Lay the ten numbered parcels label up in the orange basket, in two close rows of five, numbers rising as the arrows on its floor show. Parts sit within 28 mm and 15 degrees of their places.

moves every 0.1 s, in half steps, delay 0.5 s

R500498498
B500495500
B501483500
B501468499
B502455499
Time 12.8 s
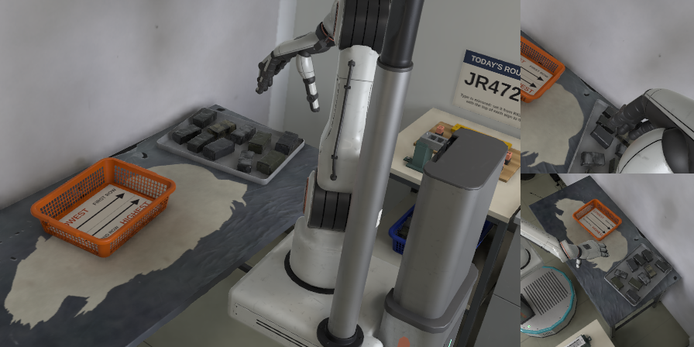C532 R531690649500600500415500553136t521485675i530648677m506649678r482650673l460647646e554596538

R503502505 B502446499
B502444499
B502448499
B502459499
B501471500
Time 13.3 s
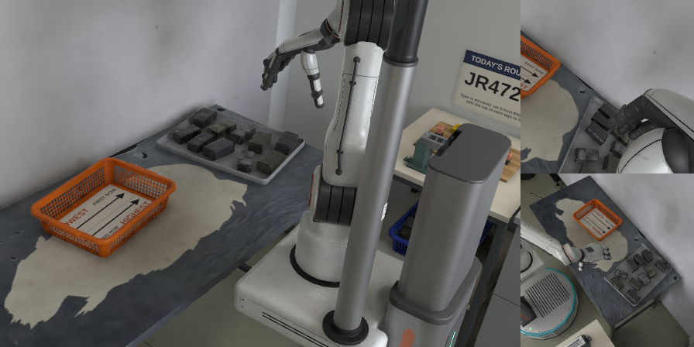C532 R536689657501600500415500553136t521485675i530648677m506649678r482650673l460647646e557596543

B500487500
hold
hold
hold
hold
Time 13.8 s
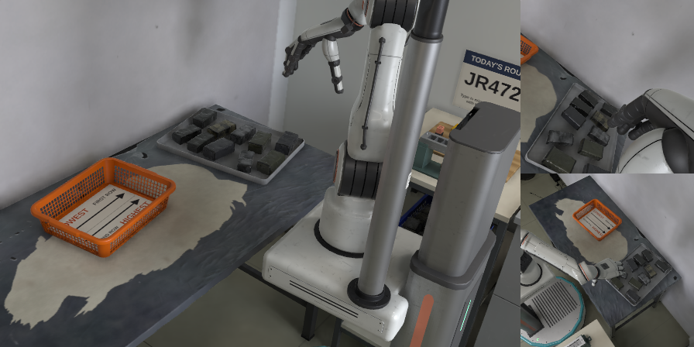C532 R550690681500600499416500554136t521484675i530648677m506649678r482650673l460647646e571596568

hold
hold
hold
hold
hold
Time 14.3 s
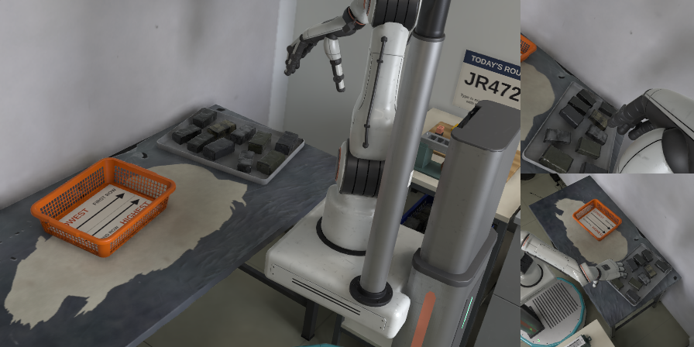C532 R551690682500600500416500554136t521485675i530648677m506649678r482650673l460647646e573596570

Re500506498
hold
Re499514496
R500496500e499518496
Re499520494
Re499520494
Re499524494
Re499526494
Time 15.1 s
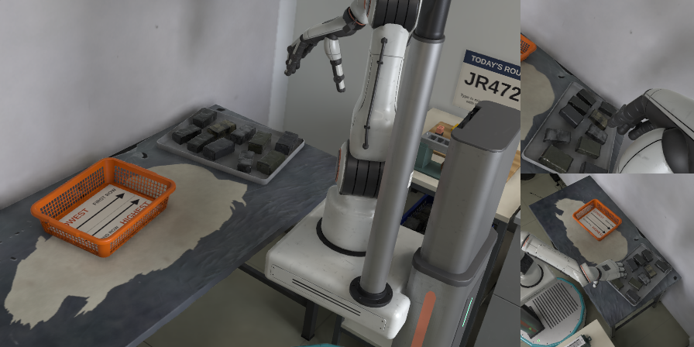C532 R551690682500600499416500554136t521485675i530648677m506649678r482650673l460647646e573597570

Re499530494
Re499532494
Re499534496
Re499536496
R500498498e499538496
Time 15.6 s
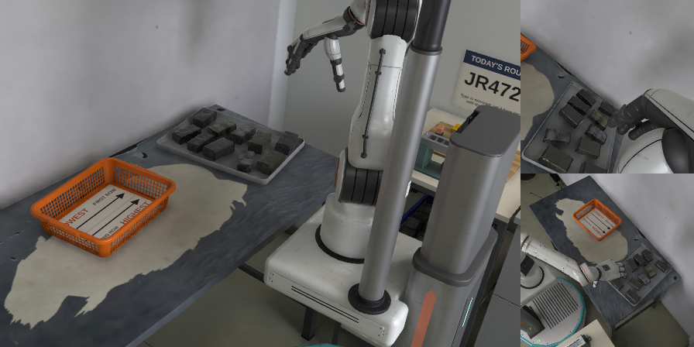C532 R551690682500600500416500554136t521484675i530648677m506649678r482650673l460647646e573603569

Re499538496
Re500540498
Re500542498
Re500542500
Re500542500
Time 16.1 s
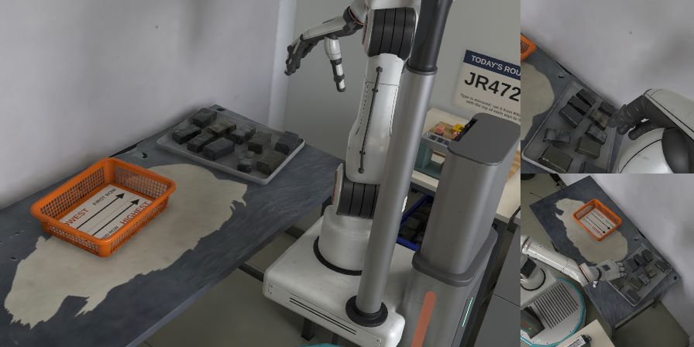C532 R551690682500600500416500554136t521484675i530648677m506649678r482650673l460647646e572612567

R498498500e500542502
Re500542502
Re499542504
Re501540504
Re501542504
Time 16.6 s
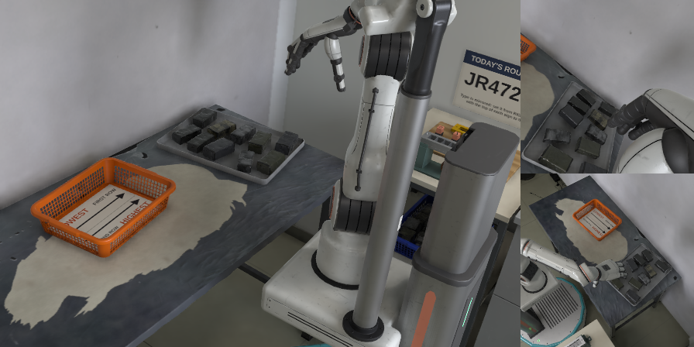C532 R551689682500600500416500554136t521484675i530648677m506649678r482650673l460647646e572622566

Re501542506
R500500498e501542506
Re501542508
Re501542508
Re500542510
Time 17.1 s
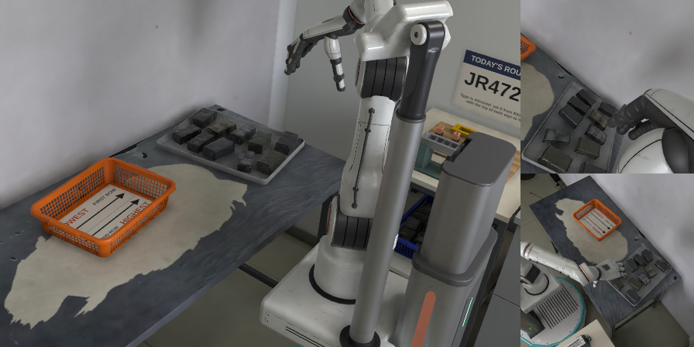C532 R551689682500600500416500554136t521484675i530648677m506649678r482650673l460647646e572634567

Re502542513
Re502542513
Re502542513
Re501542514
Re501544514
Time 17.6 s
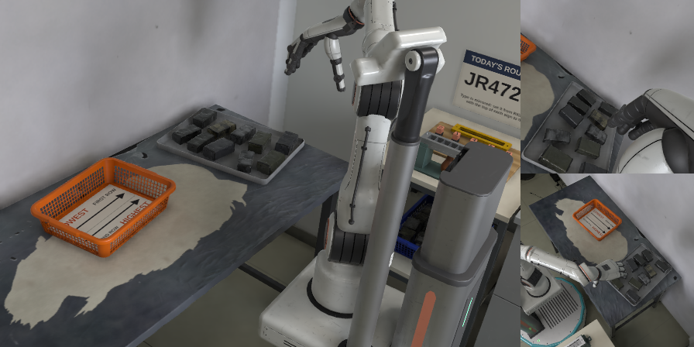C532 R551689682500600500416500554136t521484675i530648677m506649678r482650673l460647646e573645568

Re501542516
Re501534514
Re502526513
R500502498e500524510
Re500522510
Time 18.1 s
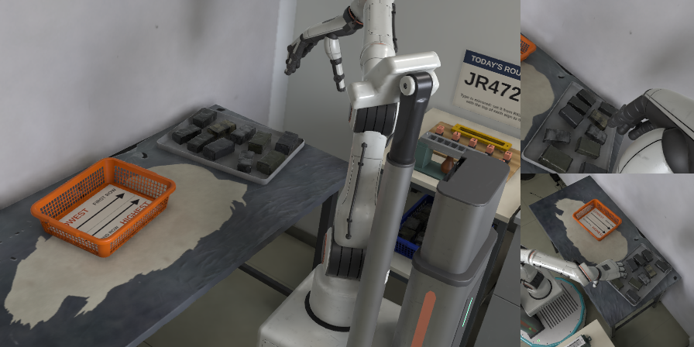C532 R551689682500600500416500554136t521484675i530648677m506649678r482650673l460647646e573657571

hold
Re501514508
hold
hold
Re499506504
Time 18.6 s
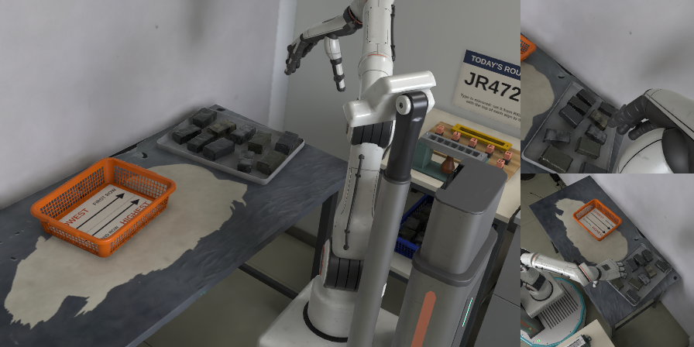C532 R551689682500600500416500554136t521484675i530648677m506649678r482650673l460647646e573666574

hold
hold
hold
hold
Rm500499500
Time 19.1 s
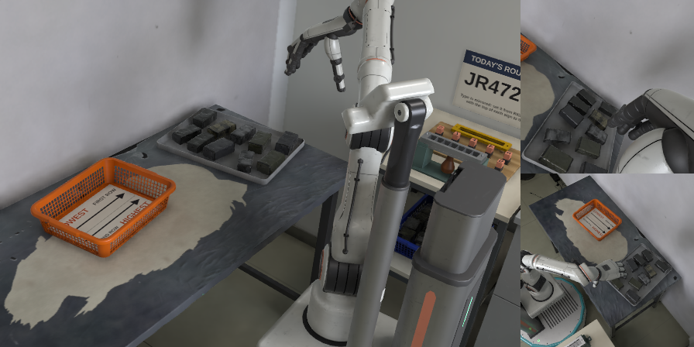C532 R551689682500600499416501554136t521484675i530648677m506649678r482650673l460647646e573669576

Ri498500500m500483501r500491501l500499501
Ri495500500m500438481r500454496l502475509
Ri493500499m502419447r502414462l507431500
Ri494500499m503436436r503423433l510412463
Rm503474452r503458429l507438436
Rm501494480r501491458l503477441
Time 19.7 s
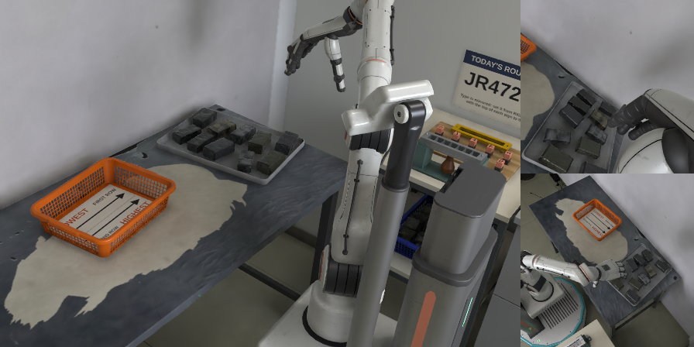C532 R551690682500600499416501554136t521485675i530648677m506649678r482650673l460647646e573670576

Rm501498491r501499486l500499471
Rm500500494r500500497l501500495
Rr500500498l501500497
Rr500500498
Rl501500498
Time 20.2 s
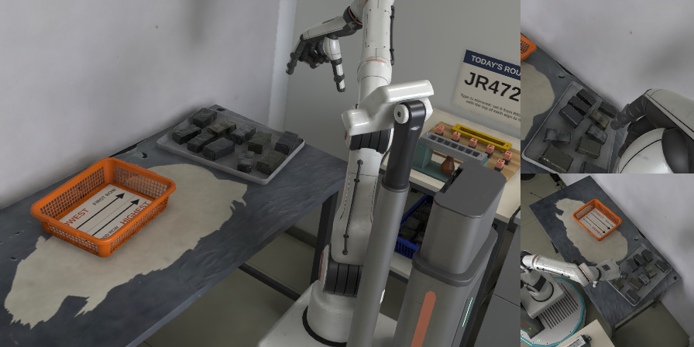C532 R551690682500600499416501554100t521484675i522648676m508562616r485558610l469555615e573670576

Rl500501499
hold
hold
hold
hold
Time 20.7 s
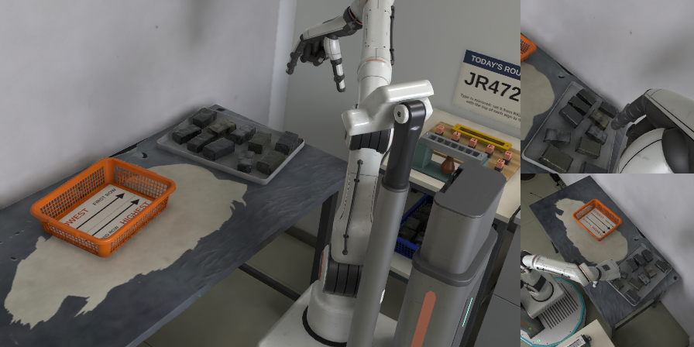C532 R551690682500600499416501554100t521484675i522648676m509562606r486557594l470555586e573670576

R475508514502500498500t500504501i500489502
R450518532505502497500t500509501i500483502
R429526544507504493500t500511501i500482501
R418530550512504492500t500513500i500487500
R411532553514504492500t500512500i500487500
R411532555516506491500t499513500i499486500
R411530553518508491500t500513500i500487500
R409532553520508489500t500512500i500487500
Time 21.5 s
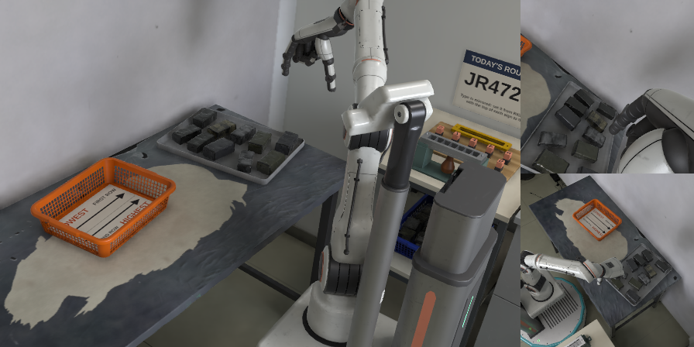C532 R544692687502600501416501555086t522491676i522635678m509562606r486557594l470555585e572670578

R409532553520506489500t500511500i500489500
R409530553520506489500t500511500i500495500
R411532555520506489500t500511500i500497500
R409532555520506491500t500503500i500501500
R413532554518506491500t500504499i500491499m500500498r500500498l501500499
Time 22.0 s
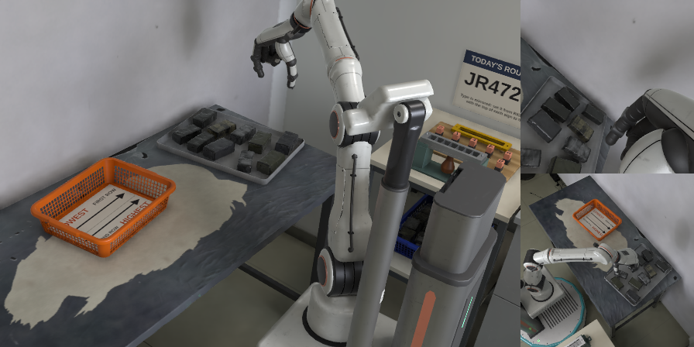C532 R521701702513598512420503560056t521510677i522614678m509562606r486557594l470555585e566672585

R413532554518506491500t500501500i500499500m501500500r500500499l501500500
R422528549516504493500t500503500i500498500m500500501
R434522541513502496500t501513499i501491499m500500498r500501498l500500498
R445518535509502497500t500502500i500501500m499500500r500500501l500500501
R459514527507500497500t500504500i500498500r500500501l500500499
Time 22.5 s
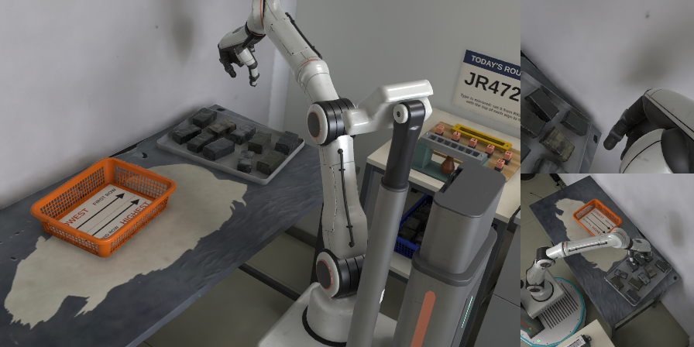C532 R498710718525594525424503565039t521524677i522606678m509562606r486557594l470556585e556677595

R477508514t500496501i499507501m500500502l500500501
R495498505504500501500
hold
hold
hold
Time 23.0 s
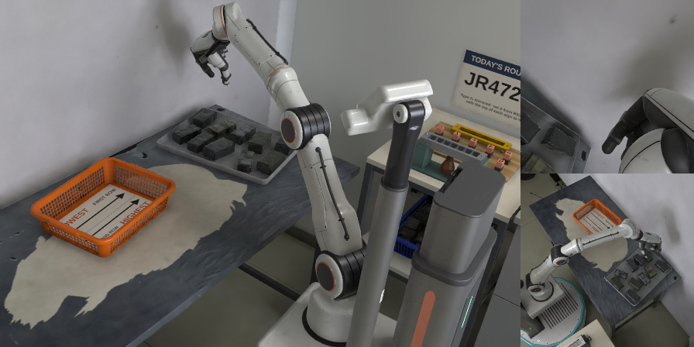C532 R480717731532589532427501568028t522532676i522600677m509562604r486557593l470555584e541688608

hold
hold
R501496496
hold
hold
hold
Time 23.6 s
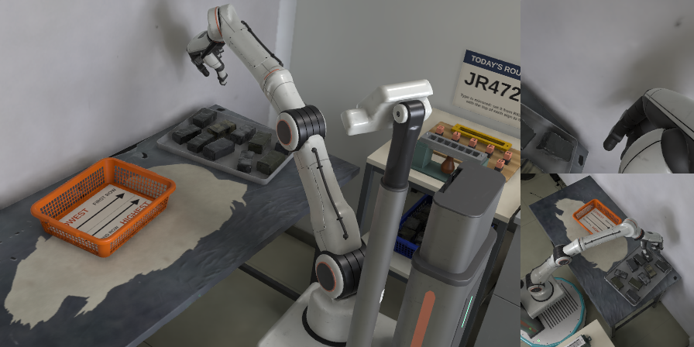C532 R478718732532589534427500568033t522529677i522605678m509562605r486557594l469556585e539691610

R506528499t500498500i500501500
R512558502500498500500
R518582503500496500500
R518588501
R518586499500496502500
R514578499
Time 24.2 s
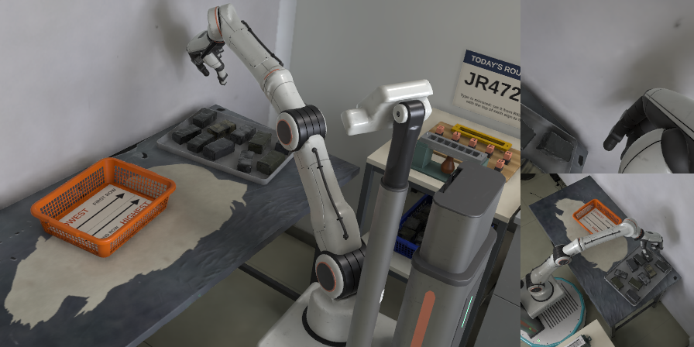C532 R478718732532589534427500568033t522529677i522605678m509562605r486557594l469556585e539691609

R512560500502498500500
R510550500500498500500
R506526499
hold
hold
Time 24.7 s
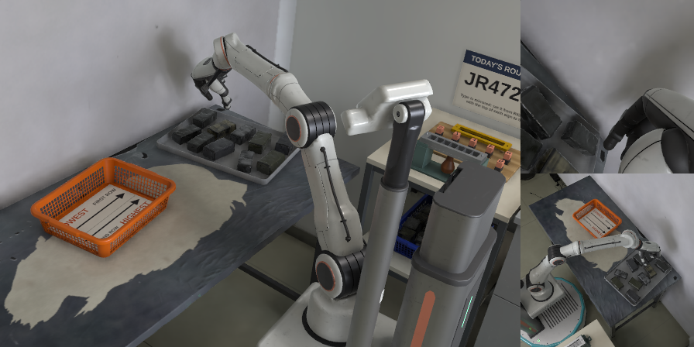C532 R482741733530589534425500566035t522527677i522606678m509562605r486557594l469556585e544685605

hold
R502498498
R495510491500498500500
R484534475500494500500
R481546470502494500500
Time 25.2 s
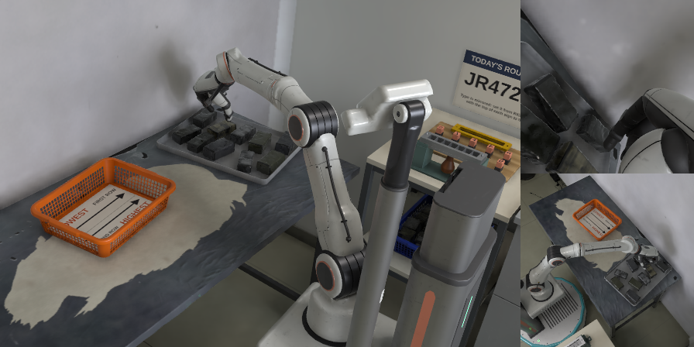C532 R483750733530589535424500565035t522527677i522606678m509562605r486557594l469556585e546685604

R489546482502496500500
R497540493
R502540498
R502530498
R502514498
hold
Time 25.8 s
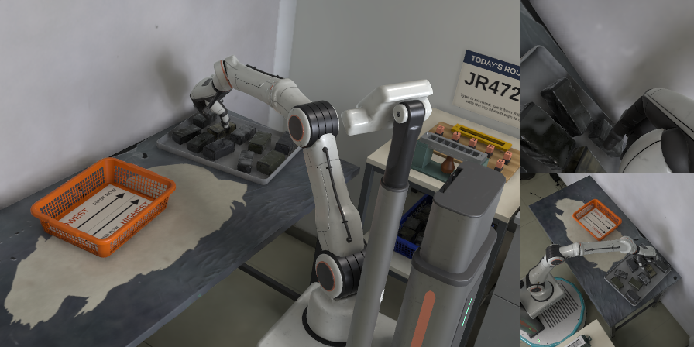C532 R481756729529589536422500563035t522527677i522606678m509562605r486557594l469556585e545684602

hold
Rt500503500i500497500
Rt500506500i500495500
Ri500495500
Rt500505500i500495500
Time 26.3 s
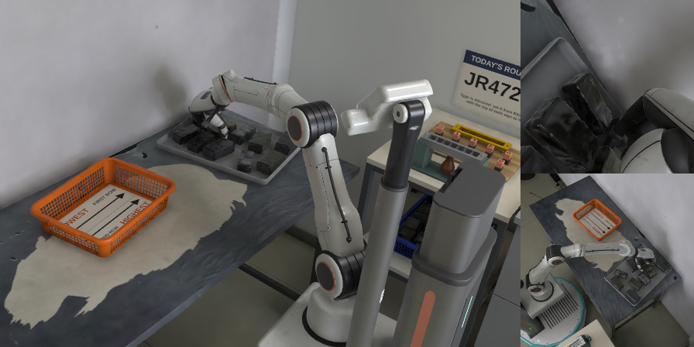C532 R480765729529589536422500562035t522527677i522606678m509562605r486557594l469556585e545684603

Rt499504500i499495500
Rt499504500i499495500
Rt500502499i500497499m500500498r500500499l501500499
Rt500503499i500496499m500500497r500500497l501500497
Rm500500496r500500496
Ri500497500m500500497r500501497l500501497
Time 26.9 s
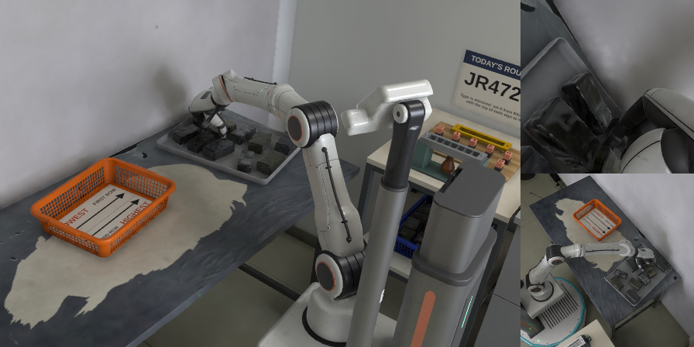C532 R480765729529589536422500562026t522534677i522600678m509562605r486557594l469556585e545684603

R500494498m500500498r500501498
R500480498m500500498
R500464500r500500499
R502446502
R506438503t500502500
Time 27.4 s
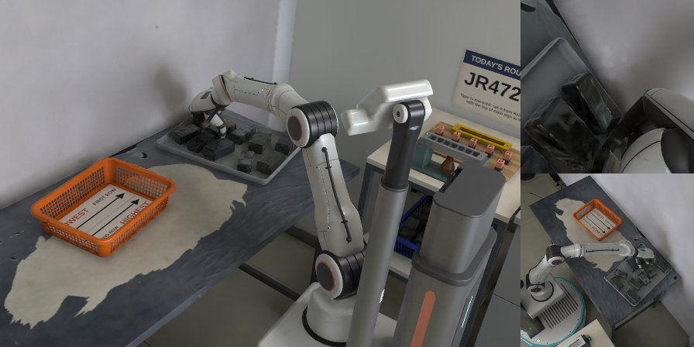C532 R480765729529589536422500562021t521536676i521596678m509562602r486557591l470556582e545684603

R506428503
R504424501
R503420484498502500500
R503422462498504500500
R500440433500506502500
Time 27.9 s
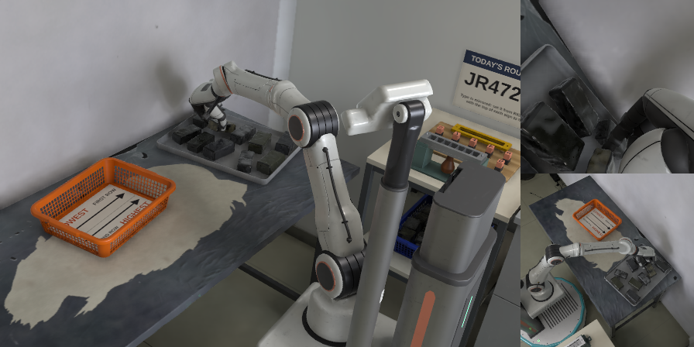C532 R481756729529589537422500562020t521537676i522595678m509562600r486558589l469557581e545683602

R498462410500508502500
R499480400498508500500
R500492396496510499500
R500500396496510501500
R498502396496510501500
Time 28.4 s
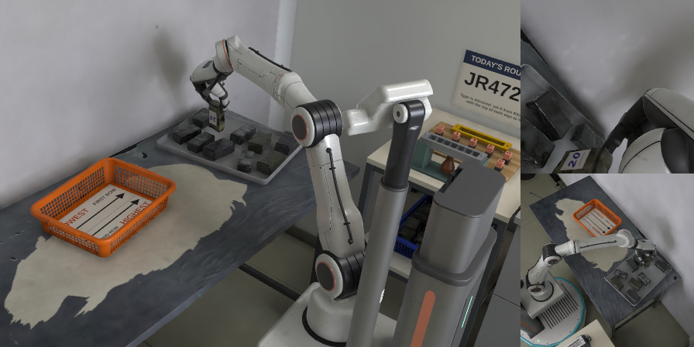C532 R481736724529589535423500564019t521538676i522595678m509562600r486558589l469557581e547681599

R498502394496510501500
R500502396496510501500
R500502396496510501500
R500502398496512499500
R498504396496512499500
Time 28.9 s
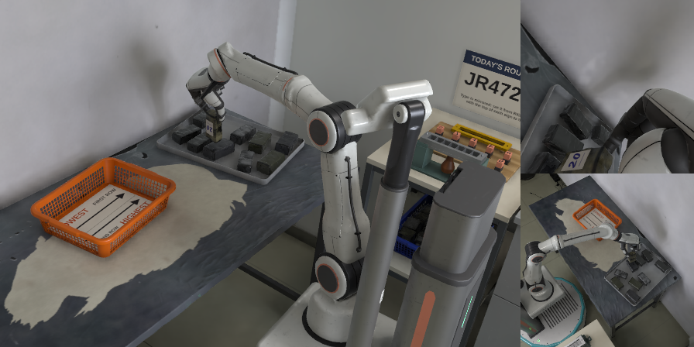C532 R481733697530590532428499570019t521538676i522595678m509562600r486558589l469557581e555672580

R498504394494510501500
R500504396494510501500
R500506398496510501500
R499516402496508499500
R500528409496506499500
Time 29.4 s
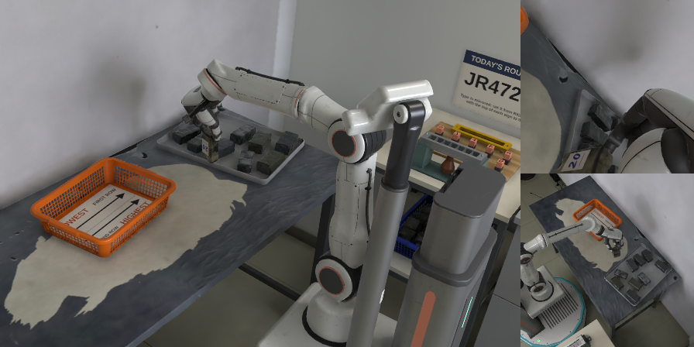C532 R480733669531591528436498576019t521538676i522595678m509562600r486558589l469557581e565669566

R500546429496506499500
R500556453
R505554481496502499500
R514542502
R522528514
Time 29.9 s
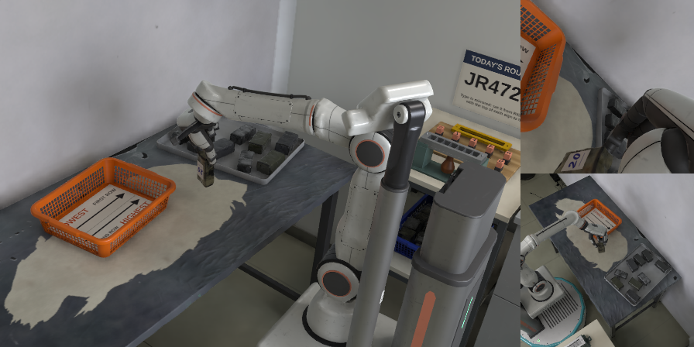C532 R480736641531592524442498581019t521538676i522595678m509562600r486558589l469557581e575668558

R527518519
R536510525
R547508531
R551504533
R553502536
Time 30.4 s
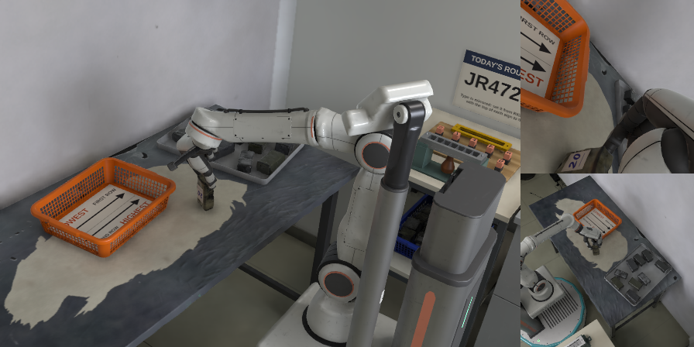C532 R482749634532592522444500583019t521538676i522595678m509562600r486558589l469557581e578668558

R555504536
R555508536
R549518533
R542526528
R529536519
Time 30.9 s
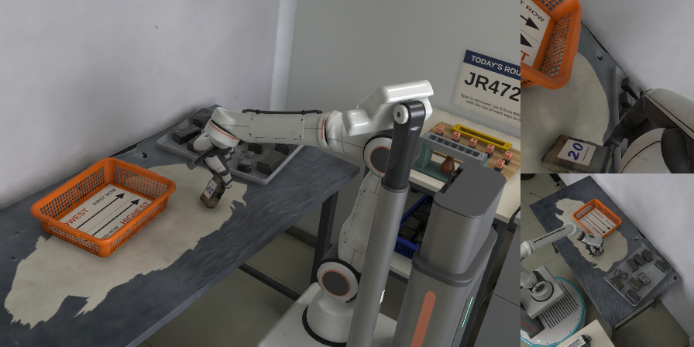C532 R493751642532592521444500583019t521538676i522595678m509562600r486558589l469557581e583669554

R515540509
R506542503
R500536500
R498522498
hold
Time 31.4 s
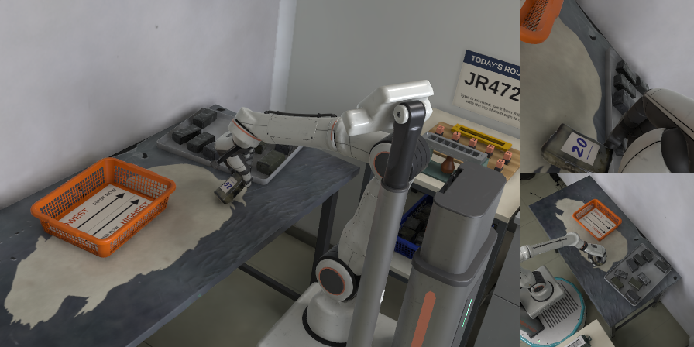C532 R506757650532592521444500583019t521538676i522595678m509562600r486558589l469557581e586670549

hold
hold
hold
Rt500498500i500502500m500500501r500500501l501500501
Rt500493500i500507500m500500503r500500503l500500502
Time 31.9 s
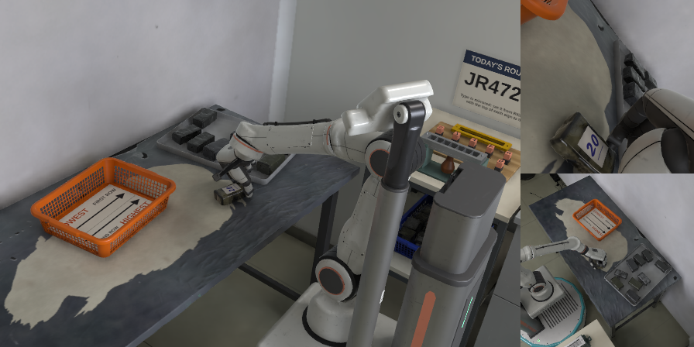C532 R507765651532592522444500583019t521538676i522595678m509562600r486558589l469557581e584670550

Rt500490500i500510500l501499504
Rm500500503r500500503l500500502
Rm500500503r500500502l500499502
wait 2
R500494502
R501472508l501500500
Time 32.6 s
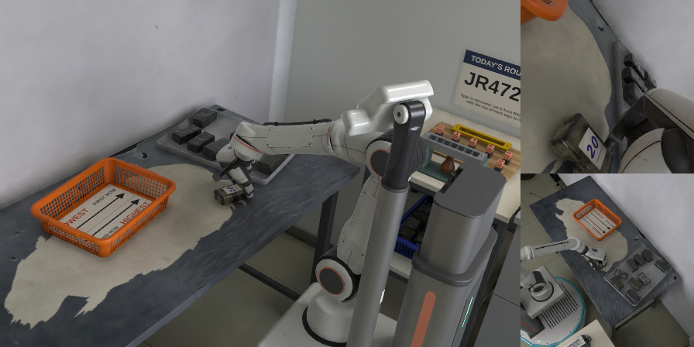C532 R507765651532592522444500583028t521532676i522601678m509562602r486557591l470556583e584670550

R500450522500498500500
R497446552500492500500
R493458584500488498500
R494474603502484498500
R493484606504480499500
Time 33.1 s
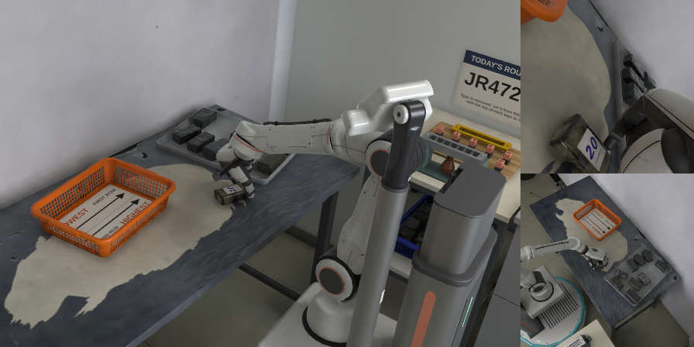C532 R507764651532592522444500583034t521528676i522605678m509562605r486557593l469555585e584670550

R495488609506478499500
R495490611507478497500
R495492609506478499500
R493492608506476499500
R495490609506478499500
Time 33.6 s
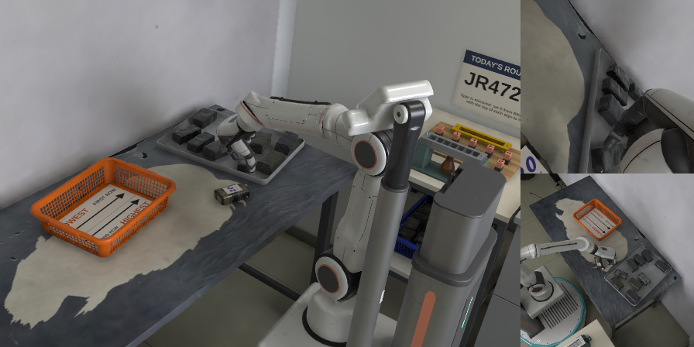C532 R505753670531592525436501576035t521528676i522605678m509562605r486557593l470555585e577669554

R494492604506480499500
R495494595506482501500
R496494581504486501500
R496494566504490501500
R495496550504494501500
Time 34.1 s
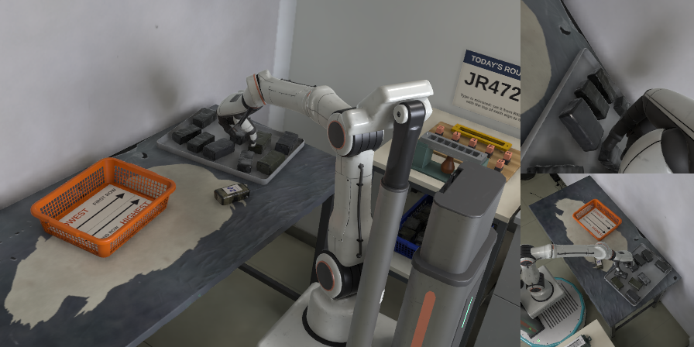C532 R503751701527590534421501561035t521528676i522605678m509562605r486557593l470555585e565669572

R497496526
R499496508
hold
hold
hold
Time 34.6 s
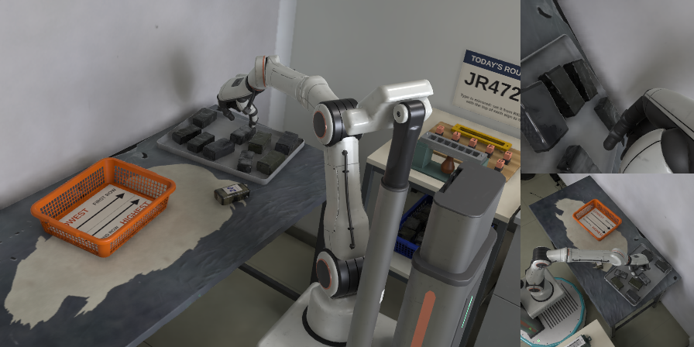C532 R502749724523589538413501550035t521528676i522605678m509562605r486557593l470555585e558675591

hold
R490522486500504500500t500501500i500499500
R482544475500508500500t500502500i500498500m500500498r500500498l500500498
R485556479t500501500i500499500m500500501r499500500l500501500
R495546493t500502500i500498500m500500499r500500499l500500499
R496534501500502500500t500501500i499500500m500500502r500500502l500500501
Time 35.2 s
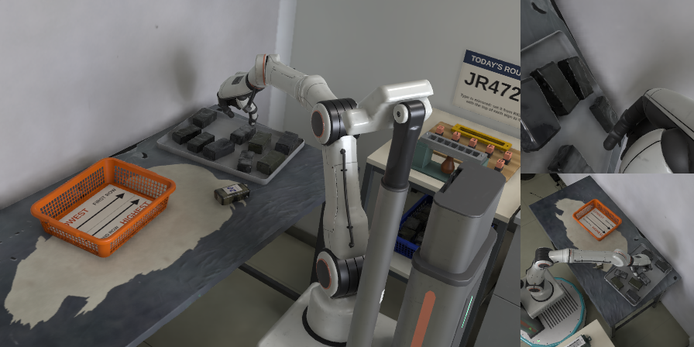C532 R501749726523589540413500550035t521528676i522605678m509562605r486557593l470555585e558676594

R493518503500506500500t500502500i500498500m500500499r500500499l500500499
R496514499t500500501i499500500m500500501r500500501l500500501
R500516498
R502512498t500499500
R502502498
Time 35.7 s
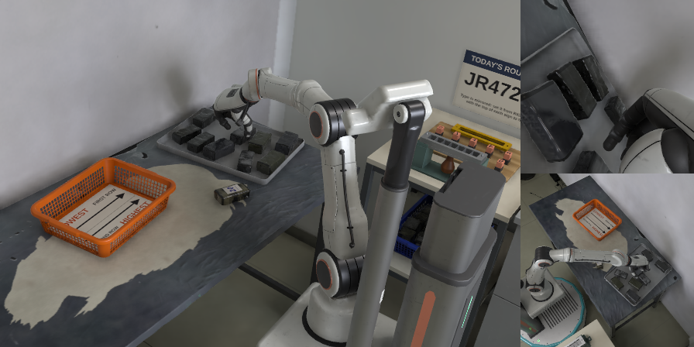C532 R499760723524589539415500553032t521529676i522604678m509561605r486557593l470556584e556676594

Rl501500500
hold
Rt500503500i500497500
Rt500508500i500495500
Rt500505500
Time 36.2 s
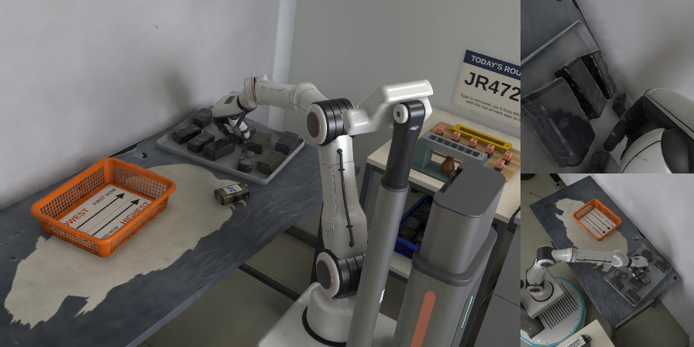C532 R498765723525589538417500555032t521530677i521603678m509561605r486557594l469556585e555677595

Rt500504500i500495500
Rt500503500i500495500
Ri500495500
Rt500504500
Rt500502499i500496499m499500499r500500499l500500499
Rm500500497r500500497l500500497
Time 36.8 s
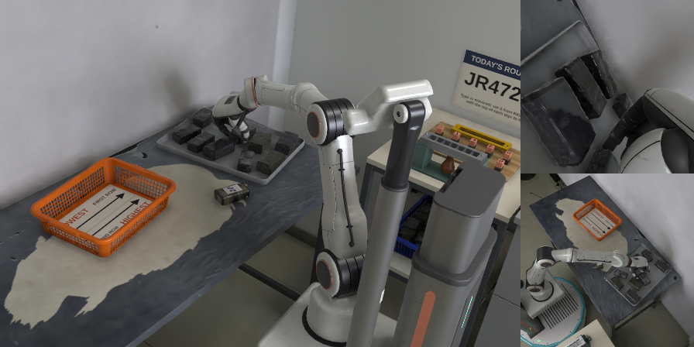C532 R498764723525589538417500555024t522535676i521600678m509561605r486557594l470556585e555677595

Rt500502500m500500496r500500496
R500494498i500498500l500501497
R490480500500498500500m500500498r500501498
R477464502500494500500m500500498
R465448502500490500500i500498500
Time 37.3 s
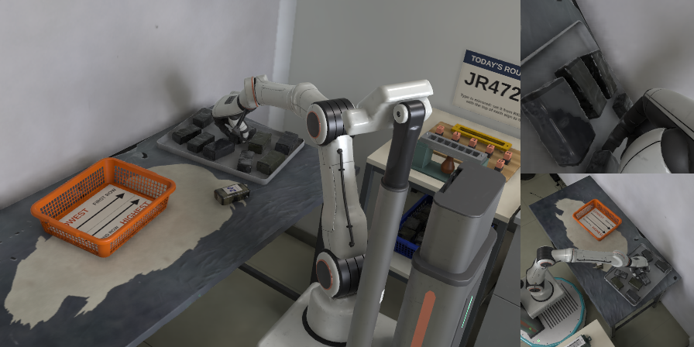C532 R498764723525589538417500555019t522538676i521595678m509561605r486557593l470556584e555677595

R457442503502486500500
R461440501502486500500
R473450503500488500500m500500501
R494476513r500500501l501499501
R510504524m499500502
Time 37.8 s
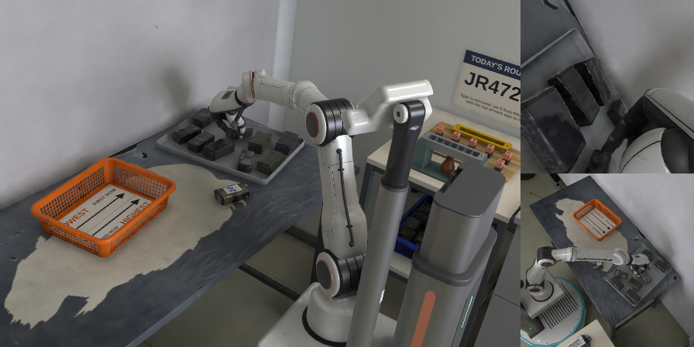C532 R494760724524589539415500553017t522539677i522593678m509562600r486558589l469557581e555677595

R522512538m499500502r500499502
R526506549l500500501
R529504554m500501502
R529504556l500500501
R529504556r499500501
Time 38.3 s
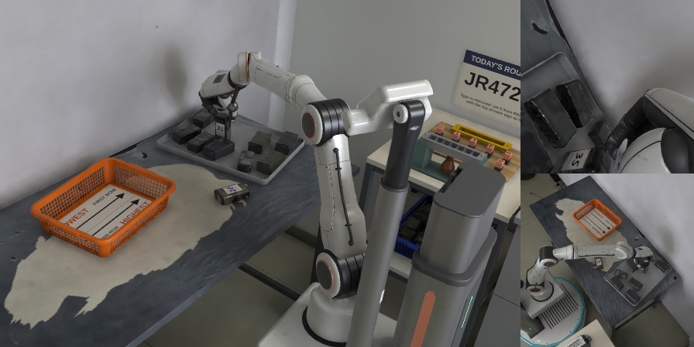C532 R487749726521589541410501544017t522539677i522592678m509561600r486558590l470556581e553679597

R529508554m500500501
R528516550i500499500
R521524540
R511532516
R497538491l501500501
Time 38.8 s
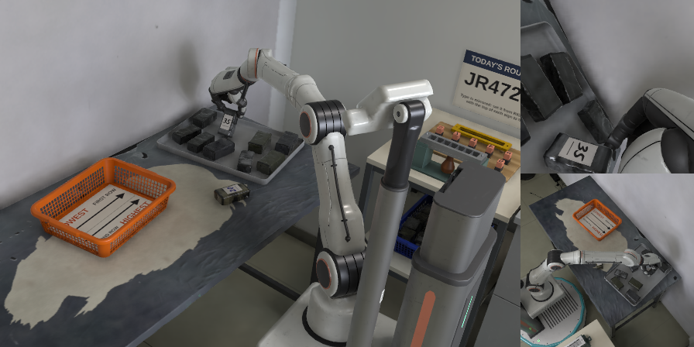C532 R494751740521589541410501544017t522539677i522592678m509562603r486557591l470556582e552685607

R485536471
R482532462
R489520472
hold
hold
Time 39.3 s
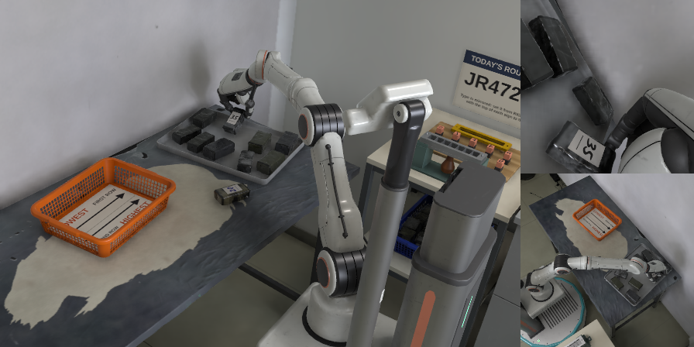C532 R499758750520589540410500544017t522539677i522593678m509562603r486557592l470556583e552691617

hold
Rm500500501
Rt500498500i500502500r500500501
Rt500494500i500507500m500500502l500500501
Rt500491500i500510500r500500501
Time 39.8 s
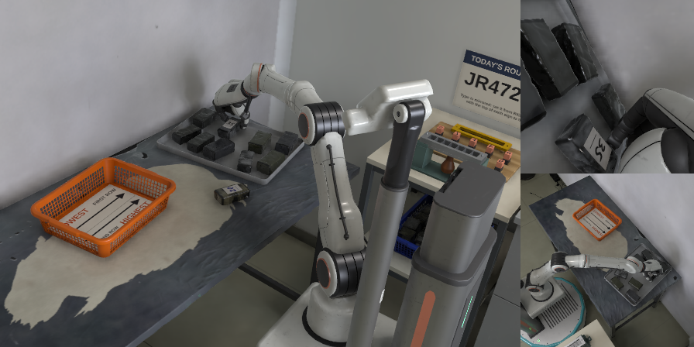C532 R496764745520589541410500544017t522539677i522593678m509562603r486557592l470556584e552688613

Ri500509500r500500501
hold
Rt500498500
hold
R501492496
R503470492i499500500
R511448484500498500500
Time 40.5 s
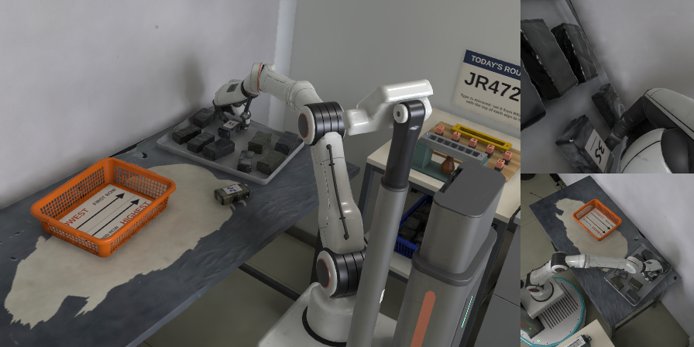C532 R496764745520589541410500544030t522531677i522602678m509562605r486557593l469556584e552688613

R528442458500494500500
R544452433498490500500
R555464420498488502500
R557476419498486502500
R552486424496488499500
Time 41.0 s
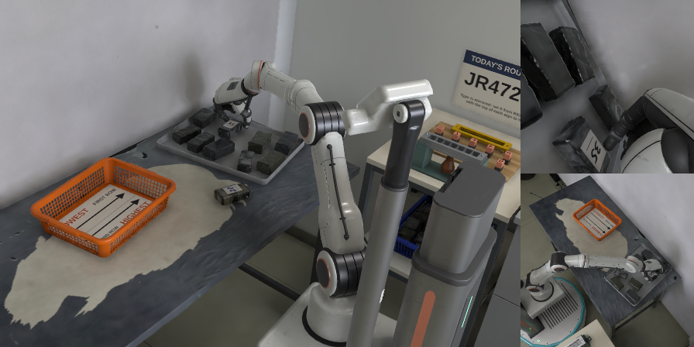C532 R497761744520589541410500544032t521529677i522604678m509562605r486557594l469556585e552688612

R545488431494490499500
R536492445494494499500
R530494459496496499500
R517496475
hold
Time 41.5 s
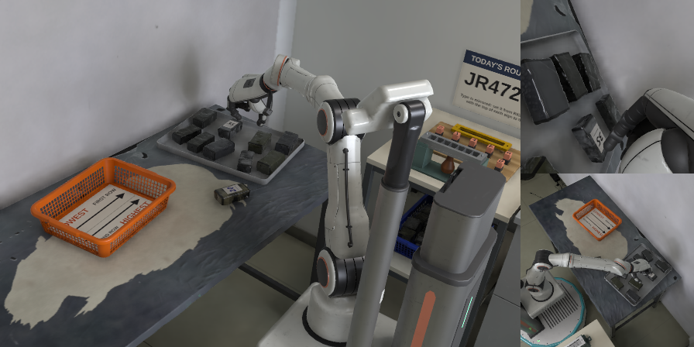C532 R509751726515589544406499534033t521529677i521604678m509562605r486557594l469556585e561676595

hold
hold
hold
hold
R497522483t500499500i500501500
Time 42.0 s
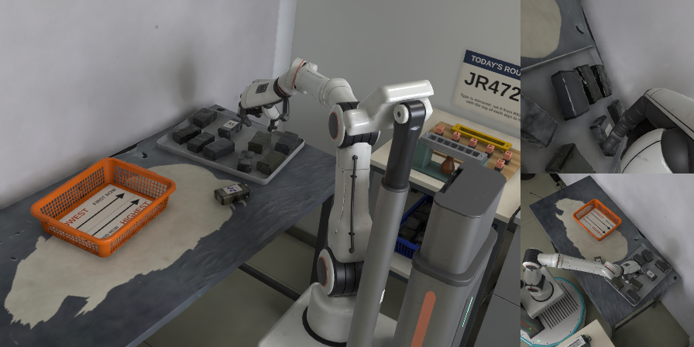C532 R516749714513589543405499530033t521529677i521604678m509562605r486557594l469556585e566672583

R493544468500498500500
R494548475
R499540492
R500542498
R502542498
R502524498
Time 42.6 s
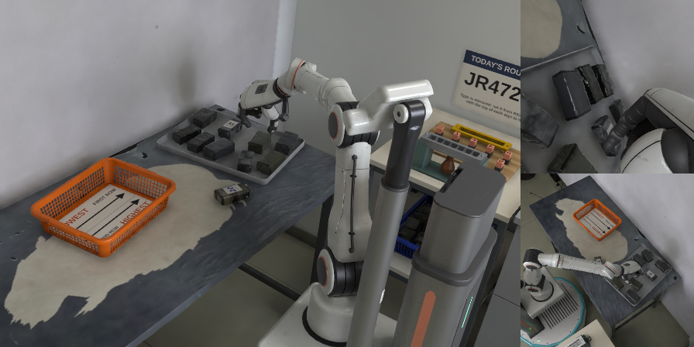C532 R516751713513590542405500530033t521529677i521604678m509562605r486557594l469556585e566671583

hold
hold
R500498498
Rt500503500i500496500
Rt500506500i500494500
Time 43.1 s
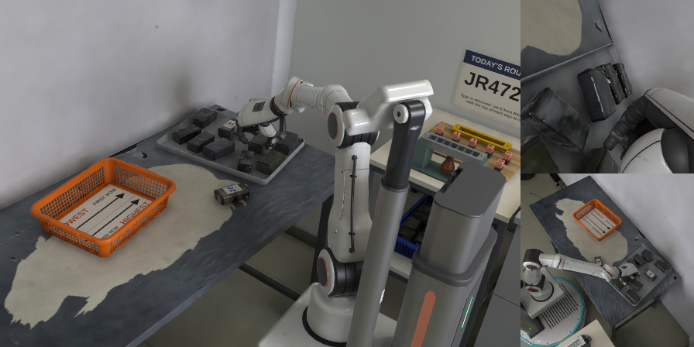C532 R515763710513590542404500529034t521528677i521605678m509562605r486557594l469556585e565672584

Ri500494500
Rt500505500i500493500
Rt500504500
Rt500501499i500497499
Rt500503499i500495499m500500498r500500498l501500498
Rm500500496r500501497l501500497
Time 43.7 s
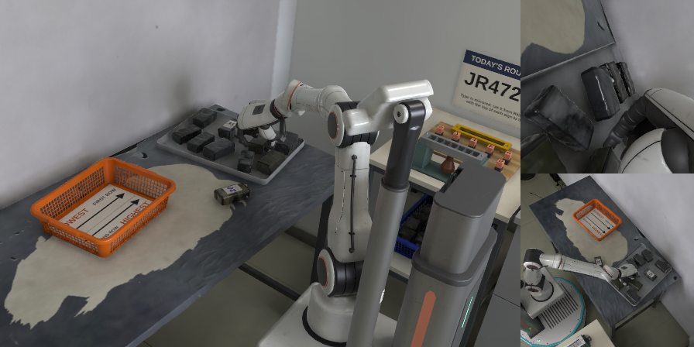C532 R515764710513590542404500529028t521532677i521601678m509562605r486557594l469556585e565672584

R498496500t500503500r500501496
R491484505500504500500m500500497l500501498
R482468509500508500500r500500498
R471452513502512500500t500502500m500500498l500500499
R465442516502516500500t500502500i500498500
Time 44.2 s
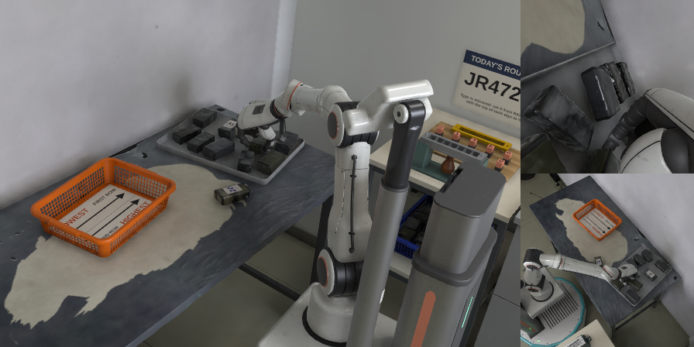C532 R515764710513590542404500529022t522535676i522596678m509562604r486557593l470556584e565672584

R469442515502518498500
R478450512502516498500t500502500
R493478517t500502500
R510504524m500500501
R522514538m500500502r500500501l501500501
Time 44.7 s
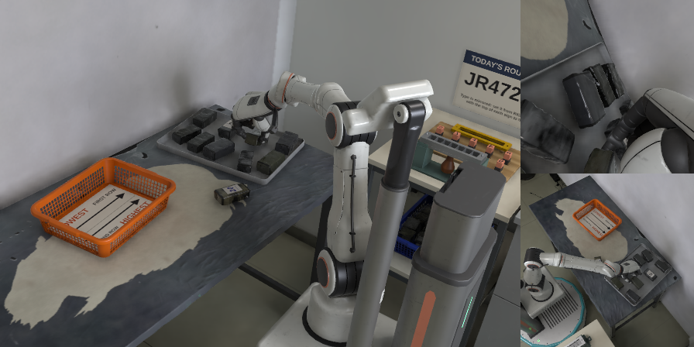C532 R510757713516590541407500536020t522536676i522594678m509562600r486558589l469556581e564672584

R526508549
R527504554m499500502r500500502l501500502
R529504554
R531506556m500500502
R529510556r500500501
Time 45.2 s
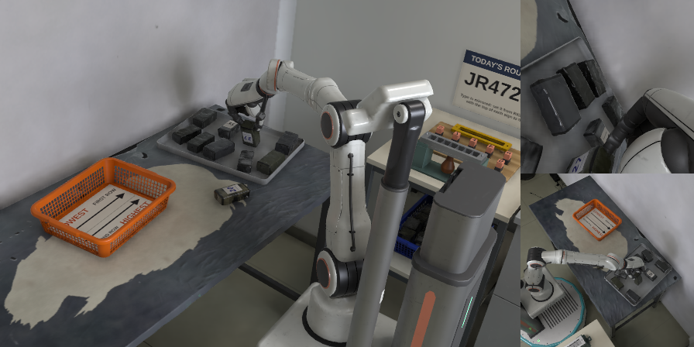C532 R508750719520589540410501544019t522537677i522593678m509562600r486557589l469556581e562673586

R525518551
R521524540l500500501
R511532516
R499536492
R487534471
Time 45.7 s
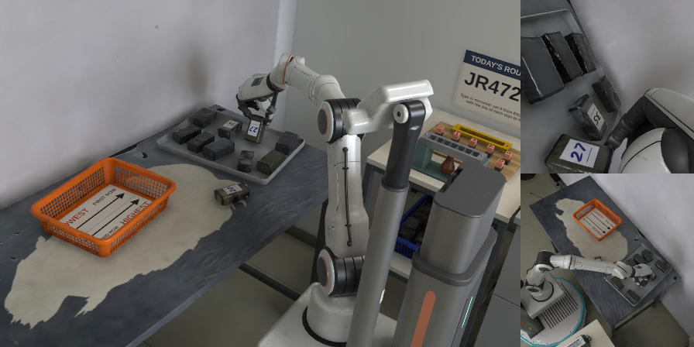C532 R516752734520589540410501544018t522537677i522593678m509561602r486557591l470556582e561677598

R482532462
R487520471m499501501
hold
hold
hold
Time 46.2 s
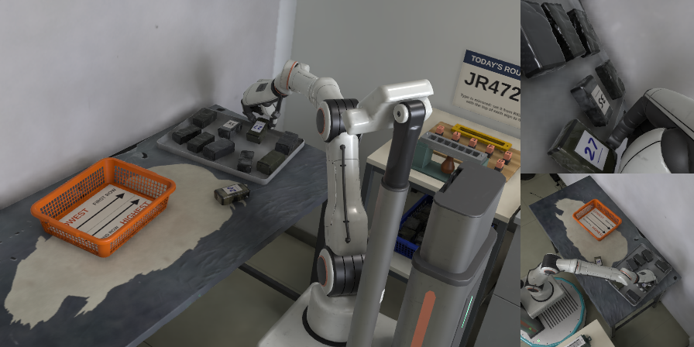C532 R519761739520589540410500544018t522538677i522593678m509561603r486557592l470556583e561681605

hold
Rt500498500i500502500m500500501r500500501
Rt500494500i500508500l500500501
Rt500491500i500511500m500500502r500500502
Rt500492500i499510500
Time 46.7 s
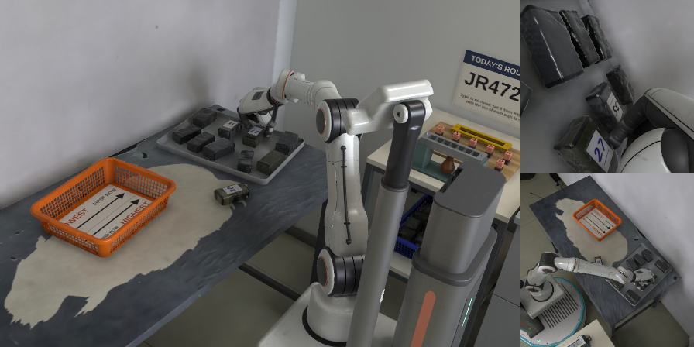C532 R516765735520589541410500544019t522538677i522593678m509562604r486557592l470556583e561679602

Ri499505500
hold
hold
R500492498
R503470496500500502500
R512444490501500504500
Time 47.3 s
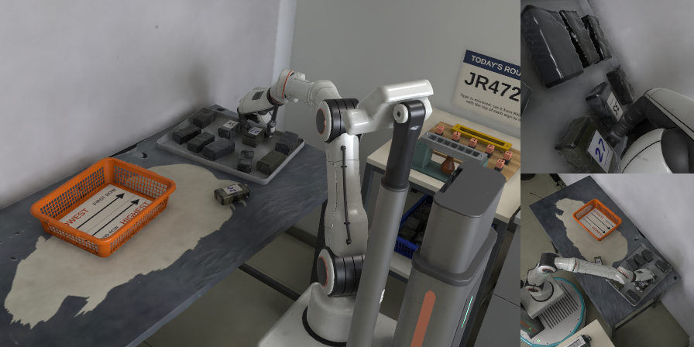C532 R516765735520589540410500544033t521529677i522604678m509562606r486557594l469556584e561680602

R536436470506500513500
R559444452508500522500
R571464445508500524500
R566486451507498519500
R540512469
R514528488
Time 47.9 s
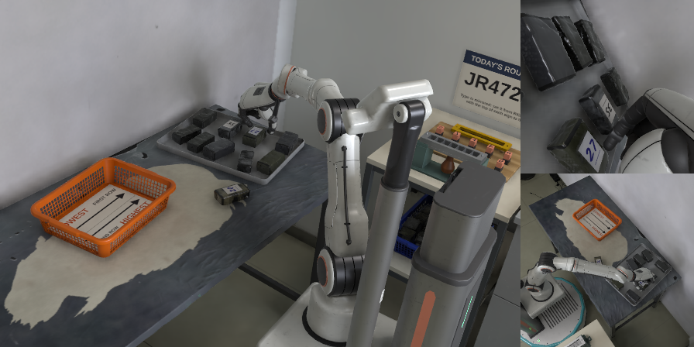C532 R517759734519589541410499544034t521528677i521605678m509562606r486557594l469556584e562678600

R500532498
R498522500
R489512502
R478504508
R472500511
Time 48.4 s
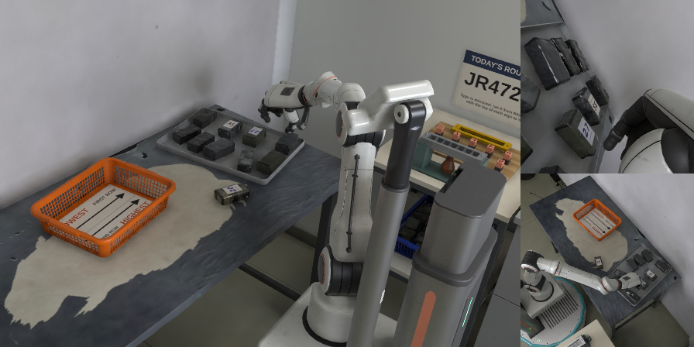C532 R531751723503588548411480542034t521528677i521605678m509562606r486557594l469556584e570672584

R476496510
R485480505
R496464499
R511466486497500493500
R523486474491500482500
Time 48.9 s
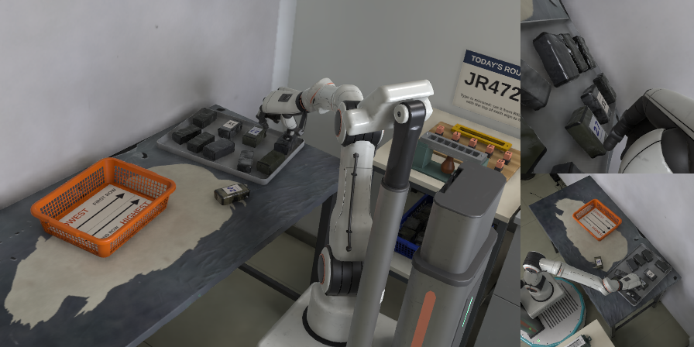C532 R529757724504588547411482542035t521527677i521605678m509562606r486557594l469556584e569672587

R528494470490500478500
R525494472490500478500
R515496482492500486500
hold
hold
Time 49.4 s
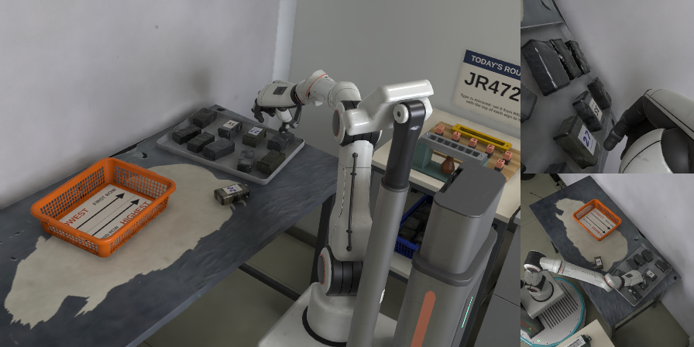C532 R526752724506589545411484543035t521527677i521605678m509562606r486557594l469556584e568672586

R500498498
R499500496500502500500
R493510483500510500500
R487522471500518500500
R490530476
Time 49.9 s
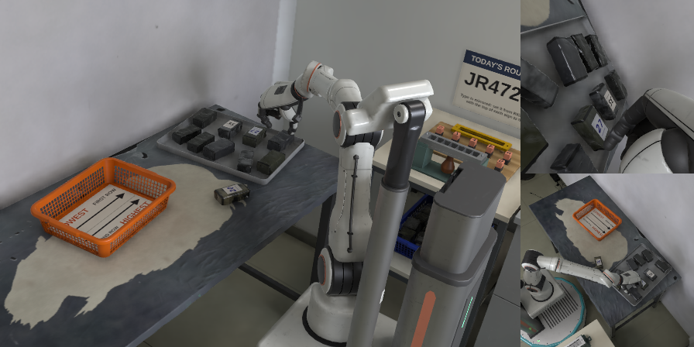C532 R532751719518590539410500543035t521527677i521605678m509562606r486557594l469556584e568672584

R496536489
R500542498
R500542500500500500500
R502526500
hold
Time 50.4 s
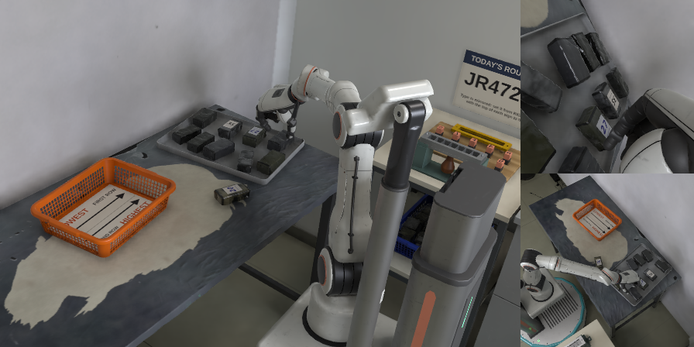C532 R531754716521590537413500550035t521527677i521605678m509562606r486557594l469556584e568671581

hold
hold
Rt500505500i500496500
Rt500507500i500494500
hold
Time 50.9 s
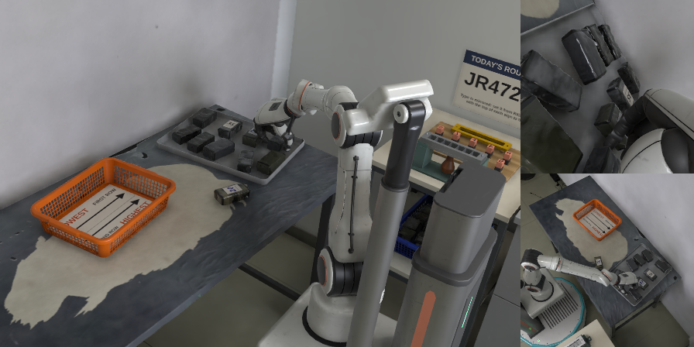C532 R530764715522590537414500551035t521527677i521605678m509562606r486557594l469556584e567671582

Rt500505500i500494500
Rt500501500i500497500
Rt500502499i500496499m500500497r500500498l501500498
Rt500503499i500496499m500500496r500500496l501500497
Rm500500496
R499496496m500500497r500500497l500500498
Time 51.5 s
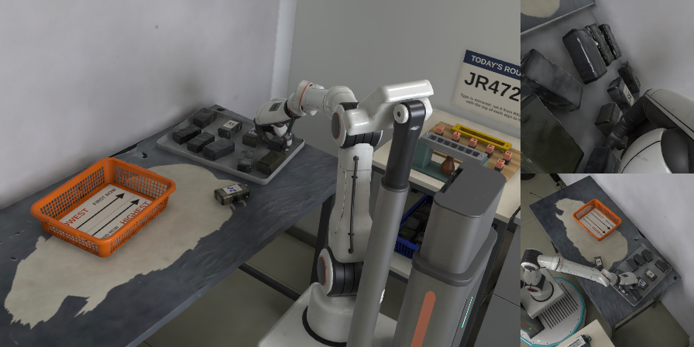C532 R530764715522590537414500551027t521533677i522601678m509562606r486557594l469556584e567671582

R496486489
R494470479500496500500
R490454466500494500500m500500499r500501499
R487442459500492500500l501500499
R490444464500492500500
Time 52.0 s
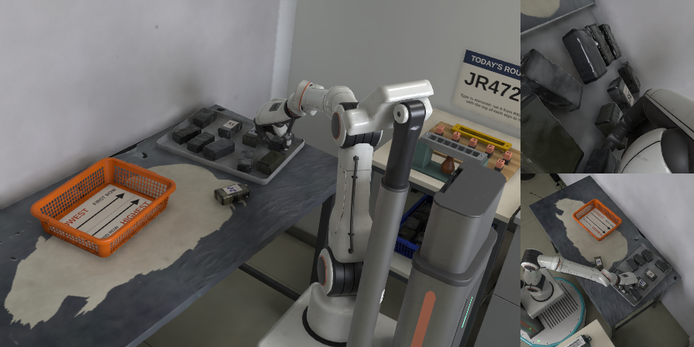C532 R530764715522590537414500551022t522536676i522596678m509562602r486557591l470556582e567671582

R494454477500492500500
R502480498
R513504521
R520514538
R524510549
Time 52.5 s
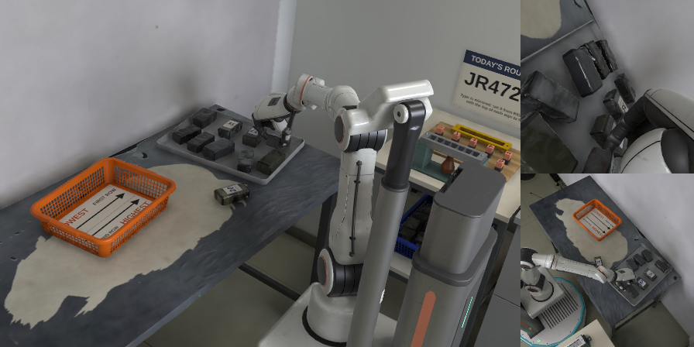C532 R528755708520590539412500547021t522536676i522596678m509562600r486558589l470556581e569669574

R527506554
R529504556
R529506556
R528510558
R527518552
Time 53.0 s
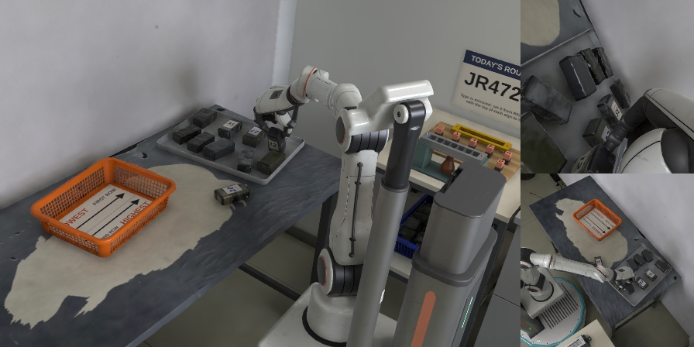C532 R529750710519590539410500544021t522537676i522596678m509562600r486558589l470556580e569670575

R521526540
R509532516
R497534491
R487536469
R480532462
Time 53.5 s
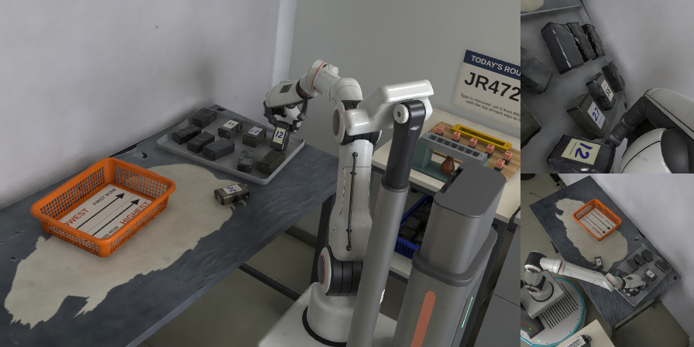C532 R537753725519590538410500544021t521537676i522596678m509562600r486558589l470556580e569673590

R486518473
R496504489
hold
hold
hold
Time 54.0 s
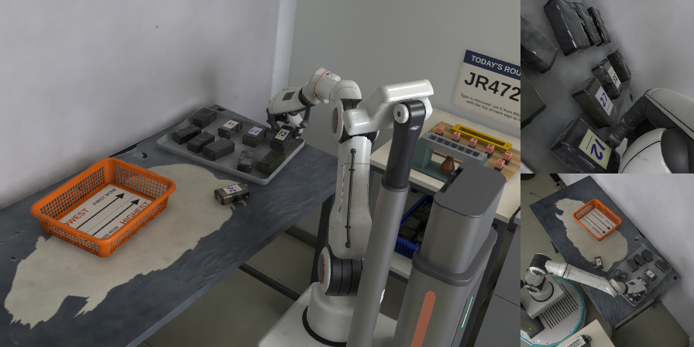C532 R539762728519590539410500544021t521537676i522596678m509562600r486558589l470556580e569675594

Rt500498500i500502500m500500501r500500501l500500501
Rt500494500i500507500m500500503r500500503l500500502
Rt500491500i499509500m500499505r500499504
Ri499508500m500500503r499500503l500500503
Rm500500503r499499502
hold
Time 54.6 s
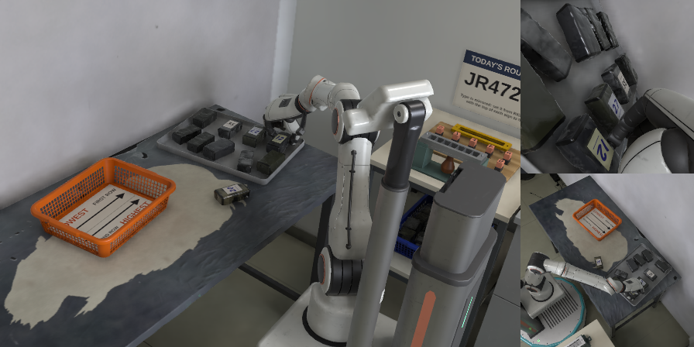C532 R537764725519590539410500544021t521537676i522596678m509562600r486558589l470556580e568674591

Rr500500501l501499501
R500494498
R498472500
R489448502500500498500
R461440511499500496500
R431446522497500493500
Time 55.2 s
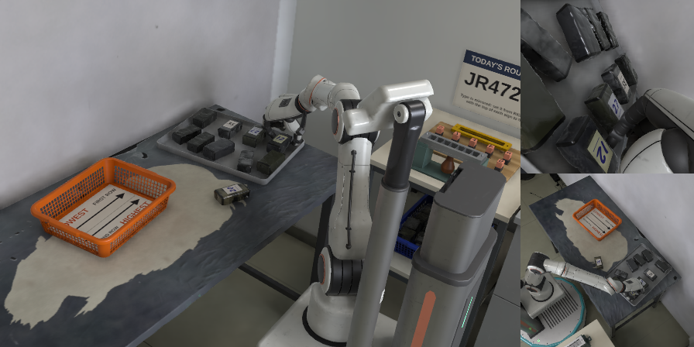C532 R537764725519590539410500544035t521528676i521606678m509562605r485557593l469556584e568674591

R412466529497502493500
R403482532497502491500
R400496535498500489500
R400500535497500491500
R398502535499500492500
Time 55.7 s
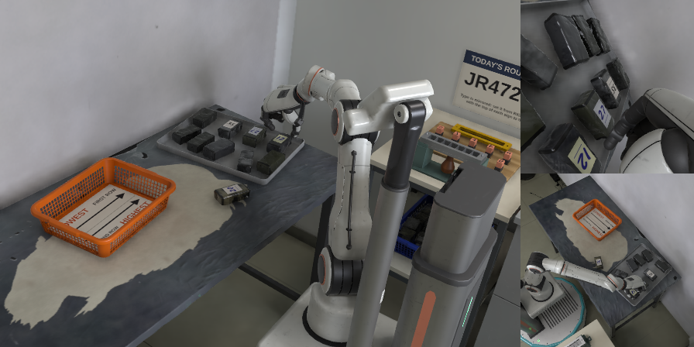C532 R533756726520590539410501544035t522527676i521606678m509562605r486557594l470555584e567674591

R401502533499500492500
R407502530499500492500
R418502528501500494500
R429498524501498496500
R444498519
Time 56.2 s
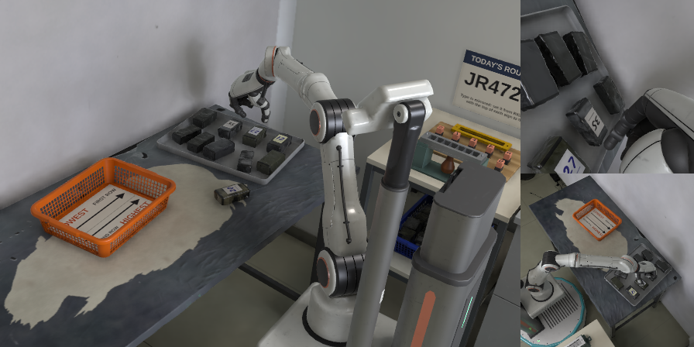C532 R508751735529589535411511545035t521527676i521606678m509562605r486557594l470555584e556682605

R454498516502500498500
R467504512
R481520505
R496526501
R502522498
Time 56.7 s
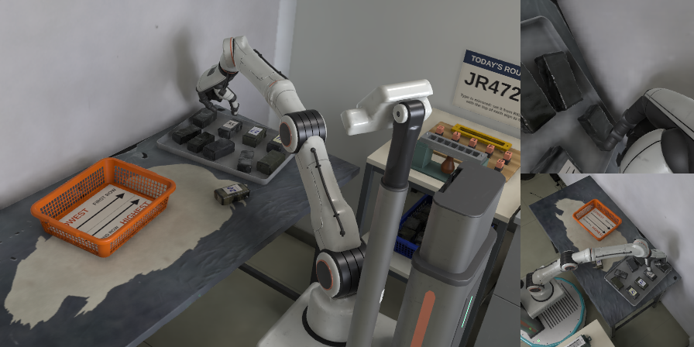C532 R485752744535588532413519545035t521527676i521606678m509562605r486557594l470555584e540701621

R507514497
R516504493
R522500488
R525498486
R521490487t500500501
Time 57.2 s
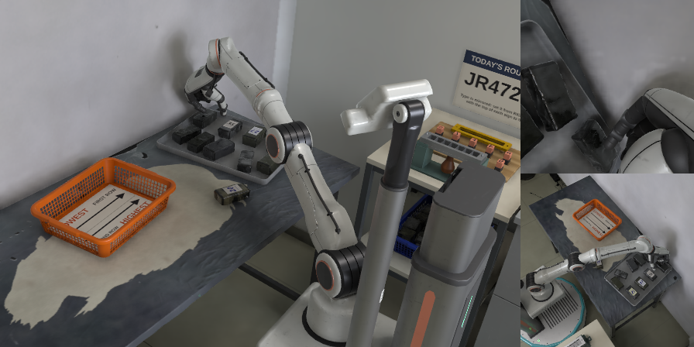C532 R477756746537587533413519546035t521527676i521606678m509562605r486557594l470555584e535711626

R512470492
R494462497501500504500i500499500
R476472500506500513500
R463486502509500518500
R461488503512500522500
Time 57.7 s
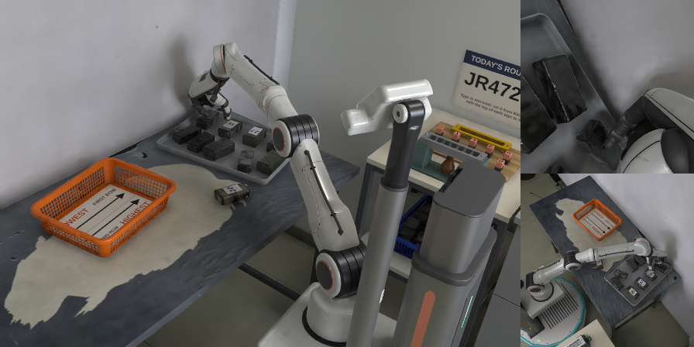C532 R481758744536587533413519545035t521527676i521606678m509562605r486557594l470555584e538703622

R469492503511500518500
R484494499506500511500
hold
hold
hold
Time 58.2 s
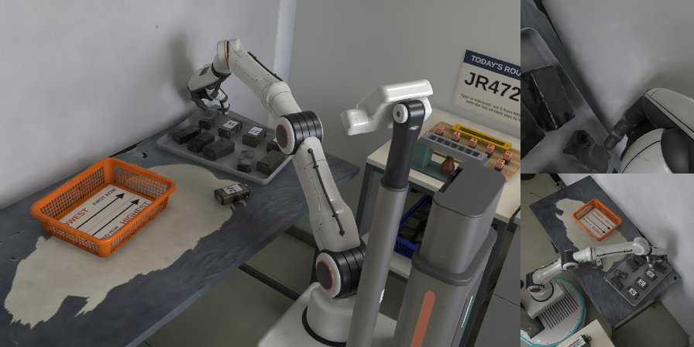C532 R477752744529588537412510546035t521527677i521606678m509562605r486557594l470555584e539700620

R501504492500488500500t500502499
R501512484500478500500t500504499i500498500m500500498r500500498l500501498
R503516480502474500500t500501500m499500500r500499500l500501500
R503518482500474500500t500502500m500500499r500500499
R502526488500484500500i500499500m500500498r500500498l501500499
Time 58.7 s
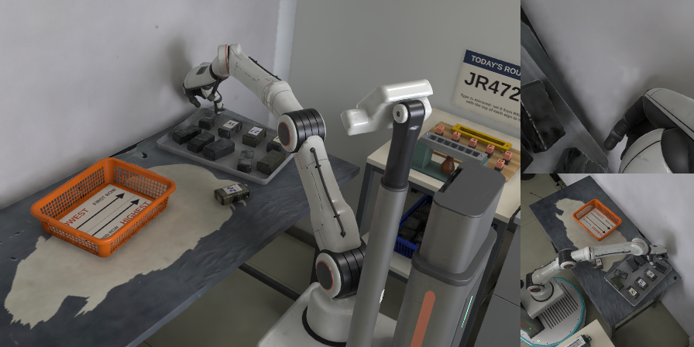C532 R473752745521589541411500546035t521527677i521606678m509562605r486557594l470555584e540697617

R501536496t500499500m500500501r500500501l500499501
R500540498r500500501
R502538498
R500524498
R500506498
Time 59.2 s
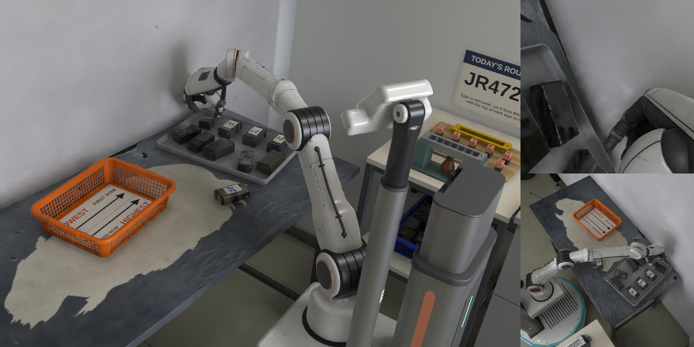C532 R472755742514588545404500529032t522530677i521604678m509561605r486557593l470556584e544694616

hold
hold
Rt500503500i500498500
Rt500505500i500492500
Ri500491500
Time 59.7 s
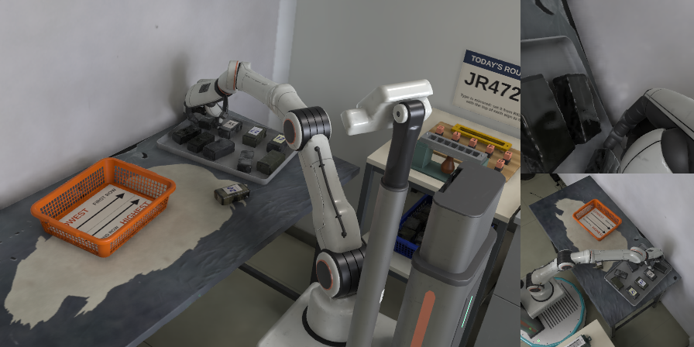C532 R472765742513589544404500527032t522529676i521604678m509561605r486557594l469555585e544695617

Rt500504500i500496500
Rt500504500i500496500
hold
Rt500504500
Rt500502499i500497499m500501499r500501499l501501499
Rm500501497r500501497l501501497
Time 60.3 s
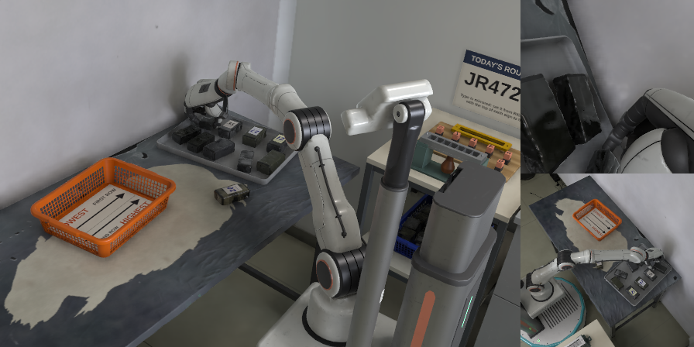C532 R472765742513589545404500527025t522533676i522597678m509561605r486557594l469555585e544695617

Rt500502500i500497500m500500496r500501496
R501494496l500500497
R495480491500504500500m500500498r500500498
R486464485500508500500t500502500i500498500
R476448475500514500500i500497499m500500499
R473440471500520500500
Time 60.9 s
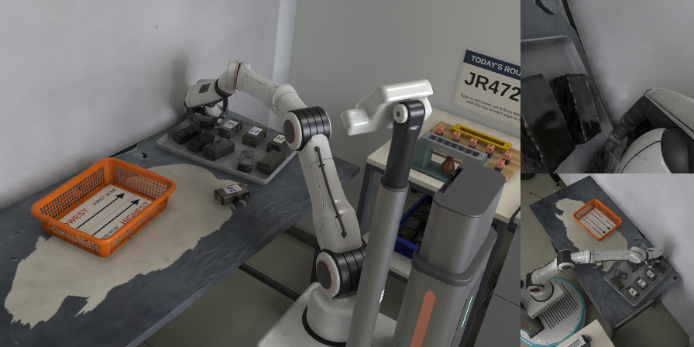C532 R472765742513589545404500527020t522537676i522595678m509562604r486557593l470556584e544695617

R476438473500520500500
R484450485500516500500i499500500m500500501r500500501l501500501
R498478502m500500502
R511502520r500500502
R522514538500502500500m500500502l500500501
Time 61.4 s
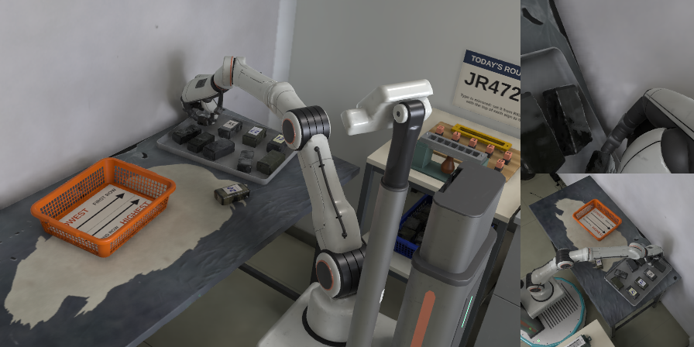C532 R470758739515589544406500533018t522538677i522593678m509562600r486557589l469556581e542693614

R526510549
R527504554500500500500r500500501l500500501
R529502556
R531506556m500500501
R529510554
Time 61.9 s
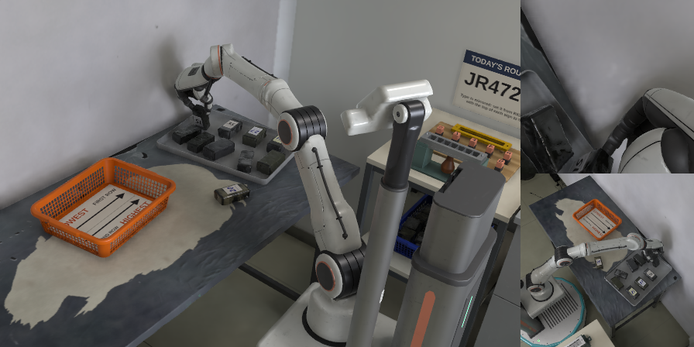C532 R467749737520589541410500544017t522538677i521593678m509561602r486557590l470556582e540693613

R527518552
R521524542
R511532520
R497534493
R487534471
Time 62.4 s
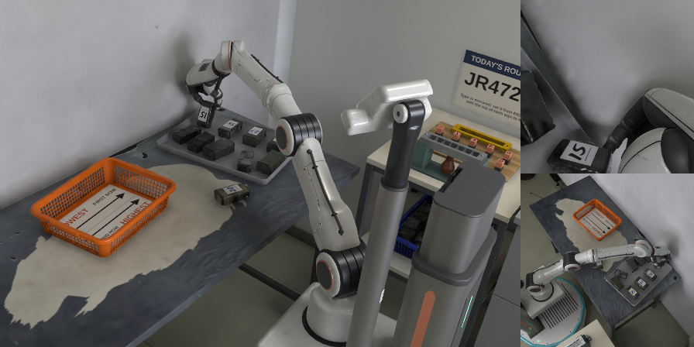C532 R474751752521589541410500544017t522539677i521593678m509561603r486557592l470556583e540704624

R483530460r500500501
R487520469
hold
hold
hold
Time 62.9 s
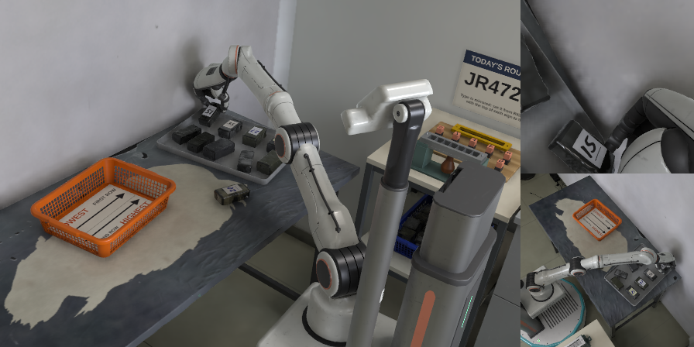C532 R478760760521589540410500544017t522539677i521593678m509561603r486557592l470556583e540713630

Rt500498500i500502500m499501501l501500501
Rt500493500i500507500m499501502r500500501
Rt500491500i500510500l500500501
Rt500492500i500509500
Rm500500501
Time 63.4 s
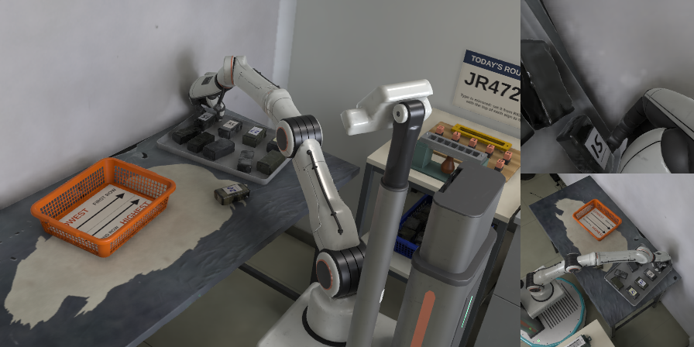C532 R476764755521589541410500544017t522539677i521593678m509561603r486557593l470556583e540705625

hold
hold
R500494498
R501474494
R503452484
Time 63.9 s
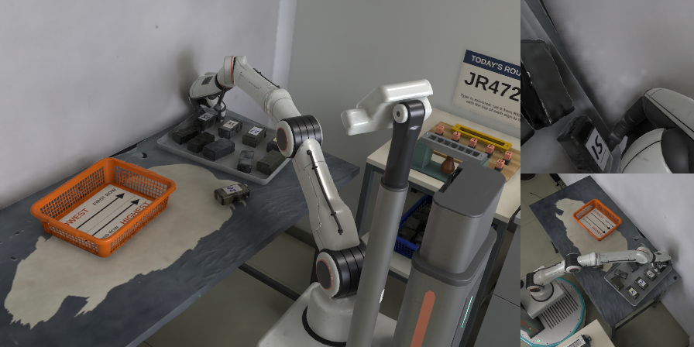C532 R476764755520589541410500544030t522530677i522602678m508562605r486557593l470556584e540706625

R510446457498504498500
R516458430497508495500
R519470414495510493500
R523480407493512493500
R523490407492514490500
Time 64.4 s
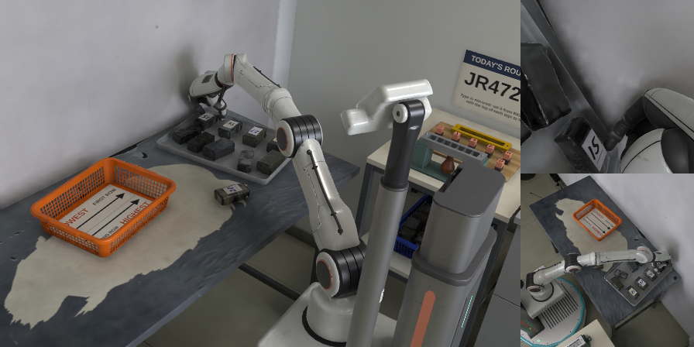C532 R476761754520589541410500544033t522529677i522604678m509562606r486557593l469556584e540705625

R523492405492516490500
R523494405490516490500
R523494405490514490500
R522494408492514490500
R522494412492512490500
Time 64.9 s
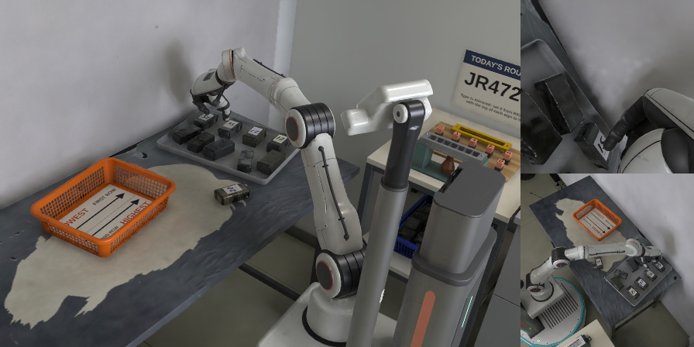C532 R481753734527589536414505552033t522529677i522604678m509562606r486557593l469556584e545689610

R519496418493510493500
R516500432495508495500
R512512457
R505524485
R500528498
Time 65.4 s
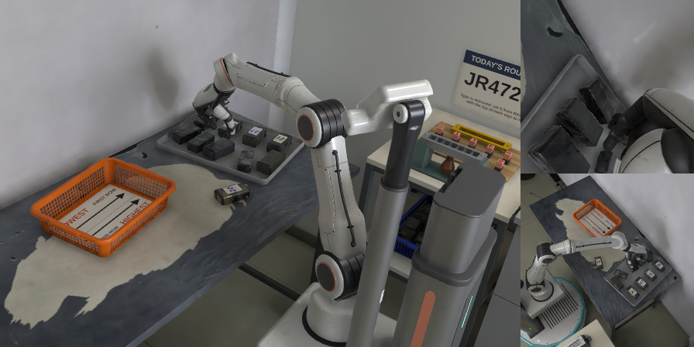C532 R488751709538589527423515562033t522529677i522604678m509562606r486557593l469556584e550677593

R500522498
R507510493
R514502490
R517500487i499500500
R515496486
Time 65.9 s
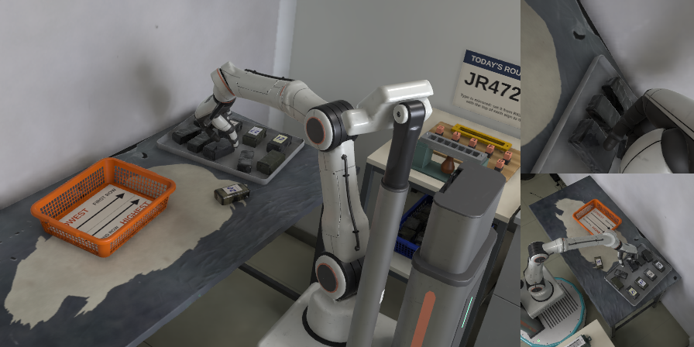C532 R491755697542588523426518564033t522529677i522604678m509562606r486557593l469556584e554673584

R510478492
R502464498
R485470505505500507500
R470486509511500516500
R463494512517502519500
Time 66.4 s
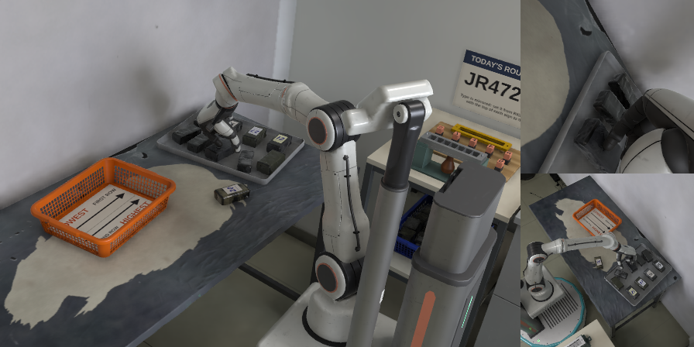C532 R493757695542588523426519564033t522529677i521604678m509562606r486557593l469556584e555673582

R468496511517500517500
R479498506510500512500
hold
hold
hold
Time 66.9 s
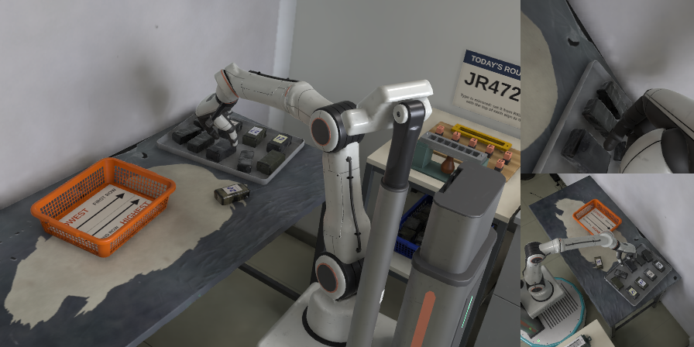C532 R489752696535590527425510565034t522528677i521604678m509562606r486557593l469556584e556672580

R497508483502484500500t500499500i500501500
R491520472502474500500
R494530479500480500500
R497538491i500501500
R500544498
R502542498
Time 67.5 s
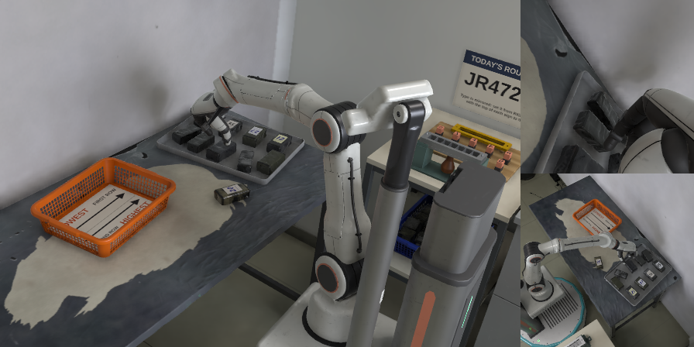C532 R485751698529590533425500566034t522528677i521604678m509562606r486557593l469556584e557672579

R502526498
hold
hold
Rt500503500i500497500
Rt500505500i500495500
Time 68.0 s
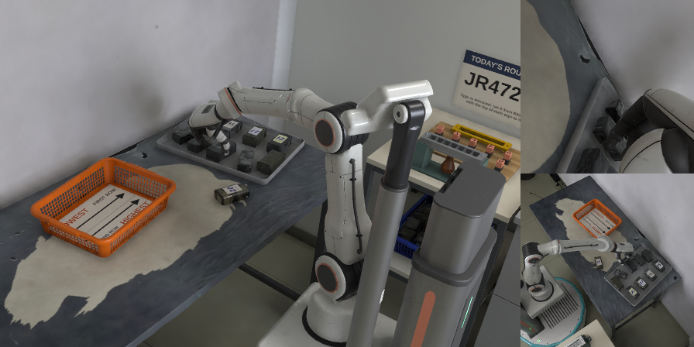C532 R483760694525590537417501555035t522528677i522606678m509562606r486557593l469556584e558671578

hold
Rt500505500i500495500
Rt500504500i500495500
Ri500495500
Ri500497499m500500499r500500499
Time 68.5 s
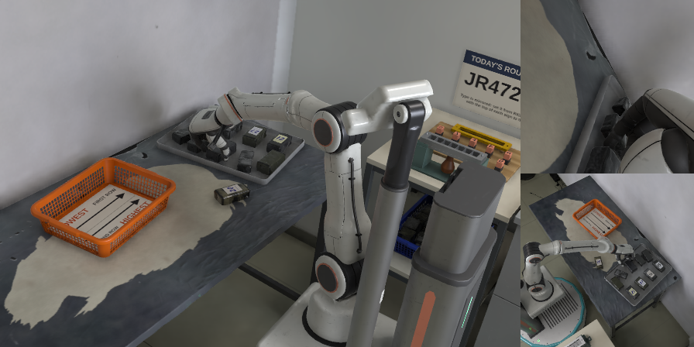C532 R483764694525590536417501555033t522529677i522605678m509562606r486557593l469556584e557671579

Rt500502499i500497499m500500497r500500497l501500498
Rt500503499i500497499m500500496l501500497
Rm500500496r500500497
Rl500500498
R500486500m500500498r499501498
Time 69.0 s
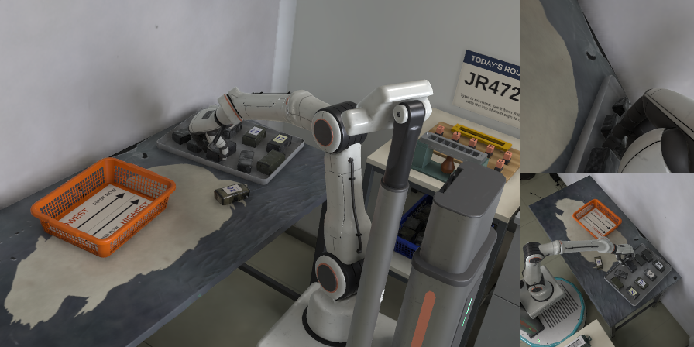C532 R483764694525590536417501555025t522534677i522599678m509562606r486557593l469556584e557671579

R502470500
R504450501
R503438505
R503430505
R506430503500498500500
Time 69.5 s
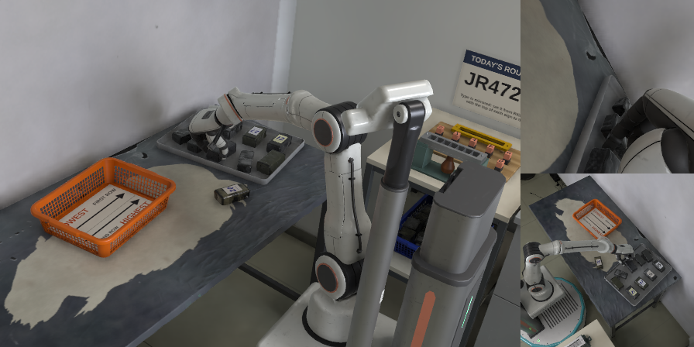C532 R483763694525590536417501555022t522536676i522597678m509562601r486557590l470556581e557671579

R505432495500486500500
R503442482500474500500
R503458472500468500500
R504474464500466500500
R505488460498464500500
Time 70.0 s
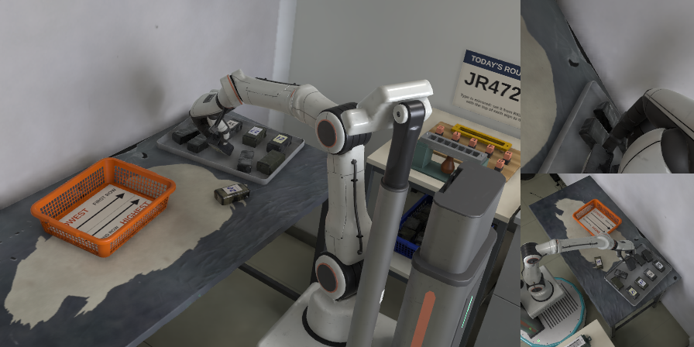C532 R484749695525590537417500555022t522536676i522597677m509562600r486558589l469556581e559671577

R503494460498464502500
R503498462498466502500
R504504464498466500500
R504506464498464500500
R504508466498464500500
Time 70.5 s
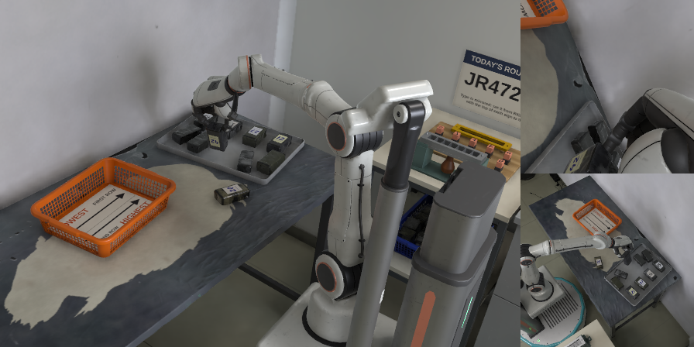C532 R484737688515589542405501531022t522536676i522597677m509562600r486558589l469556581e564669571

R504510466498464500500
R502510468496464499500
R504510468496466499500
R504510468496466499500
R504512466498464500500
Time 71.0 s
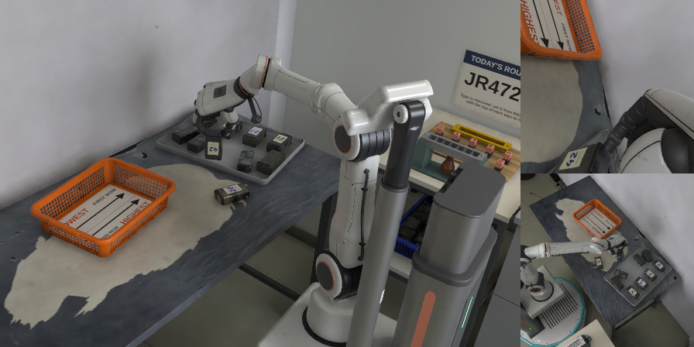C532 R483737679500589545400501498022t522536676i522597677m509562600r486558589l469556581e568669567

R502512466498464500500
R502512466496464499500
R502514464496464499500
R503514462496466499500
R503514460496466497500
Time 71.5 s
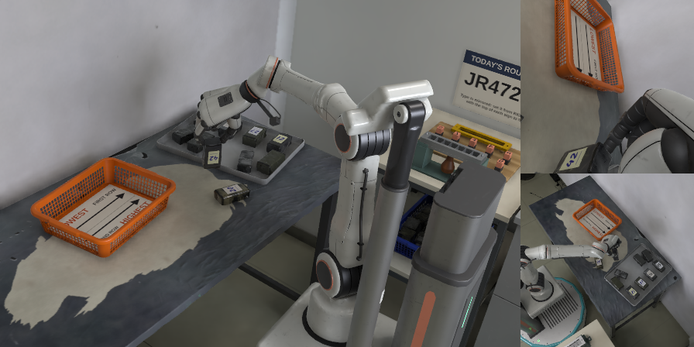C532 R483739669485590542406501465022t522536676i522597677m509562600r486558589l469556581e568669567

R501516458498468498500
R499518459498474498500
R496524477496486497500
R490532500
R483530513498498500500
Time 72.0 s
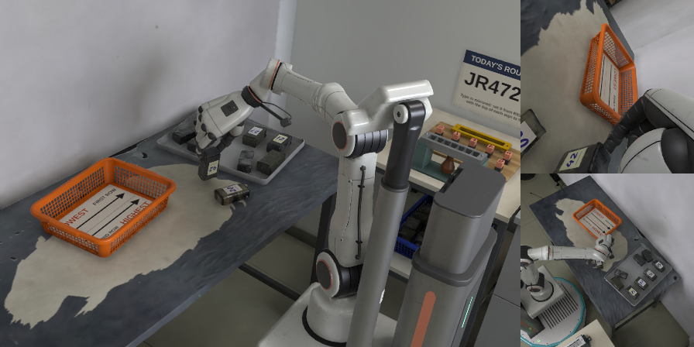C532 R482742659472590534423500436022t522536676i522597677m509562600r486558589l469556581e567669570

R478522520
R469514527500500500500
R459508535
R457504539
R454504541
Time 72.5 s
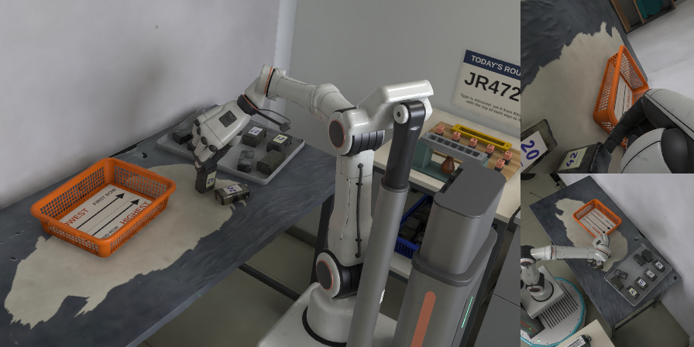C532 R480749653468590528434500425022t522536676i522597677m509562600r486558589l469556581e565669573

R452506540
R452508540
R457516537
R466524531
R478534522
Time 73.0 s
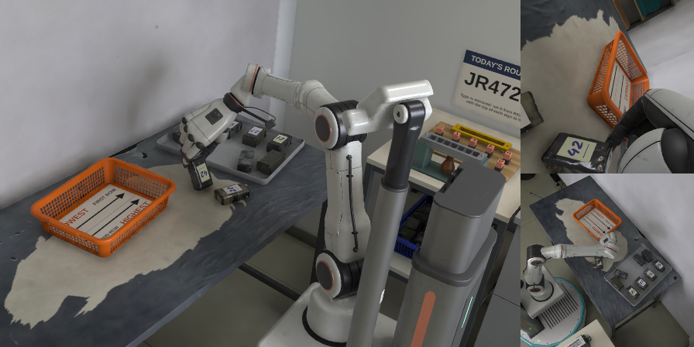C532 R470752663468591527435500424022t522536676i522597677m509562600r486558589l469556581e559672584

R488538512
R498538502
R503534496
R505520497
hold
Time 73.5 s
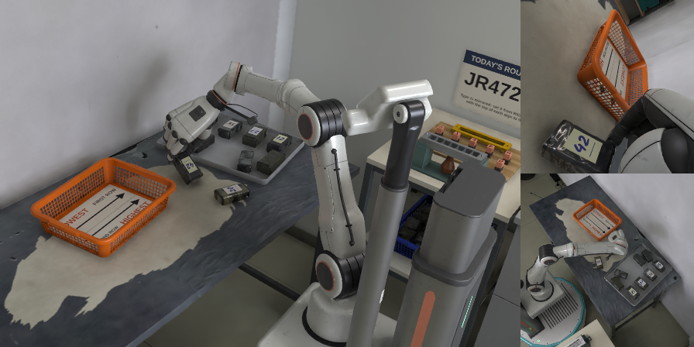C532 R458757673468591527435500424022t522536676i522597677m509562600r486558589l469556581e550679596

hold
hold
hold
Rt500498500i500502500m500500501r500500501l501500501
Rt499493501i499506501m500500503r500500503l501500502
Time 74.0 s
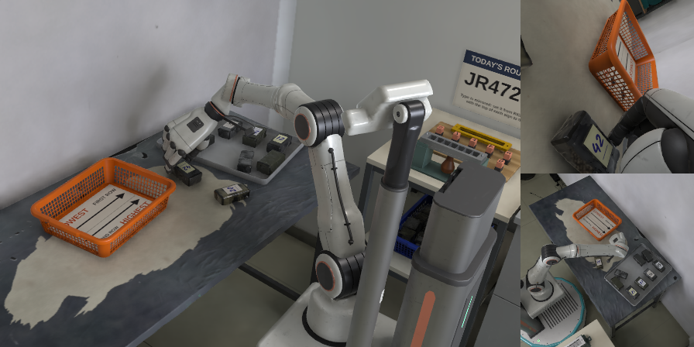C532 R458765673468590528435500424022t522536676i522597677m509562600r486558589l469556581e549680598

Rt499491501i499509501m500499505r500499504
Rt500492500m500500503r500500503l500500503
Ri500504500m500500503r500500502
hold
Rt500499500
R502494500
R501474504500504500500
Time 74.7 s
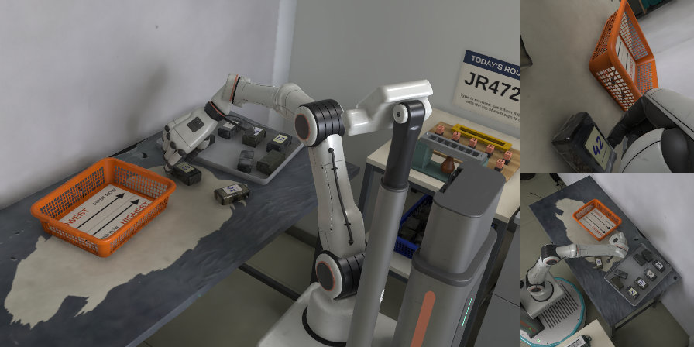C532 R458765673468590528435500424030t521531677i522602678m509562603r486558591l470556582e549680598

R505454509500508500500
R507452517500518500500
R508466526502530500500
R507476528502536500500
R508482526502536500500
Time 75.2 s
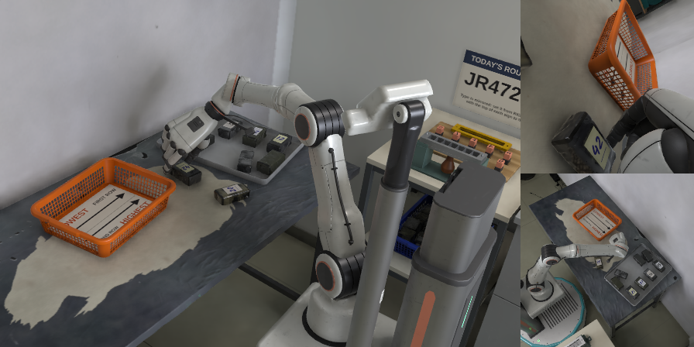C532 R458765674468590528434500425037t521526676i522606678m509562606r486558593l469556584e549680598

R508486526502536500500
R506488525502536502500
R506490525504538503500
R506492523504538501500
R506492521502536498500
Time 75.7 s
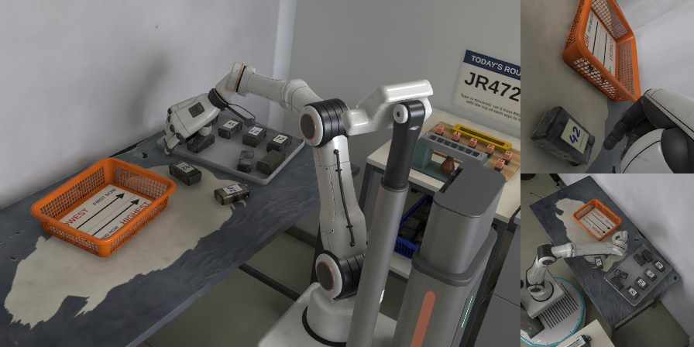C532 R460755680476590535418500442037t521526676i522606678m509562606r486558593l469556584e552678594

R506492523502536498500
R506492523504538501500
R506494523504536501500
R504494523504536501500
R504494525504536501500
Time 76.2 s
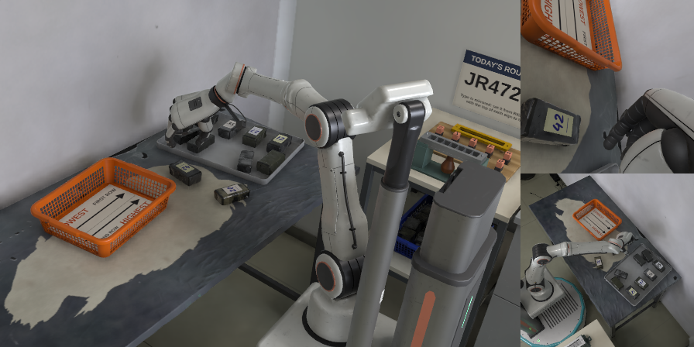C532 R462753688489590542404501474037t521526676i522606678m509562606r486558593l469556584e554675589

R506494525502536500500
R505494527502536500500
R505494529504536499500
R505494529504534499500
R507494530504530501500
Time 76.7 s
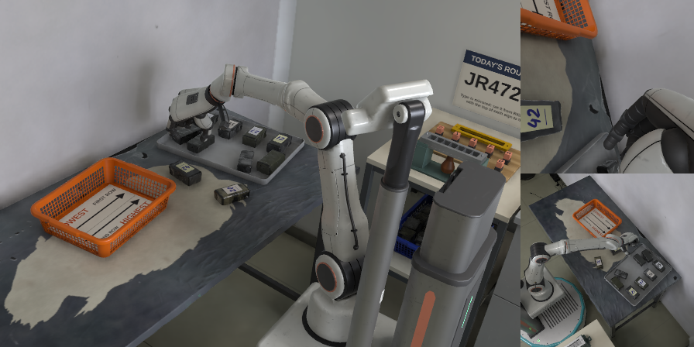C532 R464752695504590544400501508037t521526676i522606678m509562606r486558593l469556584e554674586

R507492530504526501500
R507496528502522498500
R506496523502518498500
R504496513502510498500
hold
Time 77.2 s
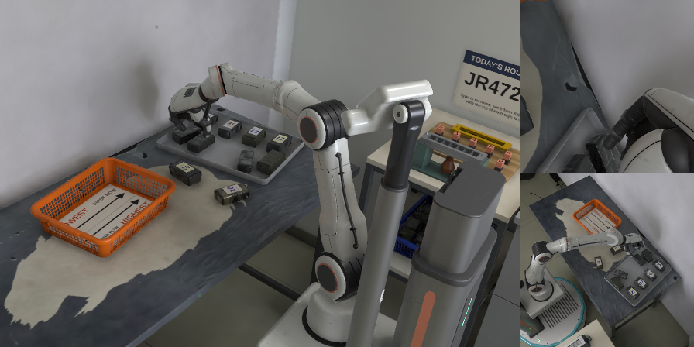C532 R466750703518589541409500540037t521526676i522606678m509562606r486558593l469556584e550675587

hold
hold
R495524483500498500500t500503501i500498500
R489548468t500503500i500497499m500500499l501500499
R492554474500498500500i500496500m500500497r500500498l501500498
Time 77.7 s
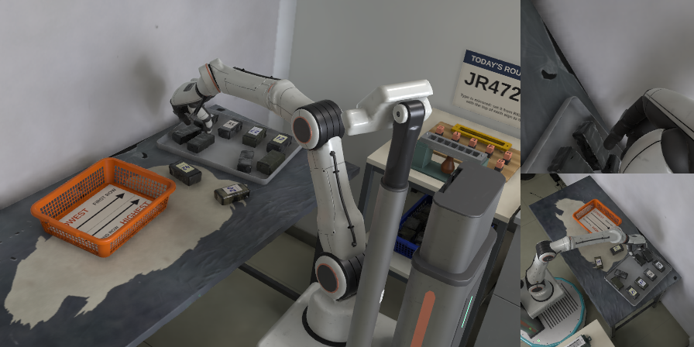C532 R468749709525589538416500555037t521526676i522606678m509562606r486558593l469556584e547677591

R499542492i500499500m499500500r500499501l501500500
R502540498m500500501
R502536498
R502520498l500500501
hold
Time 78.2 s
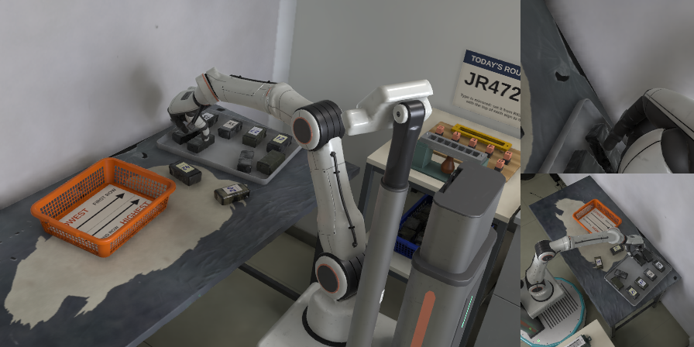C532 R466756705525589539416500554033t521528677i522604678m509562605r486558593l470556584e547677590

hold
hold
Rt500505500i499495500
Rt500509500
Rt500504500i500495500
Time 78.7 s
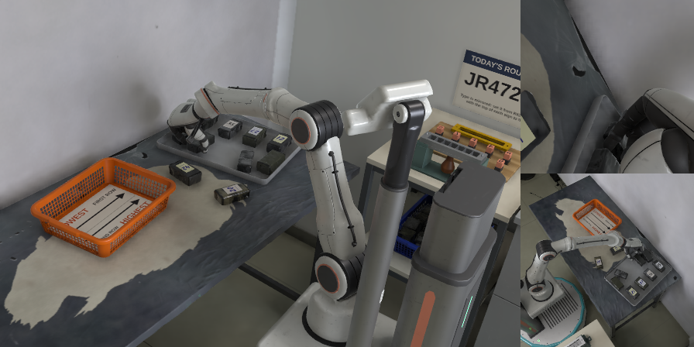C532 R466765705525589539415500553032t521529676i522604678m509562605r486557594l470556584e546678590

Rt500503500i500494500
Rt500503500i500494500
Rt500503500
Rt500501500i500497499
Rt500502500i500495499m500500498r500501497l500500498
Rm500500496r500501496l500500497
Rl501500497
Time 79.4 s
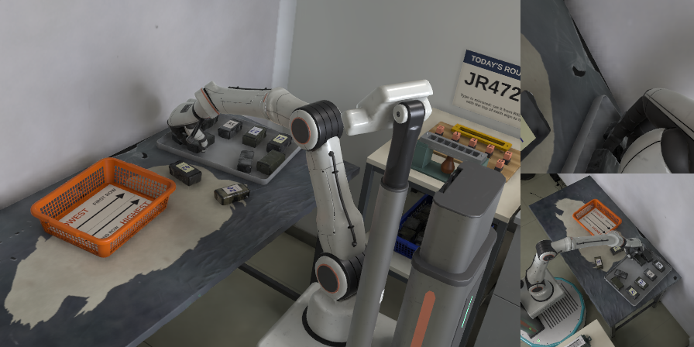C532 R466764705525589539415500553024t521535676i521599678m509562605r486557594l470556585e546678590

R505490495500498500500m500500497r500501497l501500498
R511474486500496500500i500498500
R517454475500494500500r500500499
R520442465500490502500
R520440465498490502500m500500501r500500501
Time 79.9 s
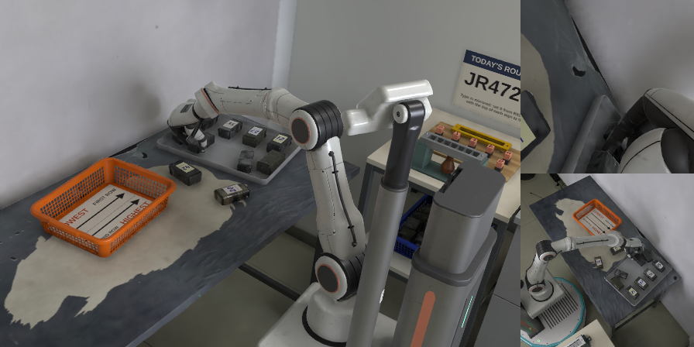C532 R466764705525589539415500553019t521537677i522593678m509562603r486557592l469556583e546678590

R519442473498490500500m500500502r500500501l500500501
R516462489498492500500
R515492509r500500501
R517510529m499500501r500500501l501500501
R523510545
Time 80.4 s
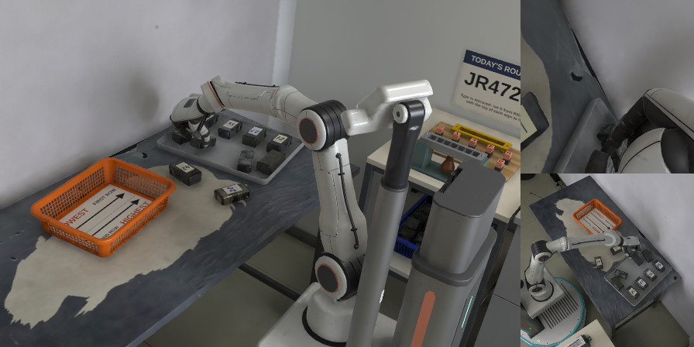C532 R469756700522589540413500549018t521538677i522592678m509562600r486558589l470556581e551674585

R527506554m500500501r500500501
R531504556l500500501
R531504556m500501501
R529506556
R529512554
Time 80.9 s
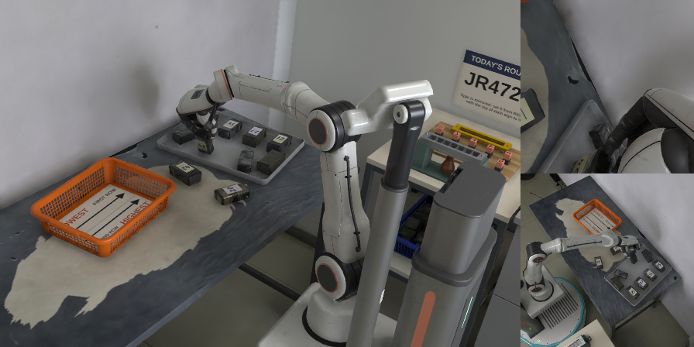C532 R473750699520589541410500544017t521538677i522591678m509561602r486558591l470556582e555673582

R526522549m500500501
R517530531
R504536503r500500501
R492538478
R484538465
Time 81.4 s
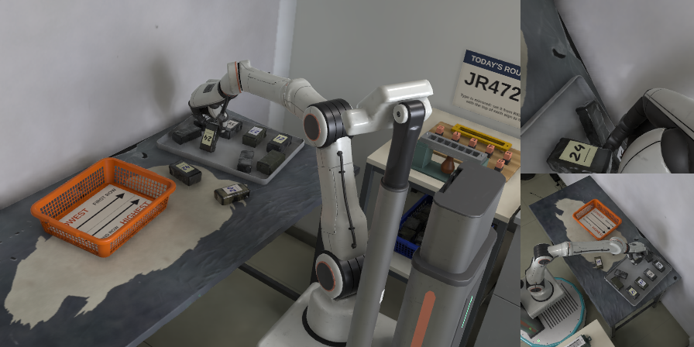C532 R481751714520590540410500544018t521538677i522591678m509562603r486558592l470556583e553676591

R486528467
hold
R499500494
hold
hold
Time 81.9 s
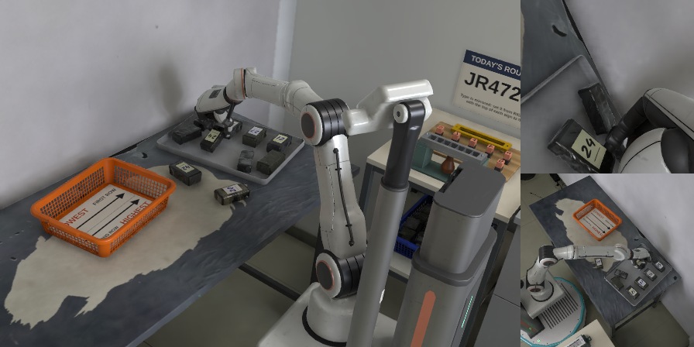C532 R484761720520590540410500544017t521538677i522591678m509562604r486558592l470556583e552678596

hold
hold
Rt500498500i500503500
Rt500494500i500509500m500500501l500500501
Rt500491500i500512500m500500502r500499501
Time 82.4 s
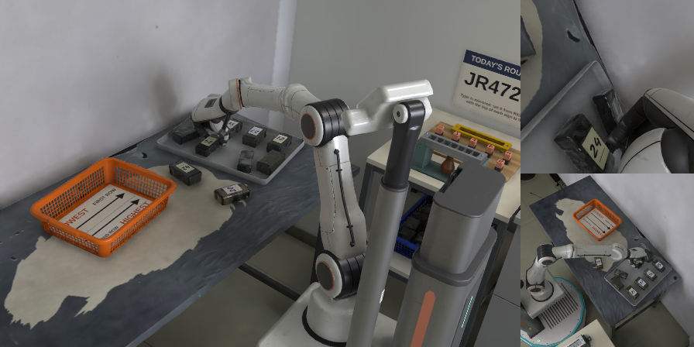C532 R482765716520589540410500544017t521538677i522591678m509562604r486558593l470556583e552677594

Ri499510500
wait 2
Rt500499500
R502494498
R503474494
R508454487500498500500
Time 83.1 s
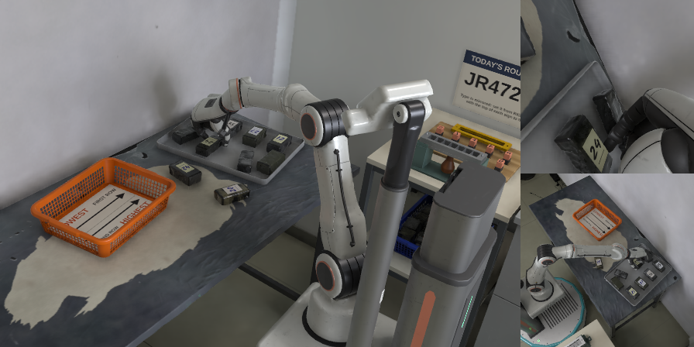C532 R481765716520589540410500544031t521530677i522603678m509562606r486557593l469556584e552677594

R524450468501488506500
R540462448500480510500
R545474443502476513500
R544486445500474514500
R544496447498472514500
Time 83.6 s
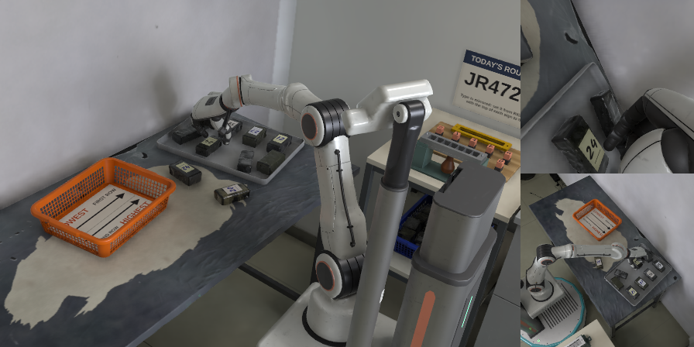C532 R482761715520589541410500544033t521529677i521604678m509562606r486557594l469556584e552677593

R544496445498472514500
R544498445500476512500
R542500447500480510500
R527512462497488506500
R511526486
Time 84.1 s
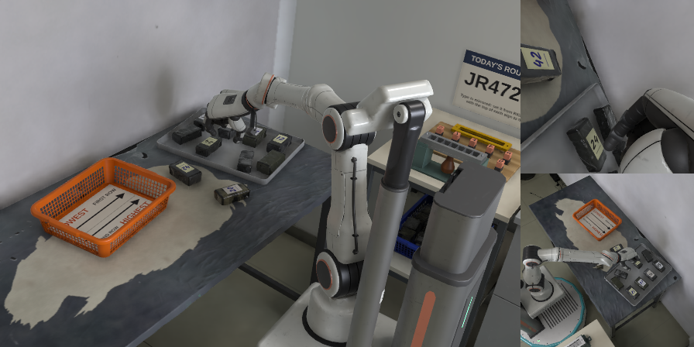C532 R491754702502590544404490525033t521528677i521604678m509562606r486557594l469556584e563671580

R502532498
R500526500498500500500
R490514500
R478506500
R471500501
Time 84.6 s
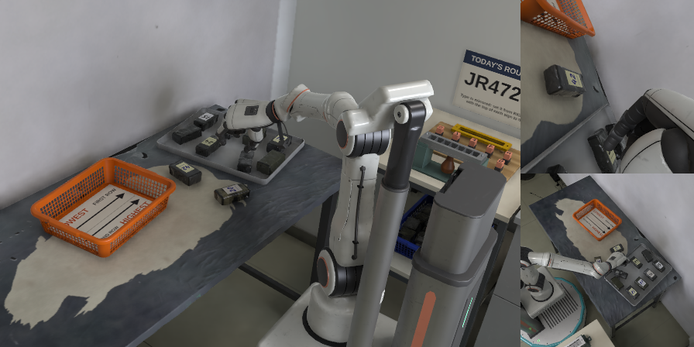C532 R499754690486589544402481507033t521528677i521604678m509562606r486557594l469556584e569669570

R471498501
R480484500
R492464499
R511462494499500492500
R528476489499500482500
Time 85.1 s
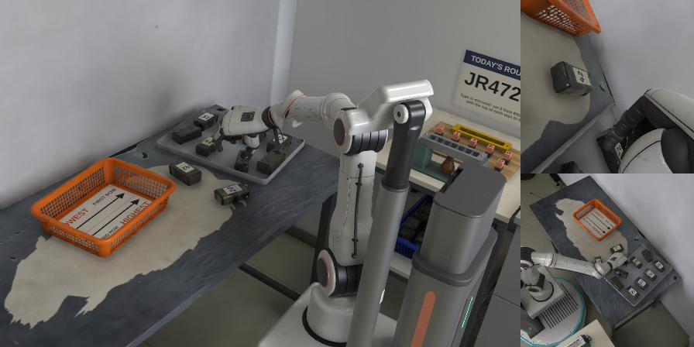C532 R496759690486589543402481508034t521528677i521604678m509562606r486557594l469556584e568669573

R535482486498500477500
R535484486498500475500
R526490490499500482500
hold
hold
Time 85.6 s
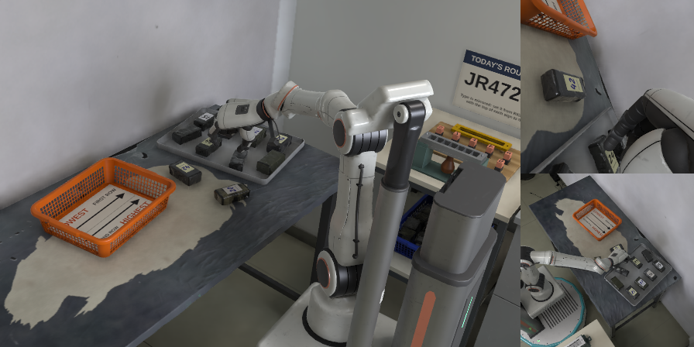C532 R494754689490590543401486508033t521528677i521604678m509562606r486557594l469556584e568669572

hold
hold
hold
hold
hold
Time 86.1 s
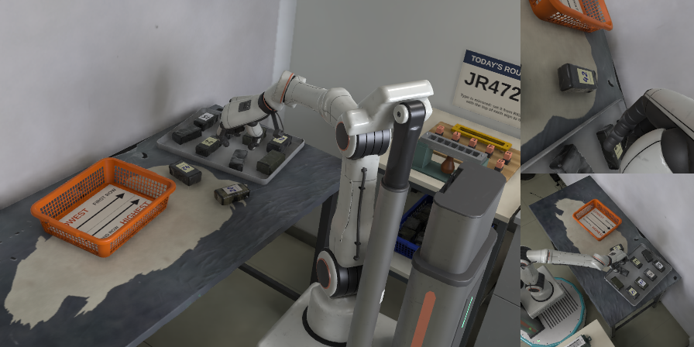C532 R501751687503591542400500508033t521528677i521604678m509562606r486557594l469556584e569669568

R497520481500508500500t500502500i500499500
R494540464500516500500t500503500i500497500m500500498r500501498l501500499
R495546473500512500500i500498500m499500500r499500500l501500500
R500540490t500503500i500497500m500500499r500500499l501500499
R500538498t500501500i500499500m500500501r500500501l500500501
R500534498t500499500
R500520500t500499500
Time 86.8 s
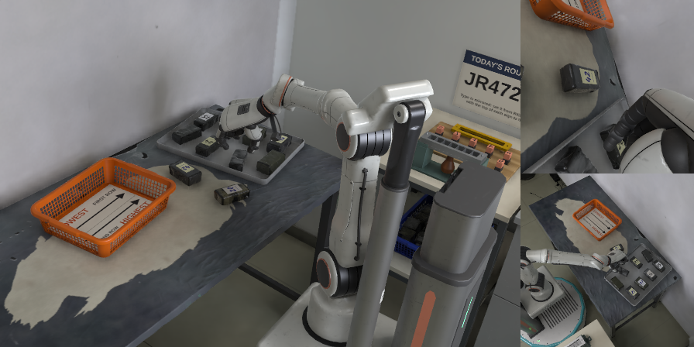C532 R501755685505591541401500512033t521529677i521604678m509562606r486557594l469556584e569669567

R502504500
hold
hold
Rt500503500i500497500
Rt500505500i500495500
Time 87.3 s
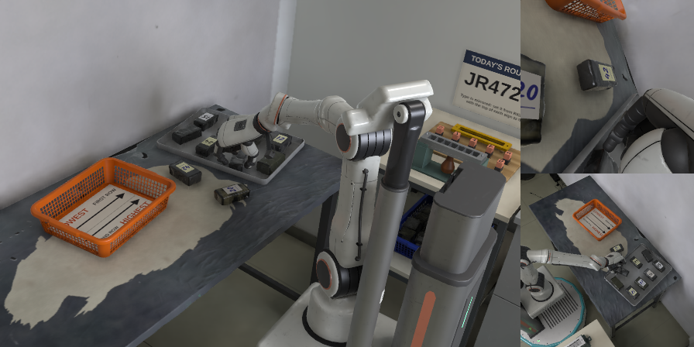C532 R500765682507591541401500515029t521531677i521602678m509561605r486557593l470556585e569669567

Rt500505500i500495500
Rt500505500i500495500
Rt500504500i500495500
Rt500504500i500495500
Ri500496499m500500499r500500499l500500499
Rt500503499i500496499m500500497r500500497l501500498
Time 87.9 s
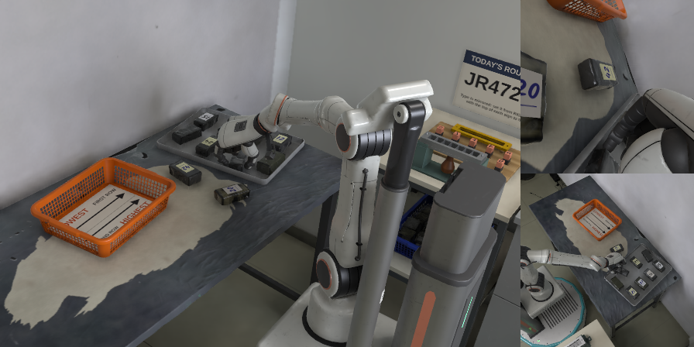C532 R500765682506591541401500515026t521533677i522600678m509561605r486557594l470556585e569669567

Rt500503499m500500496l501500497
Rm500500496r500501497l501501497
R498496500500502500500r500501498
R491482503500508500500
R483466505500514500500r500500499l500500499
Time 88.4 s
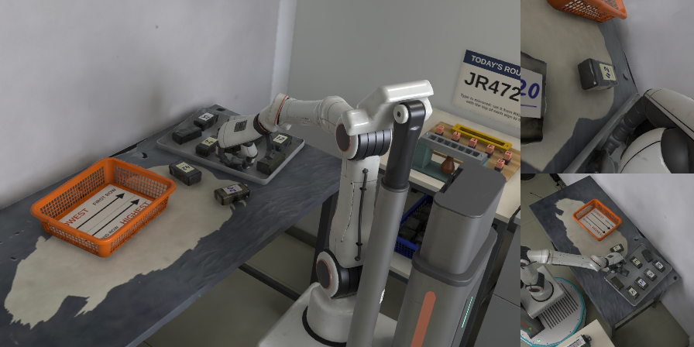C532 R500765682506591541401500515018t521538677i522594678m509561605r486557593l470556585e569669567

R474454508502520500500
R468450509502526498500
R468446509502528498500m500500499
R472450507502528500500
R485468514502522500500
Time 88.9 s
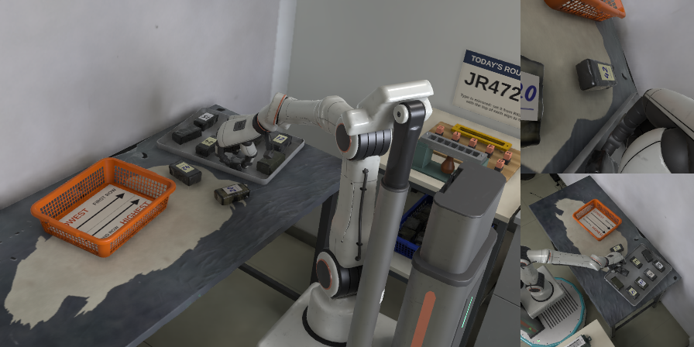C532 R500764683508591541402500518016t522540676i522592678m509562600r486558590l470557581e569669567

R502496521
R518512534
R525510545
R527506552
R529504556
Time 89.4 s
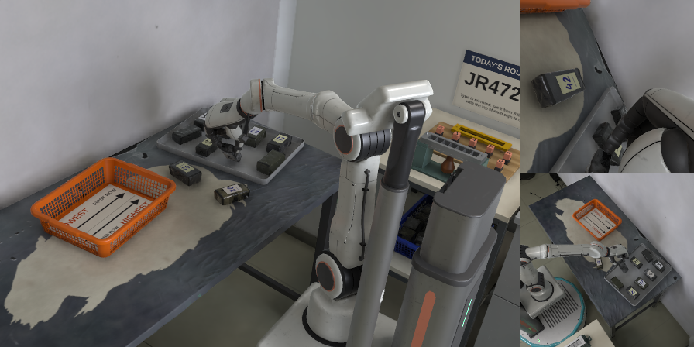C532 R493751685518590539409501540015t522540676i522592678m509562600r486558589l470557580e568669566

R531504556
R531508556
R527514554
R524522549
R516530527
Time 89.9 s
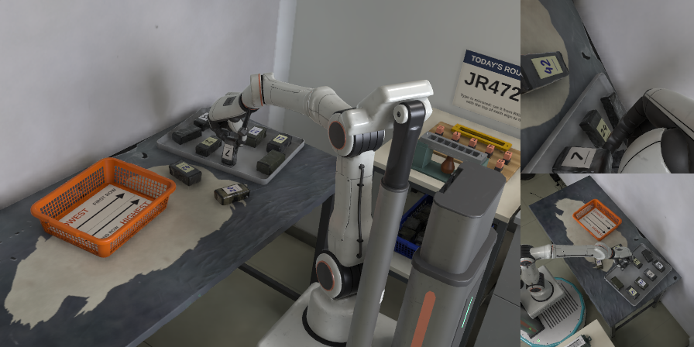C532 R497752695520590538410501544015t521540676i522592678m509562600r486558589l470557580e565669572

R502534500
R490534476
R483534460
R486524467502500500500
R493510484
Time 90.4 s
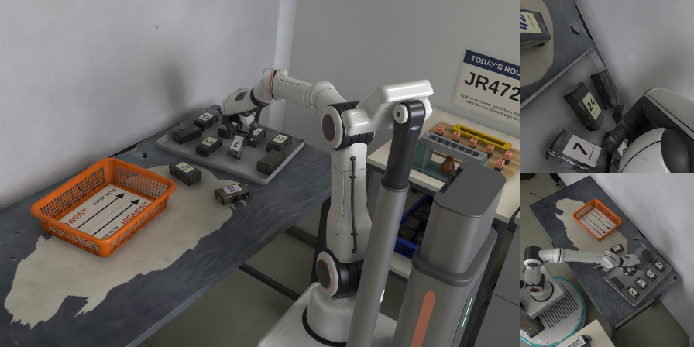C532 R504755710519591538410501544015t521540676i522592678m509562600r486558589l470557580e562672583

R499500496
hold
hold
Rt500499500i499500500m500500501
Rt500496500i500505500m499500503r499500502l500499502
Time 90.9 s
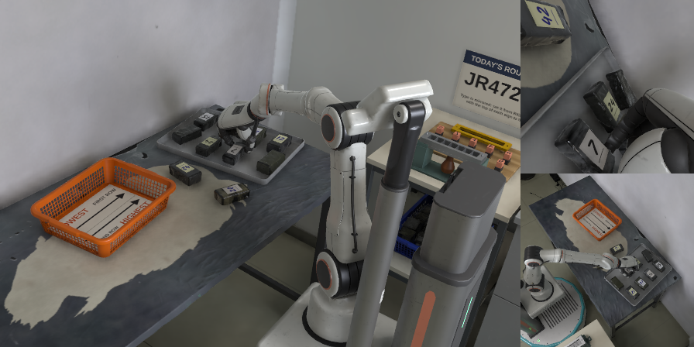C532 R502765706519590539410500544015t521540676i522592678m509562600r486558589l470557580e562671582

Rt500491500i500509500r499500503
Rt500491500i500510500m499500503l500500502
Rm500500503r500500503l500500502
Rm500500503l501500502
hold
hold
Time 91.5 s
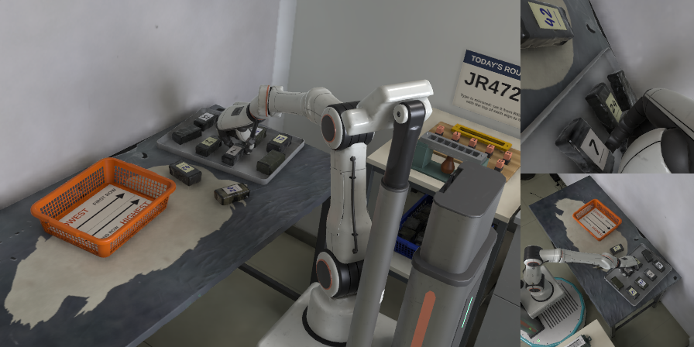C532 R502765705519590539410500544018t521538676i522594678m509562602r486557590l470556581e562671581

R498484500
R492460501
R470450507498506498500
R440456518497512493500
R419470524494518489500
R406482528494522487500
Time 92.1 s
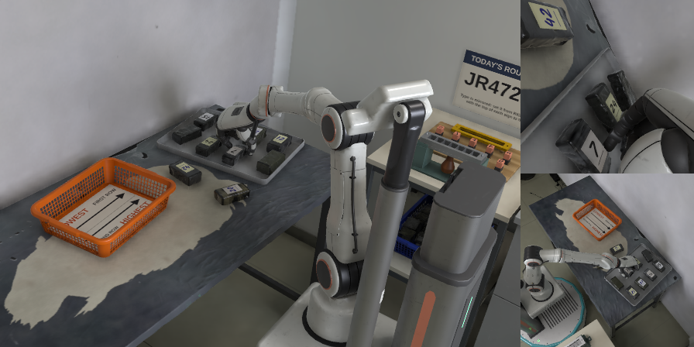C532 R502765705519590539410500544031t521530676i522603678m509561605r486557593l470556584e562671581

R403490530495522485500
R408494528497520485500
R416496526498518489500
R423496523497514491500
R440502518499510494500
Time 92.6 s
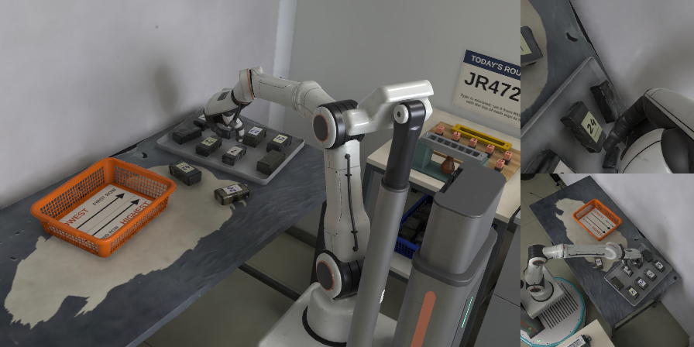C532 R490755709526590534414506551031t521530676i522603678m509561605r486557594l470556584e556674587

R468516509
R494524501
R502522498
R505516497
R512508490
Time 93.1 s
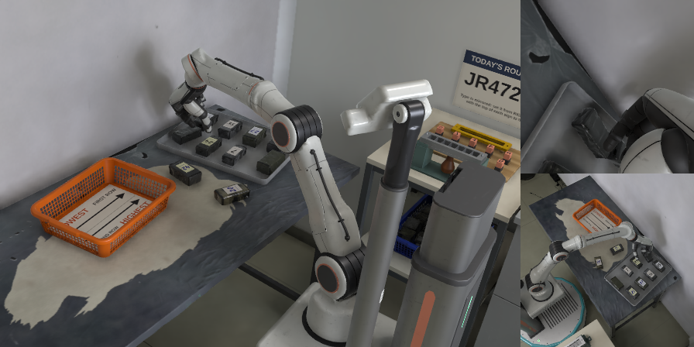C532 R467753716543588522427519566031t521530676i522603678m509561605r486557594l470556584e534690605

R519502483
R522498480
R519492483
R510472492
R496462499502500502500i499499501
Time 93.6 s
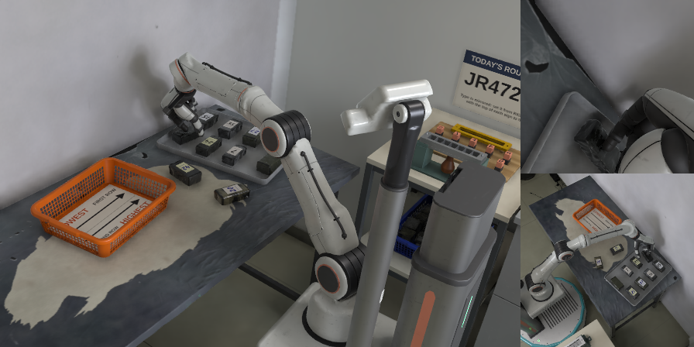C532 R463758717544587522429519567031t521530676i522603678m509561605r486557594l470556584e530694607

R481470505508500510500
R470484509516500515500i500499500
R467488512517500517500
R472488511515500517500
R485494505
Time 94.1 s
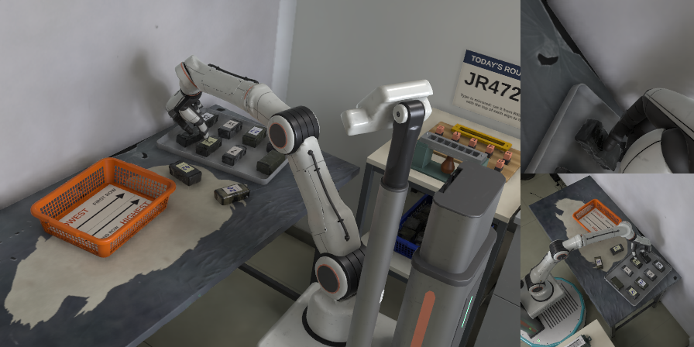C532 R467757713544587522428519567031t521530676i522603678m509561605r486557594l470556584e534689603

hold
hold
hold
hold
hold
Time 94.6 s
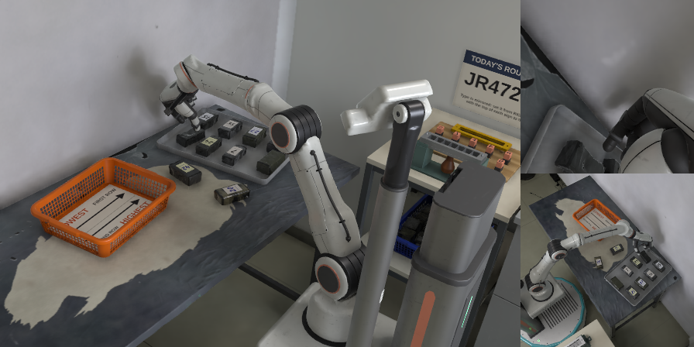C532 R460752716533589532427502569031t521530676i522602678m509562605r486557594l470556584e535687600

R502496498
hold
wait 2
R494512487500494500500i500501500
R486528475502490500500
R489538480
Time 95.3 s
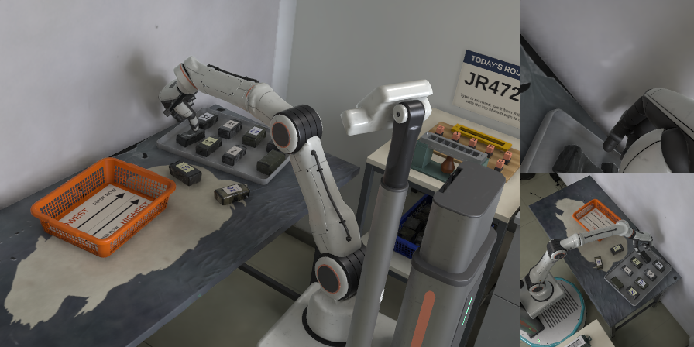C532 R459752717532589533427501568031t521530676i522602678m509562605r486557594l470556584e536686600

R497538491500498500500
R502542498
R502538498
R502524498
hold
hold
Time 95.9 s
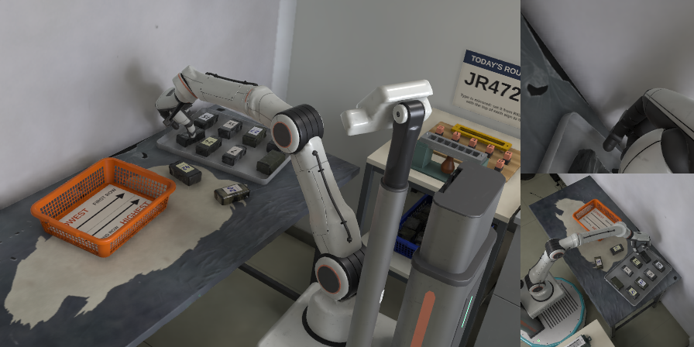C532 R457758713531588536424500565031t521530676i522603678m509562606r486557594l470556584e536685598

hold
Rt500502501i499497500
Rt500507501i499495500
Rt500505500
Rt500505500i500494500
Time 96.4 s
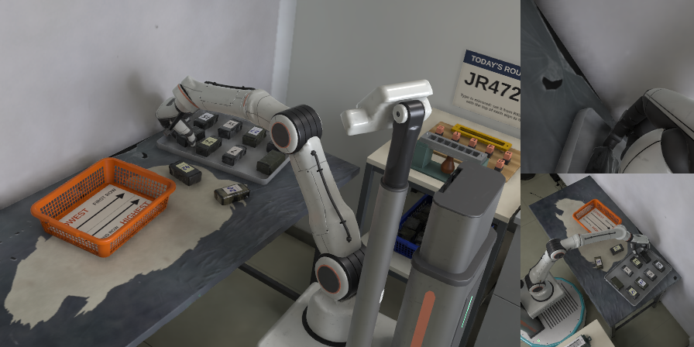C532 R457765713531589535424500565031t521530676i522603678m509562606r486557594l470556584e535686599

Rt500504500i500494500
Rt500502499i500497499m500500499
Rt500503499i500497499m500500497r500500498l500500498
Rt500503499i500497499m500500496r500500496l500500497
R500496498500498500500m500500496
R495480491500494500500l501500498
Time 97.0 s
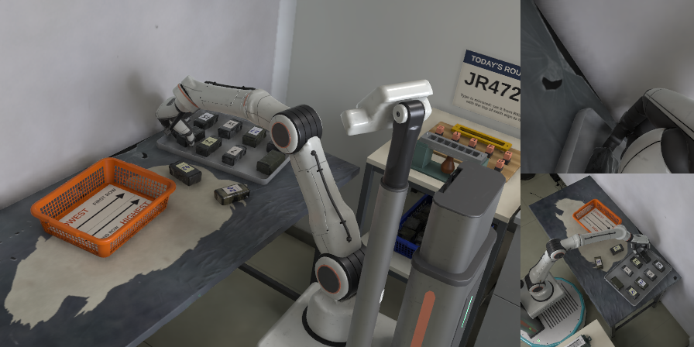C532 R457765713530589535424500565023t521536677i521598678m509561605r486557594l470556584e535686599

R491462484500488502500r500501498
R484446473500480502500m500500499
R483442469500476500500
R485440471500474500500
R491448480500478500500
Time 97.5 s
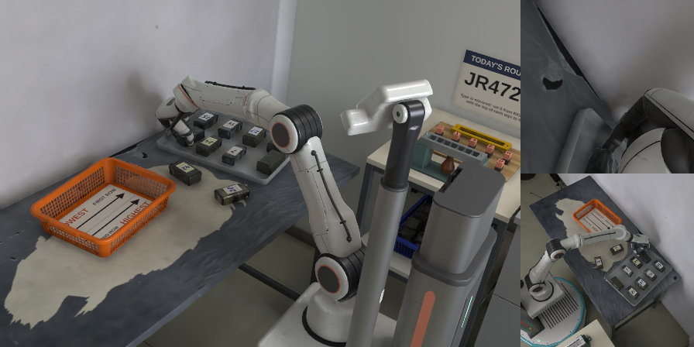C532 R457764713530589535423501564018t521539676i522594678m509562601r486557590l470556581e535686599

R502476502498486502500
R512504522498496502500
R521514540
R528508550
R529504554
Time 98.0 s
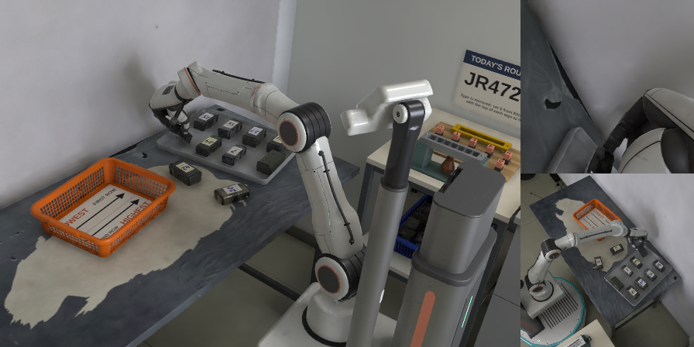C532 R452750707522588541412500548018t521539676i522594678m509562600r486558589l470556581e539682594

R531502556
R531504556
R531508556
R527518552
R521526542502500500500
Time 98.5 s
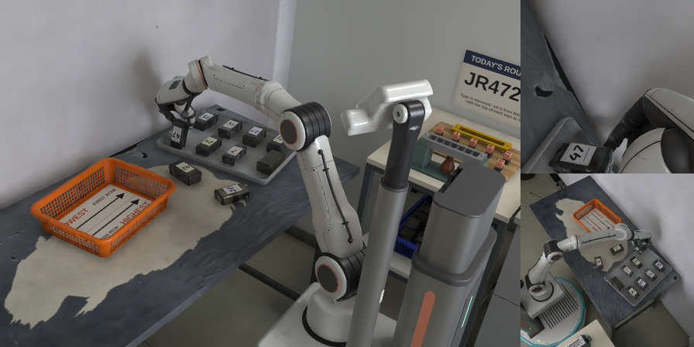C532 R456751715521589541410500544017t521539676i522594677m509562600r486558589l470556581e540683598

R511534518
R497538491
R487538469
R482532462
R488518474
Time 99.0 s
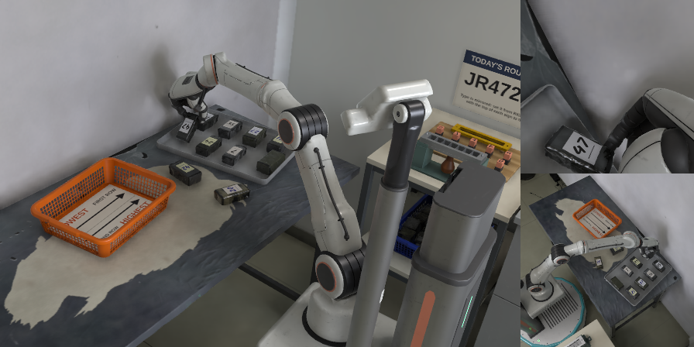C532 R464754730521589541410501544017t521539676i522594677m509562600r486558589l470556581e540689607

hold
hold
hold
R500498498t500500501
Rt500496500i500504500m500500502r500500502l500500501
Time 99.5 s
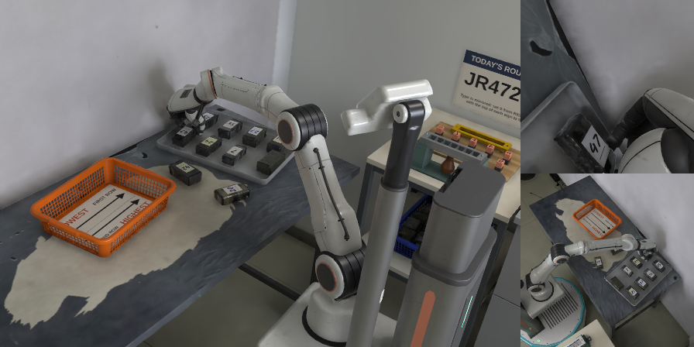C532 R462764726521589541410500544017t521539676i522594677m509562600r486558589l470556581e539689606

Rt500492501i500508501m500500503r500500503l500500503
Rt500491500i500509501m500500503
Rm500500503r500500503l500500503
Rm500500503r500499502
Rr500499502
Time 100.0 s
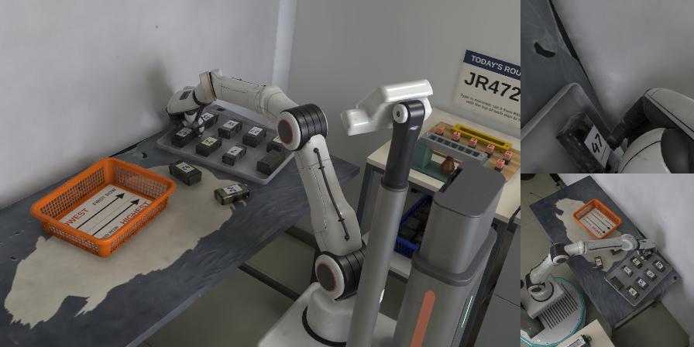C532 R462764726521589541410500544018t521539676i522594677m509562600r486558589l470556581e539688606

hold
R505484497
R511458494
R529444483502500502500
R559452466501502504500
R583466454501504508500
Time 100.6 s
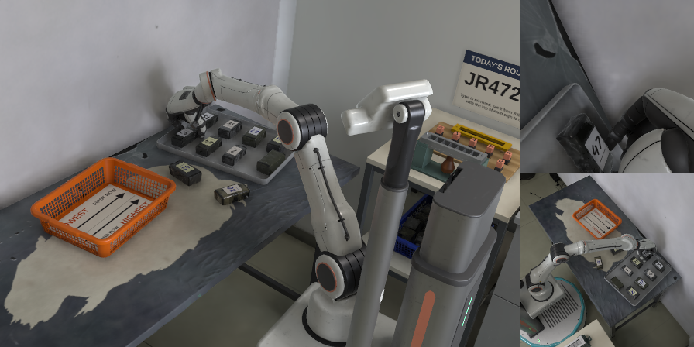C532 R462764726521589541410500544031t521530677i522603678m509561605r486557593l469556585e539688606

R593478447501504508500
R593488445501504508500
R595494446500504510500
R597494446500506510500
R595496446499506508500
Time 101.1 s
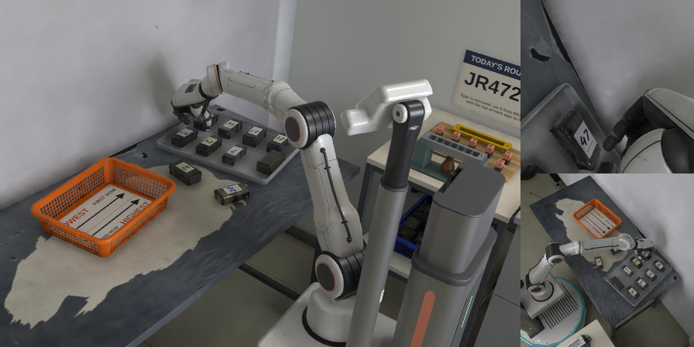C532 R468756722519589542411498545032t521530677i522604678m509562605r486557594l469556585e545682600

R595496448499504508500
R595496448499504508500
R588496453499504506500
R579496457499504504500
R556506469498502502500
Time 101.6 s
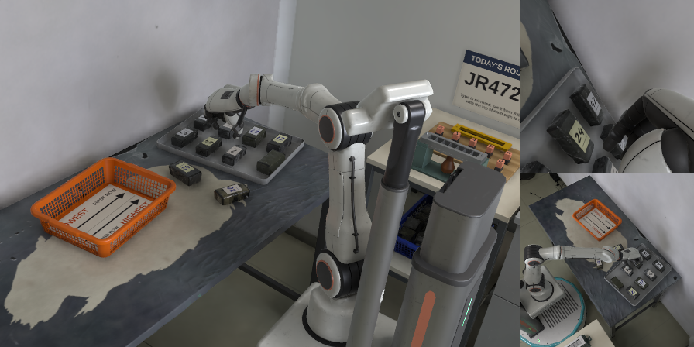C532 R493752708512589544413488548032t521530677i522604678m509562605r486557594l469556585e562671579

R527522486
R507532497
R500528500
R493518505
R480508511
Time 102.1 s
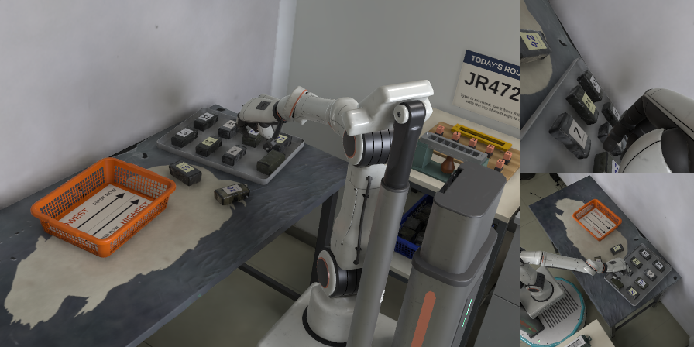C532 R516751694506589545416480550032t521530677i522604678m509562605r486557594l469556585e572668558

R471502517
R468498519
R475488514
R489470506
R501464492499500496500
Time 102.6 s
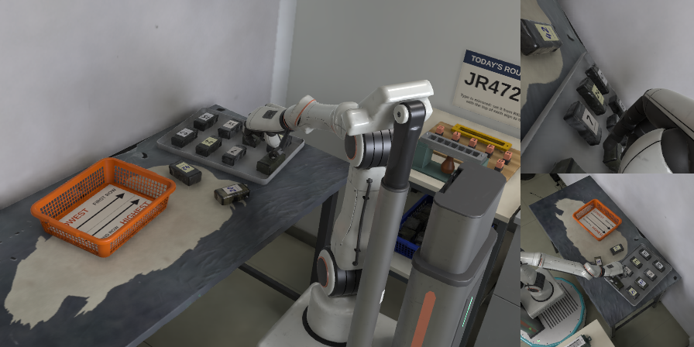C532 R519757693506590544416481551032t521530677i522604678m509562605r486557594l469556585e572668559

R512476478492500488500
R520492469489500482500
R522496467487500479500
R519494475489500482500
R510498488
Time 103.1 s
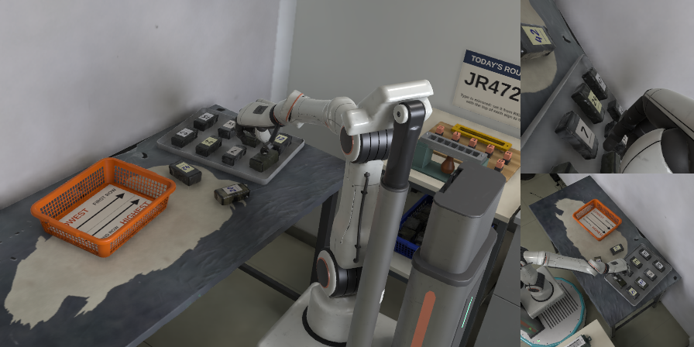C532 R512754697507590544416482551032t521529677i522604678m509562605r486557594l469556585e571668563

hold
hold
hold
hold
hold
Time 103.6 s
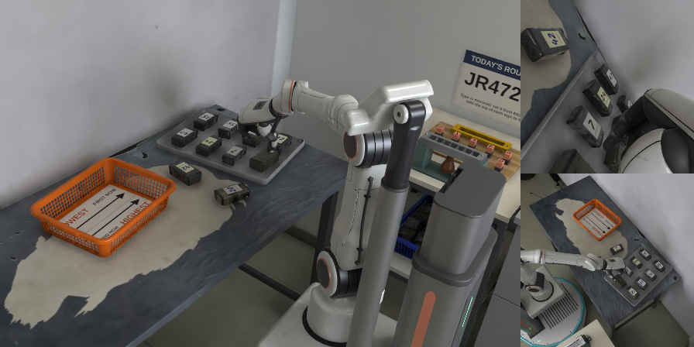C532 R518751689520591536414498552032t521529677i522604678m509562605r486557594l469556585e572668560

R500500500
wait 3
R495510483t500499500i499501500
R491524468500502500500
R495534473
R499536492
R500542500
R500542500
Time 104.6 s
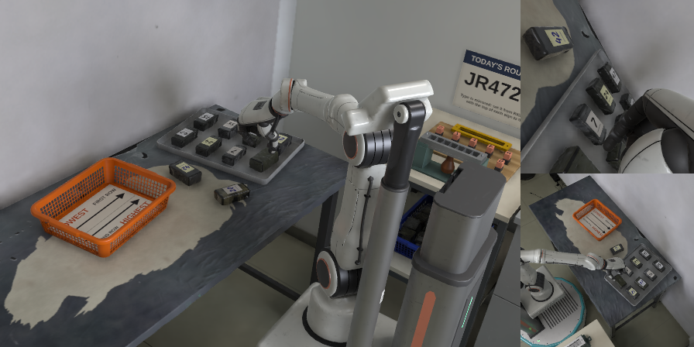C532 R518751689521591535414500552032t521529677i522604678m509562605r486557594l469556585e572668560

R500526498
hold
hold
hold
Rt500503500i500495500
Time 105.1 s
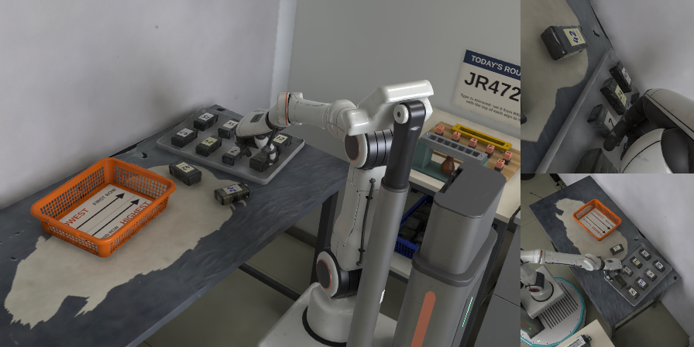C532 R517761685521591535415500553033t521529677i521604678m509562605r486557594l469556585e572668559

Rt500505500i500493500
Rt500505500
Rt500504500i500494499
Rt500504500
Rt500504500
Rt500501500i500499500
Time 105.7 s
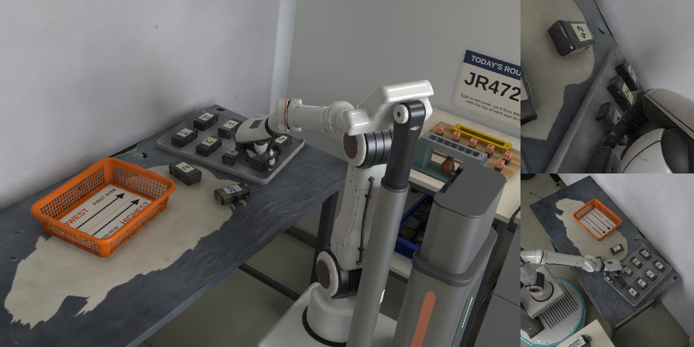C532 R517764684521591535415500552032t521529677i521604678m509562605r486557594l469556585e572668560

Rt500502500i500497500m500500498r500500498l501500498
Ri500496500m500500496r500501497l501500497
Rr500501496l501500497
R500496498t500503499i500496499m500500497l500500497
R497486491500498500500i500496499r500500498
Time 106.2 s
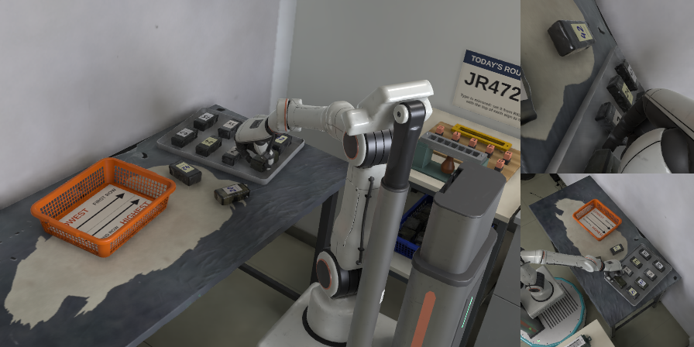C532 R517764684521591535415500552023t521535677i521597678m509562605r486557594l469556585e572668560

R493472483500496500500
R487454469500492500500t500502500m500500499
R484442463500490500500
R486440467500490500500
R490448478500492500500
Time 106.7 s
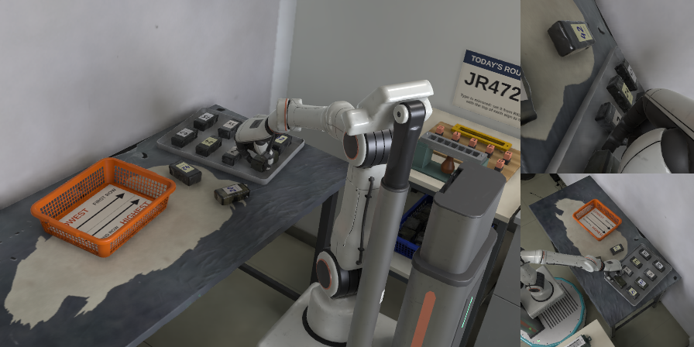C532 R517763684521591535415500552020t521536677i521594678m509562601r486558590l470556581e572668560

R500476500
R512502522498498500500
R522514538i500499500m499500501
R526510549t500501500l501500501
R527506556r500500501
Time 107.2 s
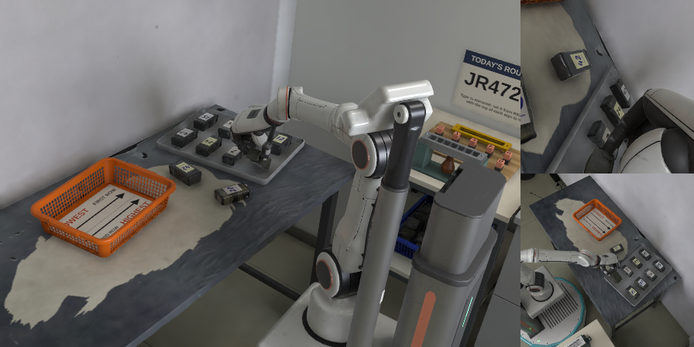C532 R513750676519591537411500546019t521537677i521593678m509562600r486557589l470556580e576669551

R528506558m500500501
R530506558i500499500m500500502r500500502l500500501
R531510556l500500501
R527518552l500500501
R521526542m500501501l500500501
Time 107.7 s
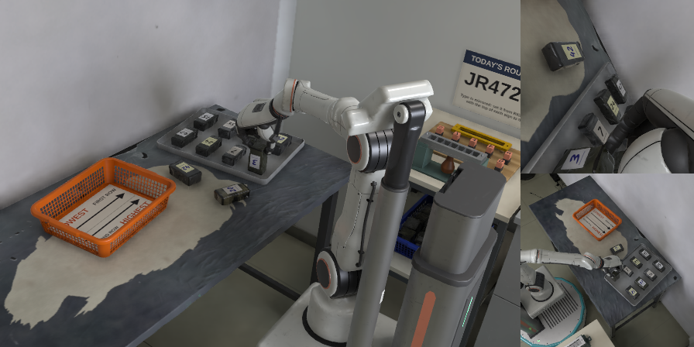C532 R517750685518591536410500544019t521537677i522593678m509561601r486557589l470556581e573668556

R509536518
R497542491m500500501r499500501
R487542471m500500501
R484534465
R488520474
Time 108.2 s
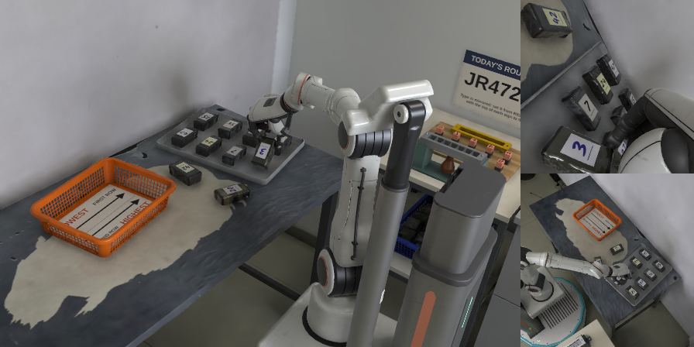C532 R525754700518592536410500544019t522537677i522593678m509561602r486557591l470556582e570669568

hold
Rl501500501
hold
Ri500499500m500500501
Rt500498500i500502500r500500501
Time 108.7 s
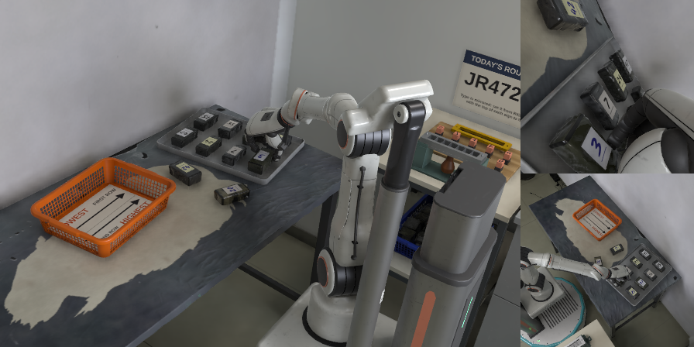C532 R523764696518591537410500544019t521537677i522593678m509561603r486557592l469556583e569669570

Rt500494500i500507500m500500502
Rt500491500i500510500r500500501l500500501
Ri499509500
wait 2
Ri500501500
R500496498
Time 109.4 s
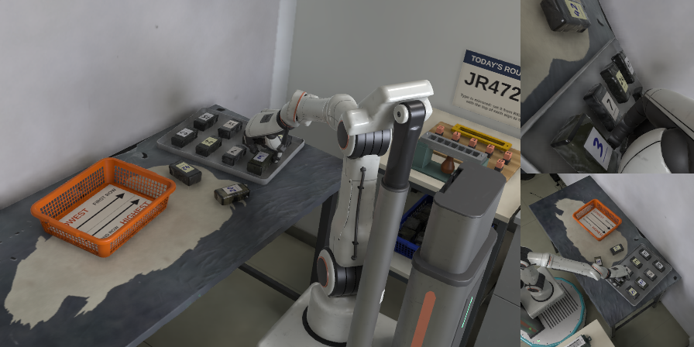C532 R523765696518591537410500544022t521535677i522596678m509561604r486557593l470556584e569669569

R500478498
R500456500
R500434500
R500428500
R500450498
hold
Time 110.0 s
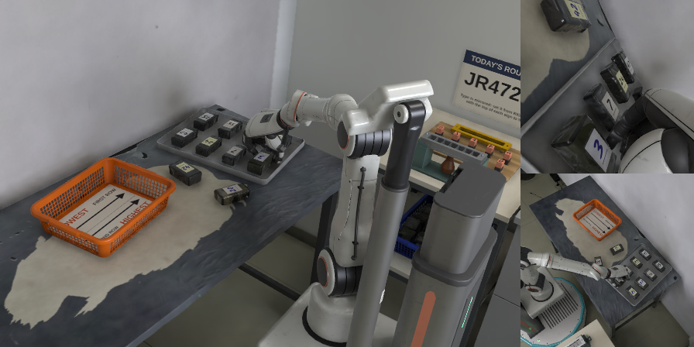C532 R523764696518591537410500544034t521528677i521605678m509561605r486557593l469556585e569669569

hold
R500500500
hold
Rt500495501i501506501m499500506
Rt500482502i503518502m498506529
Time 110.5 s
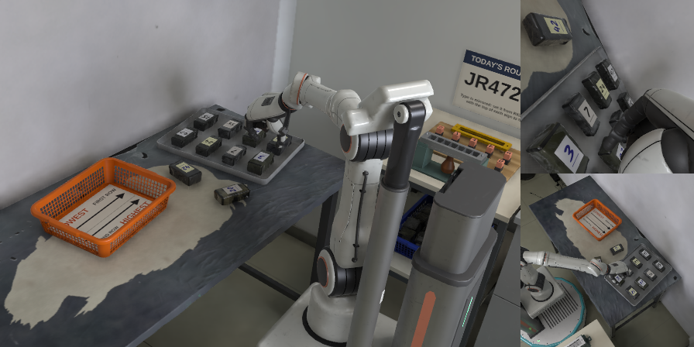C532 R523750696518591537410500544034t521528677i521605678m509561605r486557593l469556585e570668565

Rt500472502i506533501m497535560
Rt500464498i508531499m498568564
Rt500473496i507520498m500579541
Ri507512497m503555512
Rm503526500
hold
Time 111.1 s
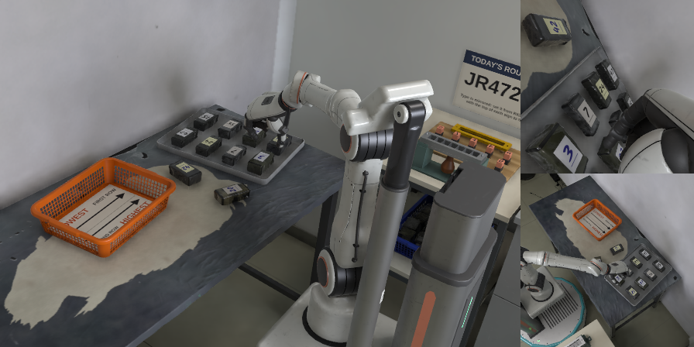C532 R523750696518591537410500544043t521522678i522612679m508561614r486557593l469556585e570668565

hold
Ri500504499
hold
hold
hold
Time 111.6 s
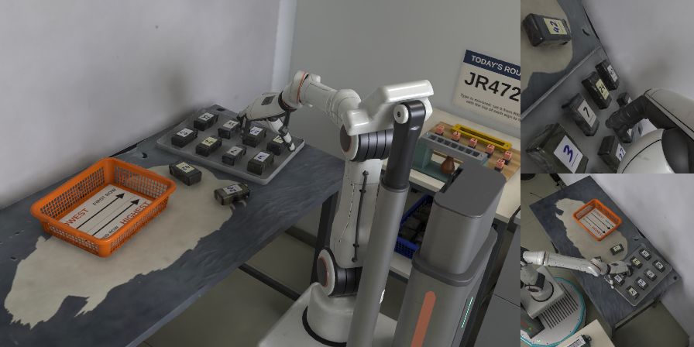C532 R523750696518591537410500544136t521485675i533645678m509646678r486557593l469556585e570668565

hold
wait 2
R494498489498500500500t500511502i500492501m500494500
R490496478498500502500t500517502i500486501m500488500
R486494473497500504500t500516501i500487500m500488500
R490494478496500501500t500511500i500489500m500488500
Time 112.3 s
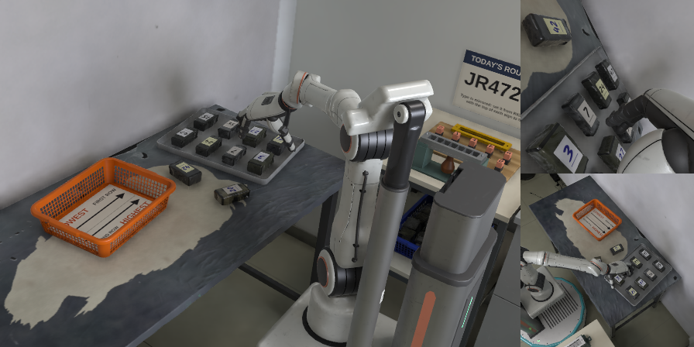C532 R523750696518591537410500544136t521485675i534649677m509649678r486557593l469556585e570668565

R494498487t500510500i500489500m500488500
Rt500513500i500487500m500488500
Rt500513500i500489500m500488500
Rt500510500i500488500m500488500
Rt500509500i500488500m500488500
Rt500509500i500488500m500488500
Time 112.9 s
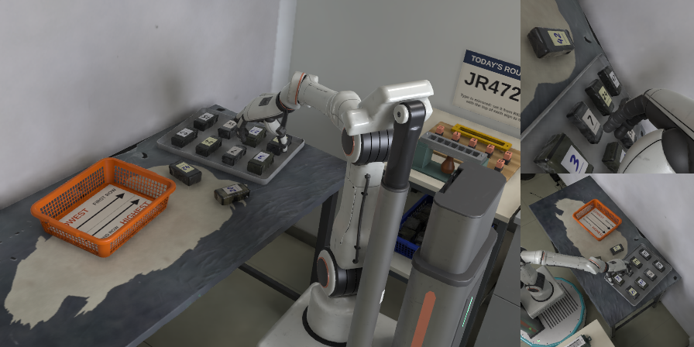C532 R520749691517592535410500544110t521503677i534633678m509635678r486557593l469556585e571668562

Rt500509500i500495500m500489500
Rt500502500i500495500m500495500
Rt500502500m500496500
Ri500498500m500499500
Ri500499500m500498500
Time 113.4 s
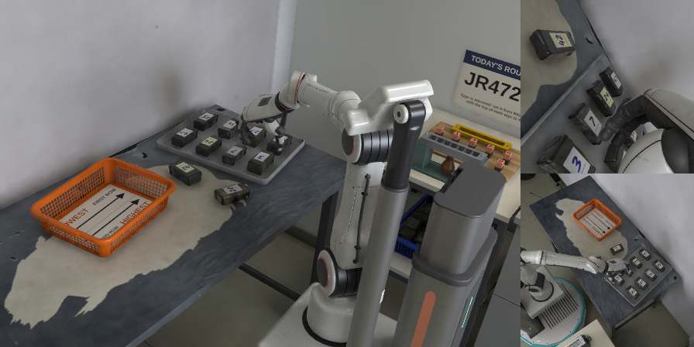C532 R520750690517592534410501544074t521519677i534613678m509616678r486557593l469556585e571668562

Rt500502500i500499500
R499508494t500502500i500498500m500499500r500500498l501500498
R497526485i500499500r500499500l501500500
R495540483r500500501
R498542489i500501500
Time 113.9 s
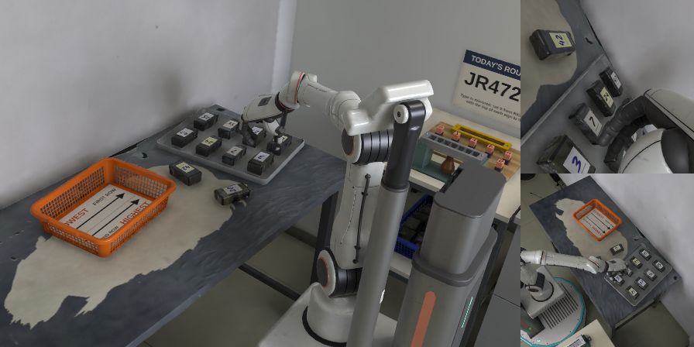C532 R520749690517592534410501544057t521526677i533605678m509605678r486557593l469556585e571668562

R500540498
R502540500
R500530500
R500516498
hold
hold
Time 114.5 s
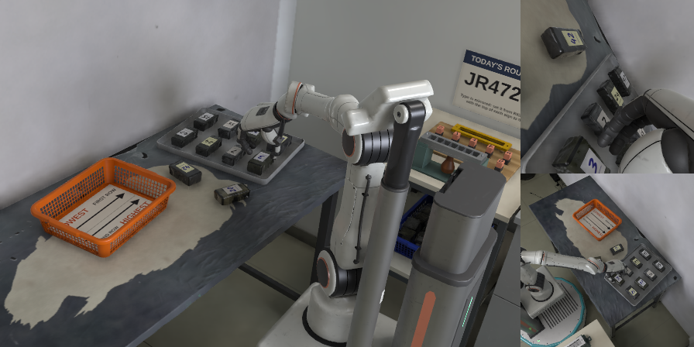C532 R519757688517592534410501544055t521528677i533604678m509604678r486557594l470556584e571668562

hold
Rt500506500i500495500m500495500
hold
Ri500495500
Rt500505500i500495500m500495500
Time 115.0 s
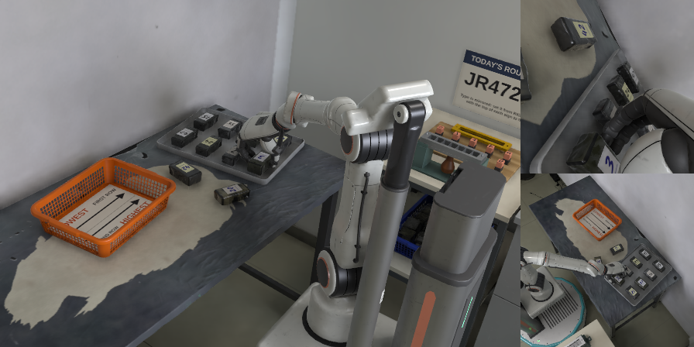C532 R519764688517592534410501544055t521528677i533604678m509604678r486557594l470556585e571668564

Rt500503499i500498500m500499500r500500499l500500499
Rt500504499i500498500m500498500r500500496l500500497
Rt500505499i500498499m500498499l501500496
Rr500500496
R496484497r500501496l501501497
R491458492500500502500m500499500
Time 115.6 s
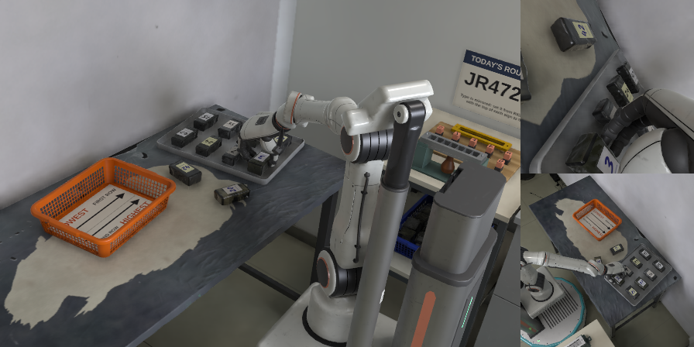C532 R519763688517592534410501544044t521534677i534599678m509599678r486557594l470556585e571668563

R473442479499494504500r500501497l500501498
R448444458499486504500
R429458445499480506500
R417468439497478508500
R417478439496474509500
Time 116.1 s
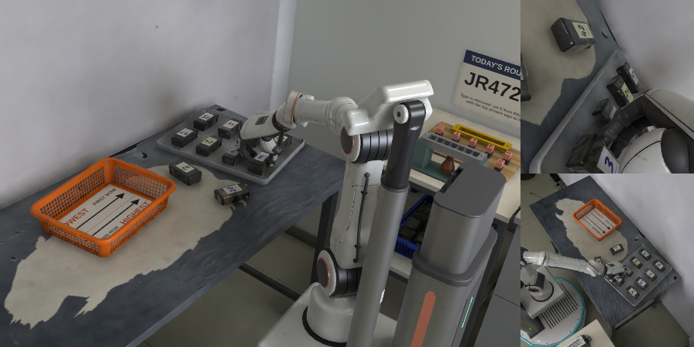C532 R519763688517593534410500544038t522537676i534597678m509597677r486557589l470556580e571668563

R416482436496470511500
R416484434494468513500
R416484436494468513500
R415484438496466513500
R417484439496464513500
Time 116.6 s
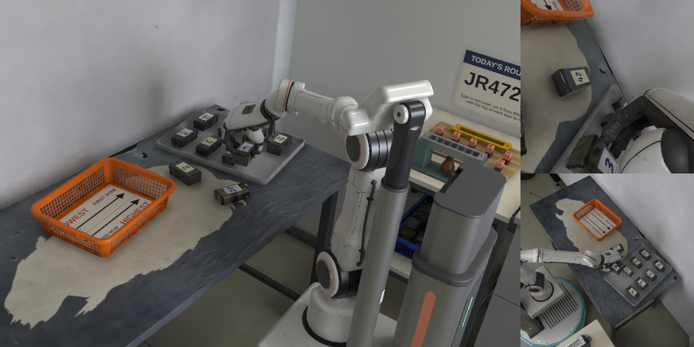C532 R504750677509593535405497532038t521538676i534597677m509597678r486558586l470557578e573668557

R419484441493464515500
R419486441493464515500
R421486443493464515500
R421486441493462515500
R422484446494464513500
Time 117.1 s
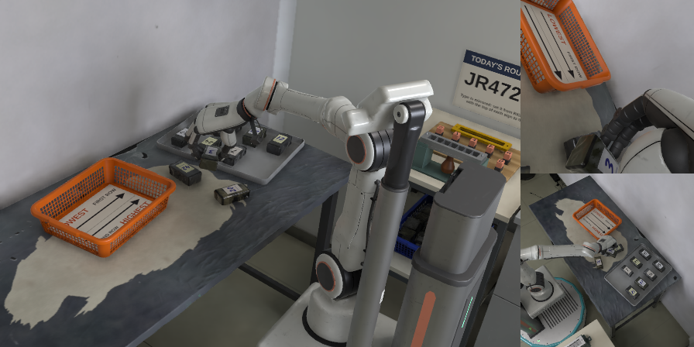C532 R479745659490594532401488504038t521538676i534597677m509597678r486558586l470557578e573668557

R419484443496464513500
R417486443495462515500
R419486443493464515500
R419486443493466515500
R415484440493466515500m500499500
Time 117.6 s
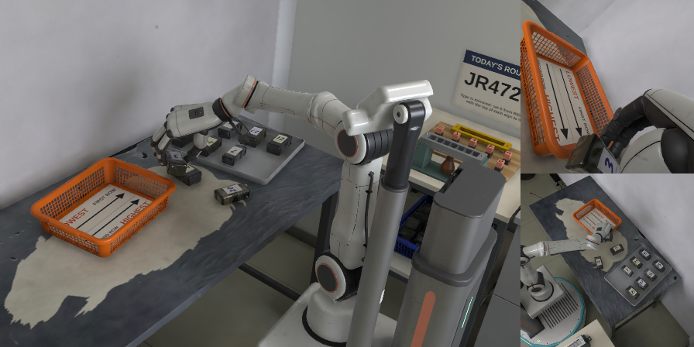C532 R457741643470593521407477471038t521538676i534597677m509597678r486558586l470557578e568668565

R413486440496466513500
R413486440496468513500
R415488440494470511500i500498500
R415490442494472511500
R420500447496476511500
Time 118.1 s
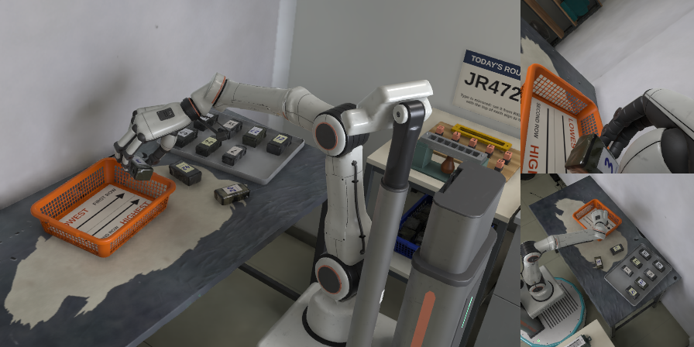C532 R433737626456589505425466444038t521538676i534597677m509597678r486558586l470557578e556671575

R433514454496482509500m500498500
R450526463497488508500
R467536478497490506500
R485532491499494506500t500503500
hold
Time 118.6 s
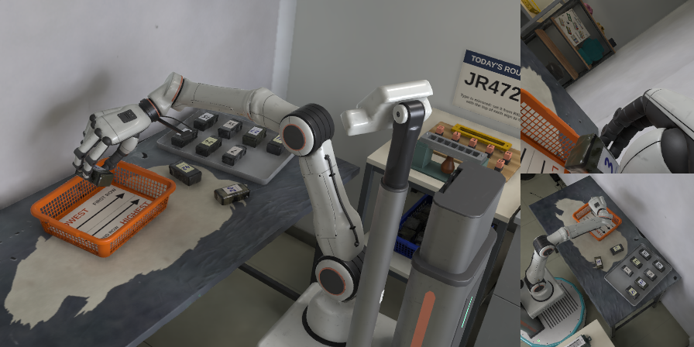C532 R409733609449585487448457426038t521538676i534596678m509597678r486558586l470557578e538679585

R502500500
Ri500498500
R502500500r500500501
R502512498t500501500i500499500r500500502l501499501
R504532499r500500503l501499502
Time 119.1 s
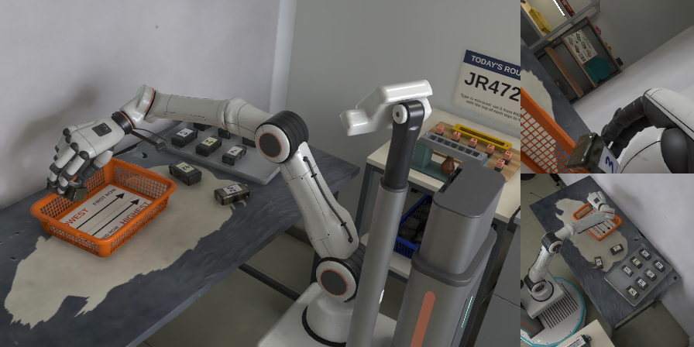C532 R397741601447582479459454421037t521538676i534596678m509596678r486558586l470557578e527686589

R504550499l500499503
R503560496r500500502
R501558494r500500502l500500502
R501550492
R501534492r500500502l501500501
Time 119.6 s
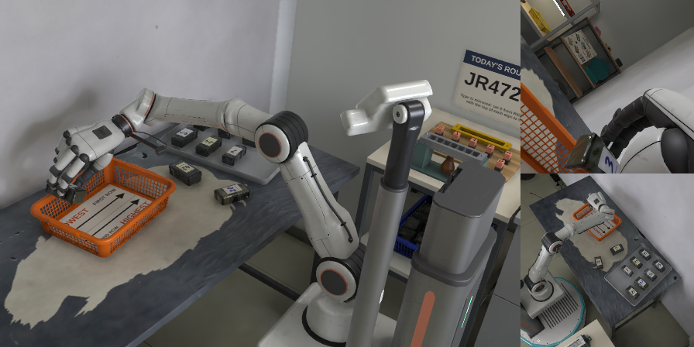C532 R397742601446582479460453421036t522538677i534595678m509596678r486558587l470557579e527686589

R503526494t500501500
R502514498
Rl500500501
hold
hold
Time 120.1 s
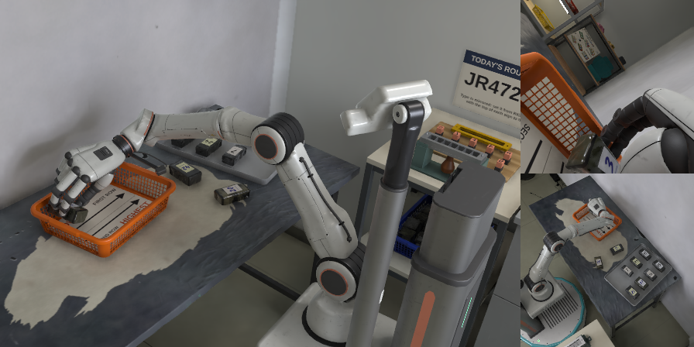C532 R397757599446581479460453421037t521537677i534595678m509596678r486558591l469556582e525688590

hold
hold
hold
R504496501
hold
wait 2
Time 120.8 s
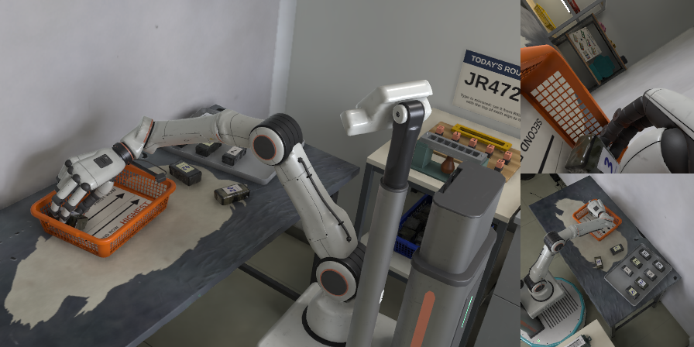C532 R397761599446582479460453421038t521537677i534595678m509596678r486558592l470556583e524689590

Rt500501499m500500499
Rt500498499i500503500m500503500r500499501
Rt500494499i500507500m500507500r500499502l501500501
Rt500493500i500508500m500507500
Rt500494500m500505500
hold
Rt500499500
hold
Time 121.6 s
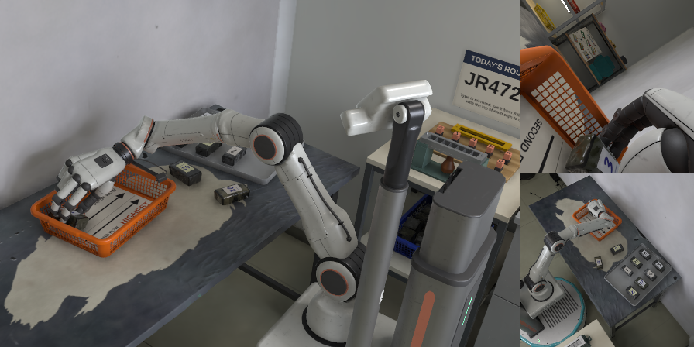C532 R397761599446582479460453421040t521536676i534597678m509598678r486557593l470556583e524688590

R502482500
R502454500
R509426506500504498500
R518408515501510496500
R535410531501516496500
R556432551503520494500
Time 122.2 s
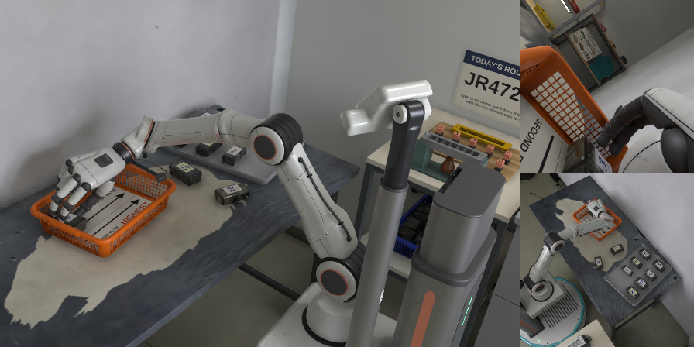C532 R397761599446582479460453421054t521529676i534604678m509604678r486557594l470556584e524688590

R570460565503524492500
R577482572504528491500
R577502572504530489500
R577508572504532487500
R577510572506534487500
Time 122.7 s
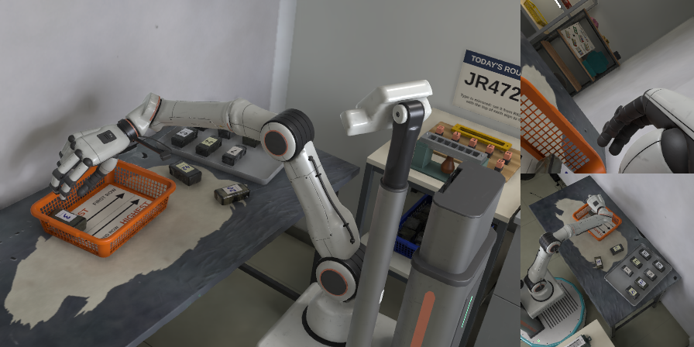C532 R401742602447583483453455424053t521529676i534604678m509604678r486557594l470556584e532682587

R575508570506534487500
R575508570506536487500
R573508568506536487500
R570508565506536487500
R567508567507536485500
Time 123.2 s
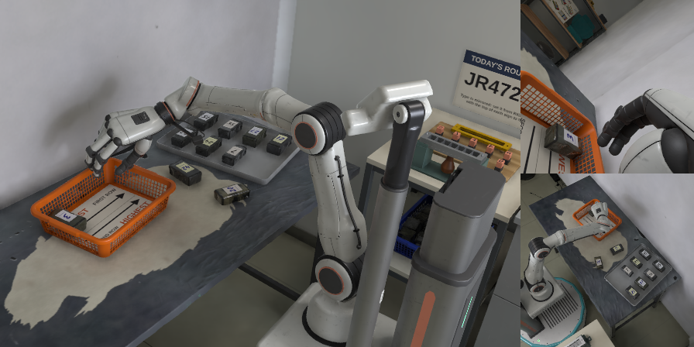C532 R421738622452588499431462439053t521529676i534604678m509604678r486557594l470556584e548674581

R567510567505536485500
R567510567506536487500
R567510567506536487500
R567508569506536487500
R569510571507536485500
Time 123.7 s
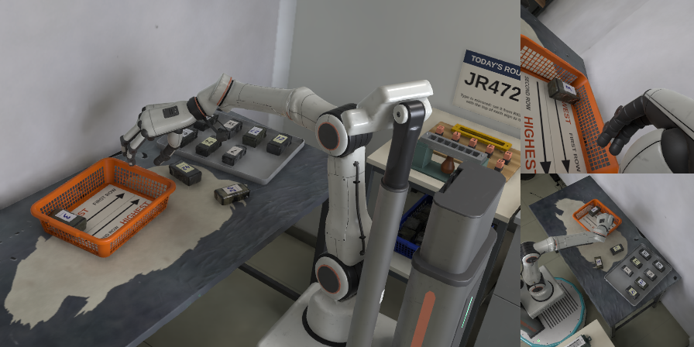C532 R441741642464592517411472464053t521529676i534604678m509604678r486557594l470556584e560670573

R572510574507536485500
R574508576506534487500
R572510576506532487500
R574512578506532487500
R570510575506528489500
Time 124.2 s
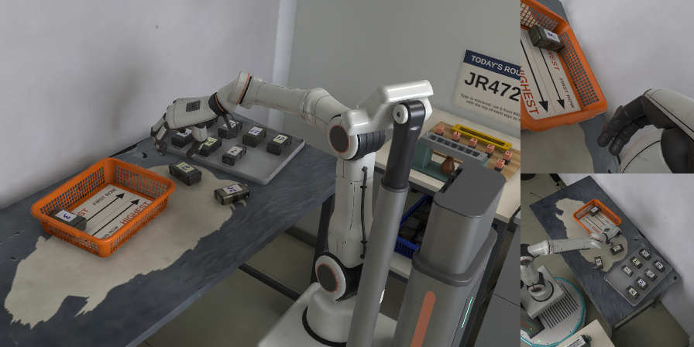C532 R460744661483594529401484496053t521529676i534604678m509604678r486557594l470556584e565669568

R567510571506524491500
R562510564504520491500
R552508552503514492500
R543508544503510494500
R529504530503508496500
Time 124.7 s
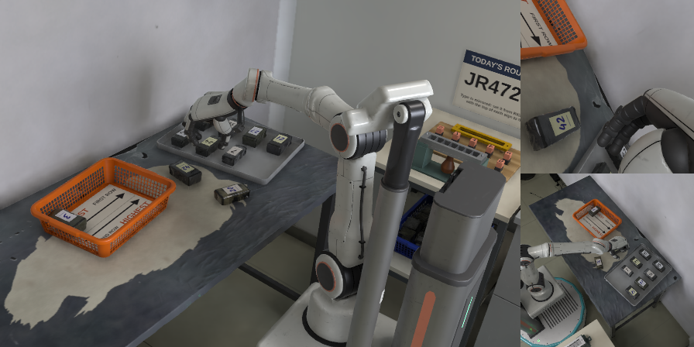C532 R482747682504594535404495527053t521529676i534604678m509604678r486557594l470556584e566669570

R512502512
R504500503502500498500
hold
R500498498
hold
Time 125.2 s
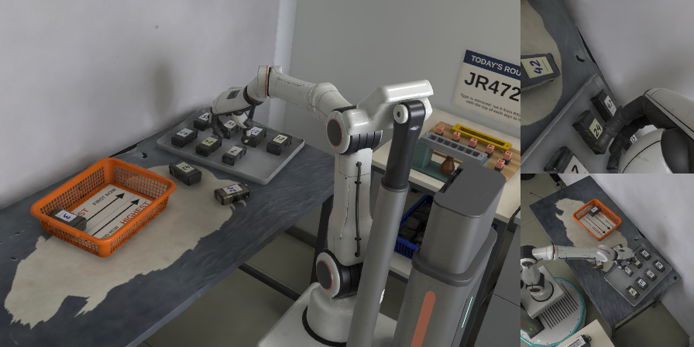C532 R498749698516592535409499542053t521529676i534604678m509604678r486557594l470556584e564670575

hold
R498500498
hold
hold
hold
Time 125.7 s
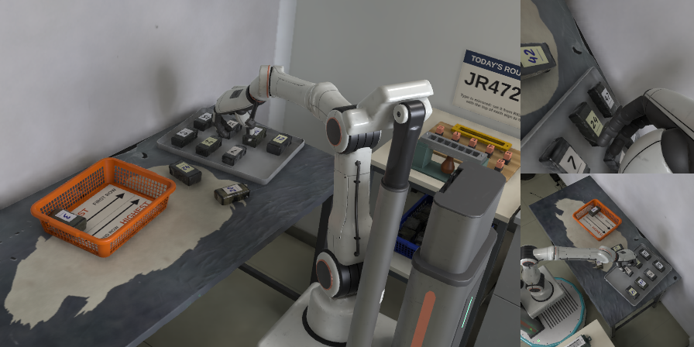C532 R499749700517592536410500544053t521529676i534604678m509604678r486557594l470556584e564670576

R497528491t500502500m500499500
R495554485t500504500i500498500m500498500r500501497l500500498
R496558489t500501500i500499500m500499500r499500500l500499500
R499544496t500503500i500498500m500498500r500501498l500500498
R500534498t500499500m500499500r500500502l500500501
R500524498m500500501r500500501l500500501
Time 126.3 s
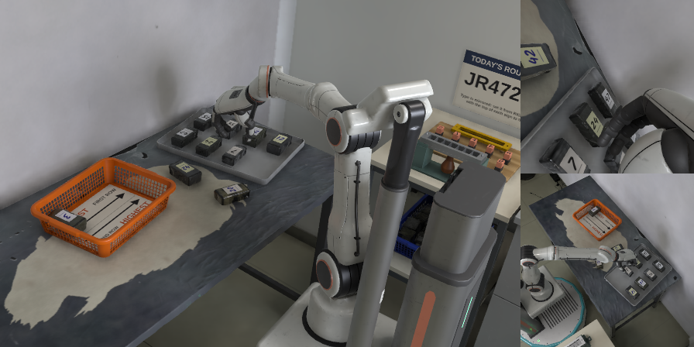C532 R499749700517592536410500544053t521529676i534604678m509604678r486557594l470556584e564670576

R500514498m500501500
hold
hold
Rt500502500i500498500m500497500
Rt500504500i500496500m500495500
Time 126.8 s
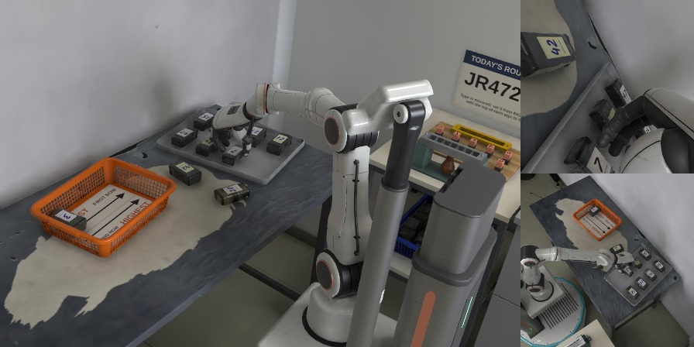C532 R498762698517592536410500544048t521532676i534602678m509602678r486557592l470556583e563670577

Rt500504500i500495500
Rt500504500i500496500m500495500
Rt500503500i500495500m500496500
Rt500504500
Rt500504500m500498500
Rm500498500r500500499l501500499
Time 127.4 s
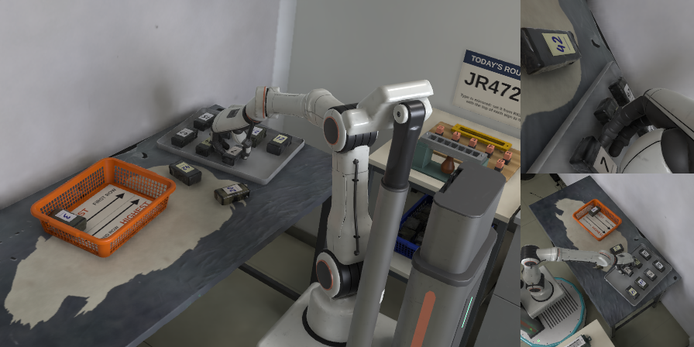C532 R498764698517592536410500544046t521533676i534600678m509600678r486557594l469555584e563670578

Rt500503499m500497499r500500496l501501497
Rt500503499i499498499m500497499l501501496
R500494498r500500496
R495472493i500498500r500501497l500501497
R486446485500496500500r500501497
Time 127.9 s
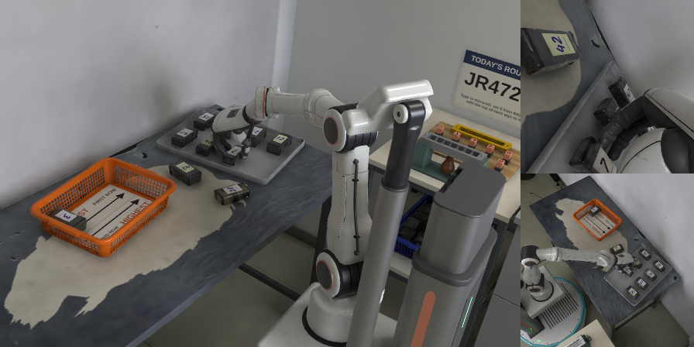C532 R498764698517592536410500544036t521537677i534594678m509595678r486557594l469555584e563670578

R465440465499488504500
R445448446497480508500r500501498l500500499
R431460433496474509500t500502500m500498500
R425468428496470509500
R427478428496468511500
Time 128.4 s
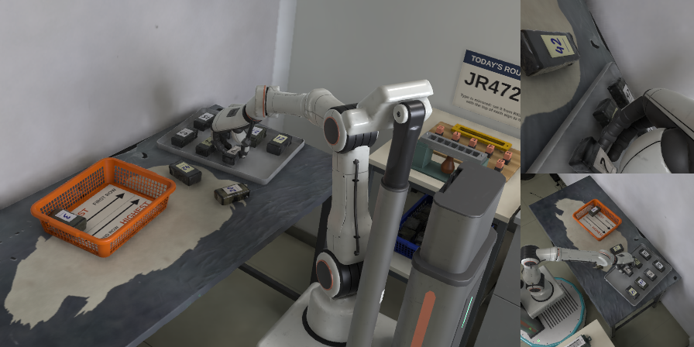C532 R497762697517592536410500544033t522539676i533593677m509593678r486557589l470556580e563670577

R427478430496466513500i500499500
R432482435494464513500
R434482438494464513500t500501500r500500501l501500501
R434484438493462515500r500500502l501499502
R437484440493464515500r500499503
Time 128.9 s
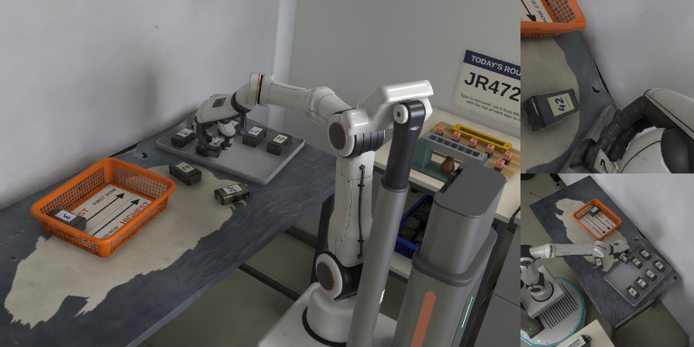C532 R482750683505593536403495526032t522539676i534592678m509592678r486558586l469557578e565669570

R439484442493464515500t500501500r500499503l500499502
R441484445494464513500l500500502
R441486445494464513500r499500502
R439486444494464513500l501500502
R439486444493464515500r500500502
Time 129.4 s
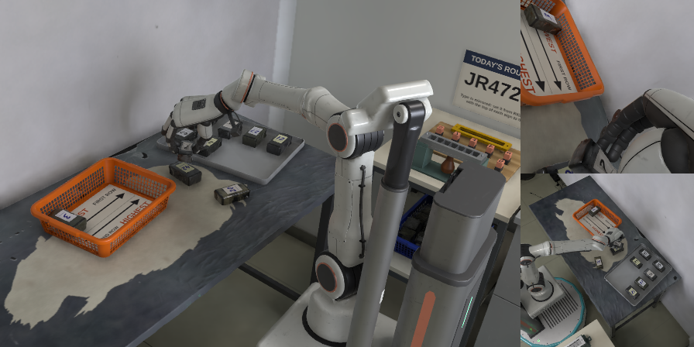C532 R462745665483594531401485493032t522539676i534592678m509592678r486558587l470557579e564669570

R439486444493464515500
R435484442496462513500
R431484441496464513500
R428484438494464513500
R426484436494464513500
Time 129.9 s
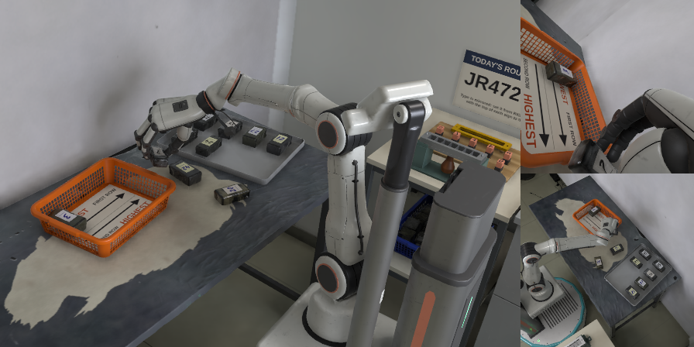C532 R444740649465592518411473462033t521538677i534592678m509592678r486557591l470556582e559671576

R426486434494468513500
R428492434494470511500
R434504439494474509500
R446518452496482509500
R463530467497486508500
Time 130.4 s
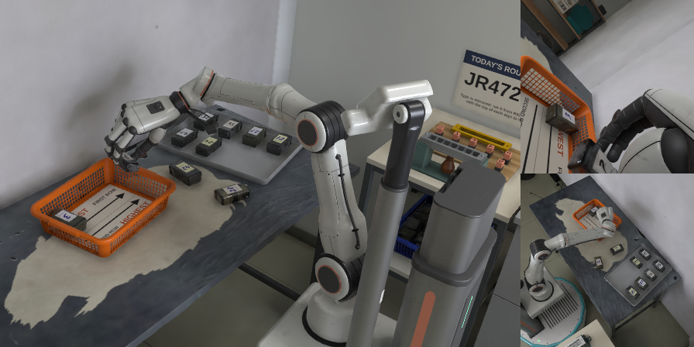C532 R424736632451587500433462436033t521538677i534592678m509592678r486557592l470556583e547675585

R481536482497490506500
R493524495
hold
hold
hold
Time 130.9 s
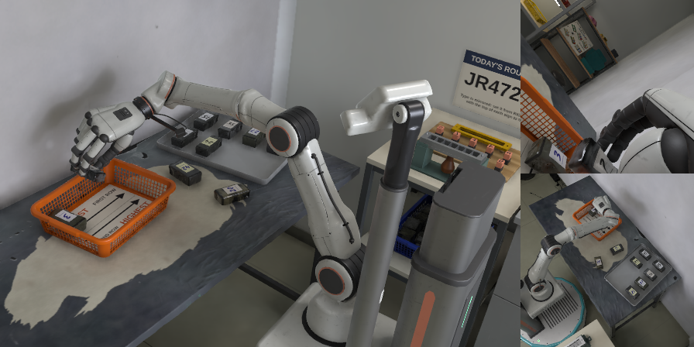C532 R405736615446583484455455423032t521538677i534592678m509592678r486557592l470556583e532684591

hold
hold
R504498501
R504498503
hold
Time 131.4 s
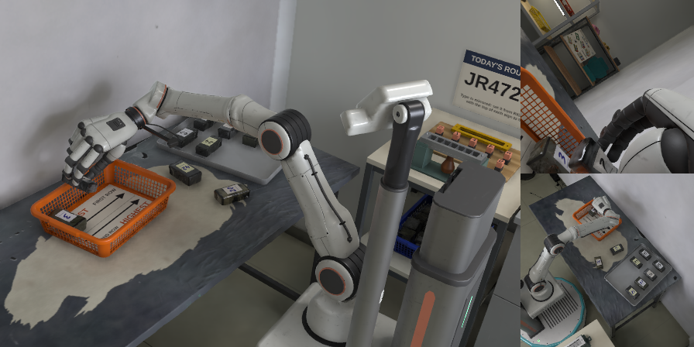C532 R402741612445581480459453422032t521538677i534592678m509592678r486557592l470556583e529687593

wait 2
R504522499
R505548497
R503562496
R501562494
R501554492
R502542490
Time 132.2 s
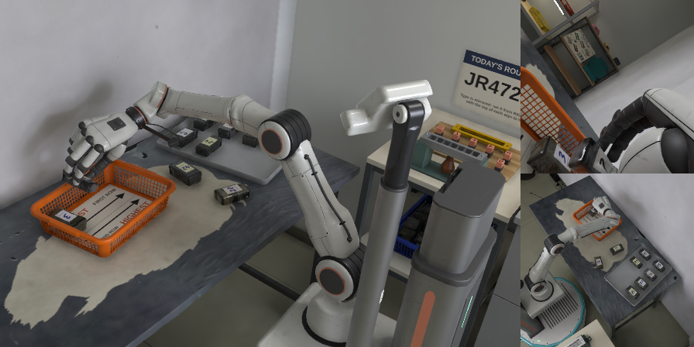C532 R403741613445581480459453422032t521538677i534592678m509592678r486557592l470556583e529687593

R499530492
R498520489
R495508485
R493502481
R497498485
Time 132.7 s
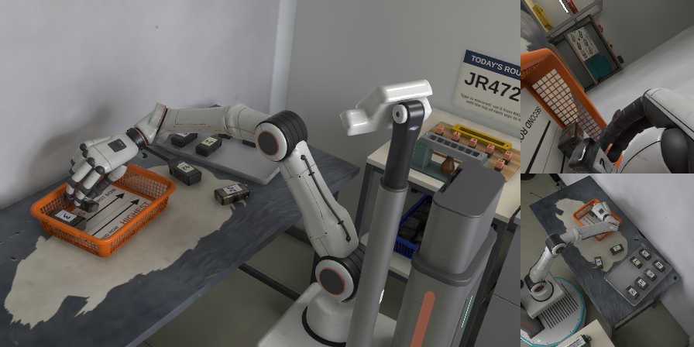C532 R403757611445581480459453422032t521538677i534592678m509592678r486557592l470556583e527688594

hold
R502498500
hold
Rt500501500
Rt500499500i500502500m500502500r500500501l500500501
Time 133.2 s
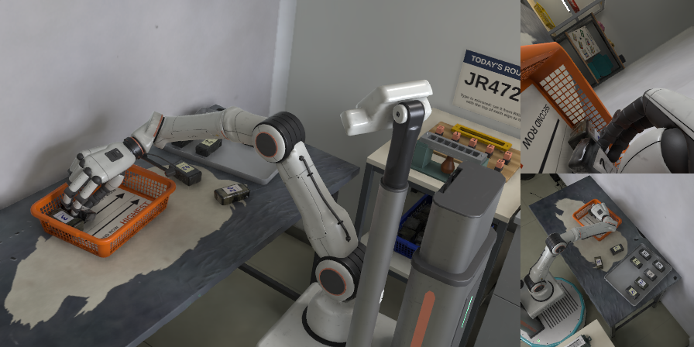C532 R401761607445581480459453422032t521538677i534592678m509592678r486557592l470556583e526689593

Rt500496500i500506500m500506500
Rt500494500i500509500m500509500r500500502l500500501
Ri500508500l500500501
Ri500506500
Ri500504500
Rm500501500
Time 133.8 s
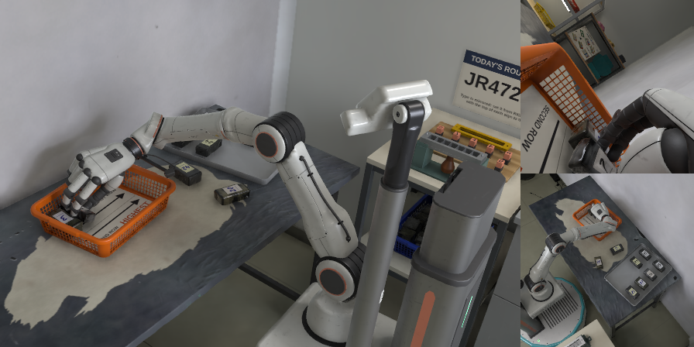C532 R401761607445581480459453422034t521537677i534593678m509593678r486557592l470556583e526689593

R502494500
R502470500
R506442501
R521422508496508497500i500499500
R540418517493516495500
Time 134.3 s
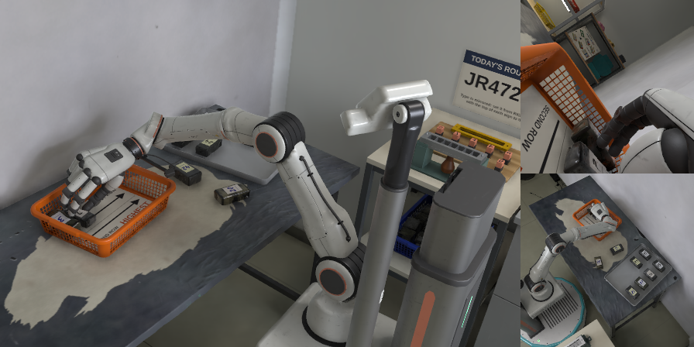C532 R401761607445581480459453422049t521532677i534602678m509601678r486557594l469556585e526689593

R565432526489524492500i500498500
R580456530485530491500
R580478532485530491500
R576490530484530489500
R570498527484530487500
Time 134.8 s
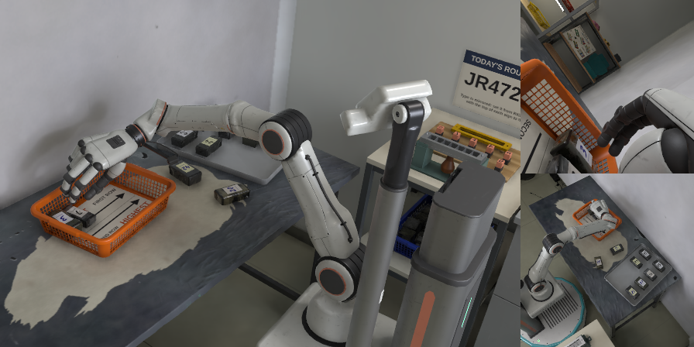C532 R404749609445581481456452424049t521532677i534603678m509602678r486557594l469556585e529686591

R568498526486532487500
R565498526486532489500
R563498525486530489500
R563498525486530487500
R559496523486530487500
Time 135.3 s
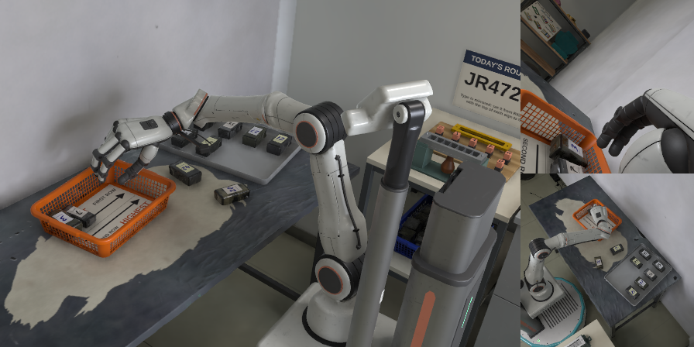C532 R424741617447583484433448447049t521532677i534601678m509602678r486557594l469556585e548675582

R557498522486530487500
R557498524488530488500
R557498522488530488500
R559498523486532487500
R557498524486532489500
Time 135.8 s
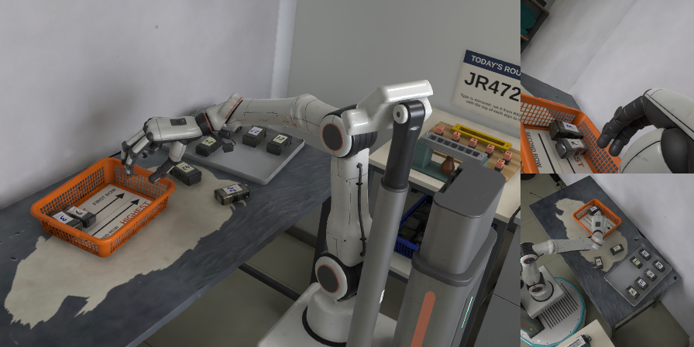C532 R442740624451586487417449478049t521532677i534601678m509602678r486557594l469556585e562670572

R557498524486532489500
R557498524486530487500
R557498524486530487500
R557498524486530487500
R559498525486530487500
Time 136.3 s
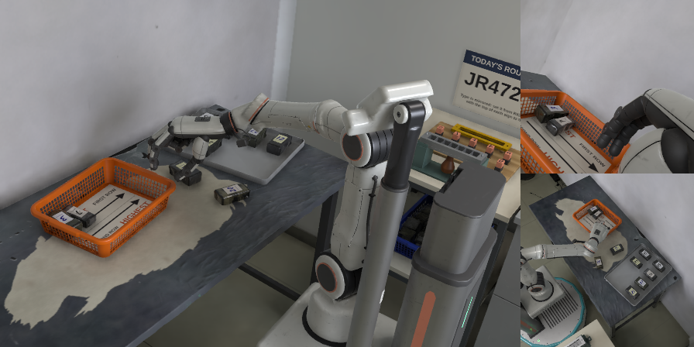C532 R457741630456589488410458511049t521532677i534601678m509602678r486557594l469556585e571668561

R562498527486530487500
R564498530486532487500
R566500530486532487500
R570500531486530487500
R574504531486530485500
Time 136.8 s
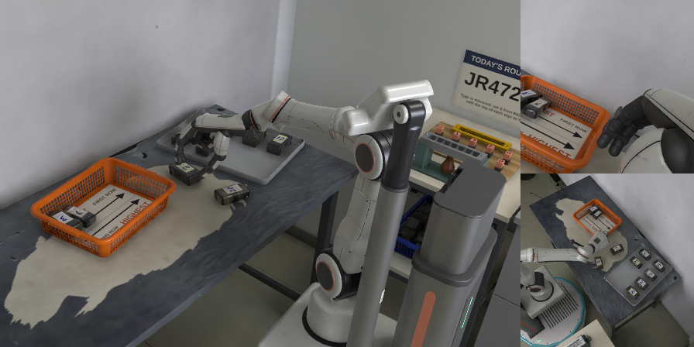C532 R473740637461591486415470543049t521532677i534601678m509602678r486557594l469556585e578669550

R572510531486528487500
R568520530488524488500
R562530527490520488500
R542538518492516490500
R523542510495512493500
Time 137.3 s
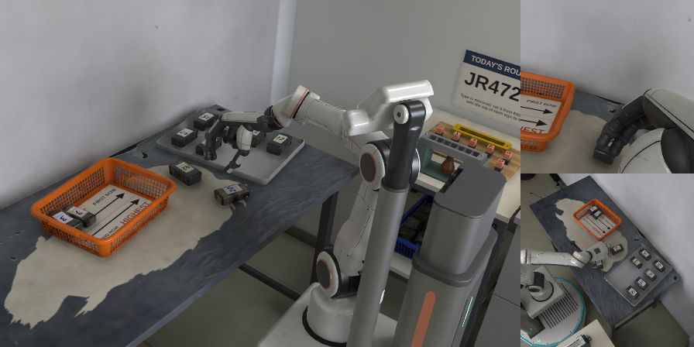C532 R492741645465592484430486570049t521532677i534601678m509602678r486557594l469556585e579670542

R507526505499506496500
R502508500
R500500500
hold
hold
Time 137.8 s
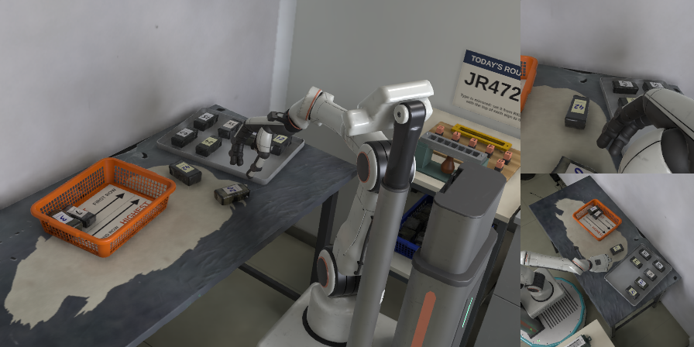C532 R507748651469593481445499584049t521532677i534601678m509602678r486557594l469556585e577671541

hold
R500500500
hold
hold
R480512486t500497500i500503500m500503500
R464524473
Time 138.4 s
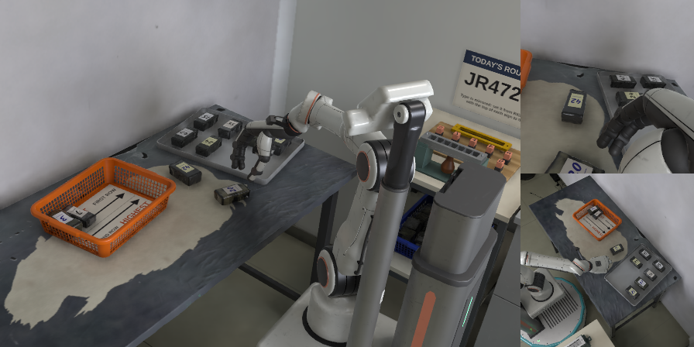C532 R508750651470594481447500585049t521532677i534601678m509602678r486557594l469556585e577670541

R466530474t500497500i500503500
R477532482
R489534492
R498538498
R502538500
R502532500
R500518500
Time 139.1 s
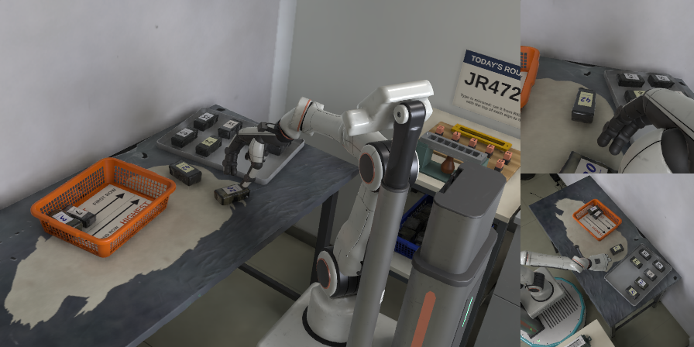C532 R502755647470594481446500584054t521529677i534604678m509605678r486557594l469556585e579671541

hold
hold
hold
Rt500506500i500495500m500495500
hold
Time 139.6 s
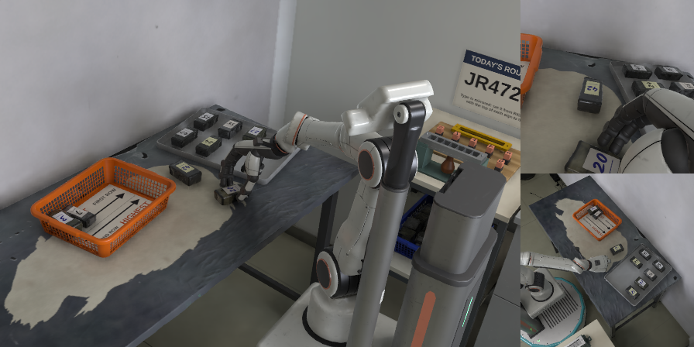C532 R501764646470594481446500584055t521529677i534605678m509605678r486557594l469556585e578670544

Rt500506500i500495500m500495500
Rt500504500i500495500m500495500
Rt500504499i500498499m500498499r500500498l501500499
Rt500504499i499498500m500498499r500500496l501500496
Rt500504499i499499500m500498499
Rr500500496l500500496
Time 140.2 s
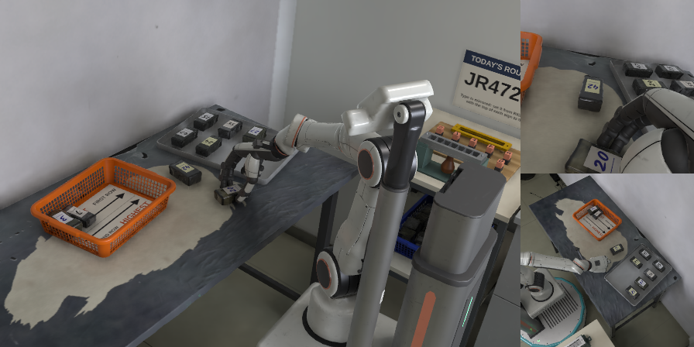C532 R501765646470594481446500584047t521532677i534601678m509601678r486557594l469556585e578670544

R500484500r499501496l500501497
R500458500
R490430498
R474414495499502496500r500501499
R452414496494502491500
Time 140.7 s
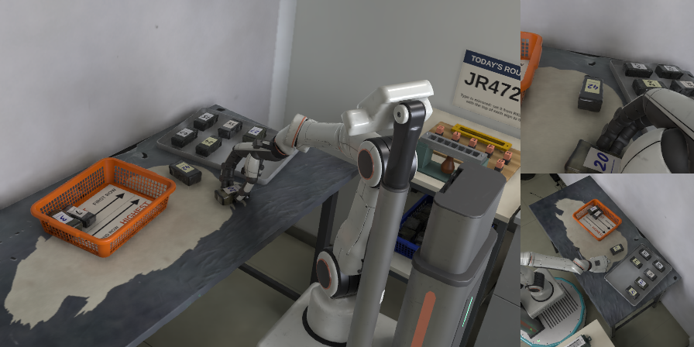C532 R501765646470594481446500584040t521537676i533598678m509598677r486557591l470556582e578670544

R428424495488500486500
R412448493485502481500
R400466490486508475500r500500499
R399478488490516474500i500498500
R405484487496522475500
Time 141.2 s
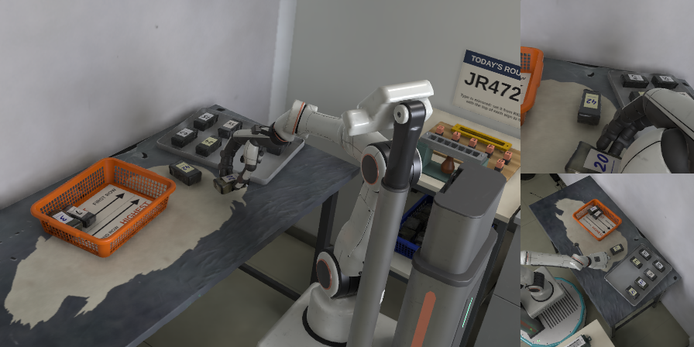C532 R498752646471594482447500585039t521537676i533598678m509597677r486558587l469557579e580671541

R415486489504526478500t500502500
R423488488509528483500
R431490488514530488500t500503500
R435490487518530491500m500498500
R439492487519528493500
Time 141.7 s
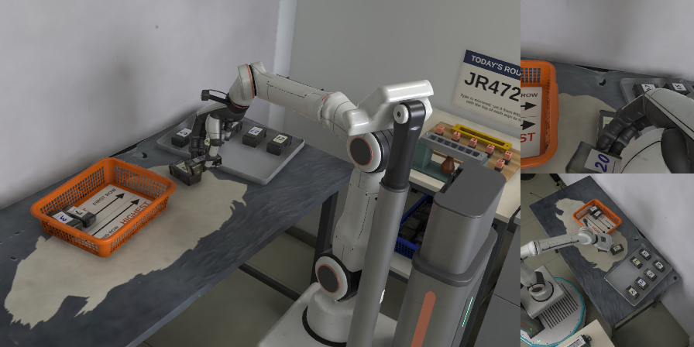C532 R476739643488595472456520587039t521537676i533598678m509597677r486558586l470557578e573668559

R443492488521526498500
R445492488522526500500r500500501
R448492487524526502500t500501500l501500501
R449494487523524506500r500500502l501500502
R449494487525522508500r500500503
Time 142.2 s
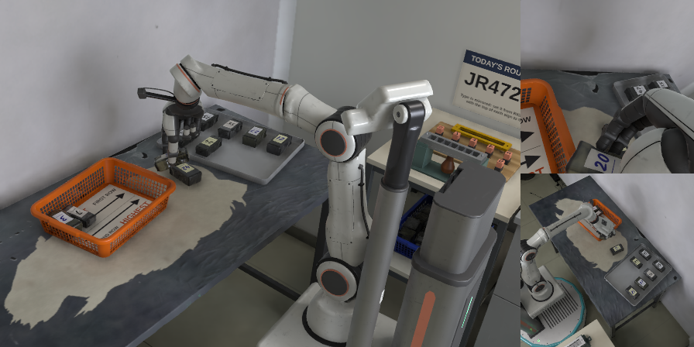C532 R455736641497599484485516598038t521538676i533597678m509597677r486558586l470557578e557670569

R449494489527522509500t500501500r500499503l500499502
R448496487527522511500l500499502
R448502487526520513500r500499502
R448506487526516515500
R449512487524514512500l501500501
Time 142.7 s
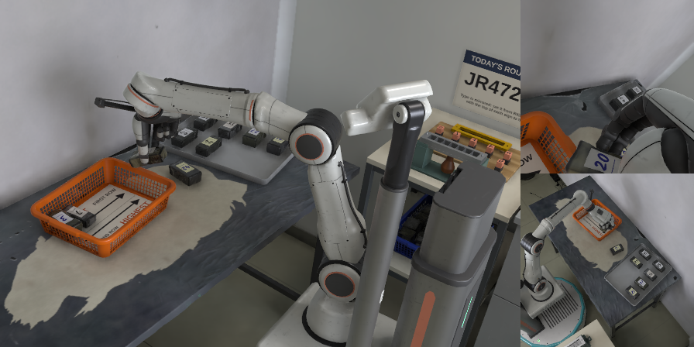C532 R439734639495600507510494599037t521538677i533597678m509596677r486558587l470557579e543674569

R453518490522512512500
R463528493521510510500r500500501
R474536495517508505500l500500501
R488530498510506502500
R498516498504502501500
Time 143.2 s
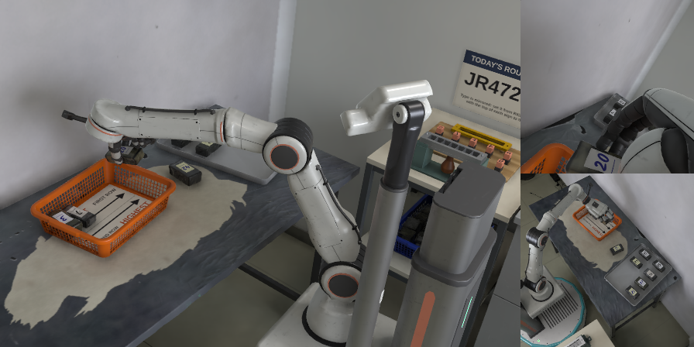C532 R424733637488594533531472591038t521537677i533597678m509596677r486557591l470556582e528680567

hold
hold
hold
R502498502
R502502500
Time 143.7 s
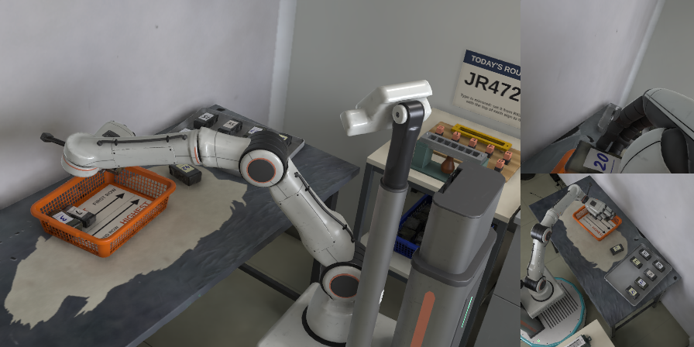C532 R415740636486586550542460581038t521537677i533597678m509596677r486557592l470556583e517688566

R502524500
R502546498500502500500
R504560501
R508560503
R509554506
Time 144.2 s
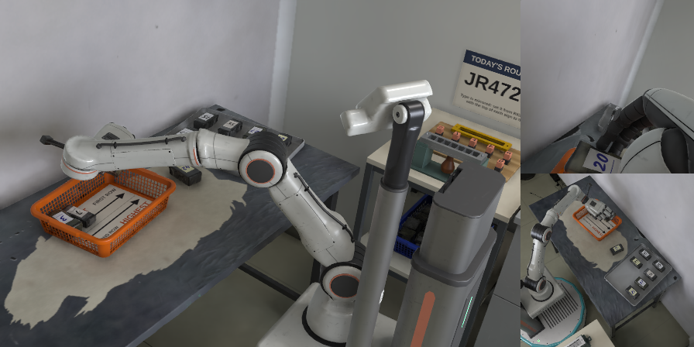C532 R415741636486585550541459581038t521537677i533597678m509596677r486557592l470556583e517688565

R507542505
R508530503
R506520503
R506510501
hold
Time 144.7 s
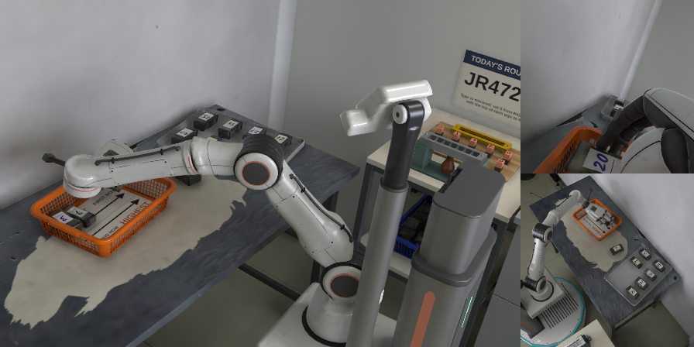C532 R415755636486585550542459581038t521537677i533597678m509596677r486557592l470556583e514689566

R502496500
hold
hold
hold
hold
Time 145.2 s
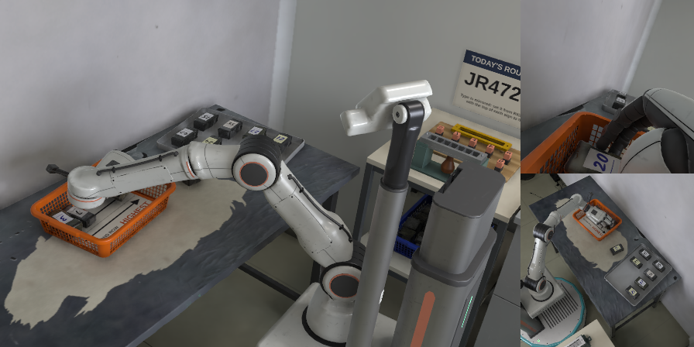C532 R416762637486585550542459581038t521537677i533597678m509596677r486557592l470556583e513690566

R504496501
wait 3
Rt500501500i501500500m500501501
Rt500497500i500503500m500504501r500500501l500500501
Rt500493500i500506500m500507500
Rt500492500i500507500m500507500r500500502
hold
hold
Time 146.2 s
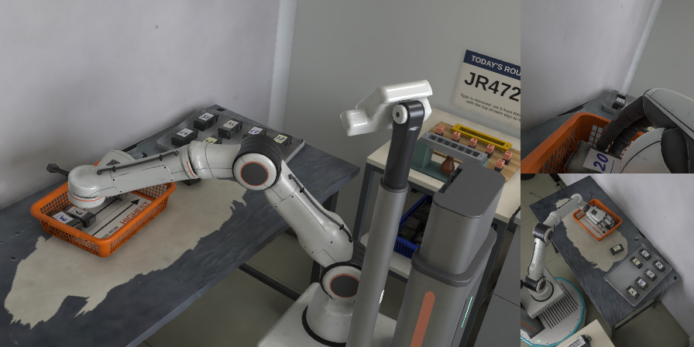C532 R416761637486585550542459581038t521537677i533597678m509596677r486557592l470556583e514690566

hold
hold
R502482500
R502454500
R508428514500496498500
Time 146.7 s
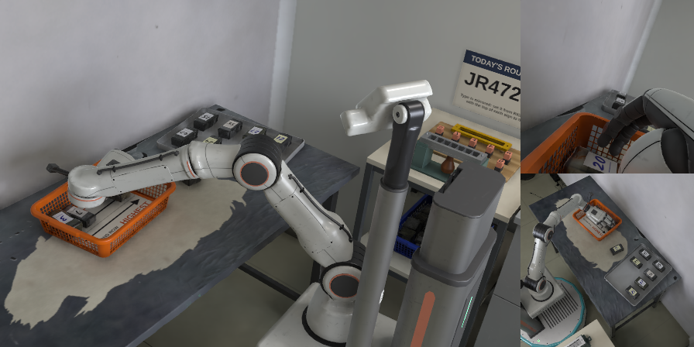C532 R416761637486585550542459581053t521529677i534604678m509603678r486557594l469556584e514690566

R518416534499490494500
R530428558498486489500
R543450581497480485500
R548474594497476481500
R550490598497472481500
R550498598496470479500
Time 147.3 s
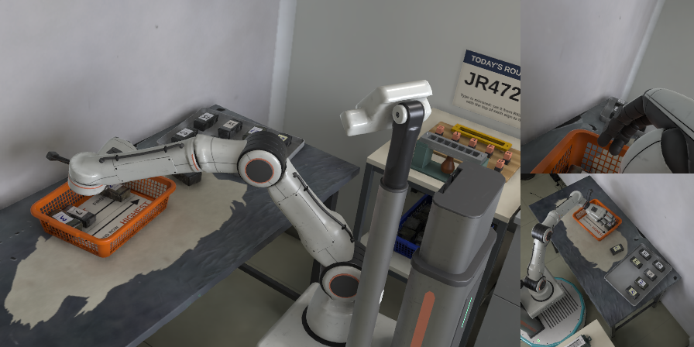C532 R417751639487586550540458582054t521529677i534605678m509604678r486557594l469556584e516688566

R547500592496470479500
R545500589498470479500
R544502585497470481500
R540500582497470481500
R541500580498470479500
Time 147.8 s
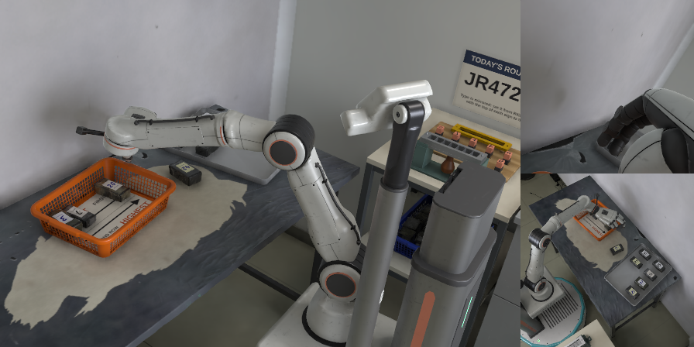C532 R429742661491589544514457589054t521529677i534605678m509604678r486557594l469556584e530679572

R539500578498470479500
R539500580498470479500
R540502582498470479500
R540502582498470479500
R540502582497470481500
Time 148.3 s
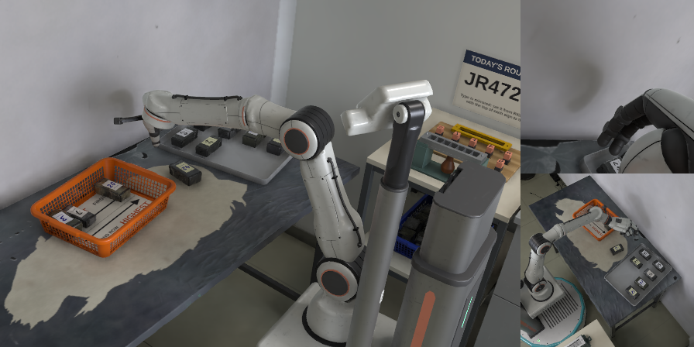C532 R440743685499592538479462590054t521529677i534605678m509604678r486557594l469556584e540676578

R539500578497472481500
R541502580497472481500
R540504582497472481500
R544504587497474483500
R545504591499474484500
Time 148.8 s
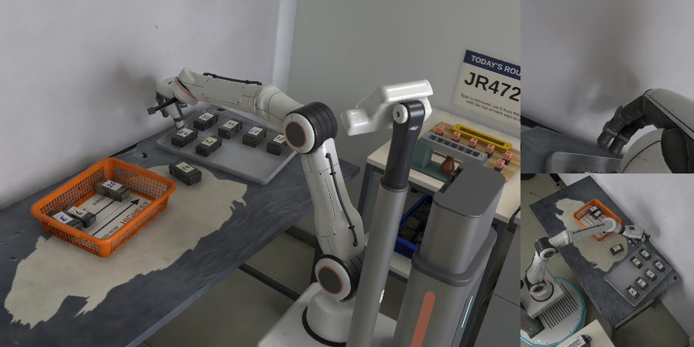C532 R451743706509593535447474581054t521529677i534605678m509604678r486557594l469556584e542678587

R545506591499476484500
R541510580499480486500
R535514567500484488500
R527518554501488492500
R520522536501492496500
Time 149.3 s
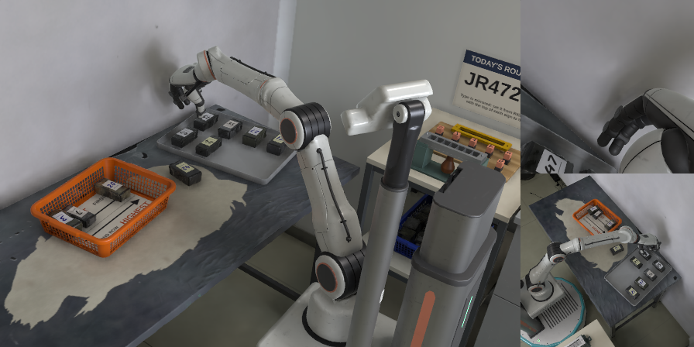C532 R463744729517592535425489565054t521529677i534605678m509604678r486557594l469556584e541685602

R511512516500496498500
R504500503
hold
R500498498
hold
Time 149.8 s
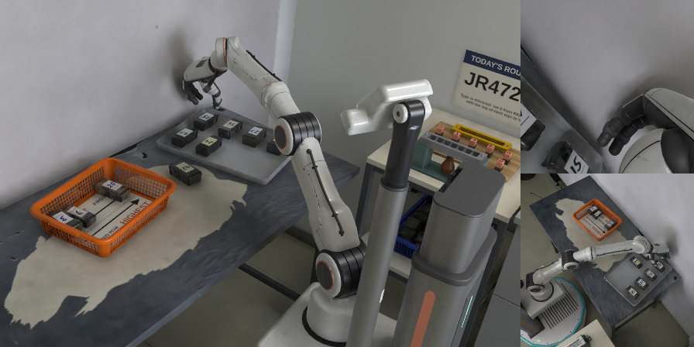C532 R472749748522591536415500552054t521529677i534605678m509604678r486557594l469556584e539701621

hold
R499498496
hold
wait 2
R499520492500494500500t500501500i500498500m500499500
R499542484500490500500
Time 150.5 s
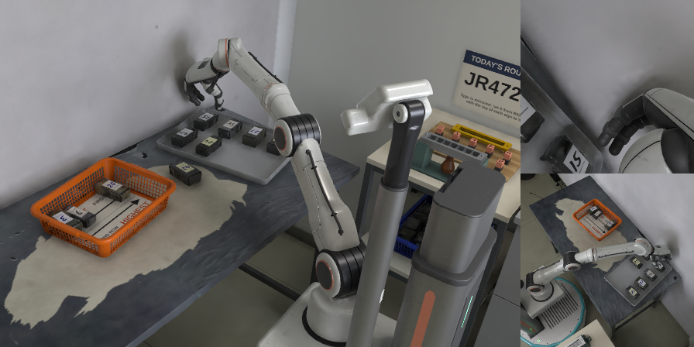C532 R473750749522591536414500551054t521529677i534605678m509604678r486557594l469556584e539703623

R500556488
R501552494
R503538496
R505516497
R503504496
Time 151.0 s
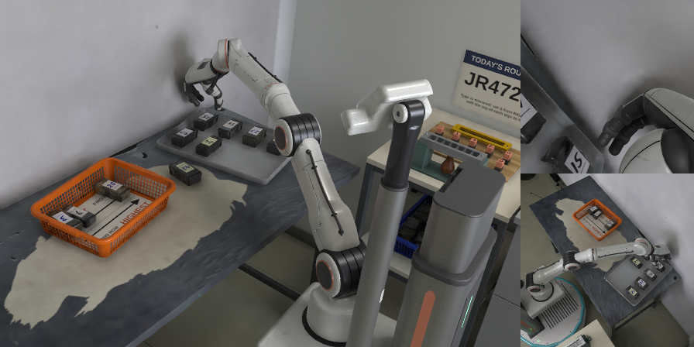C532 R473751748521590537413500550054t521529677i534604678m509604678r486557594l469556584e539702622

R500504498
hold
hold
hold
Rt500504500i500496500m500497500
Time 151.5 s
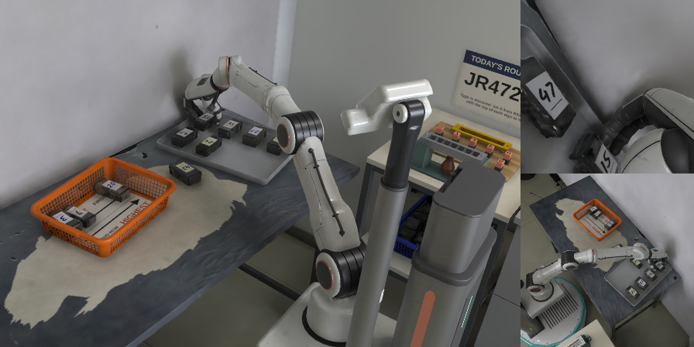C532 R473763747520590537412500547052t521529677i534603678m509603678r486557594l469556584e540700620

Rt500506500i500494500m500494500
Rt500506500i500494500
Rt500506500i500495500m500494500
Rt500504499i500497499m500498499r500500499
Rt501505499i500497499m500497499r500500496l501500497
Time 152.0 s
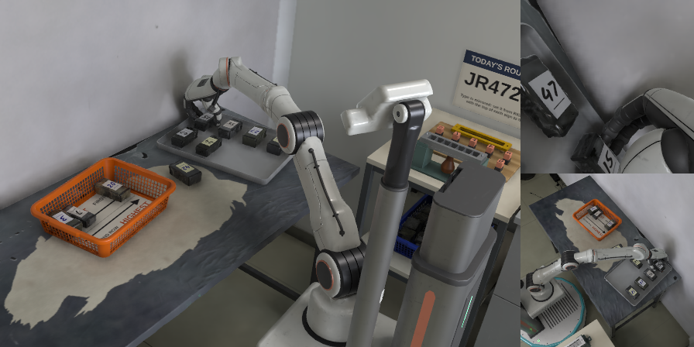C532 R473764747520591537412500547052t521529677i534603678m509603678r486557594l469556584e540700620

Ri500497499
Rr500500496l501501496
R500494498m500498500r499501496l500501497
R499468494500498500500l500501497
R495442485500494498500r499501497
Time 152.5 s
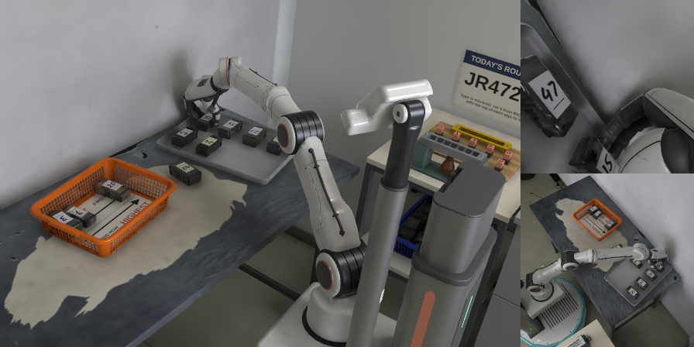C532 R473764747520591537412500547037t521537677i534595678m509596678r486557594l469556584e540700620

R481430458502488498500t500503499r500501498
R466436431500480498500
R457452411501474496500
R454470403501472494500
R453484398501468496500
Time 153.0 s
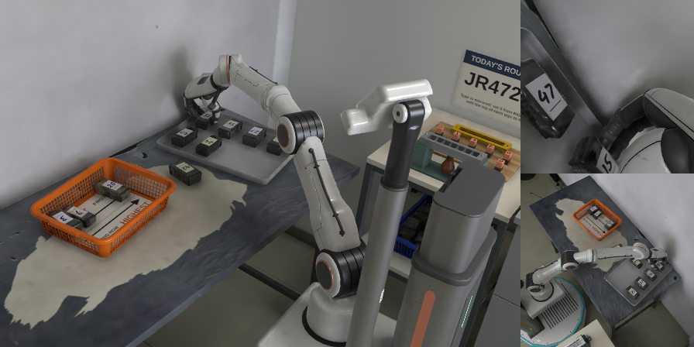C532 R473760746520590538411500546034t522538676i534594678m509594678r486558587l470557579e540700620

R451486398499464496500
R453488400499464494500
R453490400499462494500
R456490403499462496500
R459488411499462496500
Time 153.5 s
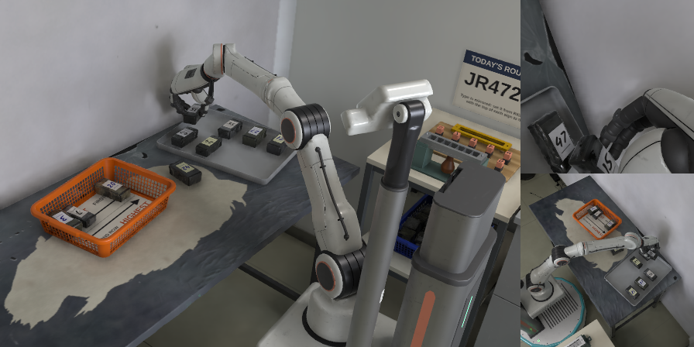C532 R462747726514589543403503526033t522540676i534594678m509594678r486558586l470557578e542689609

R459490411499462494500
R459492411499462494500
R458492413499462496500
R458488413499462496500
R459490411499462494500
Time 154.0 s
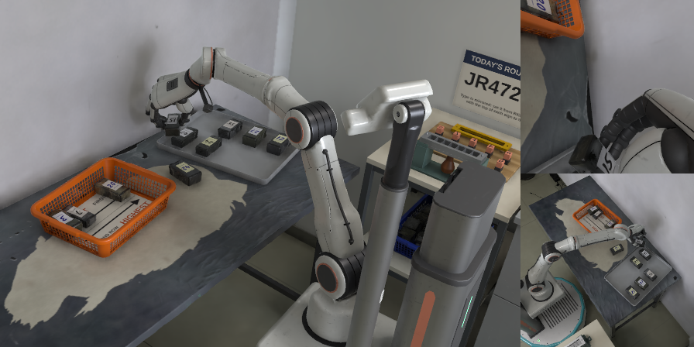C532 R448744700502588548401508491033t522540676i534594678m509594678r486558586l470557578e543681597

R457490409499460494500
R455490409499460494500
R454488406499462494500
R454490405499464494500
R452490402499464496500
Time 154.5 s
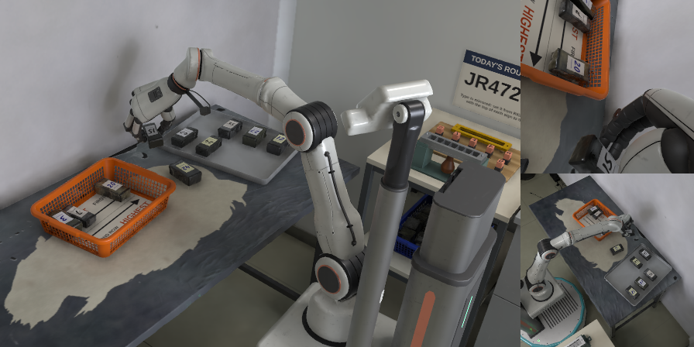C532 R436742676490587548411513457033t522540676i534594678m509594678r486558586l470557578e543679591

R452490402499466496500
R452490404499470496500
R458494415499474496500
R463502424498480498500
R473510444498486498500
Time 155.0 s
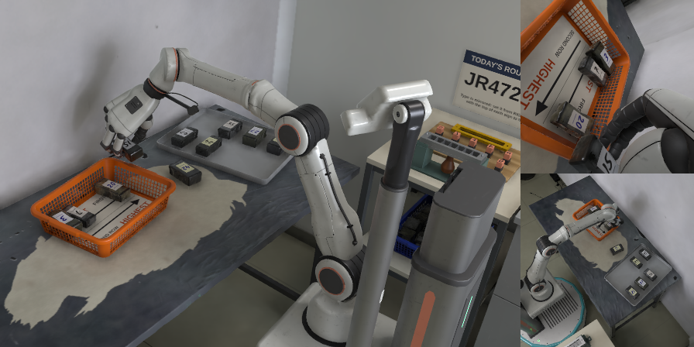C532 R423739651479587544432519429033t522540676i534594678m509594678r486558586l470557578e538680587

R481518460498490500500
R491514480
R499504494500498500500
hold
hold
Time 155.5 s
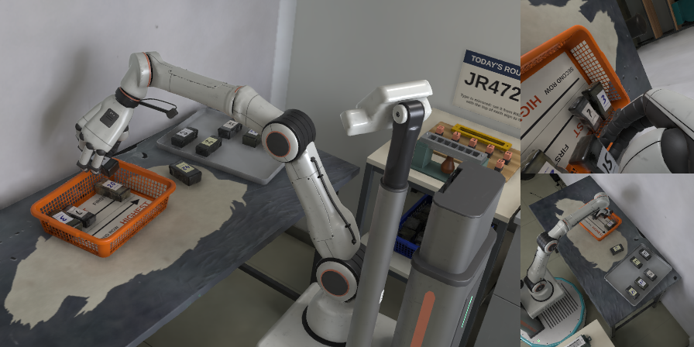C532 R411738628472588538452521415033t522540676i534594678m509594678r486558586l470557578e531682584

hold
hold
R504496503
hold
R504498503
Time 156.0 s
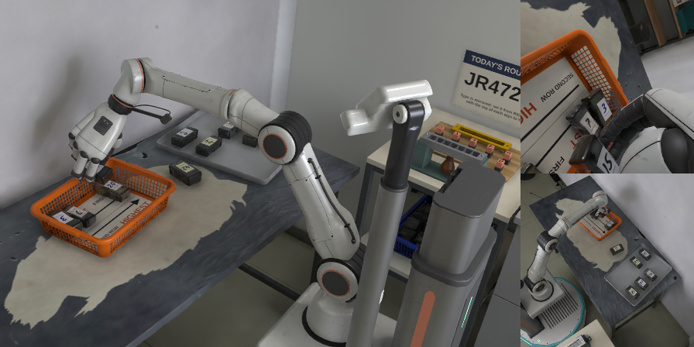C532 R408741624471588537455521413033t522540676i534594678m509594678r486558586l470557578e528683583

hold
hold
hold
R504524501
R504552501
R504566503
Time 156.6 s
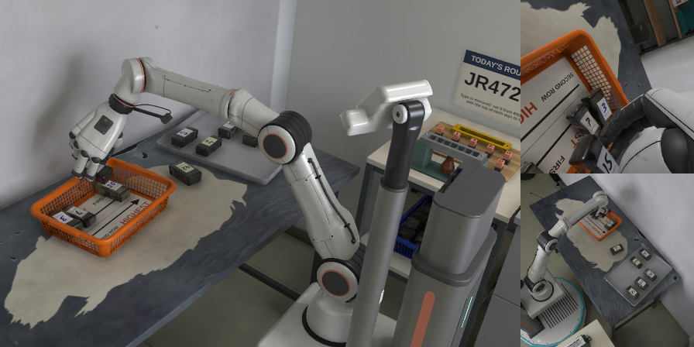C532 R409741624471588537455521413033t522540676i534594678m509594678r486558586l470557578e529683583

R506558503
R508552503
R508544503
R509530506
R508516510
R513508519
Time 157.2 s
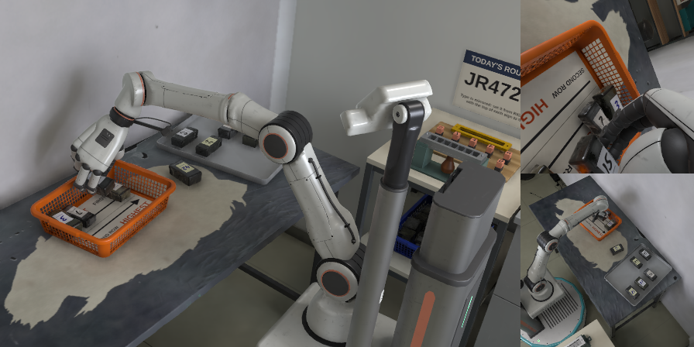C532 R409752625471589537455521413033t522540676i534594678m509594678r486558586l470557578e529683583

R516504525
R513500519t500501500
R505498507
hold
hold
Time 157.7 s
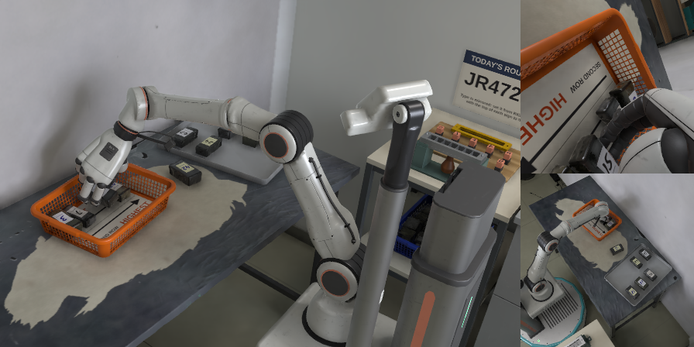C532 R411761627471588537455521413033t522540676i534594678m509594678r486558586l470557578e529683584

hold
Rt500499500i500501500m500501499r500500502l501500501
Rt500494501i500505501m500505500r500498504l500500502
Rt500491500i500508500m500508500r500499507l500500504
Rt500492500i500507500l500500504
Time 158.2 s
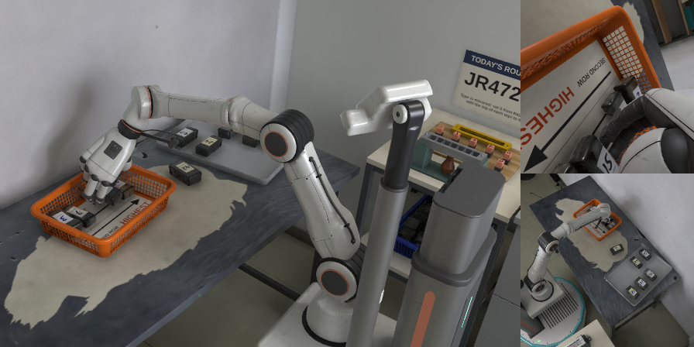C532 R412762630471588537455521413033t522540676i534594678m509594678r486558586l470557578e530683585

Rt500494500r500500503
Rr500500501l500499502
Rt500499500r500500501
R502494500l501499501
R502470500
R504442501
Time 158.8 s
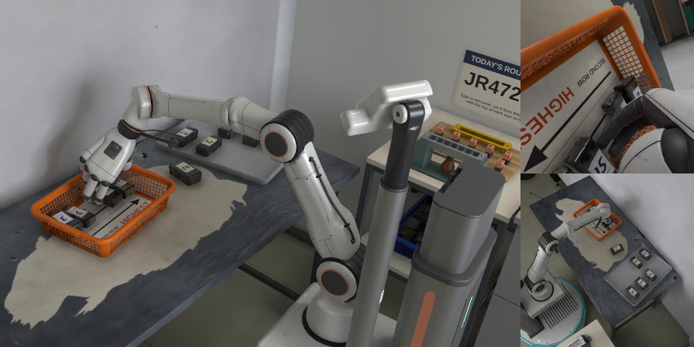C532 R412762630471588537455521413048t522532676i534601678m509602678r486557592l469557582e530683585

R513418506500506502500
R525412517500512502500
R545422532498516502500
R563442548498520502500
R577470558497524504500
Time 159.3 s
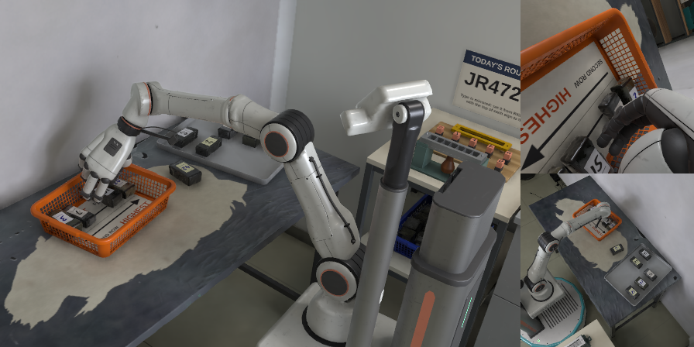C532 R412758630471588537455521413051t521530676i534602678m509603678r486557594l470556584e530683585

R583490561499526504500
R587502562499528504500
R583506559498530502500
R585508562498532502500
R583508561499534504500
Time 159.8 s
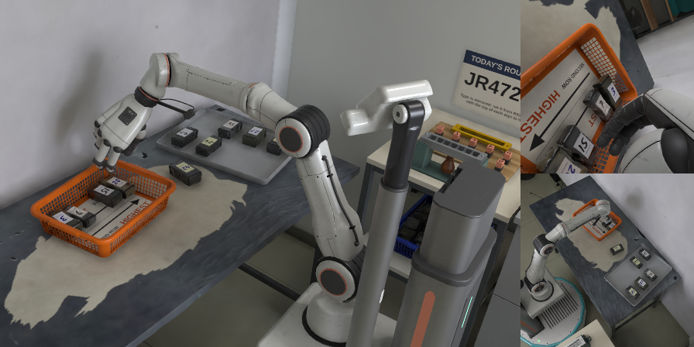C532 R424739638474588539443519420051t521530676i534602678m509603678r486557594l470556584e538678583

R585506562499536504500
R585506562499536504500
R583508561499536504500
R581508559500534502500
R581508561498536502500
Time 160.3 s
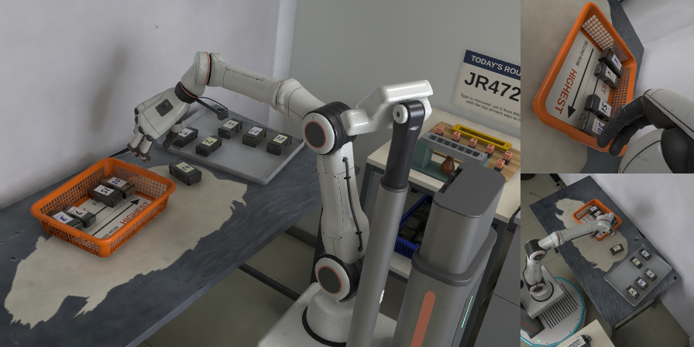C532 R447740655482588543423515438051t521530676i534602678m509603678r486557594l470556584e552673579

R581506561497536504500
R581506561499536504500
R581508561500536502500
R582508563500536502500
R581508561500534502500
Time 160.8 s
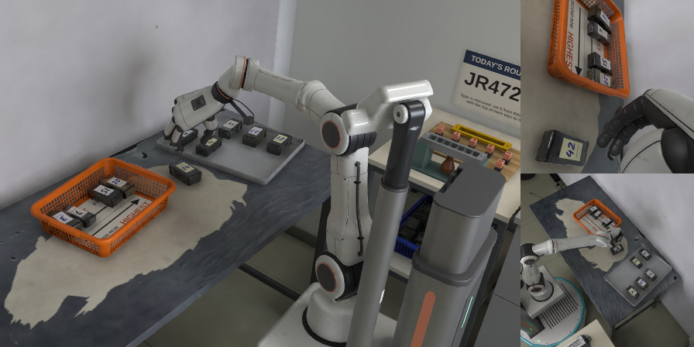C532 R470743672493589545406510467051t521530676i534602678m509603678r486557594l470556584e562670574

R581506561499532504500
R582506563499532504500
R584508566500530502500
R582508563500528500500
R581506561502526500500
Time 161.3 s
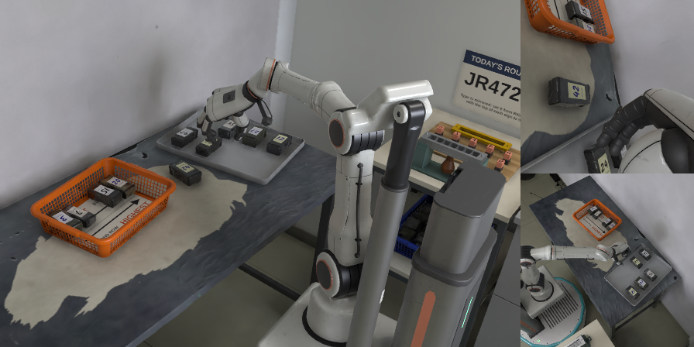C532 R493745689505590543400505501051t521530676i534602678m509603678r486557594l470556584e566669573

R577506558502524502500
R570506553500518502500
R561506547500514500500
R550504537502512498500
R540502527502508498500
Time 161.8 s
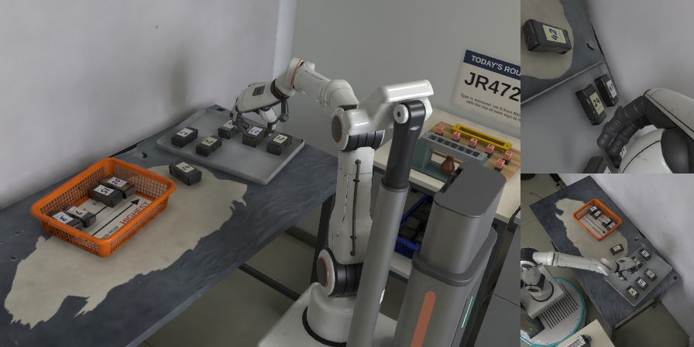C532 R516748706513591539404502529051t521530676i534602678m509603678r486557594l470556584e567670577

R522500516
R505500505500502500500
hold
hold
hold
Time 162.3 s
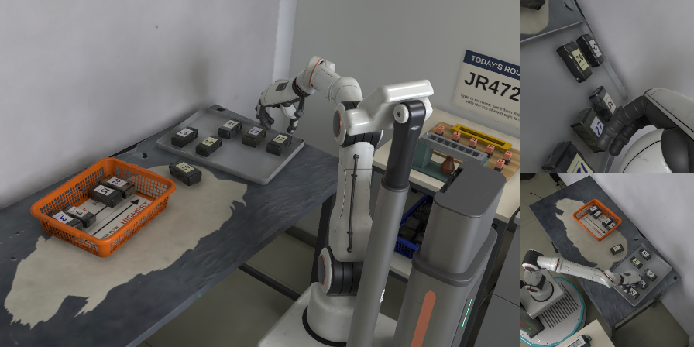C532 R533749718517592536410500543051t521530676i534602678m509603678r486557594l470556584e568672584

hold
R498498498
R499498496
R499498496
hold
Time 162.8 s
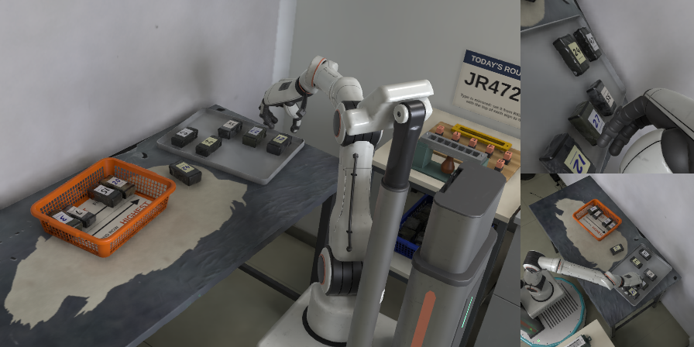C532 R535750720518592536410500544051t521530676i534602678m509603678r486557594l470556584e569672586

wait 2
R495516491t500499500i500502500m500502500
R493534484500502500500
R496542489
R499540496
R500540498
R500534498
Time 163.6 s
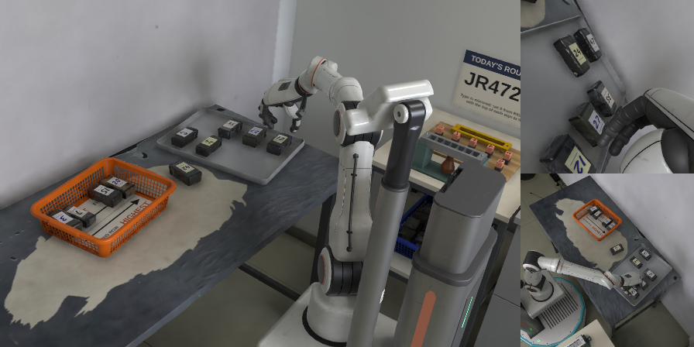C532 R534750719518592536410500544051t521530676i534602678m509603678r486557594l470556584e568672585

R500520498
hold
hold
Rt500502500i500498500m500497500
Rt500504500i500496500m500495500
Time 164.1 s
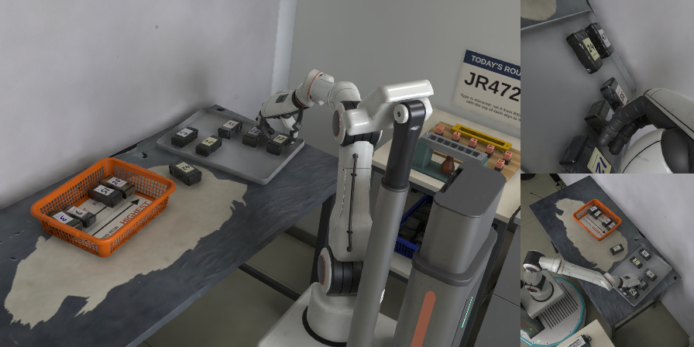C532 R533760718518592535411500545054t521529676i534604678m509605678r486557594l470556584e568672586

Ri500496500
Rt500503500i500496500m500495500
Rt500503500i500496500m500496500
Ri500496500
Rt500503500m500498500
Rt500499500i499500500m500499500
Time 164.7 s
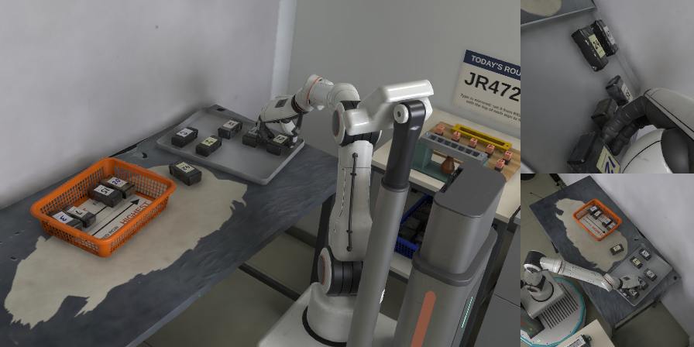C532 R533763717518592535411500545050t521531676i534602678m509602678r486557594l470556584e568672587

Rt500503500i499498500m500498500r500500498l500500499
Rr500500496l500501497
Rr500500496l500500496
Rt500503499i500498499m500497499r500500496l501501496
R500494498t500503499r500501496
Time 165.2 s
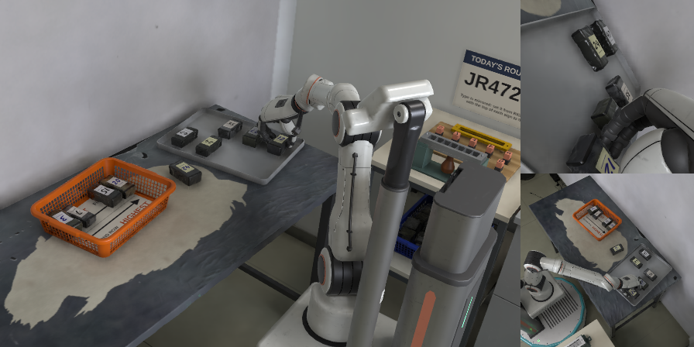C532 R533763718518592535411500545042t522534676i534597678m509597678r486557594l470556584e568672587

R498470498l500501498
R491444492502498500500
R468434474502492500500i500499500r499501498
R445440454500484498500
R431456443500480498500
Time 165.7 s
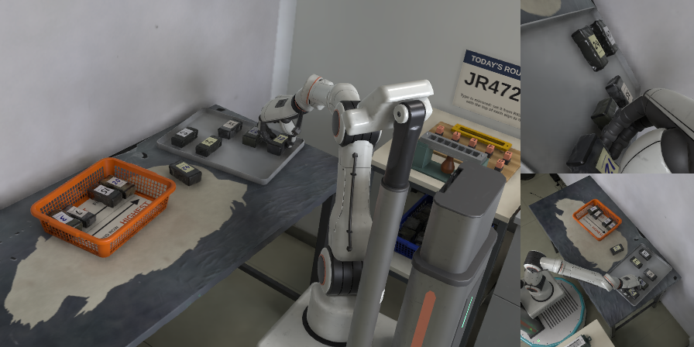C532 R533763717518592535411500545039t522535676i533596678m509595678r486557589l470556580e568672587

R424470438500478500500t500502500
R418484433498476500500
R417488430498474498500
R418492433500470498500
R418492433500468500500
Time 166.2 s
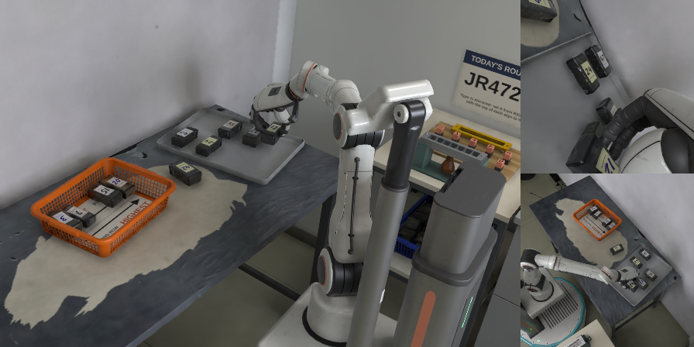C532 R525749711516591538407500537037t522536676i533595677m509595678r486558586l469557578e568671580

R418492433498468502500
R417490432498466500500
R420490435498466500500
R418490435498464500500
R420492435498464500500
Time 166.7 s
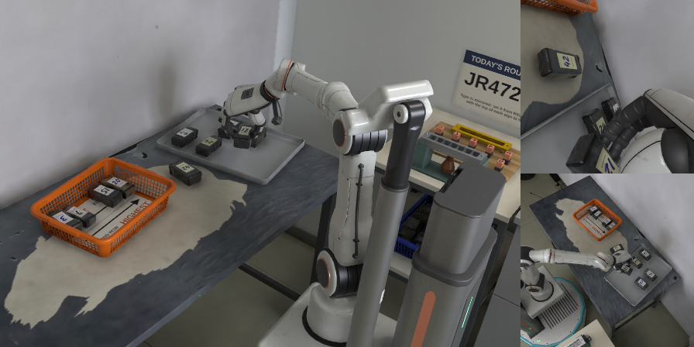C532 R502745693508591542401502513037t522536676i533595677m509595678r486558586l469557578e567669572

R420492435500464500500
R418492435500464502500
R420492437498464502500
R418490435498464500500
R420490437498464500500
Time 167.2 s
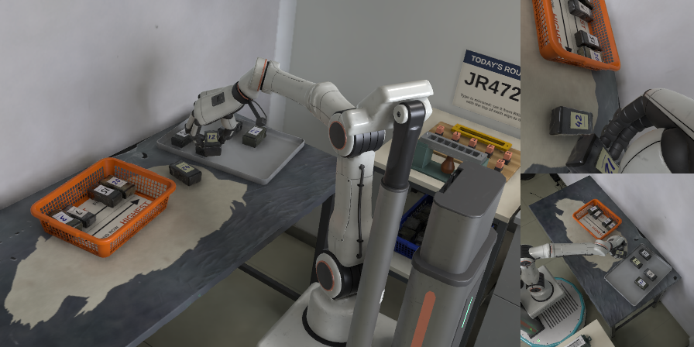C532 R479743676496591542402504482037t522536676i533595677m509595678r486558586l469557578e566669571

R418490435498464500500
R420492437500466500500
R420492437500468500500
R420492437498470502500
R418490437498470502500
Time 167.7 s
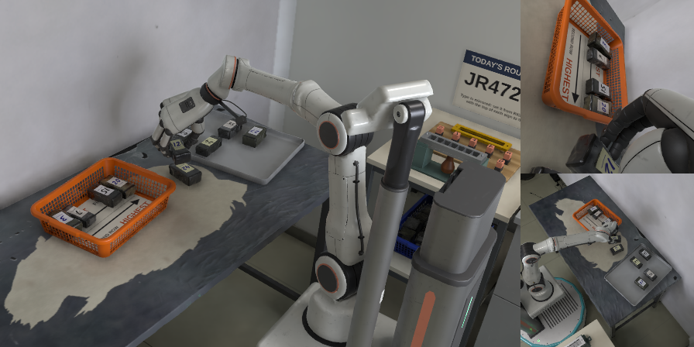C532 R456741658484591539413506450037t522536676i533595677m509595678r486558586l469557578e560670575

R420490437500472500500
R422492437500474500500
R424494438498478502500
R431498445500482502500
R441502453500484502500
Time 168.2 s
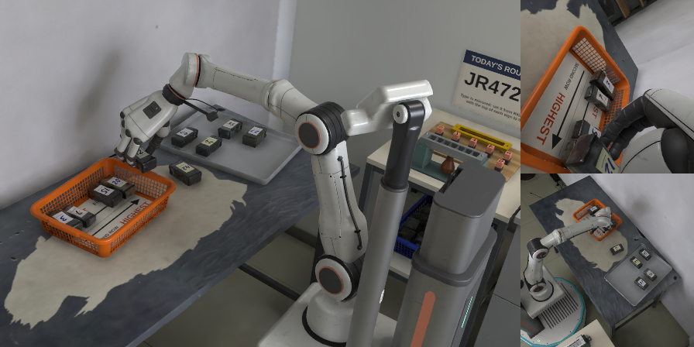C532 R433739640474591532433507426037t522536676i533595677m509595678r486558586l469557578e549674580

R456510464500488502500
R470516476500492502500
R486510489
R496504497
hold
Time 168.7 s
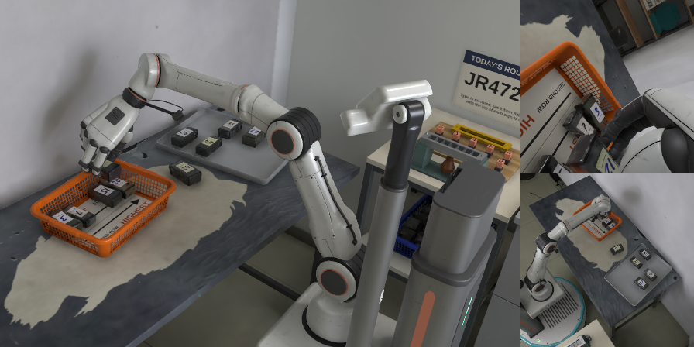C532 R412738624469591526450508414037t522536676i533595677m509595678r486558586l469557578e533681584

hold
hold
hold
R504496501
R506496501
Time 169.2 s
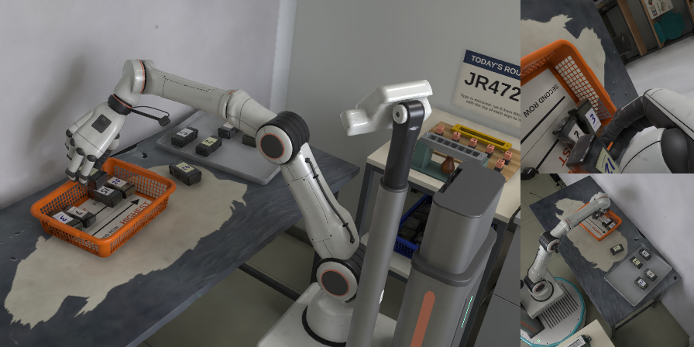C532 R406741619468591525454508411037t522536676i533595677m509595678r486558586l469557578e527684585

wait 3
R504526501
R504554501
R504564501
R506560501
R506552499
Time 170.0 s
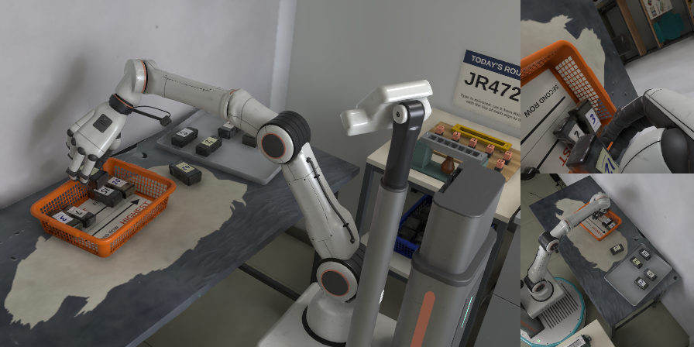C532 R406741620467591525454507411037t522536676i533595677m509595678r486558586l469557578e528684585

R504542499
R504530499
R504522501
R504510501i500499500
hold
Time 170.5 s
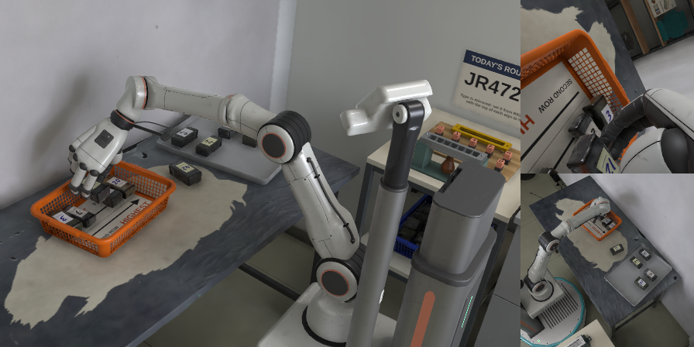C532 R407753620467591525454508411037t522536676i533595677m509595678r486558586l469557578e528684585

hold
Rt500501500m500499500r500500501
Rt500498500i500504500m500503500r500500503l501499502
Rt500494500i500507500m500508500l500500502
Rt500493500i500508500m500509500r500500503l500500502
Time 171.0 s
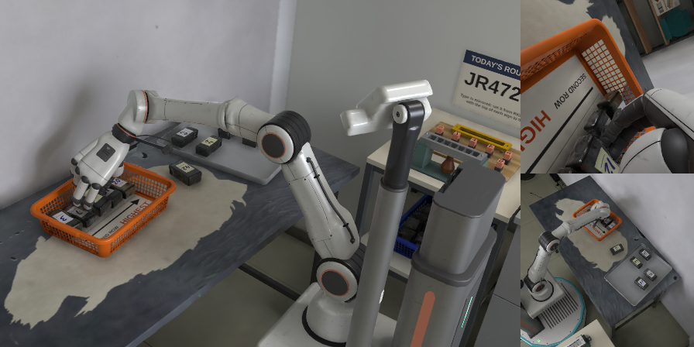C532 R407762620467591525454507411037t521536676i533595677m509595678r486558586l469557578e528684585

Rt501493500i500506500r500500503l500500502
Rt501495500r500500503l500500502
Rt501496501r500500503l501500502
Rl501500502
R502484500t501498501i500500501r500499502
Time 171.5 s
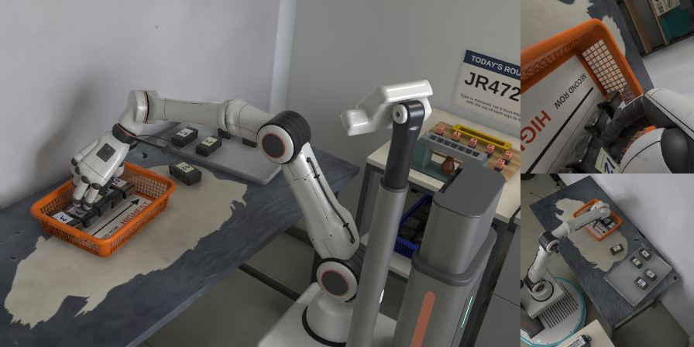C532 R407762620467591525454508411042t521535676i533598678m509598678r486558588l469557580e528684585

R502456500l500499501
R510430510500504500500t501501500
R524418525500512500500t500502500l501499501
R538426547500522502500
R553448566498528502500
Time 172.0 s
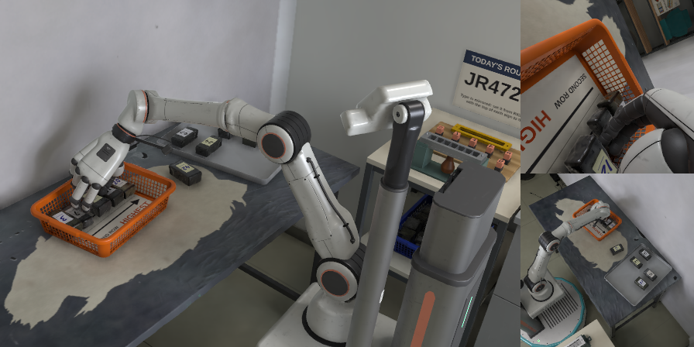C532 R407762620467591525454507411055t521528677i533604678m509604678r486558592l469557583e528684585

R562474576500534502500
R561490578500536502500
R560498572500538502500
R556502571502538500500
R553500566502538500500
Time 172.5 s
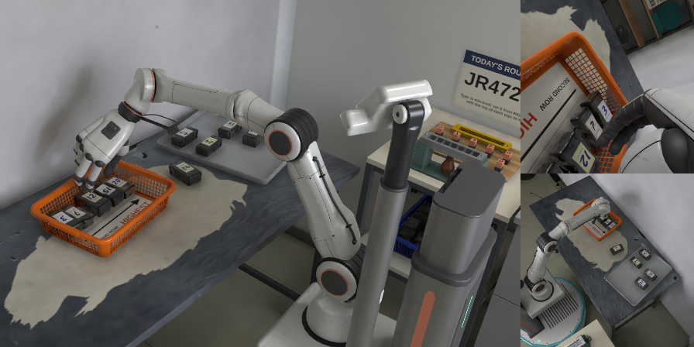C532 R412745625469591527447507416055t522528677i533604678m509604678r486557594l470556585e533681584

R552500564502538500500t500501500
R550502562502538502500
R550502562502538502500
R546500559502536500500
R547500557502536500500
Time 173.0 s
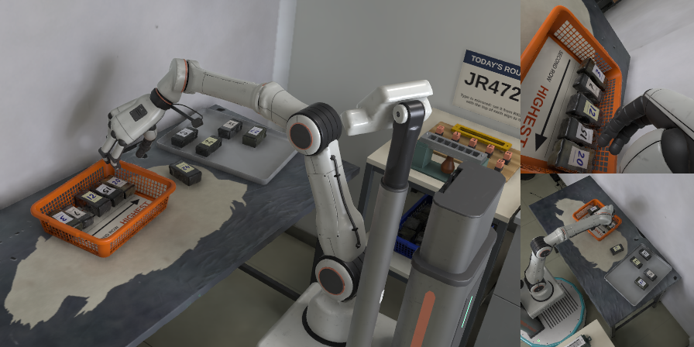C532 R428742645478591535422505438054t522528677i533604678m509604678r486557594l470556585e545675582

R548500561502538500500
R548502561502536502500
R548502561502536502500
R548500563502536500500
R551500566502538500500
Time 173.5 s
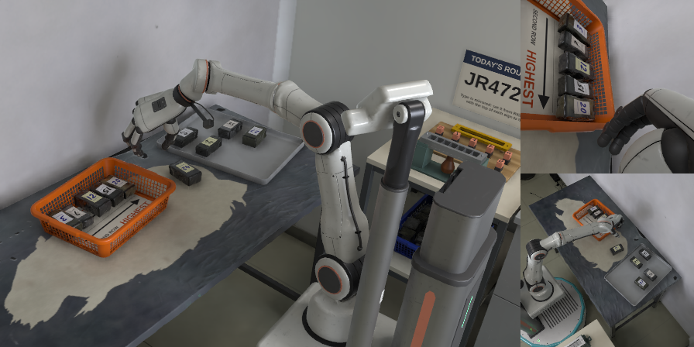C532 R442743663490591540405504469054t522529677i533604678m509604678r486557594l470556585e552673580

R553502570502538500500
R556502573502536500500
R559504578502534500500
R556506573504530501500
R551510568504526501500
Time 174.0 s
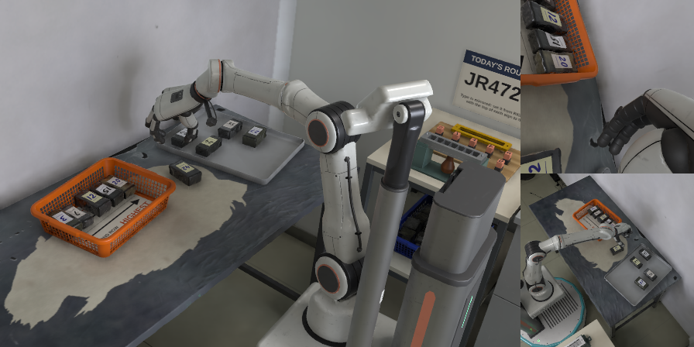C532 R456744680503591541400502504054t522529677i533604678m509604678r486557594l470556585e554672580

R541514554502520500500
R531522540502514498500
R519520522502508498500
R508512510502504498500
hold
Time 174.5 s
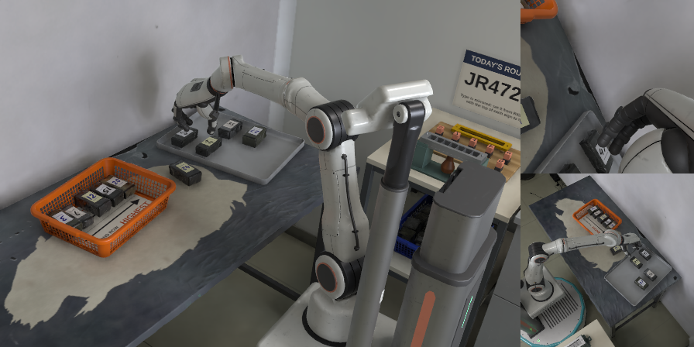C532 R472745700515591538407500536054t522529677i533604678m509604678r486557594l470556585e554674585

hold
hold
hold
hold
R500496498
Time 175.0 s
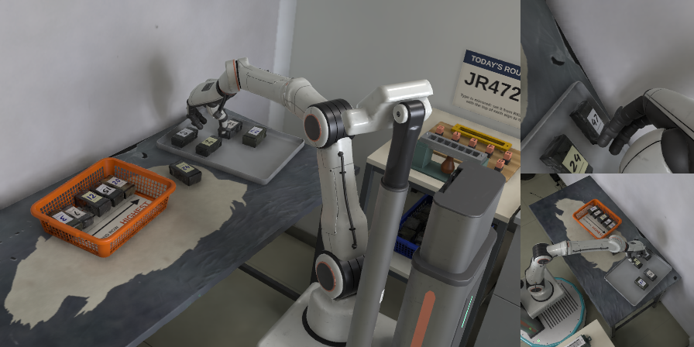C532 R479750710520591536412500547054t522529677i533604678m509604678r486557594l470556585e553675589

hold
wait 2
R497522491i500499500m500499500
R495546485500502500500
R496552489
R499540496
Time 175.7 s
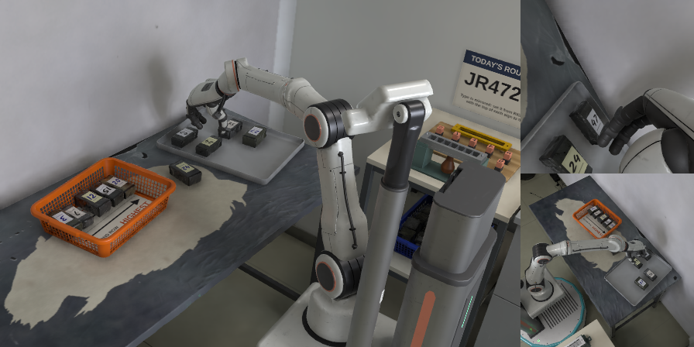C532 R479749710520591537412500547054t522529677i533604678m509604678r486557594l470556585e553675589

R500534498
R500530498
R502520498
hold
R500496498
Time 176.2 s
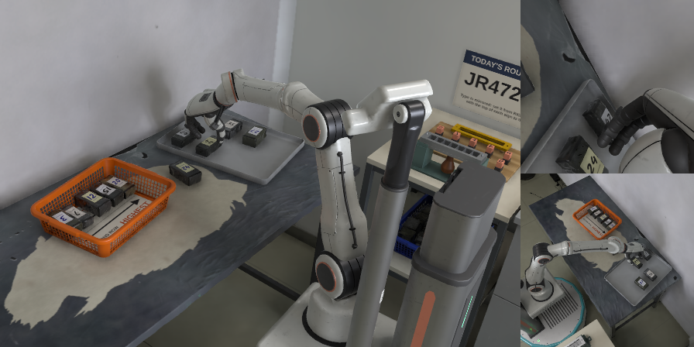C532 R478758708520591537412500548053t522529677i533603678m509603678r486557594l470556585e553675589

R500496498
Rt500504500i500496500m500497500
Rt500506500i500494500m500495500
Ri500493500m500495500
Rt499505500i500495500m500495500
Rt499501500i500498500m500499500
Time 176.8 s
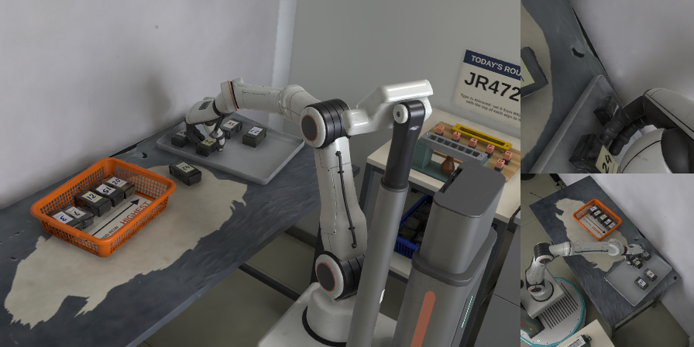C532 R478764708520591537412500548053t522529677i533603678m509603678r486557594l470556585e552676590

Rt500505499i500497499m500498500r500500498l500500498
Rt500505499i500496499m500498500r500500496l500500496
Rr500500496
R500494498r500500496l501501497
R499472494t500503499m500498499r500501497l501501497
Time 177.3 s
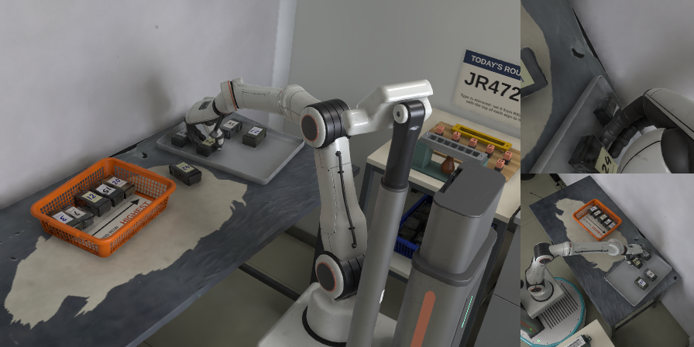C532 R478764708520591537412500548041t522535677i533596679m509598678r486557594l470556585e552676590

R495448483500496502500r500501497
R483440456499490504500i500498500r500502498
R472450430497482506500t500502500l500500499
R465462413497476508500r500501499
R464470406496472509500
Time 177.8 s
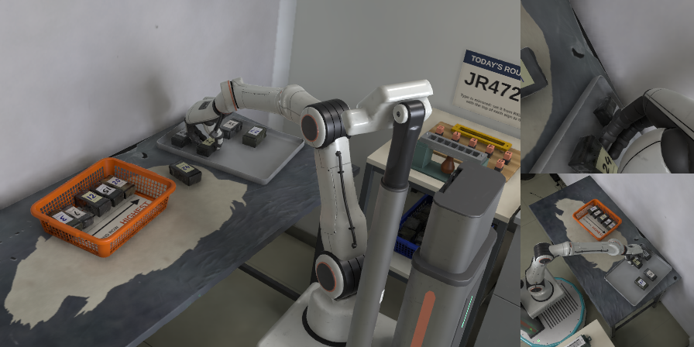C532 R478764708520591537412500548035t521538676i534593678m509596678r486557590l470556581e552676590

R462476406496470511500
R463480408494468511500m500499500l501500501
R463482408494466511500t500501500r500500501
R466484415494466511500r500500502l501500502
R466484417494466513500r500499503l500499502
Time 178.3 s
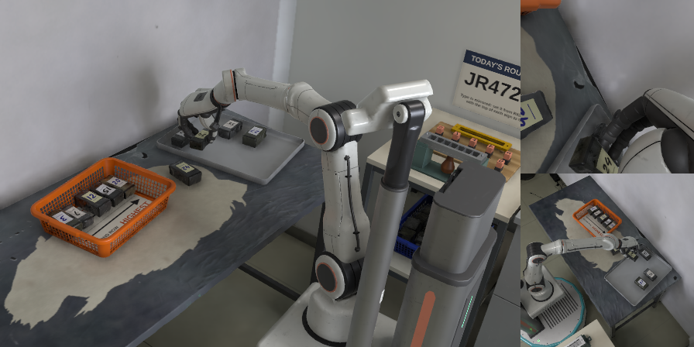C532 R471751694512592538407497537033t521539676i534592678m509595677r486558587l470557578e557672581

R467486421494466513500t500501500l500499502
R469484423494464513500r499499502l500499502
R471486424494464511500r499500502
R471486426494466511500l501500502
R469486425492464513500
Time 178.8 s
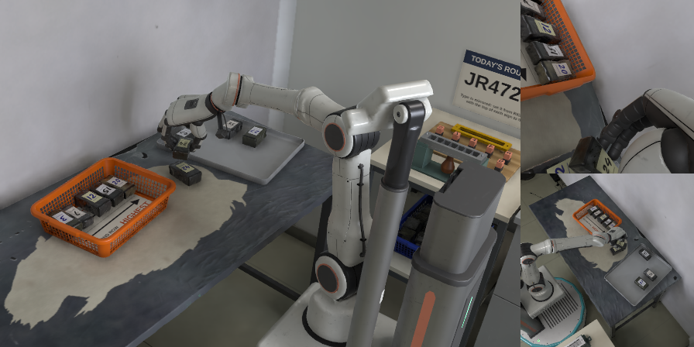C532 R460746670492593536401488507034t521538677i534592678m509595678r486558587l470557579e563669571

R468486427492464513500r500500501
R468486427494466511500t500501500
R469486425494466511500
R467486423494464511500r500500501
R463488420494464511500
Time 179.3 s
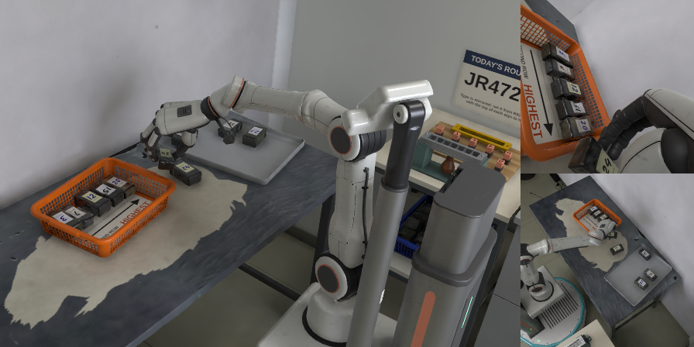C532 R450742648471592527405478476034t521538677i534592678m509595678r486557591l470555582e565669567

R462486418494464513500
R460484414494466513500
R460486414494466511500
R460488414494468509500
R460496416494472509500
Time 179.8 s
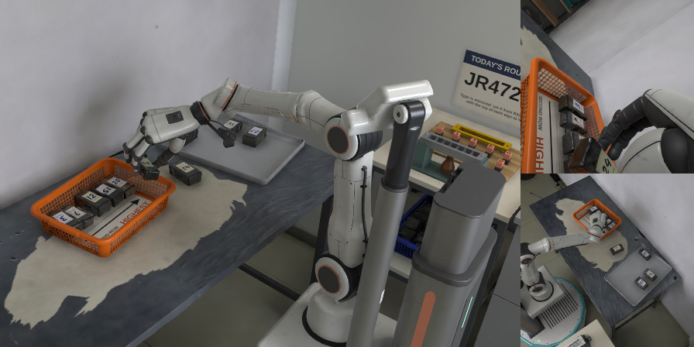C532 R440738627456589512421467448035t521537677i534592678m509595678r486557592l470556583e563669569

R465506425494476509500
R472520438495482507500
R481532458497486506500
R490536478497490504500
R497526491
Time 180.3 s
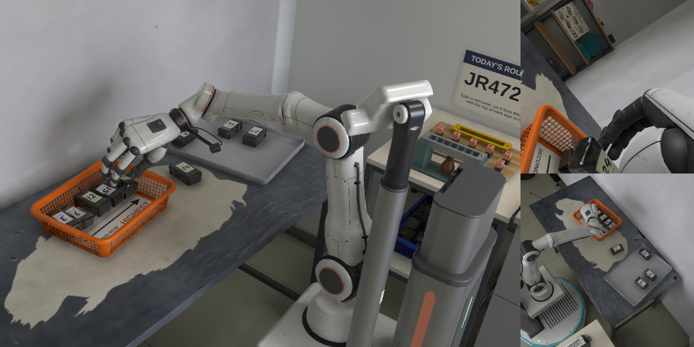C532 R429734603446584493444458428035t521537677i534592678m509595678r486557592l470556583e557670572

hold
hold
hold
hold
hold
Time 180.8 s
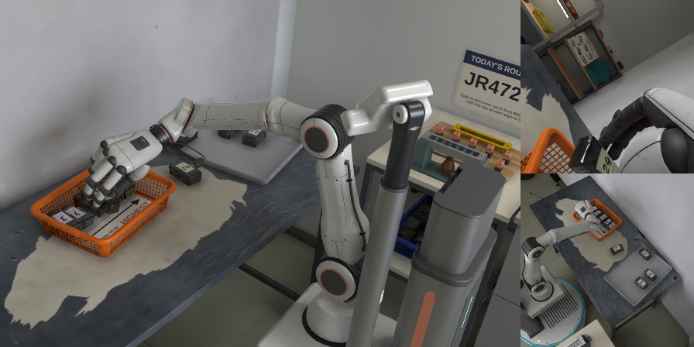C532 R421739588444581483459454421035t521538677i534592678m509595678r486557592l470556583e550672574

hold
R504498503
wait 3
R502522498
R502548498
R500564498
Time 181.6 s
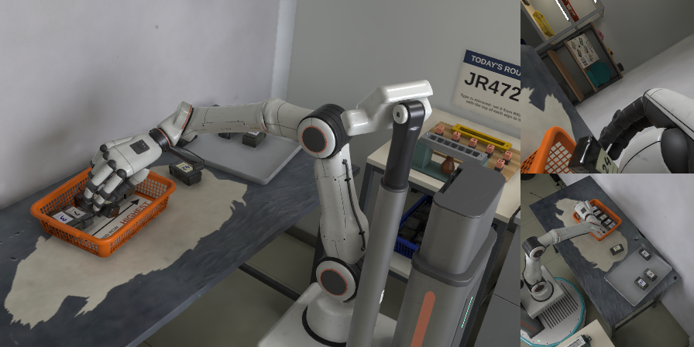C532 R421741588444580482459453422035t521538677i534592678m509595678r486557592l470556583e550672575

R498562498
R497552495
R497544493
R499530496
R500522498
R500510498
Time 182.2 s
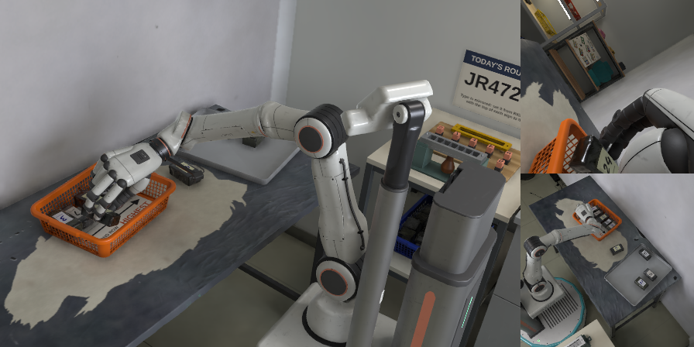C532 R421750588444580482459453422035t521538677i534592678m509595678r486557592l470556583e547673576

hold
hold
hold
Rt500501500i500501500m500501500l500500501
Rt500498500i500505500m500503500r500500501
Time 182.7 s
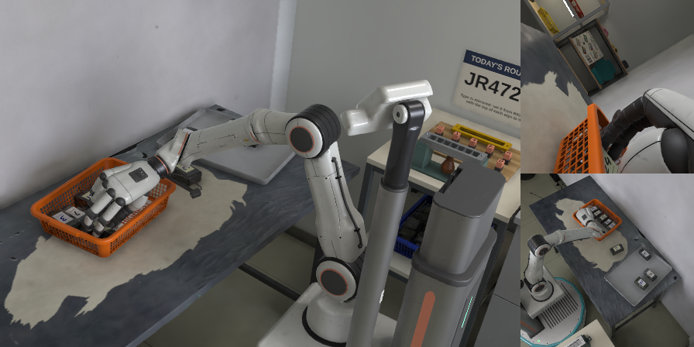C532 R420761587443580481459453422035t521538677i534592678m509595678r486557592l470556583e543675579

Rt500494500i500509500m500506500l500500501
Rt500493500i500509500m500506500r500500501
hold
hold
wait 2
R502482500
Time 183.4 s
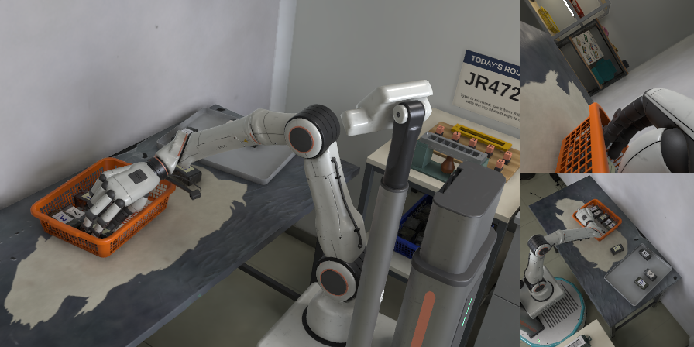C532 R420761586443580482459453422040t521535677i534596678m509598678r486557593l470556584e543675579

R502454500
R507424507500502500500
R515408519500506498500
R528412537501512496500
R542432558503516494500
R553456576503520494500
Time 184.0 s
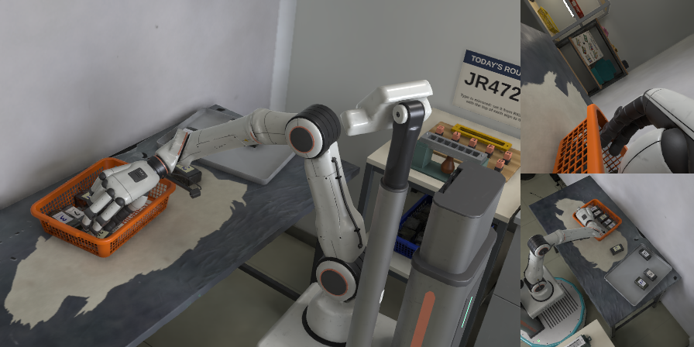C532 R420759586443580482459453422050t521530677i534602678m509602678r486557593l469556584e543675578

R558482585503522492500
R559498590504524491500
R562506588504526491500
R560508588504528491500
R560510588504530489500
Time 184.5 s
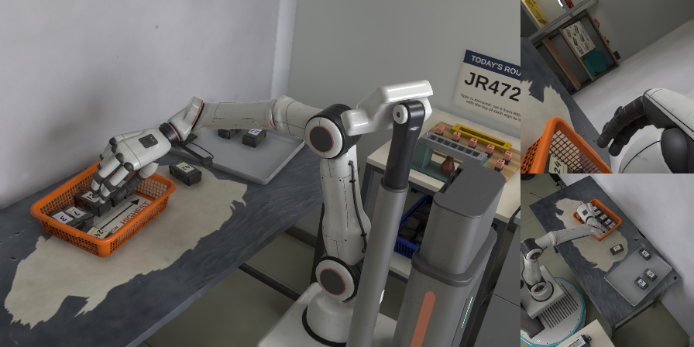C532 R427738597444582488450456426050t521530677i534602678m509602678r486557593l469556584e554671573

R561510590504530489500
R558508587504530489500
R558508587506532487500
R558510587506534487500
R559510590506534487500
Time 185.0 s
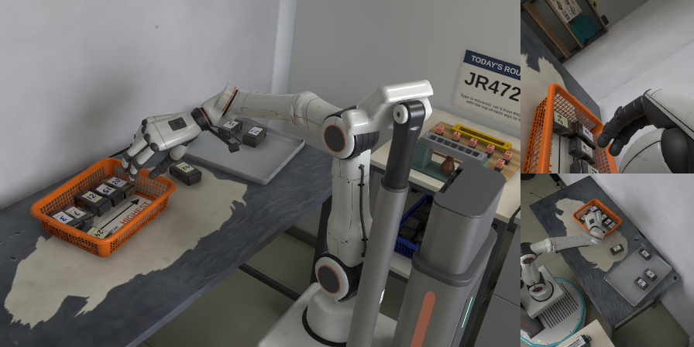C532 R443739621450586503430462439050t521530677i534602678m509602678r486557593l469556584e562669570

R557510589506534487500
R558508587506534487500
R558508587506534487500
R555508589506534489500
R555510589506532489500
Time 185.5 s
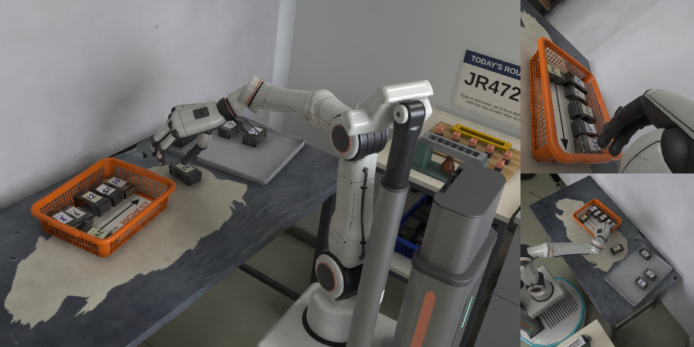C532 R460741646463591518412471462051t521530677i534602678m509602678r486557593l469556584e566669568

R557510589506532487500
R555508591506532487500
R557510591506532489500
R557510591506530489500
R557510591506528489500
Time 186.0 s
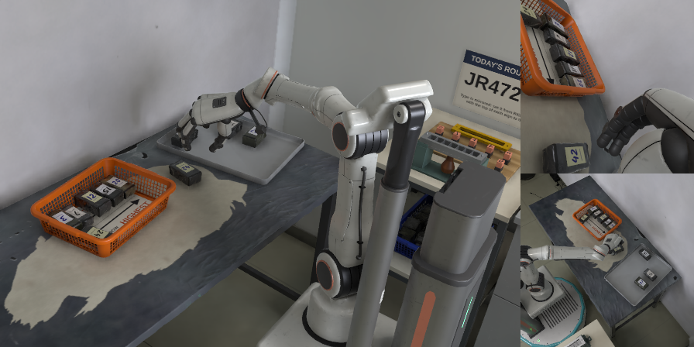C532 R476744671480593530402482491051t521530677i534602678m509602678r486557593l469556584e567669569

R555510591506526489500
R557510591506524491500
R555510589505522493500
R552510582505518493500
R548508575505516493500
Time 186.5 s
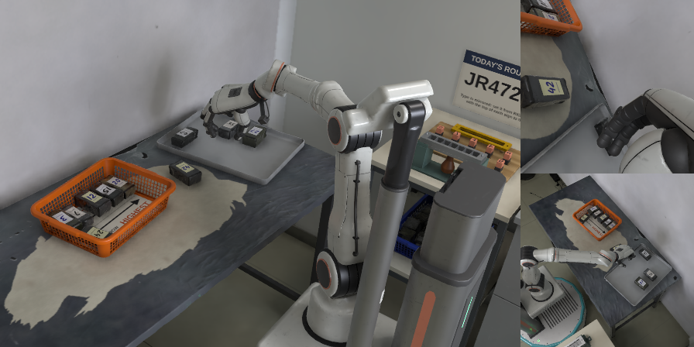C532 R493746696500593536402492519051t521530677i534602678m509602678r486557593l469556584e565670576

R540508562505512495500
R532506550503508494500
R521504532503506496500
R510502514
hold
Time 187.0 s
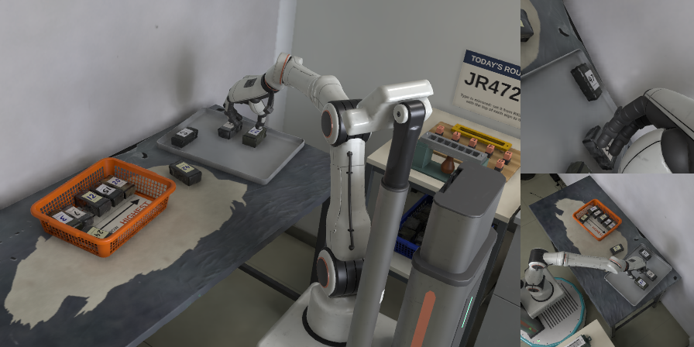C532 R508748720514592537407498538051t521530677i534602678m509602678r486557593l469556584e563674589

hold
hold
hold
hold
R498498498
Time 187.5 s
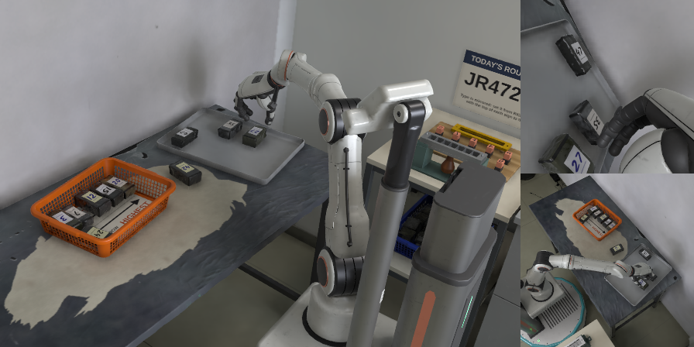C532 R515749730518591537410500544051t521530677i534602678m509602678r486557593l469556584e562677597

hold
R498498498
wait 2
R498516489t500499500i500502500m500502500
R495534483t500498500
R494542487
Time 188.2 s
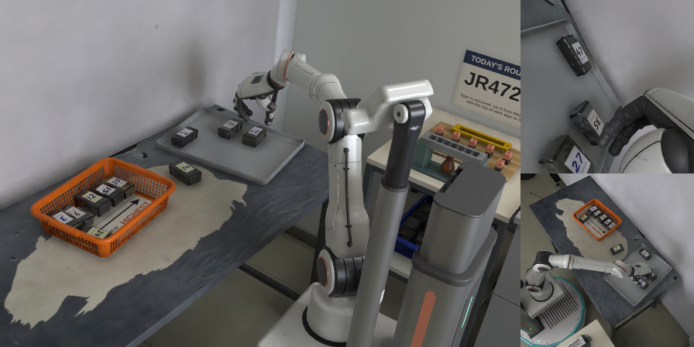C532 R514750729518591537410500544051t521530677i534602678m509602678r486557593l469556584e562677597

R497540495
R500540498
R502538498
R502522498
R500506498
hold
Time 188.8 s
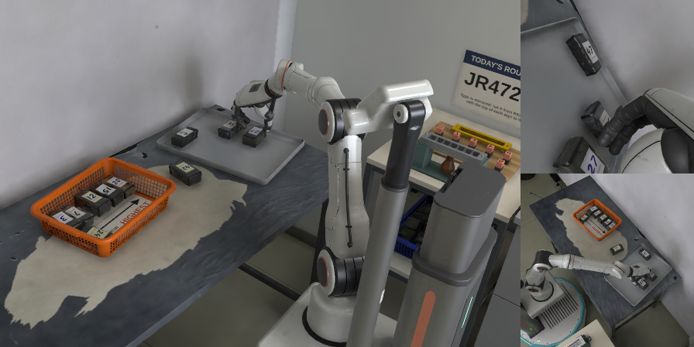C532 R513757727518591538410500544054t521529677i534604678m509604678r486557593l469556584e562676596

hold
Rt501505500i500497500m500497500
Rt501507500i500495500m500495500
Ri500495500
Rt500505500i500495500m500495500
Rt500502500i500499500m500499500
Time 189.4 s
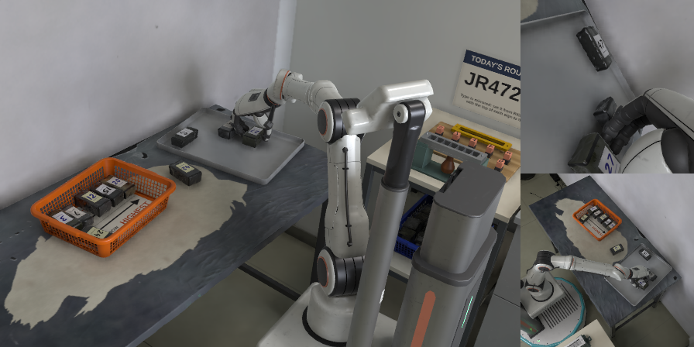C532 R513764727518591538410500543054t521529677i534604678m509604678r486557593l469556584e561677597

Rt500504499i500498500m500498500r500500498l501500498
Rt500505499i500497500m500498500r500500496l501501497
Rm500497499r500500496l501501496
R500494498r500500496l500501497
R499470494t500504499r500501496l500501497
R494442487500496502500i499498499
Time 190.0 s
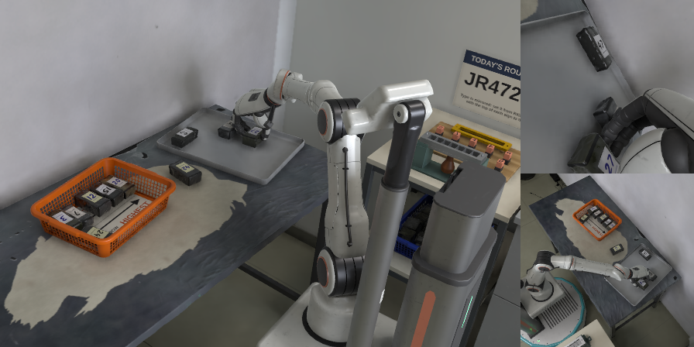C532 R513763727518591538410500543042t522535677i534599678m509599678r486557593l469556584e561677597

R478430464500490502500m500498500
R462436438499484504500
R450456418499480506500i500499500
R447472409497476506500
R445484409495472505500
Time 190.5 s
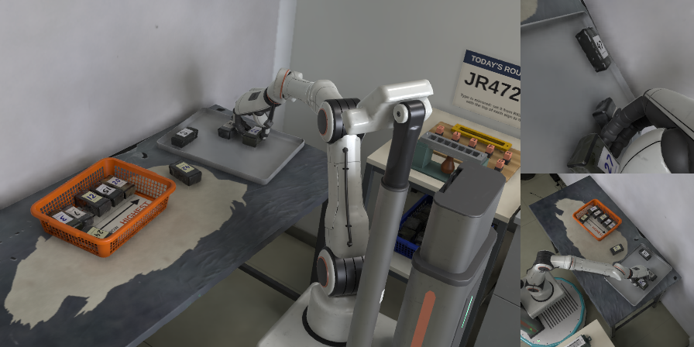C532 R513761727518591537410500543038t522538676i534597678m509597677r486558588l470557579e561677596

R443488409495470507500
R443490409496470509500
R443490407496468509500
R443490407494464509500t500501500
R445490409494464509500
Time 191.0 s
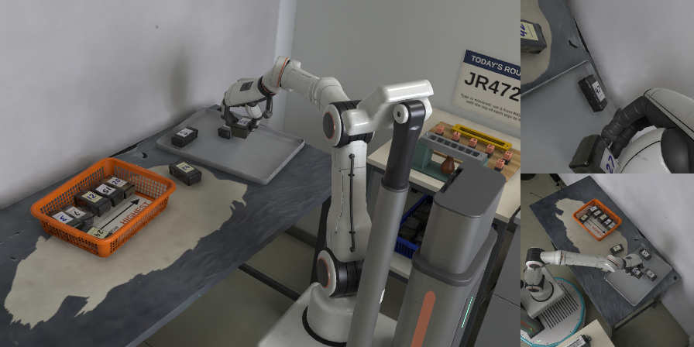C532 R502748710509591539404497529035t522539676i533596678m509597678r486558587l469557578e563672584

R447490411494464509500
R445490411494462509500r500500501l501499501
R443492411494462509500
R444492413494462509500t500501500r500500502
R445492411492462509500m500499500l500500501
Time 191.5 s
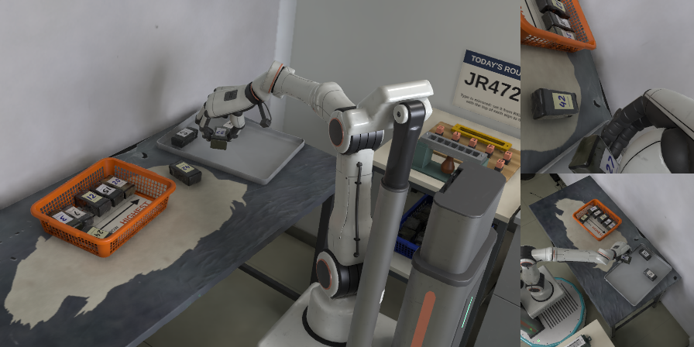C532 R485745685491592538400490499035t522539676i533596678m509597678r486558586l469557578e566670574

R444492413492462509500l500500502
R442490413494462511500t500501500r500500501
R441490410494464511500r500500502
R442492413494466509500l501499501
R441492410494464509500l501499501
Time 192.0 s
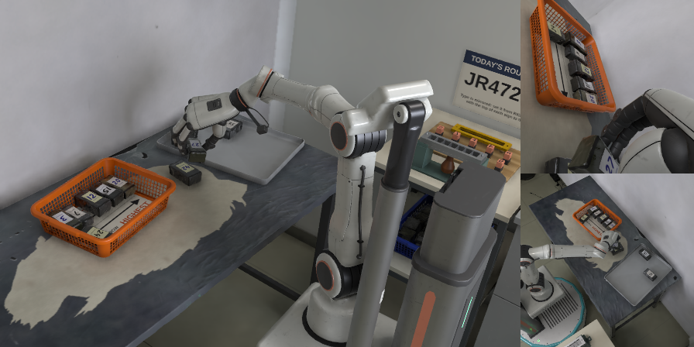C532 R469742661472592529408483466036t522539676i533596678m509596678r486558588l470556579e566669570

R441492410494466509500r500499501l501500501
R440492412495470507500t500501500r500499501l500500501
R440492412497472508500
R442494413497474508500r500500501l500500501
R449498420495478507500
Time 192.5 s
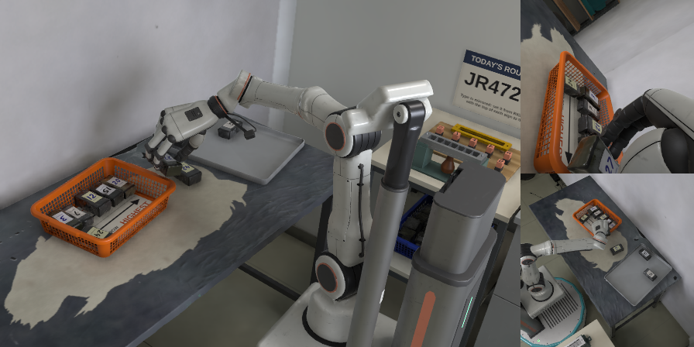C532 R452740636458590514426475438037t521538677i533595678m509596678r486558590l470556581e563669572

R457504433495484505500
R466512449497488506500
R476518463499492504500
R489512482498496502500
R497504493498498502500
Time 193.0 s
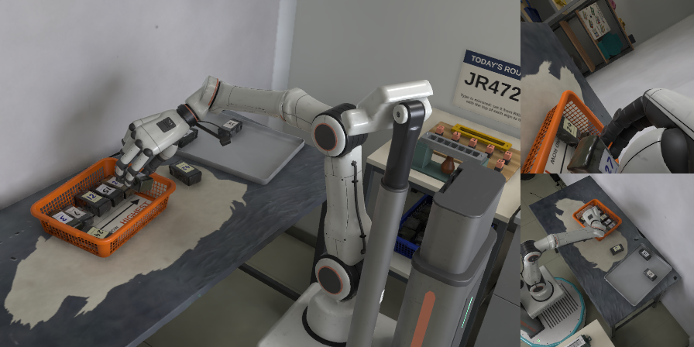C532 R436738611451587499447469421037t521537677i533595678m509596678r486557591l470556583e556671574

hold
hold
hold
hold
R504498503
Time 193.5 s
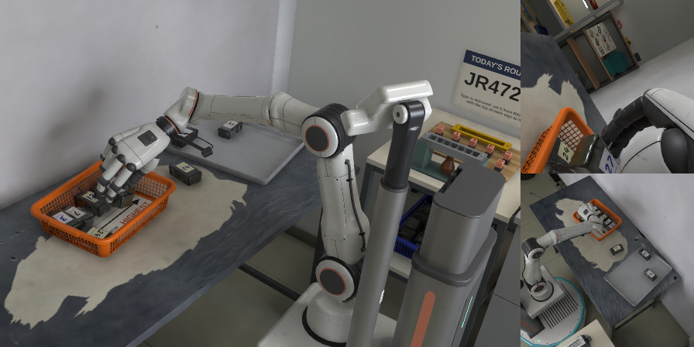C532 R427741598449586492456467416037t521537677i533595678m509596678r486557592l470556583e551672575

hold
hold
hold
R502522500
R502548498
R500562498
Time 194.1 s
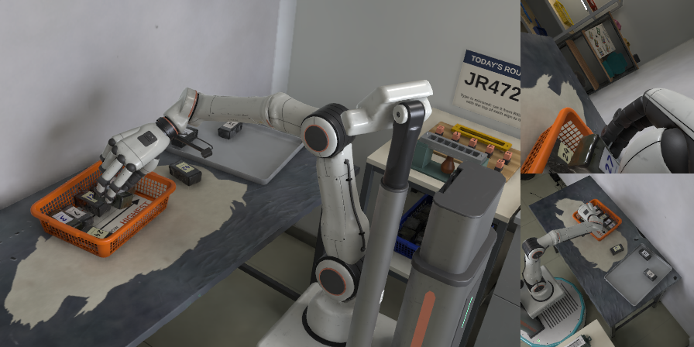C532 R427741599449585492457466416037t521537677i533595678m509596678r486557592l470556583e551672575

R499560496
R497554495
R497544493
R497530491
R495518491
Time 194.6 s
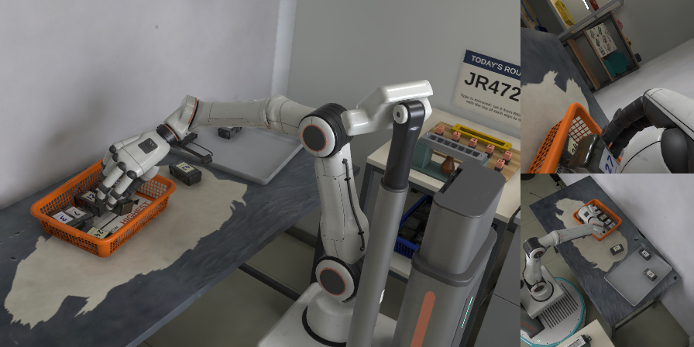C532 R427748599449585492457466416037t521537677i533595678m509596678r486557592l470556583e550672576

R494508489
R494502487
R498500489
hold
hold
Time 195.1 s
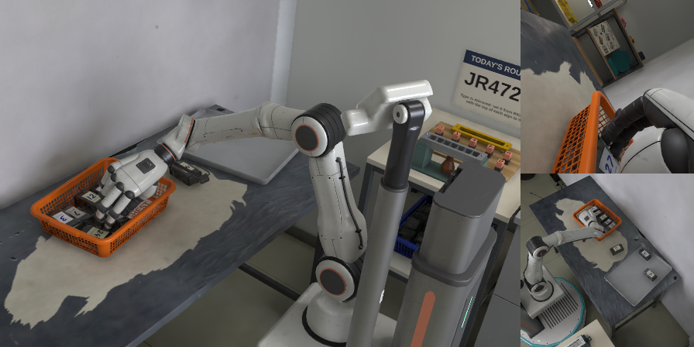C532 R426760597449585491457466416037t521537677i533595678m509596678r486557592l470556583e546674578

hold
Rt500501500i500501500m500501500r500500501
Rt500497500i500504500m500503500l500500501
Rt500493500i500507500m500506500r500500502
Rt500492500i500507500m500506500
Rl501500501
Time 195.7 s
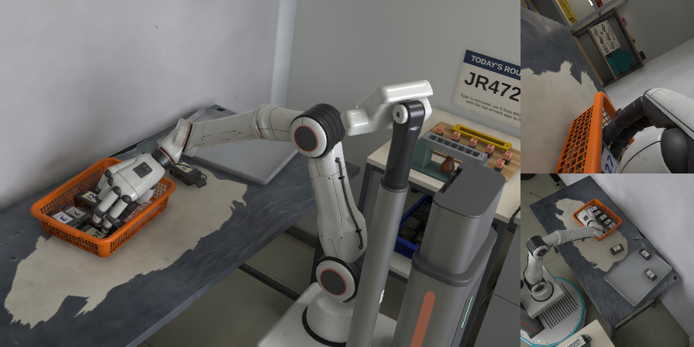C532 R424762595449585492457466416037t521537677i533595678m509596678r486557592l470556583e546674578

hold
hold
hold
R502482500
R502454500
R508430512500504500500
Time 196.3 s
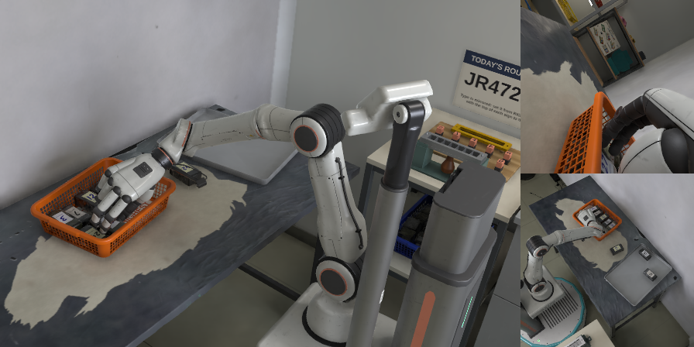C532 R424762595449585492457466416052t521530677i533603678m509603678r486557594l469556584e546674578

R517418531500508498500
R529426554501514496500
R537450576503518496500
R545472589503522494500
R546490594501524494500
R546498595503528492500
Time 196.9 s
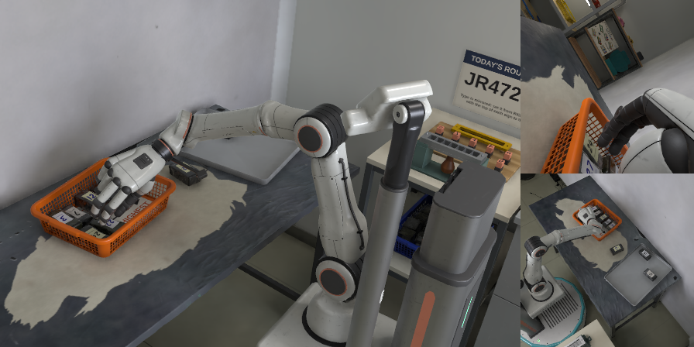C532 R425753596449585492456466417053t521529677i533603678m509604678r486557594l470556585e549673576

R546504595503530492500
R546502594503532492500
R548502598506534491500
R546500594506534491500
R546502595506536491500
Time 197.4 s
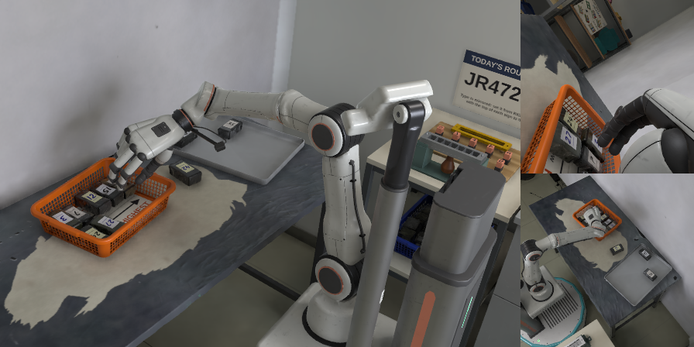C532 R435741616452587502441469426053t521529677i533603678m509604678r486557594l470556585e556671575

R544502595506536491500
R544502595506538491500
R542502593506538491500
R544502595506538491500
R544502595506536491500
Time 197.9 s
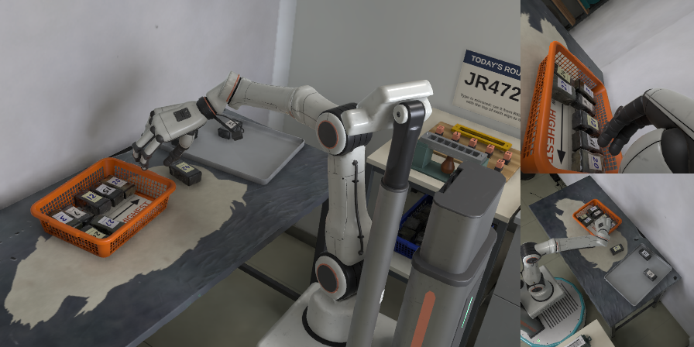C532 R448742643461591517419475446053t521529677i533603678m509604678r486557594l470556585e560670575

R544502595506536491500
R544502597506536491500
R542502597506536491500
R542502597508536491500
R542502597508534491500
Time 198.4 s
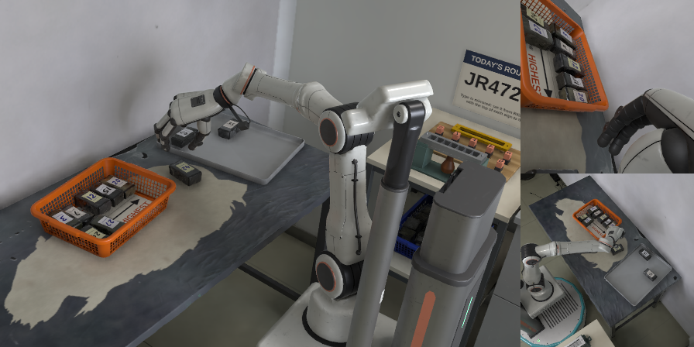C532 R461743670477593530404484477053t521529677i533603678m509604678r486557594l470556585e561671578

R542502595505530493500
R544502597505530493500
R542504597505528493500
R542504597505526493500
R539506588505520495500
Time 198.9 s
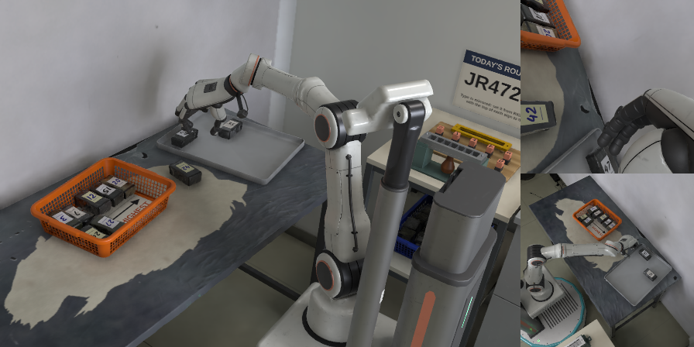C532 R474744697496593537401492509053t521529677i533603678m509604678r486557594l470556585e558673585

R535508577505516495500
R528516562505514495500
R520524546505510497500
R512520526504506499500
R504508511
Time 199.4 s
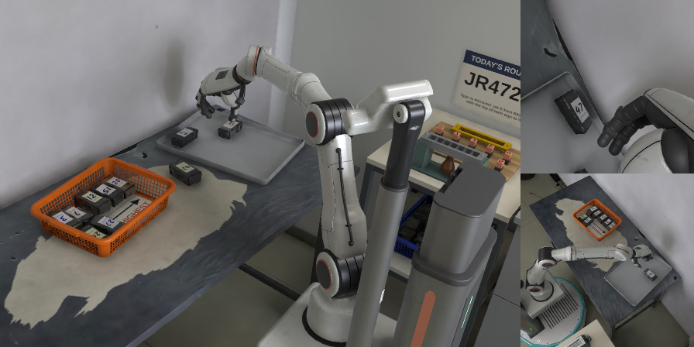C532 R487745723513592537407499536053t521529677i533603678m509604678r486557594l470556585e554679599

R500500500
hold
hold
hold
hold
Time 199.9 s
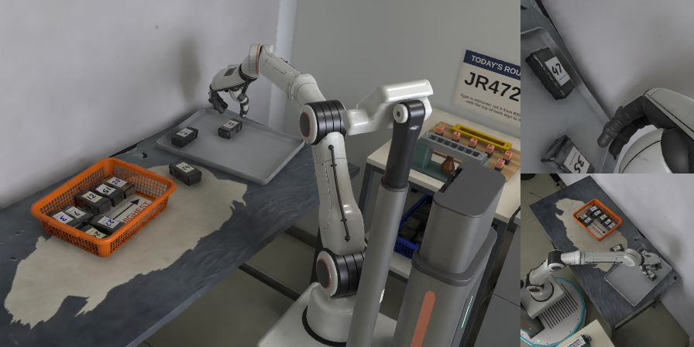C532 R494750739520591537411501546053t521529677i533603678m509604678r486557594l470556585e552685608

R499498496
hold
hold
hold
R495520491
R493540484500498500500
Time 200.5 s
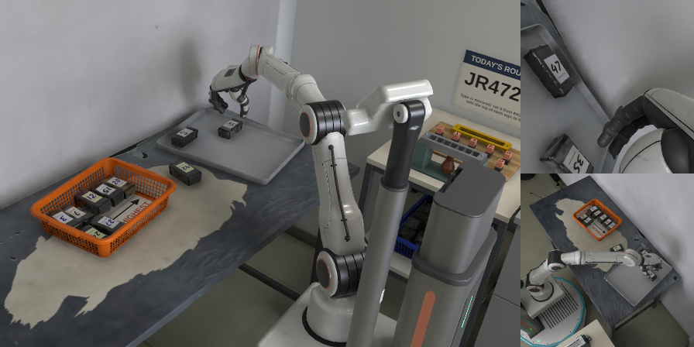C532 R494750739520590538411500546053t521529677i533603678m509604678r486557594l470556585e552685608

R494548487
R499540494
R501536496
R500534498
R500520498
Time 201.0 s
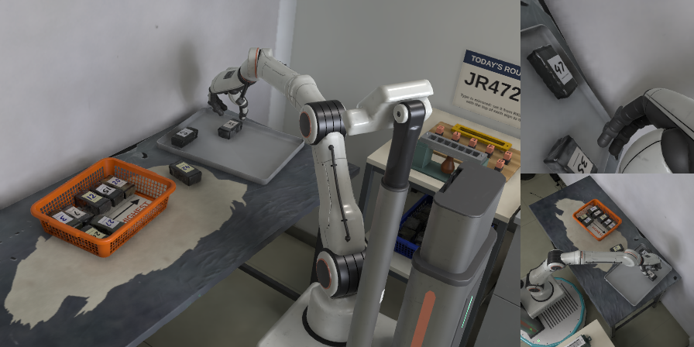C532 R493753738520591538411500546053t521529677i533603678m509604678r486557594l470556585e552685608

hold
hold
hold
hold
Rt500507500i500496500m500494500
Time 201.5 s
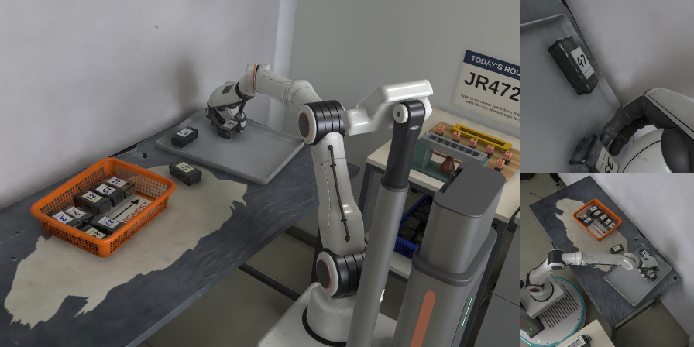C532 R492764737520590538411500546053t521529677i533603678m509604678r486557594l470556585e552685608

hold
Rt500507500i500496500m500494500
Rt500504500i500496500m500496500
Rt500500499i500499500m500499499
Rt500504499i500499500m500497499r500500498l500500498
Rt500505499i500499500r500500496l500500496
hold
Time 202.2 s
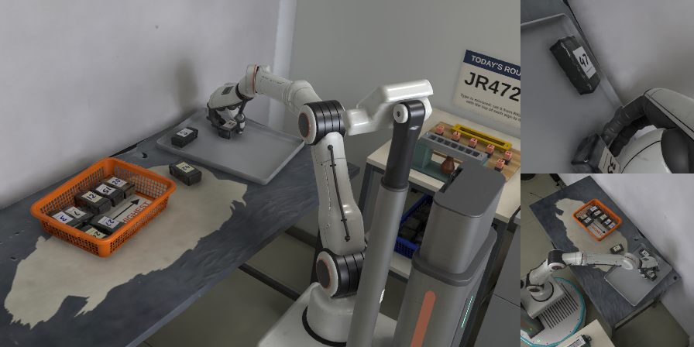C532 R492764737520590538411500546045t521534677i533600678m509599678r486557594l470556585e551685608

R499484496r500500496l500501496
R498458489500498500500r499501496
R489442470500494502500i500499500m500498500l500501498
R476446441499486506500
R464458416499480508500r500501499l501500499
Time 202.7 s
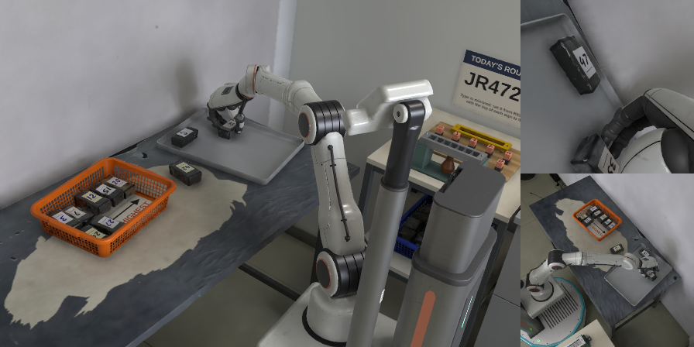C532 R492764737520590538411500546038t522538676i533598678m509596678r486557592l470556583e551685608

R462470406497476508500i500498500
R462478406495472507500i500499500
R462484406494470509500l500500501
R462486404494468511500t500501500r500500501
R464486406494466513500r500499502l500499502
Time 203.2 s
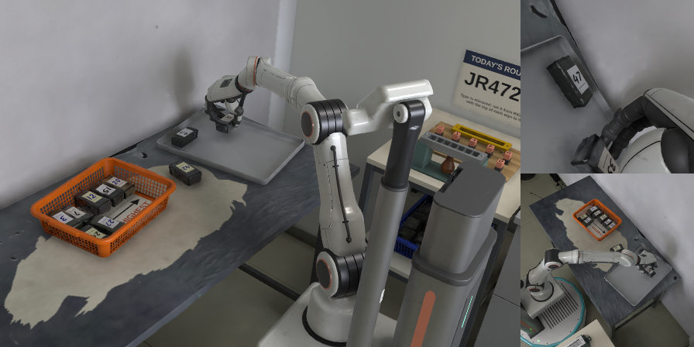C532 R489755730516591539409499541035t522539676i533597678m509595678r486558587l469557579e553681603

R463486408494464513500r500499503l501499502
R465486411494464513500t500501500l501499502
R464488414494466513500r500500502l501500502
R466488417492466513500r500500502
R466488419492464511500t500501500
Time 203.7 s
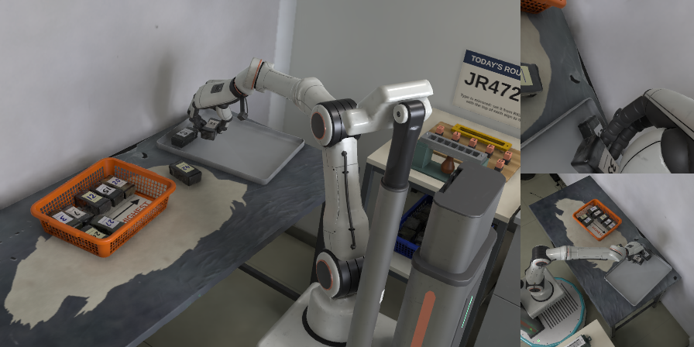C532 R478749705499592539402492516035t522539676i533596678m509594678r486559587l469557579e558674589

R467490423494464511500l500500501
R467490421494464513500r500500501
R468490419494464513500
R464488418492464511500
R463490420492466511500l501500501
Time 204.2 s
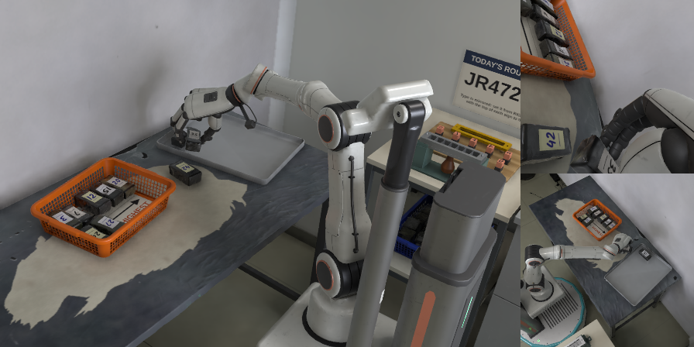C532 R466746681476592531403480484035t522539677i533596678m509594678r486558590l470556582e561672582

R464490416494464511500
R462488414494464511500
R459488411494464511500
R457490409494466511500
R459490409494470511500
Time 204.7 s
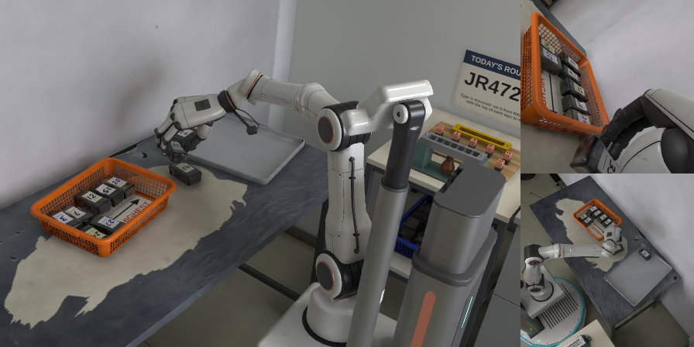C532 R456743659459589517416470455036t522538677i533596678m509594678r486558592l469556583e560672581

R459488409494470511500
R462492418494474509500
R466498427495480507500
R472506438495484505500
R480516454497488504500
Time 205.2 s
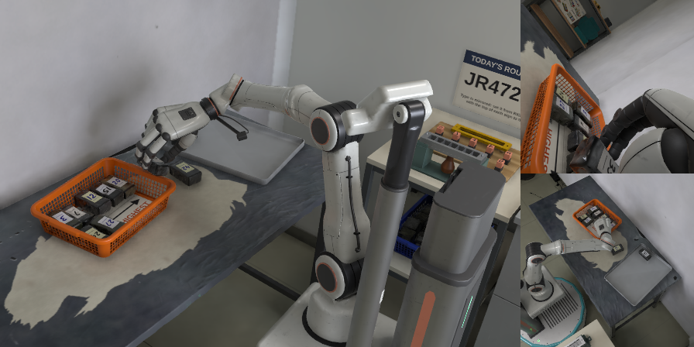C532 R444740634447585499438461432036t522538677i533596678m509594678r486558592l470556583e556672581

R489516472
R498508489498498502500
hold
R502498500
hold
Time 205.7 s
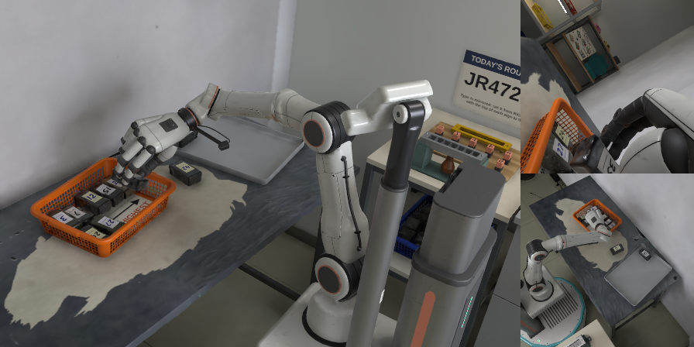C532 R434739612443581485456454422036t522538677i533596678m509594678r486558592l470556583e551673581

R502512498
R502536498
R500554498
R498560498
R497556495
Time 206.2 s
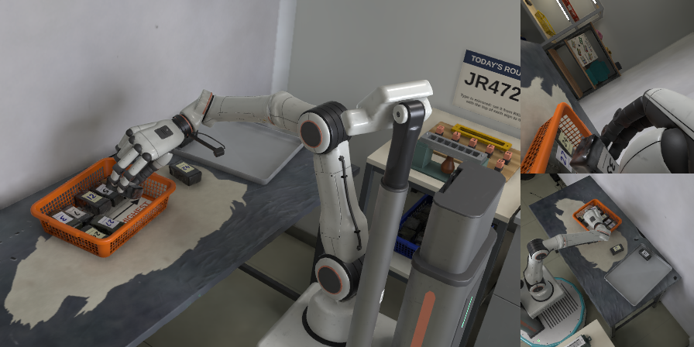C532 R432741609443580482459453422036t522538677i533596678m509594678r486558592l470556583e550674581

R497550495
R497536493
R497526491
R496512489
R494504487
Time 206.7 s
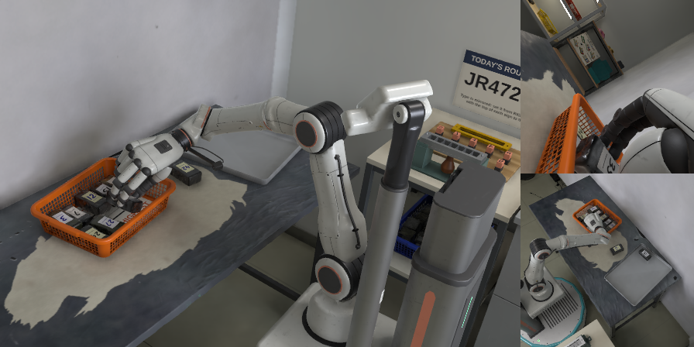C532 R432753608443580482459453422036t522538677i533596678m509594678r486558592l470556583e548675583

R496500489
hold
R502498498
hold
hold
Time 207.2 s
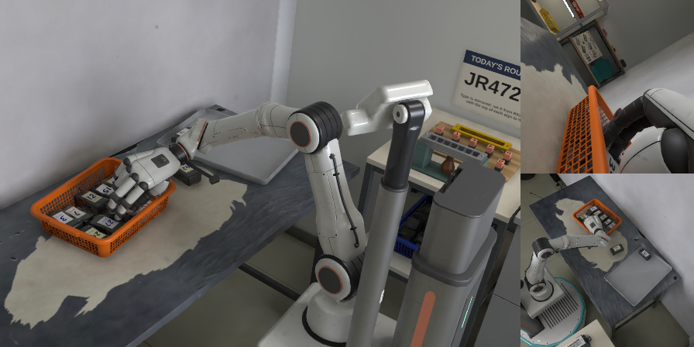C532 R430761606442580482459453422036t522538677i533596678m509594678r486558592l470556583e545676585

hold
hold
R502498500
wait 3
Rt500500499i500501500m499500500r500500501
Rt500497500i500503500m500504500
Rt500493500i500506500m500507500l500500501
Rt500492500i500506500m500508500r500500501
hold
hold
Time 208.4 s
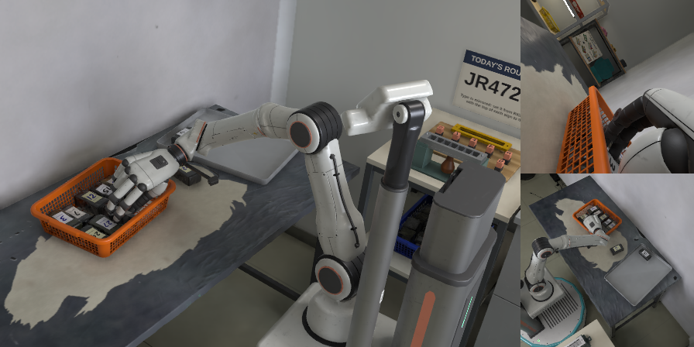C532 R430761605442580482459453422036t522538677i533596678m509594678r486558592l470556583e544676585

hold
hold
R502484500
R502458500
R505430507502502498500
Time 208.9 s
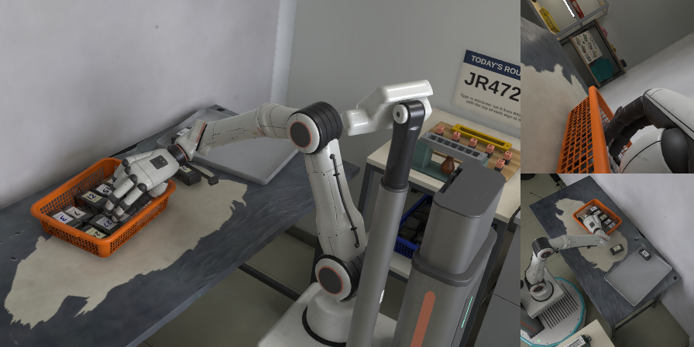C532 R430761605442580482459453422051t521530676i533603678m509602678r486558593l470556584e544676585

R507412517503510496500
R512412537501518494500
R517430562501524492500
R521458579504530491500
R521480587504532491500
R521498587504534491500
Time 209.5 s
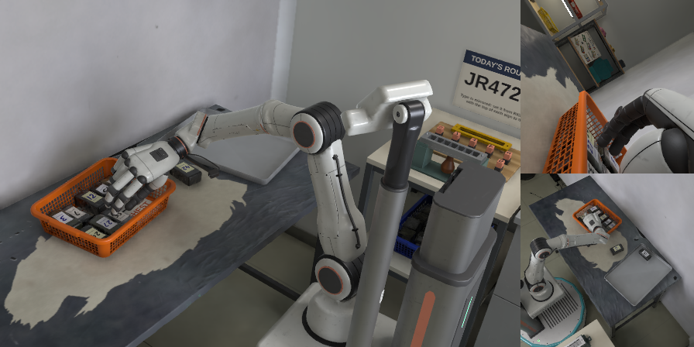C532 R430754606443580483459454422052t521530676i533603678m509603678r486558594l470556584e547675583

R521506585504536491500
R521506577506534489500
R519508575506534489500
R518508572506536489500
R516508572506536489500
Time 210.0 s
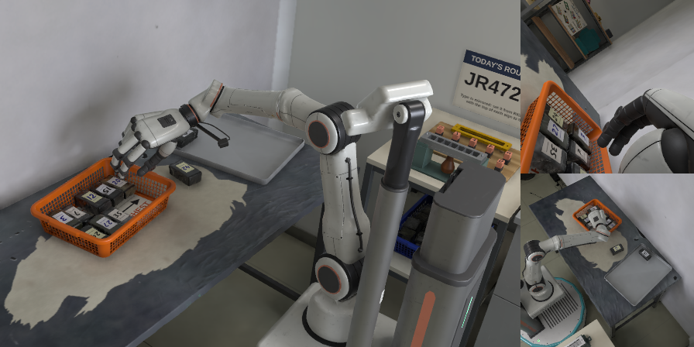C532 R434738623447585497438459433052t521530676i533603678m509603678r486558594l470556584e555672579

R516506568506534489500
R516508568506534489500
R516506570508536489500
R514506570508536489500
R514508571506534489500
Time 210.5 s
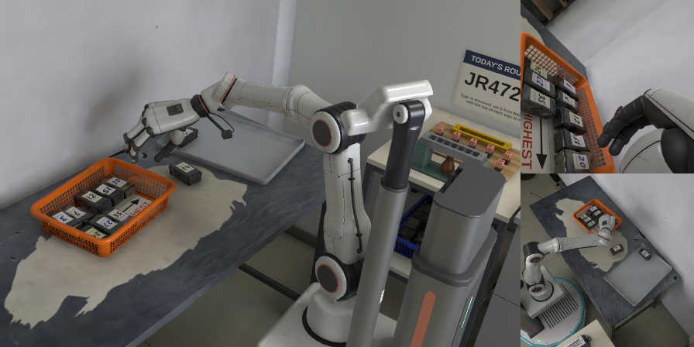C532 R440741646459590515416469457052t521530676i533603678m509603678r486558594l470556584e557671578

R514510571506534489500
R513510573506534489500
R513508573506534489500
R515510578506534487500
R516510584508534487500
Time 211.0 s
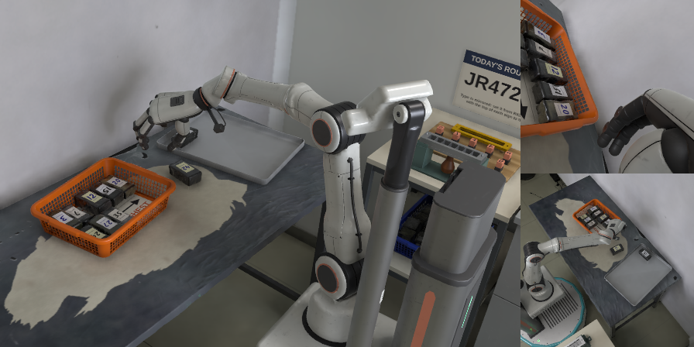C532 R445743667476593529403480486052t521530676i533603678m509603678r486558594l470556584e556672579

R517512588508534487500
R518512591506532489500
R517512588506528489500
R516510580506522491500
R514508568505518493500
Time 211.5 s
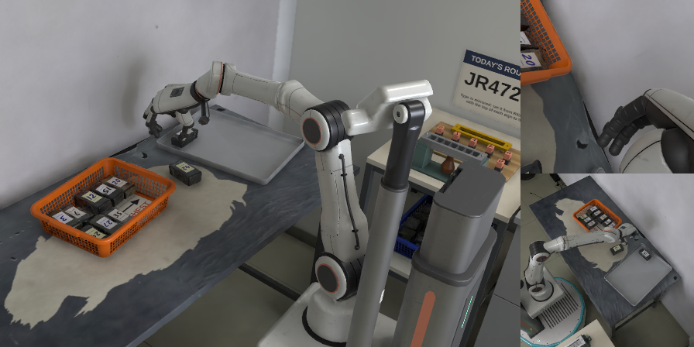C532 R450746688497593536402490517052t521530676i533603678m509603678r486558594l470556584e551675585

R513508553505512495500
R510506534505508497500
R503502515
hold
hold
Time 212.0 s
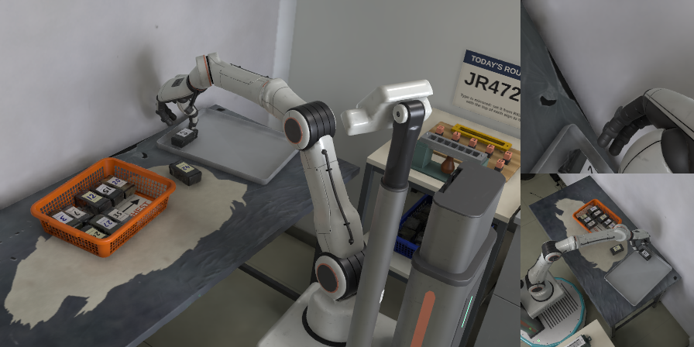C532 R456749712516592537410499543052t521530676i533603678m509603678r486558594l470556584e542682598

hold
hold
R502522490
R501548484
R500562488
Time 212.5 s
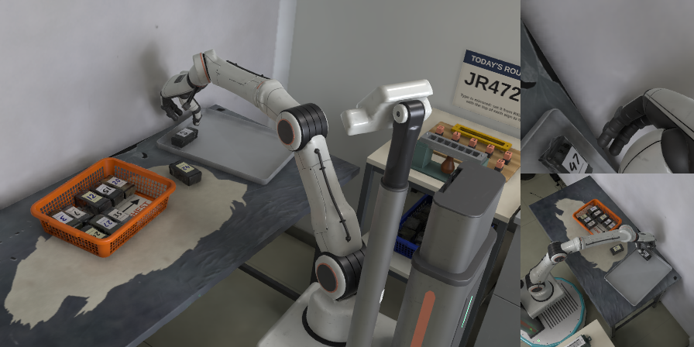C532 R458750720521590537413500549052t521530676i533603678m509603678r486558594l470556584e539686603

R503554494
R505536497
R507516497
R505506497
R500504498
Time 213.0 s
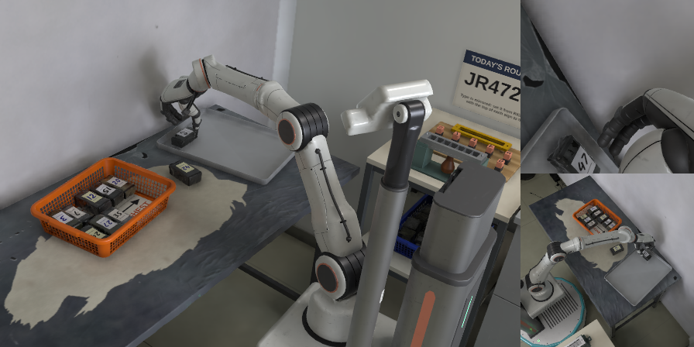C532 R458755719521590537413500549052t521530676i533603678m509603678r486558594l470556584e539686602

hold
hold
R502496500
hold
Rt500504500i500497500m500497500
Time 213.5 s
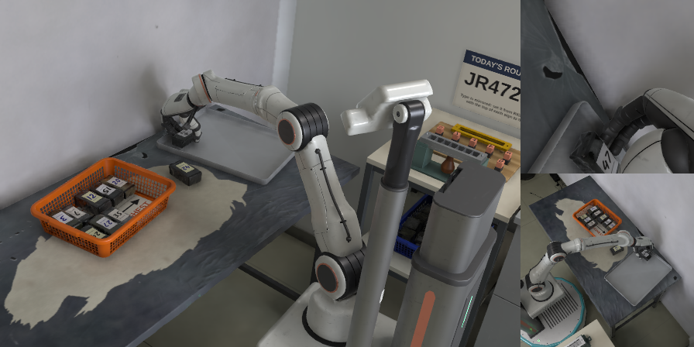C532 R459764718521590538413500549052t521530676i533603678m509603678r486558594l470556584e539686602

Rt500506500i500495500m500495500
Ri500495500m500495500
Rt500504500i500495500m500495500
Rt500503500i500495500m500496500
Rt500499500i500499500m500499500
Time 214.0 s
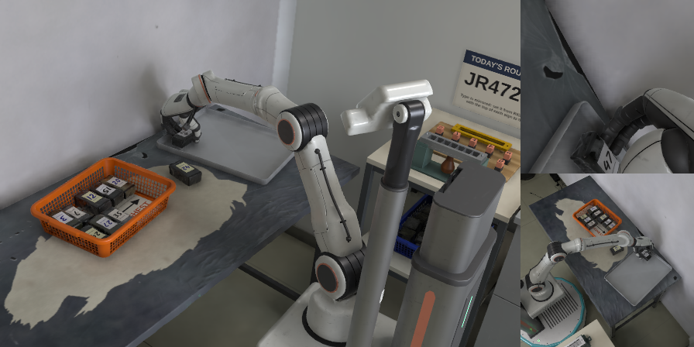C532 R458764718521590538413500549052t521530676i533603678m509603678r486558594l470556584e539686602

Rt500503499i500498499m500498499r500500498l500500499
Rt500504499i500498499m500498499r500500496l500500497
Rl501500496
Rr500500496l501501496
R500494498t500502500r499501496l501501497
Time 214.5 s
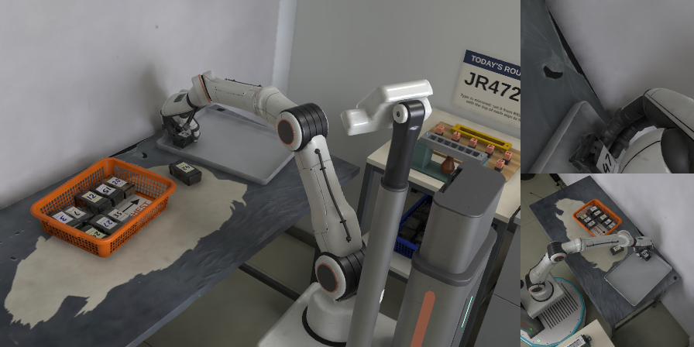C532 R458764718521590537413500549040t522536676i533597678m509597678r486558594l470556584e539686602

R501470494500498500500
R499442486500492498500
R493428458501482496500l500500499
R488436429501472494500
R487450414501466494500
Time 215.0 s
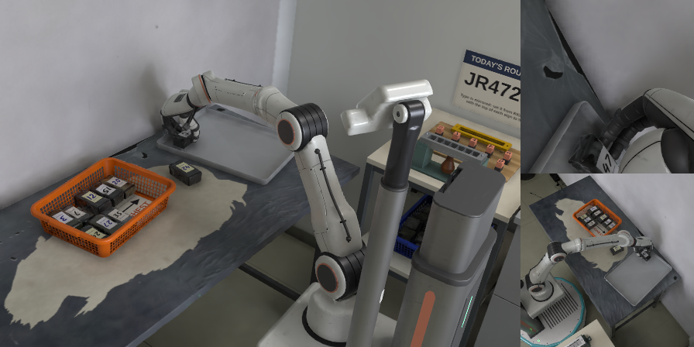C532 R458764718521590537413500549036t522538676i534595677m509595677r486558589l470556580e539686602

R487468412501462494500
R488484419501462492500
R489486423499462492500
R491490427499464494500
R491490427499462494500
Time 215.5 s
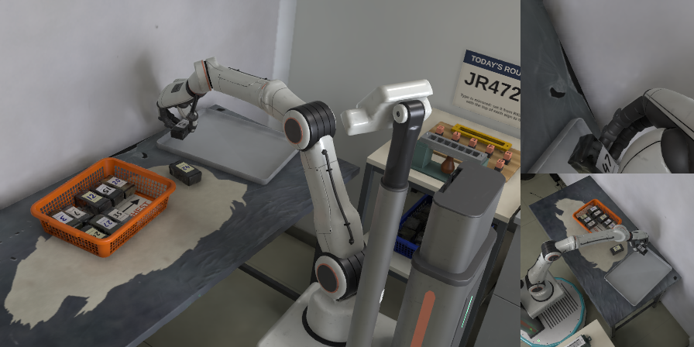C532 R456750707518589542406502534036t522538676i534595677m509595677r486558586l469557578e543681596

R490490431499462492500
R490490431499462492500
R492490432499462494500
R492492432499462494500
R491490433499462492500
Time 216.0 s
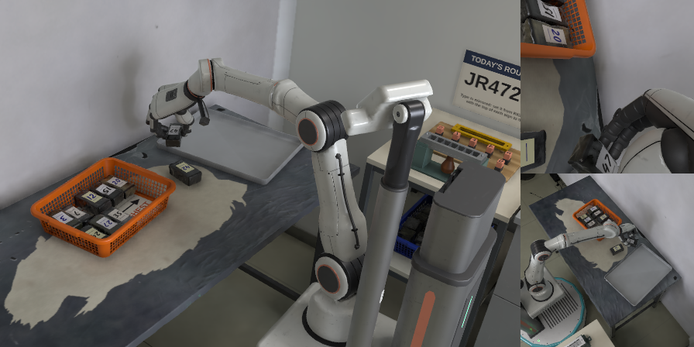C532 R452745687507587549400508500036t522538676i534595677m509595677r486558586l469557578e549675585

R491492433499462492500
R491490433499464492500
R492490432499464492500
R490490429499462492500
R489490425499462492500
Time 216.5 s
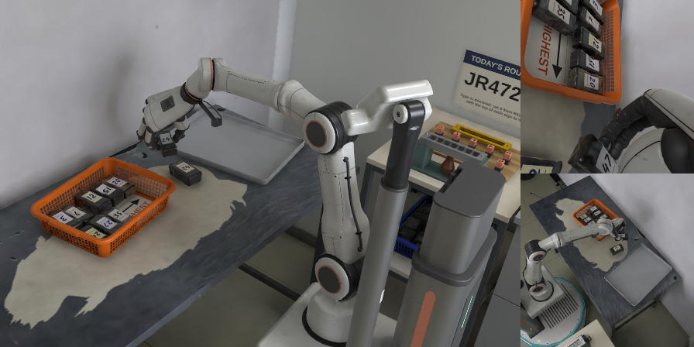C532 R449743668495586551408516464036t522538676i534595677m509595677r486558586l469557578e553672579

R487490423499464492500
R488490421499464492500
R488494421499466494500
R489498425499472494500
R490510439499480494500
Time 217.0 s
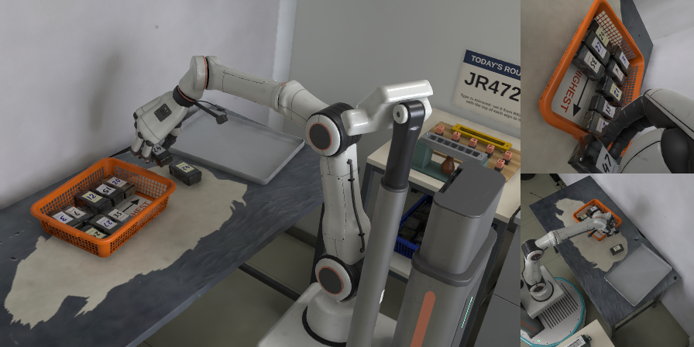C532 R445740650483586549427523435036t522538676i534595677m509595677r486558586l469557578e554671576

R494518454499486496500
R498514475498492498500
hold
hold
hold
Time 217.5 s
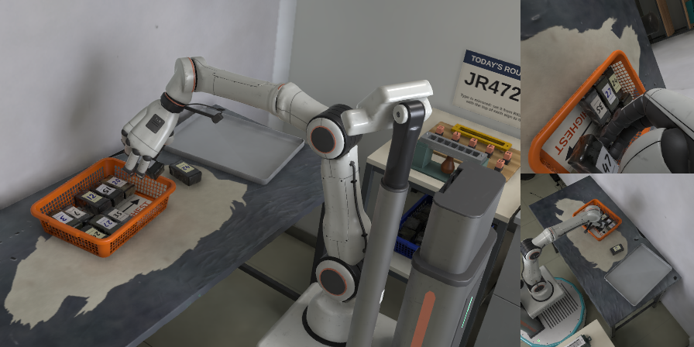C532 R441738629474586544451527417035t522538676i534595677m509595677r486558586l469557578e554671573

R500524500
R500550500
R502564502
R503562505
R503554505
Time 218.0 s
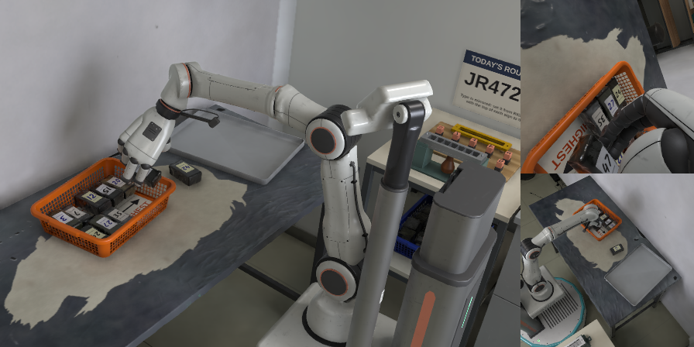C532 R440741624474587542456528415035t522538676i534595677m509595677r486558586l469557578e554671572

R503542507
R505530507
R503522505
hold
R502502500
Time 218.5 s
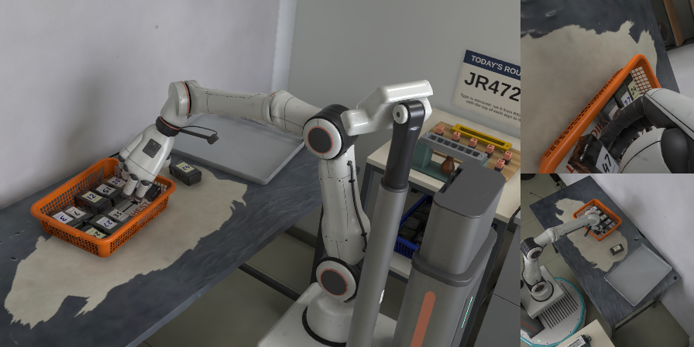C532 R440755625474587542456528415035t522538676i534595677m509595677r486558586l469557578e552671573

hold
hold
Rt500501500l501500500
Rt500497500i500503500m500503500r500500503l501500502
Rt500494500i500506500m500506500r500498505l501499505
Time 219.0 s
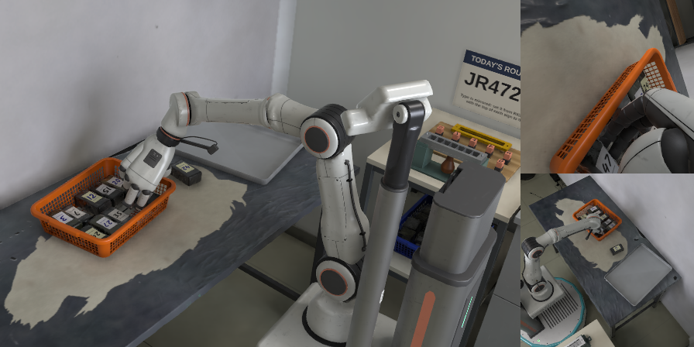C532 R440762626474587542456528415035t522538676i534595677m509595677r486558586l469557578e551672574

Rt500493500i500507500m500507500l500499506
Rr500499504l500498504
Rr500500503l500500502
R502482500r500501502l501500501
R502456500
R508432510498502502500
R517420527495506503500
R529424554491510505500
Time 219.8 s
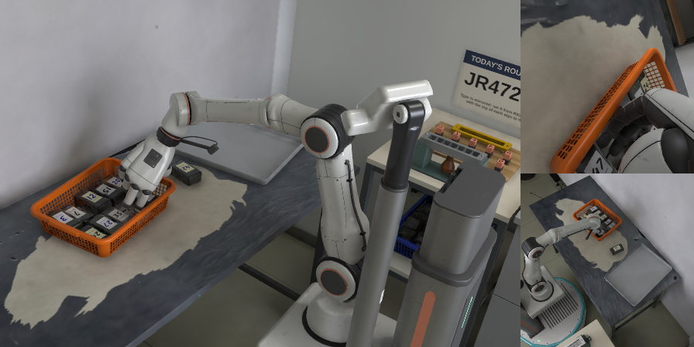C532 R440762626474587542456528415050t521531676i534602677m509602677r486556592l469555584e551672574

R539444576489512506500
R547468592487514506500
R550486598484516507500
R552500599483518507500
R550508594484518507500
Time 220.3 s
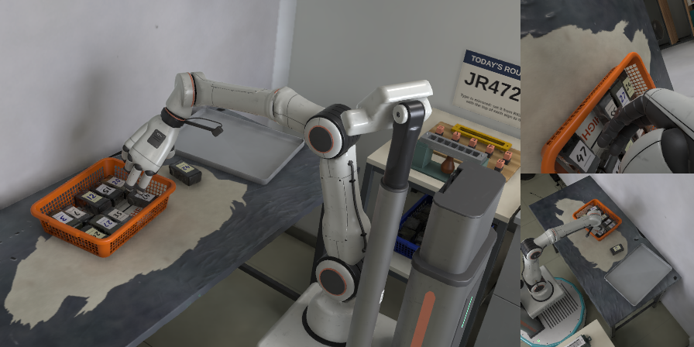C532 R442747630473587541453525415050t522531676i534602677m509602677r486557594l470556585e553671573

R545516587489516506500
R540526574491512505500
R529534552493508503500
R517540531495506503500
R508532514
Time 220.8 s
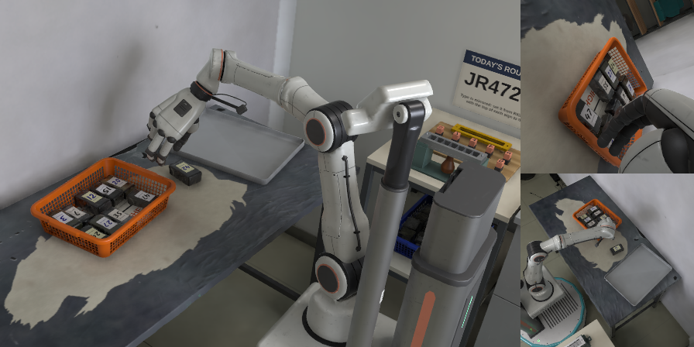C532 R455741654472591531440509420050t522531676i534602677m509602677r486557594l470556585e553673582

R506516503
R502502498
hold
hold
R505518493500502500500t500497500i500503500m500503500
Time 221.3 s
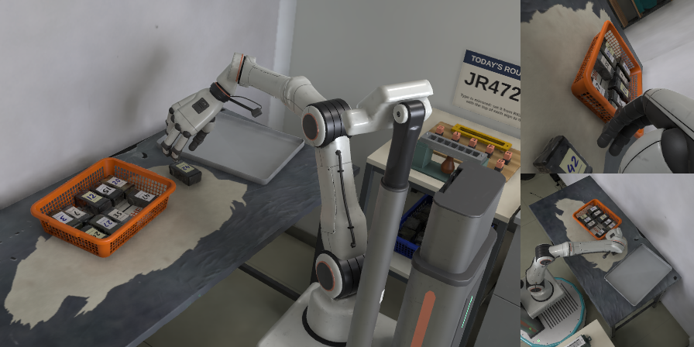C532 R462750669470592526434499425050t522531676i534602677m509602677r486557594l470556585e553676592

R510536488
R510542492
R505538497
R502538498
R500534498
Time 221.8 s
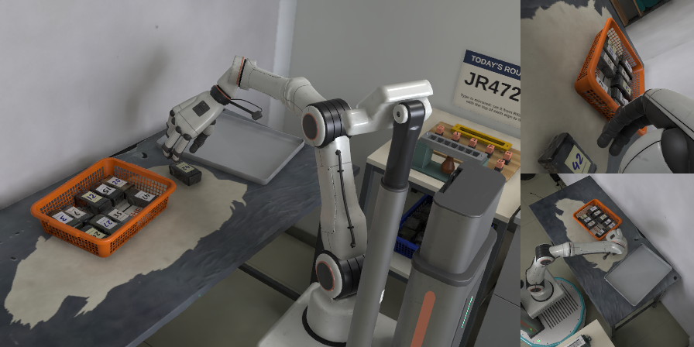C532 R463751669470592526433500425050t521531676i534602677m509603677r486557594l470556585e553677592

R502520498
hold
hold
R500498498
hold
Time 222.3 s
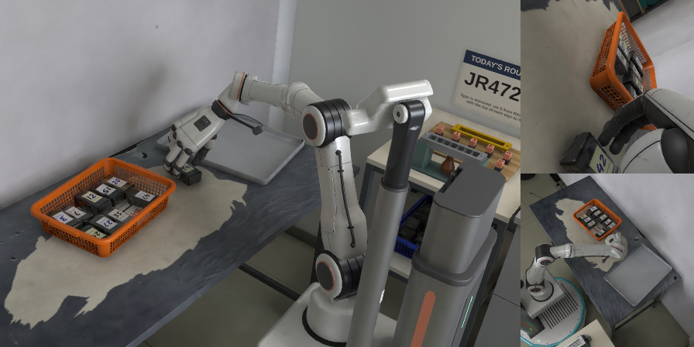C532 R464763667471592526433500426056t521528676i534605678m509605677r486557594l470556585e553677592

hold
Rt500505500i500496500m500496500
hold
Rm500496500
Rt500503500i500497500m500496500
Rt500503500i500497500m500496500
Ri500497500m500496500
Rt500501500i500501500m500499500
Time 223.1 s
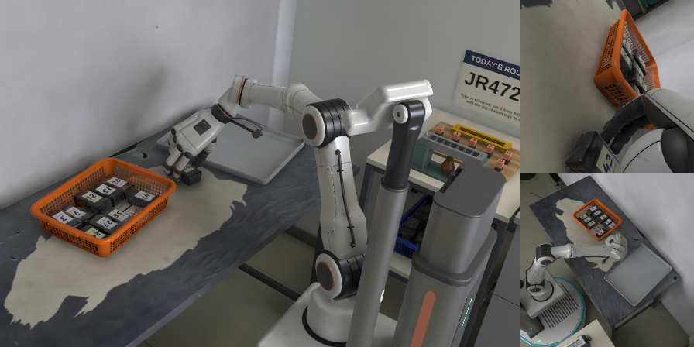C532 R464764667471592527433500426055t521529676i534604678m509605677r486557594l470556585e552677593

Rt500503500i500499500m500499500r500500497l500500497
Rr500500496l500500496
Rr500500496
R500484498t500503500i500498500m500498500r500501496l501501497
R500460498l501501497
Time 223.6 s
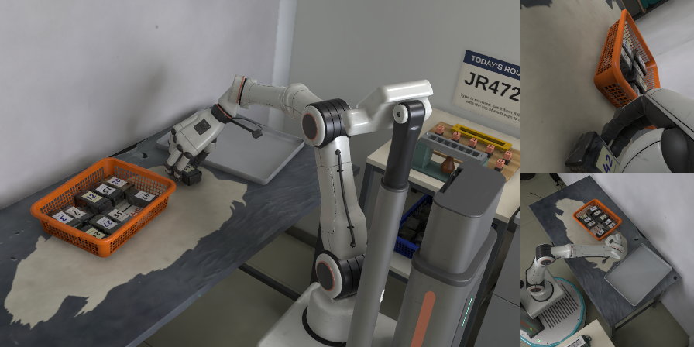C532 R464764667471592526433500426044t522534676i534599678m509598678r486557594l470556585e552677593

R497434491500498500500m500498499r500501497
R492418478500494500500t500503499i500498500m500497499r500501498
R479416460500492500500l500500499
R470432440500490500500
R461454424500488500500
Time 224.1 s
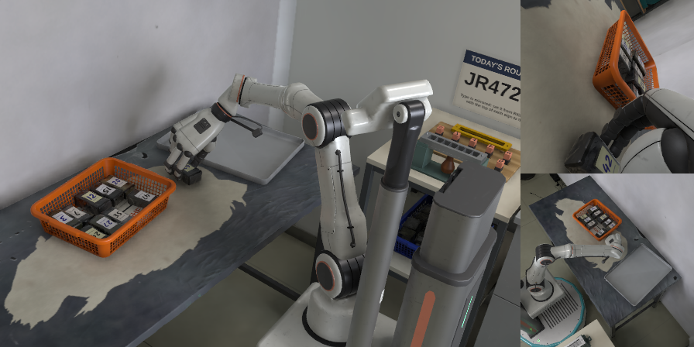C532 R464762667471592526433500426042t522535677i534599678m509598678r486557588l470556580e553677593

R456474417500488500500
R455488413500486500500
R456496413500486500500
R456498413498486502500
R456498413498488502500
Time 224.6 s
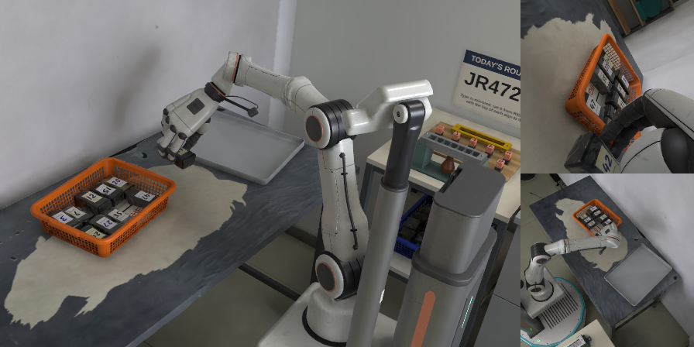C532 R458743657469592525438500421039t522536676i534597678m509596677r486558586l469557578e554674587

R459498422498490502500
R466496431498492502500
R472496442500494502500
R476498451500494502500
R485498469
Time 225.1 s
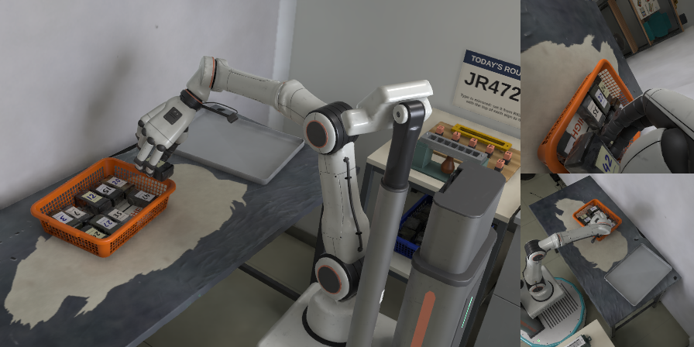C532 R445741633467592521448501414039t522537676i534597678m509596677r486558586l469557578e553672579

R494498487
hold
hold
hold
R502530500
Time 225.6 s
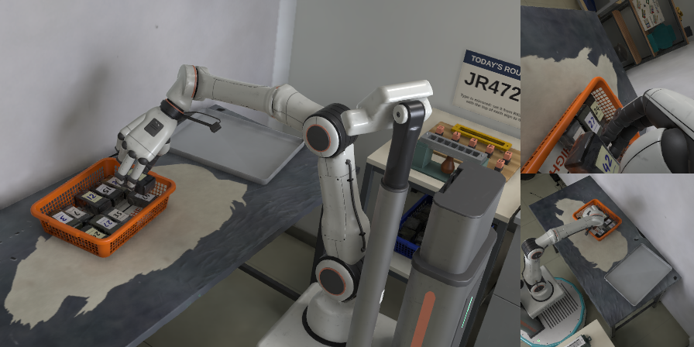C532 R436741617465592519454501411039t522537676i534597678m509596677r486558586l469557578e552672575

R500560500
R500570500
R500560500
R500552500
R500544500
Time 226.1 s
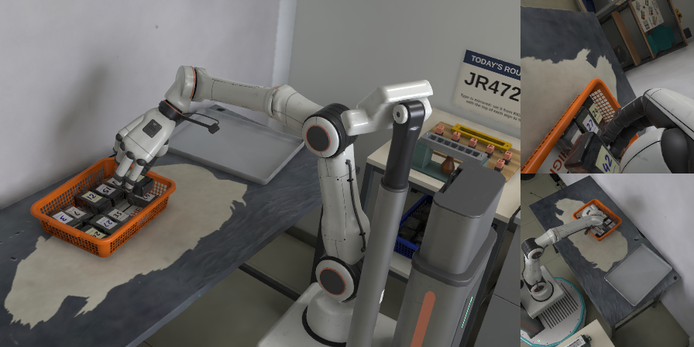C532 R436741616465592519454500411039t522537676i534597678m509596677r486558586l469557578e552672575

R500530500
R502522500
R502512500t500502500
hold
hold
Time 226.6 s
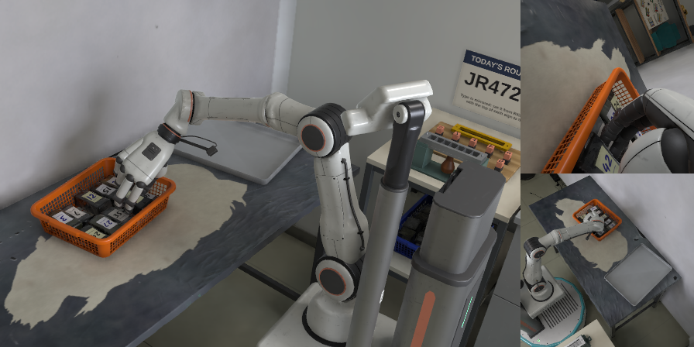C532 R435759616465592518454500411039t522537676i534597678m509596677r486558586l469557578e550673577

Ri500499500
R502498500m500499500
Rr500500501l501500501
hold
hold
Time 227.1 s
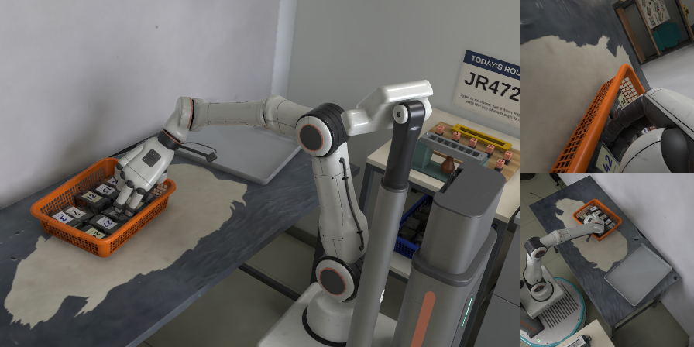C532 R435762616465592518454500411038t521537676i534597678m509596677r486558586l469557578e549673577

hold
Rt501500500i500501500m500501500r500500502l500499501
Rt500495500i500505500m500505500r500500503l500500502
Rt500492500i500508500m500508500l500498504
Rt500492500i500508500m500508500r499500503
Rt501493500i500507500m500506500r499500503l500500503
Rt501494501i500505501m500504501l501500502
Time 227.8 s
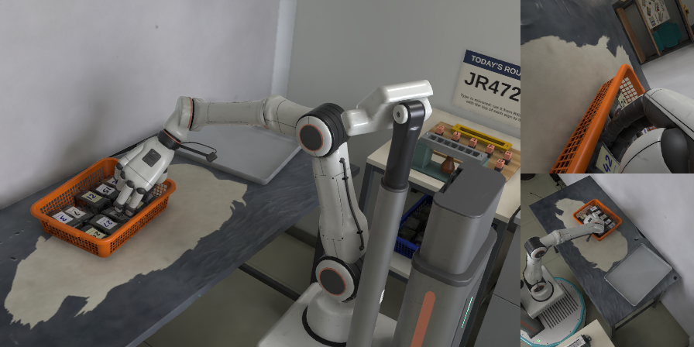C532 R435762616465592518454500411038t521537676i534596678m509596678r486558587l470557579e549673577

Rm500503501r500499502
R500498500
R500478500t502498500
R500452500t502499500r500500501
R498422500t501500500m500499500
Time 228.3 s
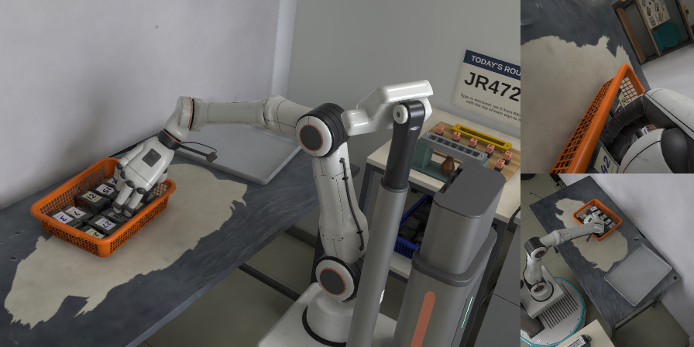C532 R435762616465592518454500411053t520529676i533604678m509604677r486558591l469555583e549673577

R495404503502500498500t499502500i500499500
R491396505507500495500t499503500i500498500m500498500
R487400506512500492500
R487406506514500492500
R489420506511500494500
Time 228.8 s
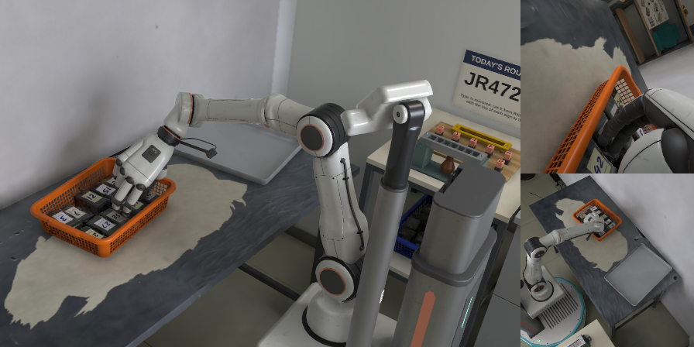C532 R435758616465592518454500411061t522525677i533607679m509607678r486557593l470555585e549673577

R489436504509500497500
R491446505506500499500
R495466503
hold
hold
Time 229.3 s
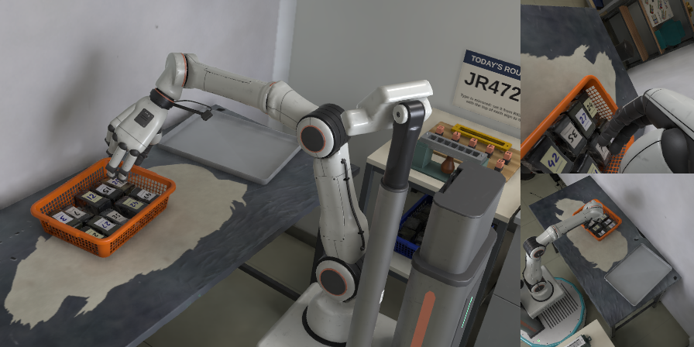C532 R432731618469592525454509411056t521528677i533605679m509605678r486557594l470555585e549673576

hold
hold
hold
hold
hold
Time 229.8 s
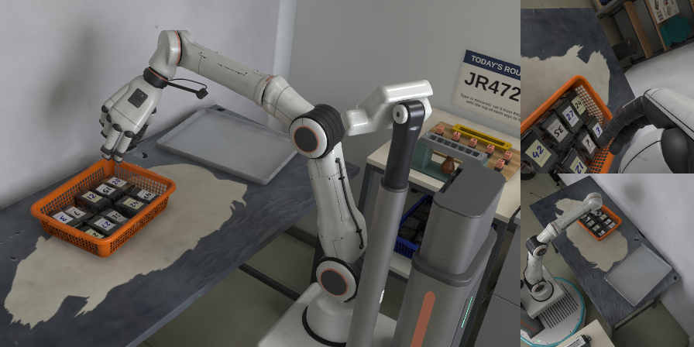C532 R430720619471591529455514412056t521528677i533605679m509605678r486557594l470555585e545674577

hold
hold
hold
hold
hold
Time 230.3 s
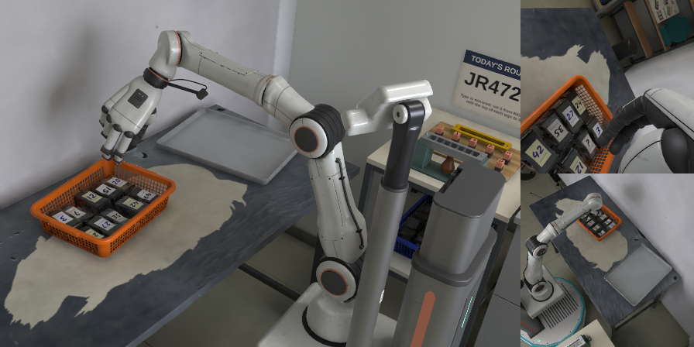C532 R430720619470591529455514412056t521528677i533605679m509605678r486557594l470555585e545674577

hold
hold
hold
hold
hold
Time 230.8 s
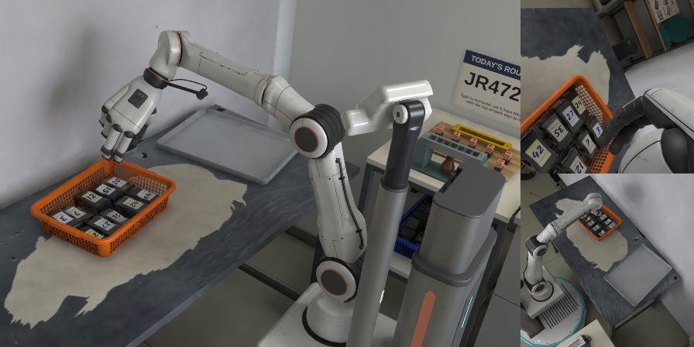C532 R430720619470591529455514412056t521528677i533605679m509605678r486557594l470555585e545674577

done
